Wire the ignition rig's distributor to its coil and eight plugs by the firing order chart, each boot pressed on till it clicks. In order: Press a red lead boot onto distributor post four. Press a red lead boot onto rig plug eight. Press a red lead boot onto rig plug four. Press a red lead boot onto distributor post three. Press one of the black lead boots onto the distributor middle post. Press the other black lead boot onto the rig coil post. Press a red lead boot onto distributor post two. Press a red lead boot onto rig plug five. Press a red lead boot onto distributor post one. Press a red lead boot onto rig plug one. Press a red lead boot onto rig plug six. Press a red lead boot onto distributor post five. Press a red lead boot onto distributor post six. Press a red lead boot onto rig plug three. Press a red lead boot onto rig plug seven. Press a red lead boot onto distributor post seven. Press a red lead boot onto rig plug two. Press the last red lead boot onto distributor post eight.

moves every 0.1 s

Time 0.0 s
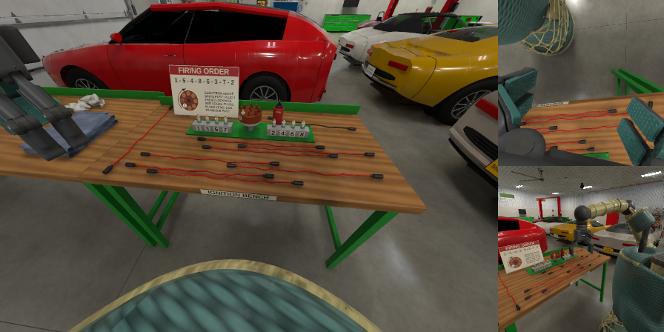C543 R425531310499600500413499550112e541460278 E530544

hold
R500498500
R500494500e500494500
R500489500e500488500
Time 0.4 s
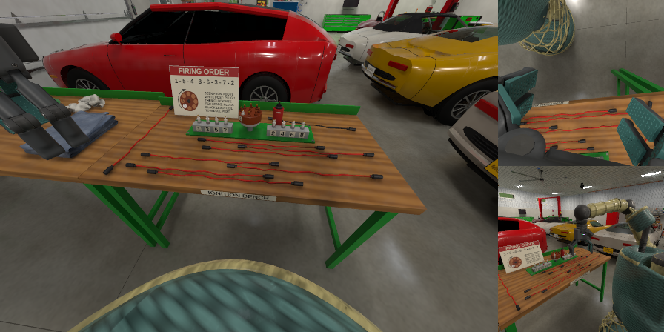C543 R425530310499600500413499550112e541461278 E530544

R500484500e500483500
R500480500e500481500
R500475500e500479500
R500474500e500479500
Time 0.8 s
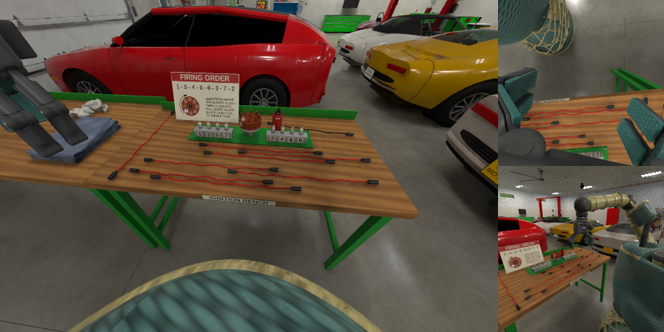C543 R425529310499600500413499549112e541461277 E530544

R500478500e500479500
R500481500e500479500
R500480500e500479500
R500479500e500480500
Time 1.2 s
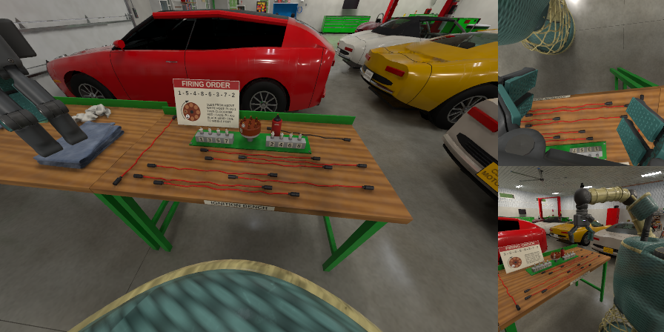C543 R425529310499600500413499550112e541461277 E530544

R500479500e500480500
R500479500e500480500
R500480500e500480500
R500481499e500480500
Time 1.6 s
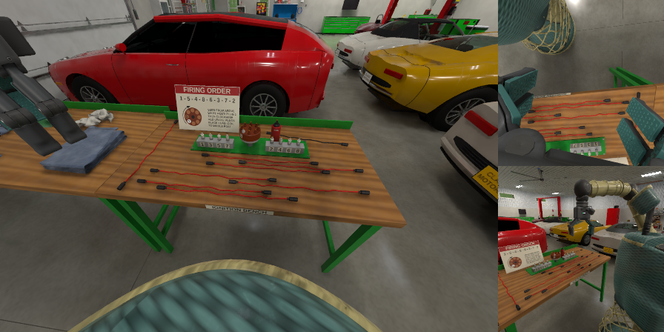C543 R425529310499600500413499550112e541461277 E530544

R500480499e500480500
R500480500e500480500
R500481500e500480500
R500481500e500480500
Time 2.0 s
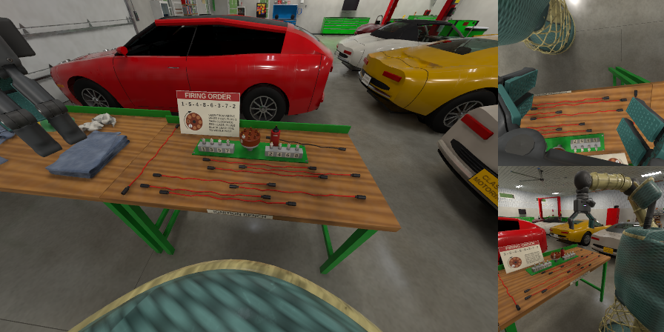C543 R425529309499600500413499550112e541461277 E530544

R500480500e500480500
R500479500e500480500
R500480500e500480500
R500483500e500480501
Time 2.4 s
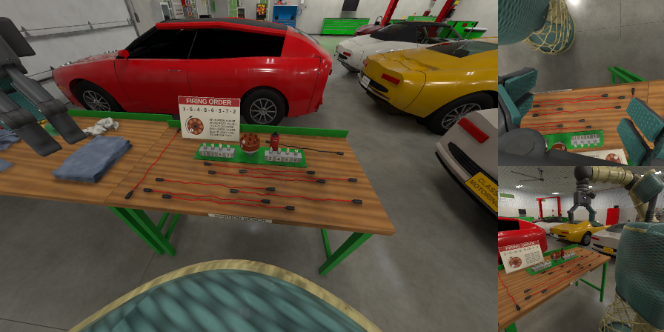C543 R425529310499600500413499550112e541461277 E530544

R500488500e499481501
R500493500e499489501
hold
hold
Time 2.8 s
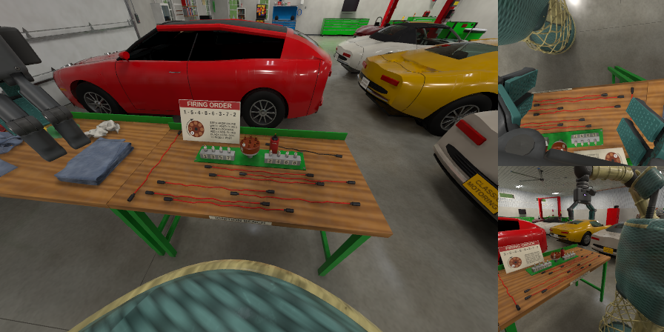C543 R425531310499600500413499550112e541460278 E530544

R500499500
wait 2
B500500502
B499500511
B499500524
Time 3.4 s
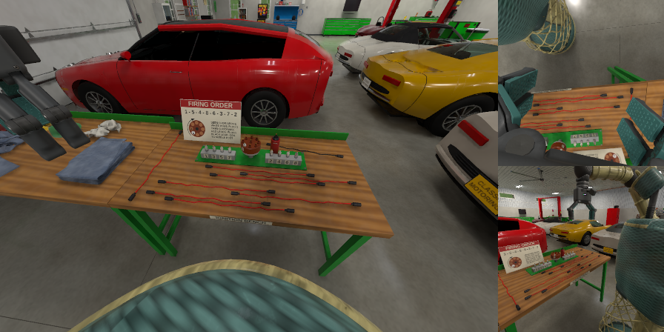C543 R425531310499600500413499550112e540460278 E530544

B498500536
R498500500 B497500547
B497500557
R499500499 B497500565
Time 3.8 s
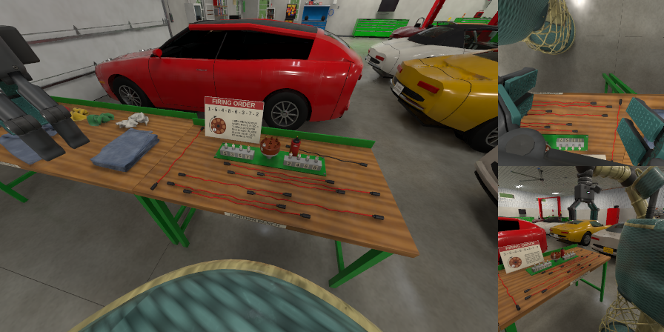C543 R425531310499600500413499549112e540460278 E530544

B496500571
B495500573
B496500573
B496500572
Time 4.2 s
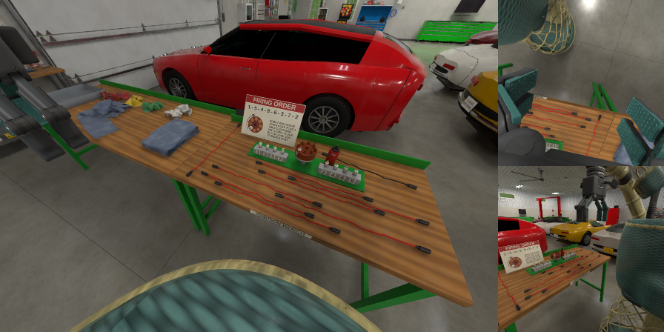C543 R425531309499600500413499550112e539460279 E530544

B496500568
B496500561
R500499499 B497500552
B498500542
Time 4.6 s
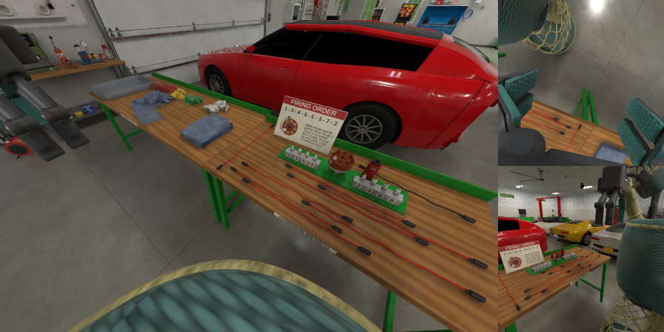C543 R425531309499600500413499550112e540460278 E530544

B498500530
R502500501 B499500517
hold
hold
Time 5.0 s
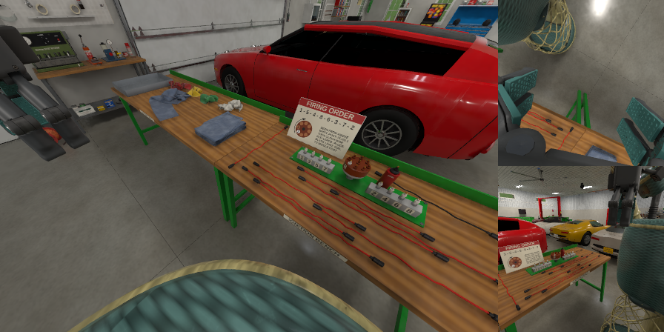C543 R425531309499600500413499550112e541460278 E530544

hold
R500500500
hold
hold
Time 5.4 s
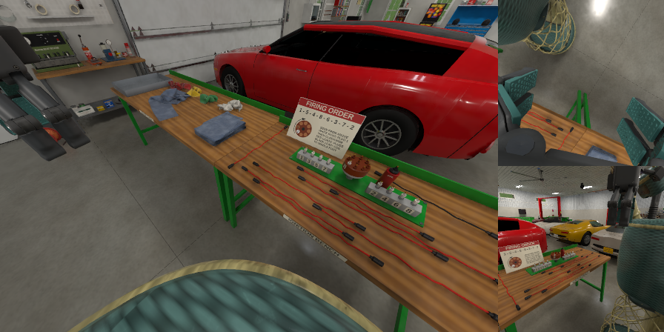C543 R425531310499600500413499550112e541460278 E530544

E495500
E474499
E442498
E409496
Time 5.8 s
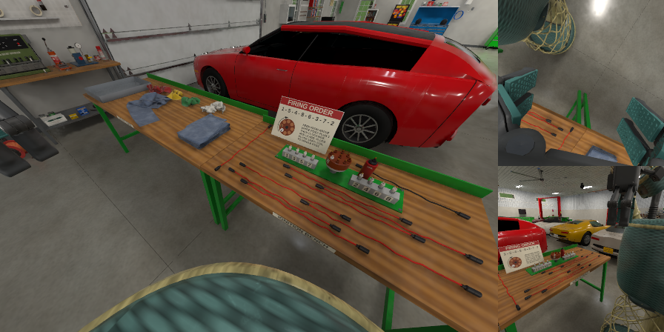C543 R415531298499600500407499536112e534460283 E521543

E387495
E381495
E393495
E422497
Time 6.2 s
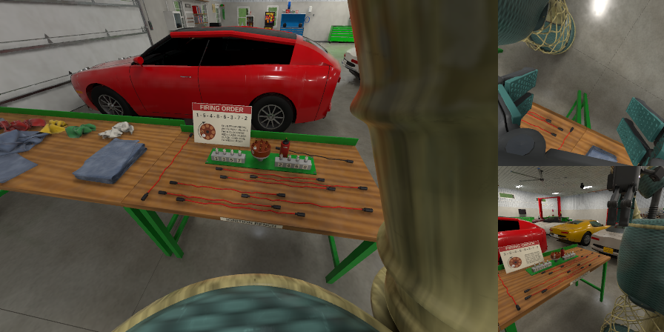C542 R396531249499600500401499488112e507461292 E493542

hold
hold
hold
hold
hold
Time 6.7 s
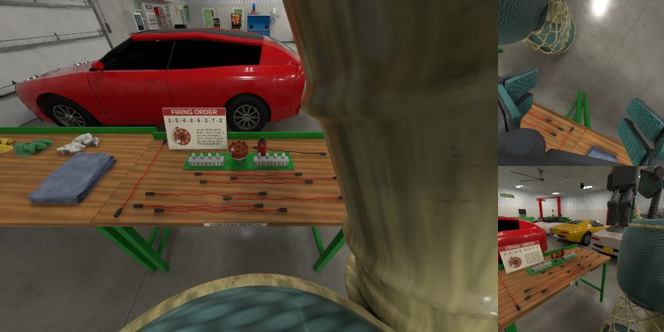C542 R395531238499600500402499478112e501461293 E487542

hold
hold
R503503506500500500460
R508506514500499499460e502508522
R515511525500498499460e500520548
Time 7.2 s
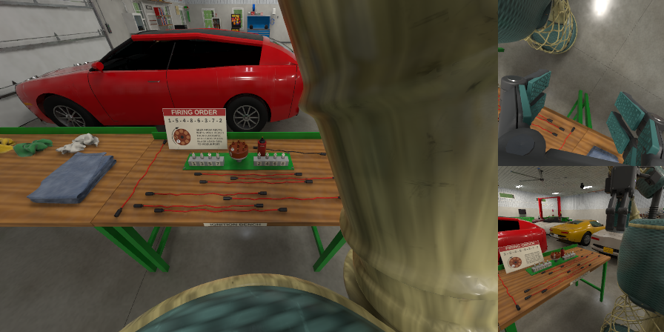C541 R397533242500600500403500477076e502462298 E487542

R519516537500497500460e507525558
R524519546500496500463
R528521548500496500500
R529521548500496500500
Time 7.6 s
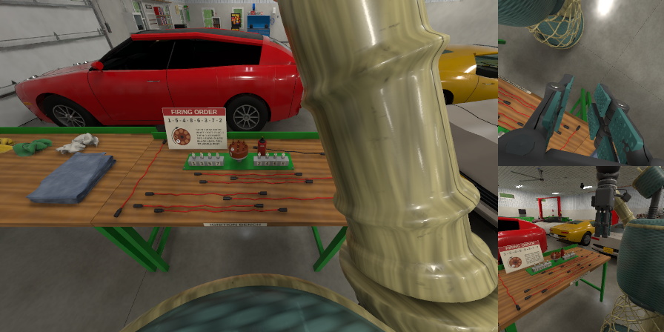C541 R408542262499600500404499471032e510471320 E487542

R528522550501496499500e532513536
R526522551501496499500e533513533
R526522550500497499500e534516533
R527524550500500500500e535516530
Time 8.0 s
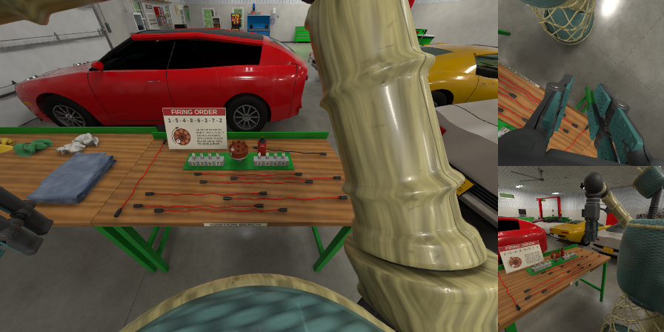C542 R420553285500600499406500467032e525478337 E487542

R526525550500504500500
R525527549500509499500
R523529548500514499500
R522530548500518499500
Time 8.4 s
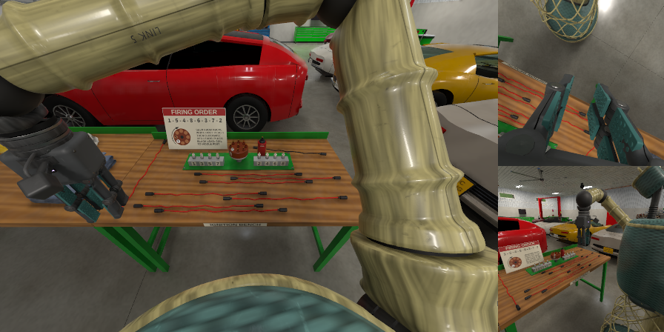C542 R431566307500600499401500483032e540485347 E487542

R522530548500519500500e530509511
R522530548500519500500e530509510
R522530548499520500500e528511510
R522531548499520500500e527511509
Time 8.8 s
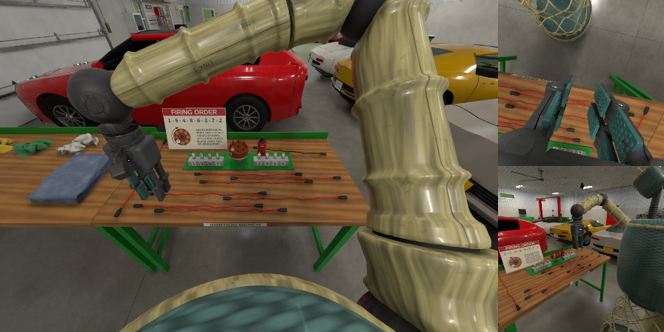C542 R441580329499600497401500513032e554490353 E487542

R522531548500519500500e523505503
R522531548500519500500e521505502
R522530547500520500500
R522530548500520500500
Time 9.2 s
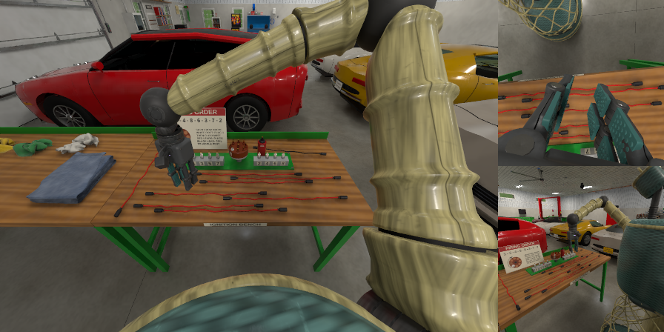C542 R452594350498600496409500542032e564494356 E487542

R521531549500519500500
R521532548500519501500
R521532547500520501500
R521533547500520500500
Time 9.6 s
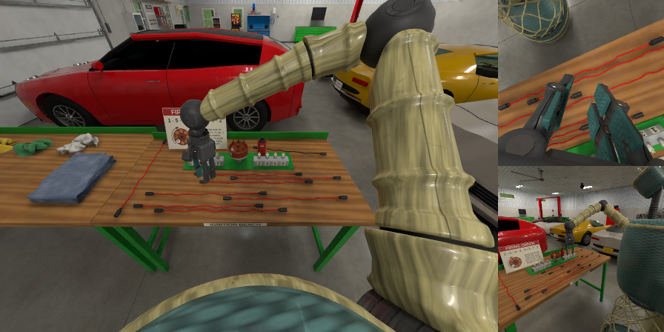C542 R460606369496600495424500564032e573502360 E487542

R520534546501520500500
R520535546501520500500e507513507
R520534546501520500500
R520534545501520501500
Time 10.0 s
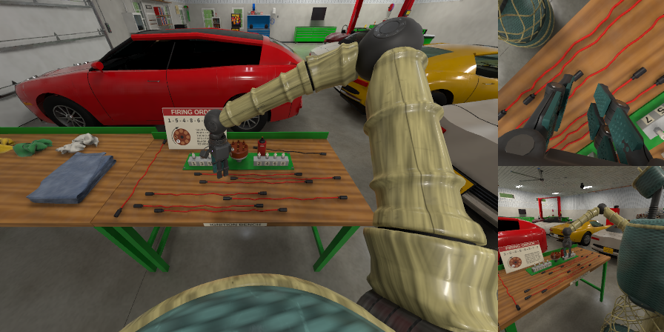C542 R471624392495600496450501587032e576510364 E487542

R520535546501520501500
R521535547501520500500
R520534546501520500500
R518535543501519501500
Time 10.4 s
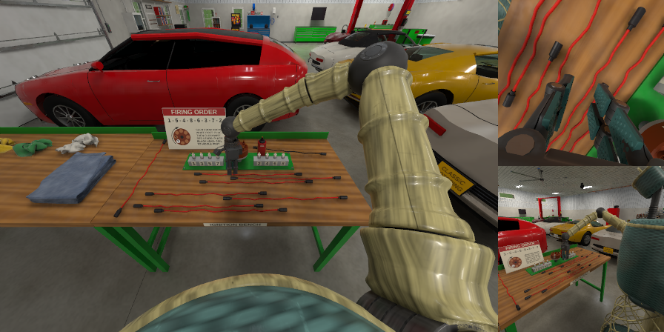C542 R480638410493600497475501597032e578520369 E487542

R516535539501517501500
R512532530501513500500
R508528521501508500500e492515507
R502520510501504500500
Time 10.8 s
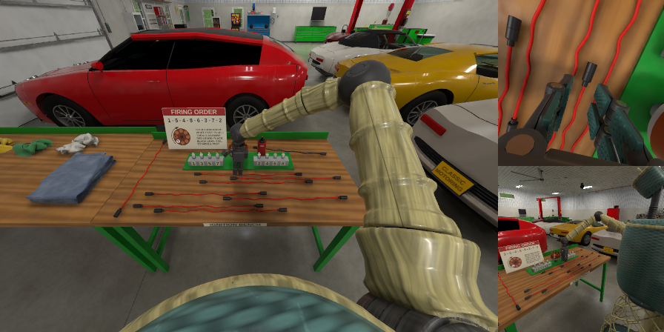C542 R486654424492600499496501600032e577530373 E487542

R499511503
R499505500
hold
hold
hold
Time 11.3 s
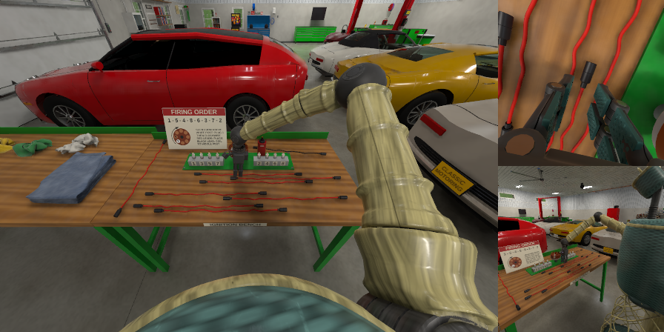C542 R486656425492600500496500600032e576531373 E487542

R499499500
R499499500
R499499500
R499499500
R499499500
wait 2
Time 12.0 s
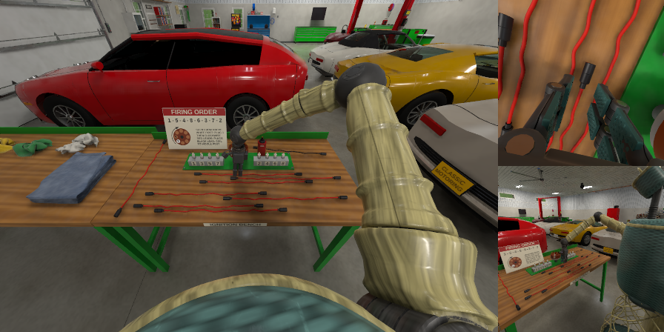C542 R486656425492600500496500600032e575531374 E487542

R499505500500501500494
R498511500500502499500
R498517500500503498500
R498521500500503498500
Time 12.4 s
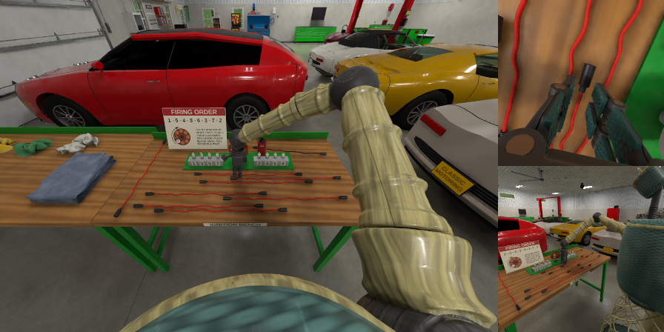C542 R485662425494600500500500600026e573533375 E487542

R498521499
R499517500
R500510501
R501506500
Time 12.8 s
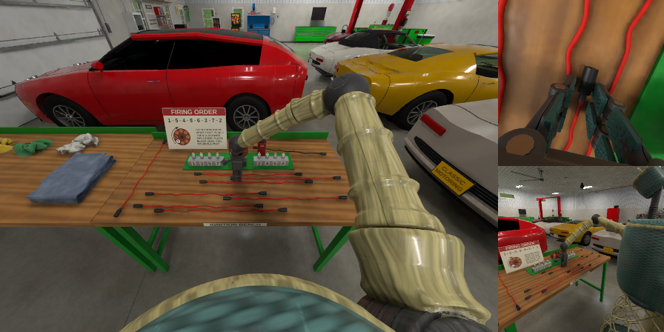C542 R485668425495600500500500600026e570538376 E487542

R500502499
hold
hold
hold
R500502499500500500474
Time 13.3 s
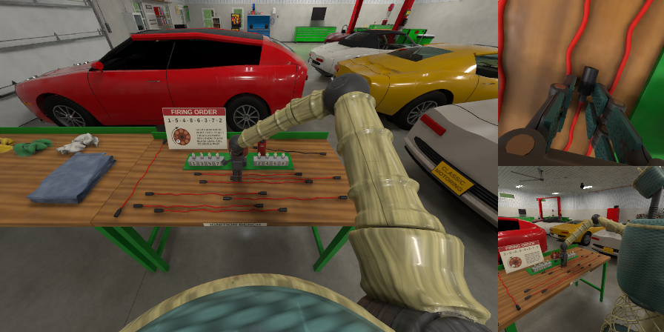C542 R485668425495600500500500600026e570538376 E487542

hold
hold
hold
R500498500
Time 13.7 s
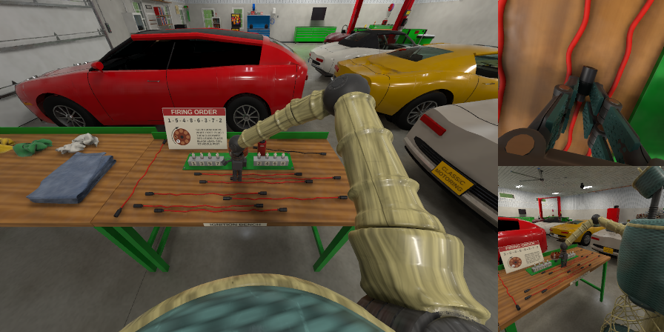C542 R485668425495600500500500600018e570538377 E487542

R500494500
R500483499501500499500
R500472497500498497500
R501464493500494493500e493472492
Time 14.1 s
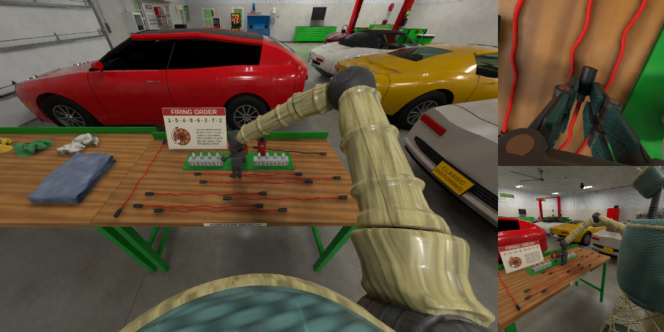C542 R485660424498600500498500600018e571533375 E487542

R503462487501490488500
R503464481502485482500
R504469476504480476500
R505471474507478473500
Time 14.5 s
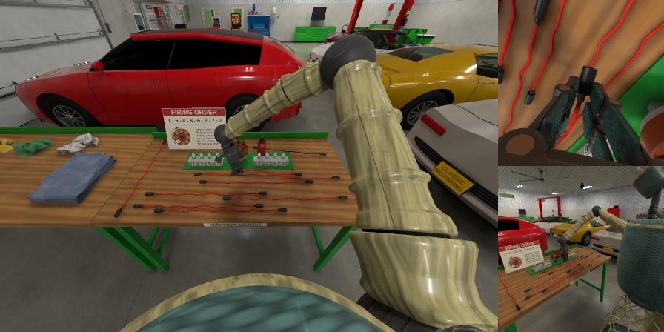C542 R487647417521598506477499597018e559517370 E487542

R505472474509477473500
R505472475511477474500
R505471477513477476500
R506470487514476479500
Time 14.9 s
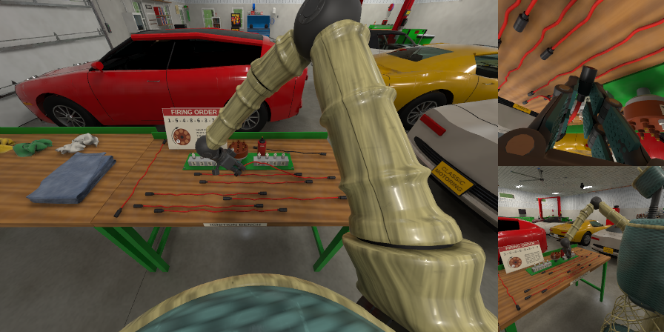C542 R489633405550578538440499580018e538499358 E487542

R506468501514475482500e464467467
R507465518513475486500
R508463534513474489500
R509462544513473492500
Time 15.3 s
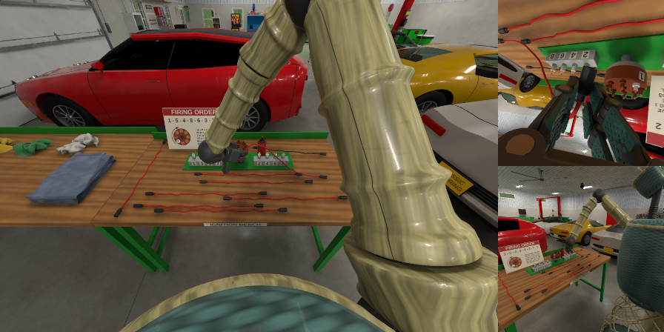C542 R493617416542557571414500551018e529486346 E487542

R508462547513473494500
R506466548513473495500
R503475550514472497500
R499489551513472498500e539513519
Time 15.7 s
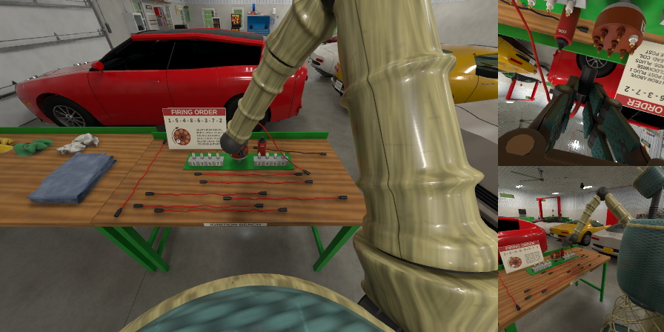C541 R495604435516541590402500517018e539481343 E487542

R496505550512473500500
R493515549512474501500
R491522548512475502500
R490525545511477503500
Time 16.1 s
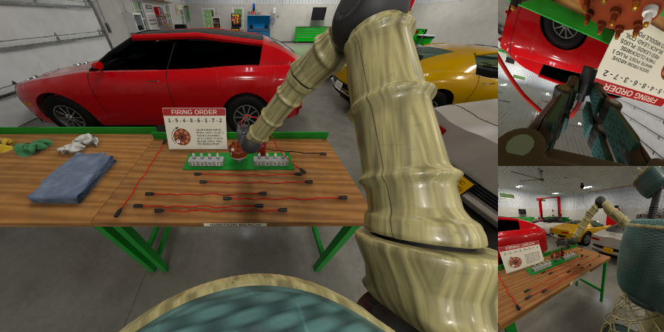C542 R491610459476522595403500475018e556496357 E487542

R491527540509481503500
R492525533508487503500
R492522524506493503500
R492517516504497502500
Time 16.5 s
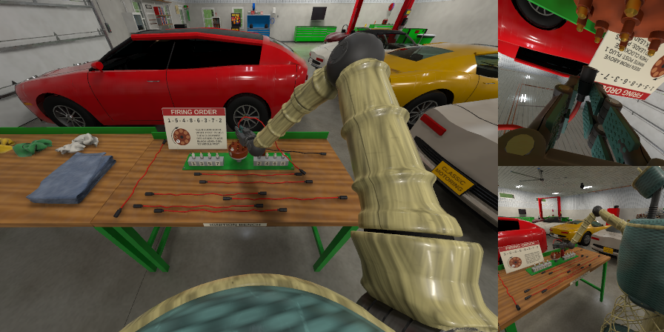C542 R488620472460511591409500459018e563516369 E487542

R495511510503500502500
R498507506
hold
hold
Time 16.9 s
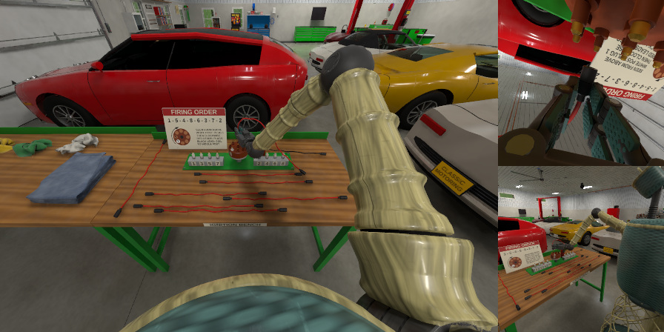C542 R487623475460509591408500460018e562522372 E487542

hold
hold
hold
hold
R499501500
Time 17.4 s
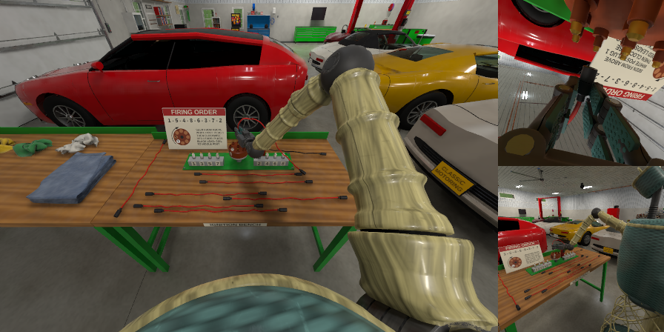C542 R487623475460509591408500460018e562522372 E487542

R498502501
R498503501e502505502
R499505500
R500505500
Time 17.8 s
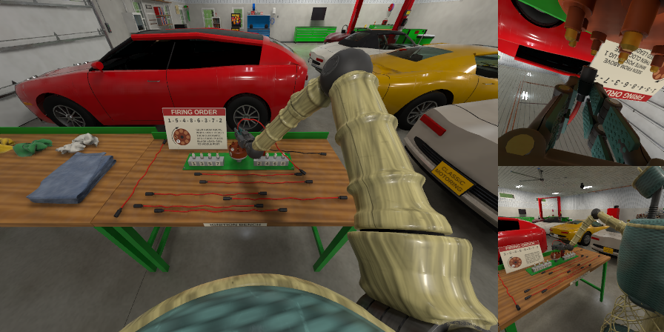C542 R486625475460509591408500460018e562524372 E487542

R500504500
R499504500
R499505499
R500505500
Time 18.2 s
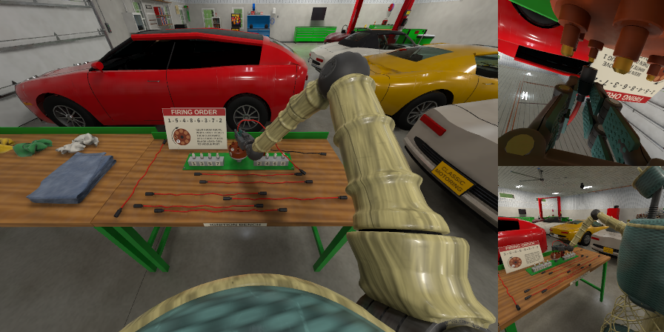C542 R486627475460509591408500460018e562526373 E487542

R500506500
R500506499
R500505499
R500504499
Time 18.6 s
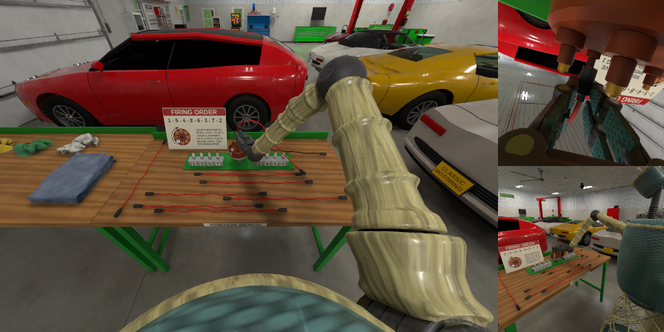C542 R486630475460509591408500460018e562528374 E487542

R500502498
R500503498
R499505499
R499507499
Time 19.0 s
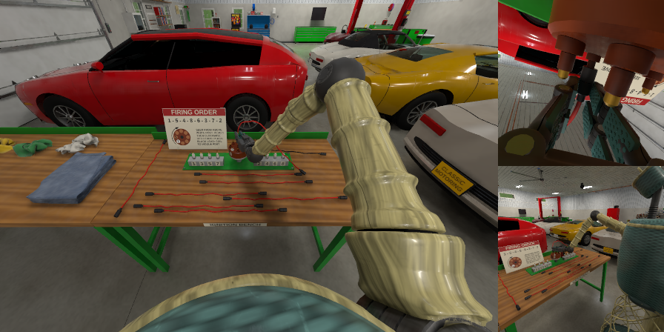C542 R487630475460508591408500460018e561529374 E487542

R499507499
R499509499
R499510499
R499512499
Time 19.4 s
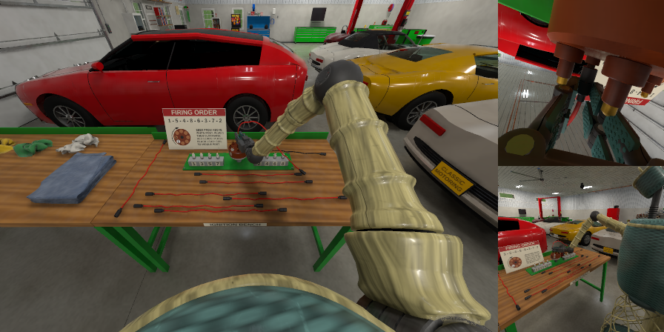C541 R487631476460507591408500460018e561530375 E487542

R499514499
R499500501500500500500
R499497500499500499500
hold
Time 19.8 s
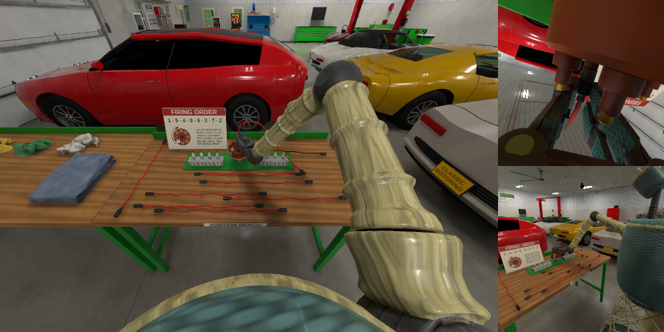C542 R487632475460508591408500460018e561530374 E487542

hold
hold
hold
R498497499499499500500
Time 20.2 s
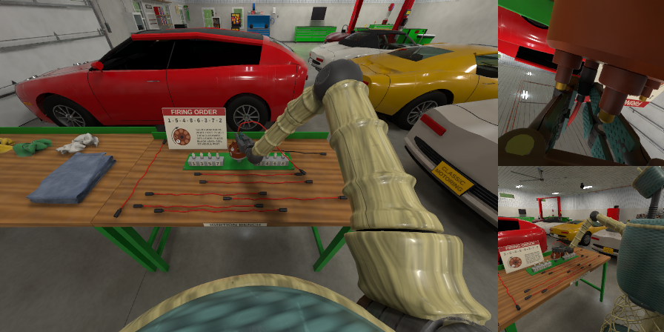C542 R487632475460508591408501460018e560529374 E487542

R498496499
hold
hold
R499499499500500500500
hold
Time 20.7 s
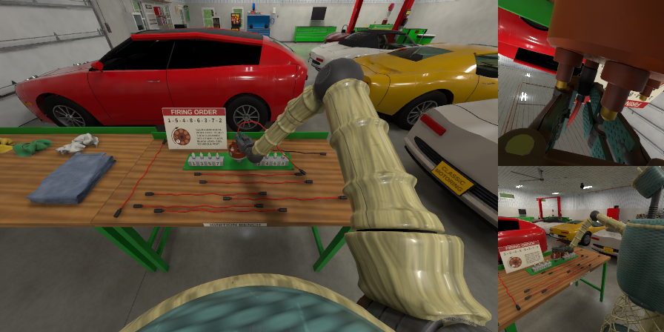C542 R487632475460510591408501460018e560529374 E487542

hold
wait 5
R499499500500500500510
R499499500500500500505
hold
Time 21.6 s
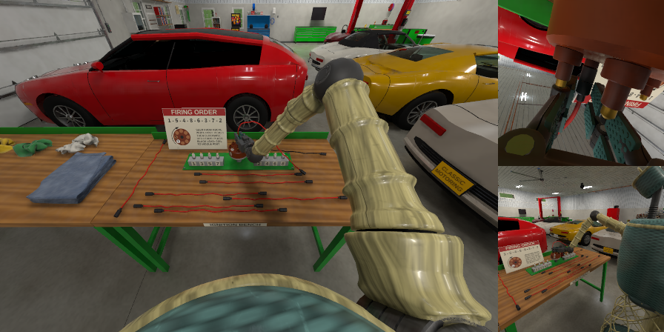C542 R486632476460510591408501460025e560529374 E487542

R500501499
R501500498
R502498494500500501500
R504494489
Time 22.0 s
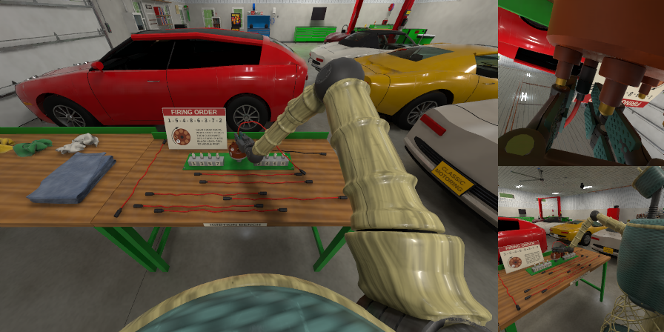C542 R487632475460510591408500460023e561528374 E487542

R508489483501500501500
R513482477
R518472474501499501500
R521461473502499501500
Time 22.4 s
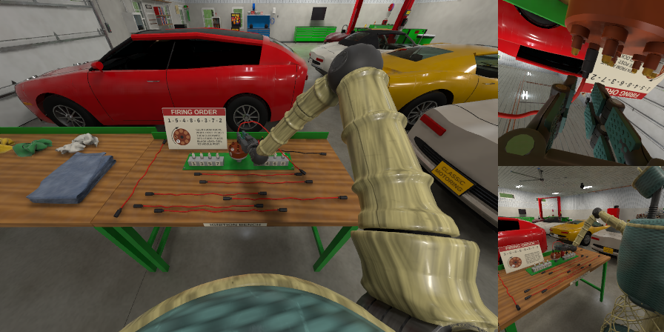C542 R492624465459508591409499459023e568519370 E487542

R524453474503500501500
R525448476503500501500
R526448477e537462469
R528452479500499500500e539464466
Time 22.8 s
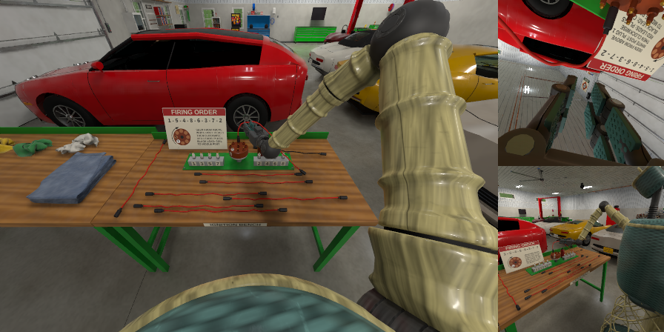C542 R502605455459505591409499459023e582502358 E487542

R535464485496497498500
R542479492491496495500
R550496499484495492500
R555509503479494489500
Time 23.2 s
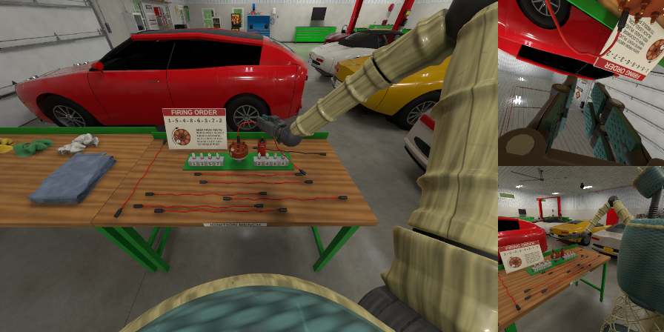C542 R521593450455520587411500454023e600490342 E487542

R555520502475494486500
R553528500473495484500
R549534497471497482500
R546538494470498481500
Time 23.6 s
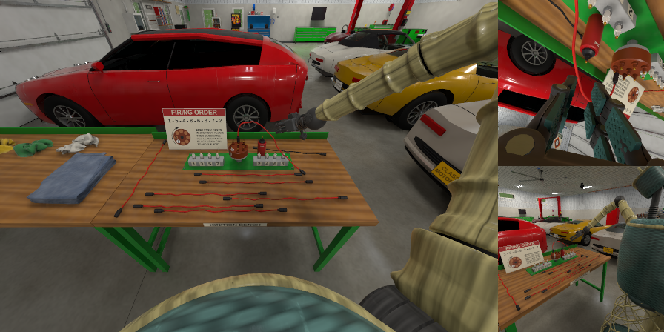C542 R545605450458561567415500447023e613489333 E487542

R544540493469499480500
R544541492468499480500
R543541492469499480500
R542541492470499480500
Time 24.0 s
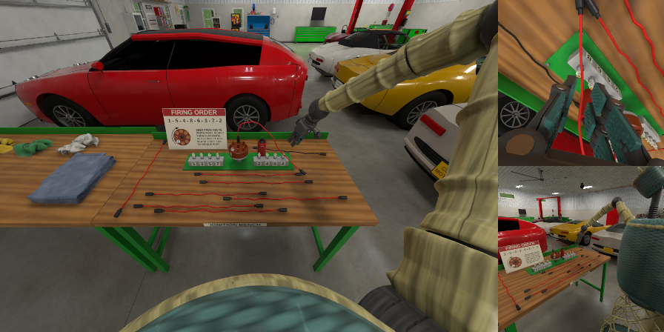C542 R566623446480594529416499446023e608494340 E487542

R536541493473499482500
R527542495479499485500
R517544497486499490500
R509543498492500494500
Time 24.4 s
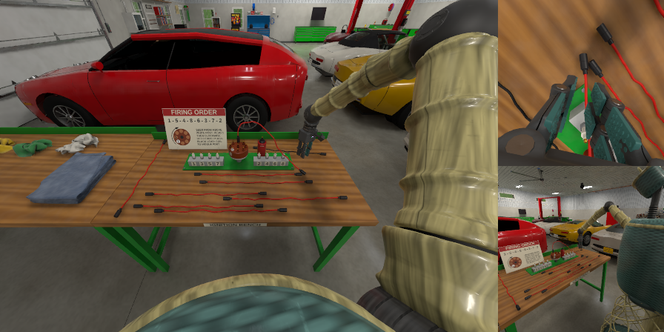C542 R579641443501600497417499445023e597505355 E487542

R503540499497500497500
R499533499
R498523499
R499514499
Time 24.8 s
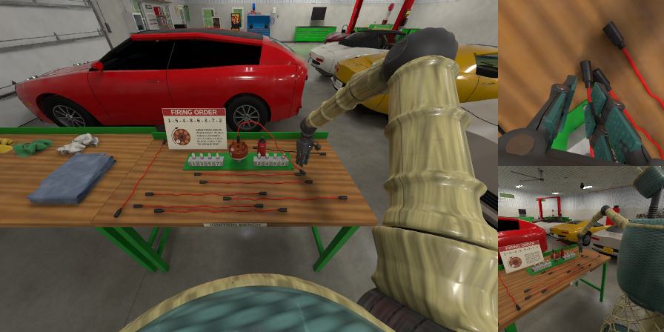C542 R580656443503600494417500445023e593514362 E487542

R499506500
hold
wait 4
R500499499
hold
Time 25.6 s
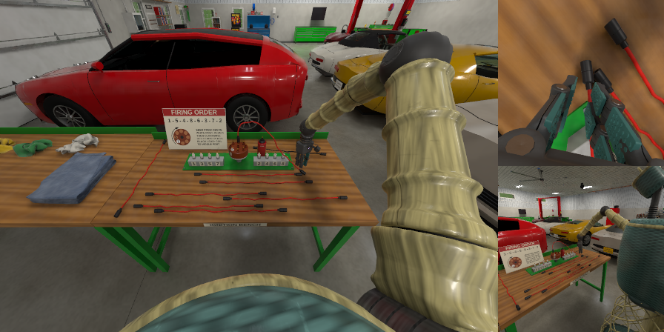C542 R580658443503600494417500445023e593515362 E487542

hold
R500500499500499500511
R499500498502496502500
R499500497506493504500
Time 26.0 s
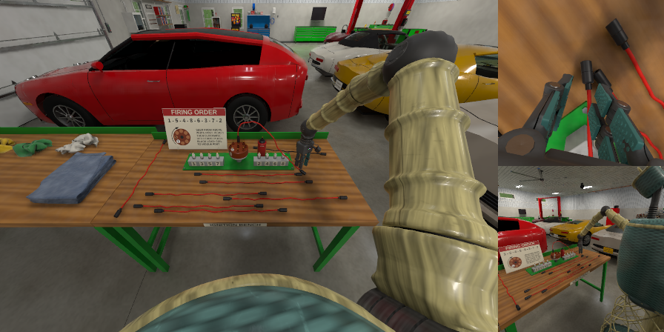C542 R580658443502600497419500441034e594515361 E487542

R500499495509488507500
R499498494511484510500
R498499494512482512500
R498500494511482513500
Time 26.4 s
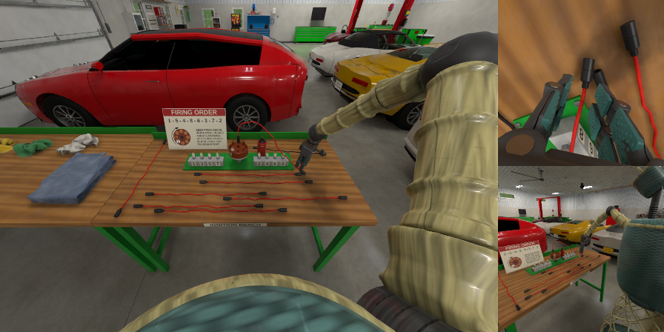C542 R580658441486598512436500423034e611515354 E487542

R498505495509485511500
R499510496506489509500
R499514498503494505500
R499517499
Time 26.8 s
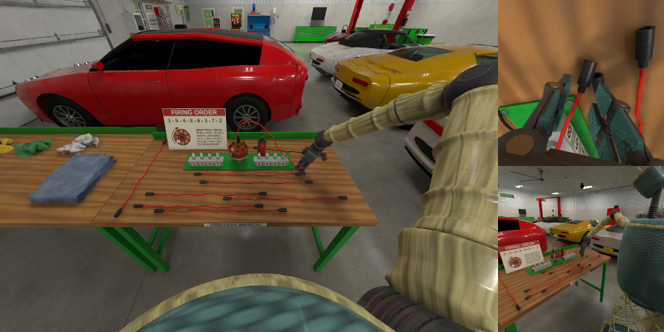C542 R579663439473595517447500415034e627525348 E487542

R498512500
R499507499
R500506499
R501506500
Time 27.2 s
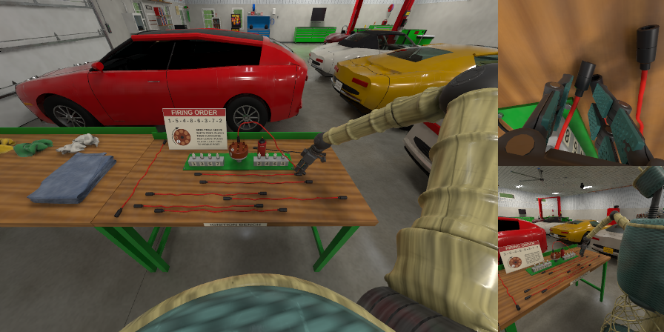C541 R579665440473595517447500415034e628527350 E487542

hold
hold
hold
hold
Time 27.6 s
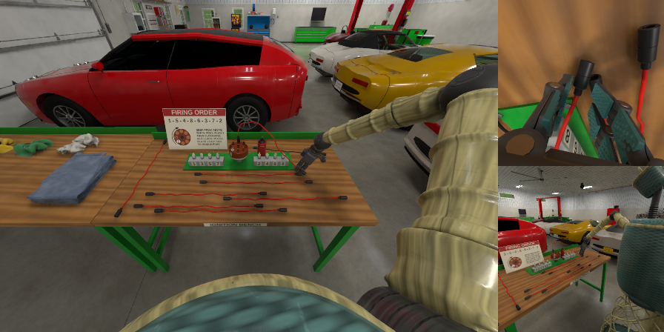C541 R579665439473595516447500415033e628527350 E487542

hold
hold
hold
hold
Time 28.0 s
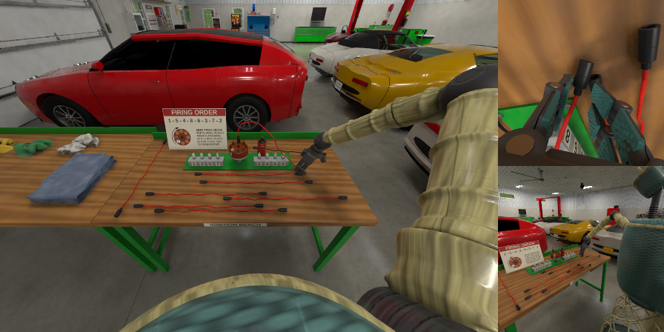C541 R579665439473595516447500415033e628527350 E487542

R502502501501500500489
R503499502500500499500
R505500504
R505501507499500498500
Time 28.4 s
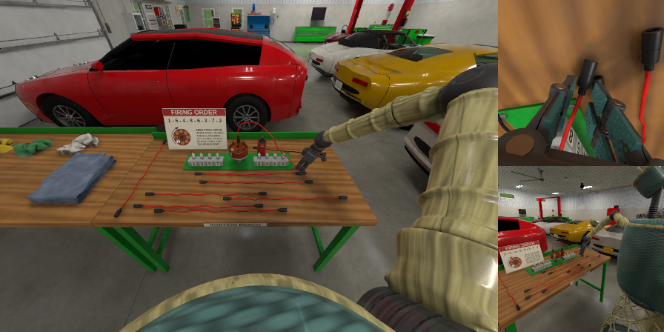C542 R580664441474595516447499415025e628527349 E487542

R505503507499499497500
R504505506
R503508503500500499500
R502509500
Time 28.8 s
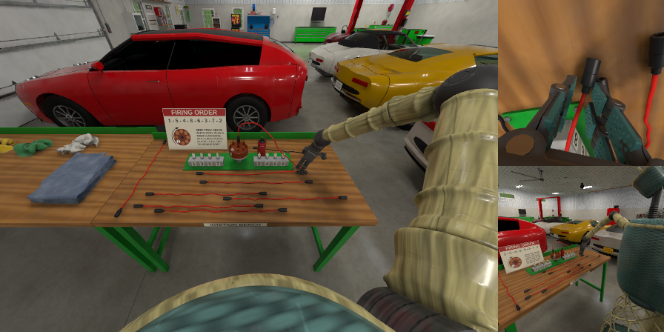C541 R582664443476596514447499415024e626528351 E487542

R501509499
hold
hold
hold
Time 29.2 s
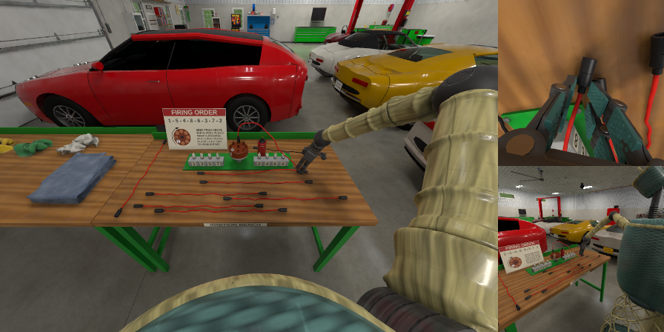C541 R582665443476596514447500415024e626528352 E487542

hold
hold
hold
R500500500500500500500
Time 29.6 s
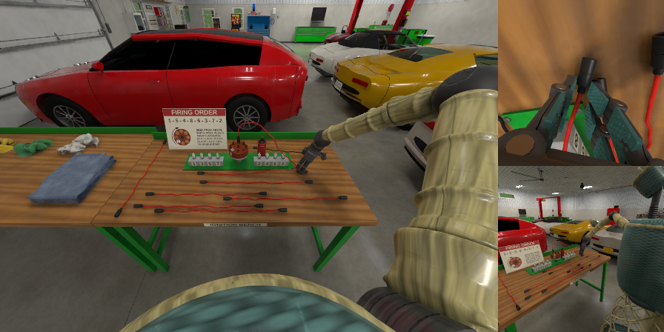C541 R582665443476596515447500415024e626528352 E487542

hold
hold
hold
R499499500
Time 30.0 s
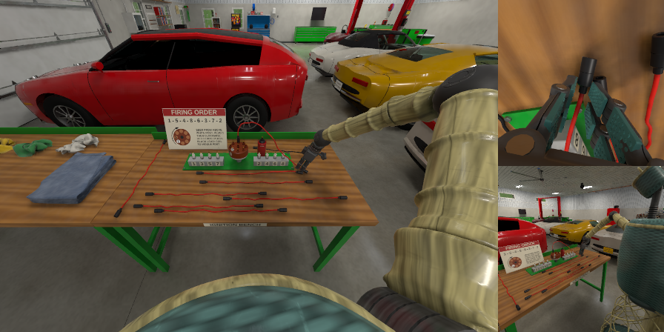C542 R581664443476596515447500415023e626528351 E487542

hold
hold
hold
hold
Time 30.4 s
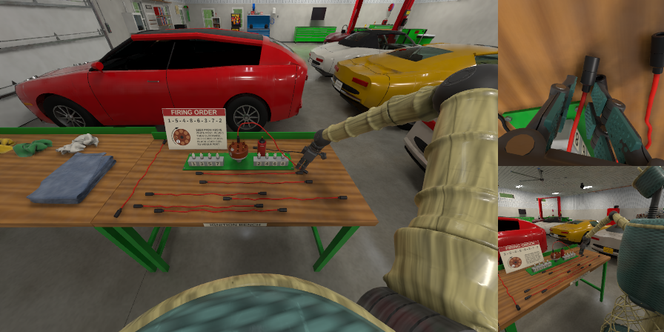C542 R581664443476596515447500415024e625528351 E487542

hold
R499500500
hold
hold
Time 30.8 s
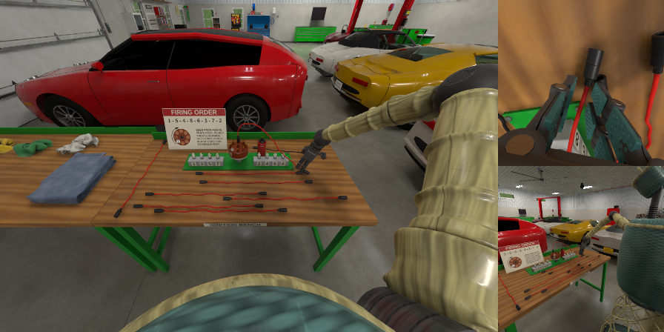C542 R581664443476596515447500415024e625528351 E487542

R499500500500500500540
R499500500500500500540
R499500499500500500540
hold
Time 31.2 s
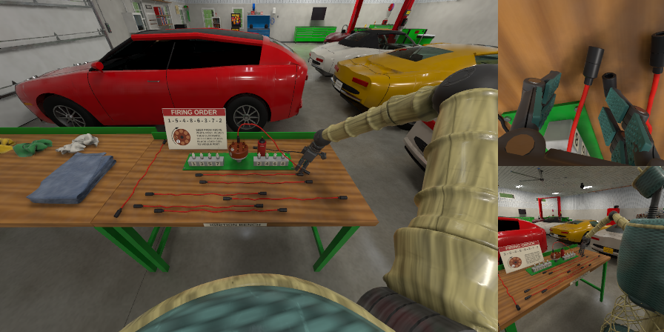C542 R581664443476596514447499415065e625528351 E487542

R500499500
R500499499
R501500498
R501498498
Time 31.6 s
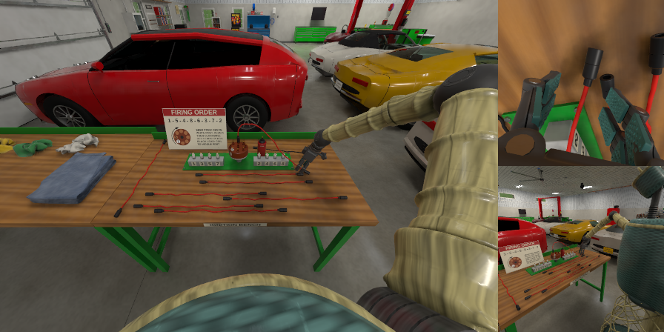C542 R582664443476596514447500415065e626528351 E487542

R500493499
R499493499
hold
hold
hold
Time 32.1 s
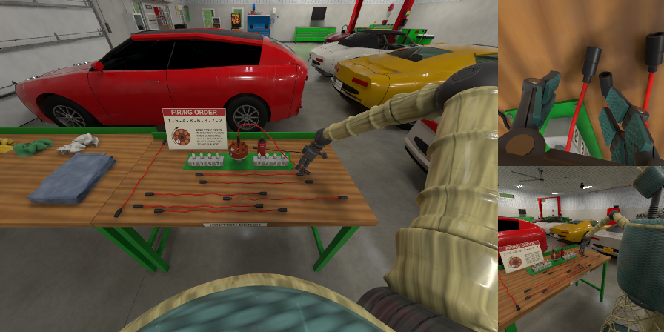C542 R582662443476596514447500415065e626526350 E487542

R500499500500500500461
hold
hold
hold
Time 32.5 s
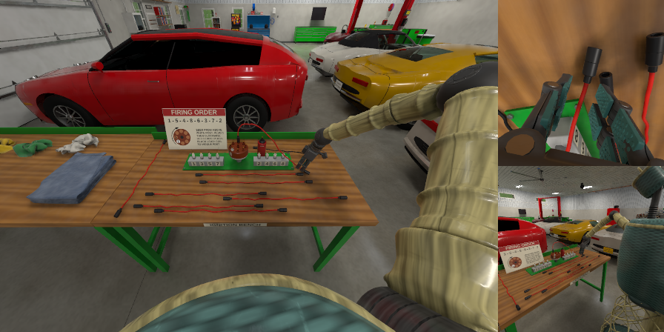C542 R582662443476596514447500415037e626526350 E487542

hold
hold
R501500499
R504500496500499499500
R508500494500498499500
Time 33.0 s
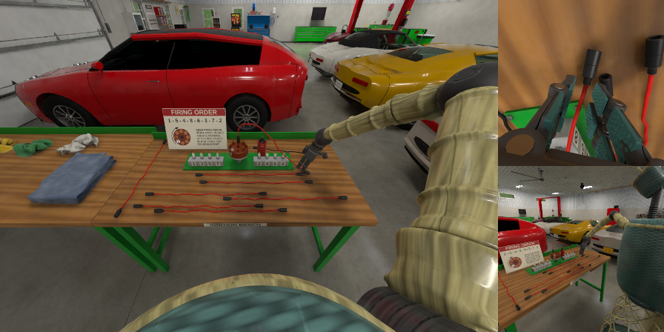C542 R583663442476596514448500415026e626526350 E487542

R511500493500497500500
R512502492500497500500
R509506493
R505508496500499499500
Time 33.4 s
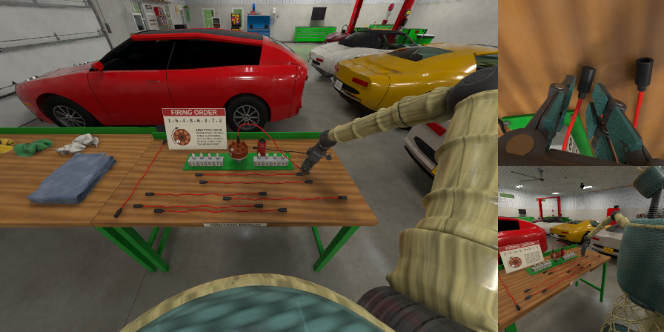C542 R587664439476596514451500413026e630527347 E487542

R501507499
R498505501
R494503502
R492501503
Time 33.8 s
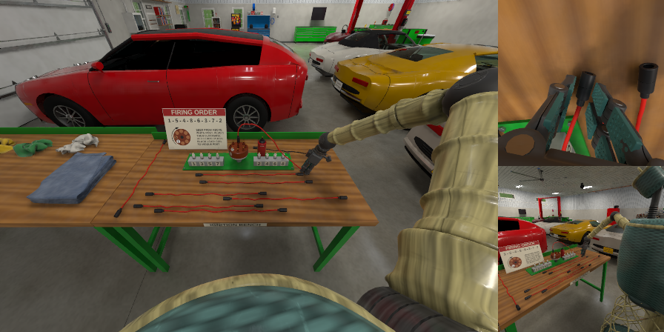C542 R587667439477596513452500412026e629529349 E487542

R494500503
R496500501
hold
hold
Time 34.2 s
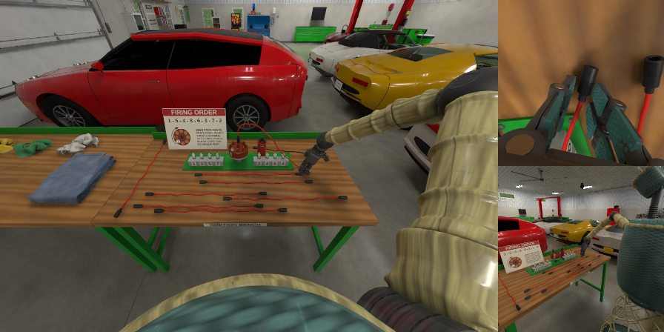C542 R585667440477596513452500412026e628529350 E487542

hold
R500500500500500500474
hold
hold
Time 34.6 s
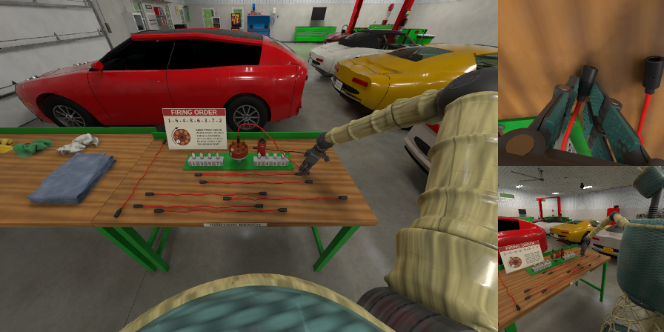C542 R586667440477596513452500412018e628529350 E487542

hold
R499499499
R499495499
R499489500
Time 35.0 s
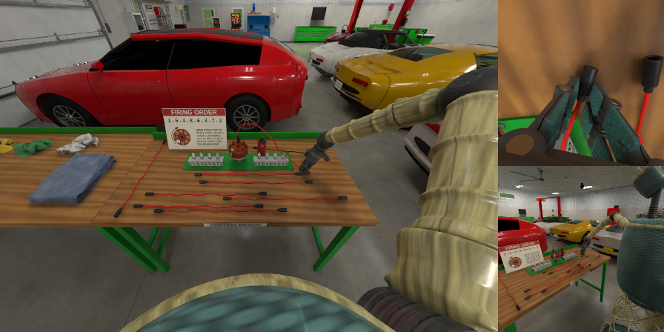C542 R585666440477596513452500412017e628529349 E487542

R499477500
R500464499
R502457498501501503500
R506457497504502507500
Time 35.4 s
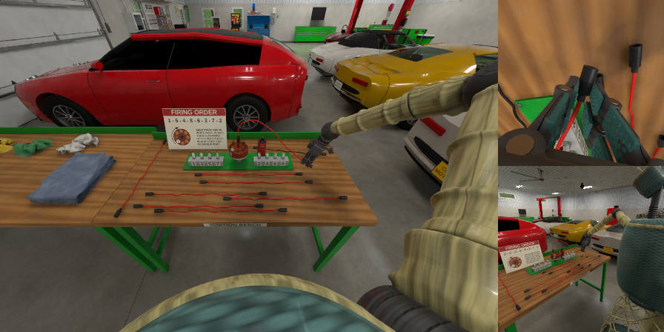C542 R587650440474595516451501413017e632521343 E487542

R514468493508503514500e547507459
R520480491511505520500e559524451
R519490491513507522500e559535450
R514494492515508522500e553542451
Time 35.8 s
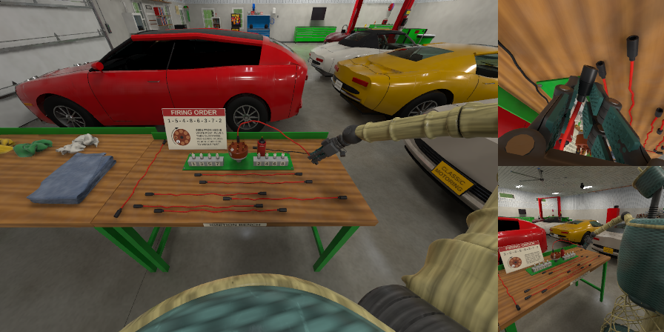C542 R593642436451580534443500418017e653528324 E487542

R505492493516511521500e547546452
R492485495516517519500
R478478499516522516500
R465478503515524513500
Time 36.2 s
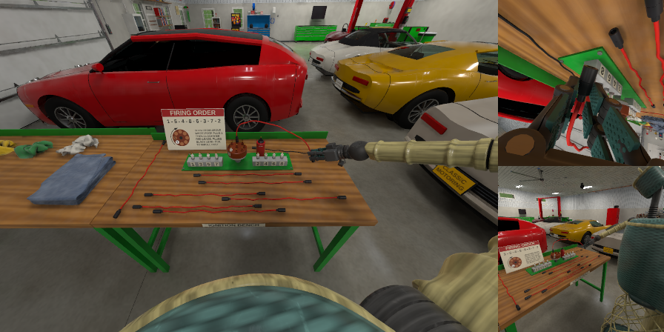C542 R587636435446553566423500437017e665544306 E487542

R459480507514523510500
R460486509512519507500e494509517
R464491510511515505500e488505525
R465493511510513504500e482501531
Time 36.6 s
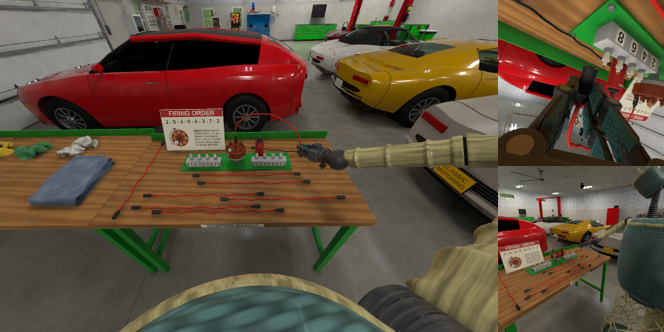C542 R570631439463535586408500460017e657541314 E487542

R464495513511513504500e473497540
R465498517512514504500e462496549
R466501519512513504500
R472507521512511503500
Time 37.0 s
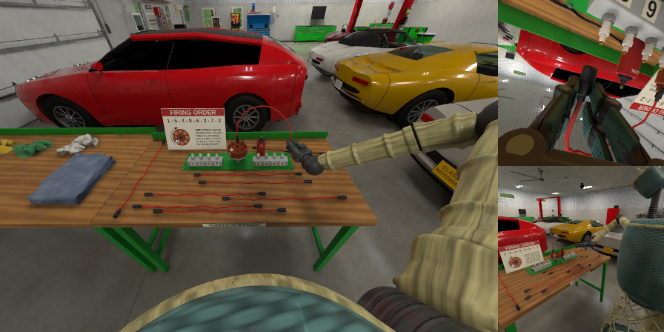C542 R559629447479517596402501479017e645537337 E487542

R481512522511509503500
R493517521508506503500
R500519518505502502500
R498512512503500500500
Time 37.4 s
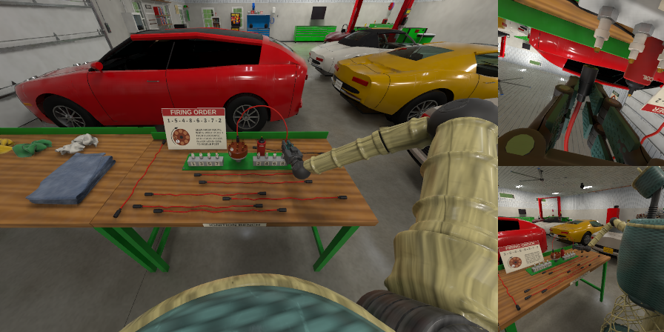C542 R556636456486506599401499486017e633545350 E487542

R495505506502500499500
R495502502
R498501500500500500500
hold
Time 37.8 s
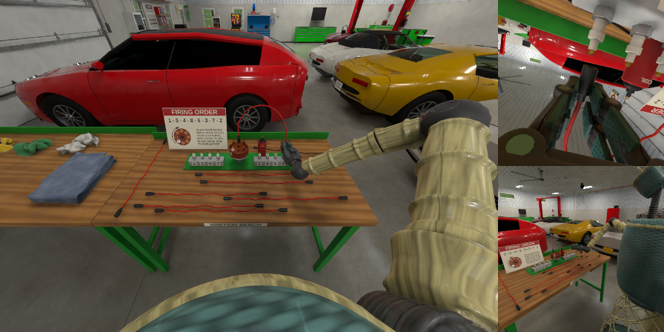C542 R556636457486505599401500486017e633547353 E487542

hold
hold
hold
R497498499
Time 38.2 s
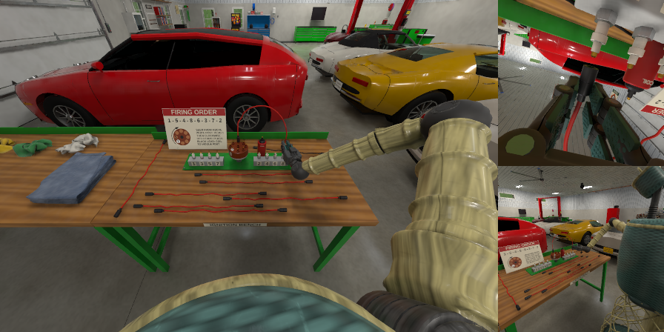C542 R556637457486505599401500486017e632547353 E487542

R498498499
hold
hold
hold
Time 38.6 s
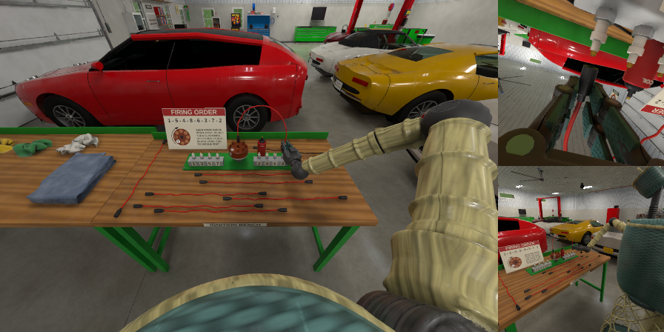C542 R555636457486505599401500486017e632547353 E487542

hold
R500504499
R501509499
R500511500
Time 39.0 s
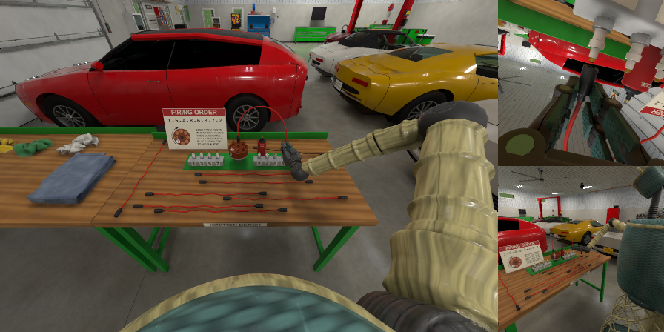C542 R556639457486505599401500486017e632548353 E487542

R499510500
R499510499
R499510499
R499512499
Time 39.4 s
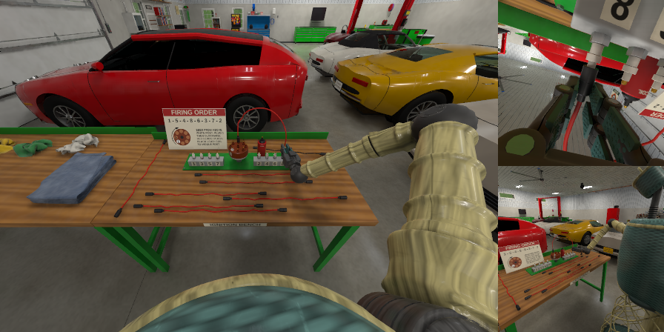C541 R556642458487504599401500486017e630550356 E487542

R499514499
R499513499
hold
R499506499
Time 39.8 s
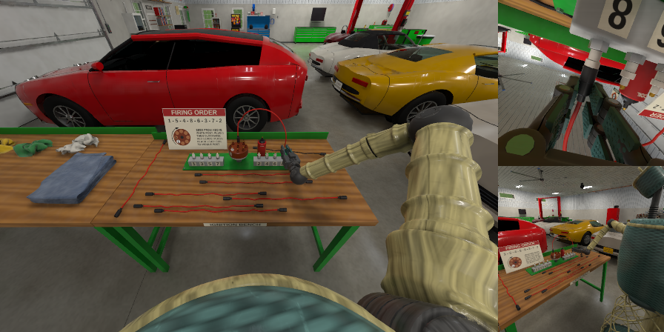C541 R556644458487503599401500487017e629552357 E487542

R499503500
R498500500
R498498499
hold
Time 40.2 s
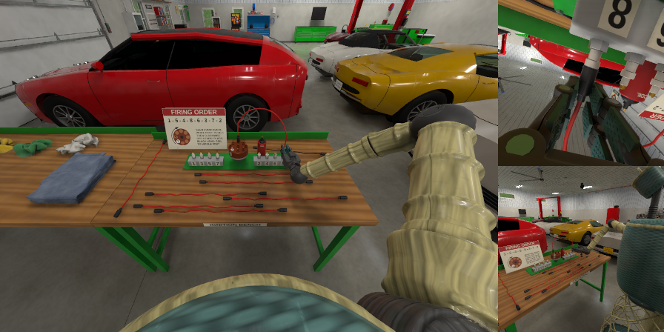C542 R556644457487505599401500487017e629551355 E487542

hold
hold
hold
R499499499500500500500
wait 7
R499499499500500500510
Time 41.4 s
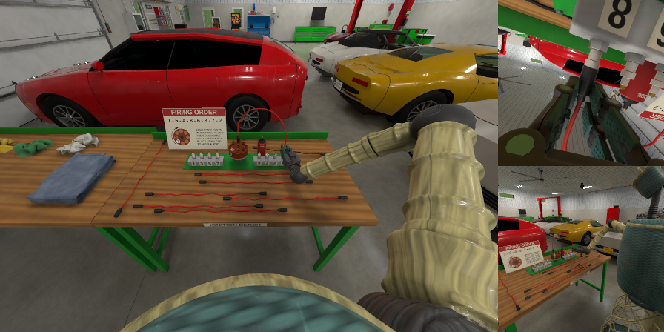C542 R556644457487505599401500487017e630551356 E487542

hold
hold
R500500500
hold
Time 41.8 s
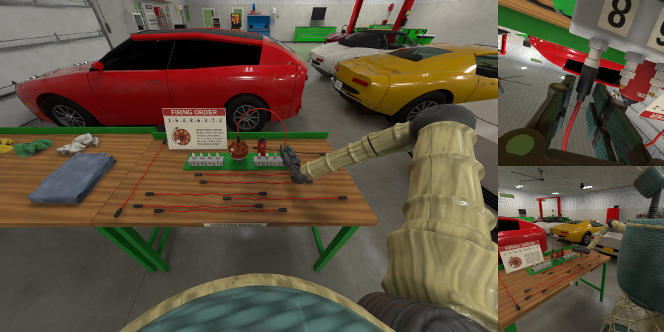C542 R556644457487505599401500487027e630551356 E487542

R500499497
R500497492
R500495484499499500500
R500492476498497500500
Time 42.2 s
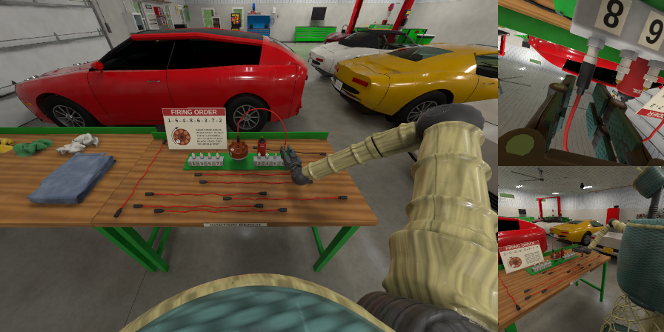C542 R556642452485506599401500485027e632549354 E487542

R499488472495494499500
R496486470490489497500
R491485472485485496500e531478464
R487486476483482494500e528476464
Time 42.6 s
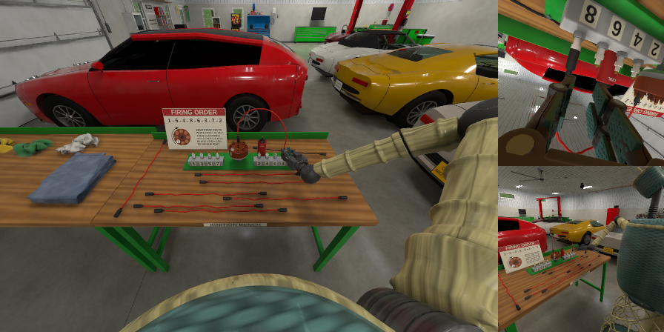C542 R554637440469523592405500468027e643541342 E487542

R486488479482480493500
R483491478481478490500
R478496474480475488500
R474505471481473486500
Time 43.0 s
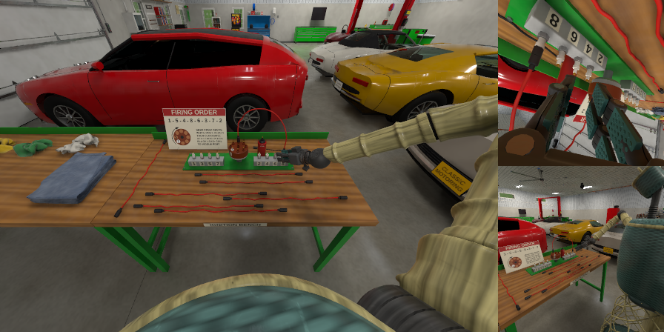C542 R547634431449549571419501441027e645525333 E487542

R471517469483471484500
R468528469485470482500
R466533468487471481500
R467528469489474480500e445481533
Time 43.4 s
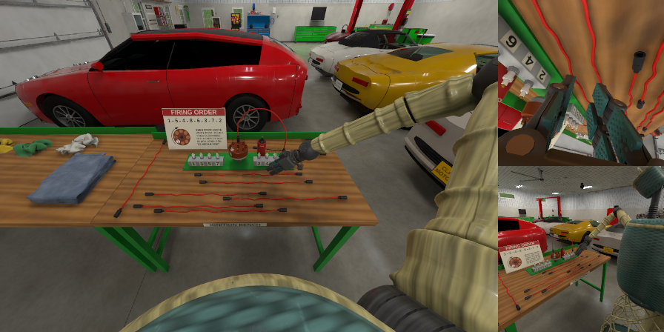C542 R533645417443575533452501412027e630517341 E487542

R470521471490477478500e438477531
R475512475491482477500e432471525
R480505479493486476500e429468518
R483502480495487475500e430472514
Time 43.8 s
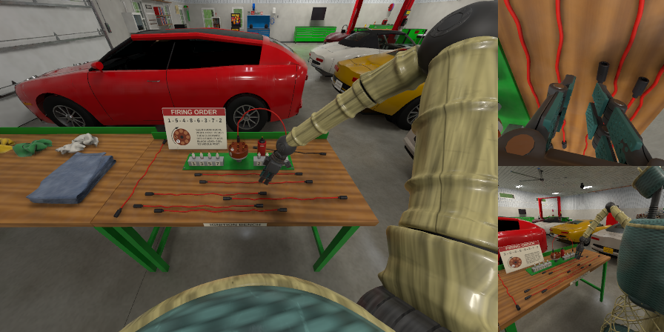C542 R521651405471595506481501402027e602505352 E487542

R483502480496488474500e432479512
R484505481497489474500e434488512
R487510486498491479500e440495511
R490514491499494487500
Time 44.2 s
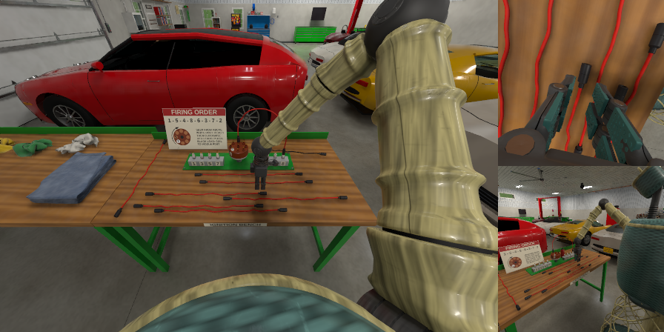C542 R515655398503600500497500400027e574499358 E487542

R495513495500497494500
R499510498500499498500
hold
R500501500
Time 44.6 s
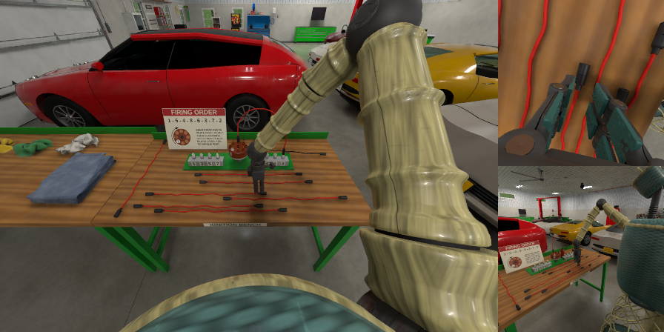C542 R514658397507600500498500400027e565500360 E487542

hold
hold
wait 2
R501501500
hold
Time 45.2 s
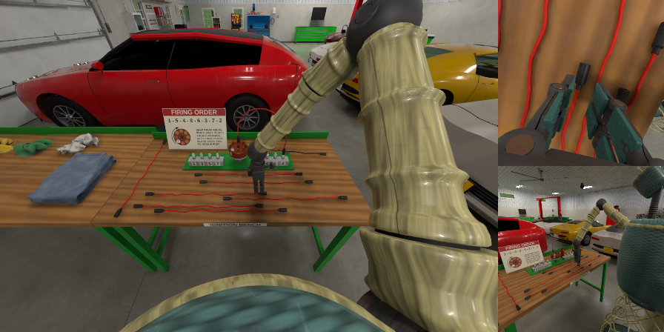C542 R514658397507600500498500400027e565500360 E487542

hold
R499503503500500500503
R499507505500499501500
R499513505
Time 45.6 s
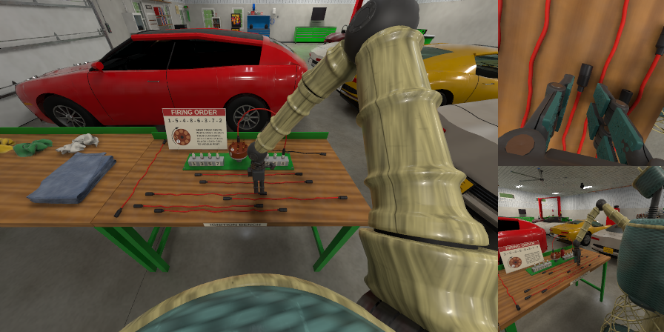C542 R514660398506600500499500400030e566502361 E487542

R499518503500499501500
R499519501
R499516501
R500511500
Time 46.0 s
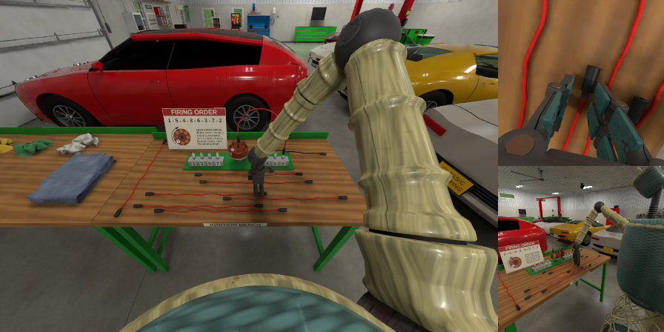C542 R514668399505600500500500400030e563508364 E487542

R500505500
R500502499
hold
hold
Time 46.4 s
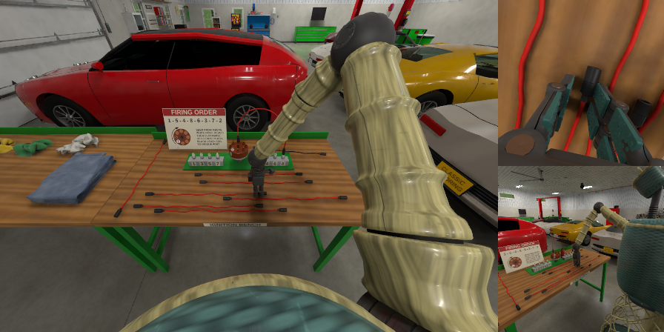C542 R514670399505600500500500400030e562508365 E487542

hold
R500500500500500500470
hold
hold
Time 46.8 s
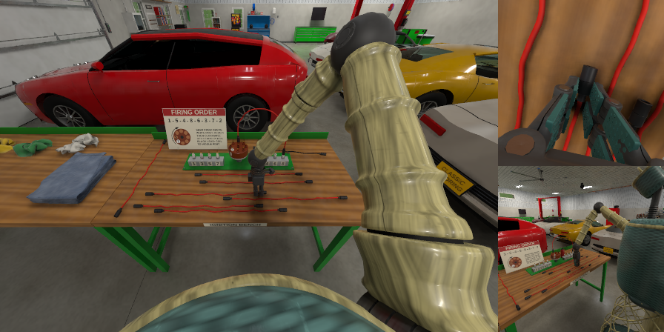C542 R514670399505600500500500400018e562508365 E487542

hold
hold
hold
R499497500e506500500
R499492500e508498498
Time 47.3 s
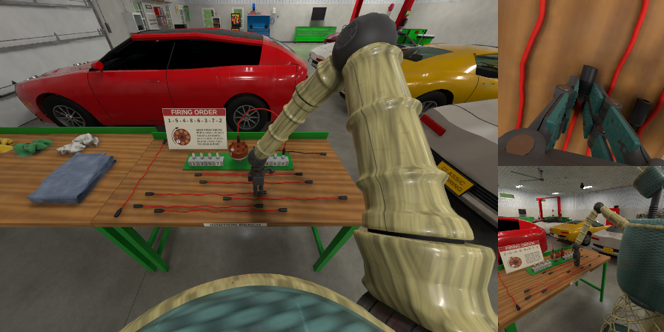C542 R514669399505600500500500400017e563509365 E487542

R500483500e509490493
R500471499
R500458501500500501500
R502449504499500503500
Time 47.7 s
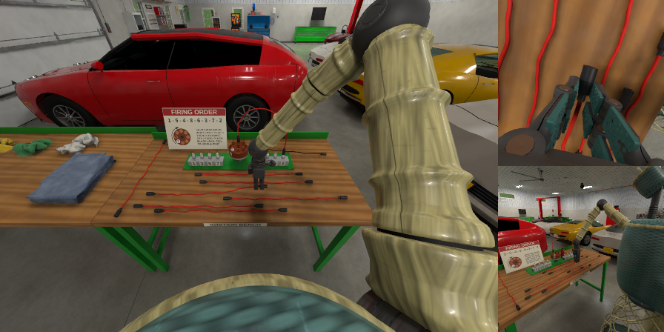C542 R514654400504600501500501400017e569501360 E487542

R506446509499499505500e548482478
R509445514500499508500e558490478
R511446519500499511500
R512447522499498513500
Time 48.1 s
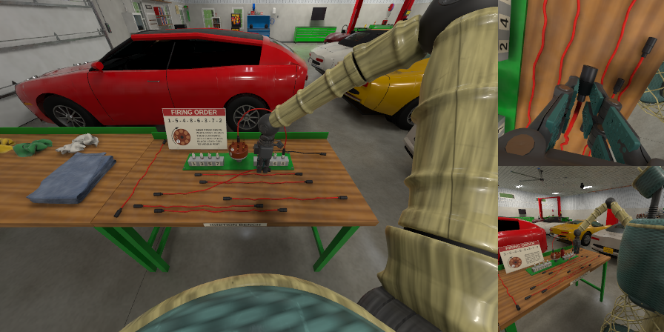C542 R518632405493600501501501400017e593495349 E487542

R508454520499500515500
R501463517500504517500
R491478512500508521500
R480492506501512525500
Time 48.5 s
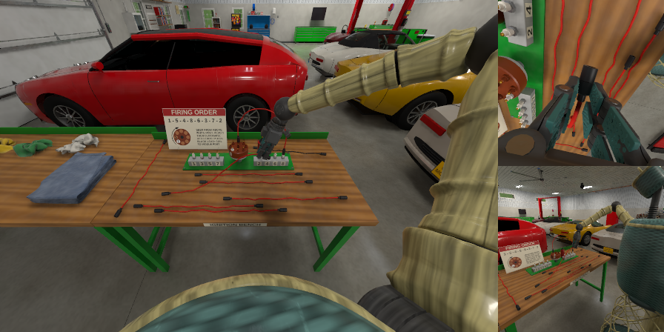C542 R518616413467594501496500400017e616503343 E487542

R472503501503516527500e538534497
R468508499506519529500
R468510498507519528500
R470509497508517526500
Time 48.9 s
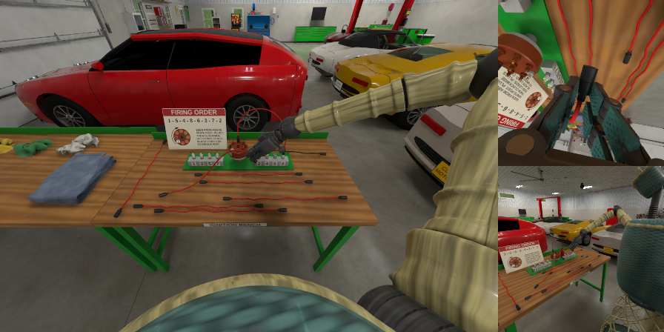C542 R505618413435573521470500405017e627515342 E487542

R471508497509516524500
R472508497511516523500e488511516
R473509498512515522500e486521522
R479510501512516520500e485530526
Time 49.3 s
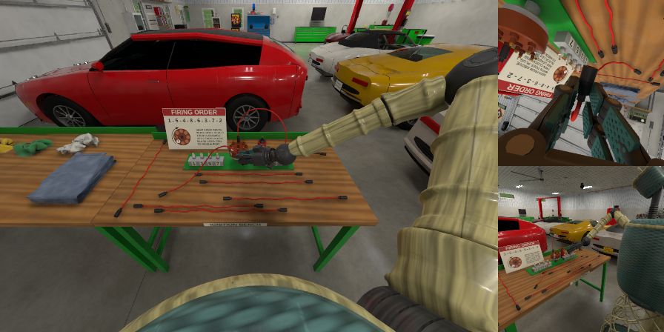C542 R492622413423539550446501416017e623520349 E487542

R485509504513518519500e483536528
R499508509512519515500e481527524
R516507516508518509500e490516513
R532505523504517504500e502509502
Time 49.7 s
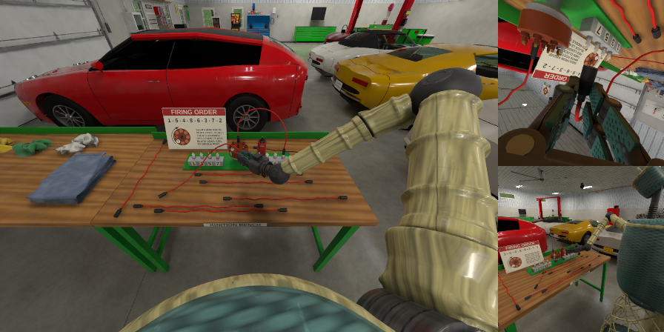C542 R496625419435517574425500434017e618531358 E487542

R546503529501517501500
R552503532499517499500
R553503533499517499500
R550503532499517499500e512499492
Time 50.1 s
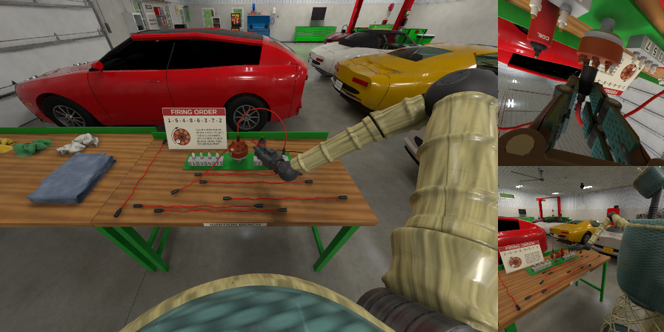C542 R518626433455518587411500454017e623530354 E487542

R547503531498516499500e509500494
R539506531499514500500e503503499
R527510529501510500500
R513513527503506501500
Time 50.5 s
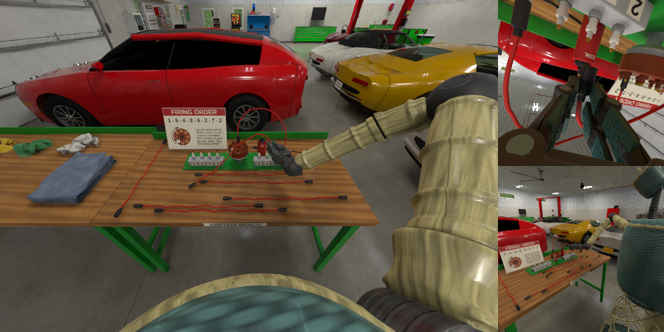C542 R534629446471518594404500471017e625532353 E487542

R501515525505503501500
R495516522505502501500
R493515519505500502500
R494511514504500501500
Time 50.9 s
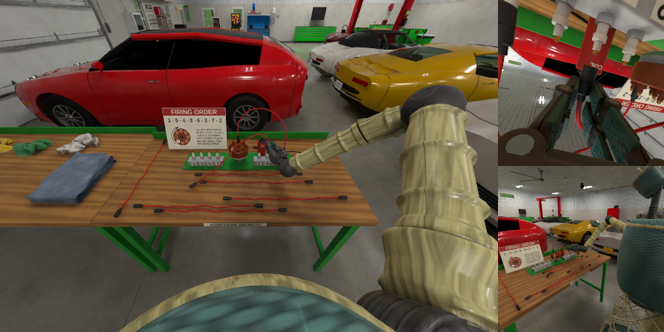C542 R532636456473510596404500473017e619540360 E487542

R496507508502500500500
R497503504501500501500
hold
hold
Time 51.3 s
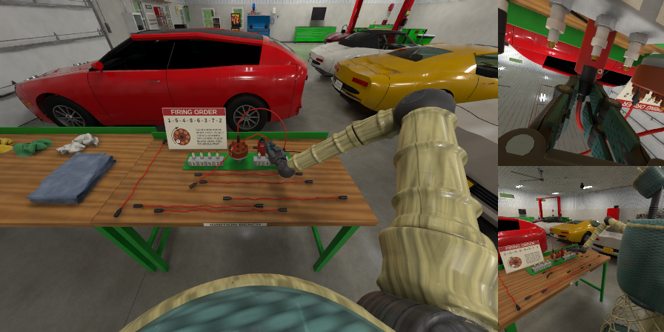C542 R532637458473508596404500473017e617543362 E487542

hold
hold
hold
hold
hold
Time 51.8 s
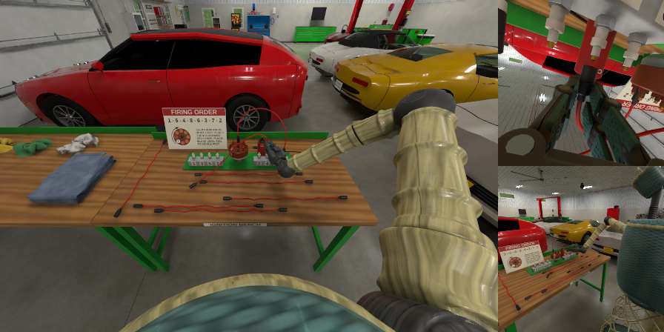C542 R532637458473509596404500473017e617543362 E487542

R499502498
R499505497
R499507498
R499509500
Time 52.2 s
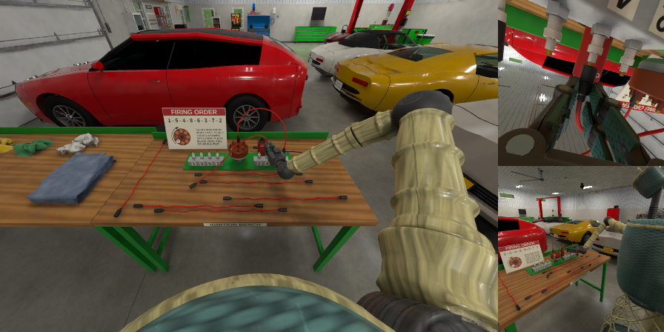C542 R531640457473508596404500473017e617544363 E487542

R499510500
R500510499
R499513498e501510502
R499514498e501511502
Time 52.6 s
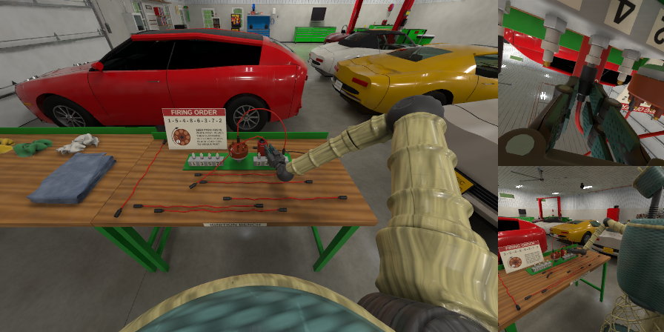C541 R531643458473506596404501473017e616548365 E487542

R499513498e498504502
Re498500501
R499506499
R499504499
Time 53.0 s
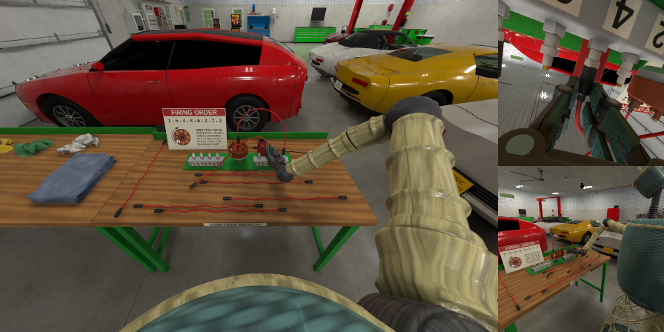C541 R531644458473506596404500473017e615549365 E487542

R499501499
R499499498
hold
hold
R499499499500500500500
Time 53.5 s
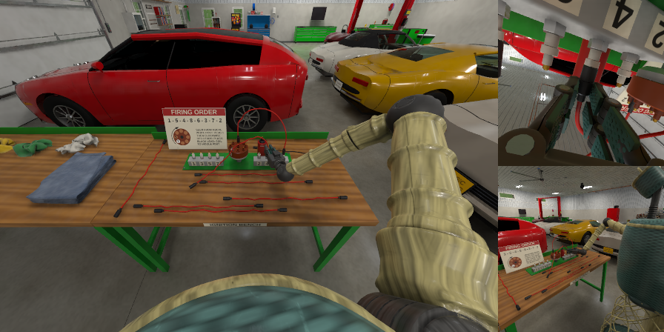C542 R531643457473508596404500473017e615548364 E487542

hold
hold
hold
R499499499500500500500
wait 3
R500499499500500500510
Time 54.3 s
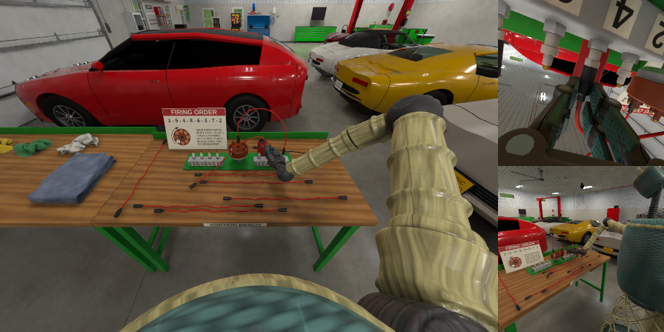C542 R531643457473507596404501473017e615548364 E487542

hold
hold
hold
hold
R500499496499500500500
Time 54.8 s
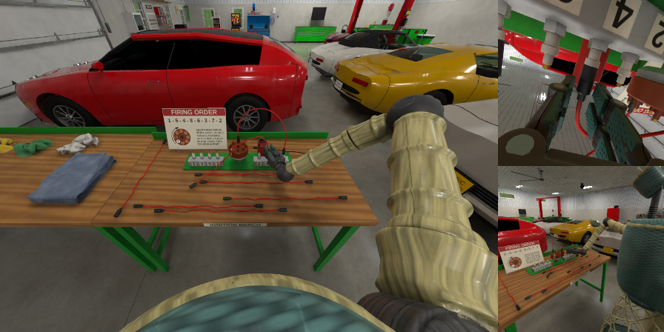C542 R531643457473508596404501473028e615548364 E487542

R501497490
R502494482499500500500
R499493476497501499500
R489490475493504498500
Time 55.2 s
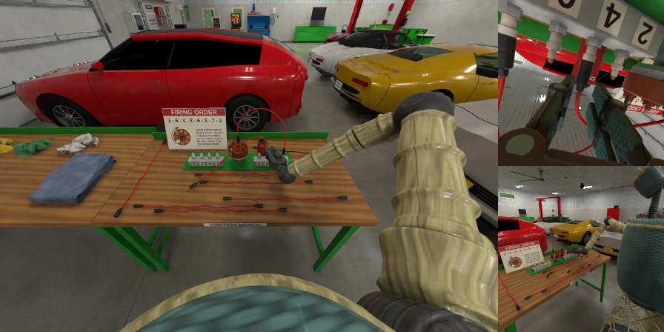C542 R532641450474511596404500474027e618544362 E487542

R477488476489507497500
R464489480485510497500e467469508
R455490483481513497500e452466512
R451492485479513497500e442464512
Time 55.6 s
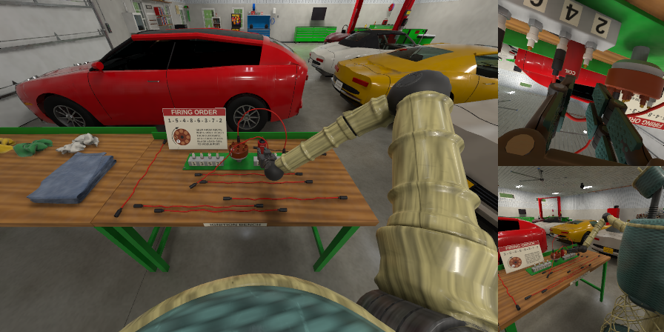C542 R518637441488532594401499488027e605531365 E487542

R450493486479513498500e443470510
R449495486478514499500e447481509
R447497486477514500500e447486508
R445501485477514502500e446491508
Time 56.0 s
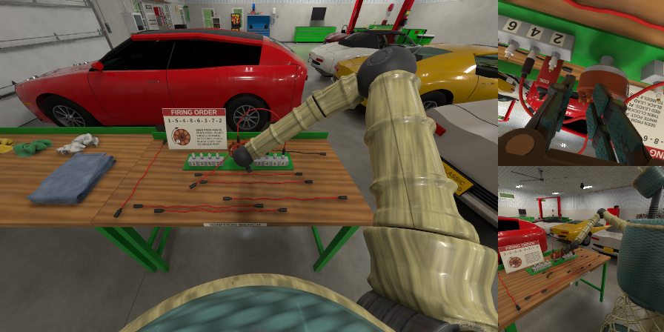C542 R496635435507561579400500508027e581522369 E487542

R443504484477515503500e448500509
R442506484476515505500e453510510
R443508484477515506500e459517510
R445510484478515507500e464525511
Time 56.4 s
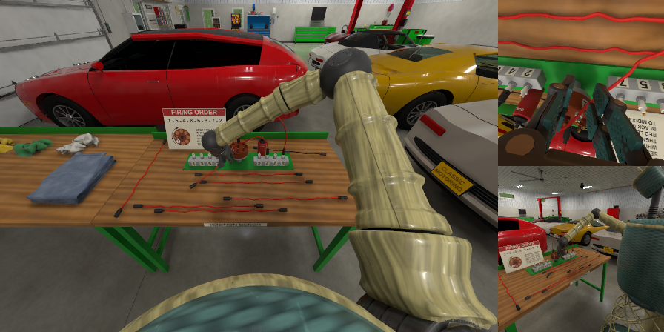C542 R471637428516585550405500531027e560525373 E487542

R445513484478514509500
R445516485479514510500
R446519485480514511500
R449521486482513511500
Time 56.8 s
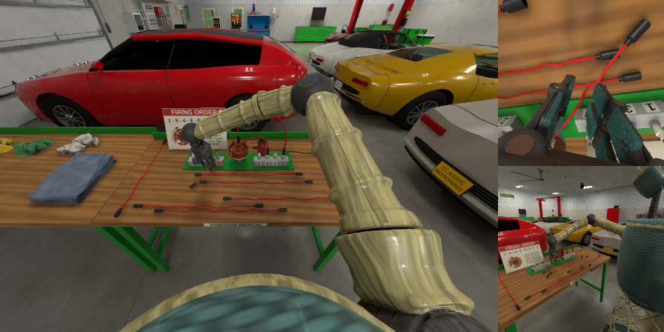C542 R446644421510598517414500551027e545540378 E487542

R454523487484512511500
R463524490488510510500
R474524493492507508500
R485521496495504505500
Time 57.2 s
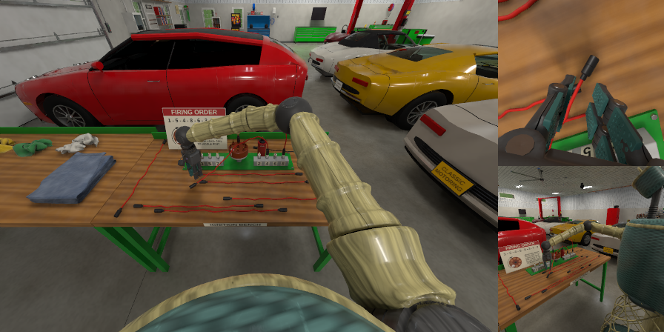C542 R430653417499600498422501562027e537556380 E487542

R495515498498502502500
R500509500
hold
hold
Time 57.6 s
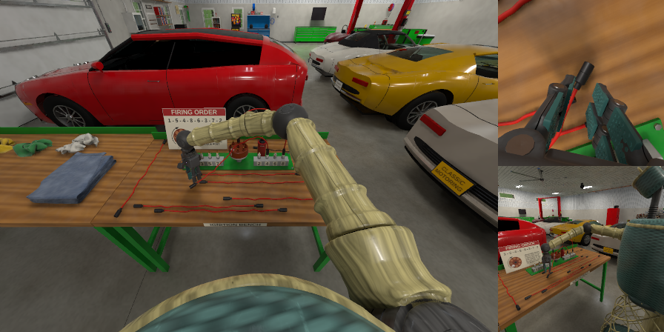C542 R427659416496600494424500564027e535560380 E487542

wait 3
R501500500
hold
hold
R500500500
hold
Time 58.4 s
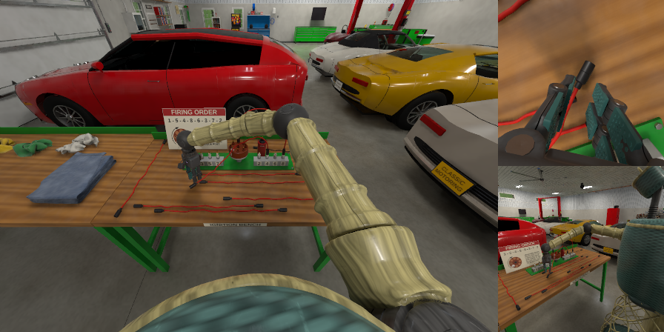C542 R428659416496600495424500564027e536560380 E487542

R500500499501501500506
R498500496504505497500
R495500492507510493500
R492502489509513491500
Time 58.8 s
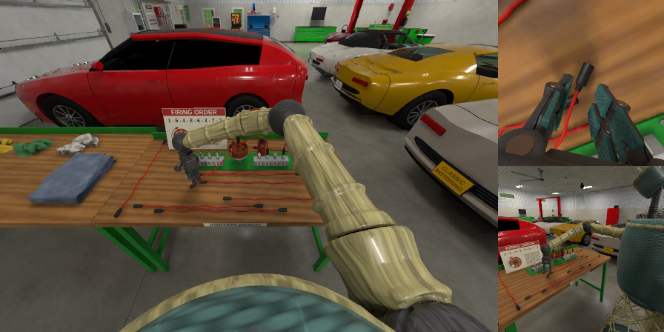C542 R426659414502600502431500572033e532556379 E487542

R492505488509514490500
R496512492506509493500
R499517498
R501516501
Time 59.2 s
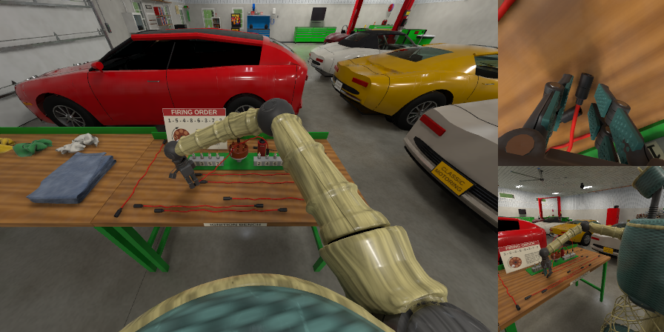C542 R425665412511599508439500579033e523555377 E487542

R502510501500500500500
R505505503
R508502505
R507501505
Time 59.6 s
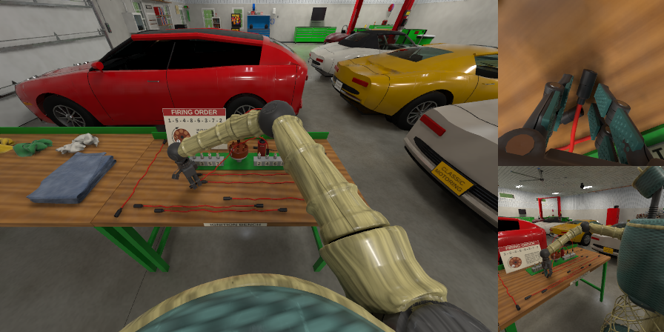C542 R427667413511599508439500579033e524556377 E487542

R504502503
hold
R500500500
hold
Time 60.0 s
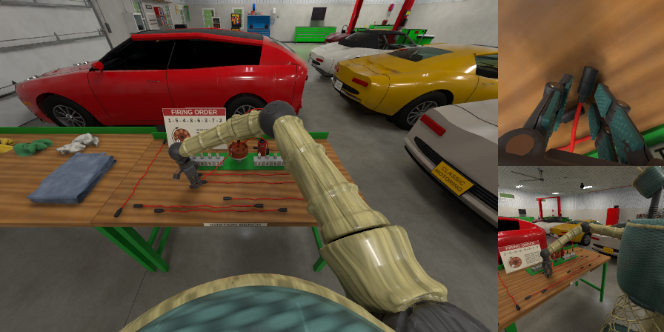C542 R428667414511599508439500579033e524557378 E487542

hold
R500500500500500500467
hold
hold
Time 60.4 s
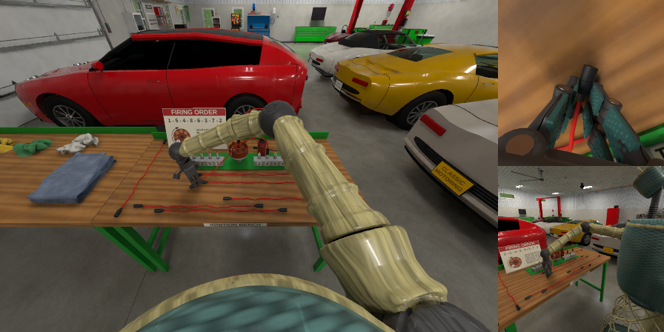C542 R428667414511599508439500579018e524557378 E487542

hold
R500499500
R500495500
R500489500
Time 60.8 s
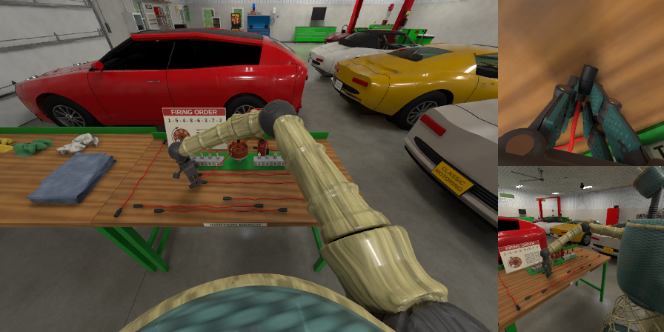C542 R428667414511599508439500579017e524556378 E487542

R500477499
R500465499
R501453500501500498500
R501447500503500495500
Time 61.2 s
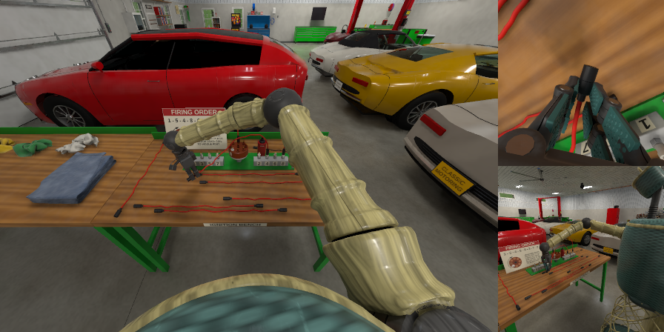C542 R428649414512599510439500579017e527547377 E487542

R503443500508499490500
R505442500512498484500
R507442501517497478500
R509444502521496474500
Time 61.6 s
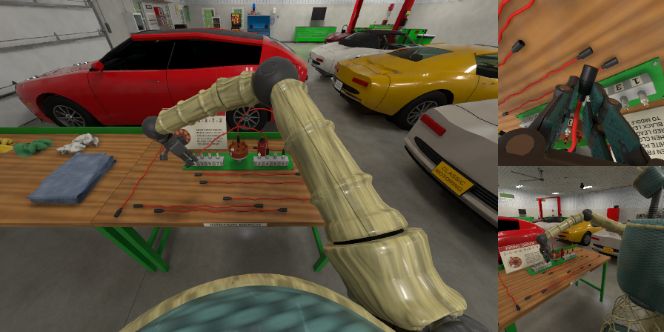C542 R431624414536588530436500577017e518527369 E487542

R512450505522494475500
R515458511521491477500
R522475522519485481500
R527492532517479485500
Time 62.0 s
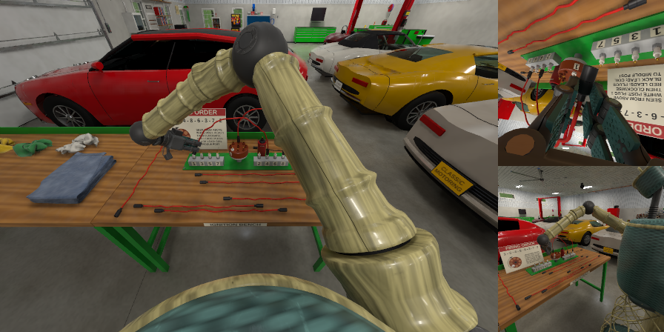C541 R439609421550560562423500563017e508512357 E487542

R532506541515474489500
R534513545514470493500
R535516545513469495500
R536515544512469496500e530490504
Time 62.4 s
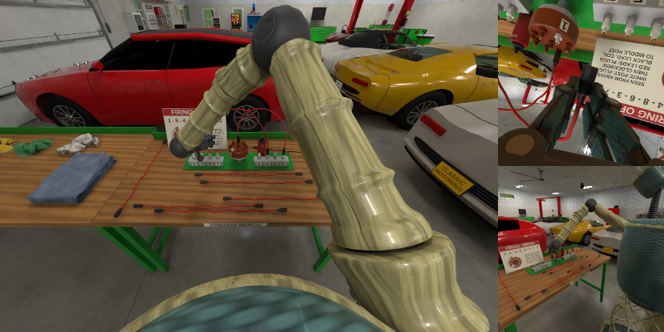C542 R452613438527541587405499530017e517506358 E487542

R535512540511471498500e528492504
R535509536511473499500e519492501
R534507533510475500500e509494499
R533506531508477501500e522502507
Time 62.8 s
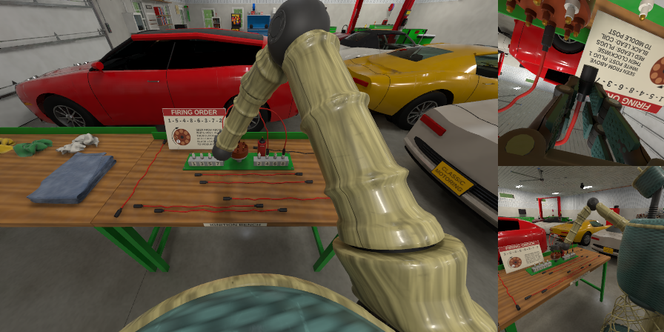C542 R467617455490525596401500489017e525503358 E487542

R530506530508479502500e543515518
R527510529508481502500e550526524
R521514527507485503500
R510516520505491502500
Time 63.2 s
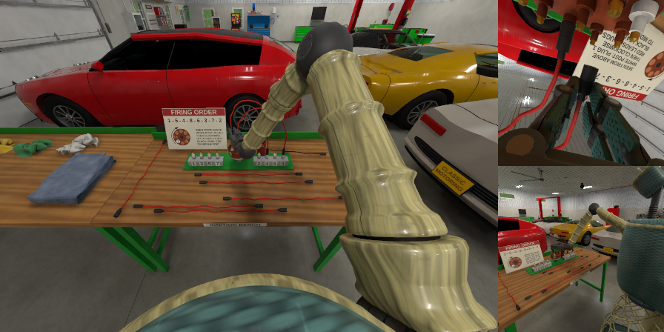C542 R478622469462512592408500462017e543512366 E487542

R500516514504495501500
R497511508503498501500
R498507504
R500503502
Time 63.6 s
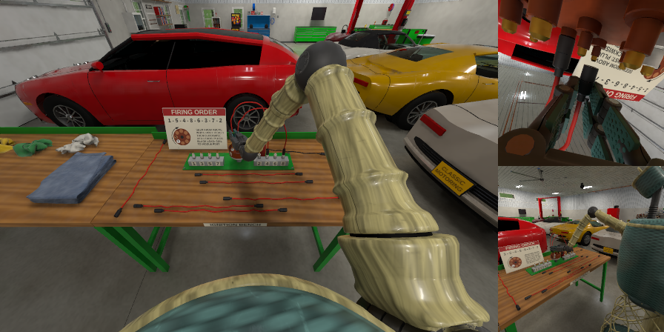C542 R478626472459509591409500459017e545520371 E487542

hold
hold
hold
hold
hold
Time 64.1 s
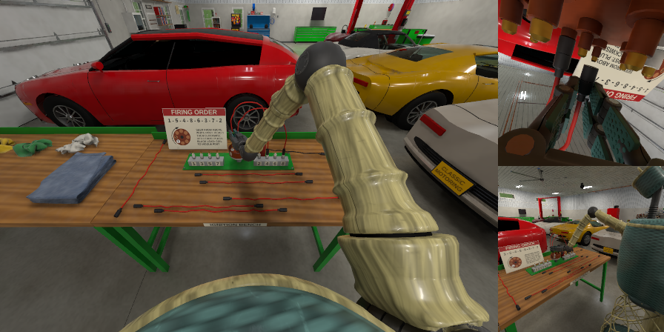C542 R478626473459509591409500459017e545520371 E487542

R499501499
R499504498
R499507498
R500509499
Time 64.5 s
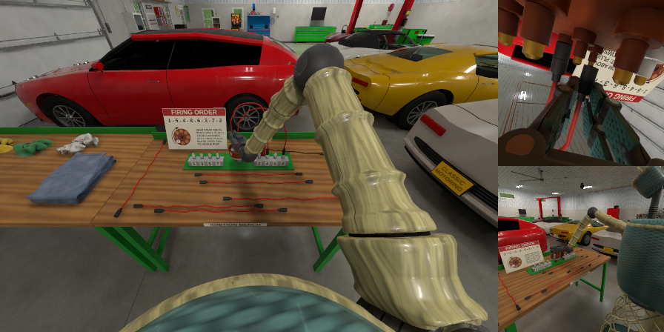C542 R478628472459509591409500459017e544521371 E487542

R500510500
R500511500
R500514499
R500514499
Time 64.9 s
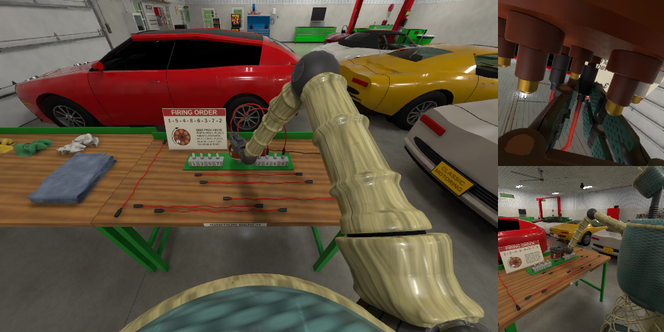C541 R478631473460507591409500459017e543525373 E487542

R499514499
hold
R500510499
R500504499
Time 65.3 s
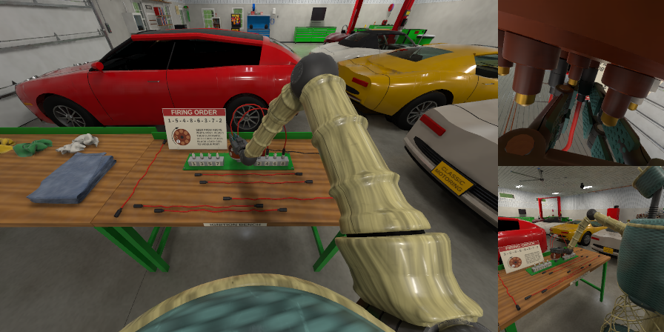C541 R478632472460507591409500459017e543526373 E487542

R500501499
R499499499
hold
hold
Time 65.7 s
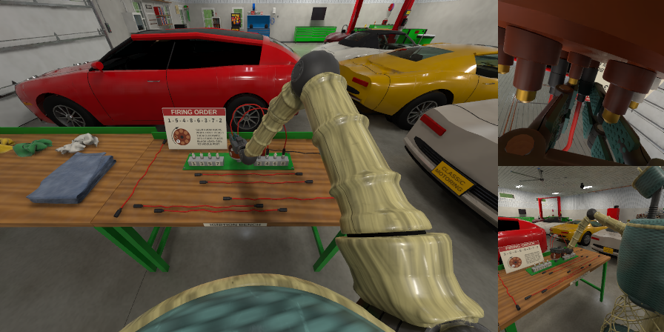C542 R478632472460508591409500459017e543525372 E487542

R499499499500500500510
R500499499500500500506
R500499499
hold
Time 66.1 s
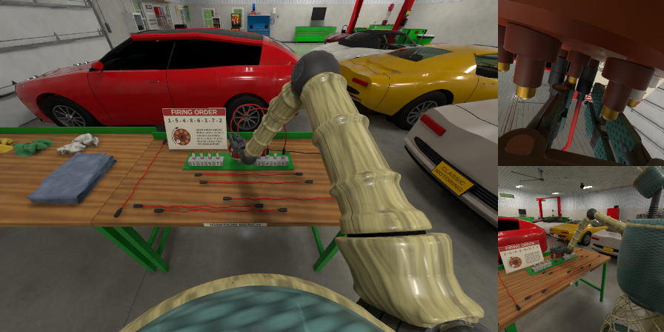C542 R478632472460508591409500459023e543525373 E487542

R501499497
R502499494
R506495488499500500500
R513490481497499499500
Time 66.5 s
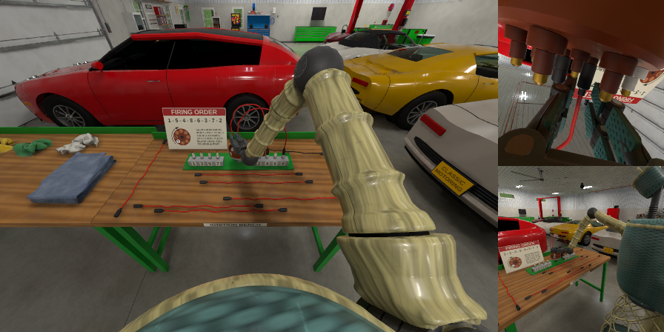C542 R480630468459510591409500459023e545522371 E487542

R522482477494497497500
R531474477489495495500
R539467480485493492500
R543463483482491490500
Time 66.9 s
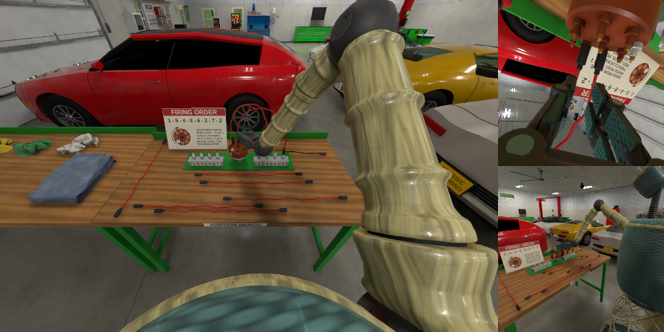C542 R494619459454529584413500451023e558503362 E487542

R545463485480490488500
R544465486481490488500
R542469487482491488500
R542476490484492488500
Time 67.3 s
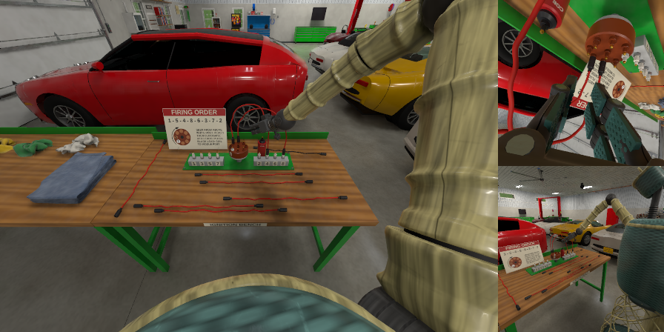C542 R513604453451558565420500440023e586487345 E487542

R543483492486492489500
R547498495489492491500
R551512498491492492500
R552525501492492494500
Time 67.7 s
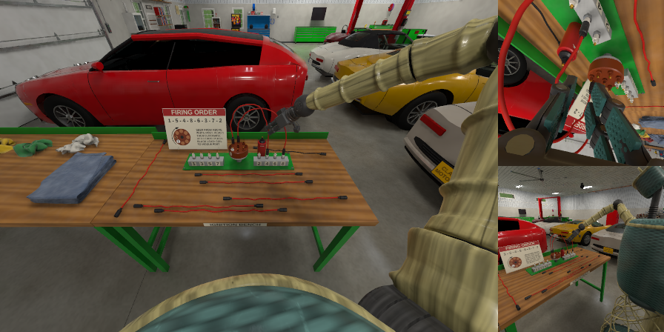C542 R534605450453574549428500431023e617498338 E487542

R551531503494493495500
R552534502495493495500
R551533502496493495500
R551533502496493495500
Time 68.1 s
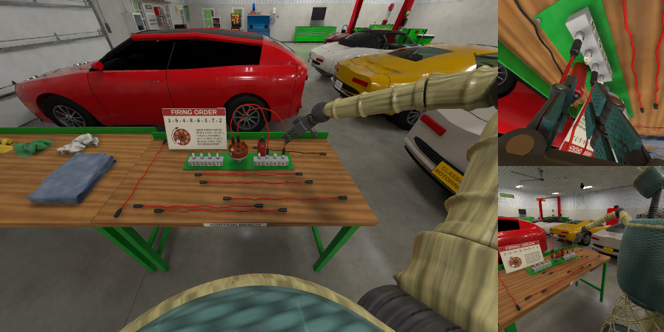C542 R558621452454580538436500423023e637519337 E487542

R551533503496493494500
R551533503496493494500
R550532503496493494500
R550528507495493492500
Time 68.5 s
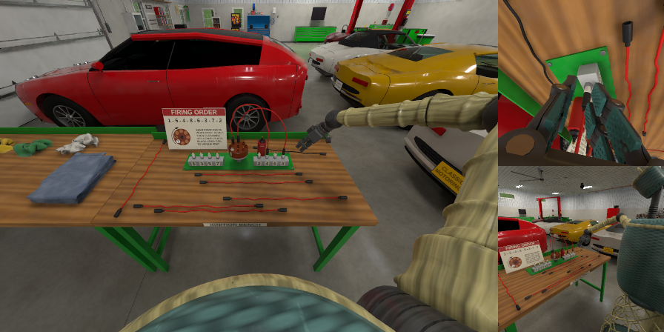C542 R581636453458587527445500417023e645532336 E487542

R549522514494491490500
R547513525493488487500
R545506534492486483500
R543500540493485480500e454509542
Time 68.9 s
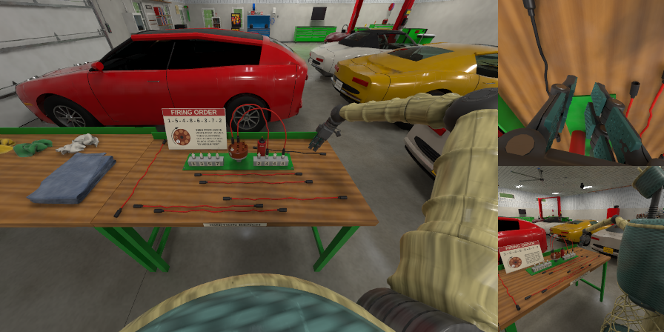C542 R600641462471595513459499409023e636538346 E487542

R543498542494485479500e448515545
R540499539495486480500e448522543
R535504536496487481500
R525515527498491486500
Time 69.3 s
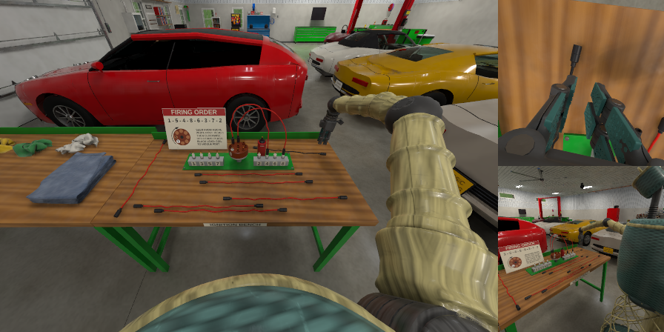C542 R620642479497600500480499402023e615548364 E487542

R514525518499494491500
R507530509500497494500
R501530503
R498523501
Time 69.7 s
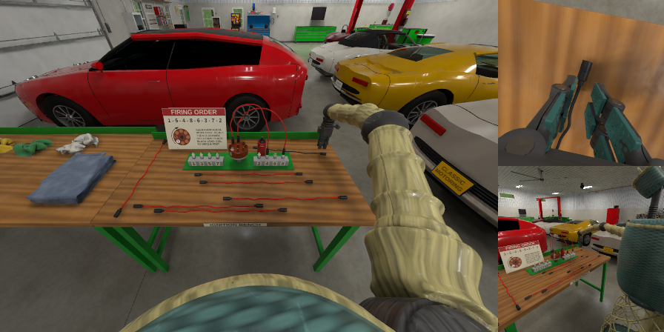C542 R624656484505600498486499401023e606561370 E487542

R498515500
R498506500
hold
hold
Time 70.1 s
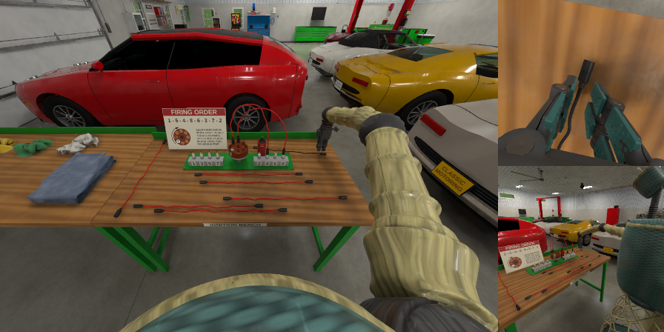C542 R624659484506600499485500401023e606564371 E487542

hold
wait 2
R499499499
hold
hold
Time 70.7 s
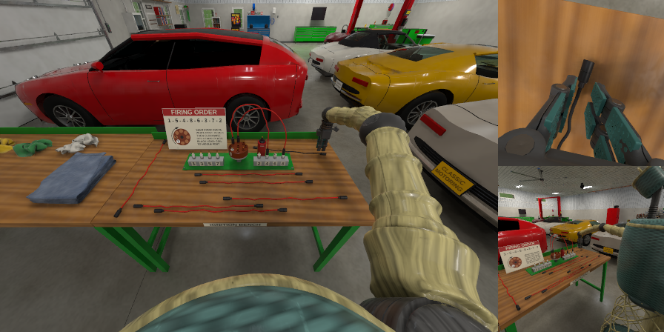C542 R623659484506600499485500401023e606563371 E487542

R500503499501500500510
R501508499501501501500
R502514499
R502518499500501501500
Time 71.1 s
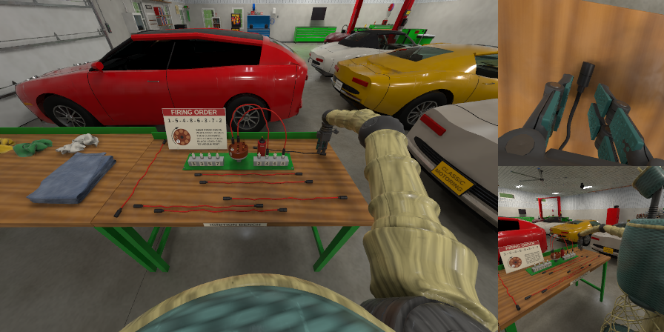C542 R624664484505600499485500401033e606566371 E487542

R500517500
R500513500500501500500
R499508499
R499504499
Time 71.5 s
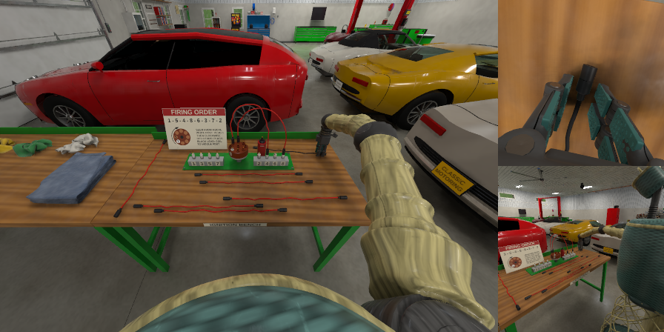C542 R625669483504600499483500401033e605571372 E487542

hold
R499499500
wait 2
R499499500500500500467
hold
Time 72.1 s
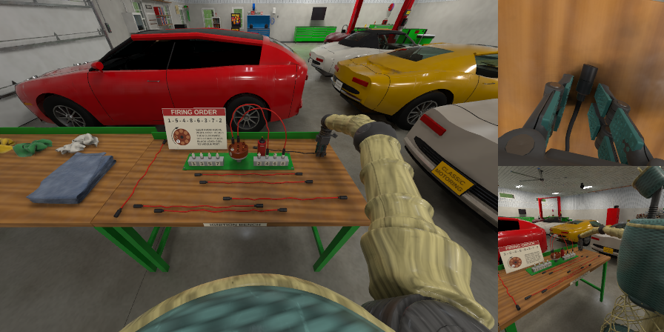C542 R624669484504600499483500401033e604571372 E487542

hold
hold
hold
hold
R500496499
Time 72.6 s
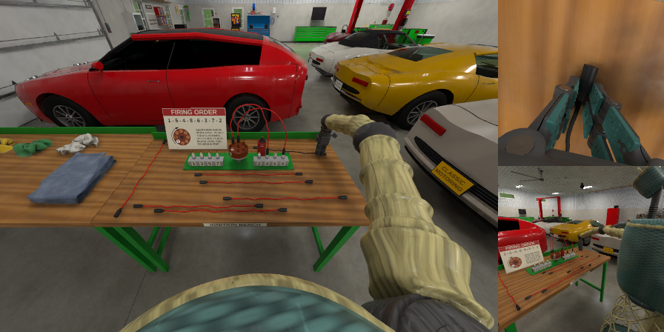C542 R624669484504600499483500401017e604572372 E487542

R500491499
R501482498501500502500
R504471494501501505500
R511463487502503511500e536474481
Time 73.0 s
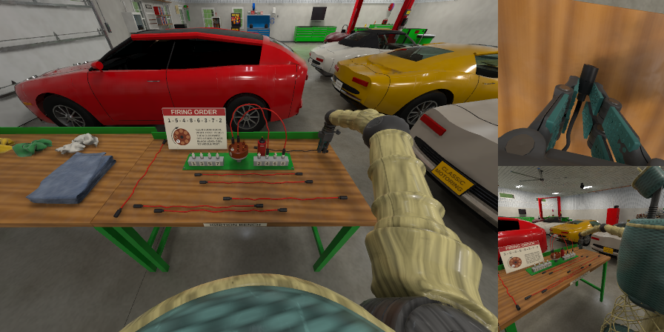C542 R626660482499600501482501402017e609565369 E487542

R518458479503505518500e554476468
R524459473505507524500e562478459
R527464470506508528500e563489454
R528467468507508529500e563501451
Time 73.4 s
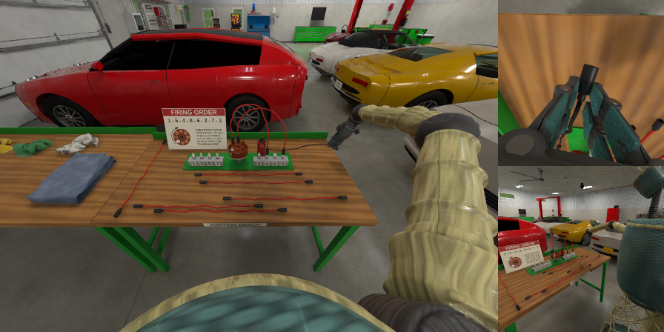C542 R636644470465593511471501404017e634555353 E487542

R528467468509508530500e560507447
R529466468510508530500e555515445
R531464466511508530500
R532463465513509531500
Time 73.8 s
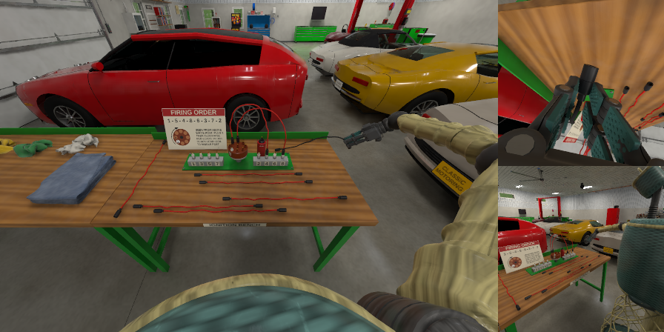C542 R649630456432566531459500409017e657560328 E487542

R530463462514508530500
R526463457513507527500
R518466451510506519500
R508472444506504511500
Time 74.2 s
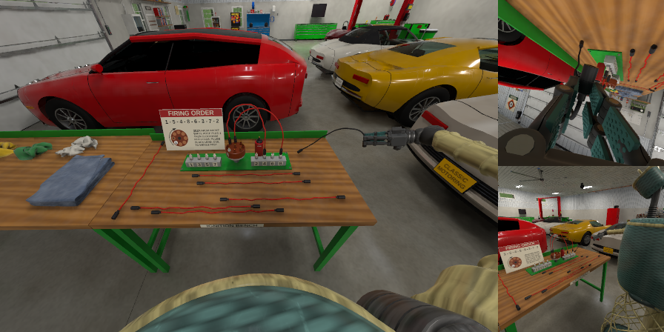C542 R655617436419534548449500414017e667571296 E487542

R498477439
R489481435500499499500e513526441
R484484432497498496500e508519446
R482485429496498495500
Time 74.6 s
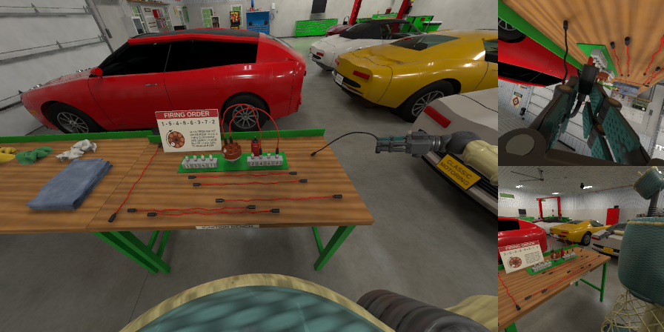C542 R648611407420535550447501415017e665585260 E487542

R480485428496498495500
R480485429496497495500
R474485429496495495500
R471485429496494495500
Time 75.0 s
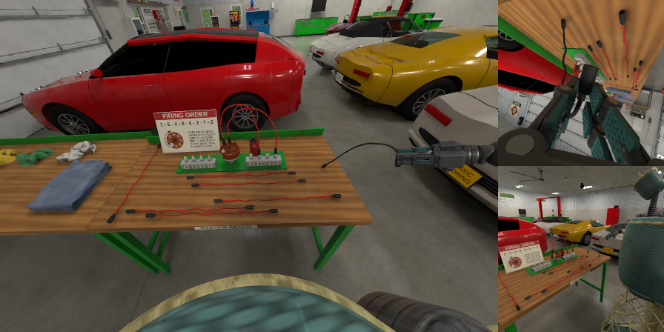C542 R646606376425543550445501416017e661592230 E487542

R472487429496494495500
R476488429496494495500
R478491437496495496500
R479495451
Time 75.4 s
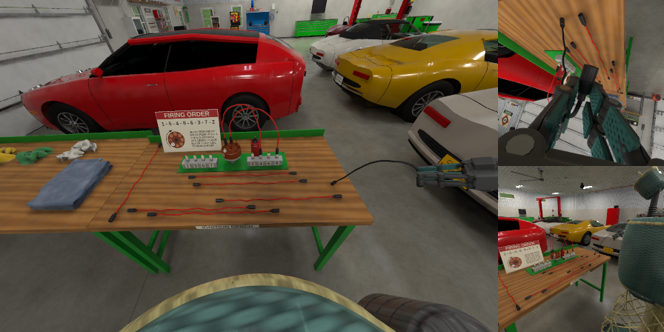C542 R644601351427550547447501415017e658594206 E487542

R484499467
R494501482499498500500
R504503492
hold
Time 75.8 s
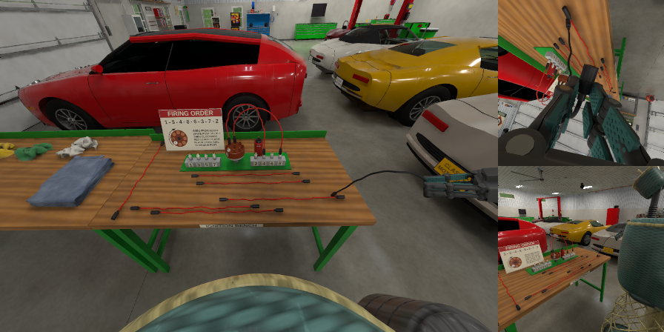C542 R646598342426551544449501414017e665595200 E487542

hold
hold
hold
hold
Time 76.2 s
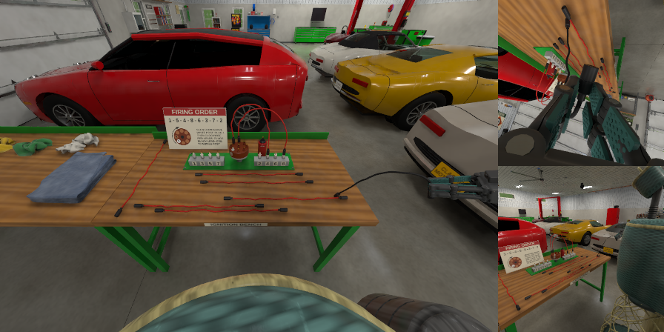C541 R656598344426551544449501414017e674596204 E487542

hold
hold
R497503501500500501500
R491506500501501502500
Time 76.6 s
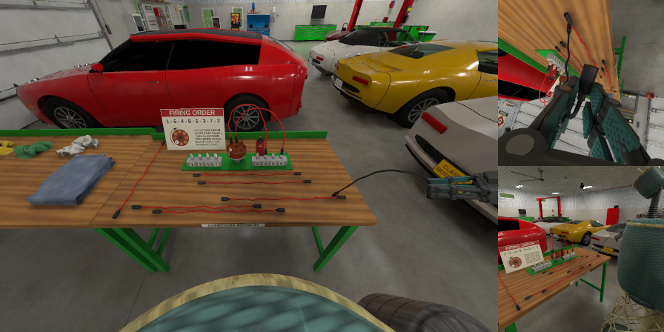C542 R655602344425550544449499414017e669596204 E487542

R477506499502501503500
R463506498503502503500
R447509505504503506500
R435514514506503508500
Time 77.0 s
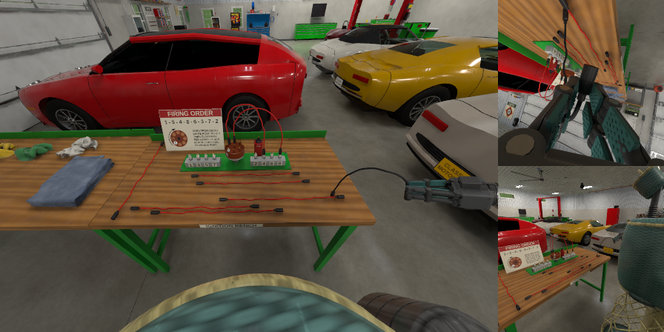C542 R634608346423541549446499416017e661600198 E487542

R432517519507503509500
R434519521507503510500
R437520521506504510500
R440520522506504509500e497532519
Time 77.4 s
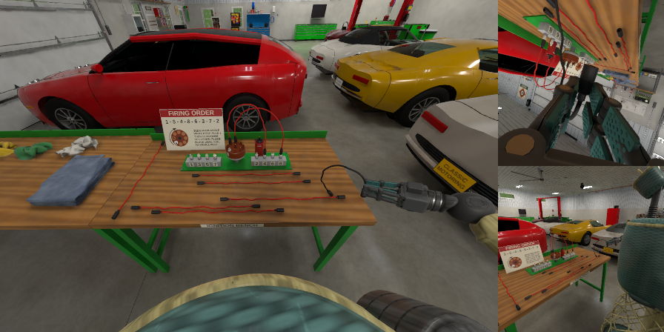C542 R607615355421524556443500418017e664609203 E487542

R443519526505504508500
R446517531504504506500
R450514537502503503500
R455512541500503500500
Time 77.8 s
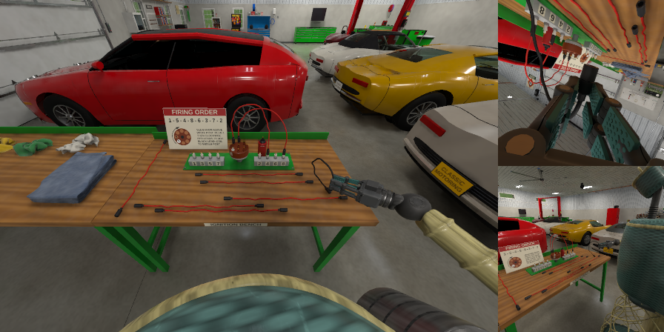C541 R590619368421516560439500420017e674615220 E487542

R462511540498503499500e519479562
R463507536498503499500
R460503532499502498500
R458503530499502497500
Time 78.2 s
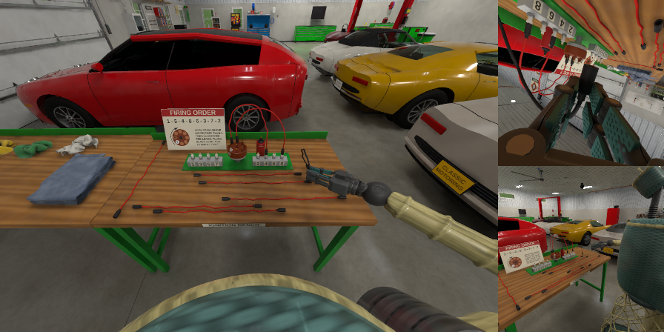C542 R567623385424518562437499423017e678602248 E487542

R458502529499502498500
R460501527499502498500
R464500525
R467501523499502498500
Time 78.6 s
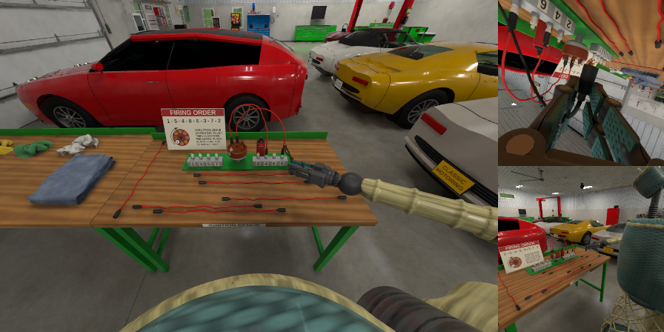C542 R551624397425520564435499424017e679584278 E487542

R468502525499502498500
R468505530499502498500e480457564
R468507532499502498500e476469560
R466506534498503499500e471477561
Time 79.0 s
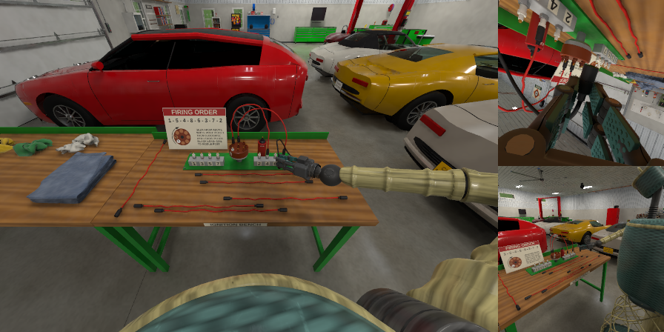C542 R541624409427523565433500425017e673566306 E487542

R458505538498504499500e463483565
R450502542500505498500e457489566
R449498543500508499500e452484564
R452494542501511500500e447479560
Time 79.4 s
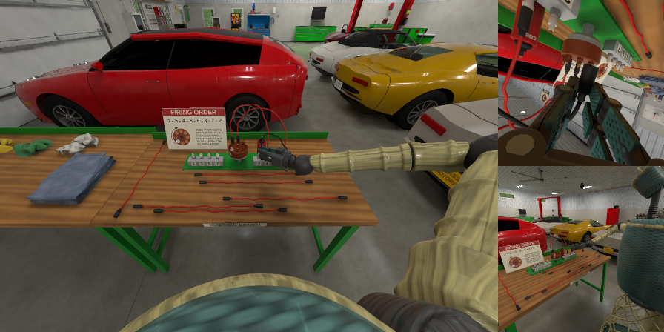C542 R518625429434524571426499432017e654560334 E487542

R455491544503514501500e442479557
R458490546503516502500e437480553
R460491546503516502500e435487548
R461493544504516501500e437494542
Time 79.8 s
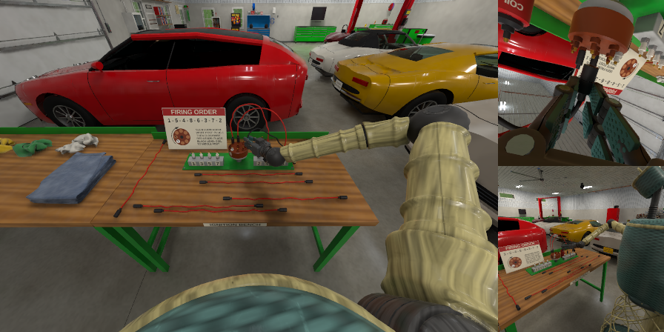C542 R500621449451519585413499450017e628552357 E487542

R467498537505512501500e448505533
R476506530505508502500
R485511524505504503500
R491514519504501502500
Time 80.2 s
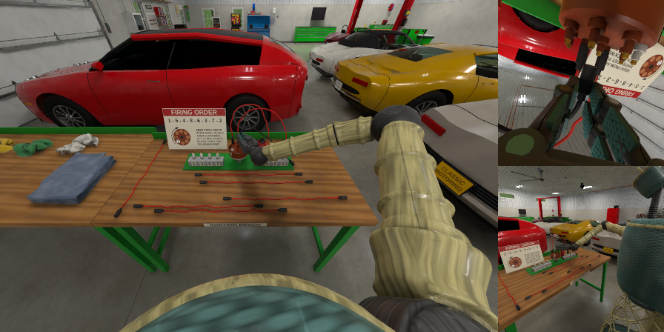C542 R491625461460511591409499459017e610556368 E487542

R494512514503500501500
R496507508502500500500
R498503503
R500500501501500500500
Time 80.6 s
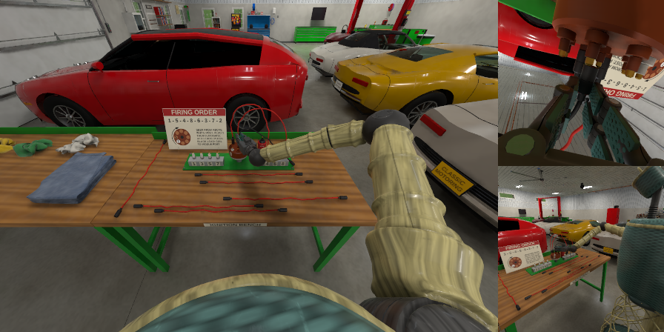C542 R489628465459509591409499459017e607561370 E487542

R500500500
hold
hold
hold
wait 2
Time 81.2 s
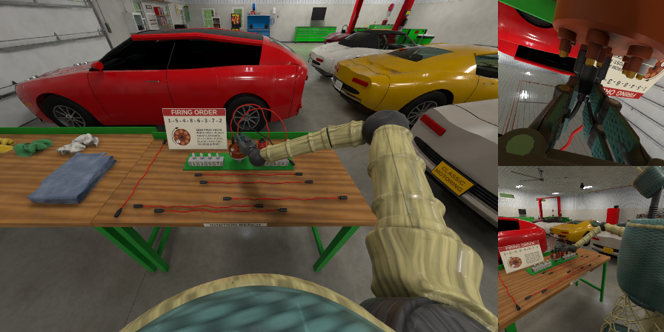C542 R489628465459508591409499459017e607561370 E487542

R495499498
R491498497
R493499498
R497501499
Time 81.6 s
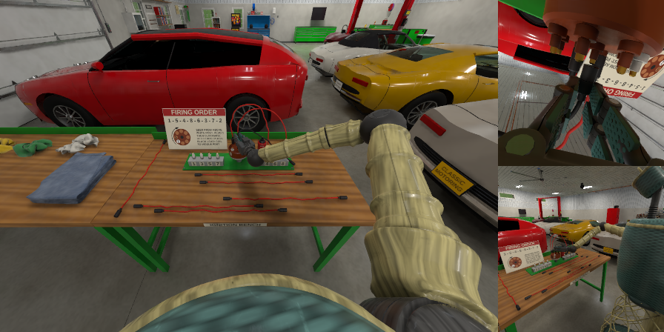C542 R487627464459508591409499459017e605561371 E487542

R500504500
R500507500
R500509500
R499510499
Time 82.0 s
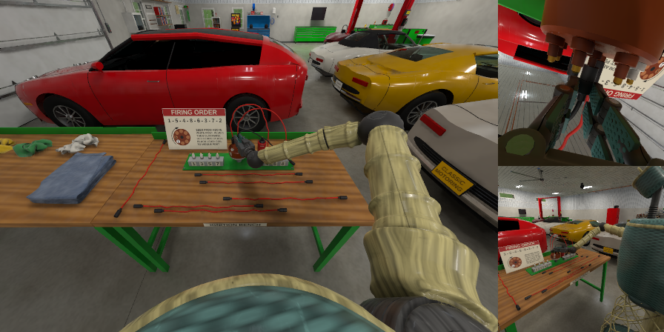C542 R487630464459508591409500459017e604562372 E487542

R499511499
R499513499e499509501
R499513499
hold
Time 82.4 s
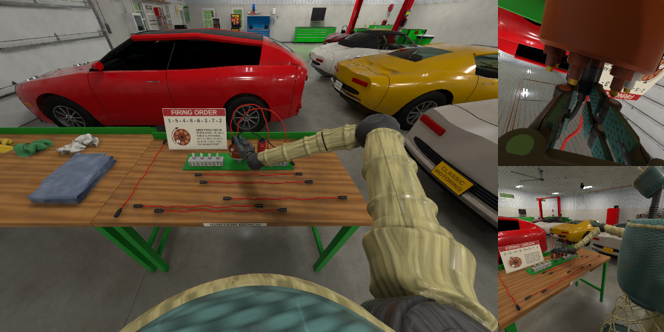C541 R487632465460506591409500460017e604565373 E487542

R499506499
R499504499
R499501499
R499499499
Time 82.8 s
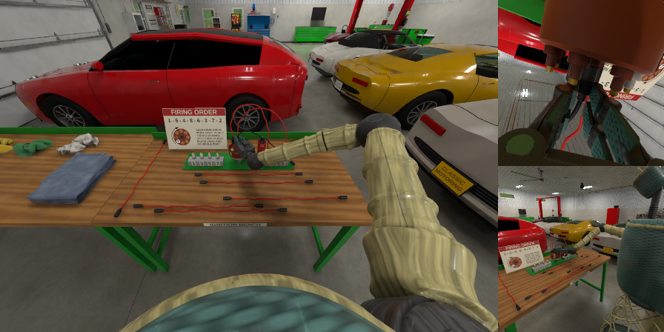C542 R487632464460507591409500460017e604564372 E487542

hold
hold
R499499499499500500510
R499499499499500500506
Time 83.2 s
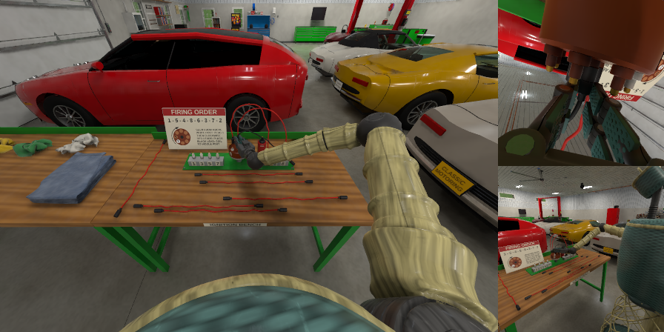C542 R487632464460508591409500460021e604564372 E487542

hold
hold
R501499498
R502499494
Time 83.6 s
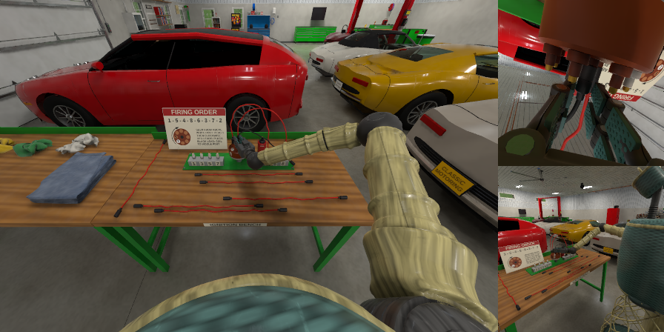C542 R487632464460509591409499460023e604563372 E487542

R505495488
R509488483500499500500
R513477482500497500500e525487487
R516466484500495500500e532482482
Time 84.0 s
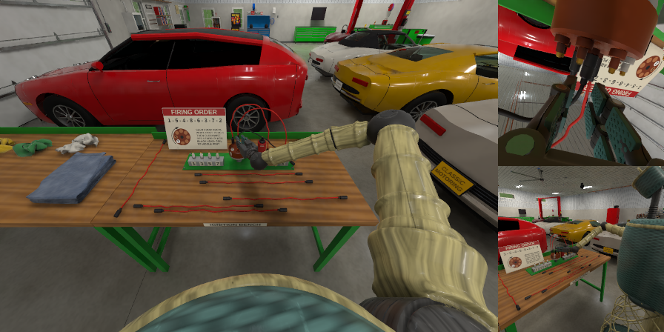C542 R490628458459509591409499458023e611559368 E487542

R518455488500494500500e535477478
R519446493500493500500e536471474
R519443495500491499500e536472471
R520444495500490499500e536475469
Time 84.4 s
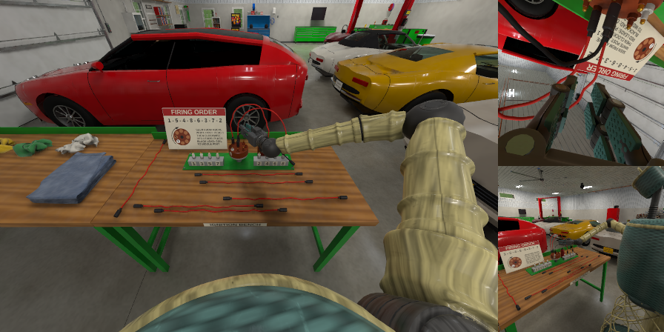C542 R498607454450509586413499450023e627548357 E487542

R526451491499490499500e538482466
R532461485498490499500
R539471479498489498500
R545480474497488497500
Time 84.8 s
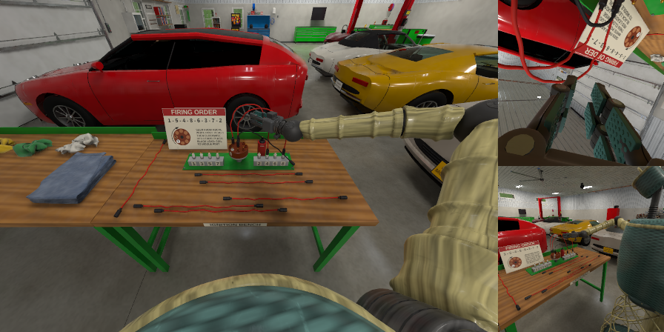C542 R513587447436512576423500436023e645542340 E487542

R548487471496487497500
R547489470497487497500
R546492473497488496500
R546497478496488495500
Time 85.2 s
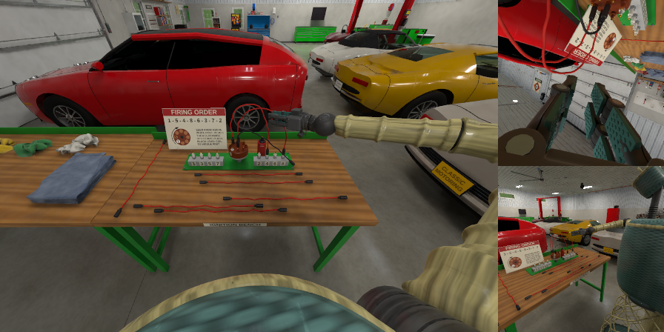C542 R534582434424519563436500423023e664548317 E487542

R545505486495487494500
R542518498495486492500
R540530511494485490500
R538540520494485489500
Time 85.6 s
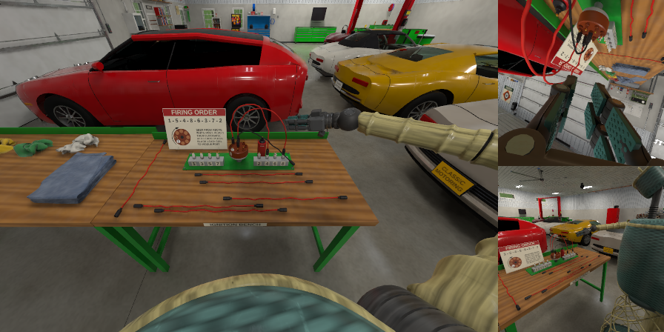C541 R553588432416532544454500411023e669554309 E487542

R536543524495485488500
R535544525495486487500
R535544525496486487500
R536545525497486486500
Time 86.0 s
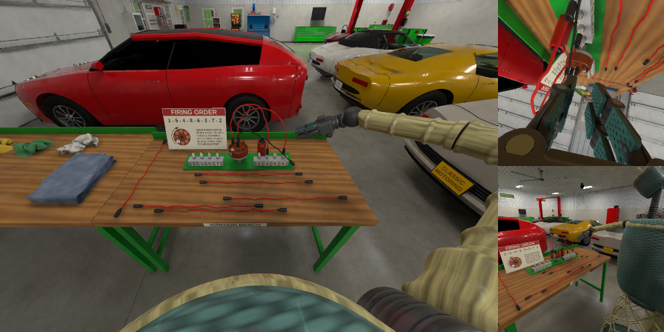C542 R568605441416548525472500404023e662552321 E487542

R535545525497487487500
R531544522498488488500
R524544518499490490500
R516543512500493493500
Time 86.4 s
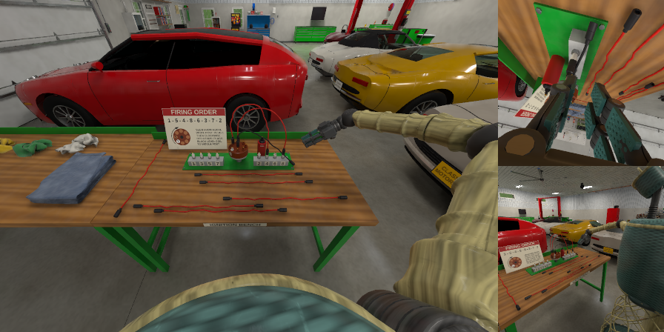C542 R583625451422562506492499400023e651552337 E487542

R509542507500497495500
R503537503500499497500
R500530500
R499520499
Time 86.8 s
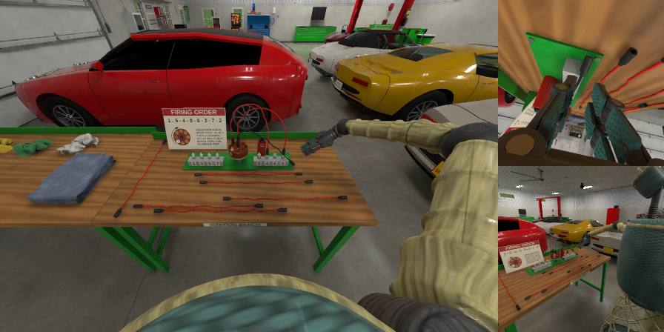C542 R586643453425566502497499400023e646558343 E487542

R499511499
hold
hold
R499500499
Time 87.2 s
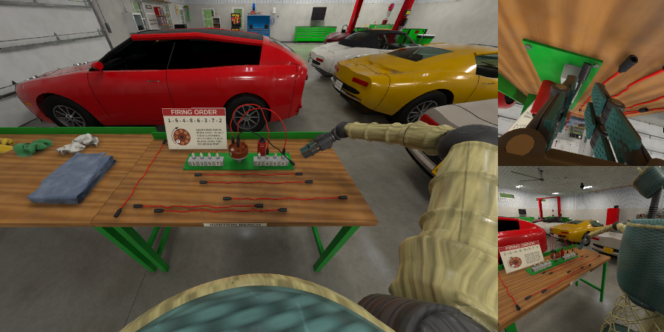C542 R586646453426567502497499400023e645559343 E487542

hold
hold
R495501499500502499506
R489504499501505498500
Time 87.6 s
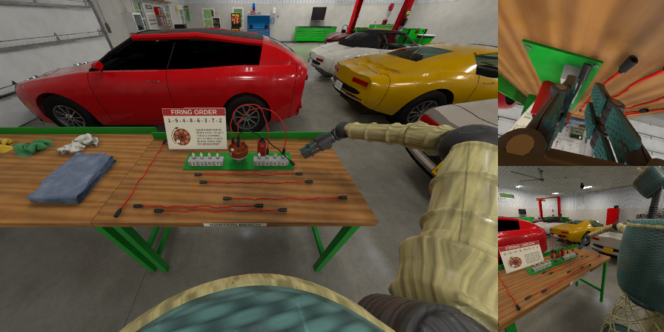C542 R586647453426567503495499400024e646559343 E487542

R481508498500509496500
R476511497499511495500
R476512498500509495500
R479513499500507497500
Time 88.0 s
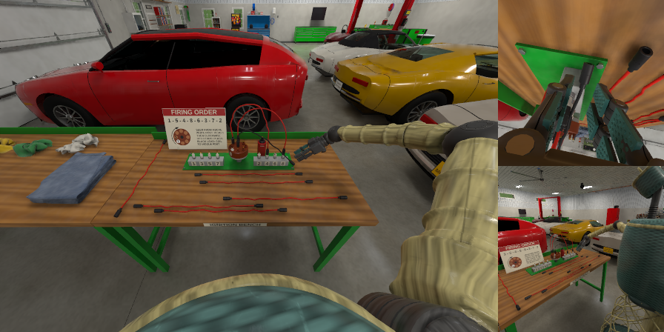C542 R577652453432572513482500402029e646555343 E487542

R482513501500504498500
R485514501500501499500
R488512502
R491510502
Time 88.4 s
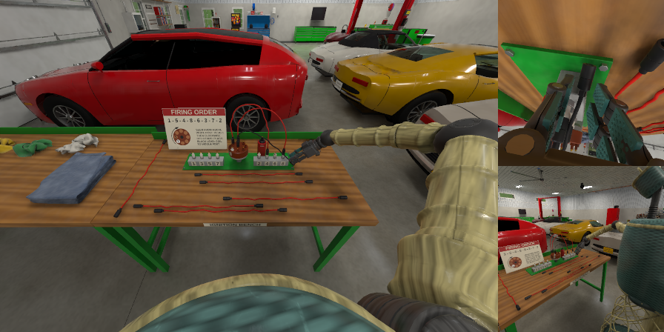C542 R570658453433573515478500402029e642556346 E487542

R493506501
R496502500
R498500500
hold
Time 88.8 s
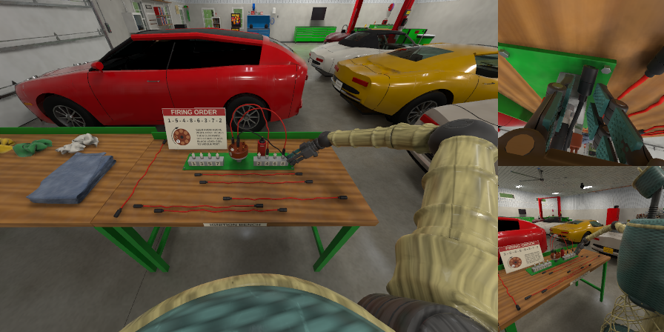C542 R568660454433573515478500402029e641557348 E487542

hold
R499499500500500500471
hold
hold
hold
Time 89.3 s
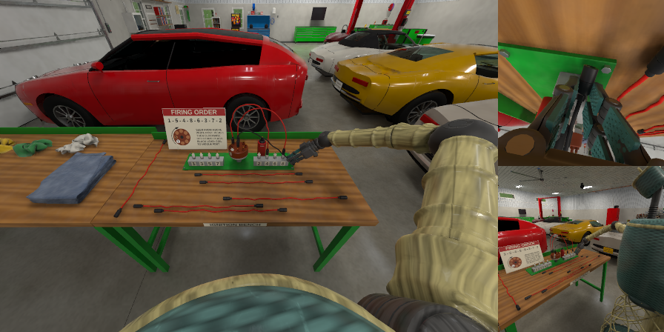C542 R568660454433573515478500402017e641557348 E487542

R499497499
R499493499
R498484498500501501500
R497475495500503502500
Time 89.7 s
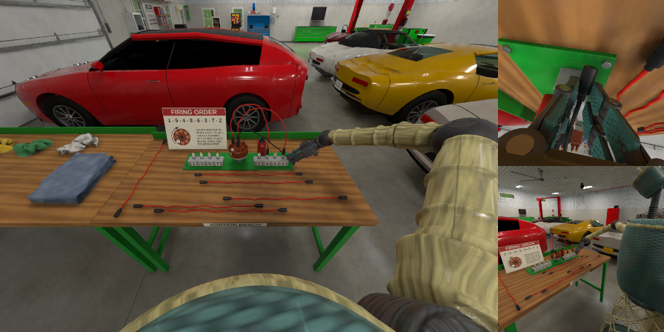C542 R568657454433572515478500403017e642555346 E487542

R495470486501508504500
R493469476503514508500
R490474465505519513500
R487480456508525516500
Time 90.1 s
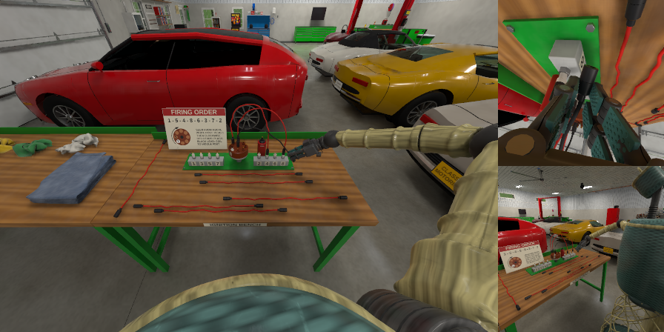C542 R565644444430563532458500409017e655552331 E487542

R485485453510527516500
R484485454511527515500
R483485458511526513500
R480484466510524510500
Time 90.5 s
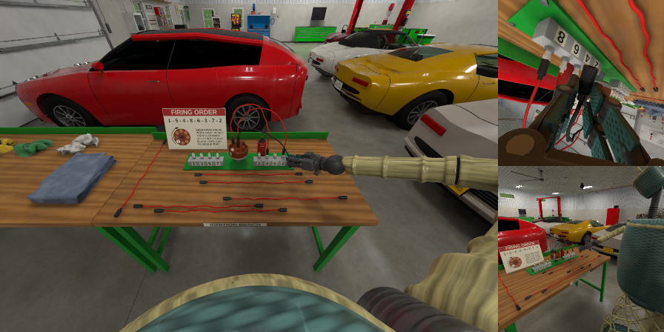C542 R558638424440540569425500434017e670561310 E487542

R478483473509522507500
R472480482507521504500e486496525
R465477490505521502500e470483548
R460476496504520501500e456473563
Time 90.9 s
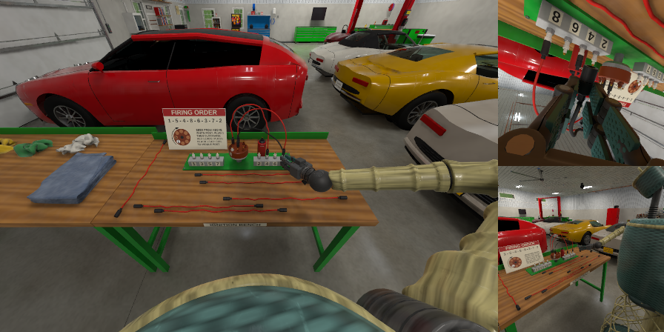C541 R546629416463527589408499462017e664559319 E487542

R459476500503519500500e447473566
R460476502502519500500
R461477504502519500500
R461477507502518499500
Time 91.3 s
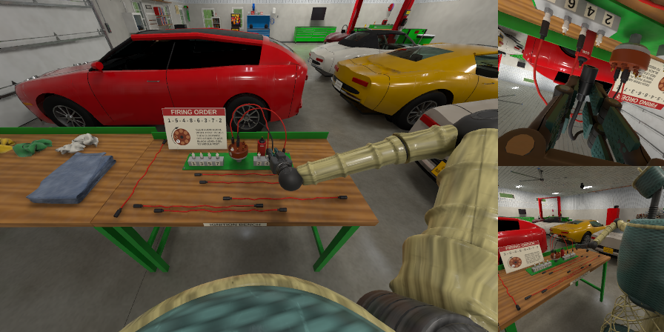C542 R532619415486524596401499486017e640548346 E487542

R464480515502517499500
R471484526503516499500e441492538
R482490539504514499500e455499528
R493497551504511500500e468502519
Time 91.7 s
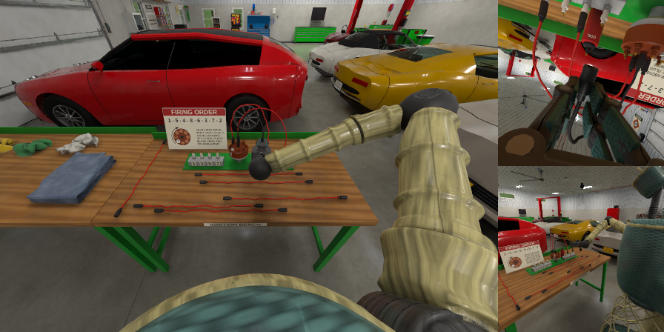C542 R518611427514520597401500514017e616543363 E487542

R500500557504509500500e475505514
R502502559504508499500e477507513
R502502559504507499500e476508513
R503503558504507499500e475509513
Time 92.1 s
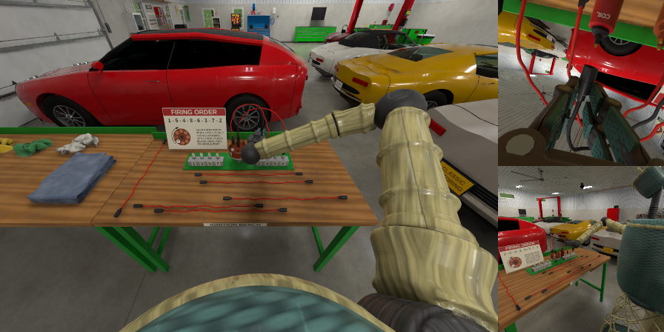C542 R519611452527514595404500527017e605546369 E487542

R504507552505506498500e476511512
R504511544505504498500e480513510
R504513533504502499500e485514508
R504514523504500499500e489513506
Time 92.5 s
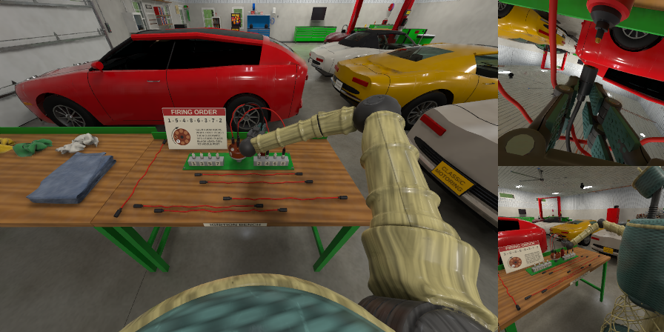C542 R521616471535507594406499535017e596552373 E487542

R504513515503499498500e493511504
R502509509
R501504504501500500500
R500501501
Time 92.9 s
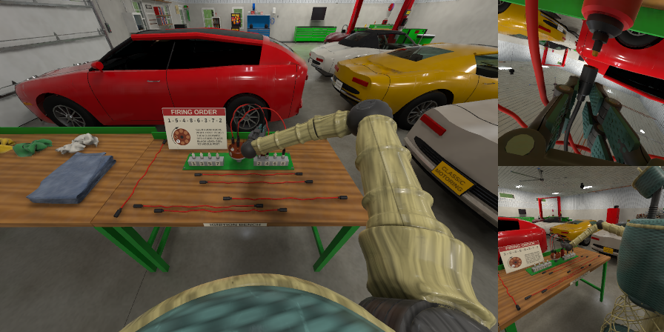C542 R522620476534504594406500534017e593555375 E487542

hold
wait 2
R500500500
R500501499
R500503499
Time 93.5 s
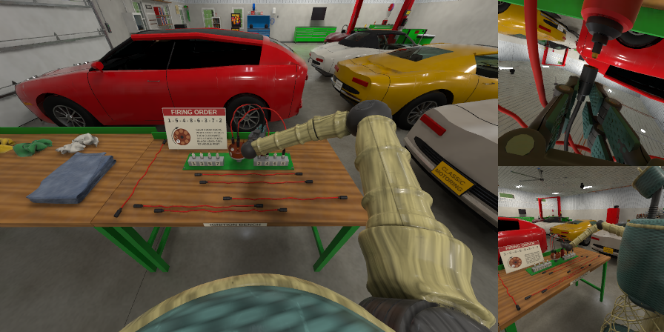C542 R523621476534503594406500534017e593555375 E487542

R499505499
R499505500
R500505500
R500505499
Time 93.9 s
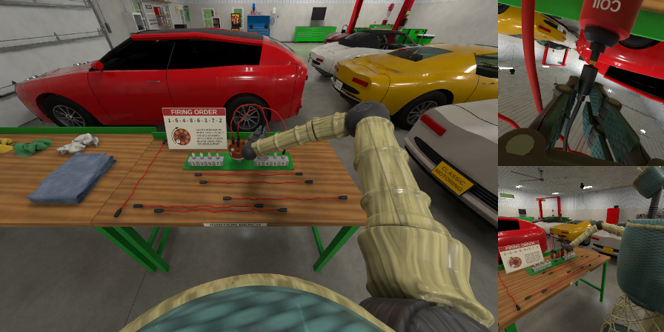C542 R523623476534503594406500534017e593556375 E487542

R499506499
R499505500
R499504499
R499502497
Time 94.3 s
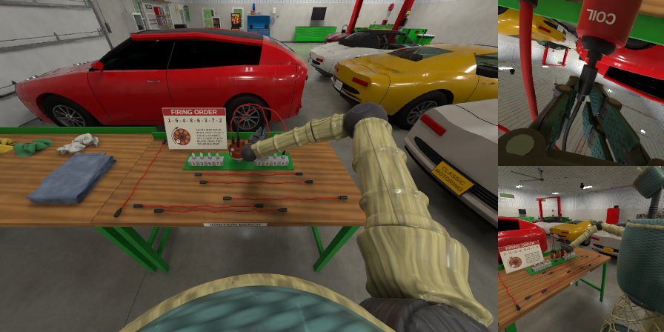C542 R523625476534503594406500535017e592557375 E487542

R499502498
R499504500
R499506500
R499507500
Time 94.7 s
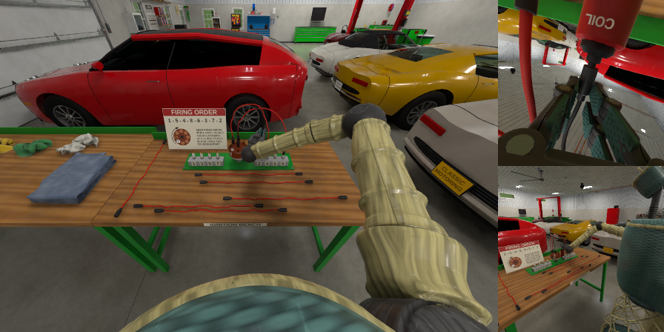C541 R523626476535503594406500535017e592558376 E487542

R499508499
R499510499
R499512500
R499514500
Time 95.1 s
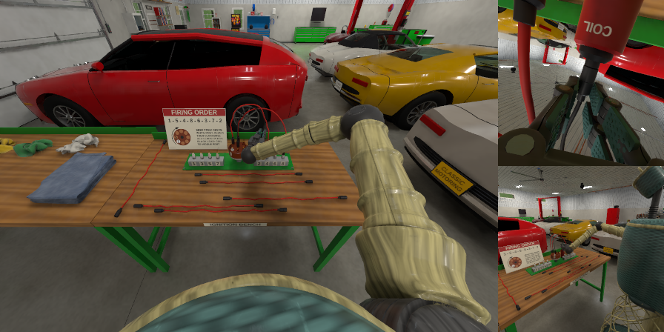C541 R523627476535501594406499535017e591559377 E487542

R500501501500500500500
R499501501498500500500
hold
hold
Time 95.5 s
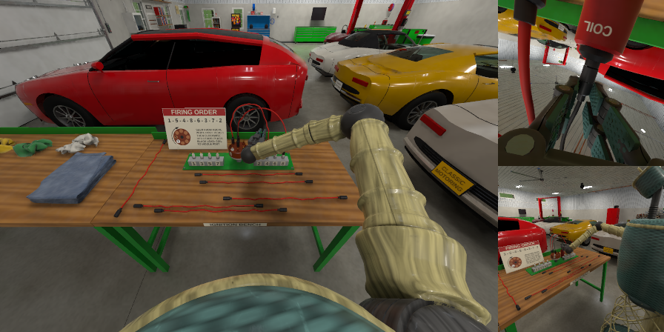C541 R522627476535502594406500535017e590559376 E487542

hold
hold
R499501500499499501500
R499500499
R499499499
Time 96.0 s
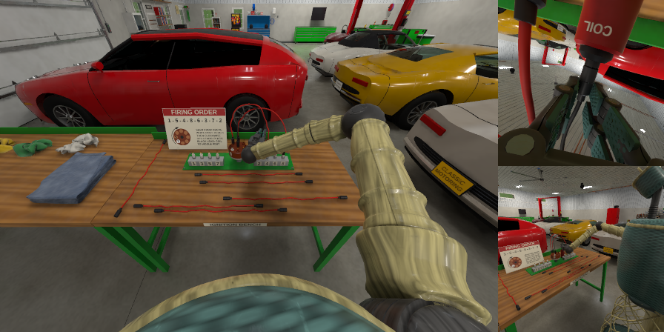C542 R523627476534503594406500534017e591558376 E487542

R499499499499500500500
hold
hold
R499499499500500500510
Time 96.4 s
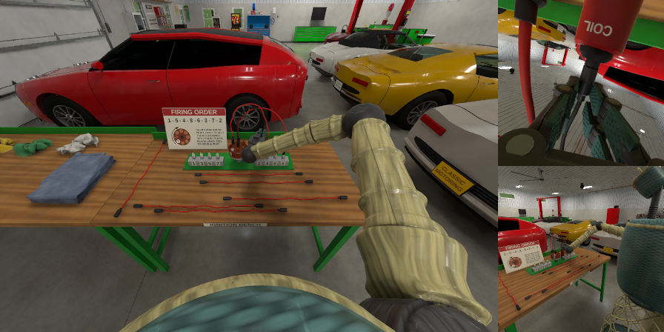C542 R523627476534503594406500534017e591558376 E487542

hold
hold
hold
R499499498
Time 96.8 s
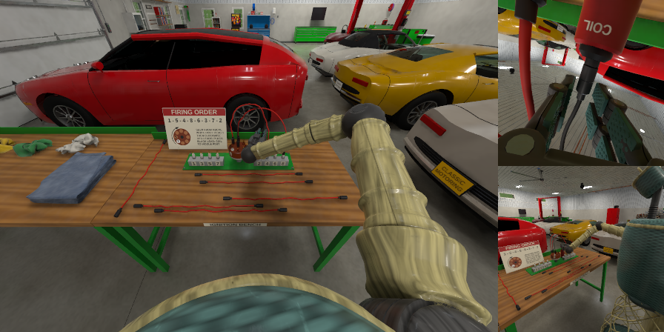C542 R522627475534503594406500534028e591558376 E487542

R498499494
R495497486
R491493475
R488488466499499500500e506491497
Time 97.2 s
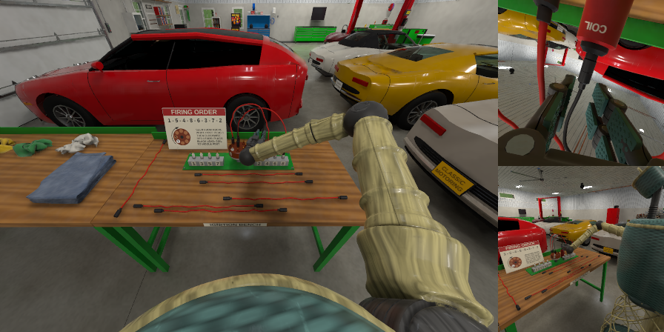C542 R519625467534503594406500534027e592556375 E487542

R489483460499497500500e514488494
R497478462497492501500
R508474468495485502500
R518472477493479502500
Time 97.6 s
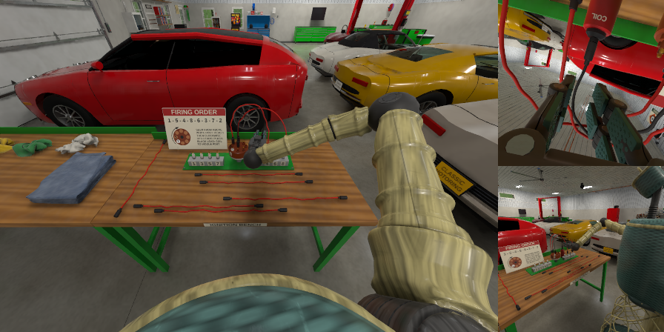C542 R519617453521508597402500521028e605548369 E487542

R525472485491476501500e575476454
R528474490491475500500e578484446
R528475492491474499500e575489441
R528477492490474498500e568493439
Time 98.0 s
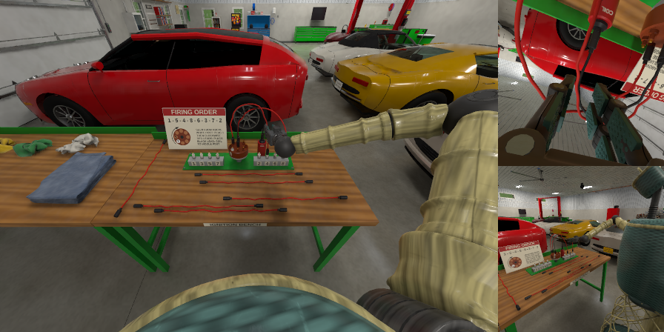C542 R531604448481523595402500480027e636540347 E487542

R527481493490475498500
R526490498491478497500e537496457
R525497504491481496500e522490469
R525503508490483495500
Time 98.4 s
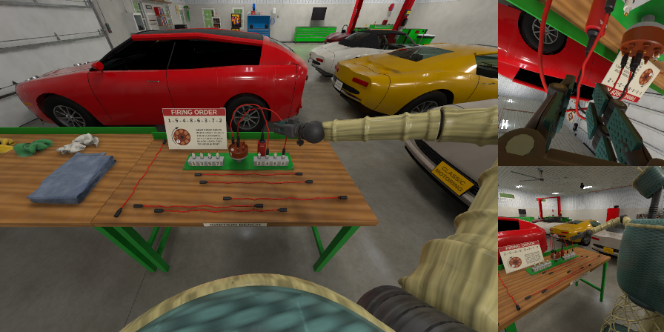C542 R541600447457536583412500453028e653537329 E487542

R530514514489483494500
R535523520488482491500
R537529519486482488500e451442519
R537531513485482485500e445452525
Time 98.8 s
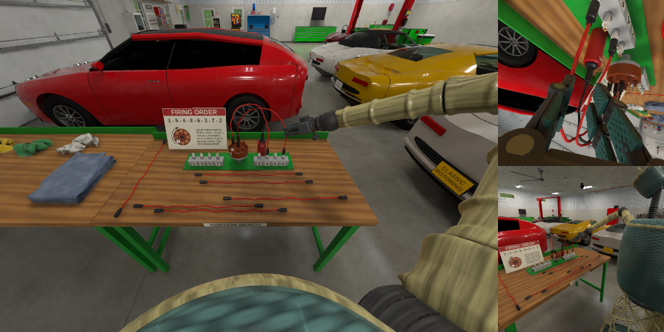C542 R558611455442558557430500428028e642516330 E487542

R532533496484481481500e442458525
R527530479484480479500
R522528466484480476500
R518528458486479473500
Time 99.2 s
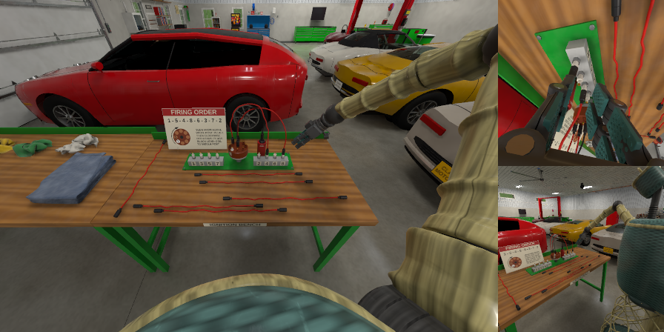C542 R570625444453585524455500410028e618500339 E487542

R517528455488479471500
R518528454490479471500
R517528457492480472500
R516529461494481473500e423486516
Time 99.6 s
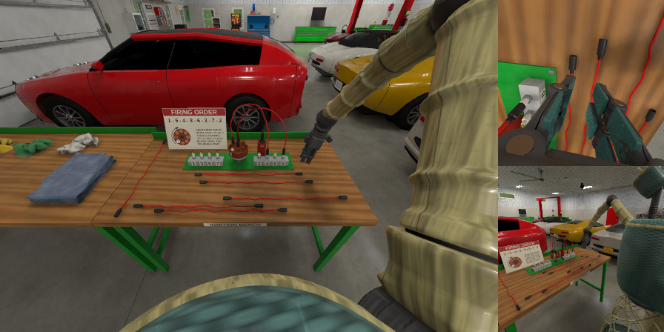C542 R578637426488599502485500401028e591489345 E487542

R512532469497485478500e433498518
R507536478498489485500e450509519
R504537488499494492500e470518520
R501535495e487520519
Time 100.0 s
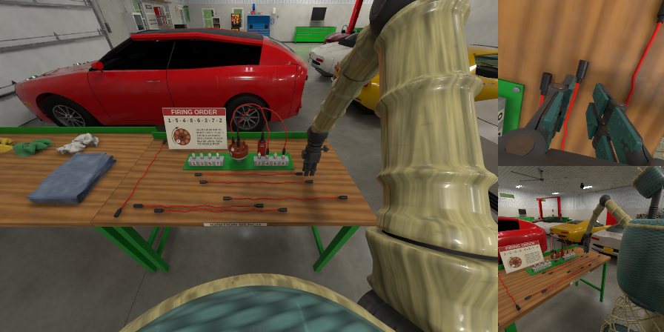C542 R582652418507600499498500400028e570491353 E487542

R500526498500499499500e495517514
R499516499e498511508
R498506499e500505504
Re500501501
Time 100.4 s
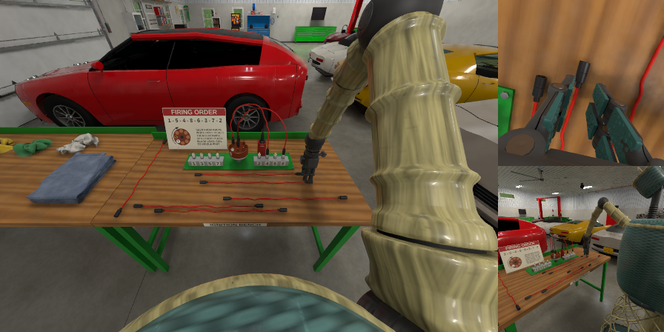C542 R582658418507600499499500400027e569497357 E487542

hold
hold
R500504501500500500506
R500510502
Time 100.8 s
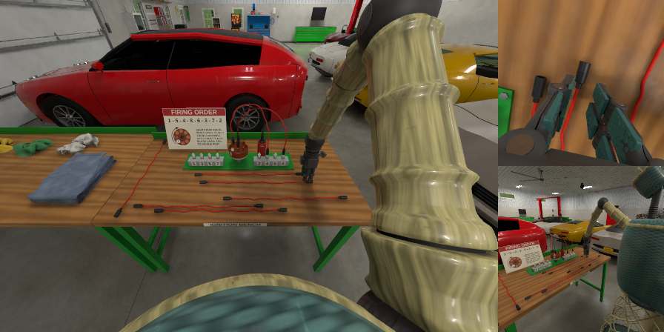C542 R582659418507600499499500400033e569497357 E487542

R500516502500500501500
R500520503
R501519502500500501500
R500515501
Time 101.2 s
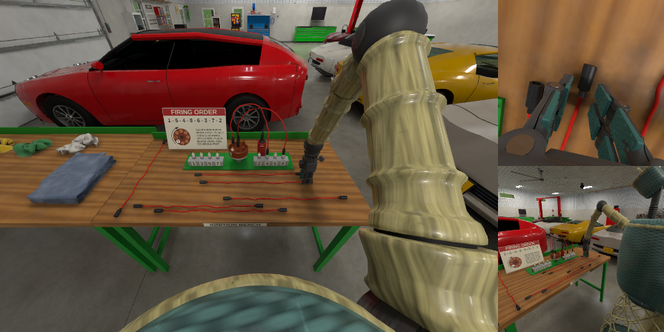C542 R582667419506600499499499400034e570504361 E487542

R500509499
R499505499
hold
hold
hold
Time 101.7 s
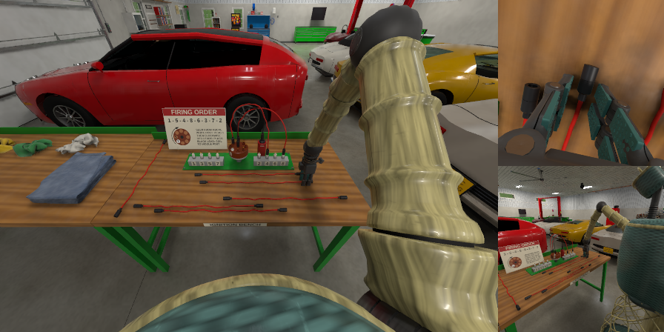C542 R582670419506600499499499400034e571506363 E487542

R500499500500500500466
hold
hold
hold
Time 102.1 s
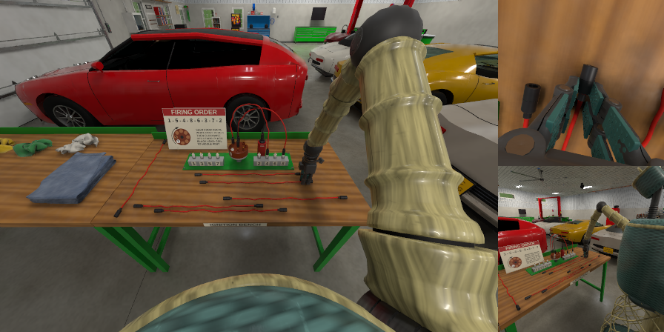C542 R582670419506600499499499400017e571506362 E487542

R499497499
R499492499
R500482500
R500470500
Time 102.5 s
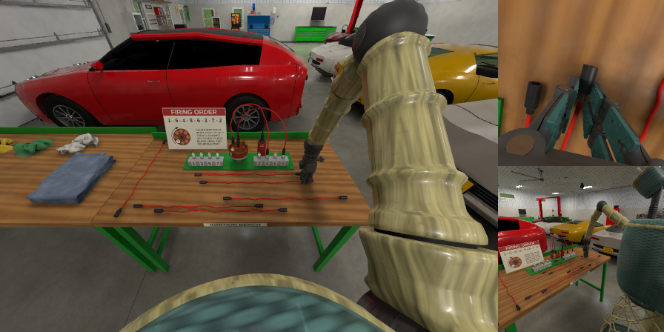C542 R582666419506600499499499400017e571503360 E487542

R499458499
R497449499
R489451496500502501500
R478460492500505503500
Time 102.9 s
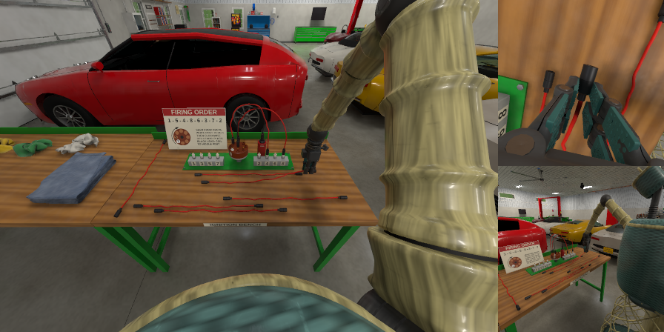C542 R580646418505600500498500400017e571489350 E487542

R465471488500508504500
R453482484500510506500
R444489481500512507500e481485488
R442492481501513507500
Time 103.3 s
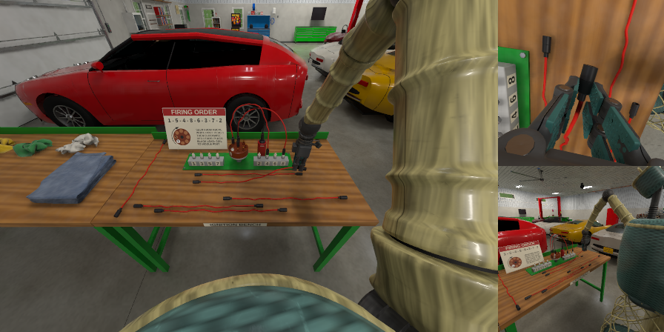C542 R560636411497600500483500401017e564480343 E487542

R441493480501513507500
R441492480502513508500
R442492481503513509500
R444490482503512509500
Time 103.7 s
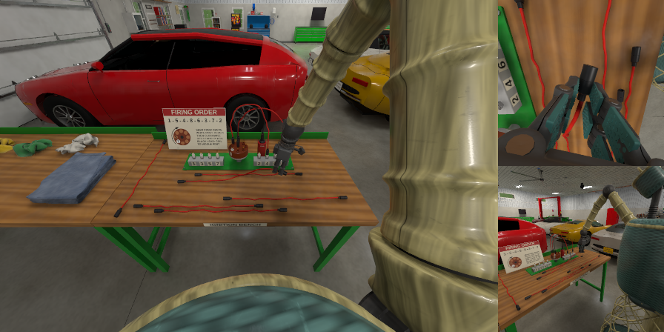C542 R534633403487599506463500407017e556474337 E487542

R450486487505511512500
R458480495508510518500
R470475502510508521500e571502492
R484476506511505520500e578510494
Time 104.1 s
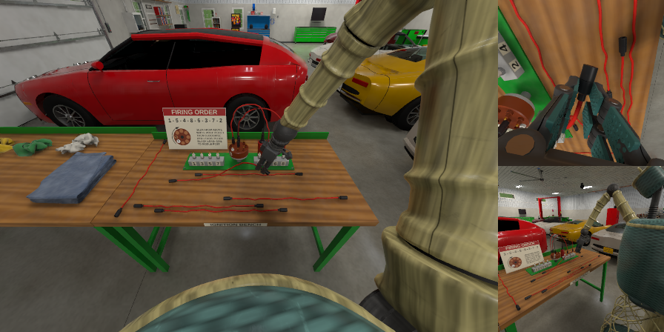C542 R516624400467592519450500413017e570471332 E487542

R489478508510503518500e583520497
R489478509510503517500
R491478510511503517500
R492478509511503517500
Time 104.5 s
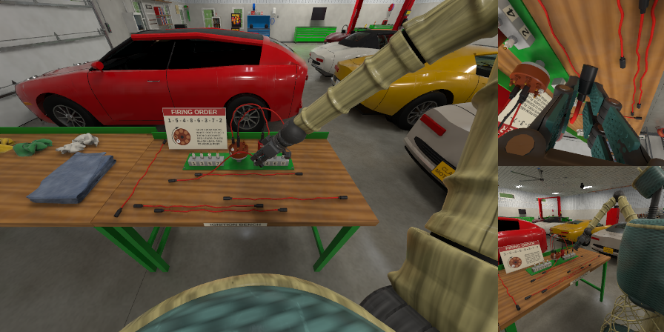C542 R511615403446577535446500416017e604482331 E487542

R492478509511503517500
R491477509511503516500e566554500
R490476510512503517500e561561501
R490474511514503519500e557569502
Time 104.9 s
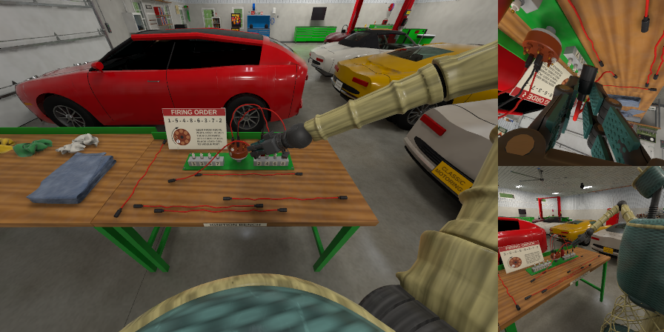C542 R507605407432555548442500419017e631503331 E487542

R491473512515504520500e549573503
R490476515514505519500e532567509
R487482519513506517500e515555516
R483492526511508513500e493532525
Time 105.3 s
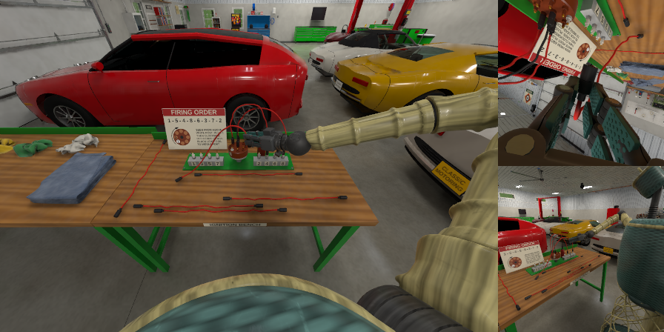C542 R502594414426525562436500423017e644528335 E487542

R479507534508510508500e471515536
R476520541504512504500e455505543
R475529545501513501500
R475533547499513499500
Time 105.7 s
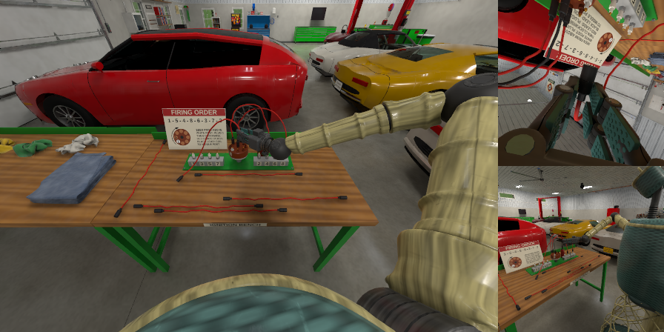C542 R493601431435515575424499435017e627532352 E487542

R475534547498514498500
R476533543499513498500e441507534
R477530539500511499500e449515529
R481527535501508500500e458521524
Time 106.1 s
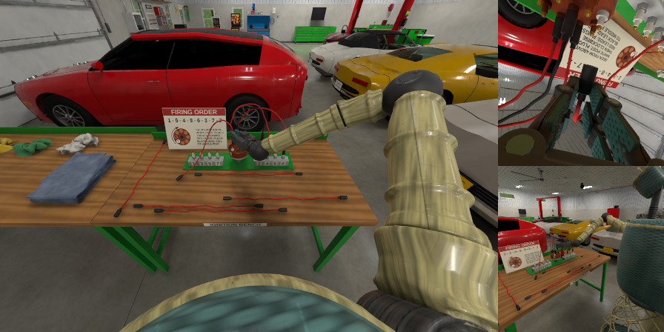C542 R483614451450517585414500449017e603535367 E487542

R485524529503505501500
R488522523504502502500
R489518519504501502500
R492514515504500502500
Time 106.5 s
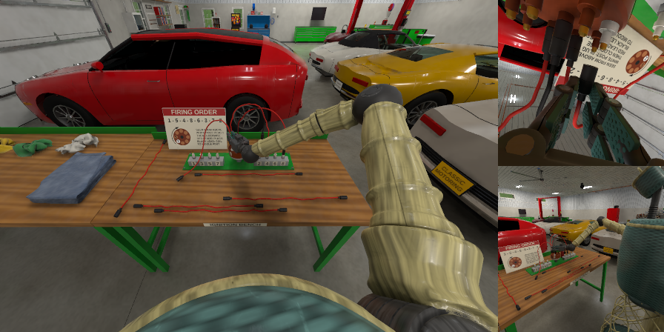C542 R477623462454512588412500453017e592545373 E487542

R494510509
R498505504501500500500
R500501501
hold
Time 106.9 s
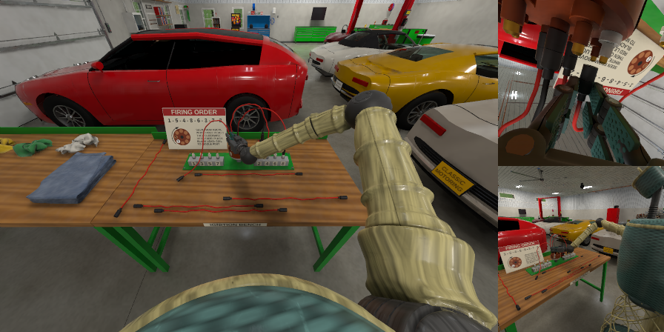C542 R475626464453509588412500453017e590548375 E487542

R499500500
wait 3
R500500500
hold
hold
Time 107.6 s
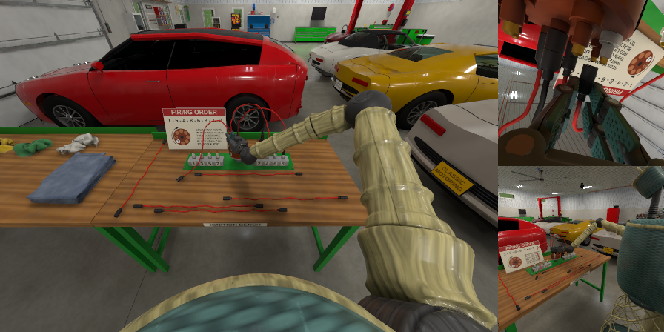C542 R475626465453510588412500453017e589548375 E487542

R500500499
hold
hold
R500501499
R500502498
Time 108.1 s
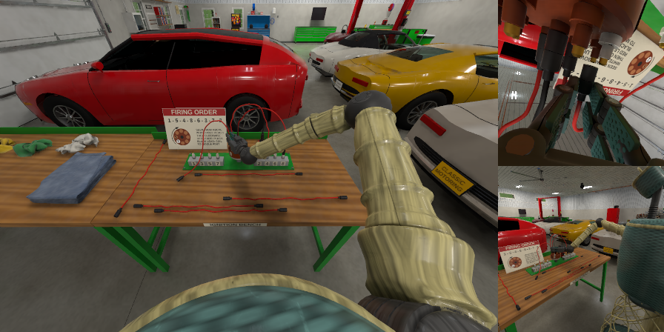C542 R475627464453510588412500453017e589548375 E487542

R500505498
R499508498
R499510499
R499511500
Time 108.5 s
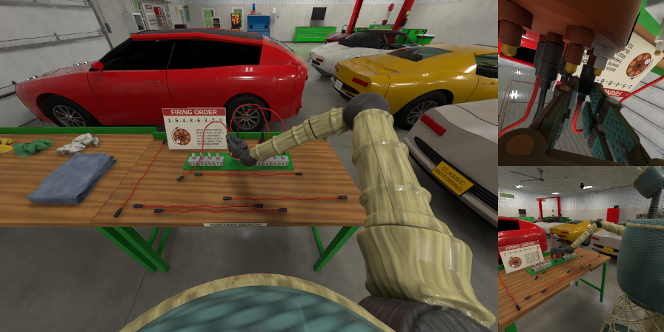C542 R475629464453508588412500453017e589551375 E487542

R500514499499500500500
R500515498
hold
hold
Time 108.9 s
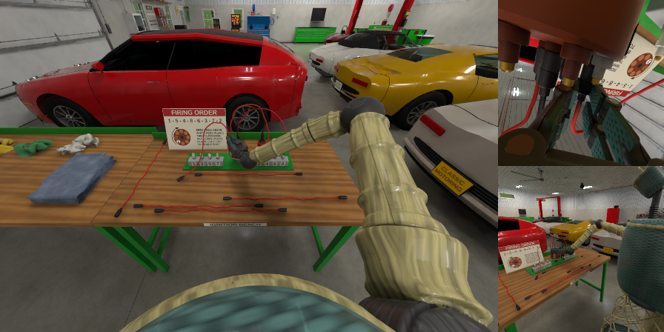C541 R475631465454506588411500454017e588553377 E487542

R499510499
R499508499e501502500
R499505499
R499503499
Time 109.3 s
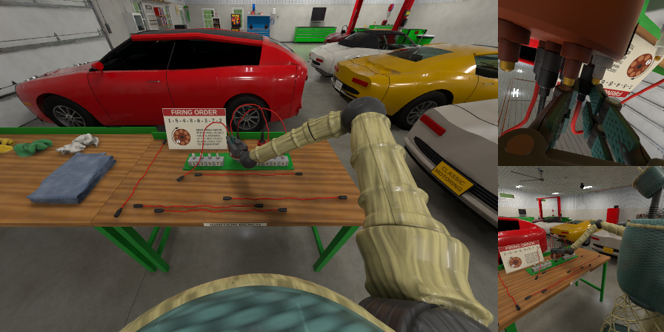C541 R475631464454507588411500454017e589553376 E487542

hold
hold
R499500500500500500500
hold
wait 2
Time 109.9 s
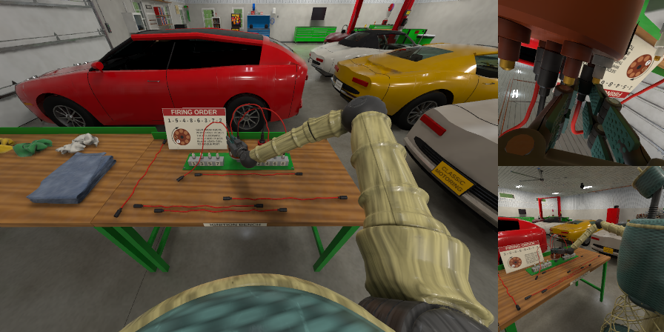C542 R475631464454508588411500454017e589552376 E487542

R499500500500500500510
R499500500500500500506
hold
hold
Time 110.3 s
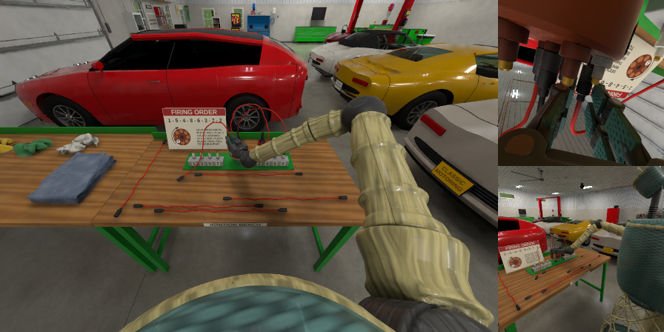C542 R475631464454508588411500454024e589552376 E487542

R500497500
R499490500501500501500
R499487500502500502500
R499492500502500501500
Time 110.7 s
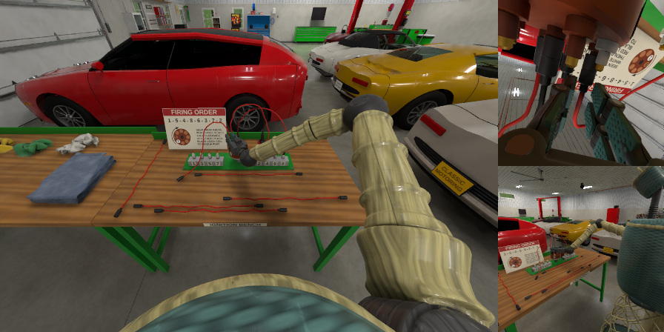C542 R475627464454506588411499454024e589551376 E487542

hold
hold
hold
R500499500500500500476
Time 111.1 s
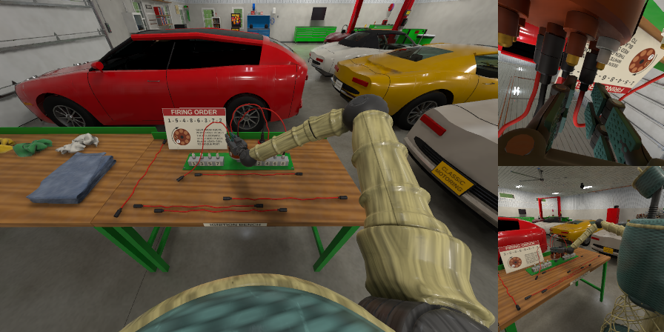C542 R475627464454505588411500454024e589551375 E487542

hold
hold
R499502499
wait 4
R499503499
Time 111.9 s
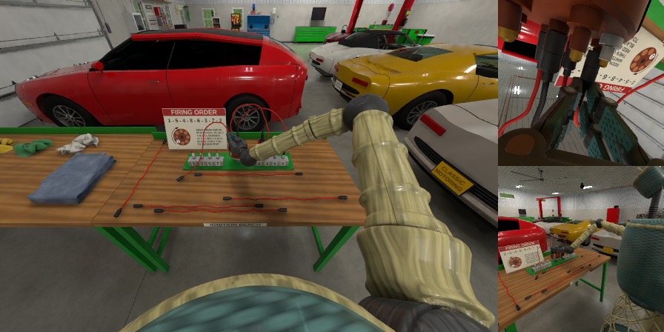C542 R475627465454505589411500454009e589551376 E487542

R499506499
R498508499
R498510499
R498513500
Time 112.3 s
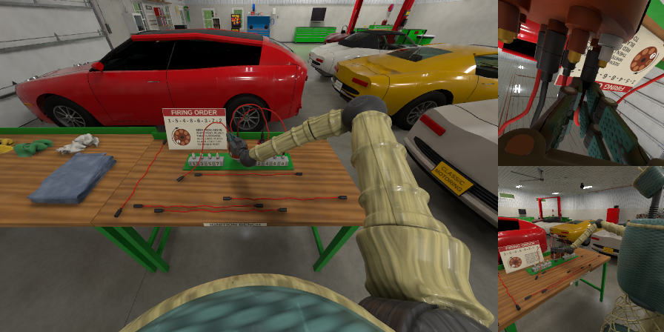C541 R475627465454504589411500454009e589552376 E487542

R498515500
R499517499
R499519499
R499518499
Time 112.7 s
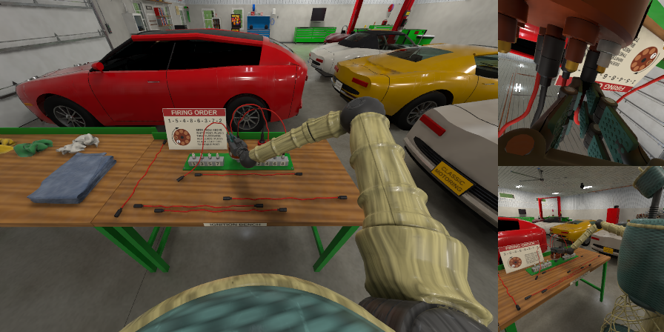C541 R475628466454502589411500454009e588553377 E487542

R498521499497499499500
R498523499
R499503503499500500500
hold
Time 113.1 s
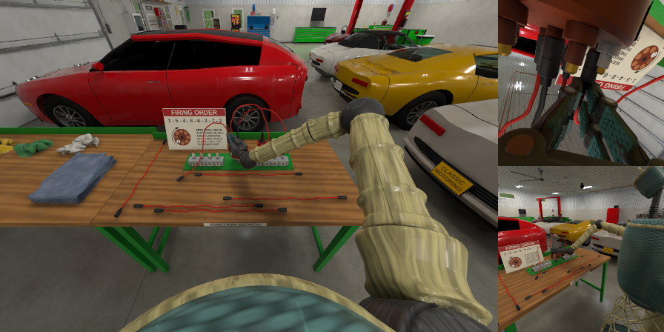C541 R475628465454502589411500454009e588554376 E487542

hold
hold
hold
hold
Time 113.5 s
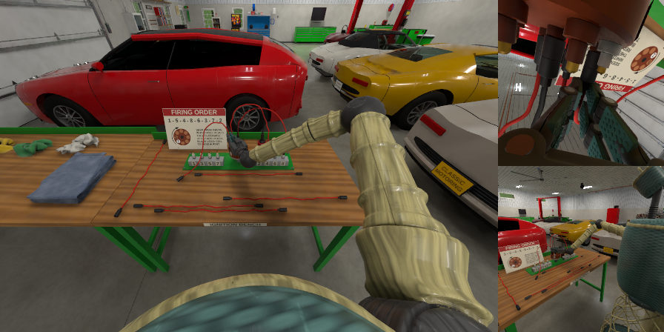C541 R475628465454502589411500454009e588553376 E487542

R499501502
R499499502
R499498502
R499498502501500500500
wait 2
R500500500500500500500
hold
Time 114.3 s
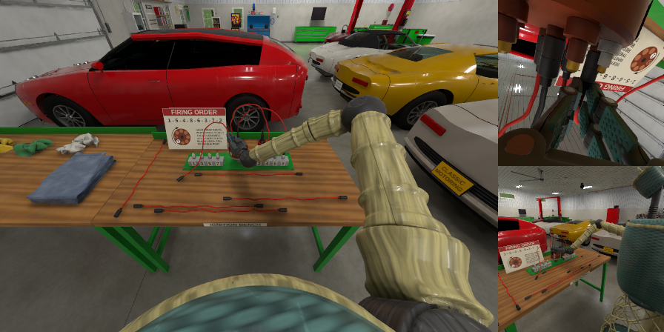C542 R475628465454503589411500454009e589552376 E487542

hold
hold
R499500500500500500514
hold
hold
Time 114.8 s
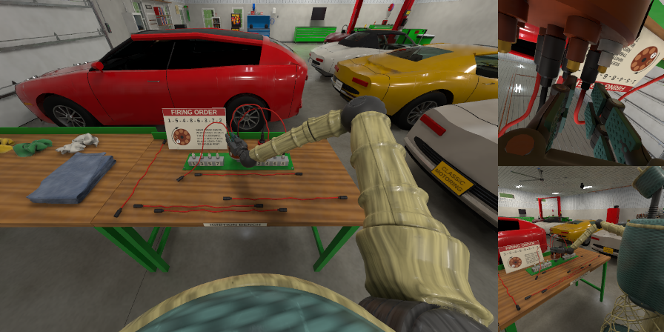C542 R475628465454503589411500454023e588552376 E487542

R500500499
R500499498
R502498496501500500500
R505496490
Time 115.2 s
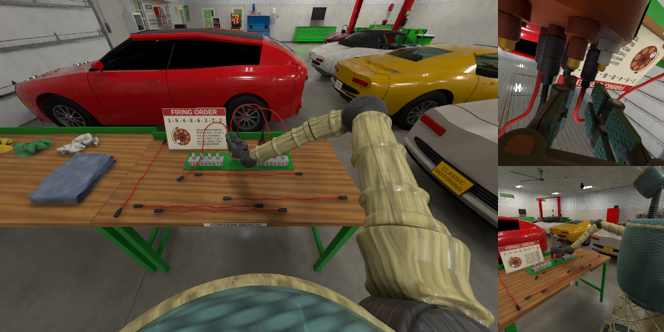C542 R476627464454502589411500454023e589552376 E487542

R509494480
R509492471499500499500
R500492466496499497500e511483493
R485494467492498495500
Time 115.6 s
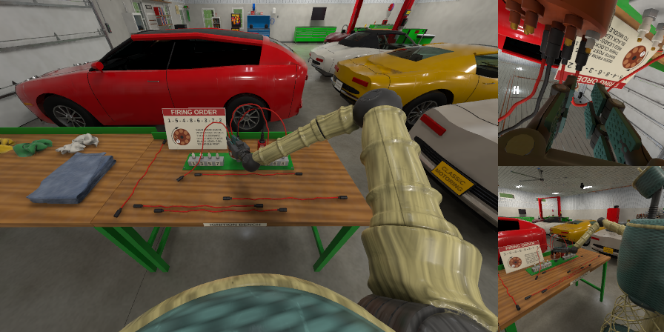C542 R477624451453507588412501453023e594546373 E487542

R467500472487498493500
R453506479484501491500
R447512489482506490500e431466505
R447515497481511491500e421472503
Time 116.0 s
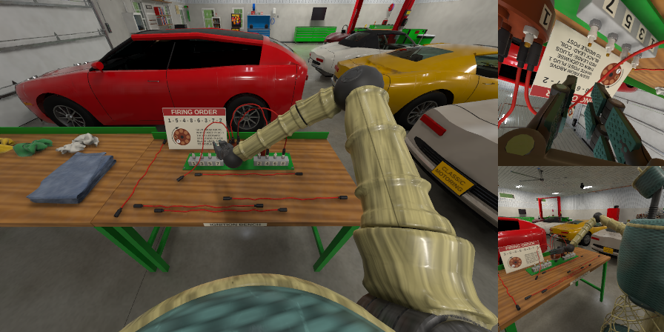C542 R457627444460534585410500457023e575533374 E487542

R450517504481516492500e417481501
R452517508482518493500e428503503
R451518510482520495500e439523505
R451521511481521496500e436531503
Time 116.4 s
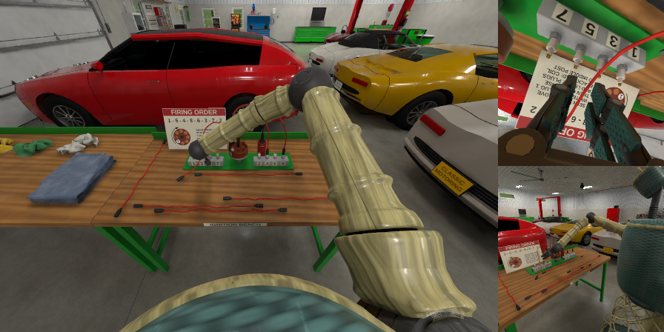C542 R436636448487560579401500484023e544534376 E487542

R452520508479521498500e434531499
R453519502477522500500e438535496
R459516493475522502500e449539495
R468514484473521504500e462538495
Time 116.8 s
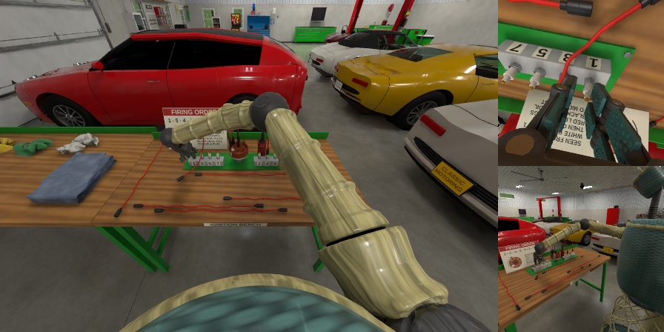C542 R417644447509585552402500518023e517549375 E487542

R476511478472520507500e475536497
R480509473472520509500
R482511473474518511500
R483513476477516511500
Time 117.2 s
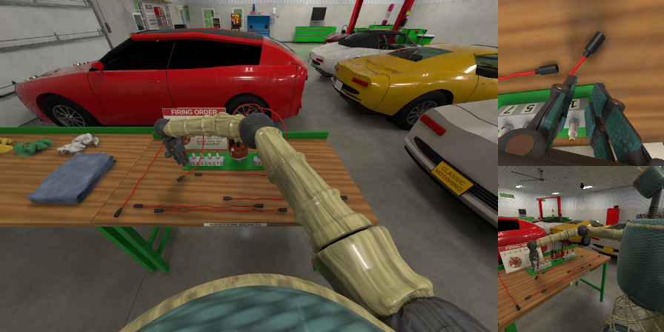C542 R408648437506599515410499543023e508564374 E487542

R488517482482513509500
R493521488488509507500
R496519494494505504500
R499514498498502502500
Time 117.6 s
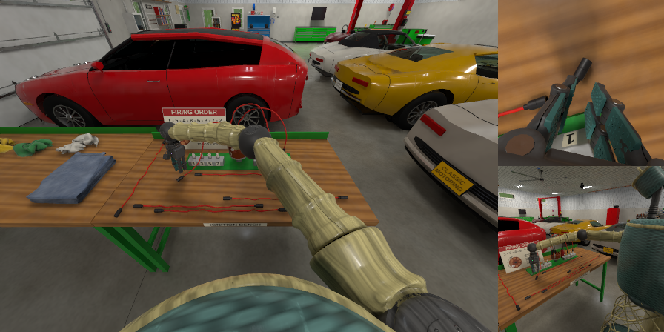C542 R404656432497600495417500556023e507575373 E487542

R500508499
hold
hold
R500500500501500500510
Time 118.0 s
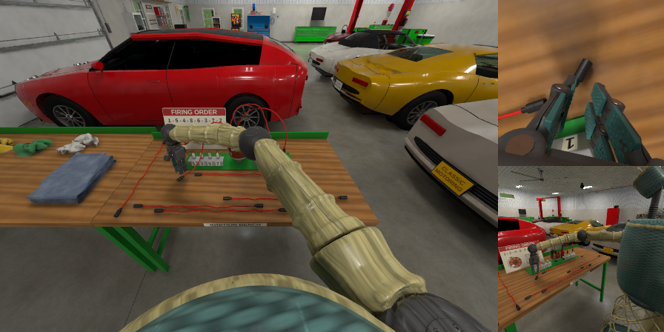C542 R404658431496600495417499556023e507576373 E487542

R501500499503502498500
R501500497505505496500
R501501494508508494500
R502505492510510493500
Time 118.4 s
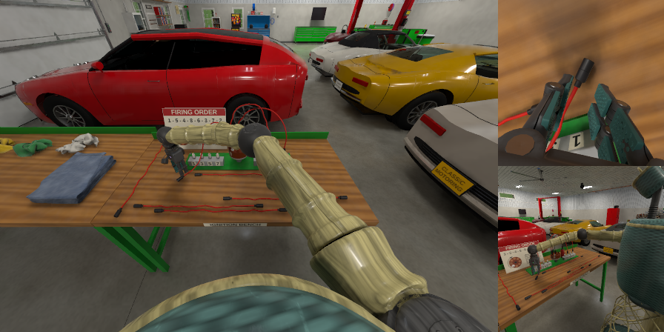C542 R405659430503600504423499563033e507573373 E487542

R502509494508508494500
R502513496505505495500
R501516498
R500515499
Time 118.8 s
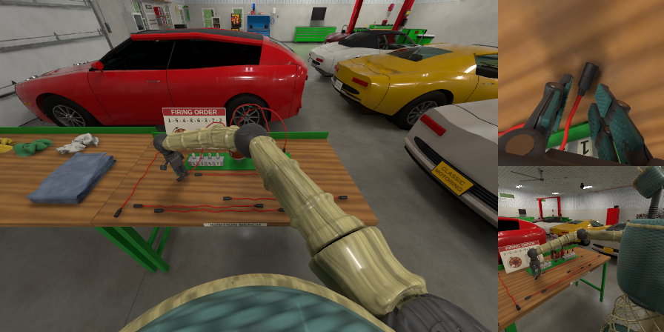C542 R406665428509599511427500568033e504573372 E487542

R500511500
R500505500
R500502500
hold
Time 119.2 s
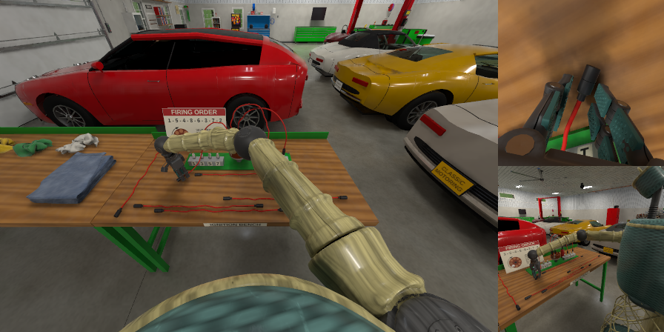C542 R406668428509599510427500568033e503575372 E487542

hold
hold
R500499500500500500467
hold
hold
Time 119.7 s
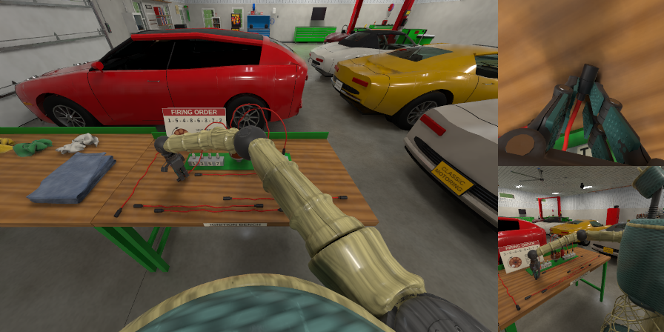C542 R406667428509599510427500568018e503575372 E487542

hold
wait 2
R500497499
R500493499
R501484499501499499500
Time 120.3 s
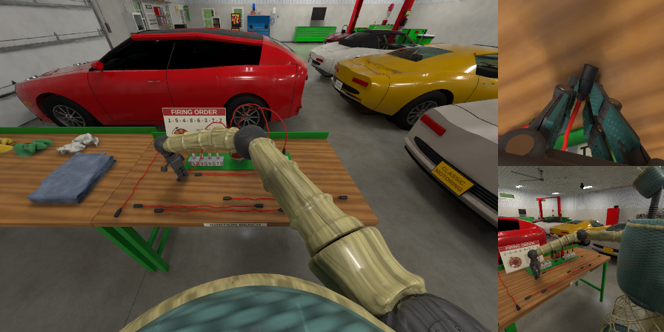C542 R406666428509599511427499568017e504574372 E487542

R502474498503498498500
R504467495507496494500
R506464490512493489500
R508465486518490485500
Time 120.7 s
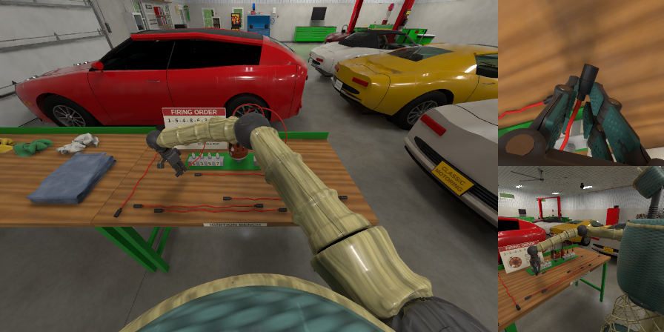C542 R407653426516596522422499563017e504561372 E487542

R511467485523488483500
R513467489526486483500
R515464498527485484500
R518461510527484486500
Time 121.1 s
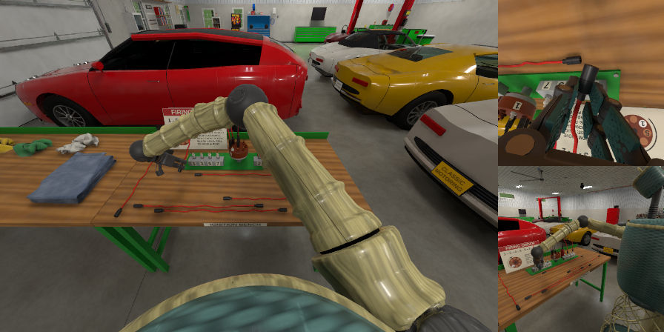C542 R413638422529574561410498544017e500539366 E487542

R521457522527483488500
R523456531527482490500
R524456535527481493500
R525466535525480496500
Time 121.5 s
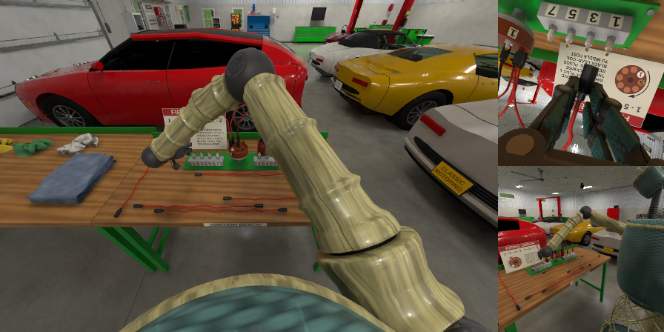C542 R421621433519543588402500521017e503520360 E487542

R527482533520478498500
R529502529514475500500
R531522525509472501500e521495506
R531533522505473501500e511502505
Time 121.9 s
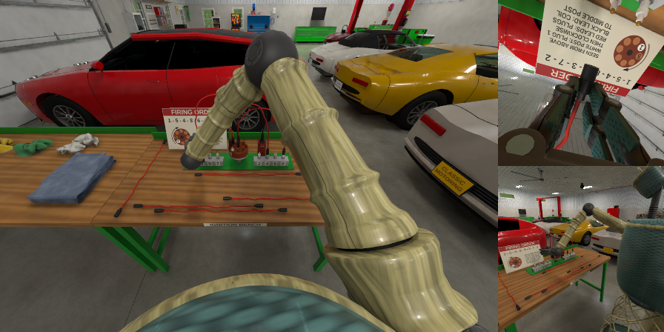C542 R435618447480515597402500480017e513515361 E487542

R524536519503477501500e520518516
R516535517502483501500
R509531516503489501500
R502522513503494502500
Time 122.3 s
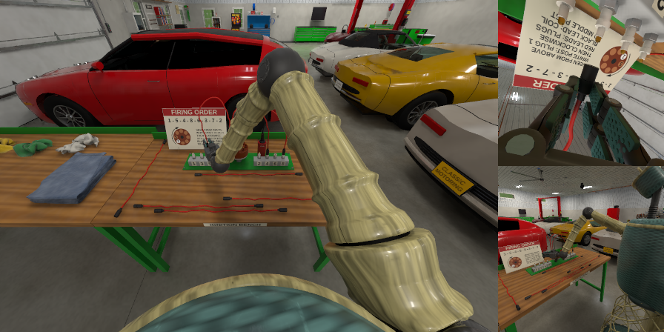C542 R442633455455510589411501455017e521525368 E487542

R497513507
R497506503
R499502501
hold
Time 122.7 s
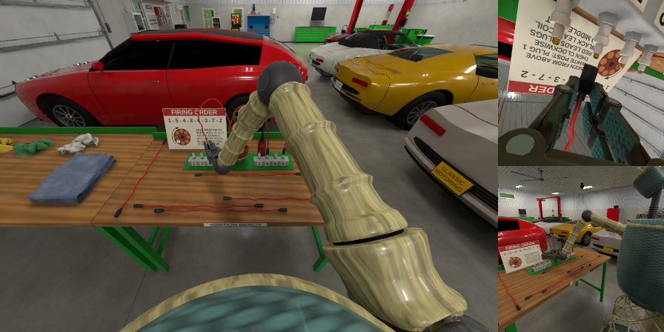C542 R442636458453508588412500453017e521530370 E487542

hold
hold
hold
hold
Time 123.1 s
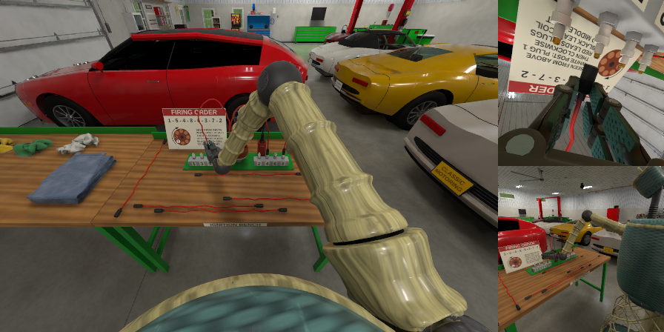C542 R442636458453508588412500453017e521530370 E487542

R499502499
R497504498501500500500
hold
R499503499
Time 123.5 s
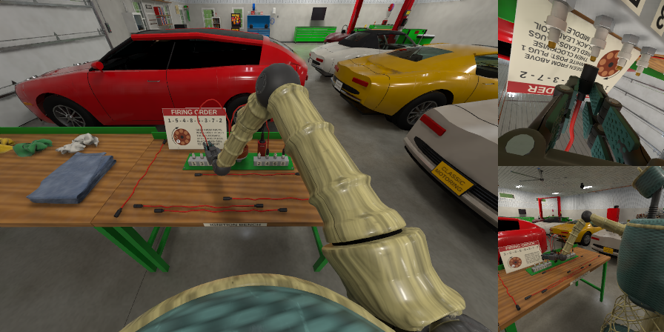C542 R441638457453508588412501453017e521531370 E487542

R500506500
R500509500
R500510500
R500510499
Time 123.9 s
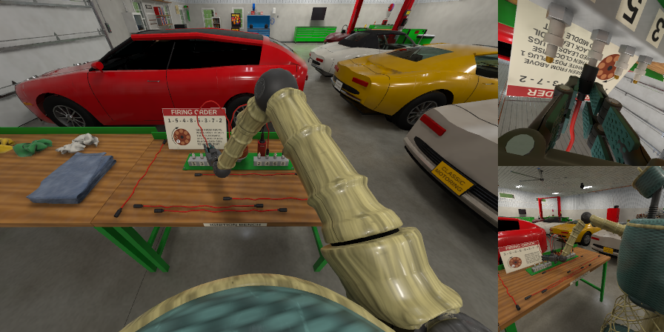C542 R441641458453507588412501453017e520534371 E487542

R500512499
R499515499
R499514500
hold
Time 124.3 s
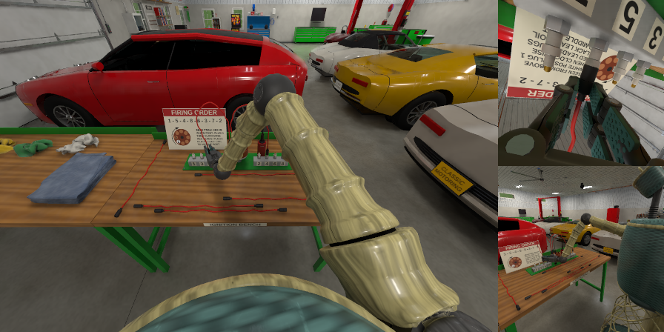C541 R441643458453506588412501453017e519537373 E487542

R499506500
R499503500
R499500500
R499498499
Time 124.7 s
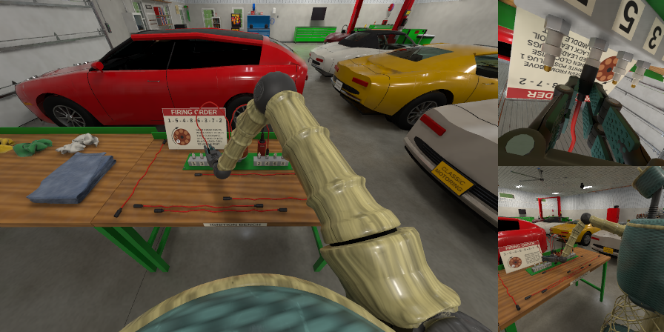C542 R441643458453507588412501453017e519536372 E487542

R499498499499500500500
hold
hold
R500498499500500500510
hold
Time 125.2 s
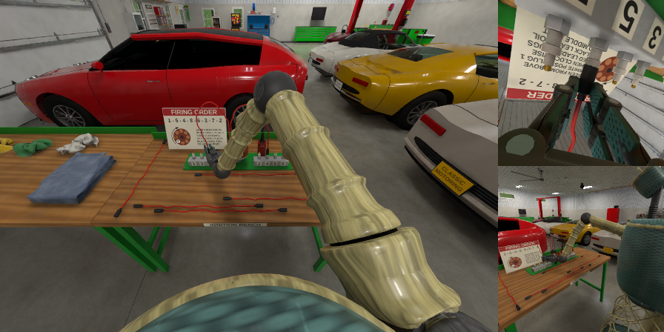C542 R441643457453508588412501453024e519535372 E487542

hold
hold
R501499498
R502499494
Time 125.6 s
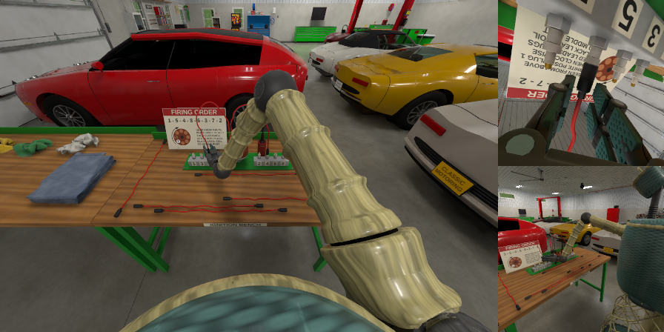C542 R442642457453508588412501453028e520535371 E487542

R507497487499500500500
R513495478498499499500
R520496470495498497500
R528502464489497494500
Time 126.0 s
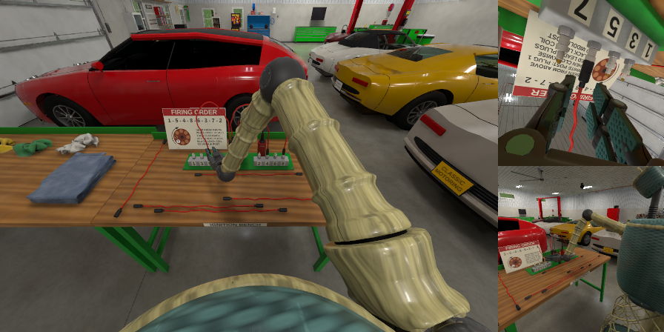C542 R449641446452515586413501451028e523528370 E487542

R535508460484496491500
R540514458479495487500
R543518458477492485500
R543517458478489485500e537468488
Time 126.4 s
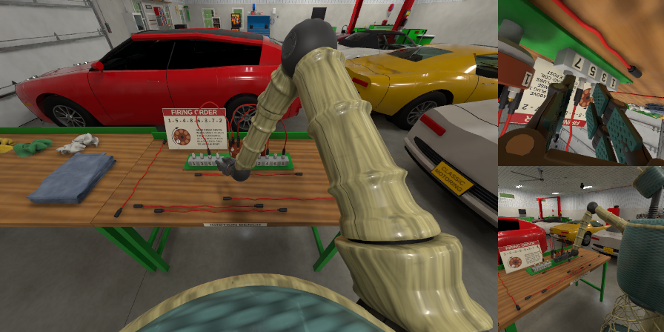C541 R466648427450548572418501442027e534511365 E487542

R544514458481486486500e546474491
R546511458485482487500e556481493
R547508457488479488500e565487493
R546507456489478488500e570492492
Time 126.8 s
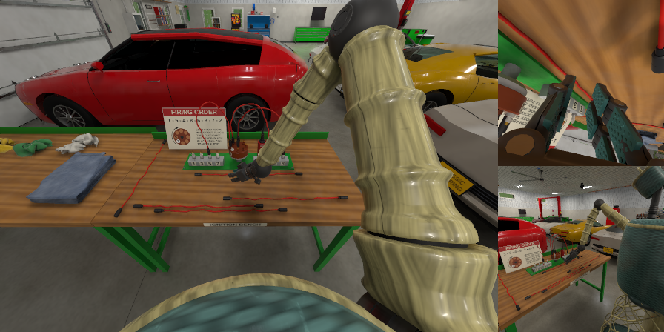C542 R486652408445571545437501422027e557502361 E487542

R547506458490478486500
R548506459490478484500
R550505460490478481500
R552505461490479477500
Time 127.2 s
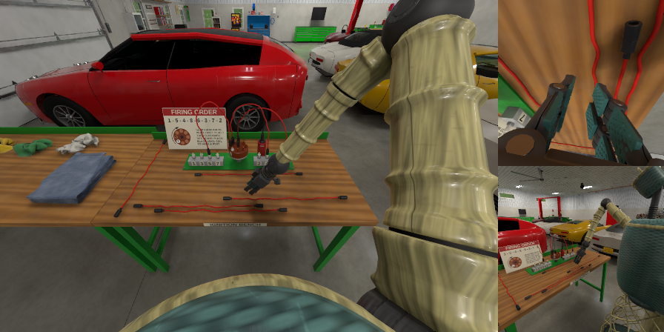C542 R507654390456588517466502406027e580498355 E487542

R554505463491481473500
R555504464493481470500
R550504468495483472500
R542506474497486476500
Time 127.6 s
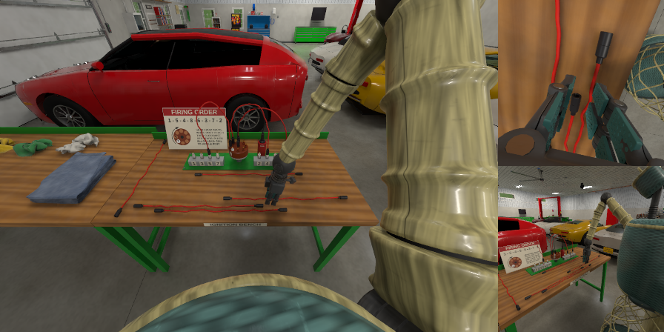C542 R527656377487599503490502401027e568486349 E487542

R532507482498490481500
R519506490499494488500
R509504496500497494500
R504502498
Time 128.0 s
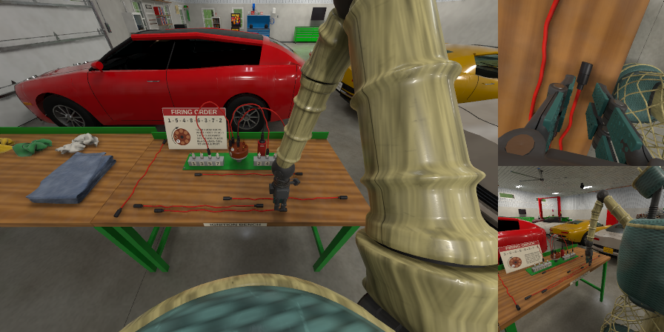C542 R537659371506600501501501400027e549484347 E487542

hold
hold
hold
hold
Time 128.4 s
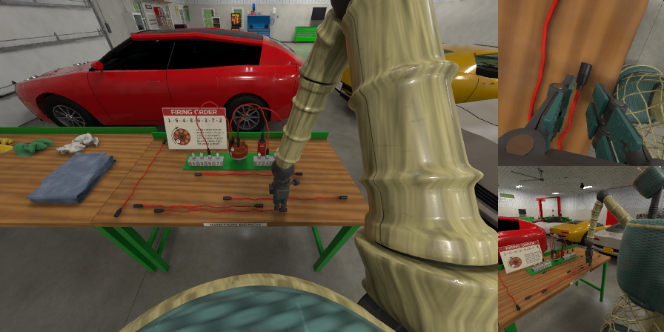C542 R537659371506600501501501400027e547484347 E487542

R500504500499500500506
R500509501
R499515502500501501500
R499518503
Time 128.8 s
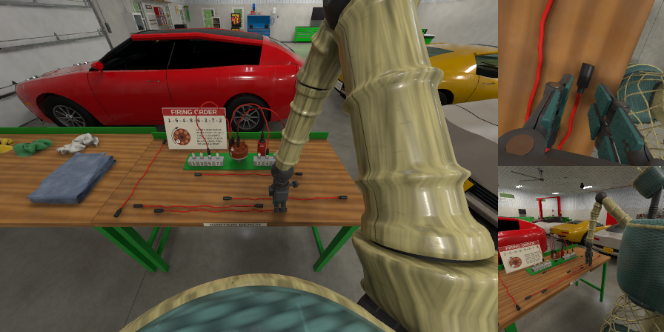C542 R536664372505600500500500400034e546488350 E487542

R499517501
R500513500
R500509500
R500505500
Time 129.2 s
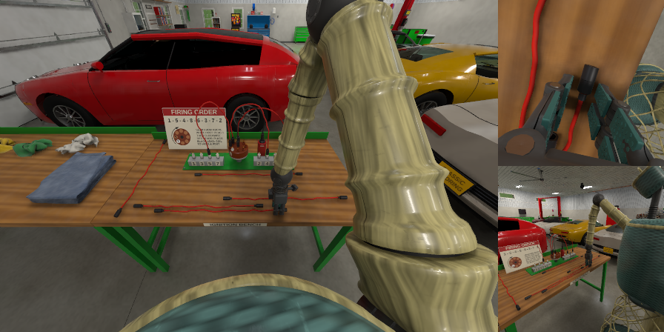C542 R536669372505600500500500400034e542493354 E487542

hold
hold
hold
R500500500500500500466
hold
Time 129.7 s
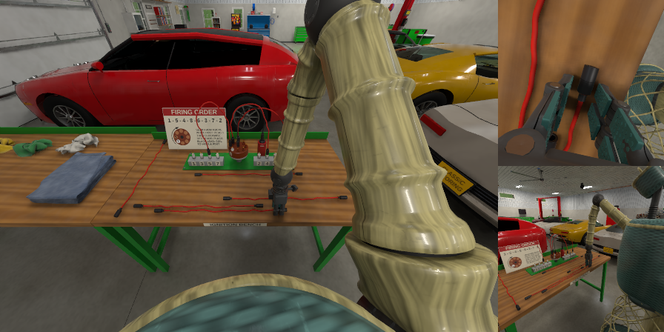C542 R537670372505600501500501400030e541493354 E487542

hold
hold
R499497500
R499492500
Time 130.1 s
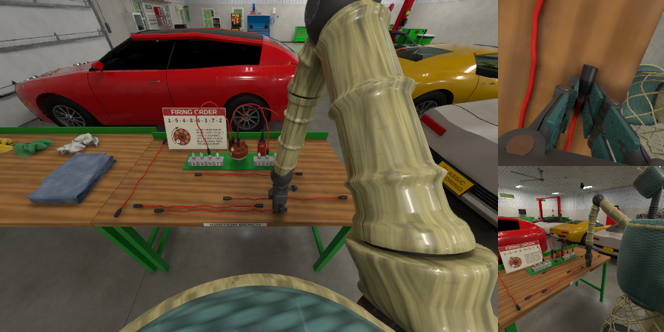C542 R536669372505600501500501400017e541493354 E487542

R498484501500501501500
R497475502500502503500
R492471507500504507500
R483472513500507513500
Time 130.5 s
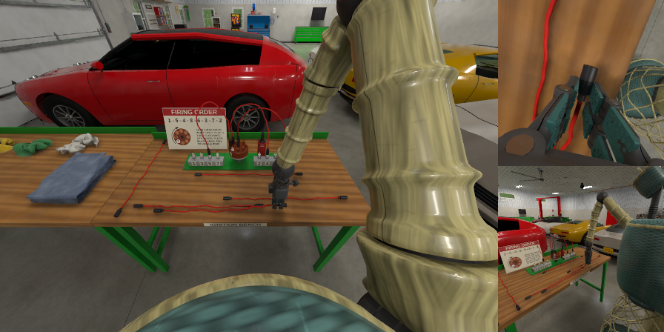C541 R535660374500600501496501400017e556486349 E487542

R476476521501510519500e578501492
R468480528503513525500e576513497
R461481534506516528500e576525500
R460479537507517529500e570532502
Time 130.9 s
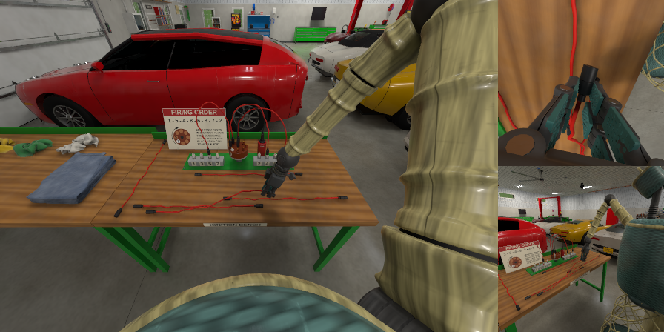C542 R521650386468594508477501403017e588490347 E487542

R461476540509516528500e559534502
R461473542510516525500e543531504
R461471541511516523500
R461468542512515522500
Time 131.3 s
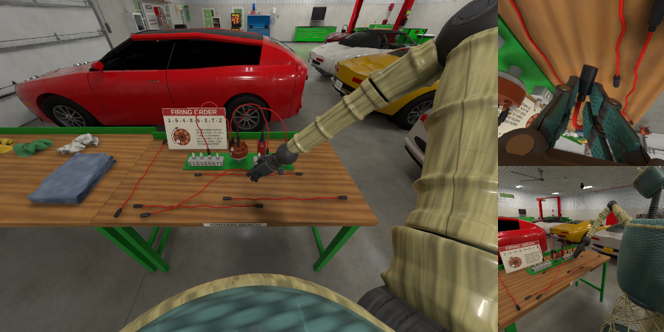C542 R504638404440574532454501411017e605502349 E487542

R462469542513516521500
R465470543514517520500
R469472546515518518500e483519520
R475476549516520517500e474519523
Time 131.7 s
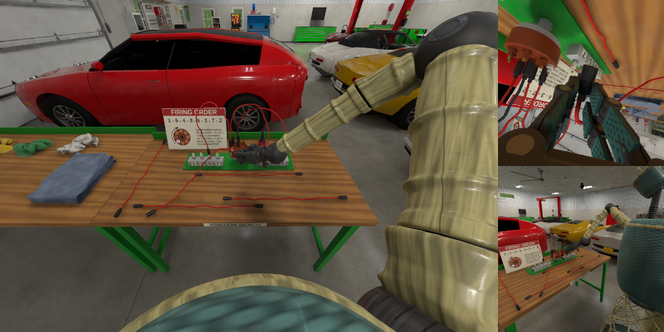C542 R489624423434546560433501426017e601509355 E487542

R482482551516522515500e465520525
R487490549514521511500e463521524
R490498544512517508500
R490506535510511506500
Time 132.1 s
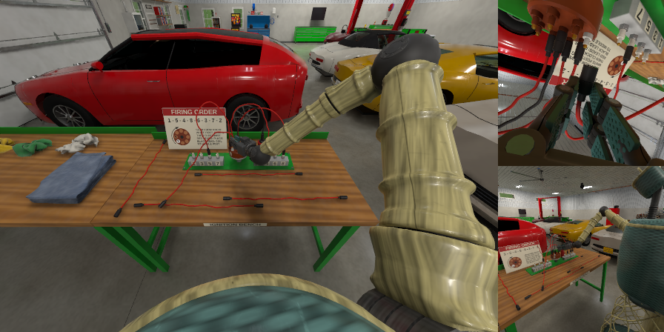C542 R484619442447523582416500446017e587518365 E487542

R490512526508506505500
R490515520506503504500
R490515514505501502500
R493511509503500501500
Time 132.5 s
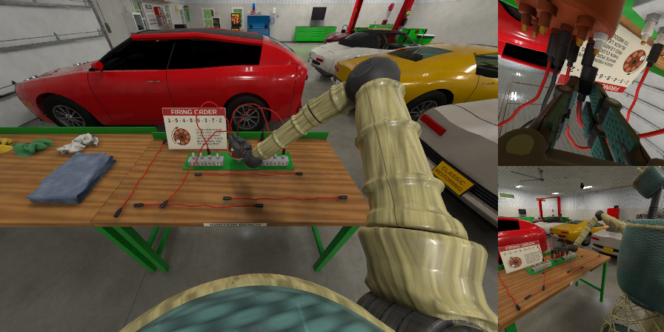C542 R480624455453510588412500453017e580529372 E487542

R496506504
R498502501
hold
hold
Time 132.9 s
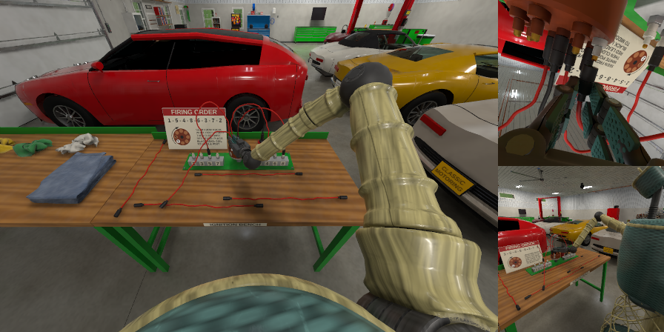C542 R479626456453509588412500453017e578531373 E487542

hold
hold
hold
hold
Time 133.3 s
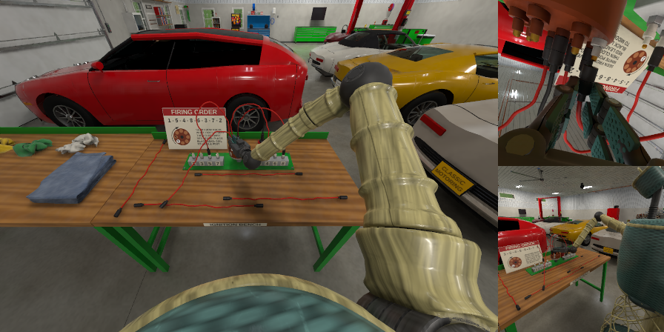C542 R479626456453509588412500453017e578531373 E487542

R499501499
R499503499
R499507499
R499509500
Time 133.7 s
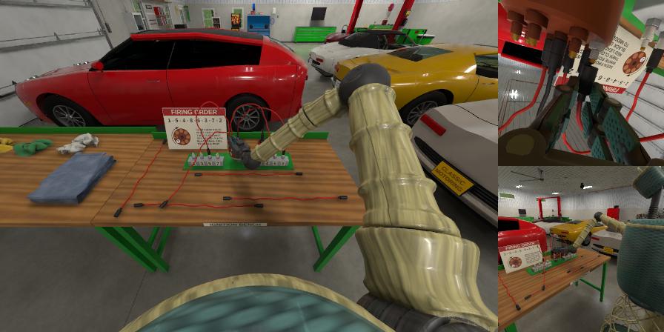C542 R478627456453509588412500453017e578532373 E487542

R500510500
R500510500
R500513499500500500500
R500515499
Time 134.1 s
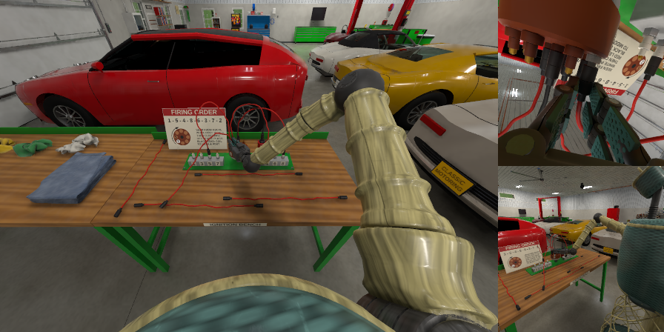C541 R478631456453508588412501453017e576535375 E487542

R500514499
R500509499498500500500
R500507499
R500503499
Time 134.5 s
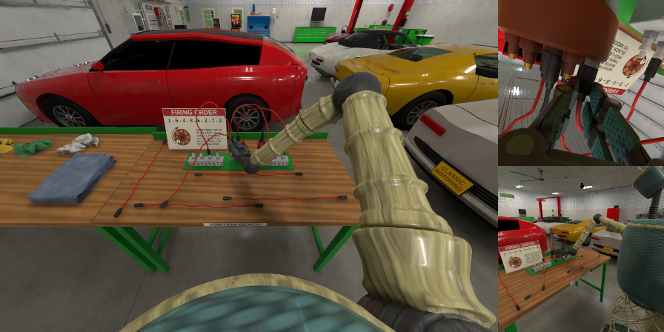C541 R478632456453506588412500453017e576537376 E487542

R499501499
R499498499
hold
hold
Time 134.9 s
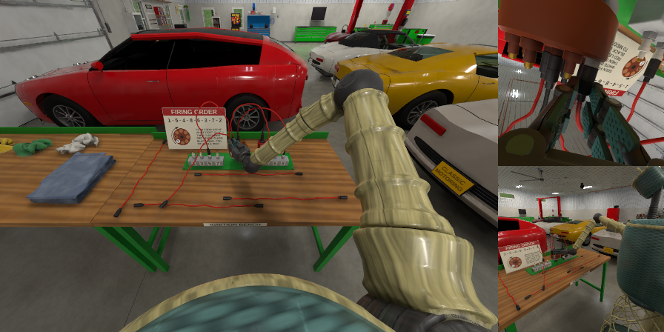C542 R478632456454508588412500453017e576535374 E487542

R500499499500500500500
hold
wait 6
R500499499500500500510
R500499499500500500506
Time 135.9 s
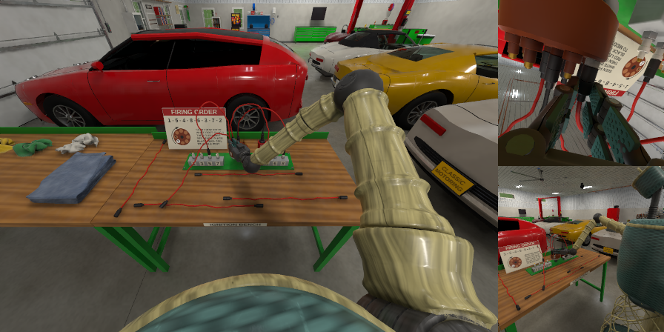C542 R478632456454508588412501453021e576535375 E487542

hold
hold
hold
R502499496
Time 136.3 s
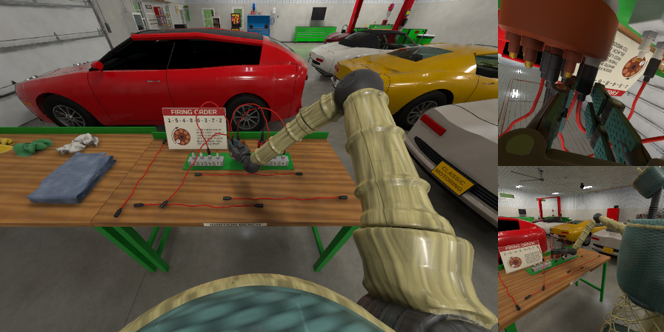C542 R479631456454508588412500453023e576535374 E487542

R504497489
R505493481499501500500
R503490473498504499500
R494487466496509498500
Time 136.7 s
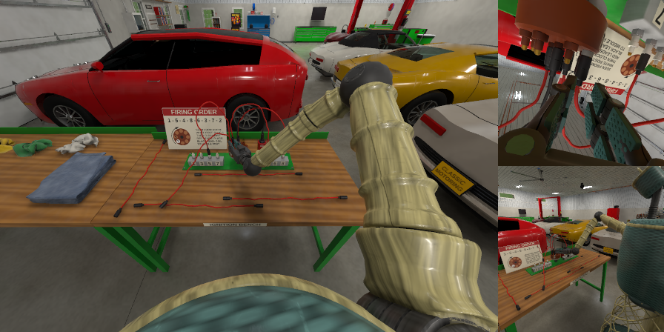C542 R480628446458511590410500457023e578530373 E487542

R484485460494514497500e479480496
R474484457491518497500e468483498
R468486455489521497500e452482498
R463487454488522497500e445485498
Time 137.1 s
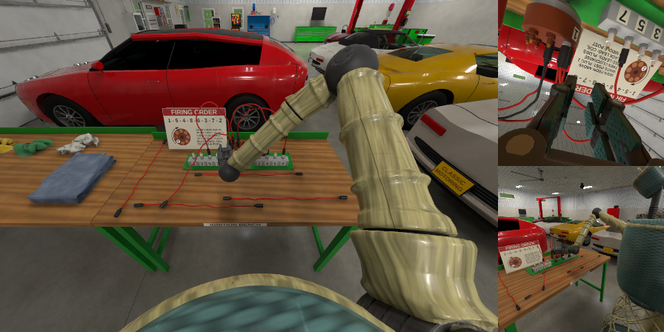C542 R469622427484525595401499484023e564522371 E487542

R461489454485521498500
R459495457480517498500
R458502461475513499500e467499498
R455509465470509501500e480509503
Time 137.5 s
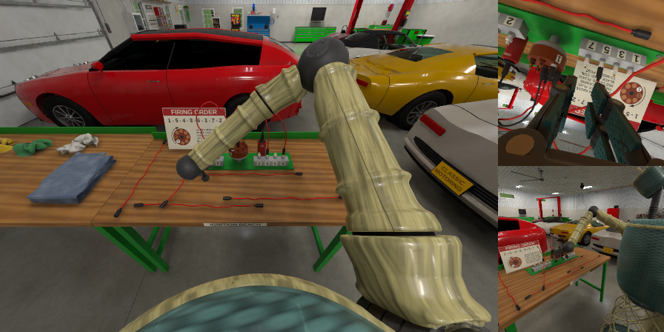C541 R451621409506555583400500507023e546518370 E487542

R454514469466505503500e487517506
R452517471465504504500e487525509
R450519472466505504500e481534511
R449523476469506505500
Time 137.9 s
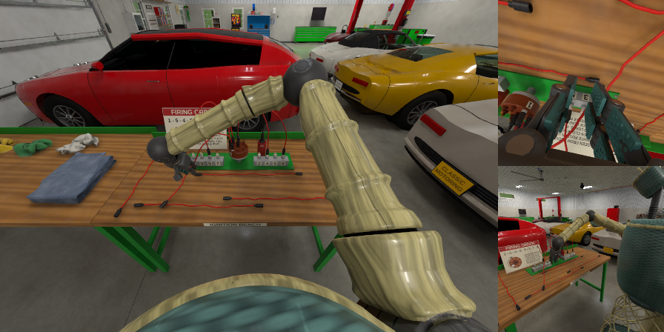C542 R430629397507589546401500515023e538529374 E487542

R448527479472508506500
R447530482475511506500
R447531483477512506500
R452533485480511507500
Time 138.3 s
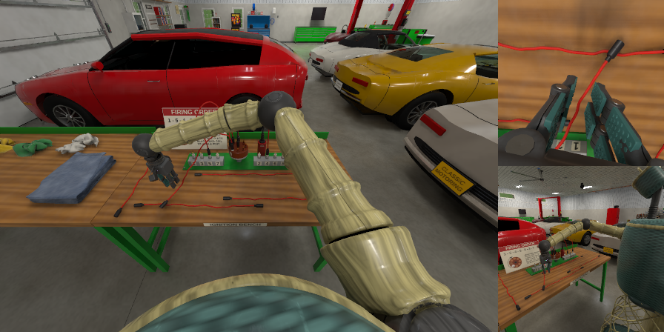C542 R410640390505599513404501529023e523549376 E487542

R459534488483509507500
R472533491488506505500
R483531494493504504500
R491523497
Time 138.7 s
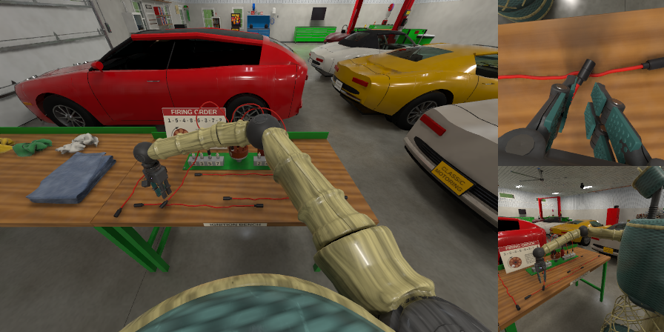C542 R397656386498600493408500539023e514566375 E487542

R497514499
R500506500
R500502500
hold
hold
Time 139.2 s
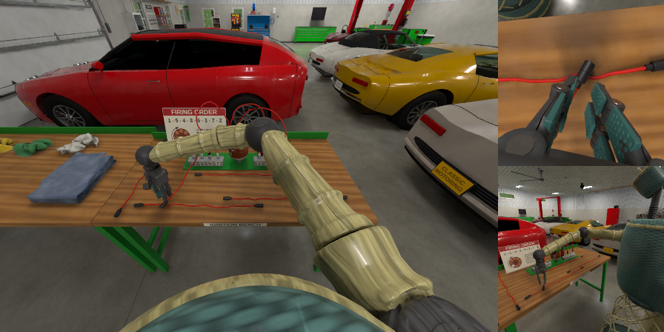C542 R397659386497600494408500539023e513569375 E487542

R500499499503503499510
R501499498506507497500
R501500495510511494500
R501501494513514492500
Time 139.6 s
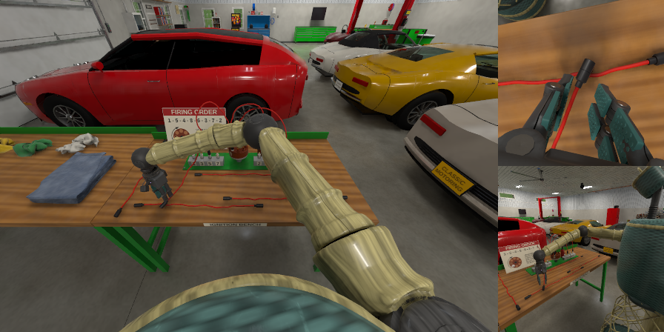C542 R397659385502600503412500548033e510564374 E487542

R501505495512513493500
R501510496509509495500
R501514499505505497500
R501516500
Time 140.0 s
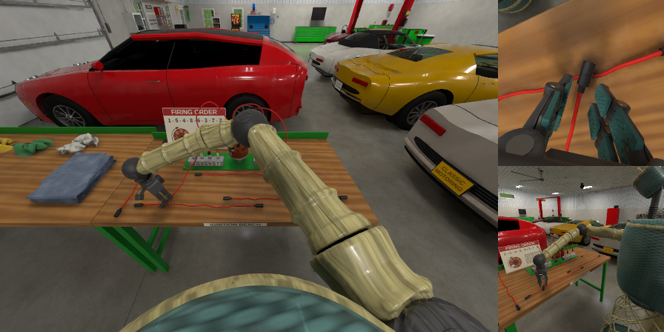C542 R397663384511598515420499560033e502561371 E487542

R500513499
R500508499
hold
hold
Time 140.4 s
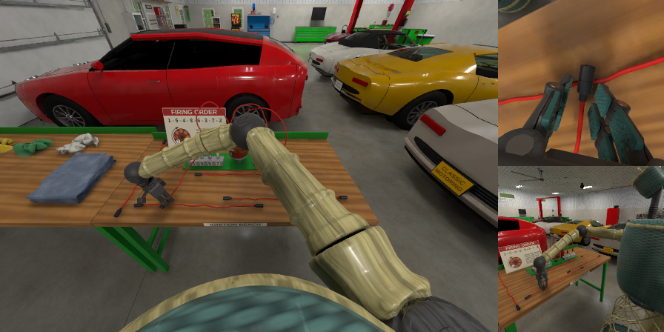C542 R398667384511598515420500560033e502563371 E487542

hold
hold
R500500500500500500467
hold
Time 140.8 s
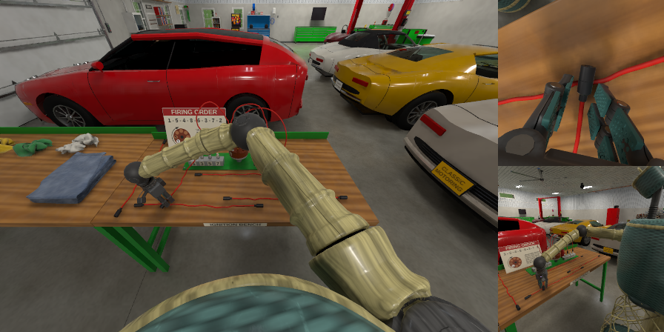C542 R397667384511598515420500560033e502563371 E487542

hold
hold
hold
R499496500
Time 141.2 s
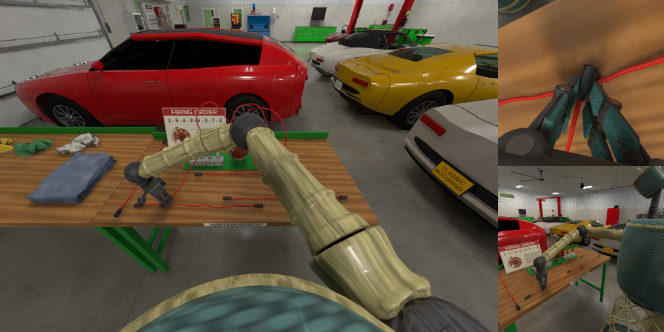C542 R398667384511598515420500560017e502563371 E487542

R500491500
R500480499500499500500
R499468499501497499500
R495460497503492498500
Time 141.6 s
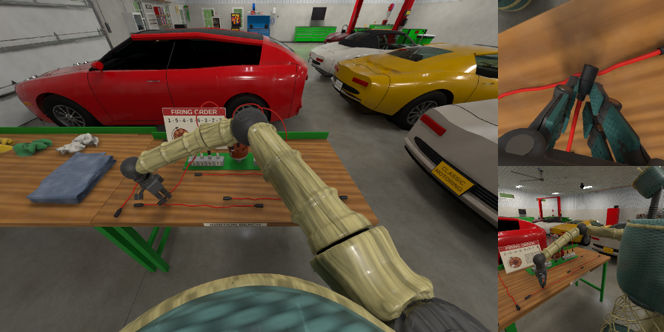C542 R397658383511598516419499558017e503558370 E487542

R491457494505485497500
R490460498509479495500
R490467505514475494500
R496474521519476493500
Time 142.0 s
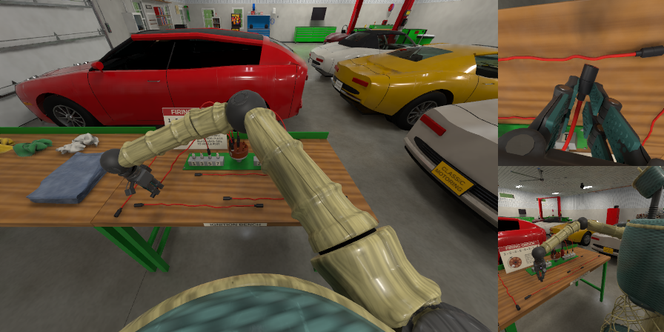C542 R393641383510594533405499532017e499544367 E487542

R503480537524479494500
R509484550528482496500e502474493
R513486558531484498500e505478495
R515486562532485500500e505482496
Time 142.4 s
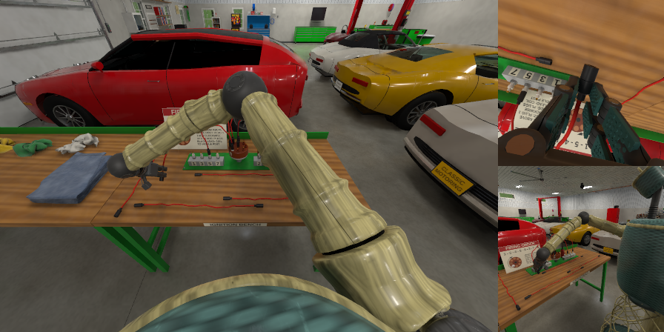C542 R396633404502572570400500503017e499532363 E487542

R515487561532485502500e507488499
R517489559530484503500e513495504
R521493558526484505500e521502510
R527498555520483506500e532507516
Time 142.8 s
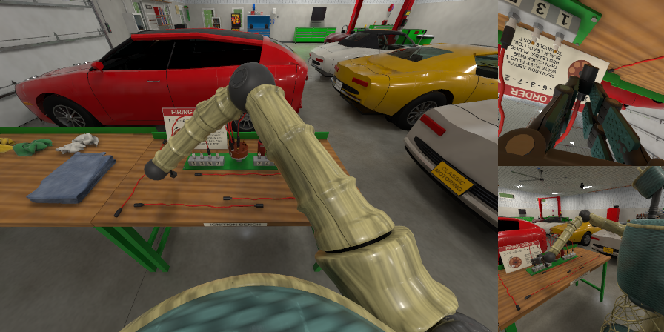C542 R404628430481535592402500479017e505530365 E487542

R532502552516482505500e542513521
R530507546512484504500
R524512539509487504500
R514516530506491504500
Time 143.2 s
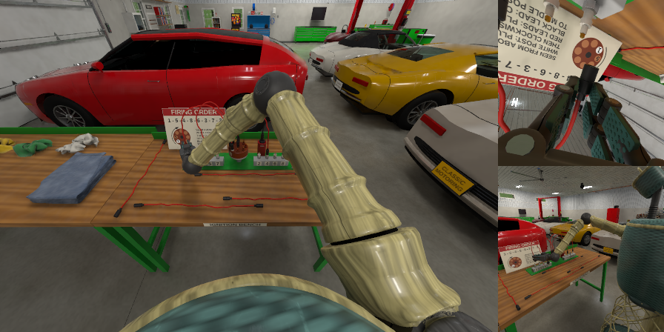C542 R415630450458515589410501457017e520537372 E487542

R505518521504495503500
R500515513503498502500
R498509507
R499505503501500501500
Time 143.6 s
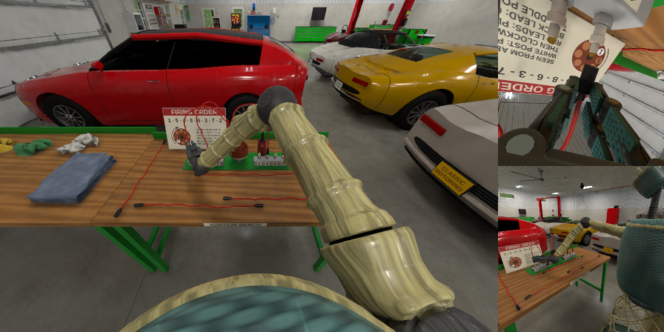C542 R416637457453509588412500453017e522546375 E487542

hold
hold
hold
hold
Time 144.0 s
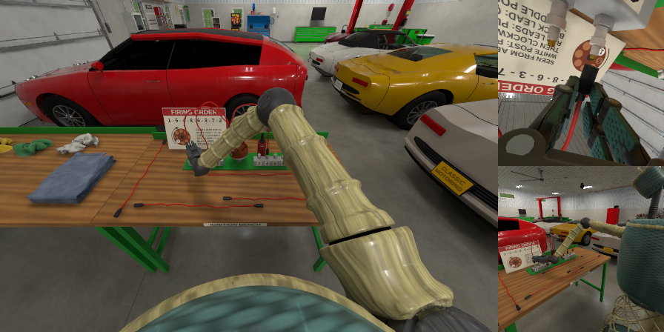C542 R416637458453508588412500453017e522546375 E487542

R500502500
R501504500
R501507499
R501509499
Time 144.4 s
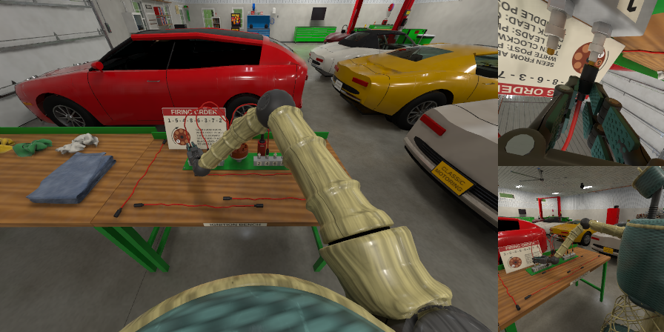C542 R417639457453508588412500453017e521548375 E487542

R500510500
R499510500
R500515500
R500520501
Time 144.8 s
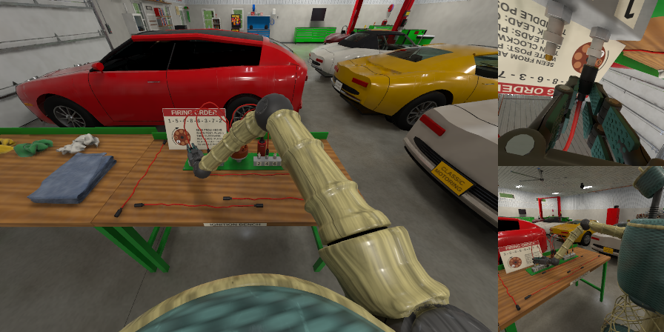C541 R416641458453505588412500453018e520551377 E487542

R500521501
hold
R500516501
R500513501
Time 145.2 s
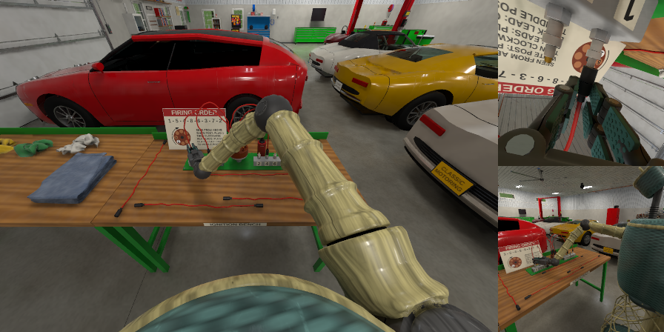C541 R416641458453504588412501453017e520552377 E487542

R500510501e502501501
R500508501e503501501
R500507501
hold
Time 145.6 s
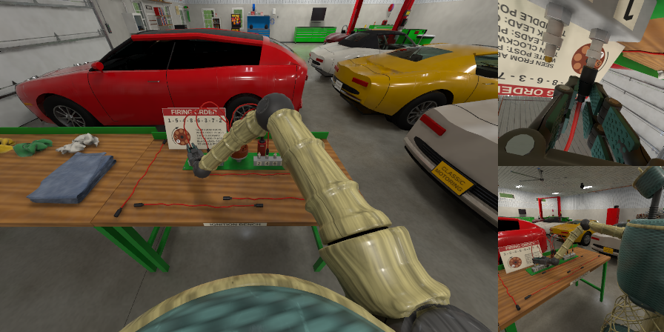C541 R416640458453507588412500453017e521550376 E487542

hold
R500510500
R500513500
hold
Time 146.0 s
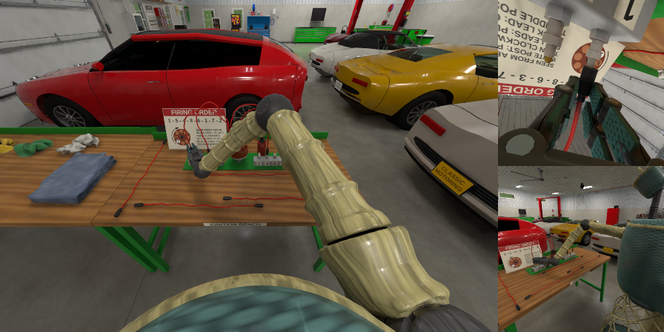C541 R416641458453506588412500453017e521551377 E487542

R500513501
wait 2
R500510501
R500507501
hold
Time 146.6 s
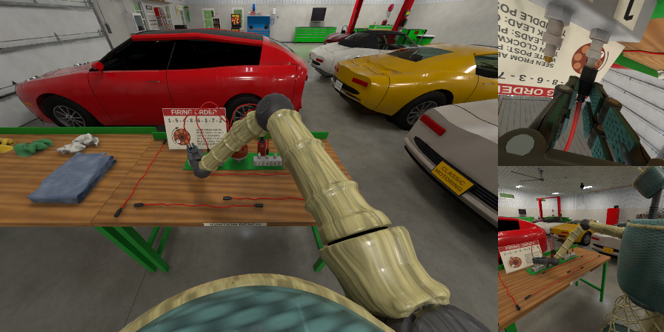C541 R417640458453507588412500453017e521550376 E487542

hold
R500506501
R500506502
R500507503
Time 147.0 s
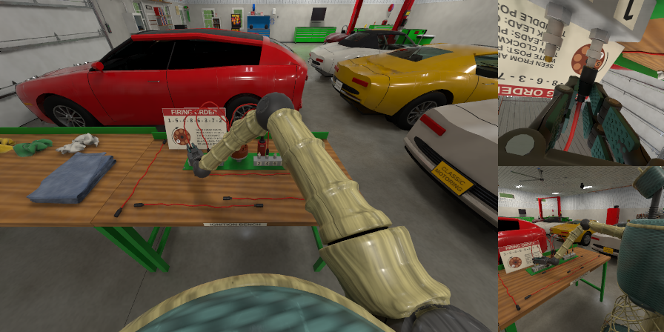C541 R416640458453507588412500453017e521550376 E487542

hold
R500508502
R501509501
R501510501
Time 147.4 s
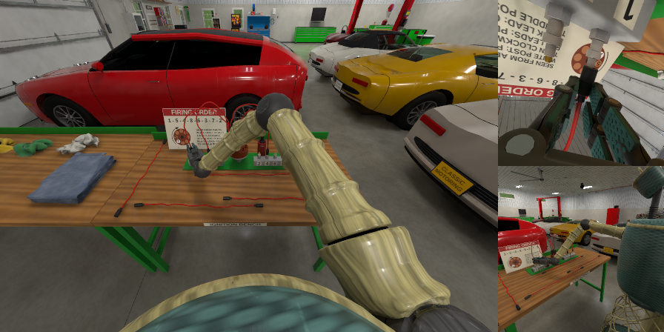C541 R417640458453506588412500453017e521550376 E487542

R500512502
R500514502
R499514501
R500512500
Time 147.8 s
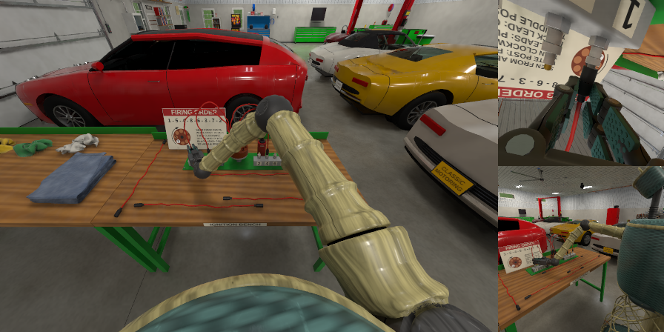C541 R416642458453506588412500453018e520552377 E487542

R500515500
R500517501
R499502502500500500500
R499502501498500499500
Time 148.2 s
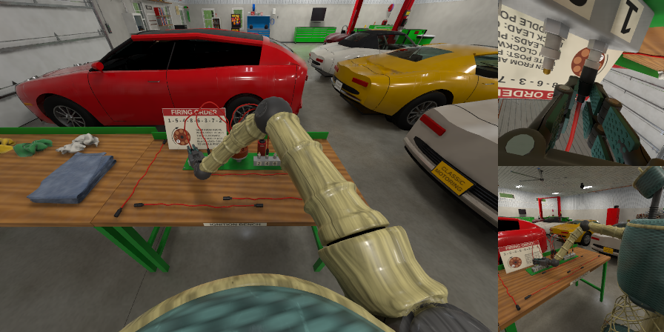C541 R417643458453506588412500453018e520553376 E487542

hold
hold
hold
hold
R499501500499500499500
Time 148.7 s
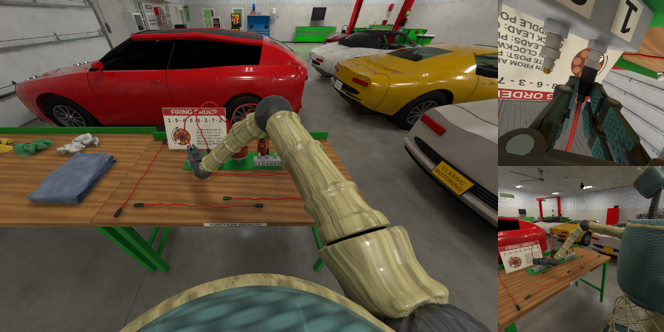C542 R417643458453507588412500453018e520552376 E487542

R499500500
hold
R500500500
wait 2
R500500500499500500510
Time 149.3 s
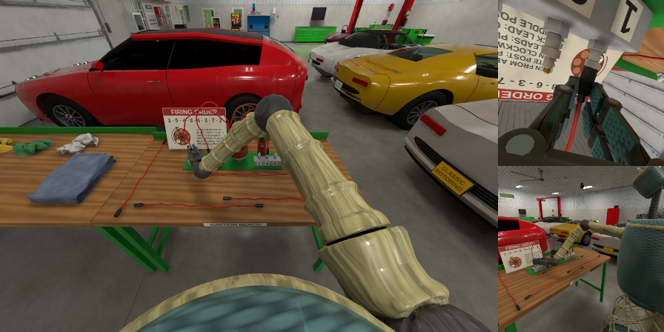C542 R417643458453508588412500453018e520551376 E487542

R500500500499500500509
hold
hold
R501499498
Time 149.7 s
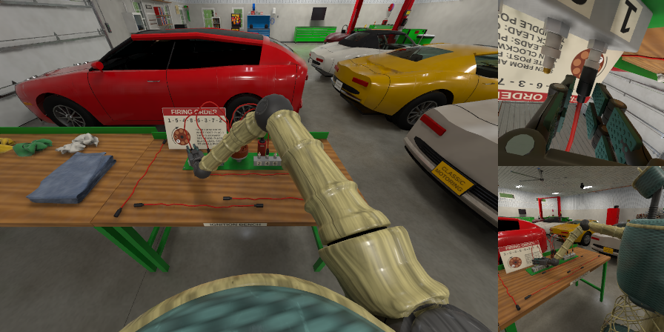C542 R417643458453509588412500453027e521551376 E487542

R503499494
R507498487
R512496477498499499500
R518497467494496497500
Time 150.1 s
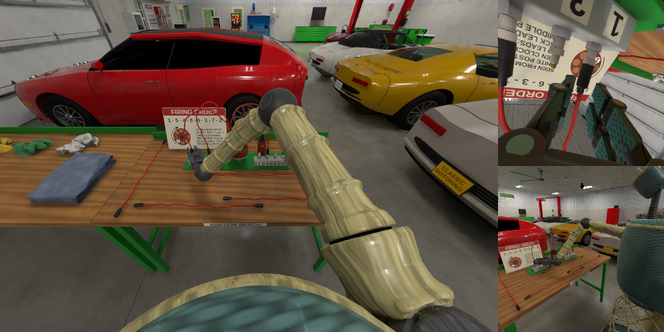C542 R421642450452512587412500452027e523547376 E487542

R524501460489493493500e529465498
R529508455484490489500
R532515452480486486500
R536518452479484484500
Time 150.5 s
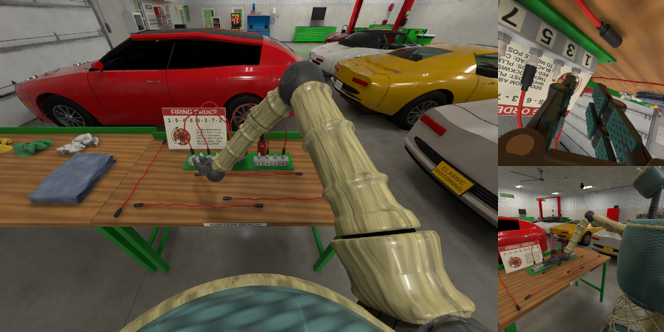C542 R434647430443541571422500437027e536530374 E487542

R541516455481484484500
R545511458484485485500e533465488
R550507460486485485500e535468487
R552505462488485486500e534469486
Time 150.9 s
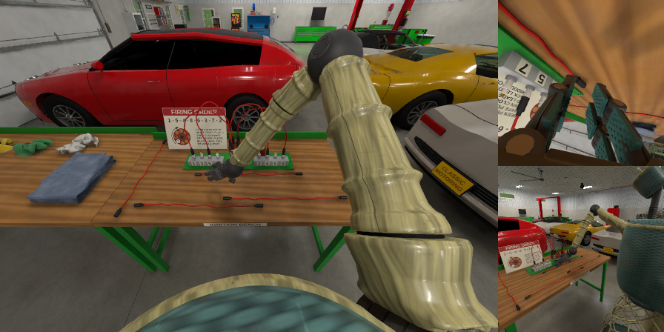C542 R451651413441564549436500423027e551515369 E487542

R552505462489485486500e529471485
R552505462489484485500
R552504464490484483500
R551504466491484480500
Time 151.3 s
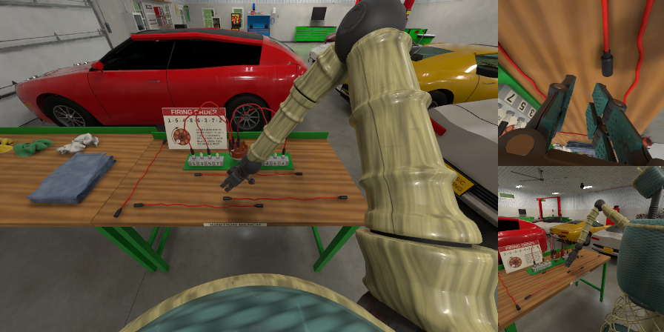C542 R477654395451584522459500409027e560502361 E487542

R550503469491483477500
R549502472491482474500
R548502475492481471500
R544503478494482472500
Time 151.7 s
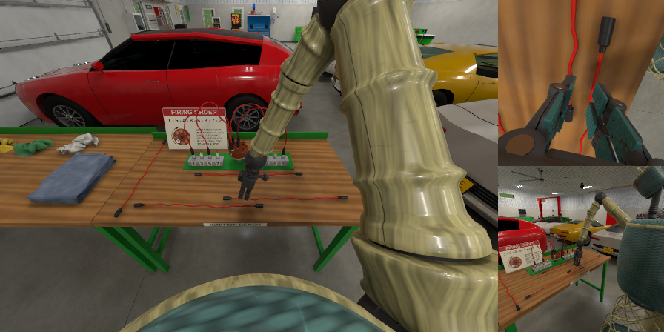C542 R498655383484599503485500401027e544488351 E487542

R537504482496485475500
R527505488498490481500
R516506494500494489500
R508504497500497494500
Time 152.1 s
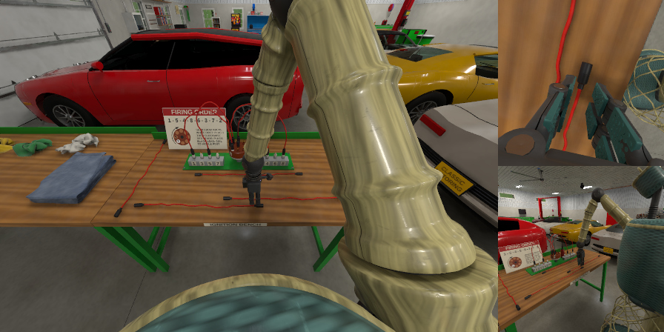C542 R508658378506600500499500400027e523486344 E487542

R503502499
hold
hold
hold
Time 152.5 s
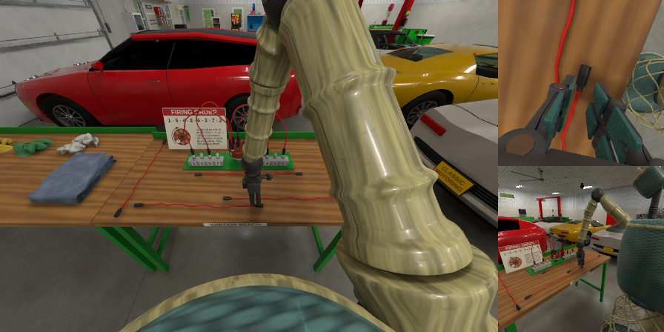C542 R509658378508600499499500400027e520486343 E487542

R499504500500500501507
R498510500
R498517501500499501500
R498520501500499501500
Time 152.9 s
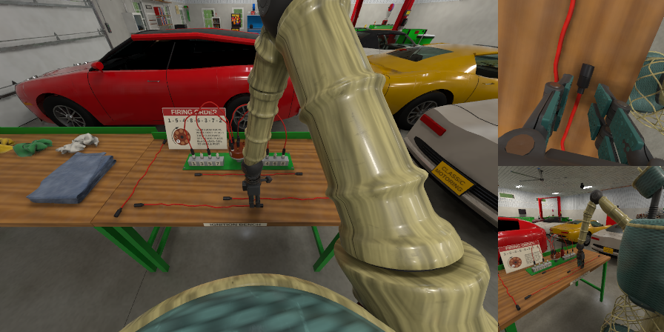C542 R508663378506600499500499400034e519490346 E487542

R499519500500500501500
R499515499
R500509499
R500505500
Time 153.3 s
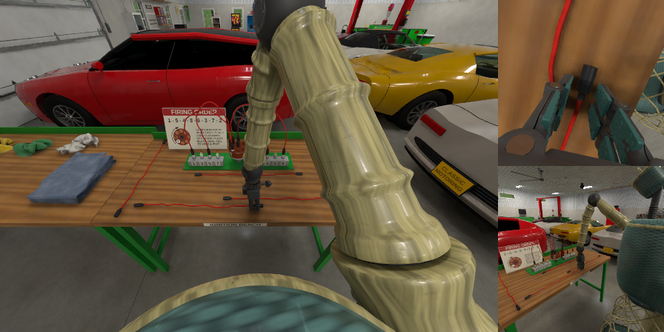C542 R508669378505600499500499400034e518495350 E487542

hold
hold
R499500500
hold
hold
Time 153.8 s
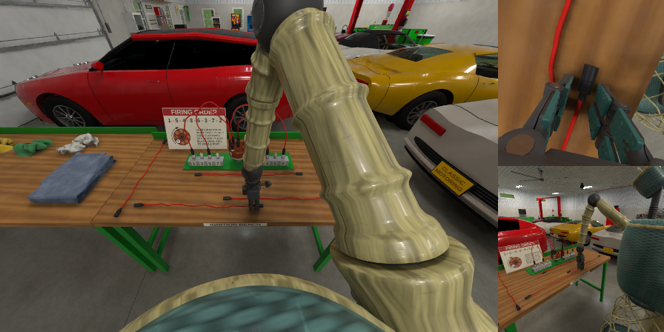C542 R508670378505600499500499400034e517496351 E487542

hold
R500500500500500500466
hold
hold
hold
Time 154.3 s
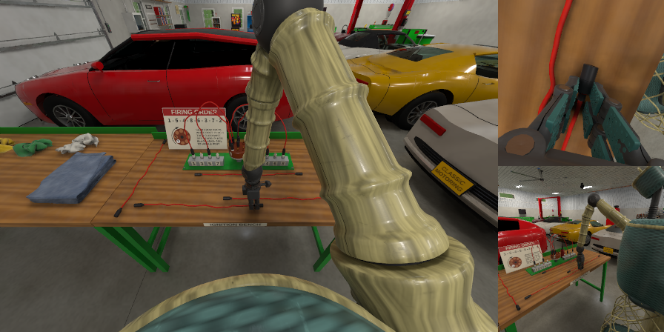C542 R508670378505600499500499400017e517496351 E487542

hold
hold
R500497499
R500493499
R499485499500500502500
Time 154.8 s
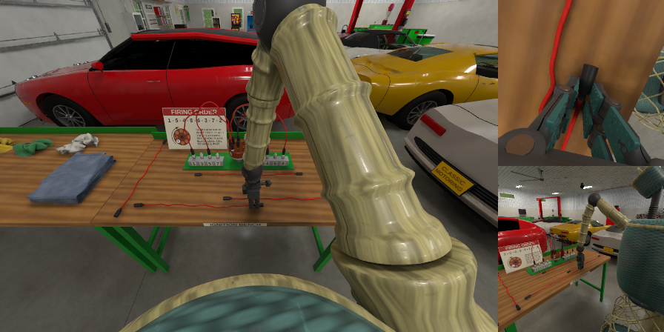C542 R508668378505600499500499400017e518495350 E487542

R497475498500500504500
R495469495500500508500
R490466491500500514500e560476493
R487468489500500518500
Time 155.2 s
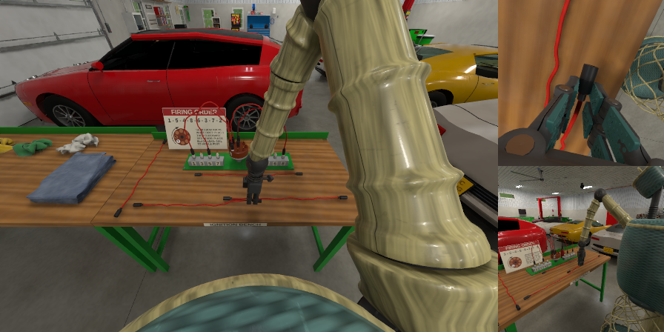C542 R504654375489599500500500400017e535484346 E487542

R486474489499500520500
R486479488499500520500
R486481488500500520500
R486481488500500520500
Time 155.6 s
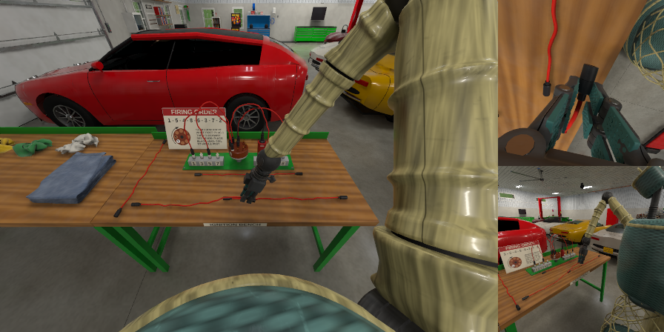C542 R498644370461592500499500400017e570484347 E487542

R487481488499500520500
R488481488499500520500
R496482491500502518500
R509484493500505515500
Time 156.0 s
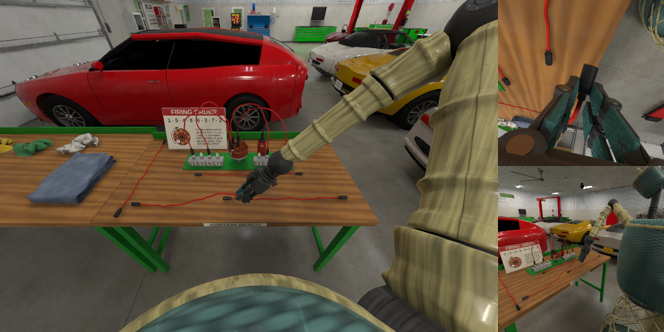C542 R495636366438578502497500400017e603498346 E487542

R525490498500507508500
R542499504500510499500
R553505508499512492500
R557507510498512488500
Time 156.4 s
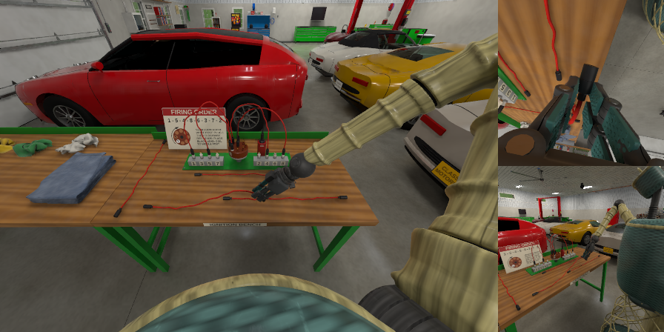C542 R515635368441580511482499402017e620498336 E487542

R559507511497512487500
R560507511497513487500
R561507512497513487500
R561506512496513487500
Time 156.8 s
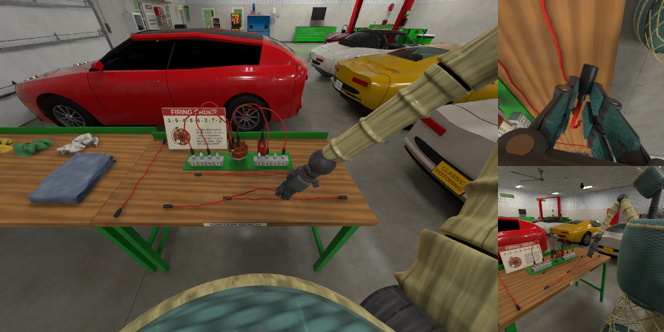C542 R538638372455588516466499406017e615485326 E487542

R557505514496514489500
R551504517497514492500
R539501525500515498500
R522498535504517505500
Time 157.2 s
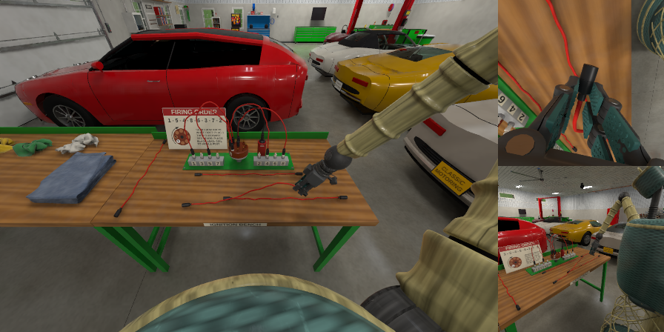C542 R561640382467592522444499417017e615481322 E487542

R505494546510519511500
R491490554515520516500
R484488558519520518500
R482487560522521518500e547557508
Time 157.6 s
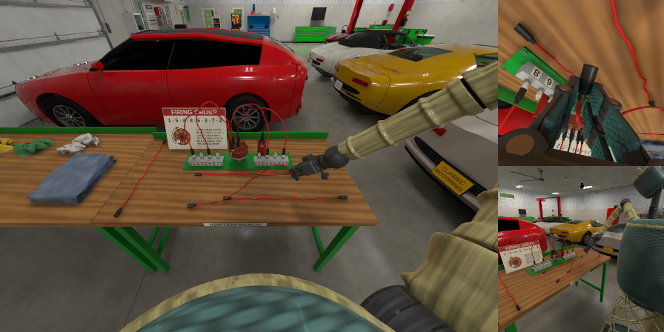C542 R557635406458574552422500437017e631495323 E487542

R482487559524521516500e539561515
R484487558524521514500e517552526
R485487556524520512500e486533540
R484489555525518510500e459517551
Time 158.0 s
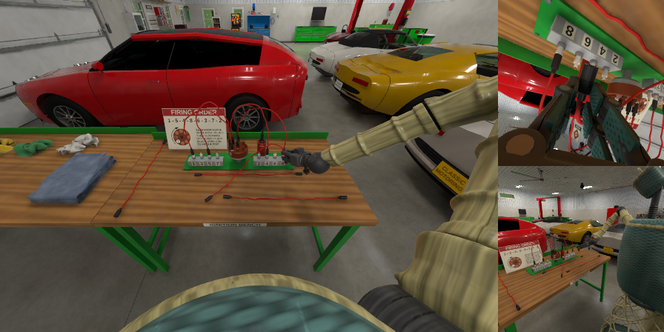C542 R551631428466547582408500461017e636514334 E487542

R483493549523515508500e449515552
R484499541518512505500e461523543
R488506535514508504500e472529535
R493512529510503503500e480530527
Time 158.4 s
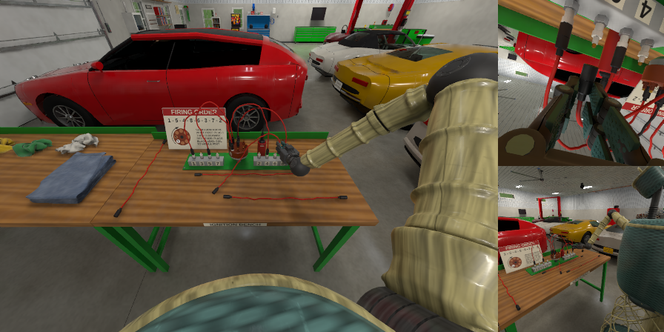C542 R546631449479518596402500479017e620523353 E487542

R493515524507500501500e486526520
R493514519506500501500
R494511514504500501500
R495507510503500500500
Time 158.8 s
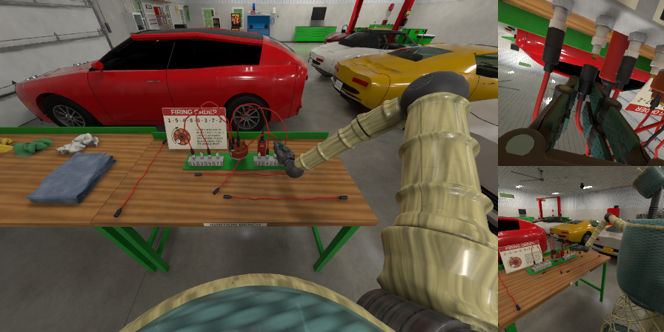C542 R544637457479510597402500479017e615533360 E487542

R497504506
hold
hold
hold
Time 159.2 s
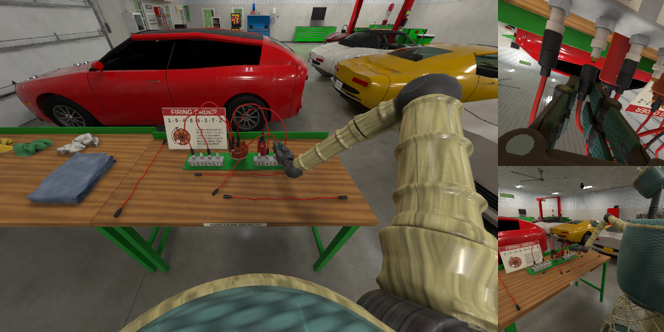C542 R544638458479509597402500479017e613535362 E487542

hold
hold
hold
R499500499
R498502498
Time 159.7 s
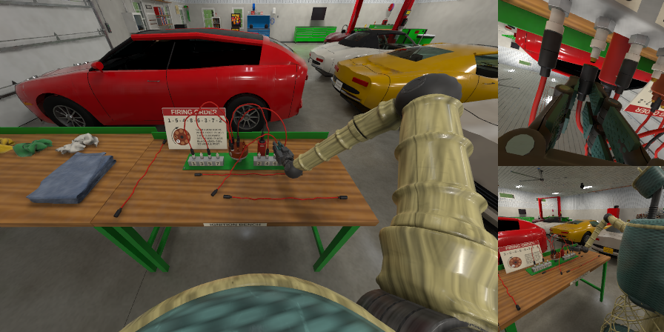C542 R543638458479509597402500479017e613535362 E487542

R498505498
R499508499
R500510500
R500510500
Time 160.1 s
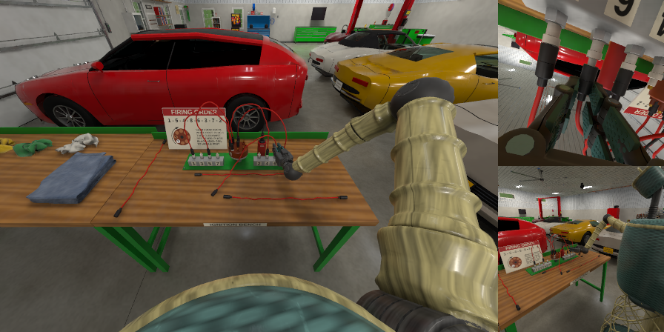C542 R543641458479508598402501479017e612537363 E487542

R499513499
R499516499
R499515499498499501500
hold
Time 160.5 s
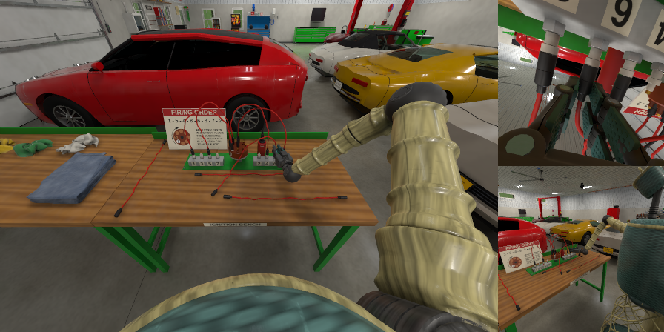C541 R544643458479506598402500479017e611540365 E487542

R499508499
R499504499
R499502499
R498499499
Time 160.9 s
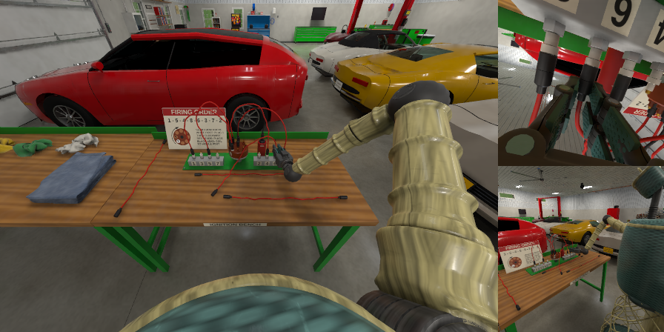C542 R544643458479508597402500479017e612539364 E487542

R498499499
R498499499499500500500
hold
hold
R499499499500500500500
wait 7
R500499499500500500510
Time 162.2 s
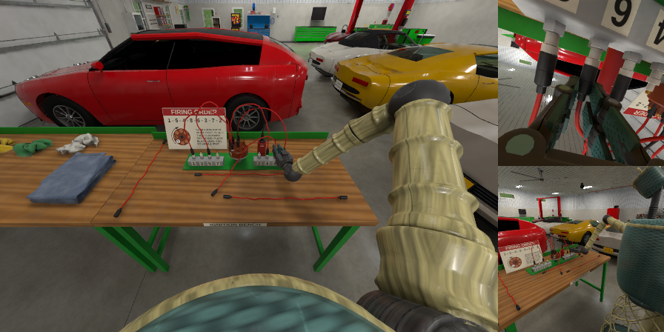C542 R544643457479508597402500479017e611538364 E487542

hold
hold
R499500500
R499500499
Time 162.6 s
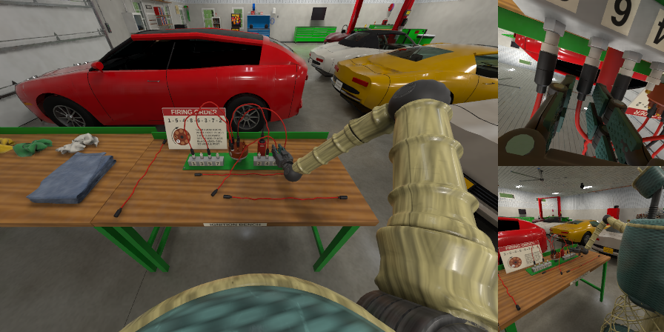C542 R544643457479508597402500479027e612538364 E487542

R500499495
R500497490499500500500
R498495483497501500500
R494494477494503499500
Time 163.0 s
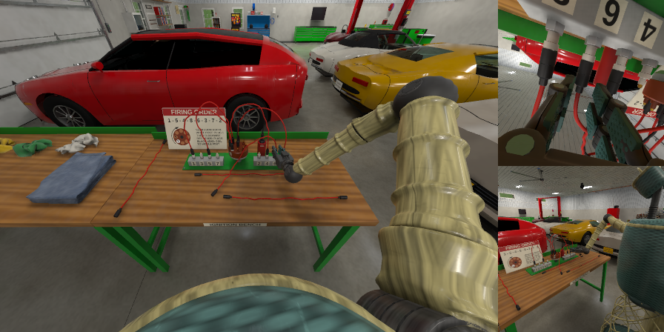C542 R543642452480512597402499480027e613536362 E487542

R483494474488506498500
R471495474482508497500
R462497477479510497500e459462503
R459499479477512497500e449462504
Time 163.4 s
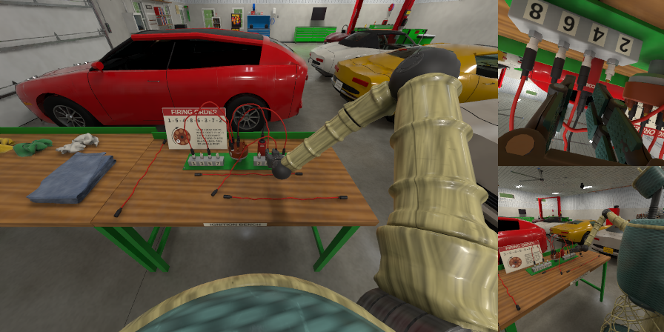C542 R530640441494538592400499493027e602522362 E487542

R457502477476512498500
R454503474476511500500
R452504471477510501500e443472499
R451506467478510501500e446479499
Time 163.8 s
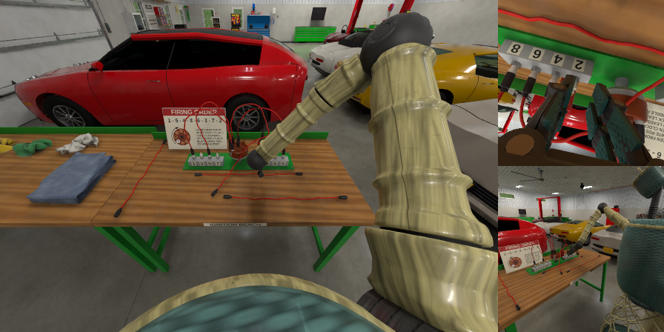C542 R510642430507567574400500509027e578508363 E487542

R450508465479510502500e451486500
R449510466479509503500e457494501
R448512469477510504500e467505505
R448514473474510506500
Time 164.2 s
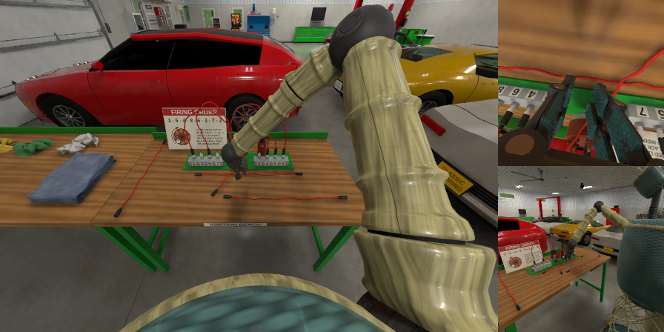C541 R488646415512588547403500524027e560506364 E487542

R447516477473510508500
R446518479472511510500
R448518481472510510500
R456518485476509510500
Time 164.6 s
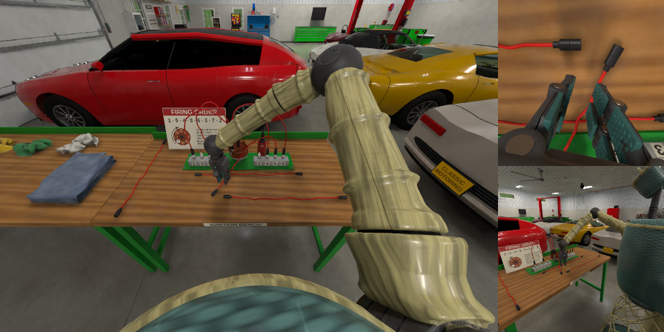C542 R469653407505599511407501537027e556522372 E487542

R467516489483507509500
R480511493490504506500
R490507496495502503500
hold
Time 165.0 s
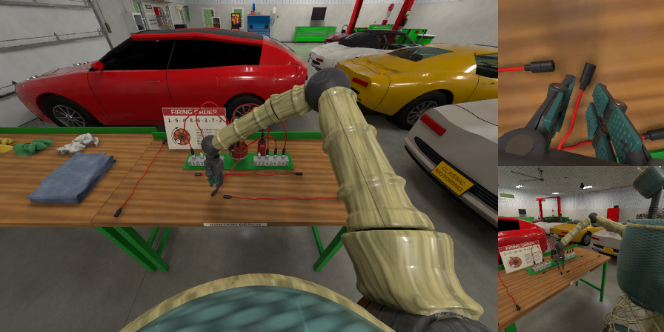C542 R459658404497600493410500544027e556534376 E487542

hold
R499500500
hold
hold
R500504499500501500506
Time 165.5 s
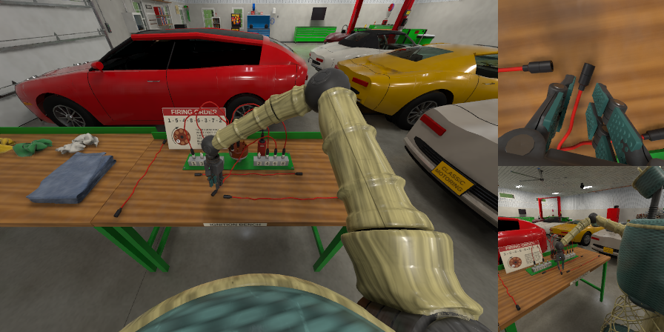C542 R458658404497600493410500544027e556535377 E487542

R500510499500502500500
R499516499501502499500
R499519499501503499500
R499517499
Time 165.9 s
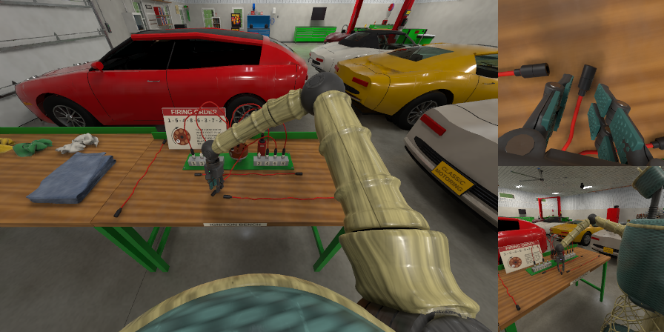C542 R458664404497600494412500547033e553538377 E487542

R499513500
R500509500
R500505500
hold
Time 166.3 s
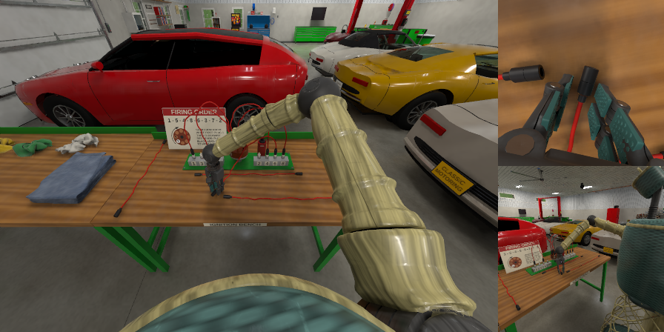C542 R458669404497600494412500548033e552541378 E487542

R500500499
hold
R500500500
R499500500500500500467
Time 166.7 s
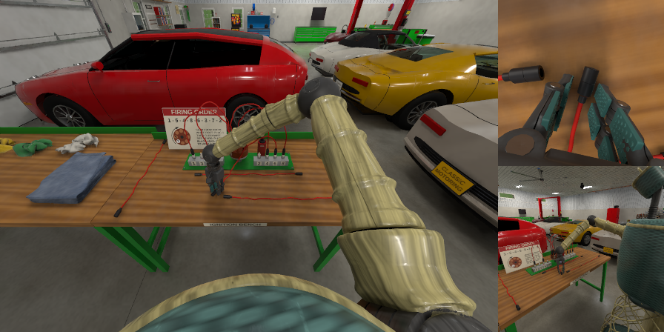C542 R458669403497600494412500548033e552541378 E487542

hold
hold
hold
R500499500
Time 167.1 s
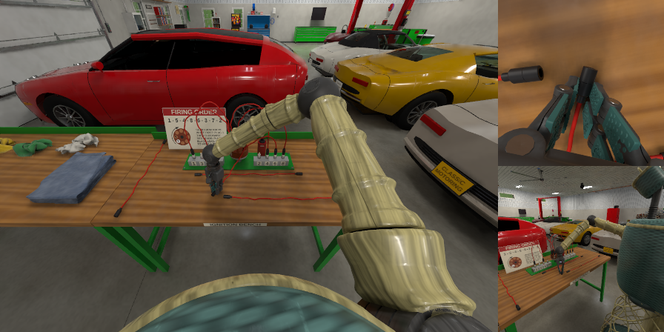C542 R458669403497600494412500548018e552541378 E487542

R500495500
R500489500501500500500
R497478498503499499500
R492469496505498497500e488470491
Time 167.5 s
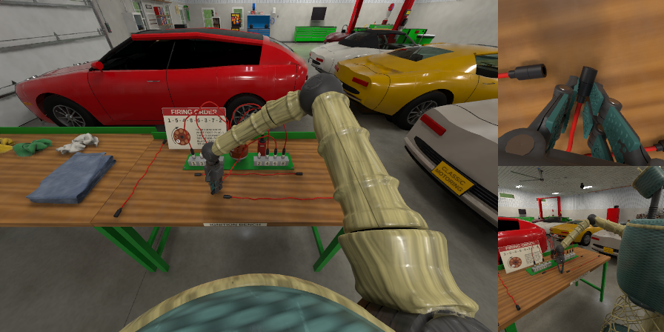C542 R457664403497600496412499547018e552537377 E487542

R483463492511497493500
R475461489518495490500
R470462486524493489500e440449470
R470463488528492488500e434452462
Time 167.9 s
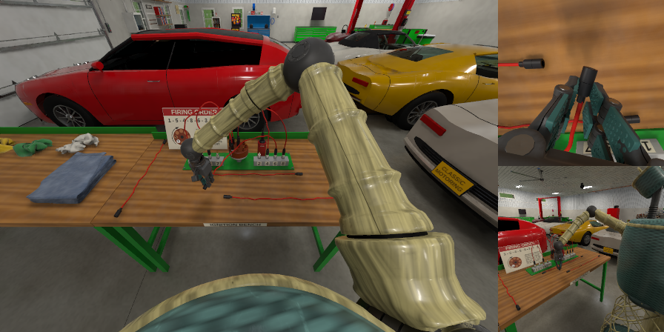C542 R448648399509597522409500541018e534516367 E487542

R483463496528491488500e440453457
R498460506527491490500
R515457516526492492500
R528456523524493493500
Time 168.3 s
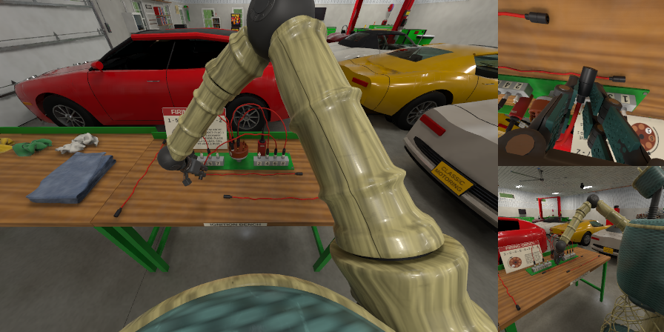C541 R446630401518578560404500528018e515496349 E487542

R534456527523493494500
R535456528523493494500
R534455527523493495500
R534455527523493496500
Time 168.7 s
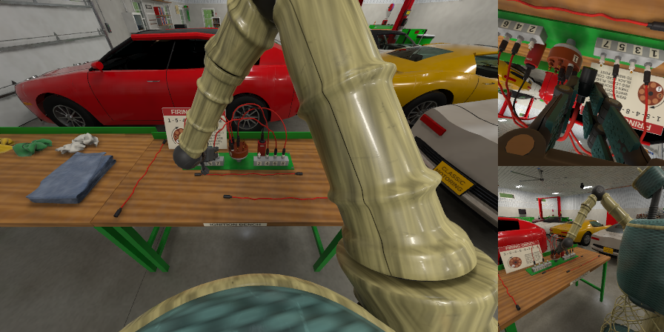C542 R461610413515550585401500517018e515482337 E487542

R534459528523493497500
R533465529521492498500e513492498
R531479533517490499500e522501511
R530495537512487499500
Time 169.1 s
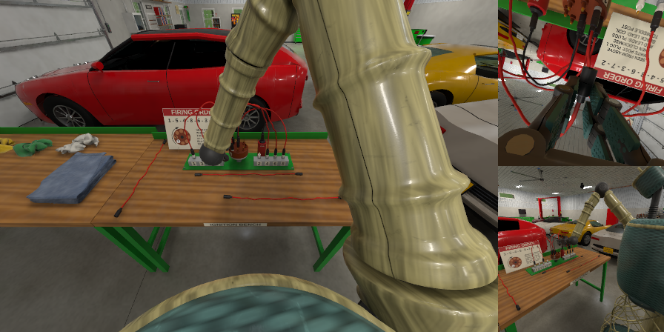C541 R475595426504522597400499504018e522478336 E487542

R529513542507485500500
R528526545502483500500
R527533546500481500500
R527534545500481500500
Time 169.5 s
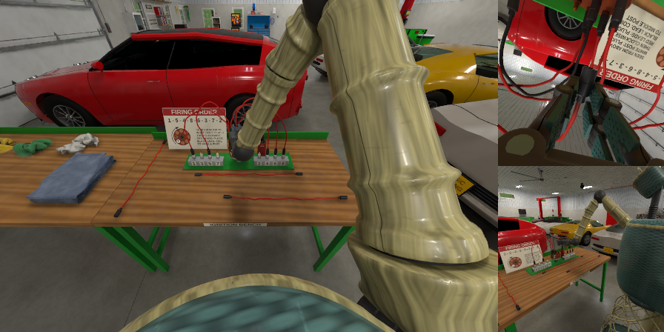C542 R486602443483516597402500483018e540488350 E487542

R526533544500482500500
R523532542500484500500
R516531537501488501500
R508528531502491501500
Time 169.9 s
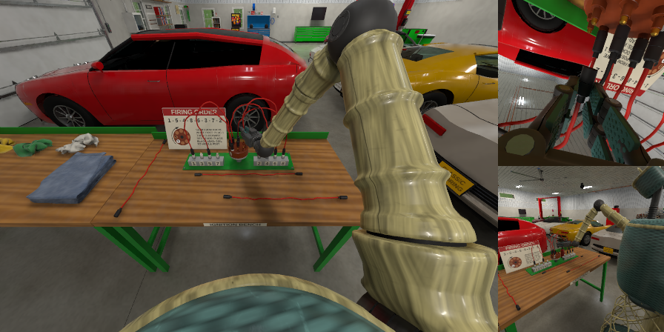C542 R496617463457514589410500457018e558505363 E487542

R500523524503495501500
R495519518503499502500
R494514512502500502500
R496508507502500501500
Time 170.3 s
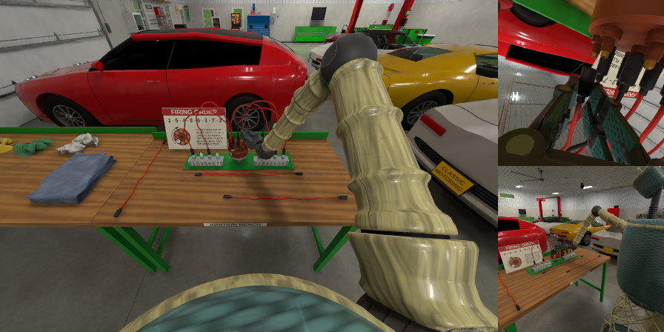C542 R495625472453510588412500453018e560517370 E487542

R499503503
hold
hold
hold
hold
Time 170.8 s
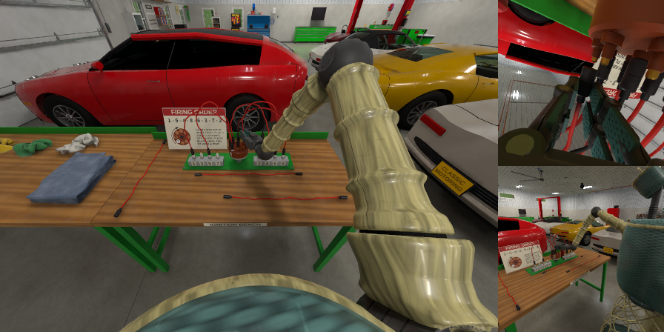C542 R495626473453509588412500453018e559519371 E487542

hold
R499502498
R498503497
R498503498
R499503499
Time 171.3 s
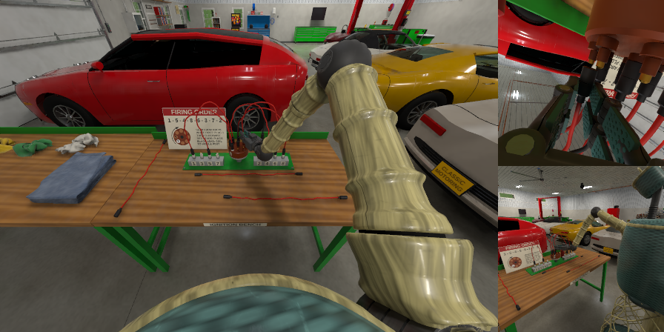C542 R495627472453509588412500453018e559520371 E487542

R500505500
R500508500
R500510500
R500510500
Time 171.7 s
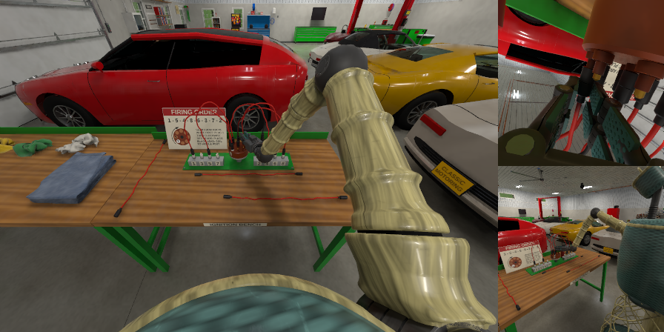C542 R495630472453508588412500453018e558522372 E487542

R499513499
R499516498
R499516499
R499513499
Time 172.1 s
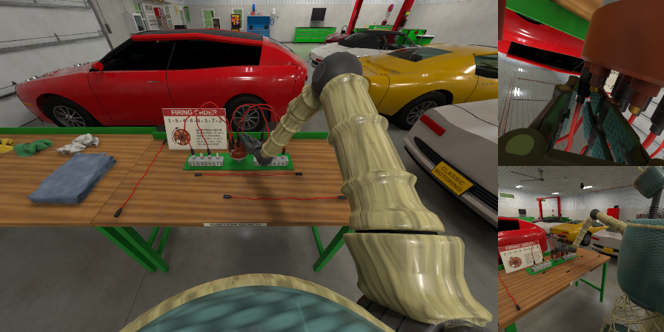C541 R495633473453506588412500453018e558526374 E487542

R499507499
R499504499
R499501499
R499499499
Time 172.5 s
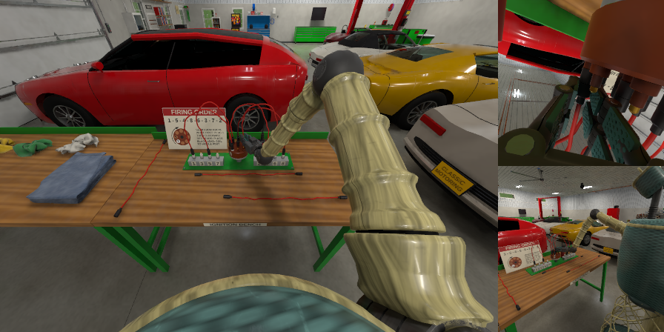C542 R495633472453507588412500453018e558524373 E487542

R499498498
hold
hold
R500499499500500500500
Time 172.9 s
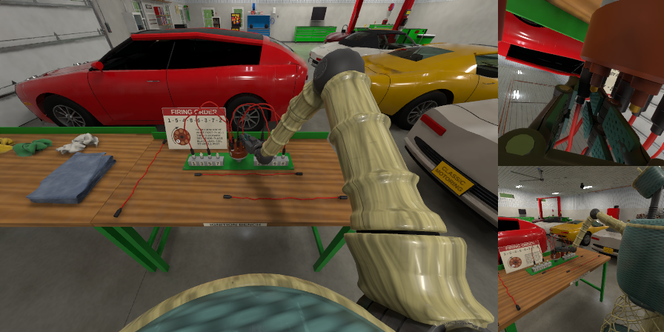C542 R495632472453508588412500453018e558524372 E487542

hold
hold
hold
R499499499500500500510
R499499499500500500506
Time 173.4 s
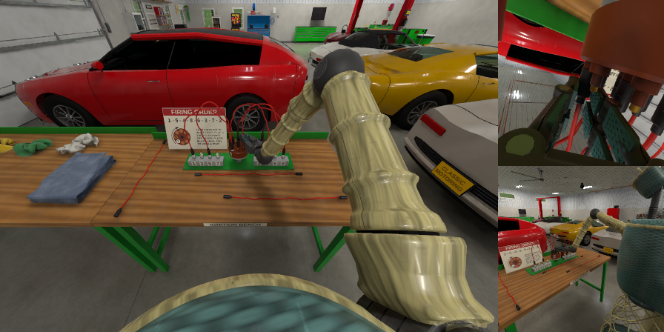C542 R495632472453508588412500453021e558524373 E487542

hold
hold
R501500499
R502498495
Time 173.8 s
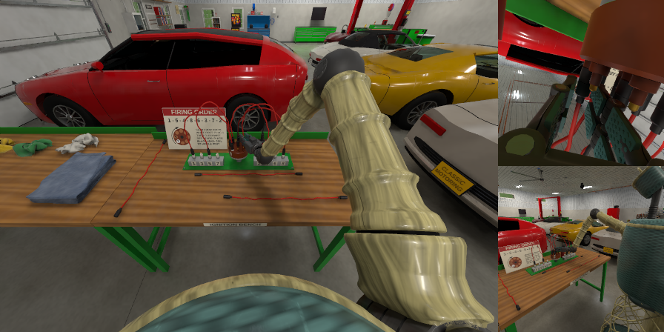C542 R495632472453508588412500453024e558524373 E487542

R505495488499500500500
R511491480498499499500
R516484475496498497500
R521472474491496495500
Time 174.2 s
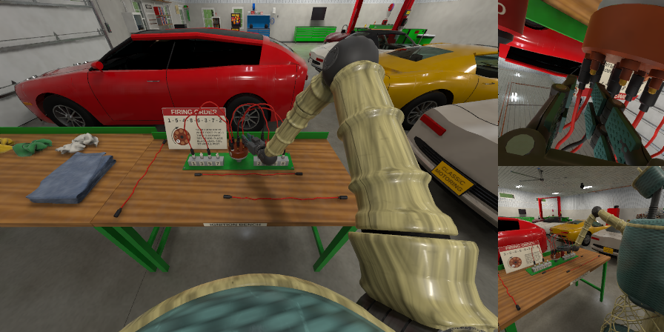C542 R498630466452511587412500452024e562516369 E487542

R524463476486494492500
R524459480482492489500
R523459484481491487500e534447455
R520466488484492488500e535463462
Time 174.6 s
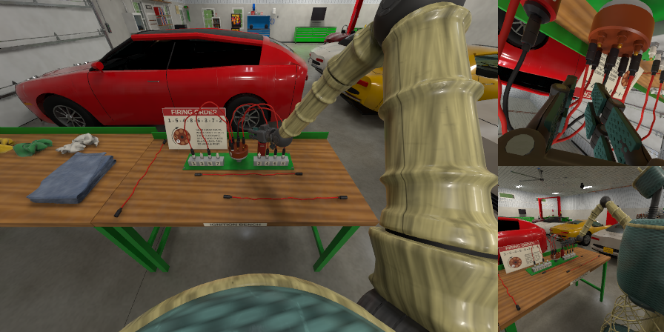C541 R509612456447539575418500442024e575491352 E487542

R517475491488494491500e540481472
R514479493489495492500e549495479
R514480493490495492500e561507482
R516482490492495493500e570520485
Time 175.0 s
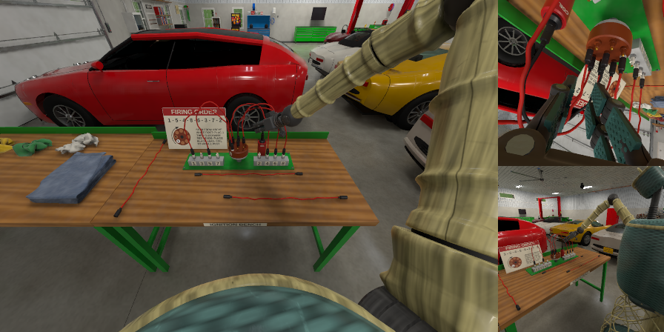C542 R515602452448556564423500437024e596487341 E487542

R519487488494494495500e574531487
R521492487495494497500e572539488
R523493487497494497500e568544487
R528499482498494499500e564545482
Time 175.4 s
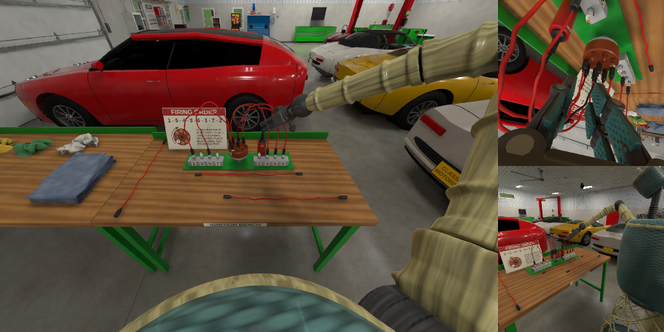C542 R524598447447565555428500431024e625502335 E487542

R533506477500493501500e562548478
R535511475502493502500e562554473
R536512475502493503500e558558470
R537513475502493503500e553560467
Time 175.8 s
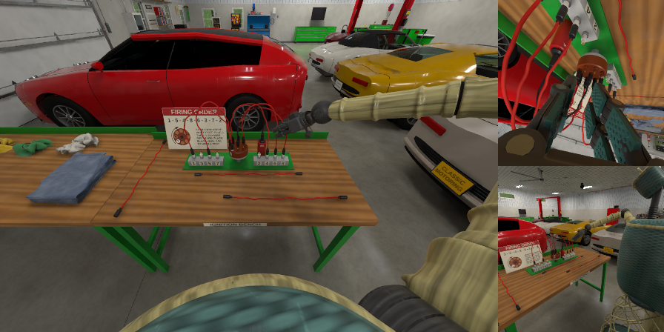C542 R541601435441564549436500423024e651523323 E487542

R537512475502493503500e548561464
R536512474502493503500e542561462
R537513475502493503500e535560461
R539514474501492502500e530562459
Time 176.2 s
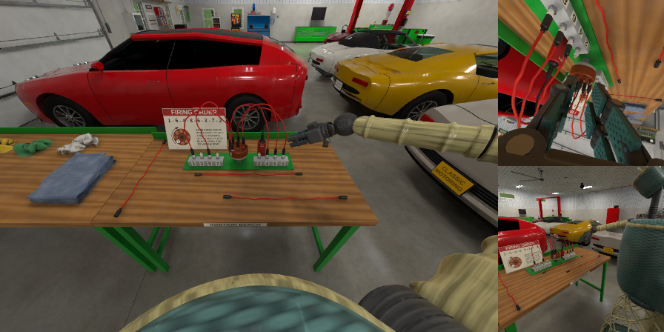C542 R558607424433559545444500417024e670550306 E487542

R542516472500492501500e526561455
R544519471498490497500
R544523471495488490500
R544528473492486482500
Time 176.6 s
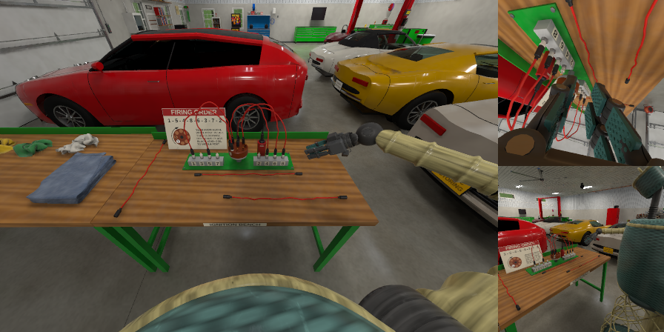C542 R578616411431564533457500410024e678574289 E487542

R544532475490485475500
R543533475490484470500
R543533475491484468500
R543532476493484467500
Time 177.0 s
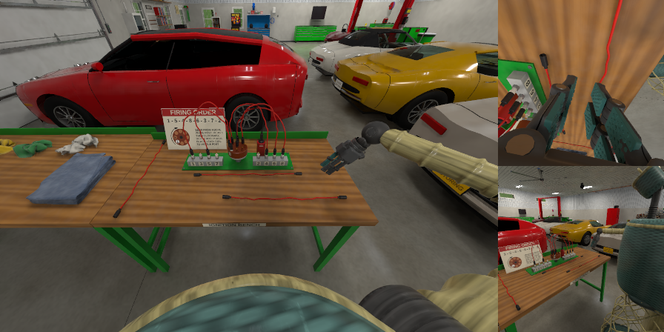C542 R597631399457590509480500402024e677575288 E487542

R542532477496484468500
R536534480498486472500
R529536484498489477500
R519535490499493484500
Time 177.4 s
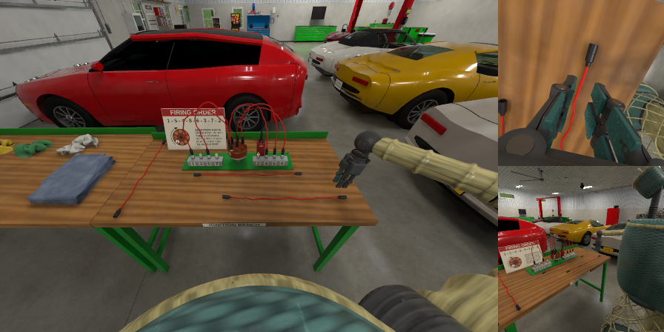C542 R614646390495600500501500400024e677575288 E487542

R509533496500497491500
R504526499500499496500
R502517500
R501509500
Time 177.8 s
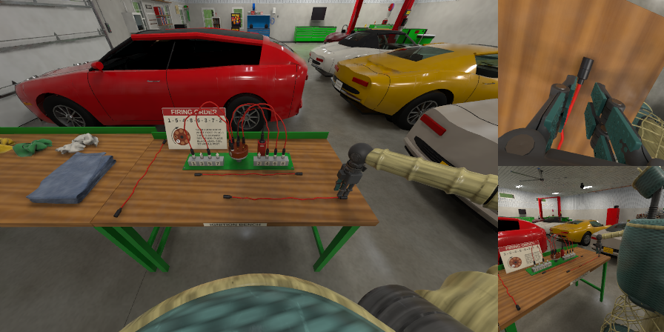C542 R618658389504600499504499400024e679573290 E487542

hold
hold
hold
hold
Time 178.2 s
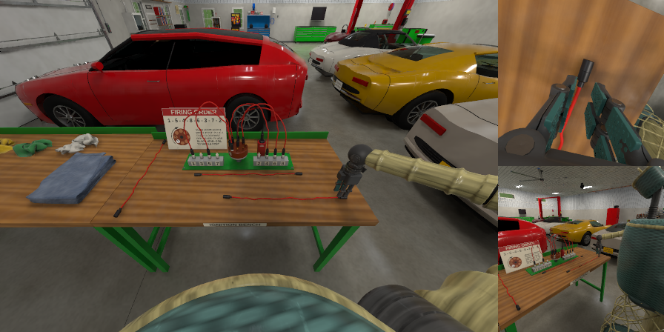C542 R618659389503600500504499400024e678573290 E487542

hold
hold
R497498500
hold
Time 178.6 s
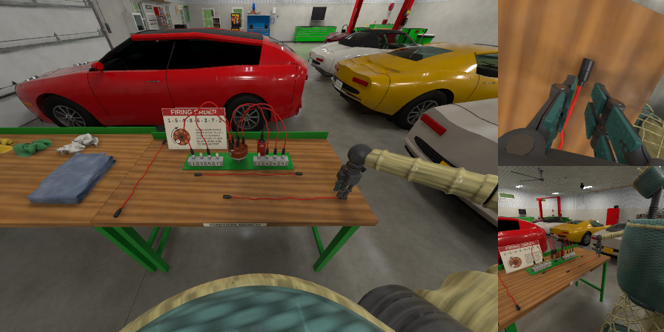C542 R618658389503600500504500400024e678573291 E487542

R498499499
hold
R500500500
R501501500500500500510
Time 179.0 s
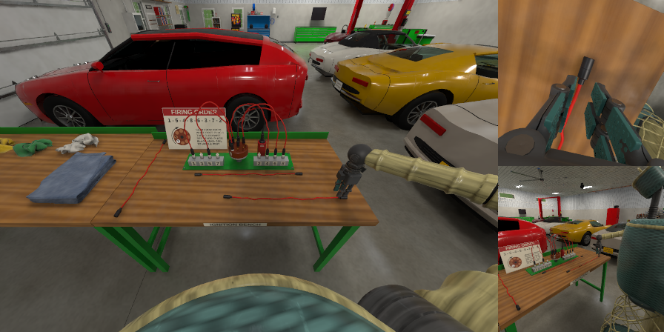C542 R618658389503600500504500400024e678573291 E487542

R502504501500501499500
R503508501501502498500
R503513501501502498500
R502518500500502499500
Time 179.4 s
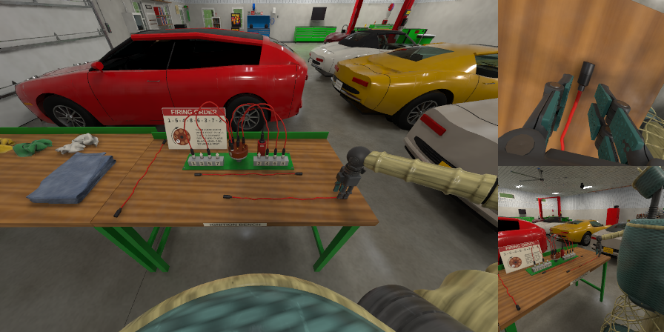C542 R619662390505600500501500400034e678572292 E487542

R501518500
R500515500
R499510500
R499504500
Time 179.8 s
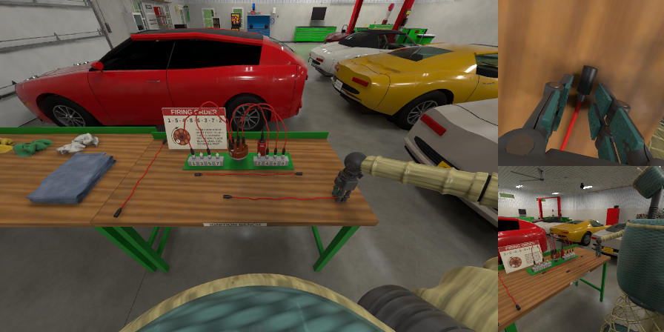C542 R619669390506600500500500400034e677569295 E487542

R499501499
R499500499
hold
hold
hold
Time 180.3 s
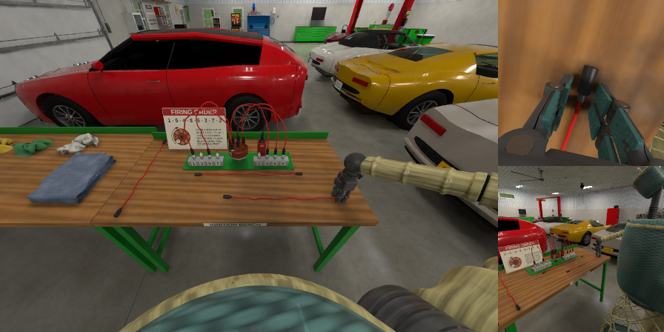C542 R620670390506600500500500400034e677569295 E487542

hold
R500499500
R501500500
hold
hold
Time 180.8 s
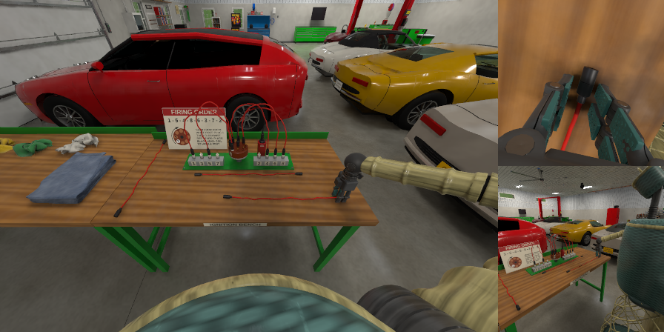C542 R620670390506600500500500400034e677569295 E487542

R499499500500500499466
hold
hold
hold
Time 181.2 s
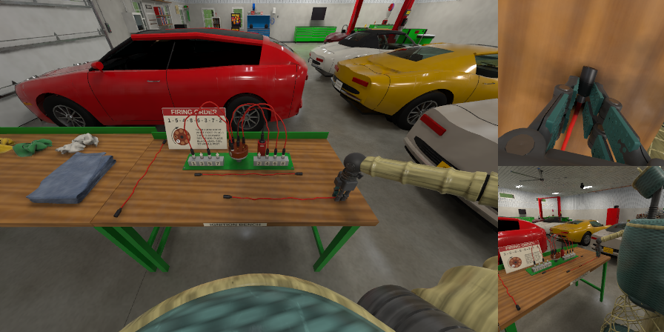C542 R620670390506600500500500400018e677569296 E487542

hold
R499497499
R499492499
R498483500
R496472501500501501500
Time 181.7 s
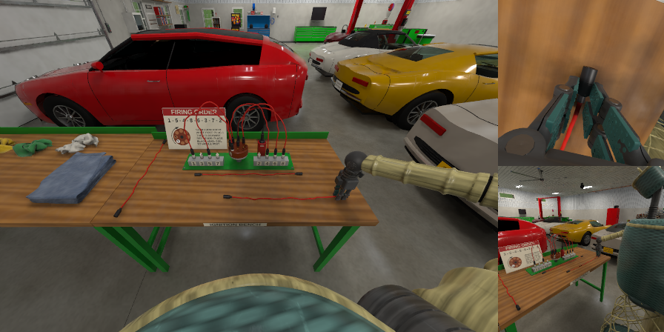C542 R620666390506600500500500400018e677570294 E487542

R488464502500501504500
R477462504500502506500
R465464507500503509500
R453468509500504513500
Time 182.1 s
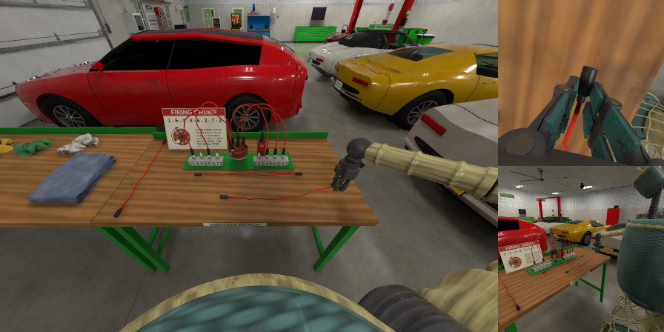C542 R610650392497600501497500400018e677568294 E487542

R447471510500505515500
R444472510501505516500
R443473510501505517500
R444473511502505517500e491486516
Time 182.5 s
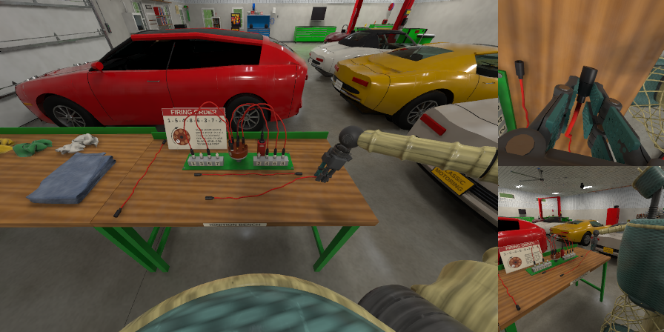C542 R586638397475597502490500401018e673557303 E487542

R446473512502505517500e493489513
R446473511502505517500
R447473513503505517500
R447473515504506518500
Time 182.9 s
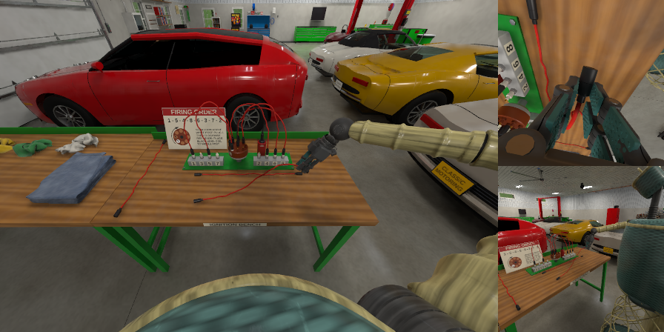C542 R565627401455589507484500401018e668550310 E487542

R450474521504507520500
R456474529505509521500
R463475539507511523500
R468476546508512525500
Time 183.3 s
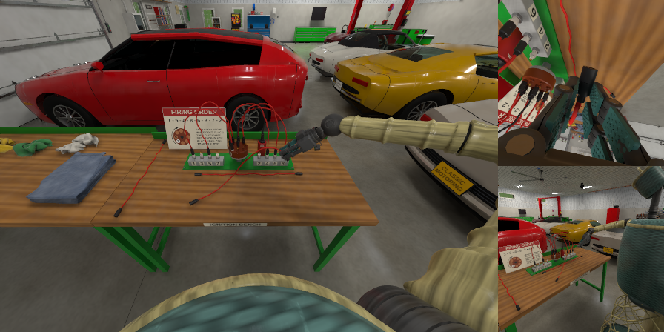C542 R543614415431569521470500405018e664548318 E487542

R471478547509513524500
R474480544510513522500e491514518
R475483541510513520500e490516519
R474491536509515516500e488518521
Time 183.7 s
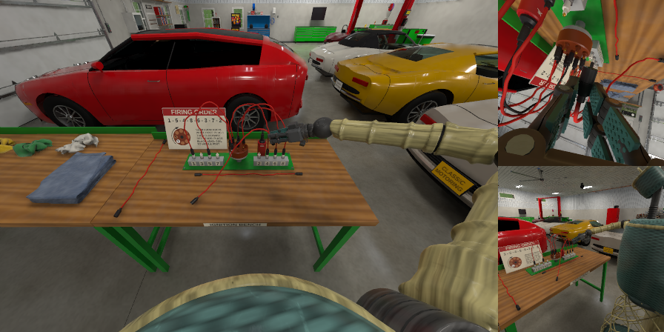C542 R531605434418540542454500411018e659553327 E487542

R473499533508518513500
R469506529507520510500
R466515525506523506500
R463522522505525504500
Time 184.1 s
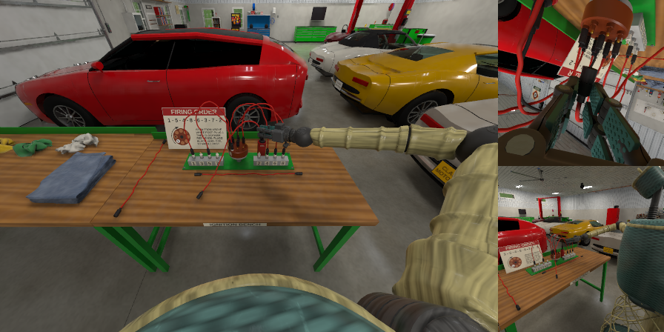C542 R517607448430523567431499428018e648555340 E487542

R462526522505526503500
R465528522505524502500
R472528521504519502500
R480525519504512502500
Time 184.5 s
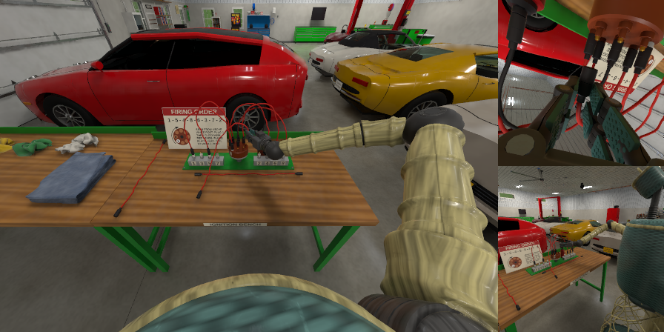C542 R503618457455515588411500454018e625554360 E487542

R487520516505506502500
R493515513504502502500
R496511509
R497506505501500501500
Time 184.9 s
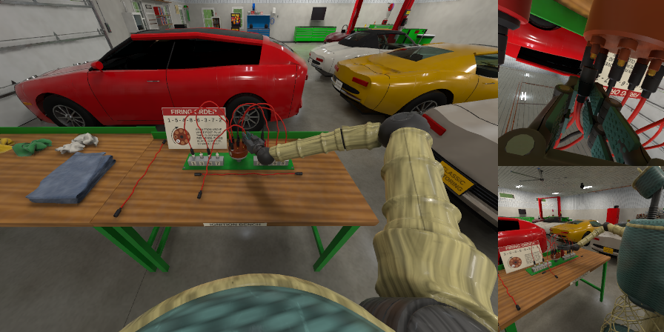C542 R499625463459510591409500459018e617561365 E487542

hold
hold
hold
hold
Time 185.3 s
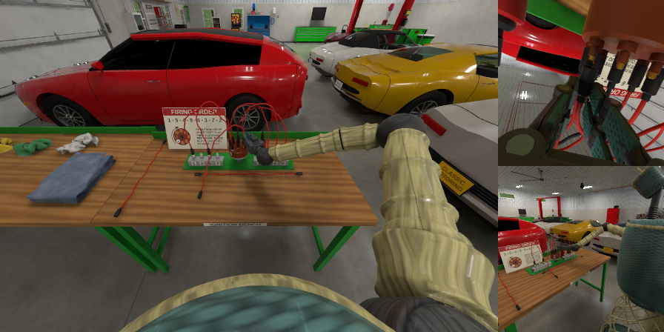C542 R498626464459509591409499459018e616562366 E487542

hold
R501502499
R501505499
R500508499
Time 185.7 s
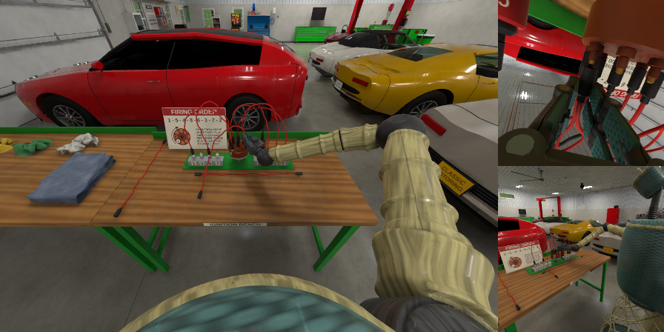C542 R499627464459509591409499459018e616562366 E487542

R500509500
R500510500
R499510499
R499513499
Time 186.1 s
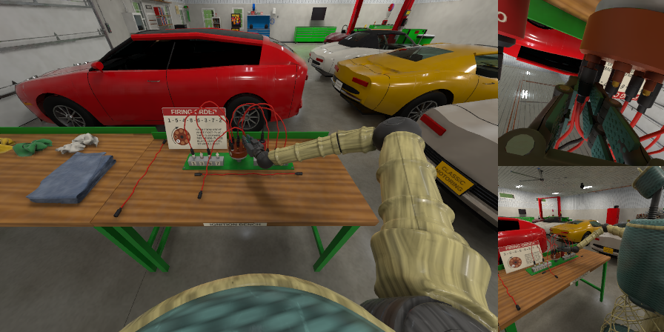C541 R499630464459508591409500459018e615565367 E487542

R500516499
R500515499
hold
R500507499
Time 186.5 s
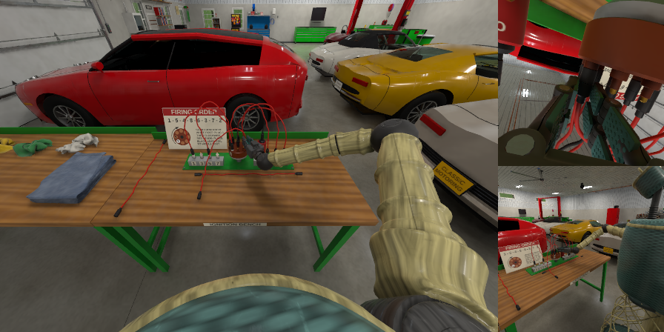C541 R499632465459506591409500459018e615567368 E487542

R500504499
R500501499
R500498499
hold
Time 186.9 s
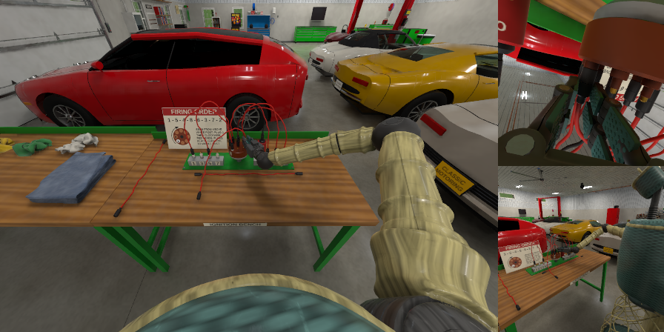C542 R499632464459509591409500459018e615565367 E487542

hold
R499498498500500500510
R499498498500500500506
R500499499
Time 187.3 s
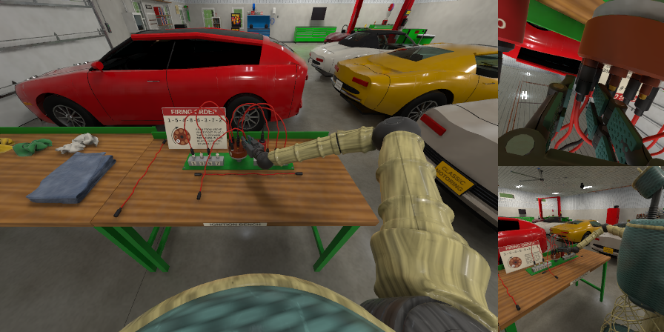C542 R499632464459509591409500459024e615565367 E487542

hold
R501500498
R502499494e506502497
R506496486e511500494
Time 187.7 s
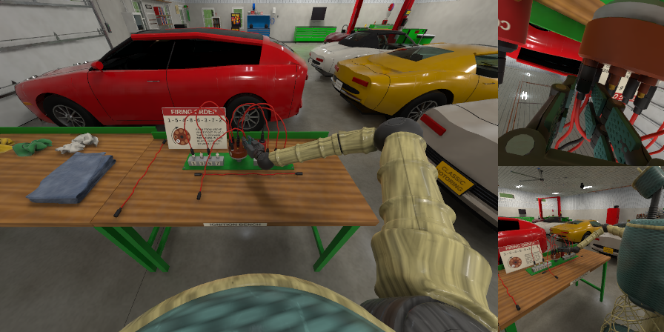C542 R499632463459509591409500459024e616565366 E487542

R511493476e517496490
R513488466500500499500e522492486
R514484457498501498500e527487482
R507479453495502497500e521479484
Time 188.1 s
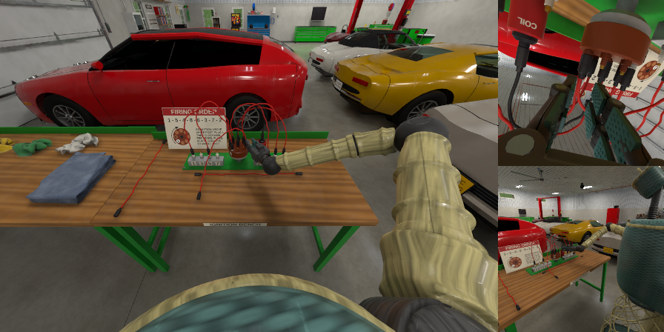C542 R506626446461512591408500460024e626561360 E487542

R495475452490503496500e506468491
R484476453485505494500e492458498
R475476456482506493500e475452505
R470476458480507492500e464447508
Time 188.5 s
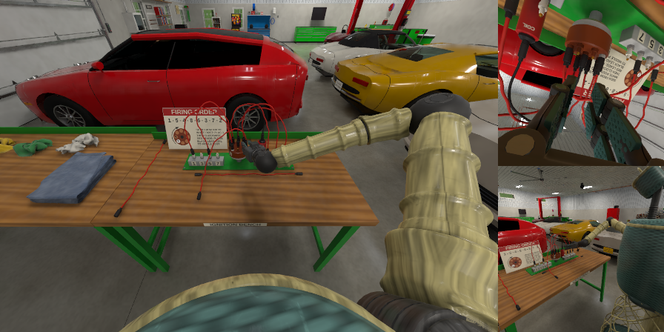C542 R500617428468532589406499466024e624545358 E487542

R469476458479507492500e459444506
R468478459478508493500e456447505
R466483465477509494500e451454506
R463492474477509494500e447464508
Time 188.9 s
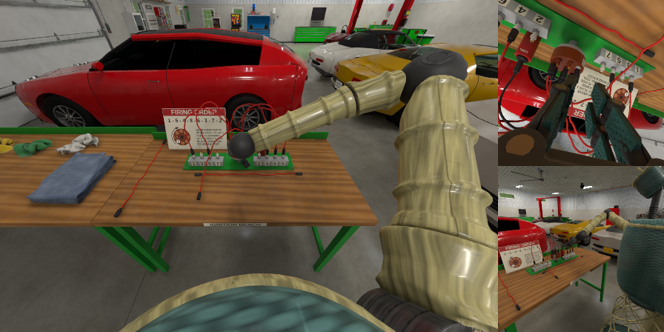C541 R484608410484565575402499479024e605523361 E487542

R459507489477509495500e443480513
R456521501477509496500e441498519
R454531507477509497500e443515523
R454536505476507498500
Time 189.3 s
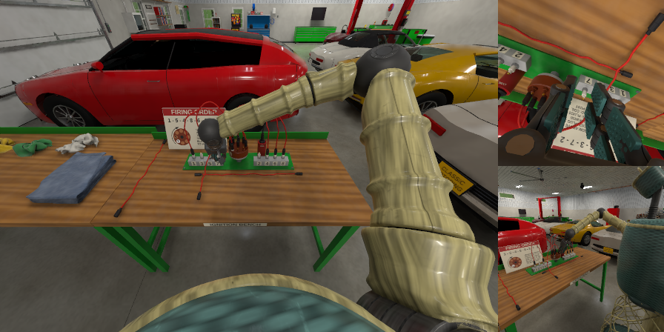C542 R465618410497587549400500493024e581521369 E487542

R456539496476504498500
R457540487476502499500
R457540482476501499500
R460541481476500499500
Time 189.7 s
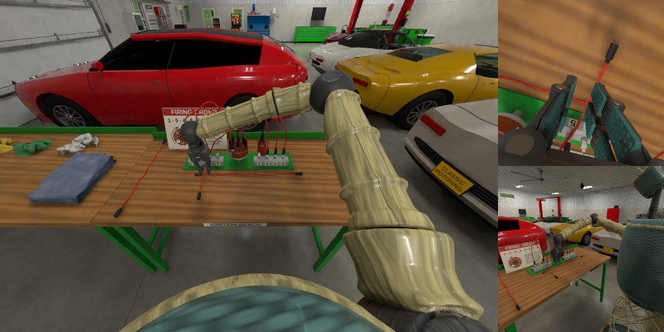C542 R446636404500599513400501496024e559536377 E487542

R466541483480500500500
R475540487485500500500
R486536492491500500500
R493532496496500501500
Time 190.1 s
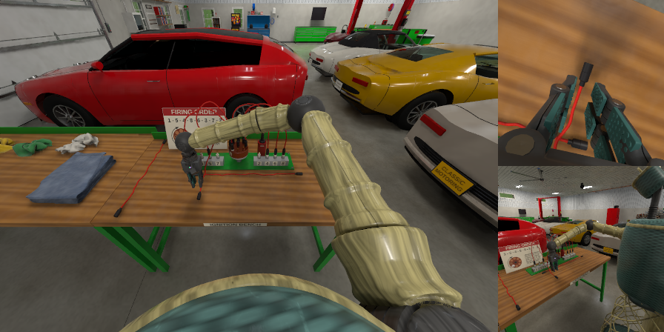C542 R436653399501600492400501496024e547554380 E487542

R498523499
R501514499
hold
R500501500
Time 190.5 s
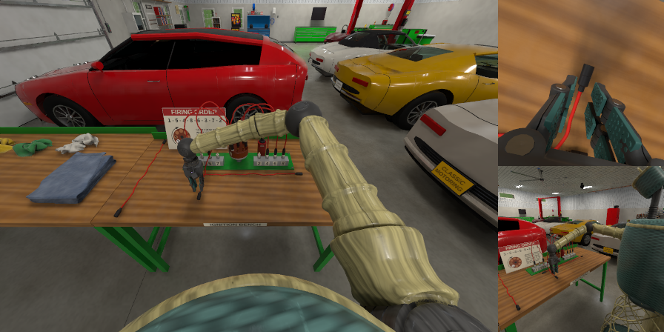C542 R436658399500600492400500496024e546558381 E487542

hold
hold
hold
R500500499500500500510
R499506499502501500500
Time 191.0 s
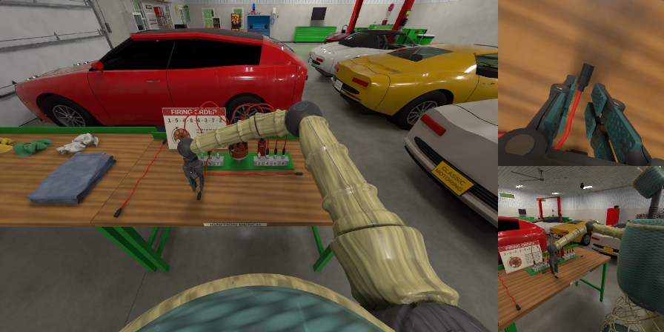C542 R436659399500600492400500496024e546558381 E487542

R499514499504502500500
R500519499504502500500
R500521499503502500500
R500516499
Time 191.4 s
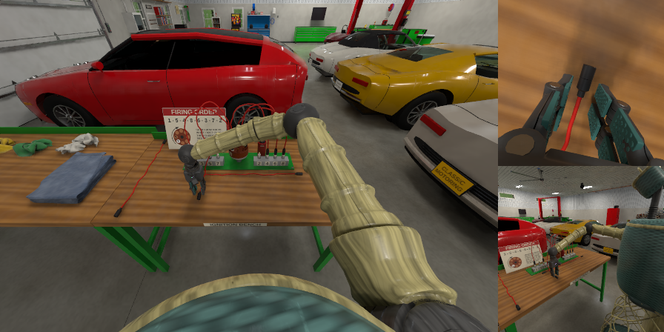C542 R436666399500600498400500499034e544560381 E487542

R500509500
hold
R500501500
hold
hold
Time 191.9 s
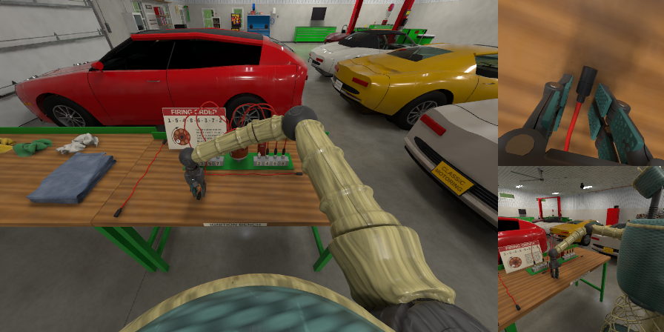C542 R436669399500600498400500499034e543562381 E487542

R500499500500501500466
hold
hold
hold
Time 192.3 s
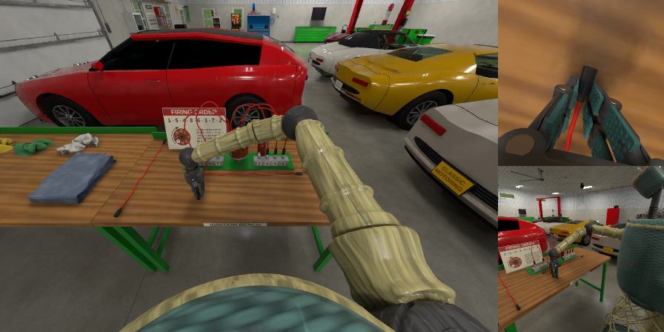C542 R436669399500600498400500500018e544562381 E487542

hold
R500495500
R500489499501500500500
R497480497503500500500
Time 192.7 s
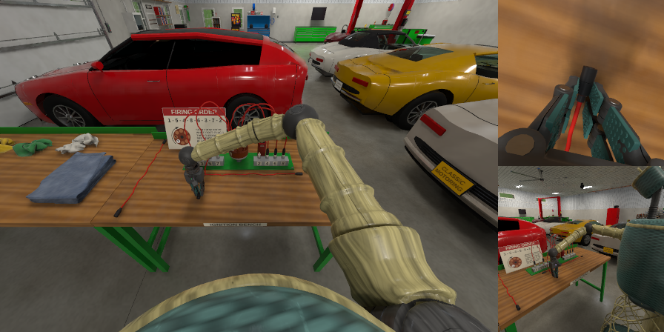C542 R436666399500600499400500500017e544560381 E487542

R492472494506500500500
R482467489512500499500e485469494
R472467483519501499500e470462490
R463470478526501499500e453454483
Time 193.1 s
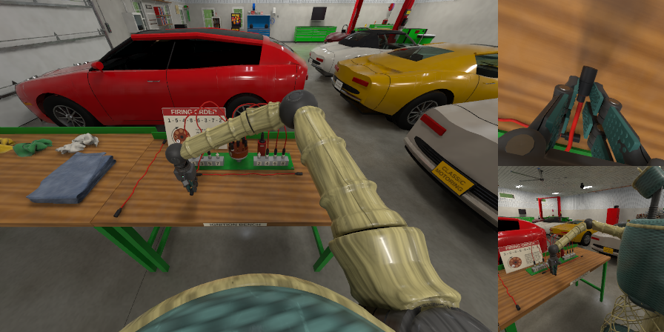C542 R428653394500599517400500501017e537547378 E487542

R459473478531500500500e439454476
R462473488533498500500e440460473
R469470503533496501500
R478469520533493502500
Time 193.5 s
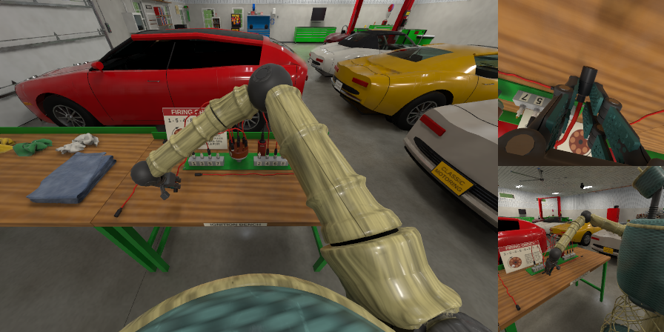C541 R412641390499580561400500498017e513529368 E487542

R485467532533491502500
R489466540534489503500
R490466542533489505500e487490489
R493469542530489506500e492498495
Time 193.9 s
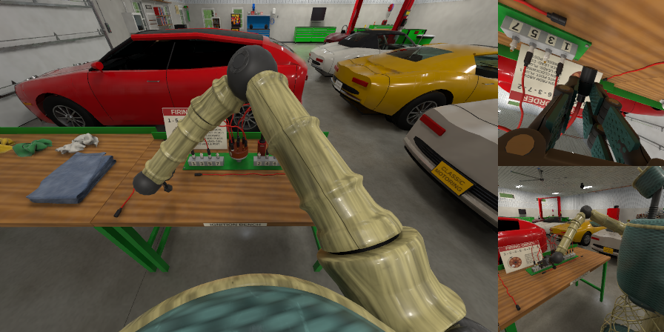C541 R406626406484541590401500483017e503521360 E487542

R498474543527490506500e497503500
R508486543520492505500
R519498544512494503500
R529508546505496501500
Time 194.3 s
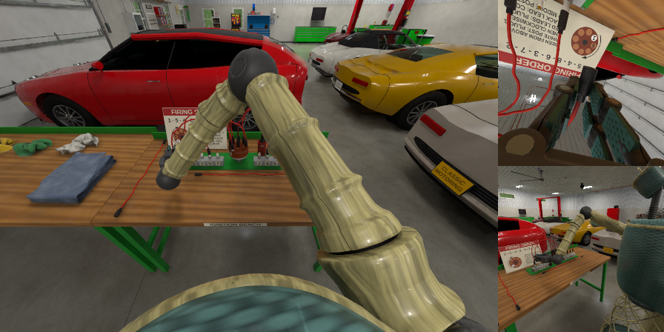C542 R409619424471511595404500471017e505523362 E487542

R536516546500497499500
R537520545498497499500
R535520544497498499500e532515517
R528520539498499499500
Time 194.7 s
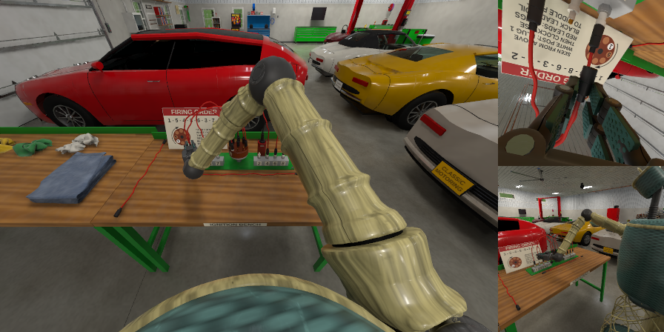C542 R422625442467511594406500467017e518528369 E487542

R519520532500499500500
R508518524502499501500
R500517516502500501500
R498512510502500500500
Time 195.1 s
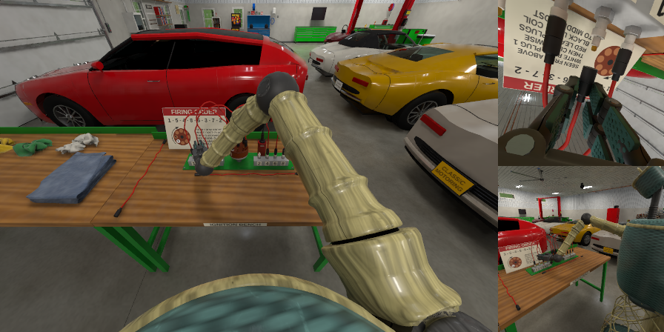C542 R429635456466510593406500466017e521537373 E487542

R498507505502500500500
R499503502
hold
hold
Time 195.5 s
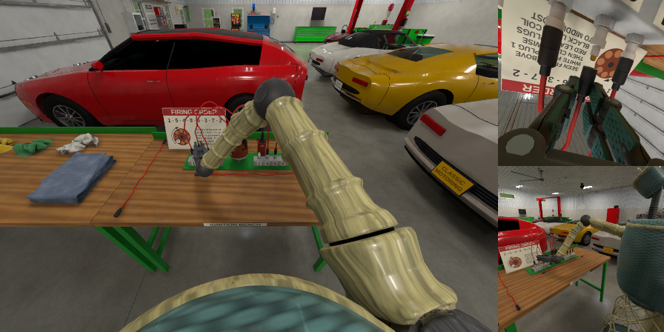C542 R428637457466509594406501466017e519540373 E487542

hold
R501502499
R501505498
R500508498
R500509499
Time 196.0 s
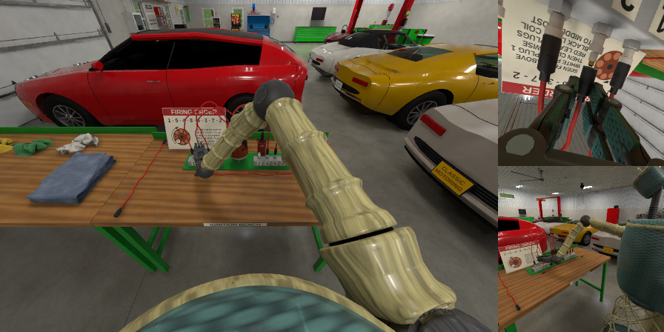C542 R429639457466509594406501466017e519541373 E487542

R500510500
R500510500
R499513499
R499514498
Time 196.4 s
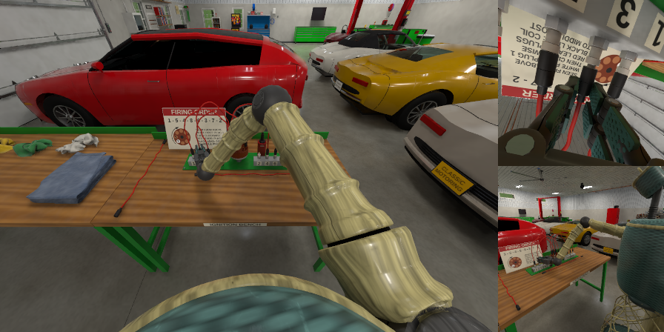C541 R429643458466508594406501466017e518545374 E487542

R499512499
hold
R499507499
R499504499
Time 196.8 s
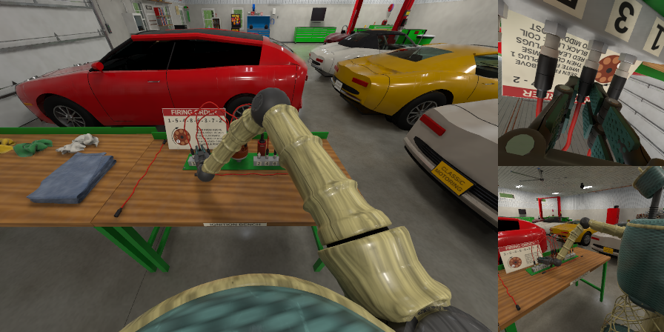C541 R429643458466506594406501466017e517546375 E487542

R499501499
R499499499
R499498499
hold
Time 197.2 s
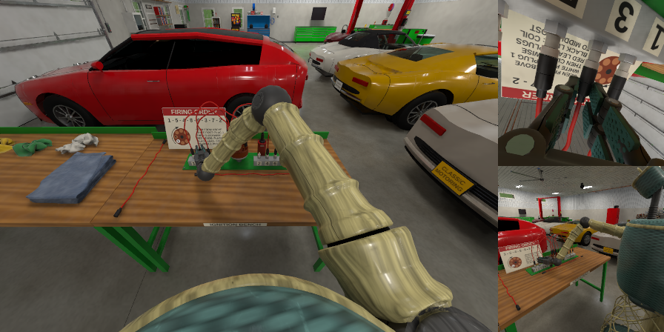C542 R429643457466508594406501466017e518545374 E487542

hold
R499498498500500500510
R499498498500500500509
hold
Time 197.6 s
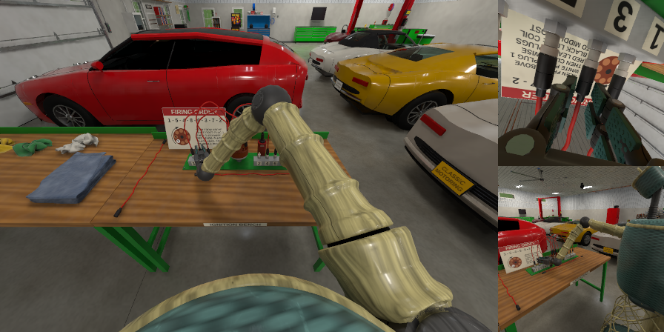C542 R429643457466509594406501466028e518544374 E487542

hold
R501500498
R502499495
R504497488499500500500
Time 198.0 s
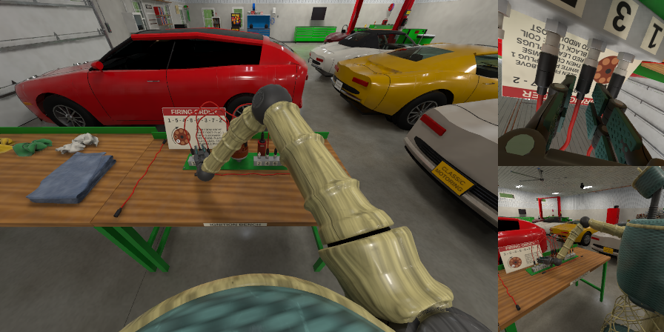C542 R429643456466509594406501466027e518544373 E487542

R507494480498500500500e509486499
R508491479494502498500e510479497
R506489483488506496500
R503490489481510494500e510474495
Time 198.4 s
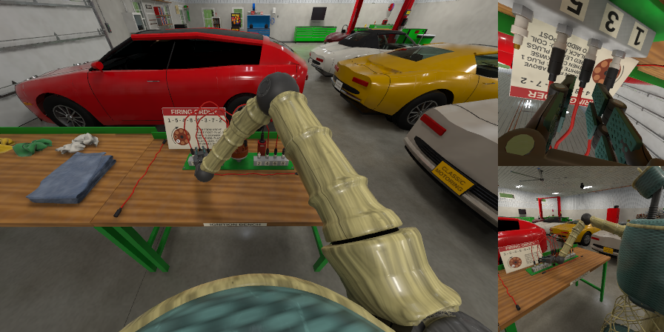C542 R432639448470519594405500470027e521534372 E487542

R498492496476514494500e520490502
R497494500474518495500e519505506
R499497501475521497500e504507503
R499497499477524500500
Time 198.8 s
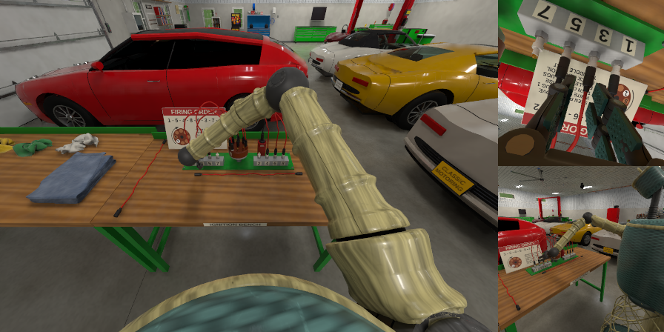C542 R432637447496554584400500496027e526534373 E487542

R498497495478527502500
R499497494479529503500
R500498495479529505500
R500499496480529508500
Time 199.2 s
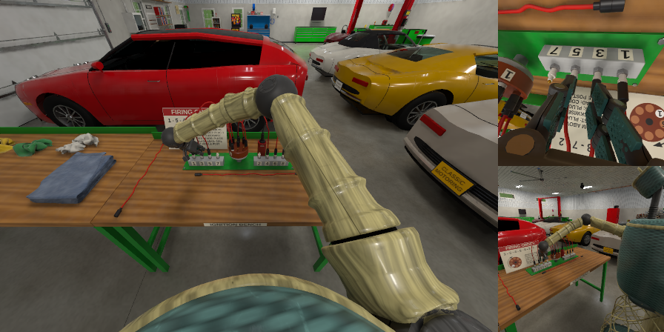C542 R431636445520576562405500532027e520539373 E487542

R500498496482529510500
R499497495483529512500
R499497495485529514500
R500501495487529515500
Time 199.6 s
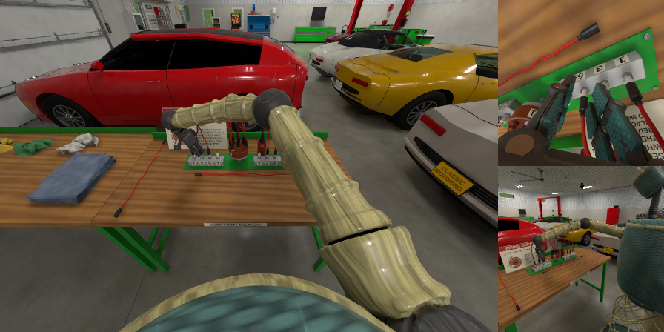C542 R431635443524594523433499574027e520548375 E487542

R500508493488529516500
R501518490491529517500
R502531485494529516500
R503539484496526514500
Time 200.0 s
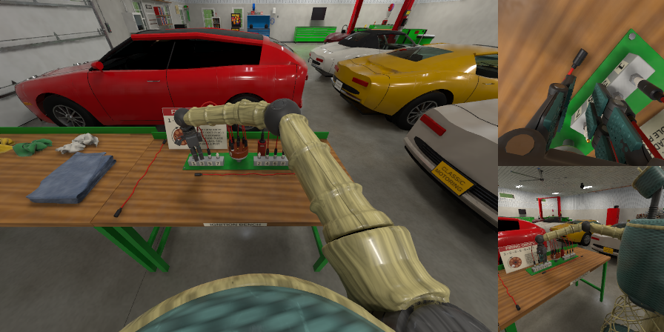C542 R431642438505600502472499596027e530556379 E487542

R503541485497521511500
R502534489499514508500
R501523494500507504500
R500512497500503502500
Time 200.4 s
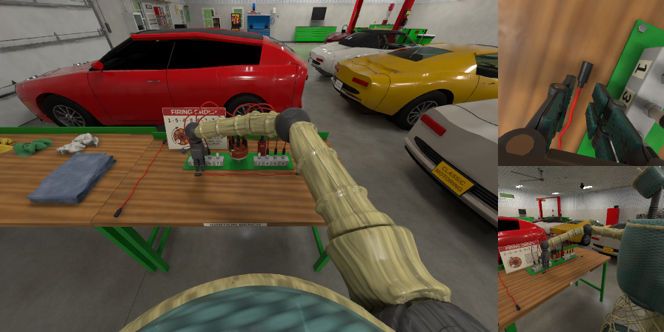C542 R432657434493600500494500600027e538564381 E487542

hold
hold
hold
hold
R499504500500500500507
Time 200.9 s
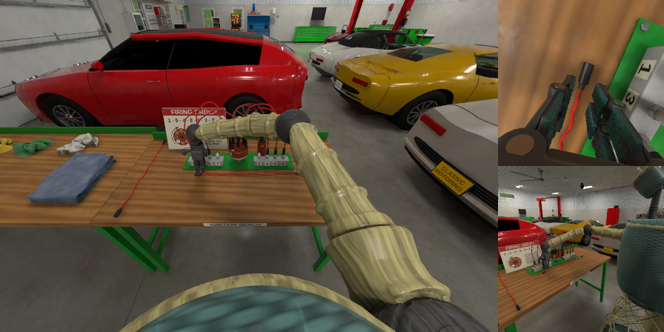C542 R432658433492600500495500600027e539565381 E487542

R499510500500501499500
R499516499
R498518499500501499500
R498518498
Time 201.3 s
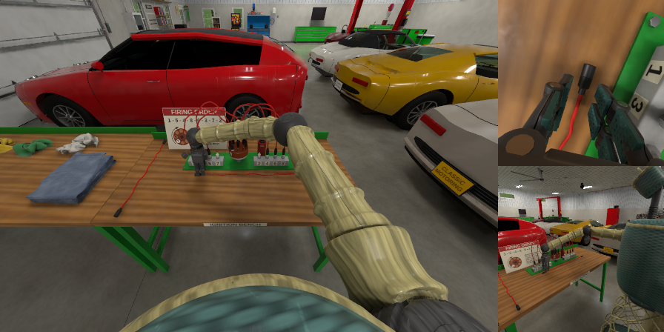C542 R432663433493600500496500600034e536568381 E487542

R499515499
R500509500
R500504500
hold
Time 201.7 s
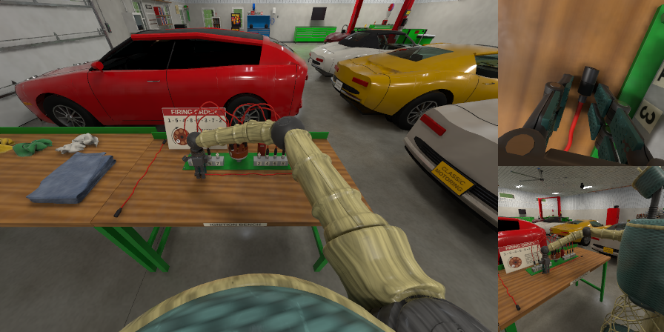C542 R431669433494600500497500600034e535571381 E487542

hold
hold
R500500500500500500466
hold
hold
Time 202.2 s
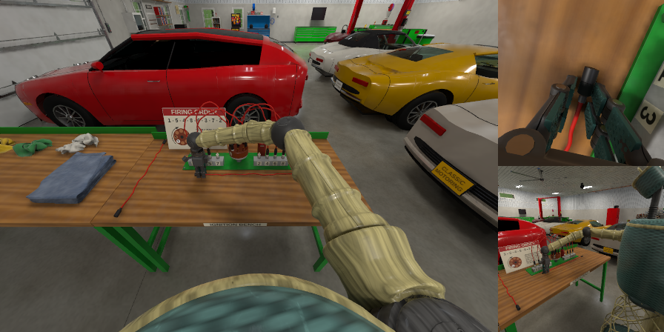C542 R431669433494600500497500600018e535571381 E487542

hold
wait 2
R500497500
R500493500
R501483499
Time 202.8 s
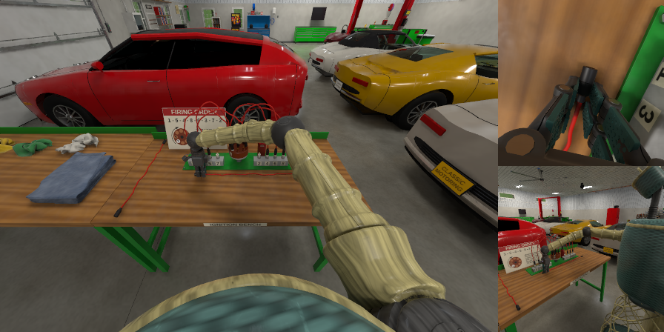C542 R431668433494600500497500600018e535570381 E487542

R501471499
R504465495500501497500
R510467486500502493500
R518476475500503487500
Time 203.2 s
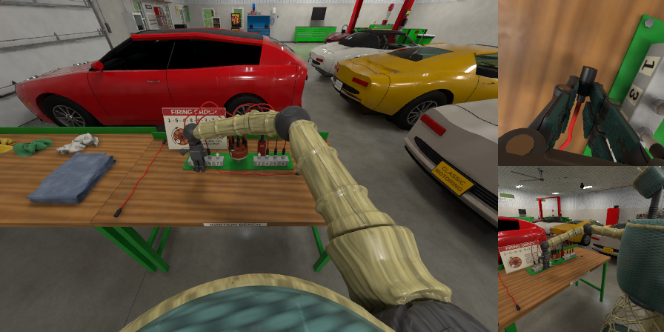C542 R434654430498600500498500600018e538560380 E487542

R527490463500504481500
R534502454499504476500
R538509449498505473500
R539511446498506472500
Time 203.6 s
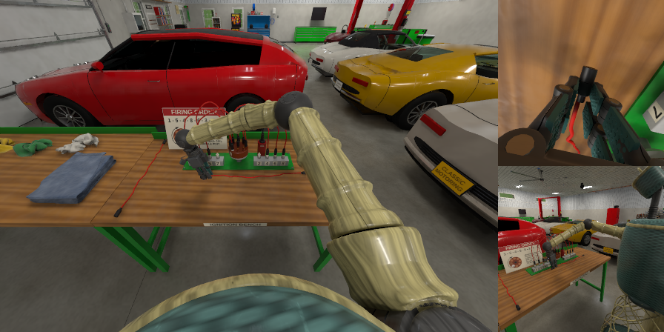C542 R448653411530595499505500600018e535550379 E487542

R537510446498505472500e479495495
R531505445498502476500
R522497445498499482500
R511487443499496488500
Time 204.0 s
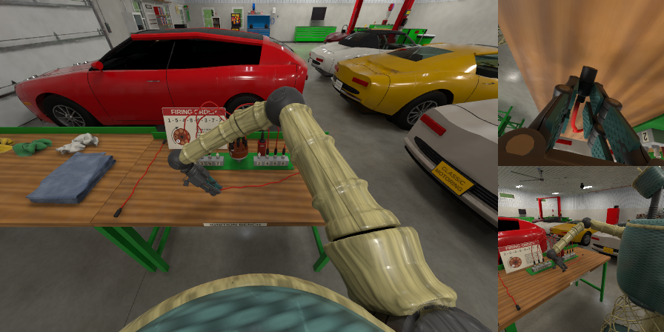C542 R460656390558582496508499600018e528546376 E487542

R500478442499492494500
R493472442499489499500
R491470442499489501500
R491470442499488501500
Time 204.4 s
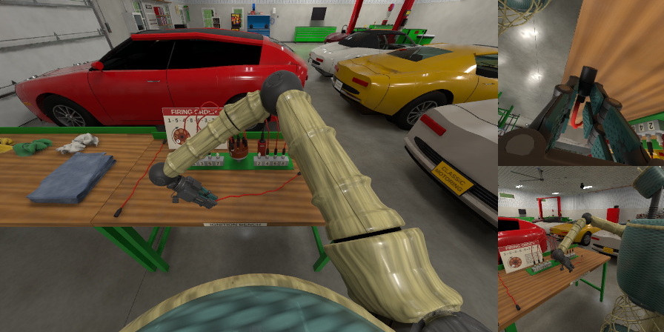C542 R459644362562578506492499600018e523534372 E487542

R489470443499488501500e485478488
R489474454499489500500
R490481472499490499500
R492489487499492499500
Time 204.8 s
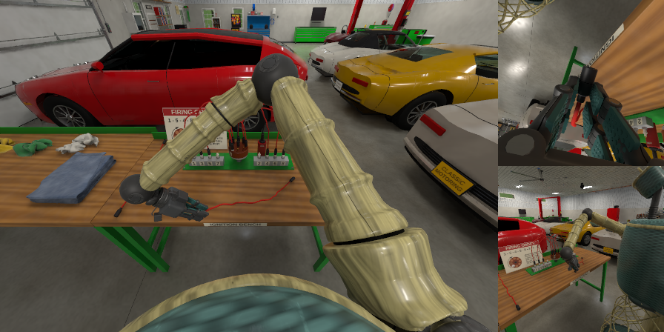C541 R455633343560579516474500597018e517525368 E487542

R495494494500494499500
R497497497
R499498498500499500500
hold
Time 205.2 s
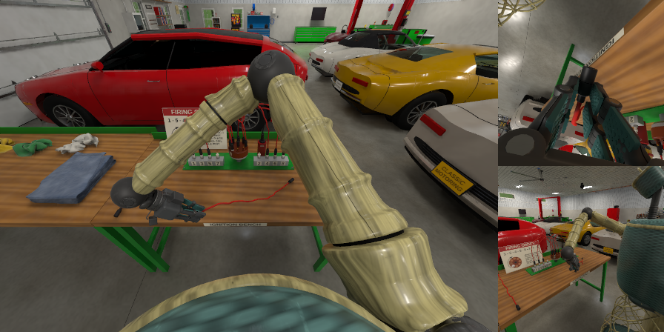C542 R453631341559578519469500595018e515524366 E487542

R500500500
hold
hold
hold
hold
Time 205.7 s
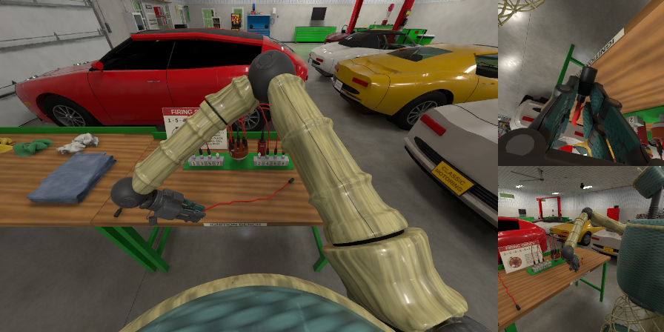C542 R453631341559578519469500595018e515524366 E487542

R500501500
hold
hold
hold
R498499505500498499500
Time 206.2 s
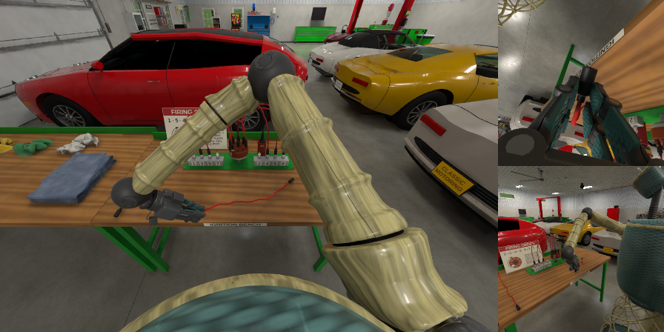C542 R453631341559578519469500595018e515524366 E487542

R496499512500496499500
R493501520501494498500
R491503529502491497500
R488506545502488495500
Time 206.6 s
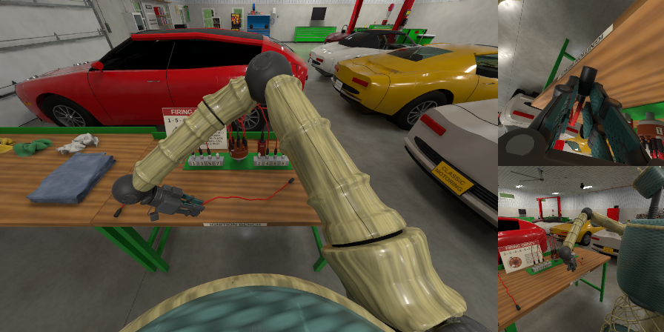C542 R450632350560576526460500592018e513524366 E487542

R485508559503487494500
R485510564504486495500
R485510565505485495500
R485509565505485495500
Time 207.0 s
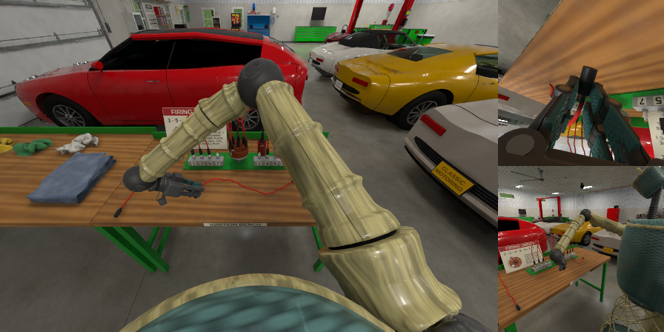C542 R444636377560569540443501582018e508528365 E487542

R485508564505484495500
R488507562506483495500
R493504559507480495500e499504501
R502499552508476495500e508494501
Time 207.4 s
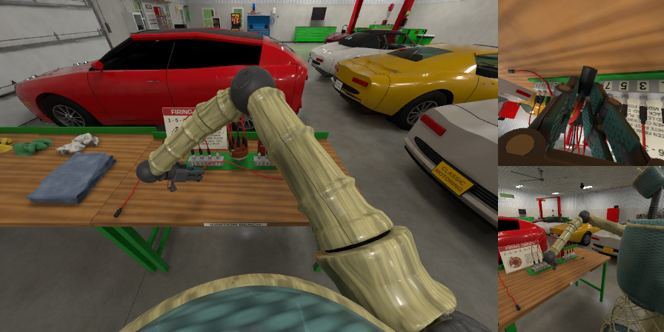C542 R439639405553561560425501566018e505532365 E487542

R510495546509472495500
R516490541511469495500
R520488538512468496500
R521488537512467498500
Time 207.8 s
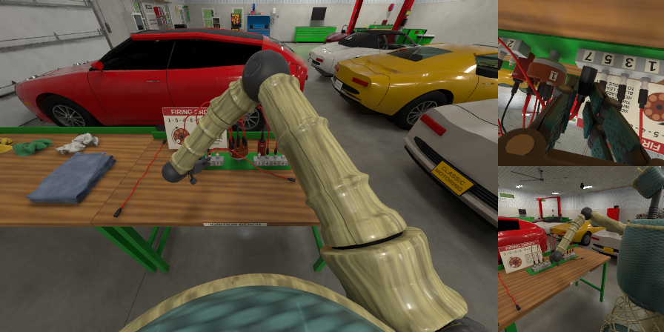C542 R445635424524545586404500527018e514522365 E487542

R521488536512467499500
R520489533512469500500e530477498
R519490530511471501500e516478493
R515492528510473502500e519489499
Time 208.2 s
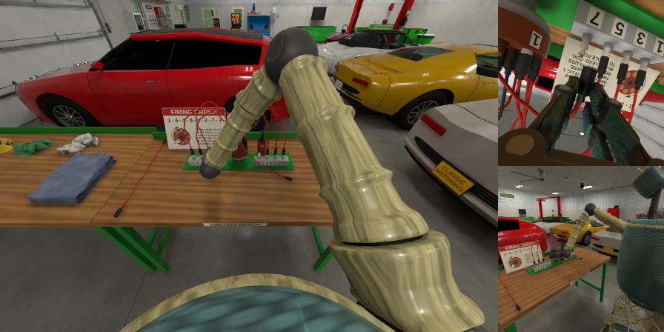C542 R454631439481528594402500481018e525513364 E487542

R512496528509476503500
R508503528508482503500
R502510526507488504500
R495513520506494503500
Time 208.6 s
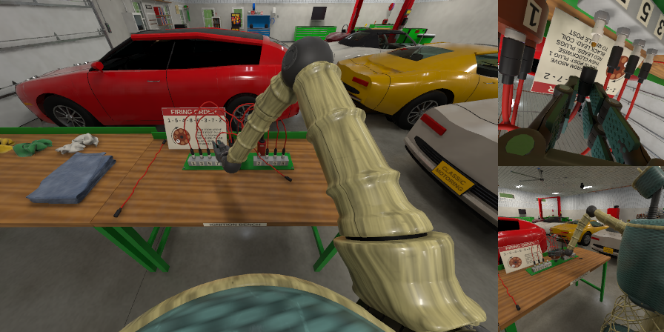C542 R456632451455515588411500455018e536520369 E487542

R491514515505498502500
R492511511504499502500
R496508508
R499504504501500501500
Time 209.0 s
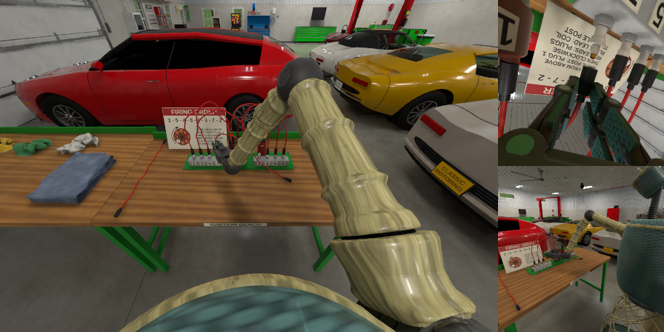C542 R454637457453509588412500453018e535529373 E487542

R499501501
hold
hold
hold
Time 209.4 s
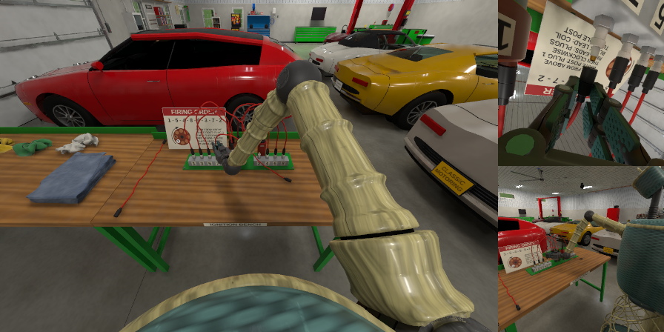C542 R454637458453508588412500453018e534530373 E487542

hold
hold
R500503499
R501506498
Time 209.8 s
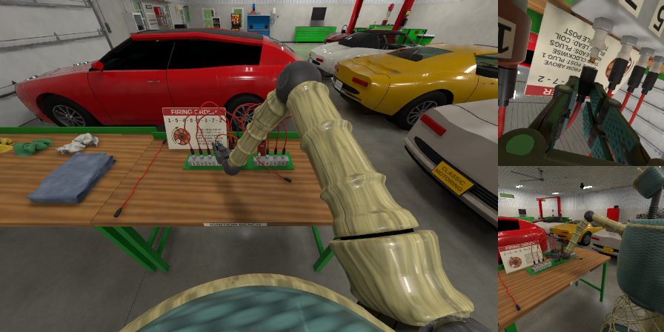C542 R454637458453509588412500453018e534530373 E487542

R501508499
R500509500
R500510499
R500511499
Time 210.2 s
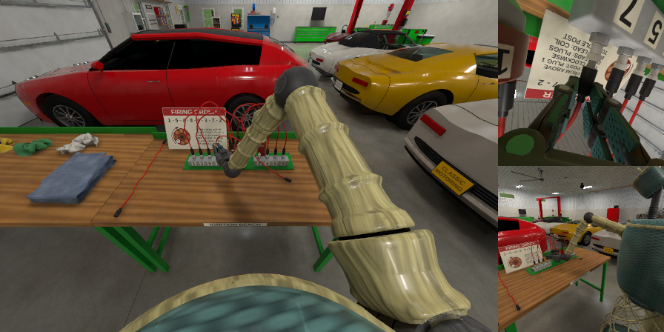C542 R454642457453508588412500453018e534533374 E487542

R500514499
R500515499
R500513499
hold
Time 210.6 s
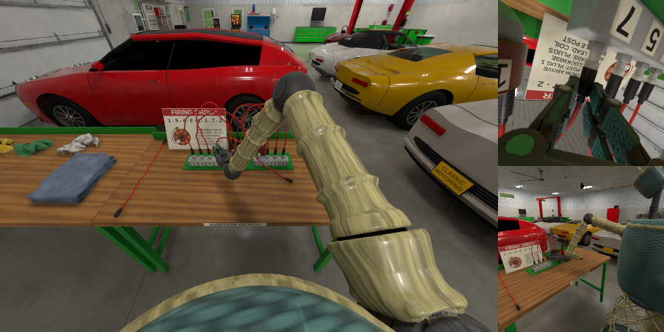C541 R454644458453506588412500453018e533537376 E487542

R500508499
R500505499
R500502499
R500499499
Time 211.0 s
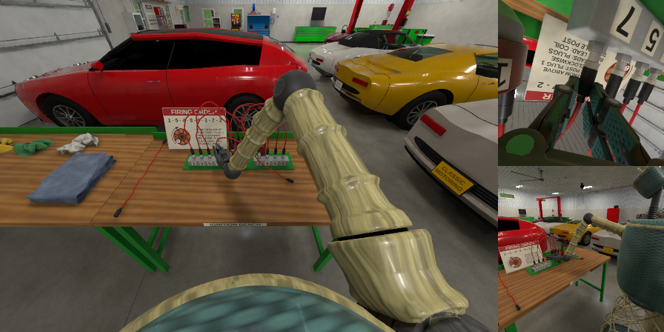C542 R454643457453507588412500453018e533535375 E487542

hold
hold
R500499498499500500510
R500499498499500500509
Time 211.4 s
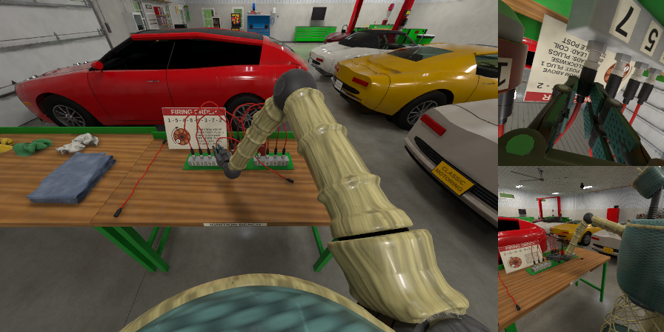C542 R454643457453508588412500453020e533535375 E487542

hold
hold
R501499499
R502499495
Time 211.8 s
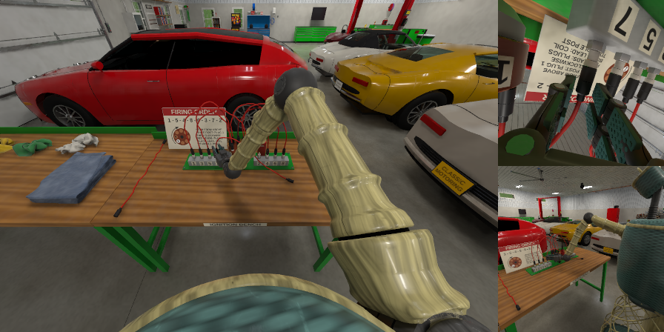C542 R455643456453509588412499453027e533534374 E487542

R506497488
R512494480
R519492474499500499500
R527494470496500497500
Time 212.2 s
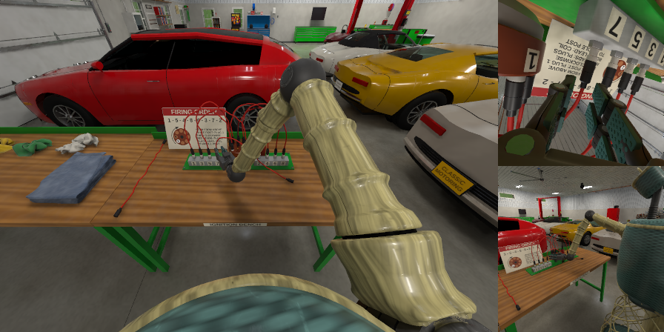C542 R461641447453511588412500453027e537529373 E487542

R536497471491501495500e526471492
R545503475487501493500
R551508480484500492500
R553511483482500491500
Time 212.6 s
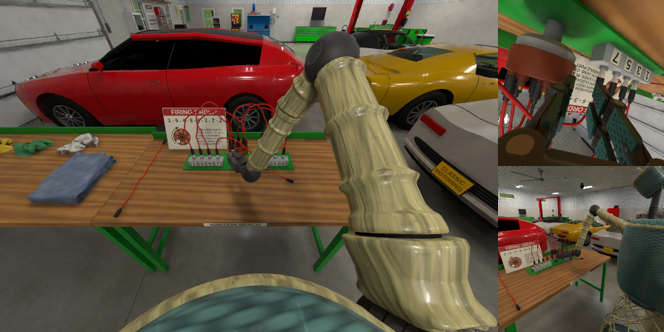C542 R481643437456533584411500454027e549516369 E487542

R555509484482497490500
R556504484482492489500
R556498484482488489500
R557494484483485488500e574478473
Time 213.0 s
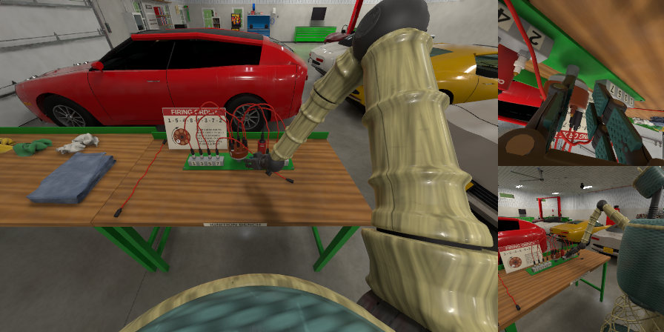C542 R503644430454557568417500444027e570502361 E487542

R556495485483483487500e578488473
R555499488482483485500e570496475
R555506491481485482500
R553513494481487479500
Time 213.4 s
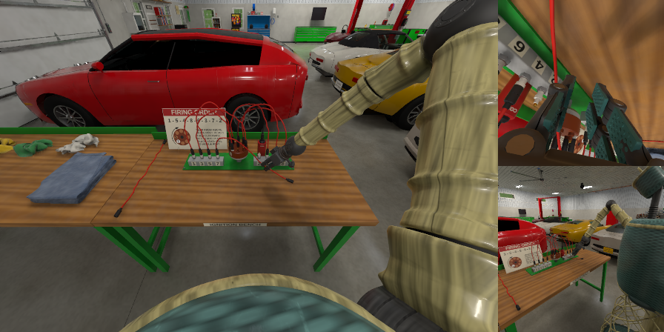C542 R530645424459584535434500424027e599500350 E487542

R551518497481489476500
R550521498480490474500
R544521499482491475500
R536519500486493479500
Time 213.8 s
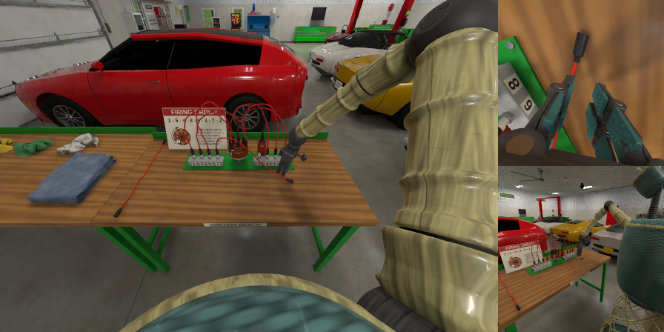C542 R550654423489599506446499416027e595502353 E487542

R526515500491495484500
R516511500495497490500
R507506500498499495500
hold
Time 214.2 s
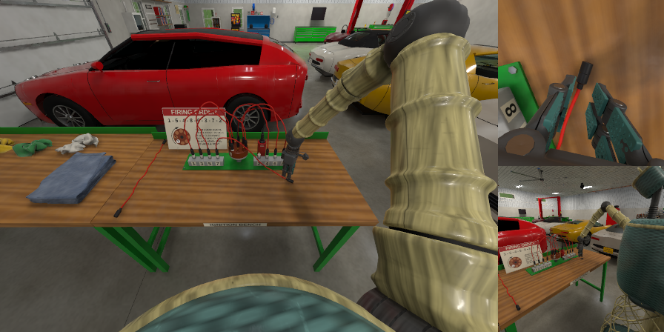C542 R556658423501600499449500414027e587504358 E487542

hold
hold
R500504500500500499507
R500510500500501499500
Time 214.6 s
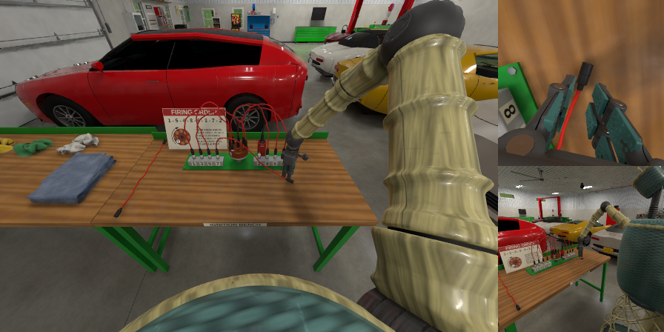C542 R556659423501600499449500414027e585505359 E487542

R499516501499502499500
R499519502499502499500
R500518501500502500500
R500514500
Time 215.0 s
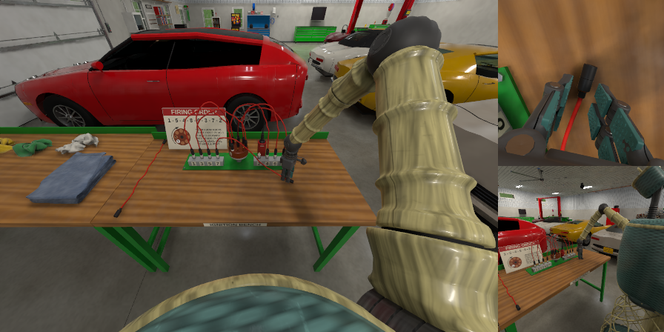C542 R556668424502600498446500416034e582510362 E487542

R500508499
R500504499
hold
R499500500
hold
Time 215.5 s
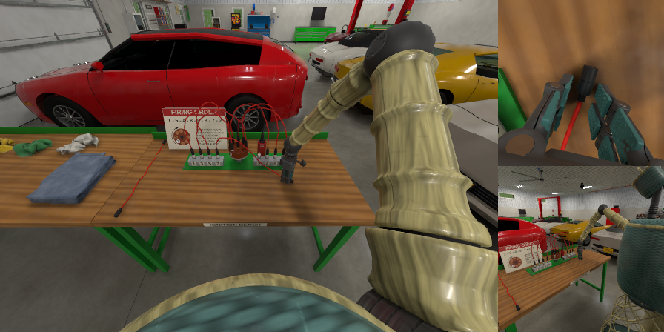C542 R556670424502600499446500416034e582512364 E487542

hold
R500500500500500500466
hold
hold
hold
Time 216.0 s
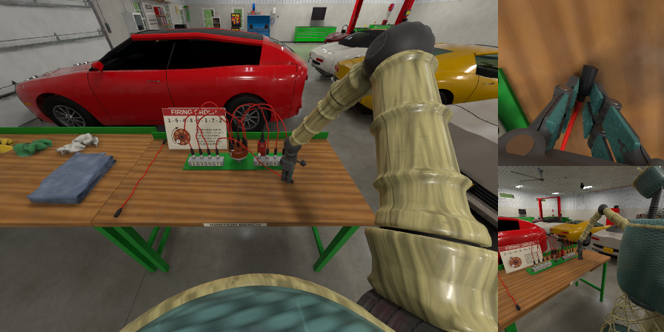C542 R556670424502600498446500416017e582512364 E487542

R499498499
R499495499
R500489499
R500480497501500501500
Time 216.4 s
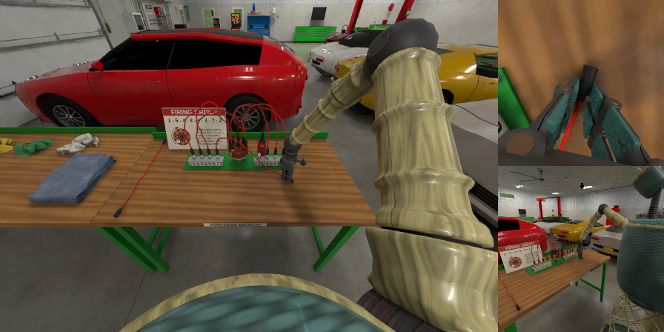C542 R556667423502600499446500416017e582510362 E487542

R499471493502500503500
R497467484505501509500
R496468474509502515500
R496474463513502521500
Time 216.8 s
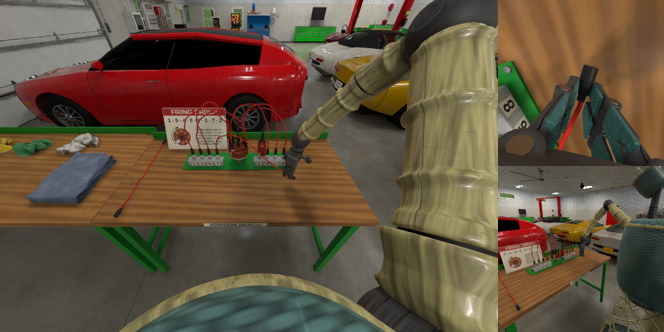C542 R556654417489599507445500416017e595499351 E487542

R495480456516502525500
R493483457516502525500
R493485461515502523500
R489482468515503522500
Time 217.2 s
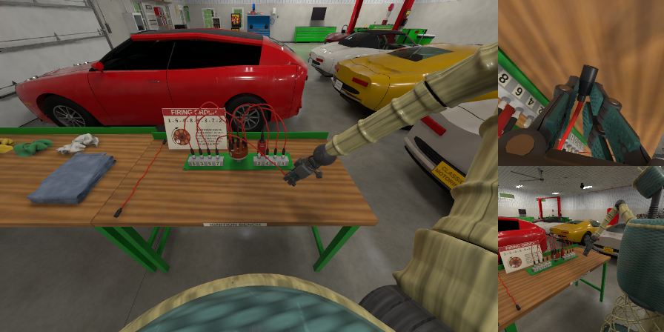C542 R553646399457585531442500418017e627499331 E487542

R484476477515504521500
R478470491514504519500
R472464506512504516500
R468463519510505513500
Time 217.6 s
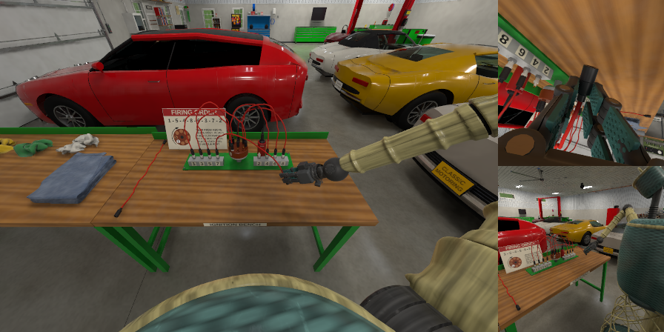C541 R544633395438561550437500422017e645509319 E487542

R465464526510505512500
R464470531510506511500
R466479536509508509500
R465489542508510508500e460501542
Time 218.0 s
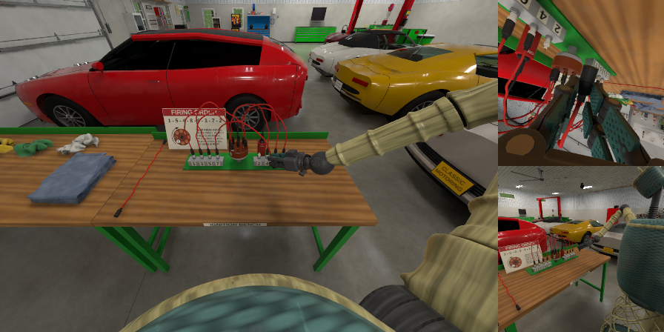C541 R529619408436543564430500429017e638509329 E487542

R463497547508512507500e452505548
R463501549508512506500e446507549
R464502548508512506500
R464502548508512506500
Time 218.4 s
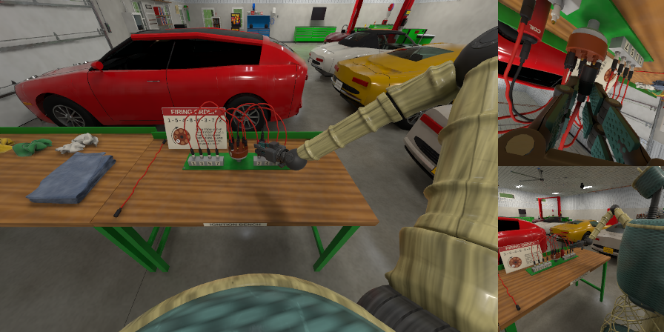C542 R513618429445528578418500442017e616511349 E487542

R464503548508512505500
R466505545508511504500
R470509538507509503500
R478512530506506503500e467526524
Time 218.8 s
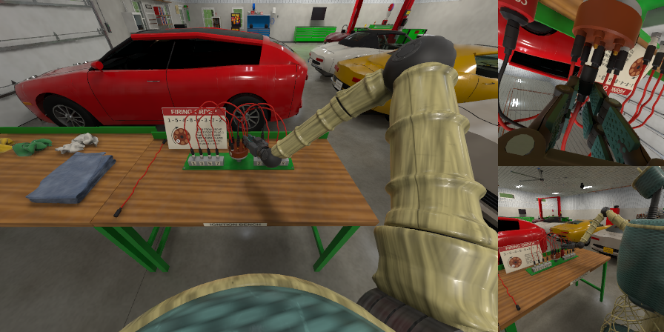C542 R500620448456516589410500456017e594518363 E487542

R486515522505504502500e479526519
R492515514504502501500
R494511507502500501500
R496506503
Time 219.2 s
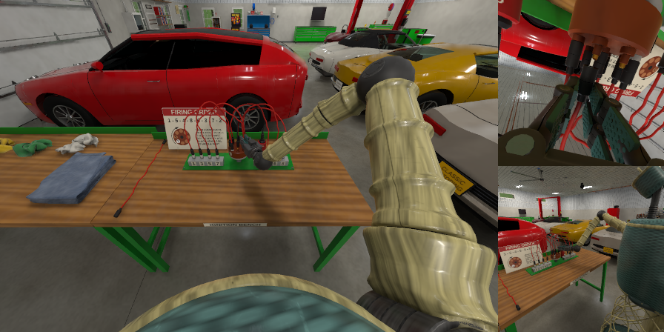C542 R495626456459509591409500459017e587528369 E487542

hold
R500500500
hold
hold
R499501500
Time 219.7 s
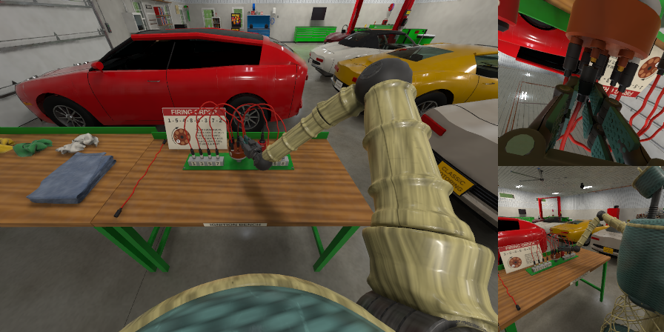C542 R495627456459509591409500459017e587528370 E487542

R499502500
R499505499
R500509499
R500511500
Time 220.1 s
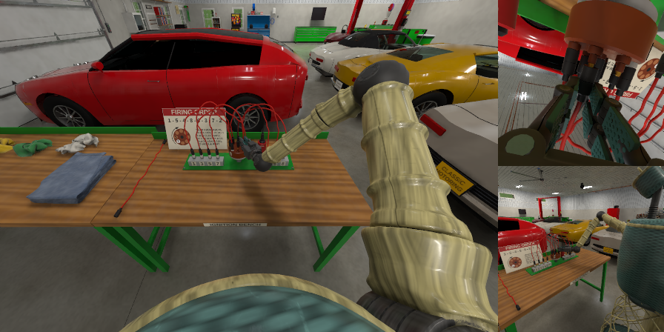C542 R495629456459509591409500459017e586530371 E487542

R500511500
R500513499
R500515499
R500515499
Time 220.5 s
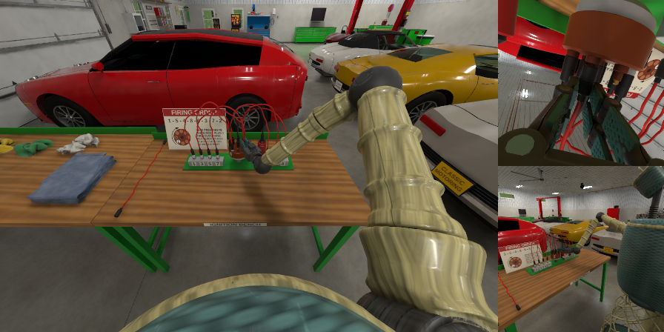C541 R495631457459507591409500459017e585533373 E487542

hold
R500508499
R500505499
R500502499
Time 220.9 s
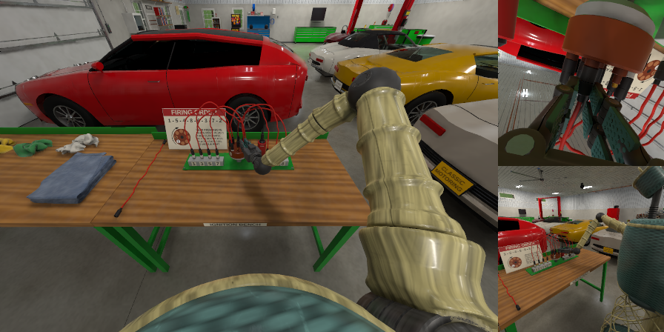C541 R495632456459507591409500459017e585533372 E487542

R500499499498500499500
hold
hold
R500499499499500500510
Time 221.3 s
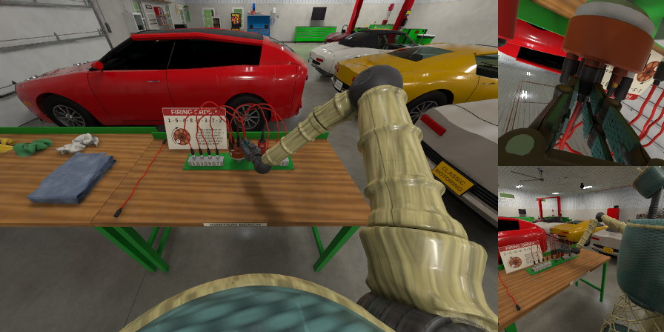C542 R495632456459508591409500459017e585532372 E487542

R500499499499500500506
hold
hold
R500499498
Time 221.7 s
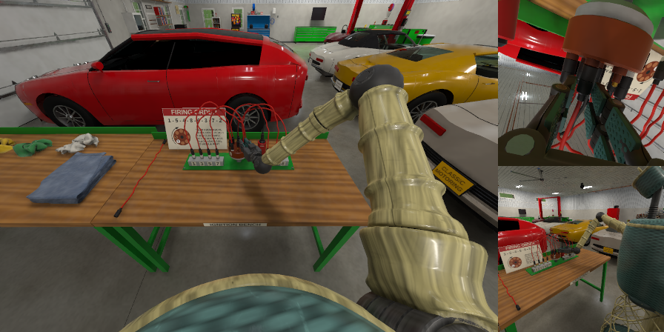C542 R495632456459509591409500459023e585532372 E487542

R501499495
R504498489
R507496482
R509494474498500499500e514489492
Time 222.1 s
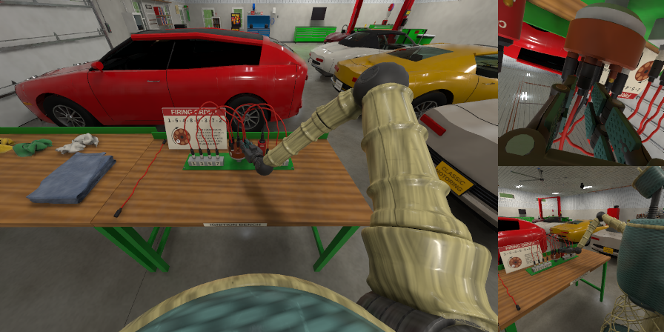C542 R496631452459509591409500459023e588530370 E487542

R509494465496500498500e515484489
R508495462494500497500e512480488
R505497463493500496500e507479489
R502499470493500497500
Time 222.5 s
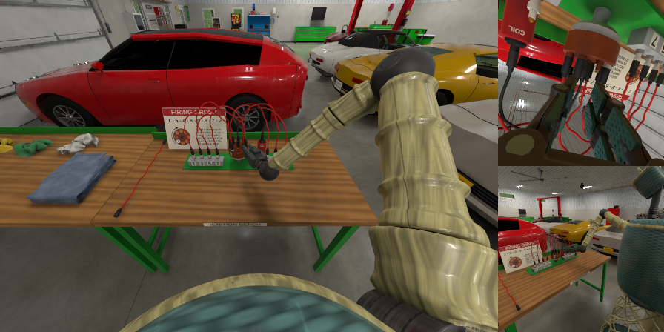C542 R500629435460519590409500459023e593522366 E487542

R500500480495500498500
R500500489497500498500
R500500496
hold
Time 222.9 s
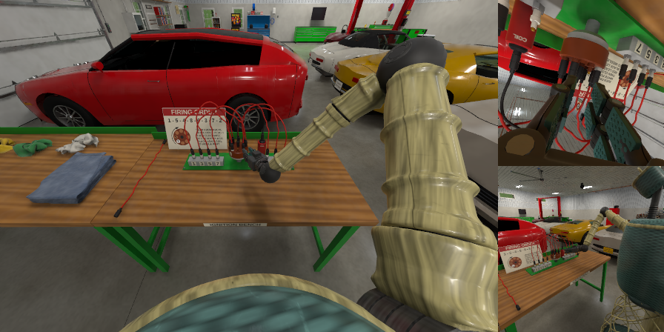C542 R501629430461524589409500459023e593518364 E487542

hold
hold
B503500505
B510500519
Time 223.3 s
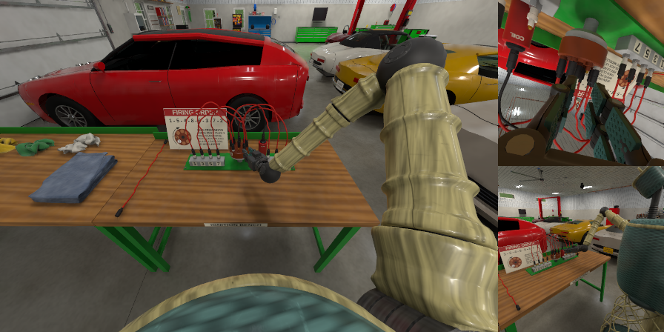C541 R500629430461524589409500459023e593518363 E487542

R497501501 B518501537
B524501549
B527501551
B524501546
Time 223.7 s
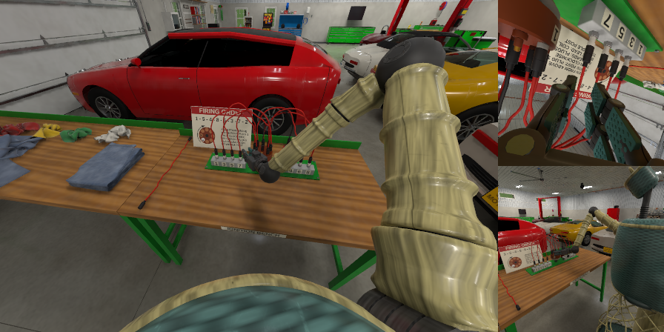C542 R500629429461524589409500459023e595518360 E487542

B517501534
B509500517
R502498498
hold
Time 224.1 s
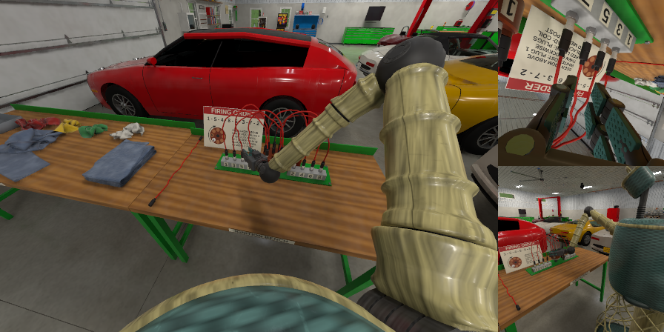C542 R501629430461524589409500459023e592518364 E487542

hold
hold
R492502501498503499508
R484503501496506499500
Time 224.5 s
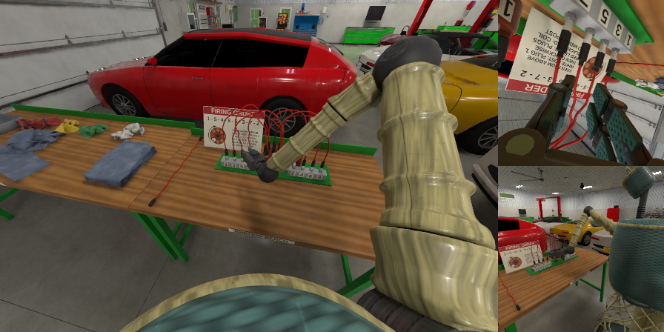C542 R499629430462526589408500461028e590517364 E487542

R470505502493512498500
R458509504490517496500
R450511504488519496500e429499510
R447511502487520497500e436506508
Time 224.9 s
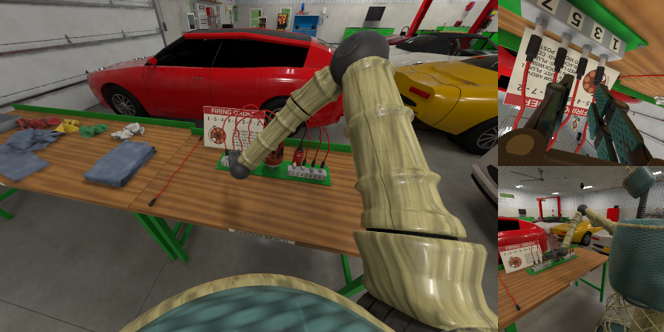C542 R481634432487541590401500486031e566515368 E487542

R446513497485518498500e438508505
R443514493484515499500e440509502
R441515488484511500500e447512501
R442516483485508501500e455515501
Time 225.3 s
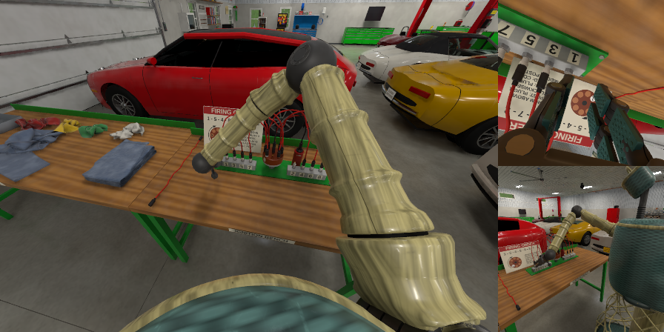C542 R455640428506562578400500507031e539520370 E487542

R444516481485507502500e460520502
R444516482485506502500e463524502
R443517481485505502500
R443517480484504502500
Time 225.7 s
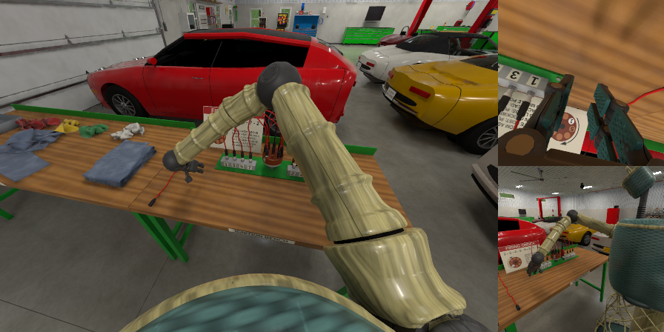C542 R429648420511578561401501516031e521530370 E487542

R444514478483503503500
R446512475482502504500
R447509470480501505500
R448507467477499505500
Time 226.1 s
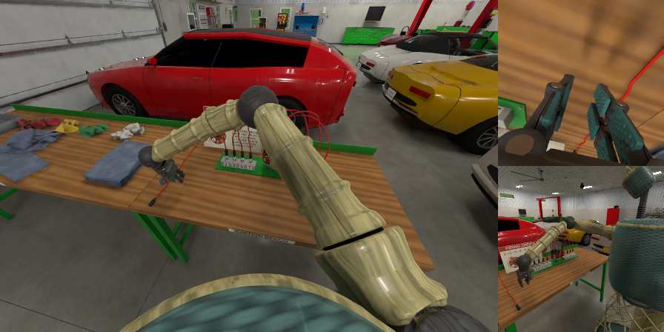C542 R405653407507594535402501519031e508544370 E487542

R449506465476498505500
R450506464476498505500
R456506468479498504500e479547496
R464508474483498503500
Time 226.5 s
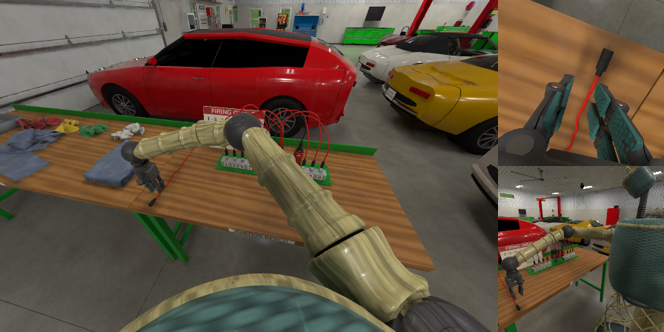C542 R384656393501600501401501516031e498562369 E487542

R477509484488499502500
R488507491494499502500
R495504496
R499501499500500501500
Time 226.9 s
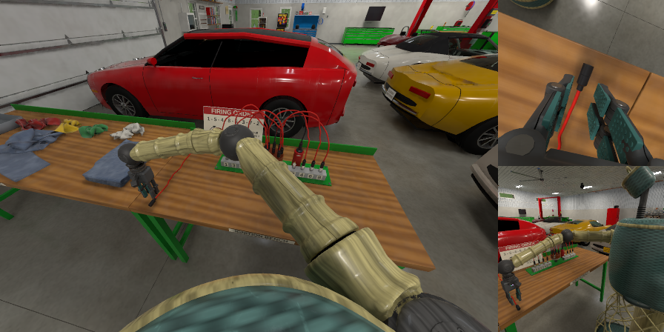C542 R379658389499600492401500515031e492571367 E487542

hold
hold
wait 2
R501500501
hold
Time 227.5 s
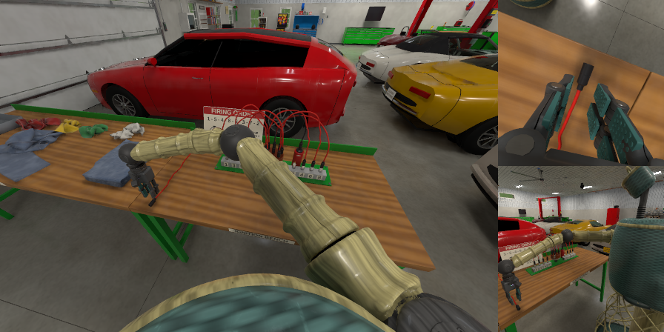C542 R379659390499600493401500515031e493571367 E487542

hold
hold
R501503499500501500503
R501509499500503500500
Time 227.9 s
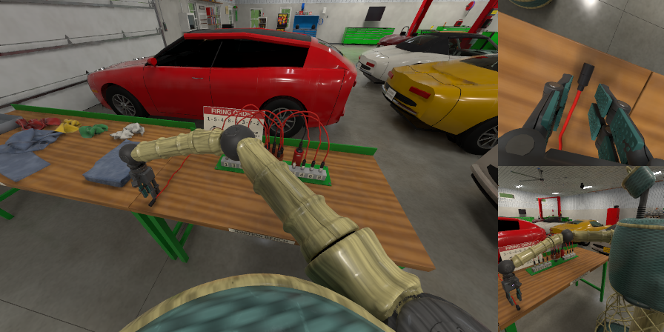C542 R379659389499600493401500515034e493571367 E487542

R501515499501504499500
R500518498501504499500
R500517498501503500500
R501514500
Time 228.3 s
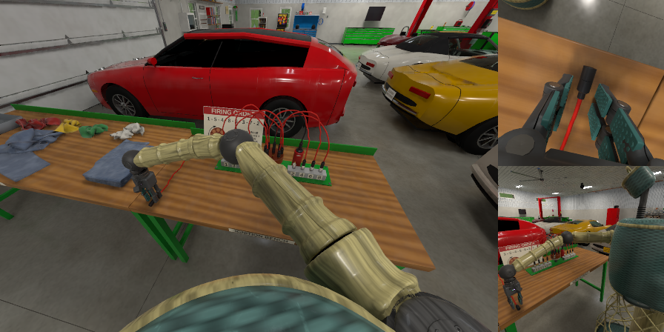C542 R380667389499600494402500521034e492575366 E487542

R501509501
R500505500
hold
hold
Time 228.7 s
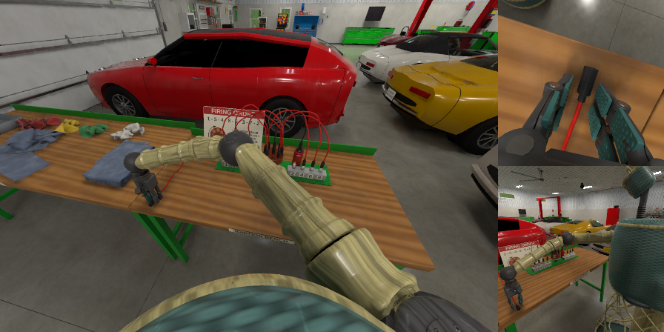C542 R380669389499600494402500521034e492576366 E487542

hold
R500500500500500500466
hold
hold
hold
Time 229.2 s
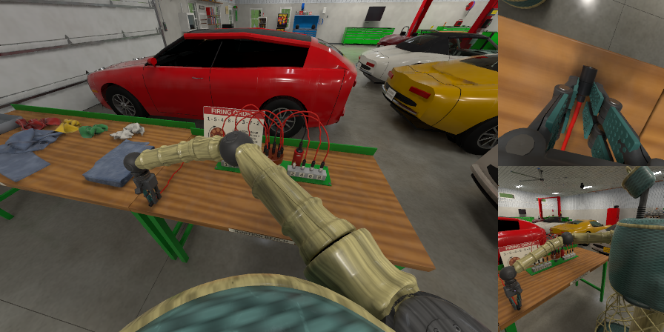C542 R380669389499600494402500521018e492576366 E487542

hold
hold
R500497500
R500492500
R500482500
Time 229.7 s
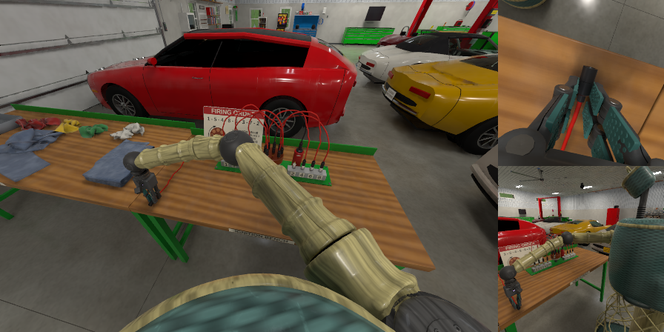C542 R380668389499600494402500521018e492575366 E487542

R500470500
R501458499
R502449497
R507450489503499499500
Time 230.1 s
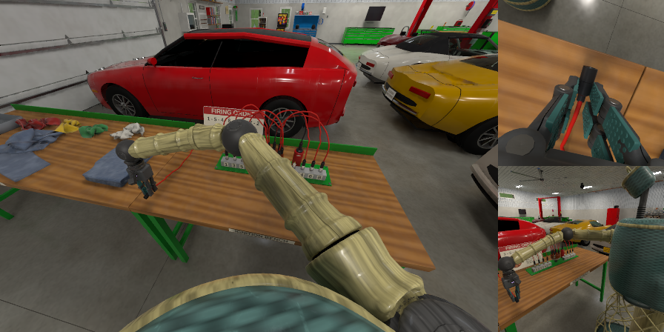C542 R380650389498600494402500521018e495565368 E487542

R514460479506498498500
R522475467510497498500
R529489456513496497500
R534497449515495497500
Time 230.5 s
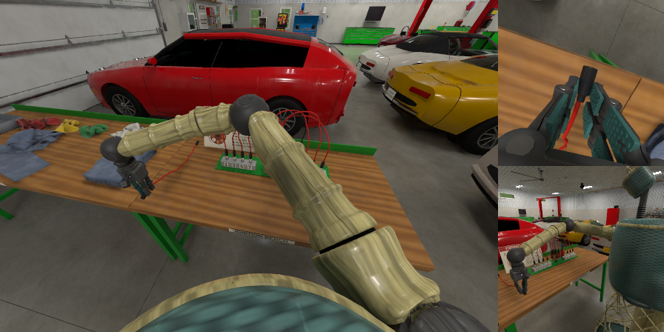C542 R389638375501600510401499517018e503547369 E487542

R536500445516494497500
R536500446516494497500
R536497449515495497500
R536487457512496498500
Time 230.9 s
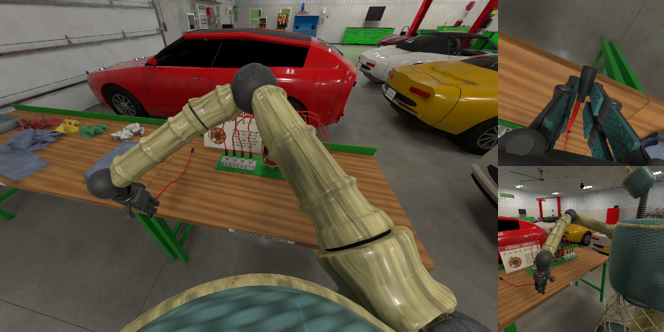C542 R404637351502594534400499508018e505528364 E487542

R535475468509496498500
R535462480505497499500
R534451490502498499500
R533444494501498499500
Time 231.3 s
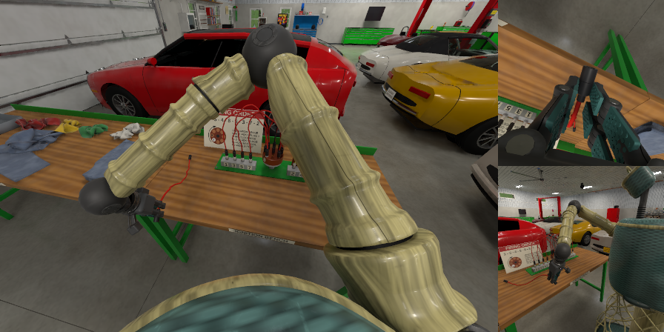C542 R420621341500590543400499502018e515510359 E487542

R533442496500498499500
R532442496500498499500
R533442497
R533441497500499499500
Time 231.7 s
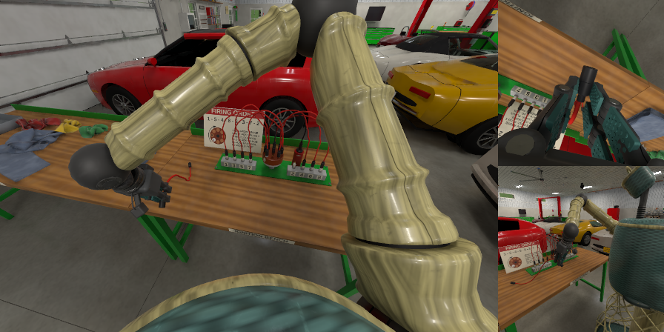C542 R434596339499590544400500499018e536495355 E487542

R532441497500498499500
R532442496501498499500
R532442496501498499500
R532441497500498500500e552486484
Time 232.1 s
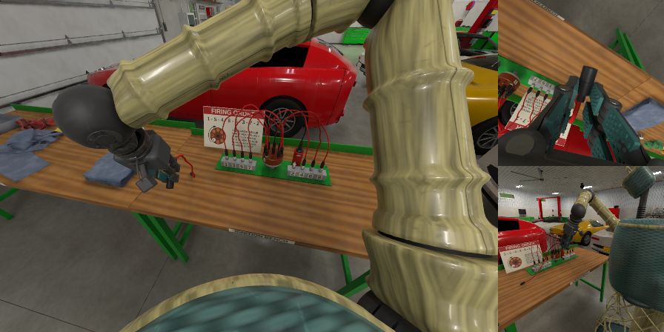C542 R449570337498589545400500495018e559484347 E487542

R532441497500498500500e551490484
R531450500501498499500
R526463505503499499500
R519476507503500500500
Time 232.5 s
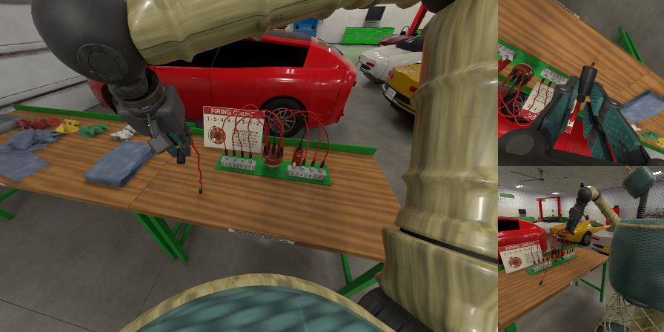C542 R463548337496588547400500493018e579481341 E487542

R512486506502500500500
R506492504
hold
hold
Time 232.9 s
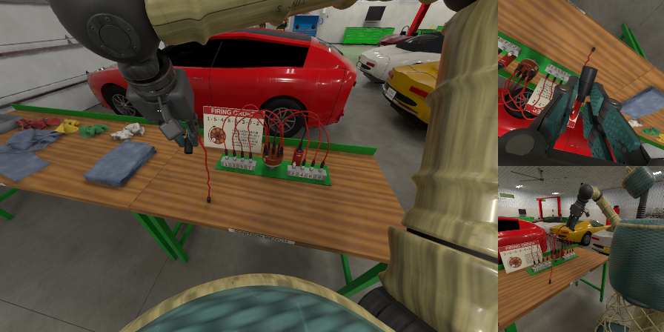C542 R466544338496588548400500492018e584481339 E487542

hold
R500500500
R501500500501500500500
R503501503502500500500
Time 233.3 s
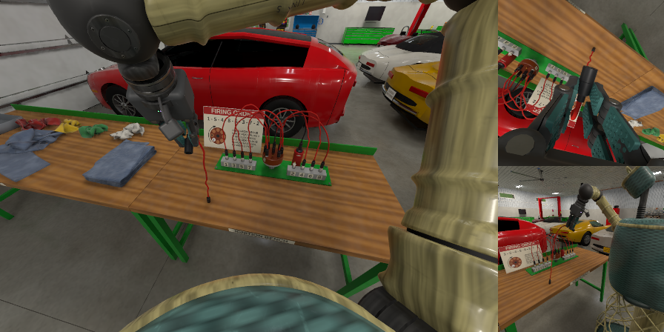C542 R467544338496587548400500492018e584480339 E487542

R505503508503500500500
R511505515505500500500
R517507522508500501500
R522514532512501501500
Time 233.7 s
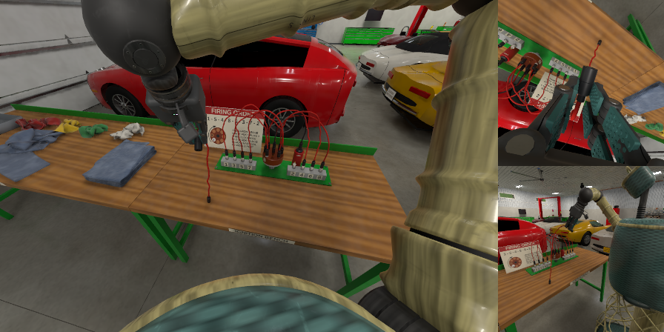C542 R471547345496583555400500493018e590482339 E487542

R526524543515502501500e523517506
R527531550517502501500e524522510
R527533552518501501500e522522510
R528532551518501501500e520523511
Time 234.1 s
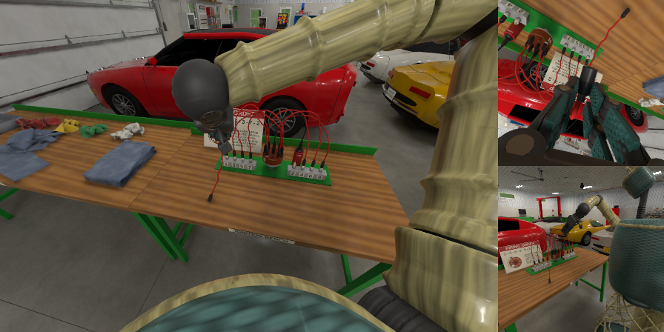C542 R483559366496568573400500495018e600491342 E487542

R528531550518502501500e519526513
R528532550519502500500e517529514
R528533551519502500500e516532515
R529533549517501501500
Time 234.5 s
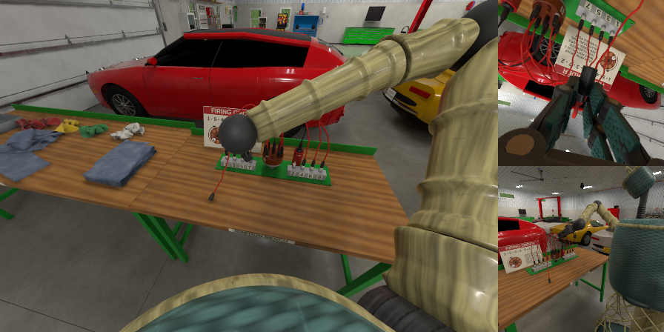C542 R496573389498545589400500498018e608504348 E487542

R532533544515501501500
R538533535512501500500
R544534528509500500500e538537497
R549535521506499500500e548540489
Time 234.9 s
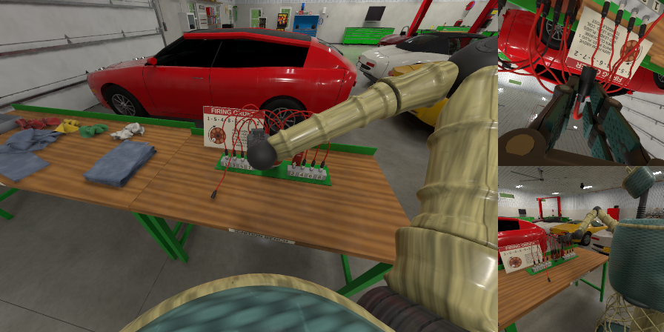C542 R513588406499529596400500499018e621519350 E487542

R554536516504498500500e553539479
R554536513e553538473
R554535512502499500500
R553535513502498500500
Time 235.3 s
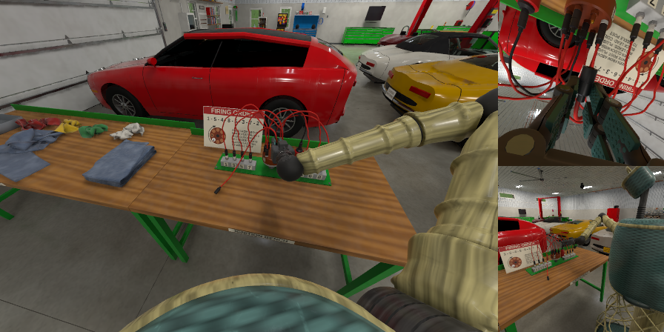C542 R537604412497524597400501496018e644535339 E487542

R553535514502498501500
R553534514502499501500e542539461
R550534513502499500500e535539463
R540531515503498500500e522529474
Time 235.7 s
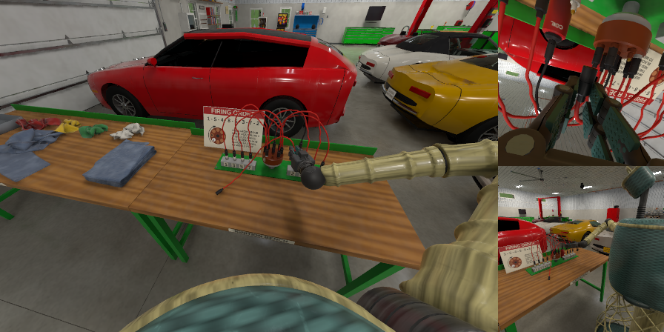C542 R560620419494521598400500494018e662552322 E487542

R529527517504499500500e511519488
R516523520504500500500
R506520522505500501500
R500516522505500501500
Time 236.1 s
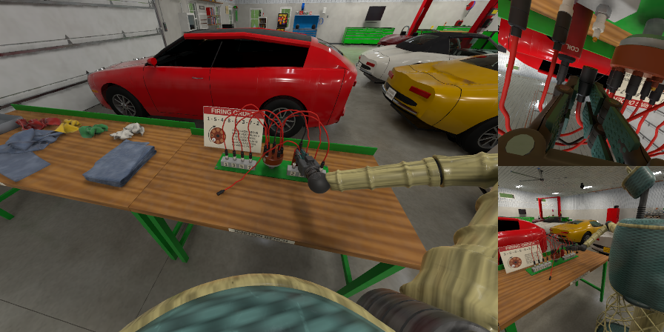C542 R569630426493516599400500493018e662558323 E487542

R499514519505500500500
R497510514504500500500
R497506509
R499502505
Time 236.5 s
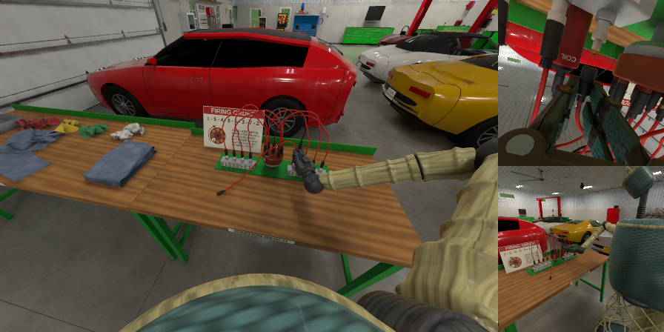C542 R568636434492509599400500492018e657558331 E487542

hold
hold
R499500499
hold
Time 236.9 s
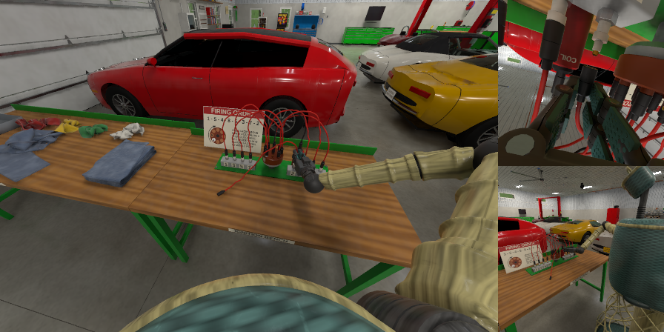C542 R568636435493509599400500493018e656558331 E487542

hold
hold
R499499499
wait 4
R500500499
R500502499
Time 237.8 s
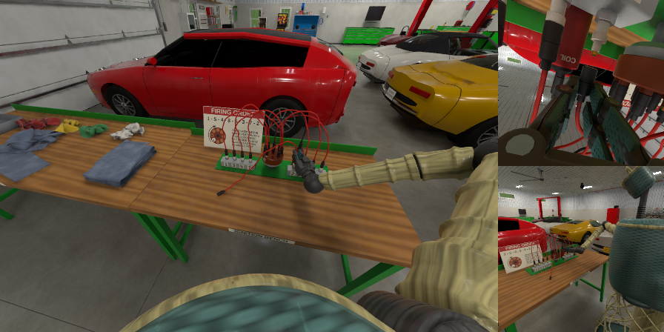C542 R568636435493509599400500493018e657558331 E487542

R499504499
R499505499
R499505499
R499505499
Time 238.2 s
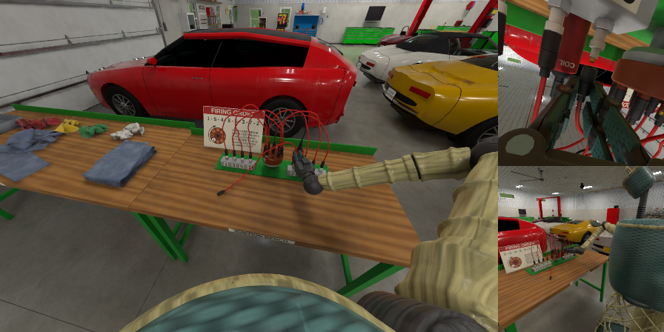C542 R568638434493509599400500493018e656559332 E487542

R499505500
R499505500
R500505500
R500504499
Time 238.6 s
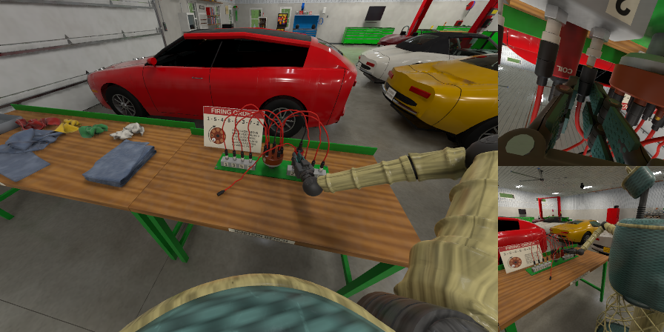C542 R568641434493509599400500492018e655559333 E487542

R500502497
R500502498
R500504499
R499506499
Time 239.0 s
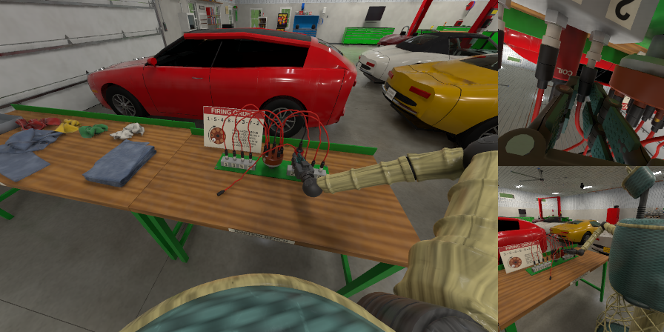C542 R569642434493508599400500493018e654560334 E487542

R499507499
R499509499
R499509499
R499511499
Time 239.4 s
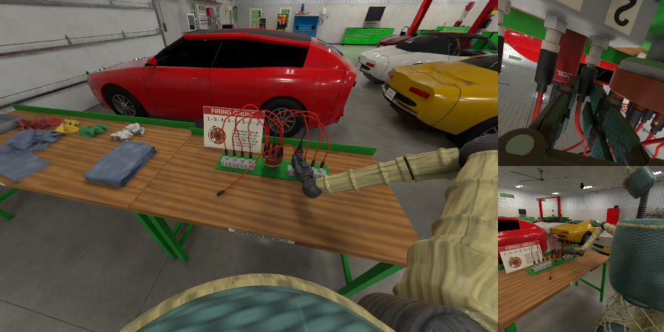C541 R569643435493507600400501493018e654561336 E487542

R500501501500500500500
R500500500498500500500
hold
hold
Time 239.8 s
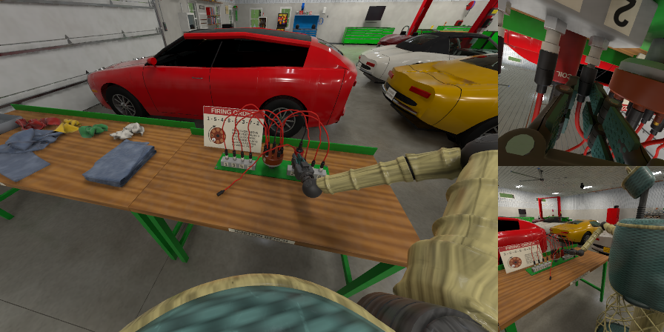C542 R569643434493508599400501493018e654560335 E487542

R499500500500500500500
hold
hold
R499499499499500500500
R499498499
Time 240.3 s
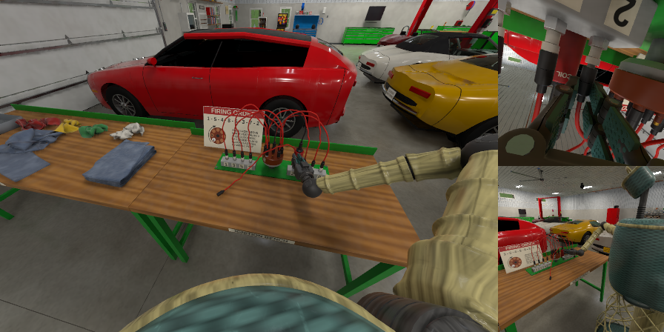C542 R569643434493509599400501493018e654560335 E487542

hold
hold
R499502499
R499505499
R499509499
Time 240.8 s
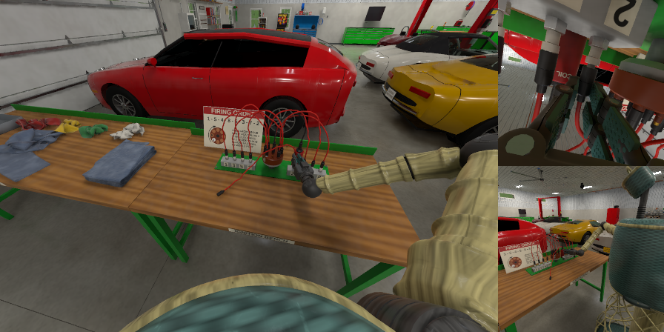C541 R569643435493508599400501493018e653560336 E487542

R499512499
R500513499
R500512500
R500508499
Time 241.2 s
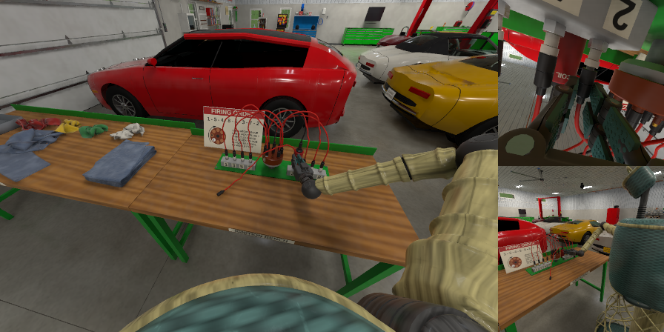C541 R569644435493506600400501493018e653561337 E487542

R500504499
R500501499
R499498499
R499498499
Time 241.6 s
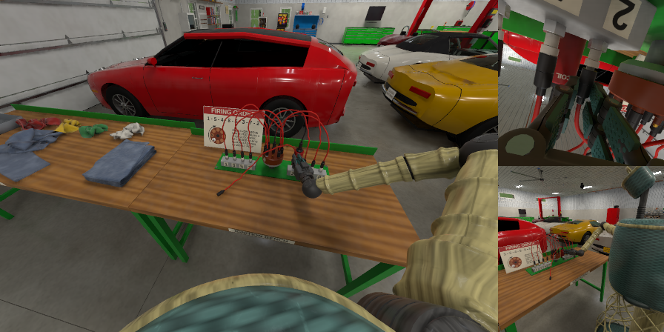C542 R569643434493508599400501493018e653560335 E487542

hold
hold
R499498498500500500510
R499498498500500500509
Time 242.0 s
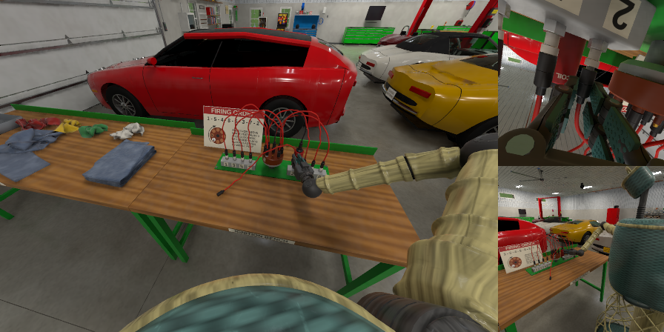C542 R568643434493509599400501493025e653560335 E487542

hold
hold
R500494502501500501500
R500484503503500501500
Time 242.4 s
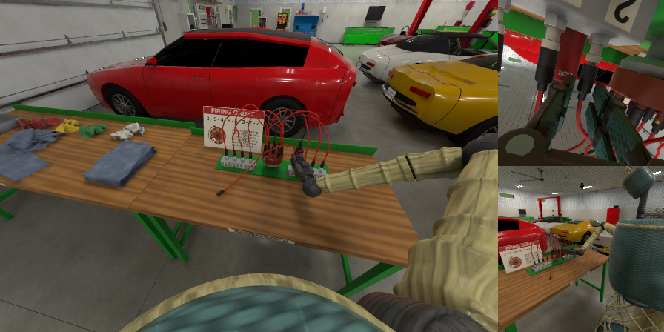C542 R569641434493508599400500493027e654560334 E487542

R500483502504500500500
R499491501
hold
hold
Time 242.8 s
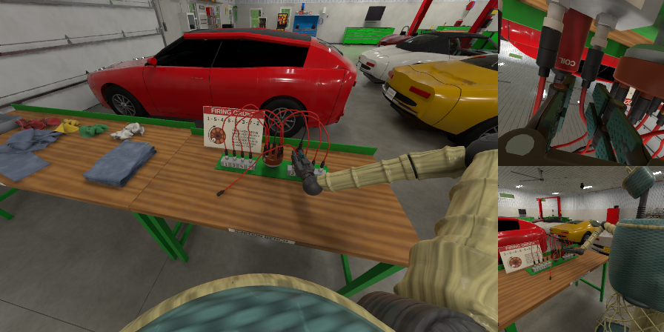C542 R569638435493505600400500493027e655559334 E487542

hold
R500499499500500500473
hold
hold
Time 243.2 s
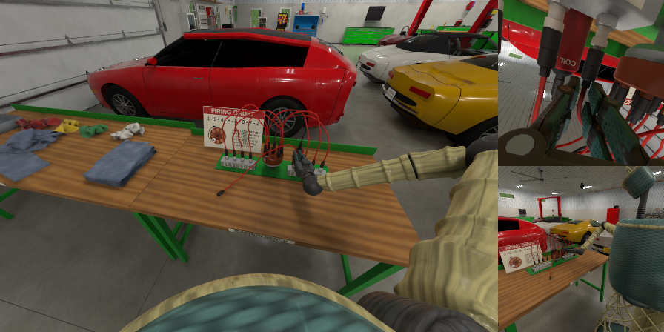C542 R569637435493505600400500493010e655559334 E487542

hold
hold
hold
hold
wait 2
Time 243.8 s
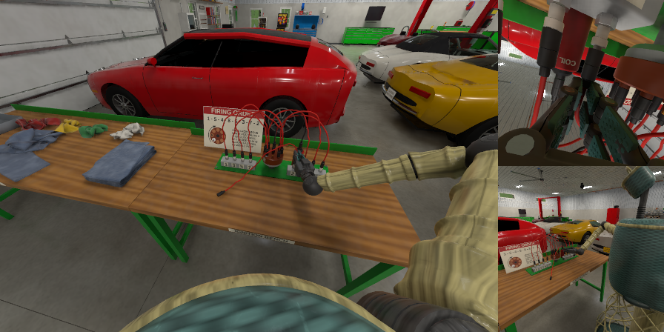C542 R569637435493505600400500493009e655559334 E487542

R500501500
R500504500
R500506500
R500509501
R500511501
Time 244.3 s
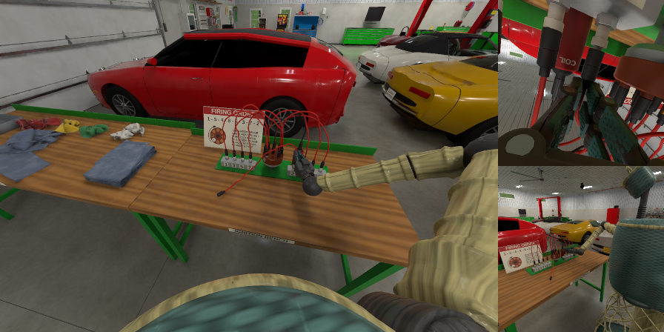C541 R569638436493503600400500493009e654559335 E487542

R500513501
R501515500
R501514500
R500516500e498506503
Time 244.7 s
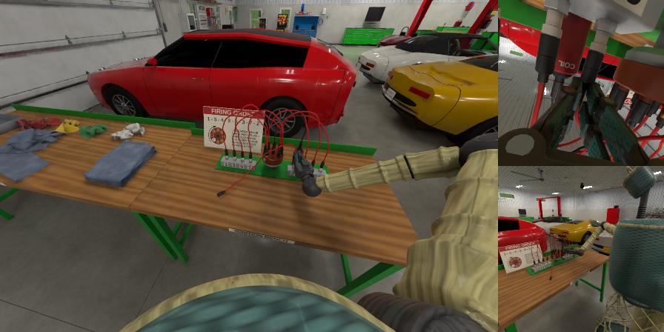C541 R569639436493502600400500493009e653560336 E487542

R500518500
R500502502499500500500
R501502503499500500500
hold
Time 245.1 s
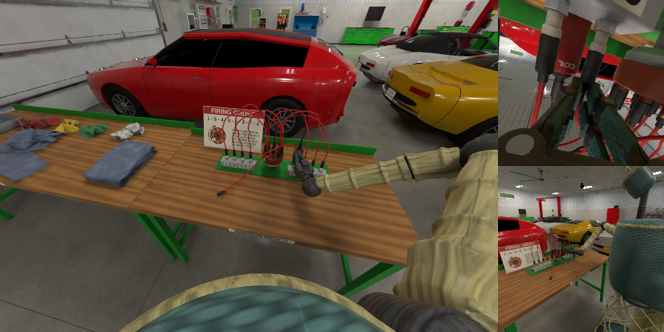C542 R569639435493502600400500493009e654560335 E487542

hold
hold
hold
R500500502
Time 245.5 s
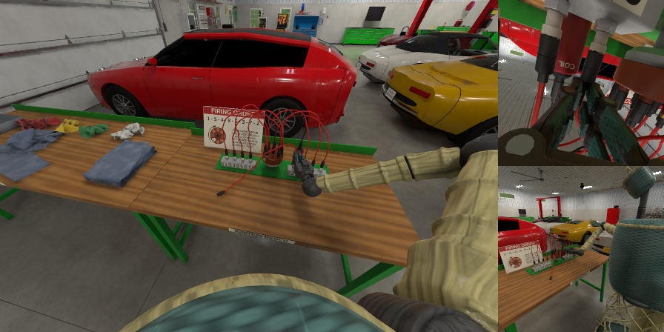C541 R569639436493502600400500493009e654560335 E487542

R500498502
R500497502
hold
hold
R499499499500500500500
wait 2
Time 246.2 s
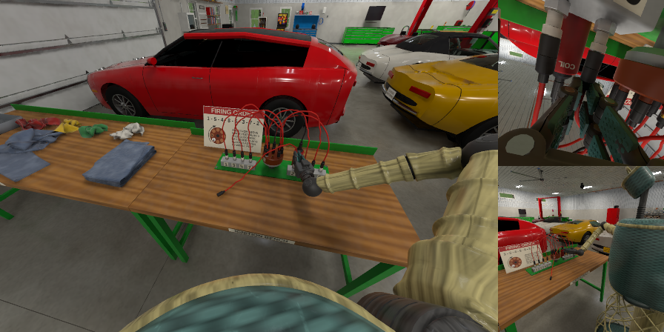C542 R569639435493503600400500493009e654560334 E487542

hold
R499499499500500500517
hold
hold
R500500500
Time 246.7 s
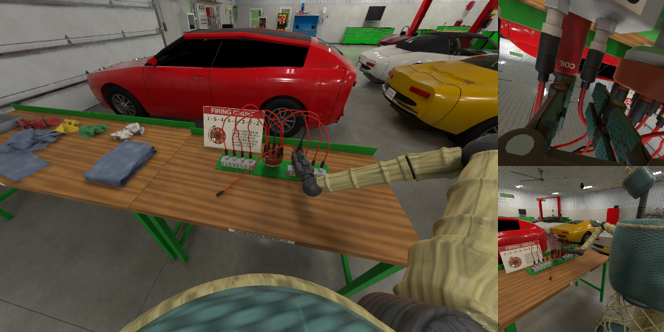C542 R569639435493503600400500493026e654560334 E487542

R500500499
R500498496501500500500
R500495489
R499493480500501499500
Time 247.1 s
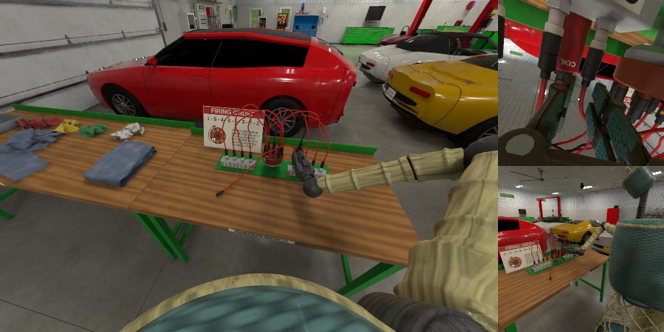C542 R569638433493502600400500493026e655560333 E487542

R495491474497502499500
R485489476493504500500
R473489483488507500500
R461491494482509500500e469475531
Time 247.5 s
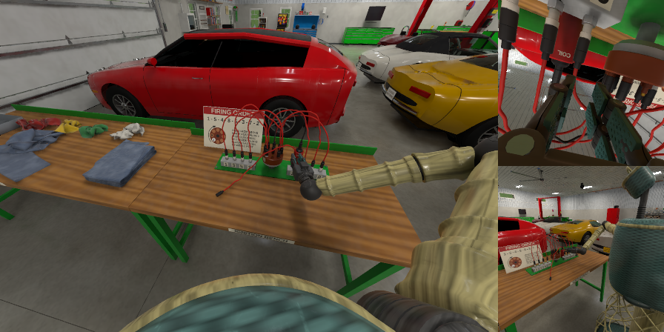C541 R564634424498510599400500498026e654556333 E487542

R453493501479511500500e457473541
R450495504478512501500e451476543
R450496504477512502500e448476540
R449496500477513504500e444475537
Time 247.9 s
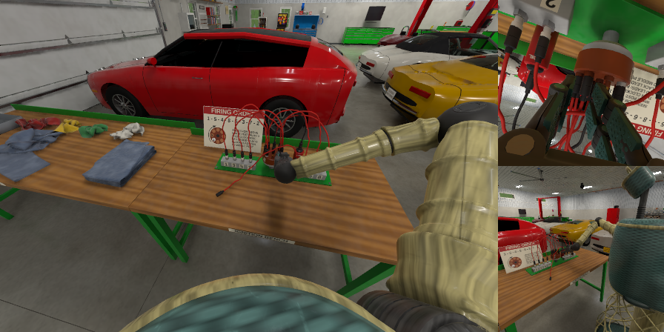C542 R545632424513540591401500514026e634545351 E487542

R447496493476515506500e444478533
R446500486476516507500e444486530
R446505480477517508500e448494527
R446511478477517510500e451505525
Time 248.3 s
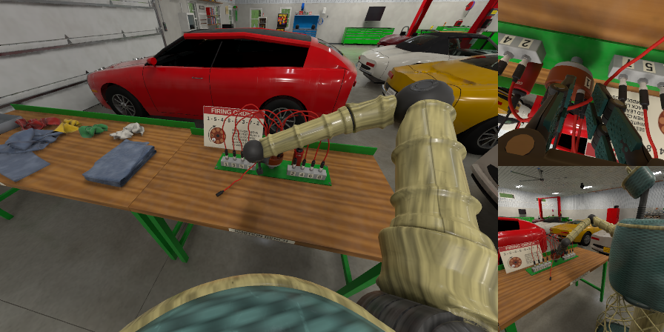C542 R518631419527574562408500540026e610538364 E487542

R447518479478517511500e459512522
R447524480479517513500e463520520
R447528480480516514500e467529518
R448530481482516515500
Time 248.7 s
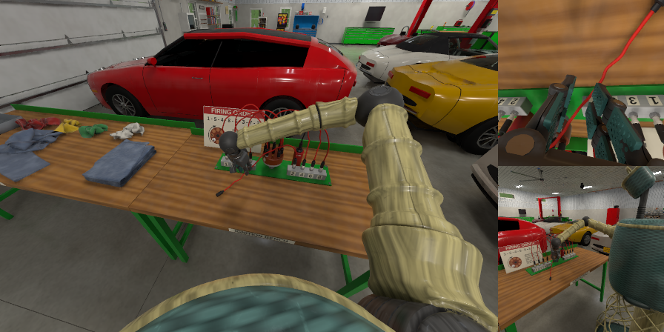C542 R494641410522593529421500562026e592547374 E487542

R449531482483516517500
R453529484485514516500
R461527487488512514500
R472522491492509511500
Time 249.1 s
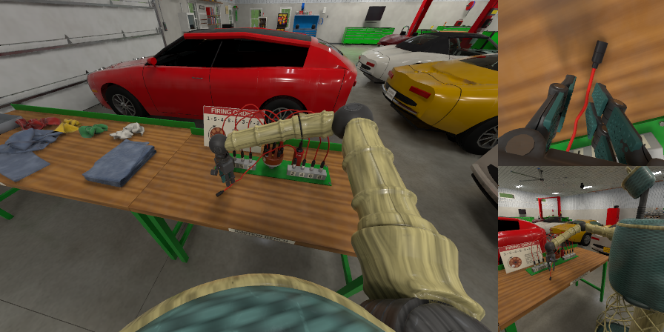C542 R473653403504600503436500577026e583560378 E487542

R484516496495505507500
R494509498498502504500e503512500
R499504500e503509500
Re502504500
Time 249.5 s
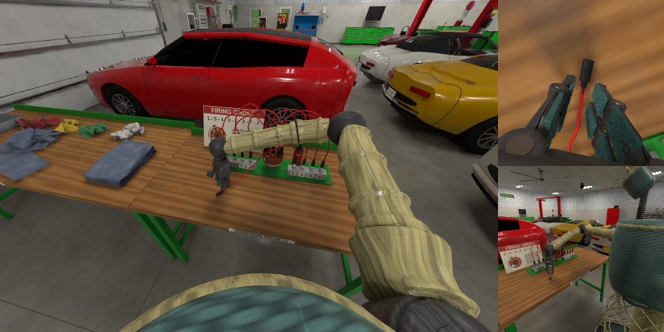C542 R468658401498600499440500580026e582566379 E487542

hold
hold
hold
hold
hold
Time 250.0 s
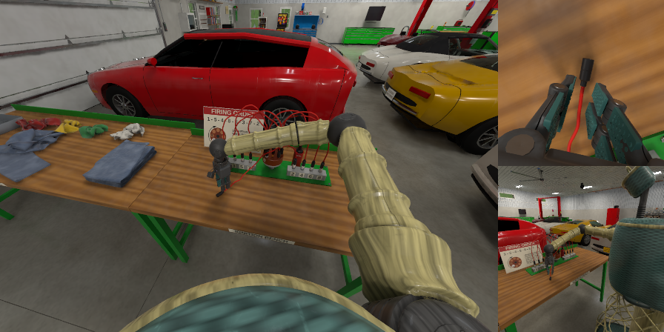C542 R469659402497600499440499580026e583567379 E487542

R500500500
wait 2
R498504499499497501507
R496508499499494501500
R496514499499494501500
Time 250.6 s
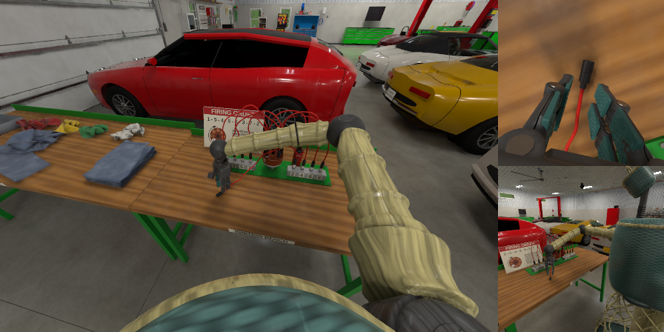C542 R468661402497600498437499577033e582569379 E487542

R496518498499494501500
R497518498
R499516499
R500511500
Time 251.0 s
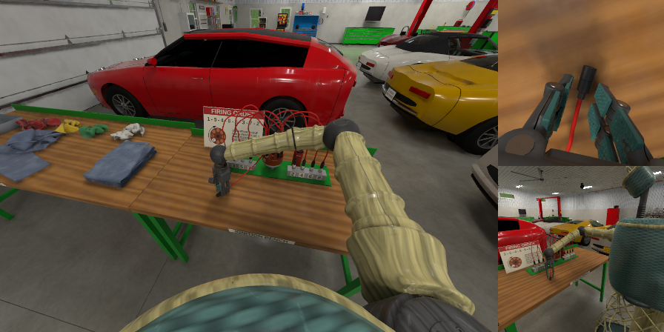C542 R467669401496600497432500574033e581573379 E487542

R500506501
hold
hold
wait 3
R499499499
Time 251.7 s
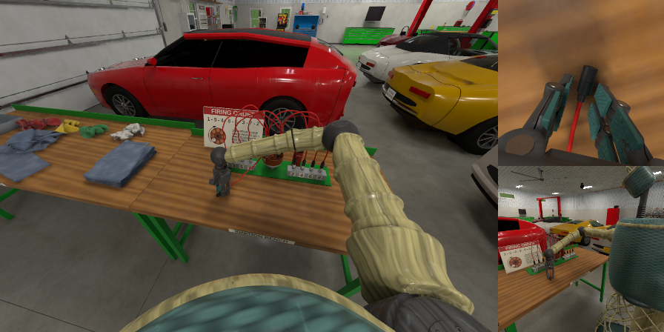C542 R467670401496600497433500574033e580574379 E487542

hold
hold
hold
R500500500500500500467
hold
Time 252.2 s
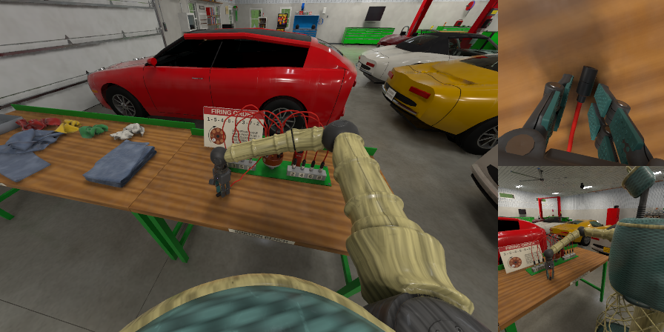C542 R467670401496600497433500574030e580573379 E487542

hold
hold
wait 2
R499497500
R499493500
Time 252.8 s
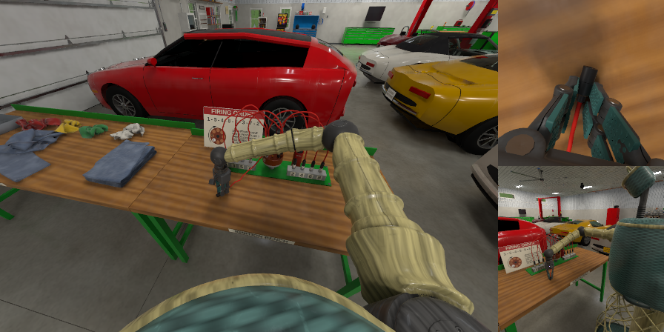C542 R467670401496600497433500574018e580573379 E487542

R499486499501500499500
R497477497502500497500
R493472494506501493500
R487472491511503488500
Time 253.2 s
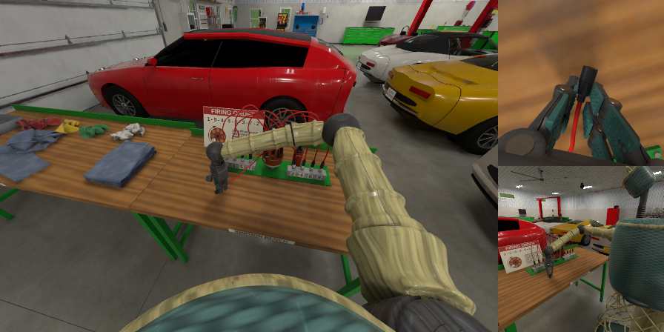C542 R465661400501600501433499574018e577566380 E487542

R482477487515504483500e449472504
R478482485518504478500e433480503
R479483486519502476500
R485477490520497477500
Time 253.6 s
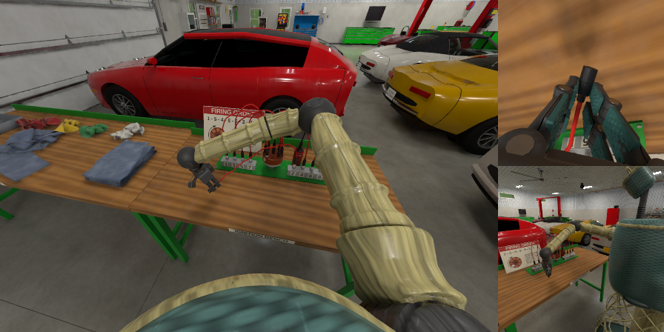C542 R457651394530592525437500577018e551554381 E487542

R494471496519491479500
R506463504518484482500
R516457512516478485500e496455488
R522454516516474488500e515452487
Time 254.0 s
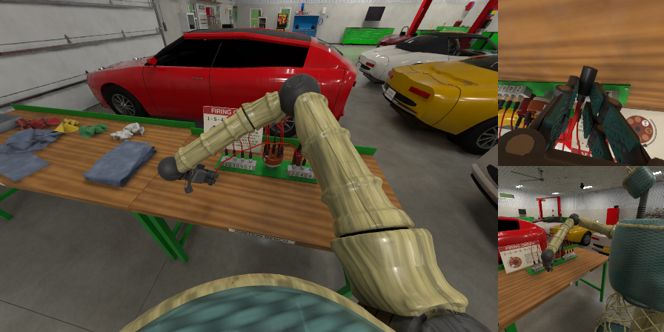C542 R459635396543570557420499560018e538536376 E487542

R526455517516474490500e526452486
R530461517515476492500
R536471519514479494500
R544484520512483496500
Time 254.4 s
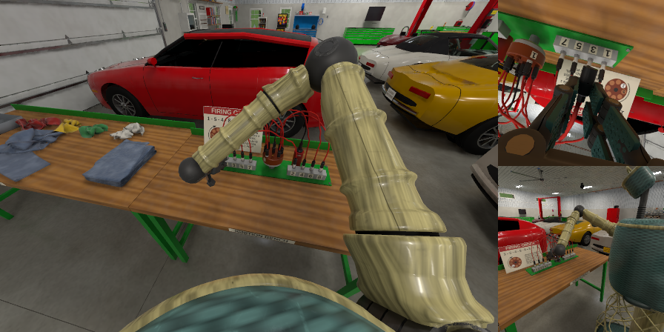C541 R472618404523549584404500527018e553517370 E487542

R550492521510486498500e554487491
R553497521509488499500e559495492
R555501520509489499500e560499490
R555501520509489499500e561501487
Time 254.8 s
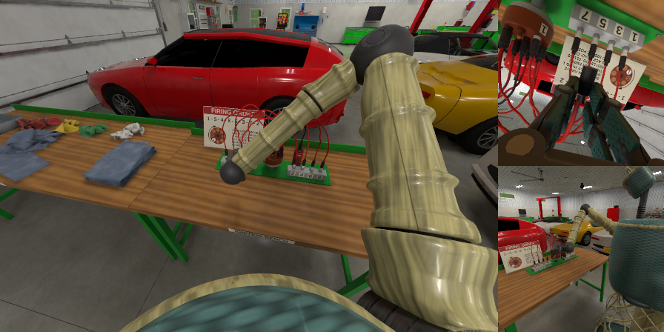C542 R495616413507535593400500507018e578513365 E487542

R555501520508489500500e563502483
R556500521508490500500e565506480
R555501520509490501500
R551502521509490501500
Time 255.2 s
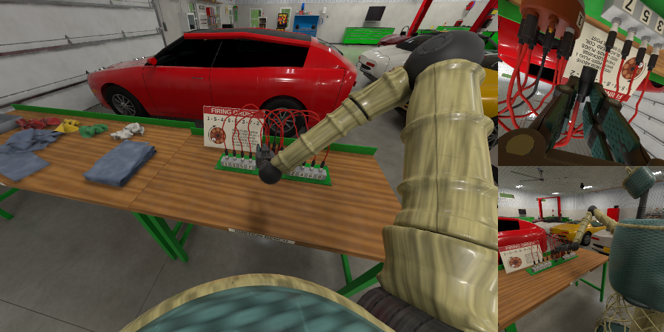C542 R517617421493525597400500493018e607516357 E487542

R545504520508491501500
R533508519507493501500e540519486
R520511518506495501500
R508514517505498501500
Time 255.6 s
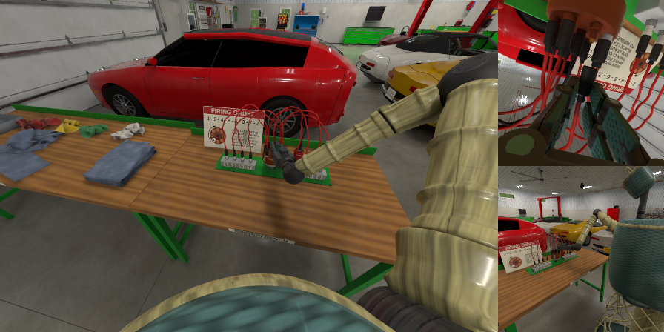C542 R536620431480512597402500480018e623524351 E487542

R500513514504499501500
R497509509
R498505504501500500500
hold
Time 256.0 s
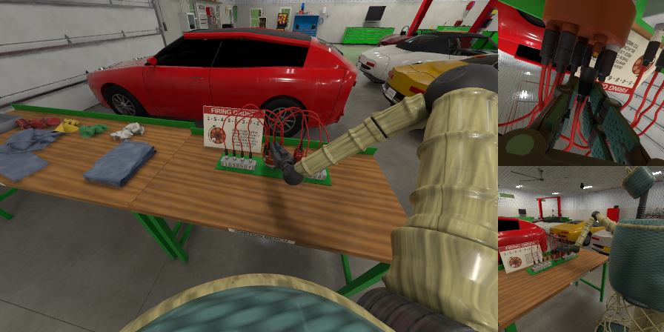C542 R536625436479508597402500479018e622528354 E487542

hold
hold
hold
R498504500
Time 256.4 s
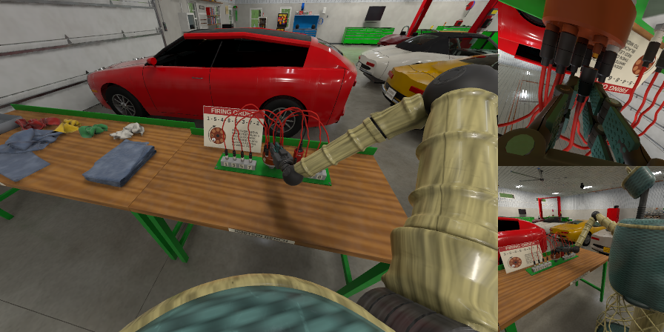C542 R536625436479508597402500479018e622529354 E487542

R498508500
R498510500
R499510500
R500510500
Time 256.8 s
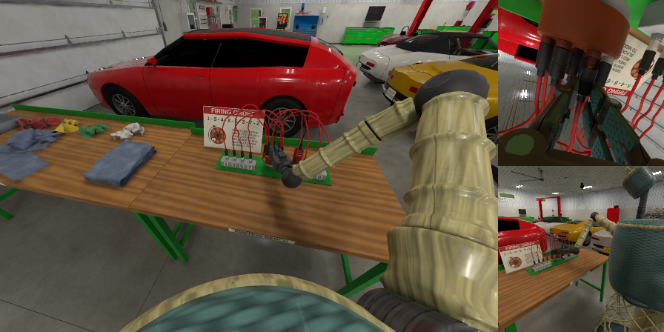C542 R536630436479508598402501479018e620531357 E487542

R500510500
R499513499
R499515499
R499514499
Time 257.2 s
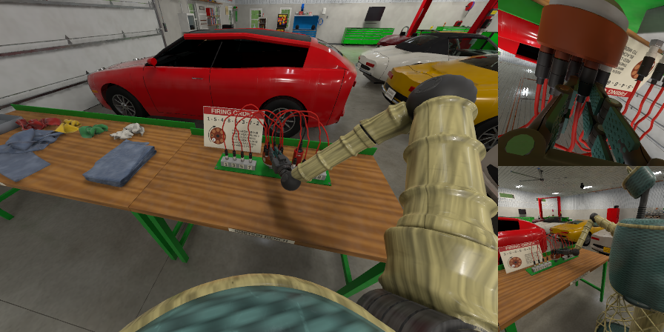C541 R536632437480505598402501479018e618535359 E487542

hold
R499507499
R499504499
R499501499
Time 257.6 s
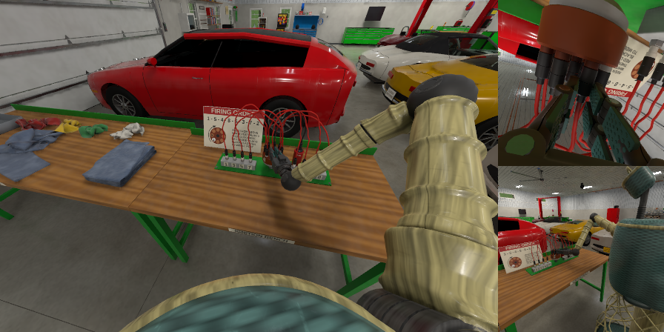C542 R536632436480506598402501479018e618534359 E487542

R499499499e503497497
R499498499e504499497
hold
hold
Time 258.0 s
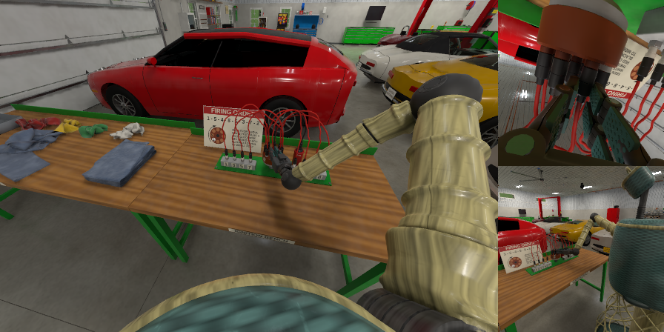C542 R536632436479508598402501479018e619534357 E487542

R498498499500500500510
R498498498500500500506
hold
R500500500
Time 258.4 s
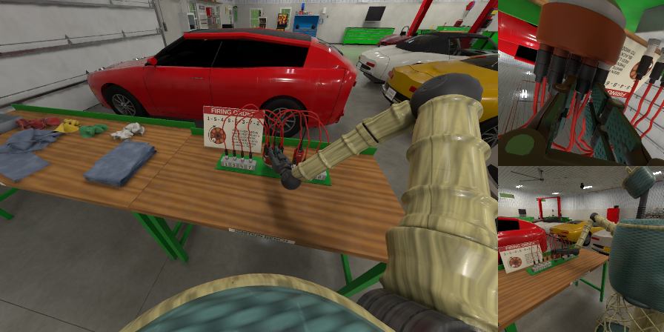C542 R535632436479508598402501479024e619533358 E487542

R501500498
R501500494
R502497486499500500500
R502495477498500500500
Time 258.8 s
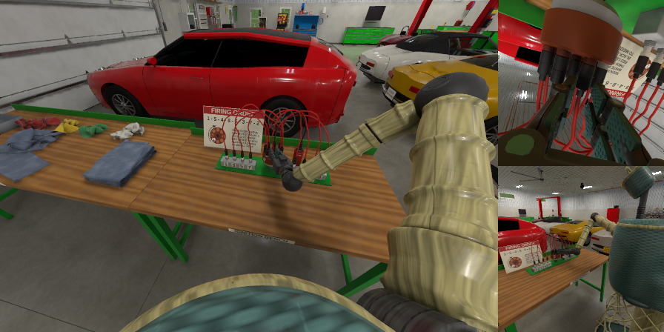C542 R536631433479509597402500479024e621533356 E487542

R499493471494500499500
R493492467487500497500
R485493466479500495500e495459484
R477495467472500493500e479446485
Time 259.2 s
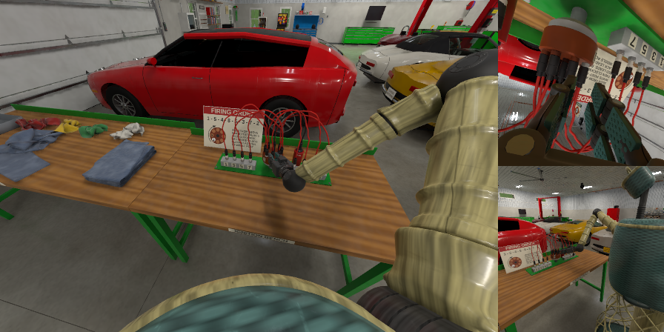C542 R532629417480533592402500479024e622521351 E487542

R479496475476500494500
R488498488488500497500
hold
hold
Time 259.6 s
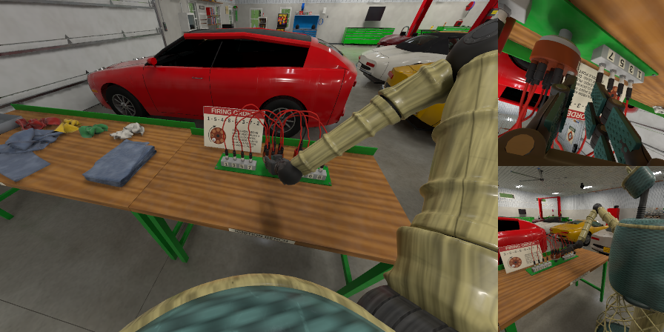C542 R528628412482549586402500479024e615509348 E487542

hold
R495498495496500499540
R491498491491500498540
R487497485484500497540
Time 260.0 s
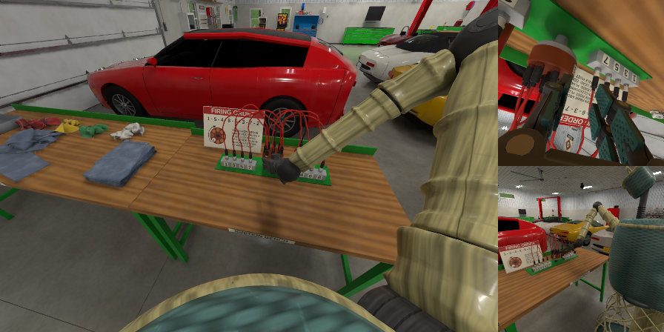C542 R526628410483557580402500479047e612504347 E487542

R483497480478500495540
R481496478476501494520e443446481
R481496478478501494500e447455481
R485497482482500496500e452464484
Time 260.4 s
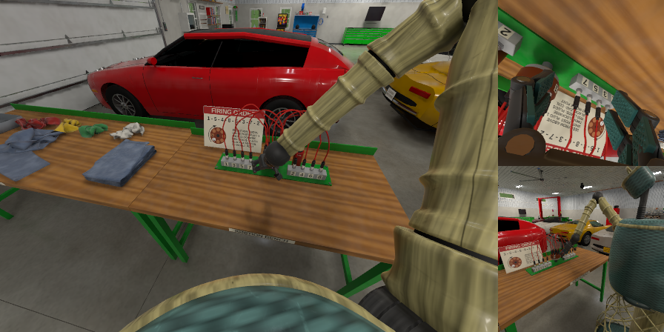C541 R518626401488581558402501479080e592484340 E487542

R490498489487500498500e456471486
R494499494492500499500e468482490
Re485492495
hold
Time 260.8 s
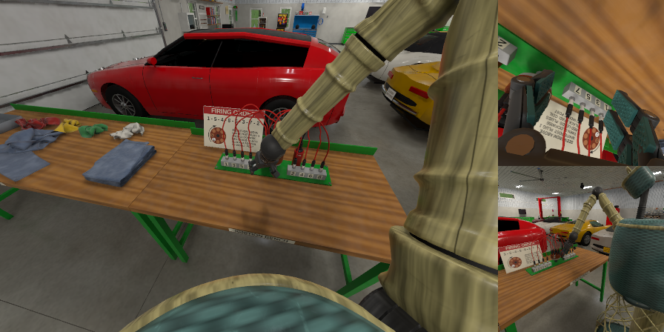C542 R516626398489586550402500479080e579476336 E487542

hold
hold
hold
hold
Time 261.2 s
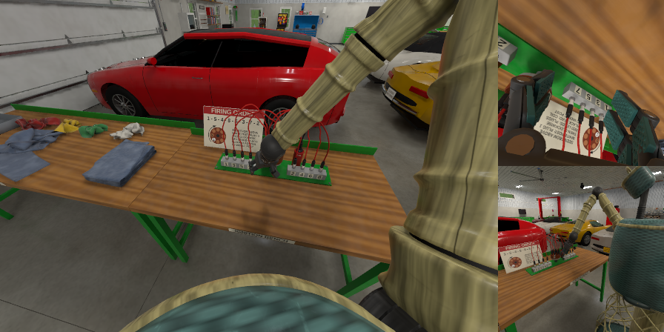C542 R516626398489586549402500479080e578476336 E487542

R499500500
hold
hold
hold
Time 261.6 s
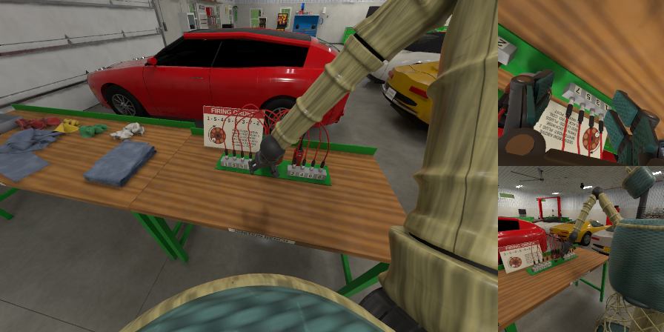C542 R515626398489586549402500479080e578476336 E487542

hold
hold
hold
hold
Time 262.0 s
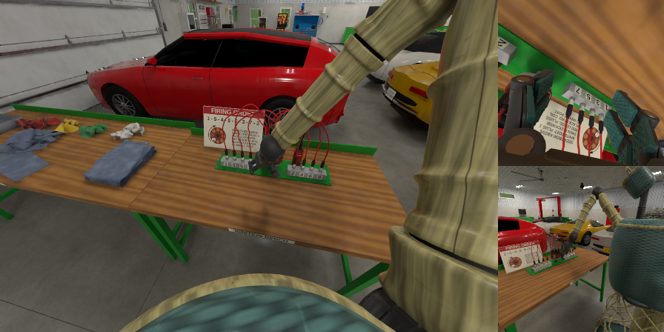C542 R515626398489586549402500479080e578476336 E487542

hold
hold
hold
hold
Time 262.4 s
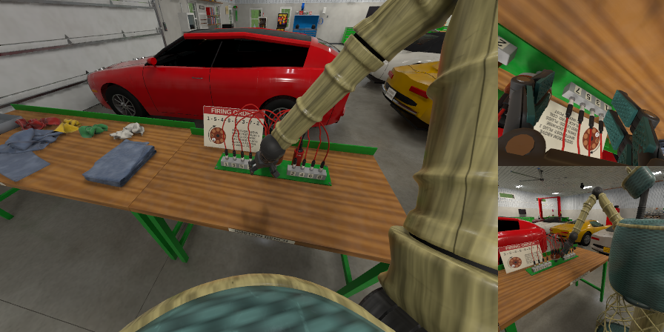C542 R515626398489586550402500479080e578476336 E487542

done
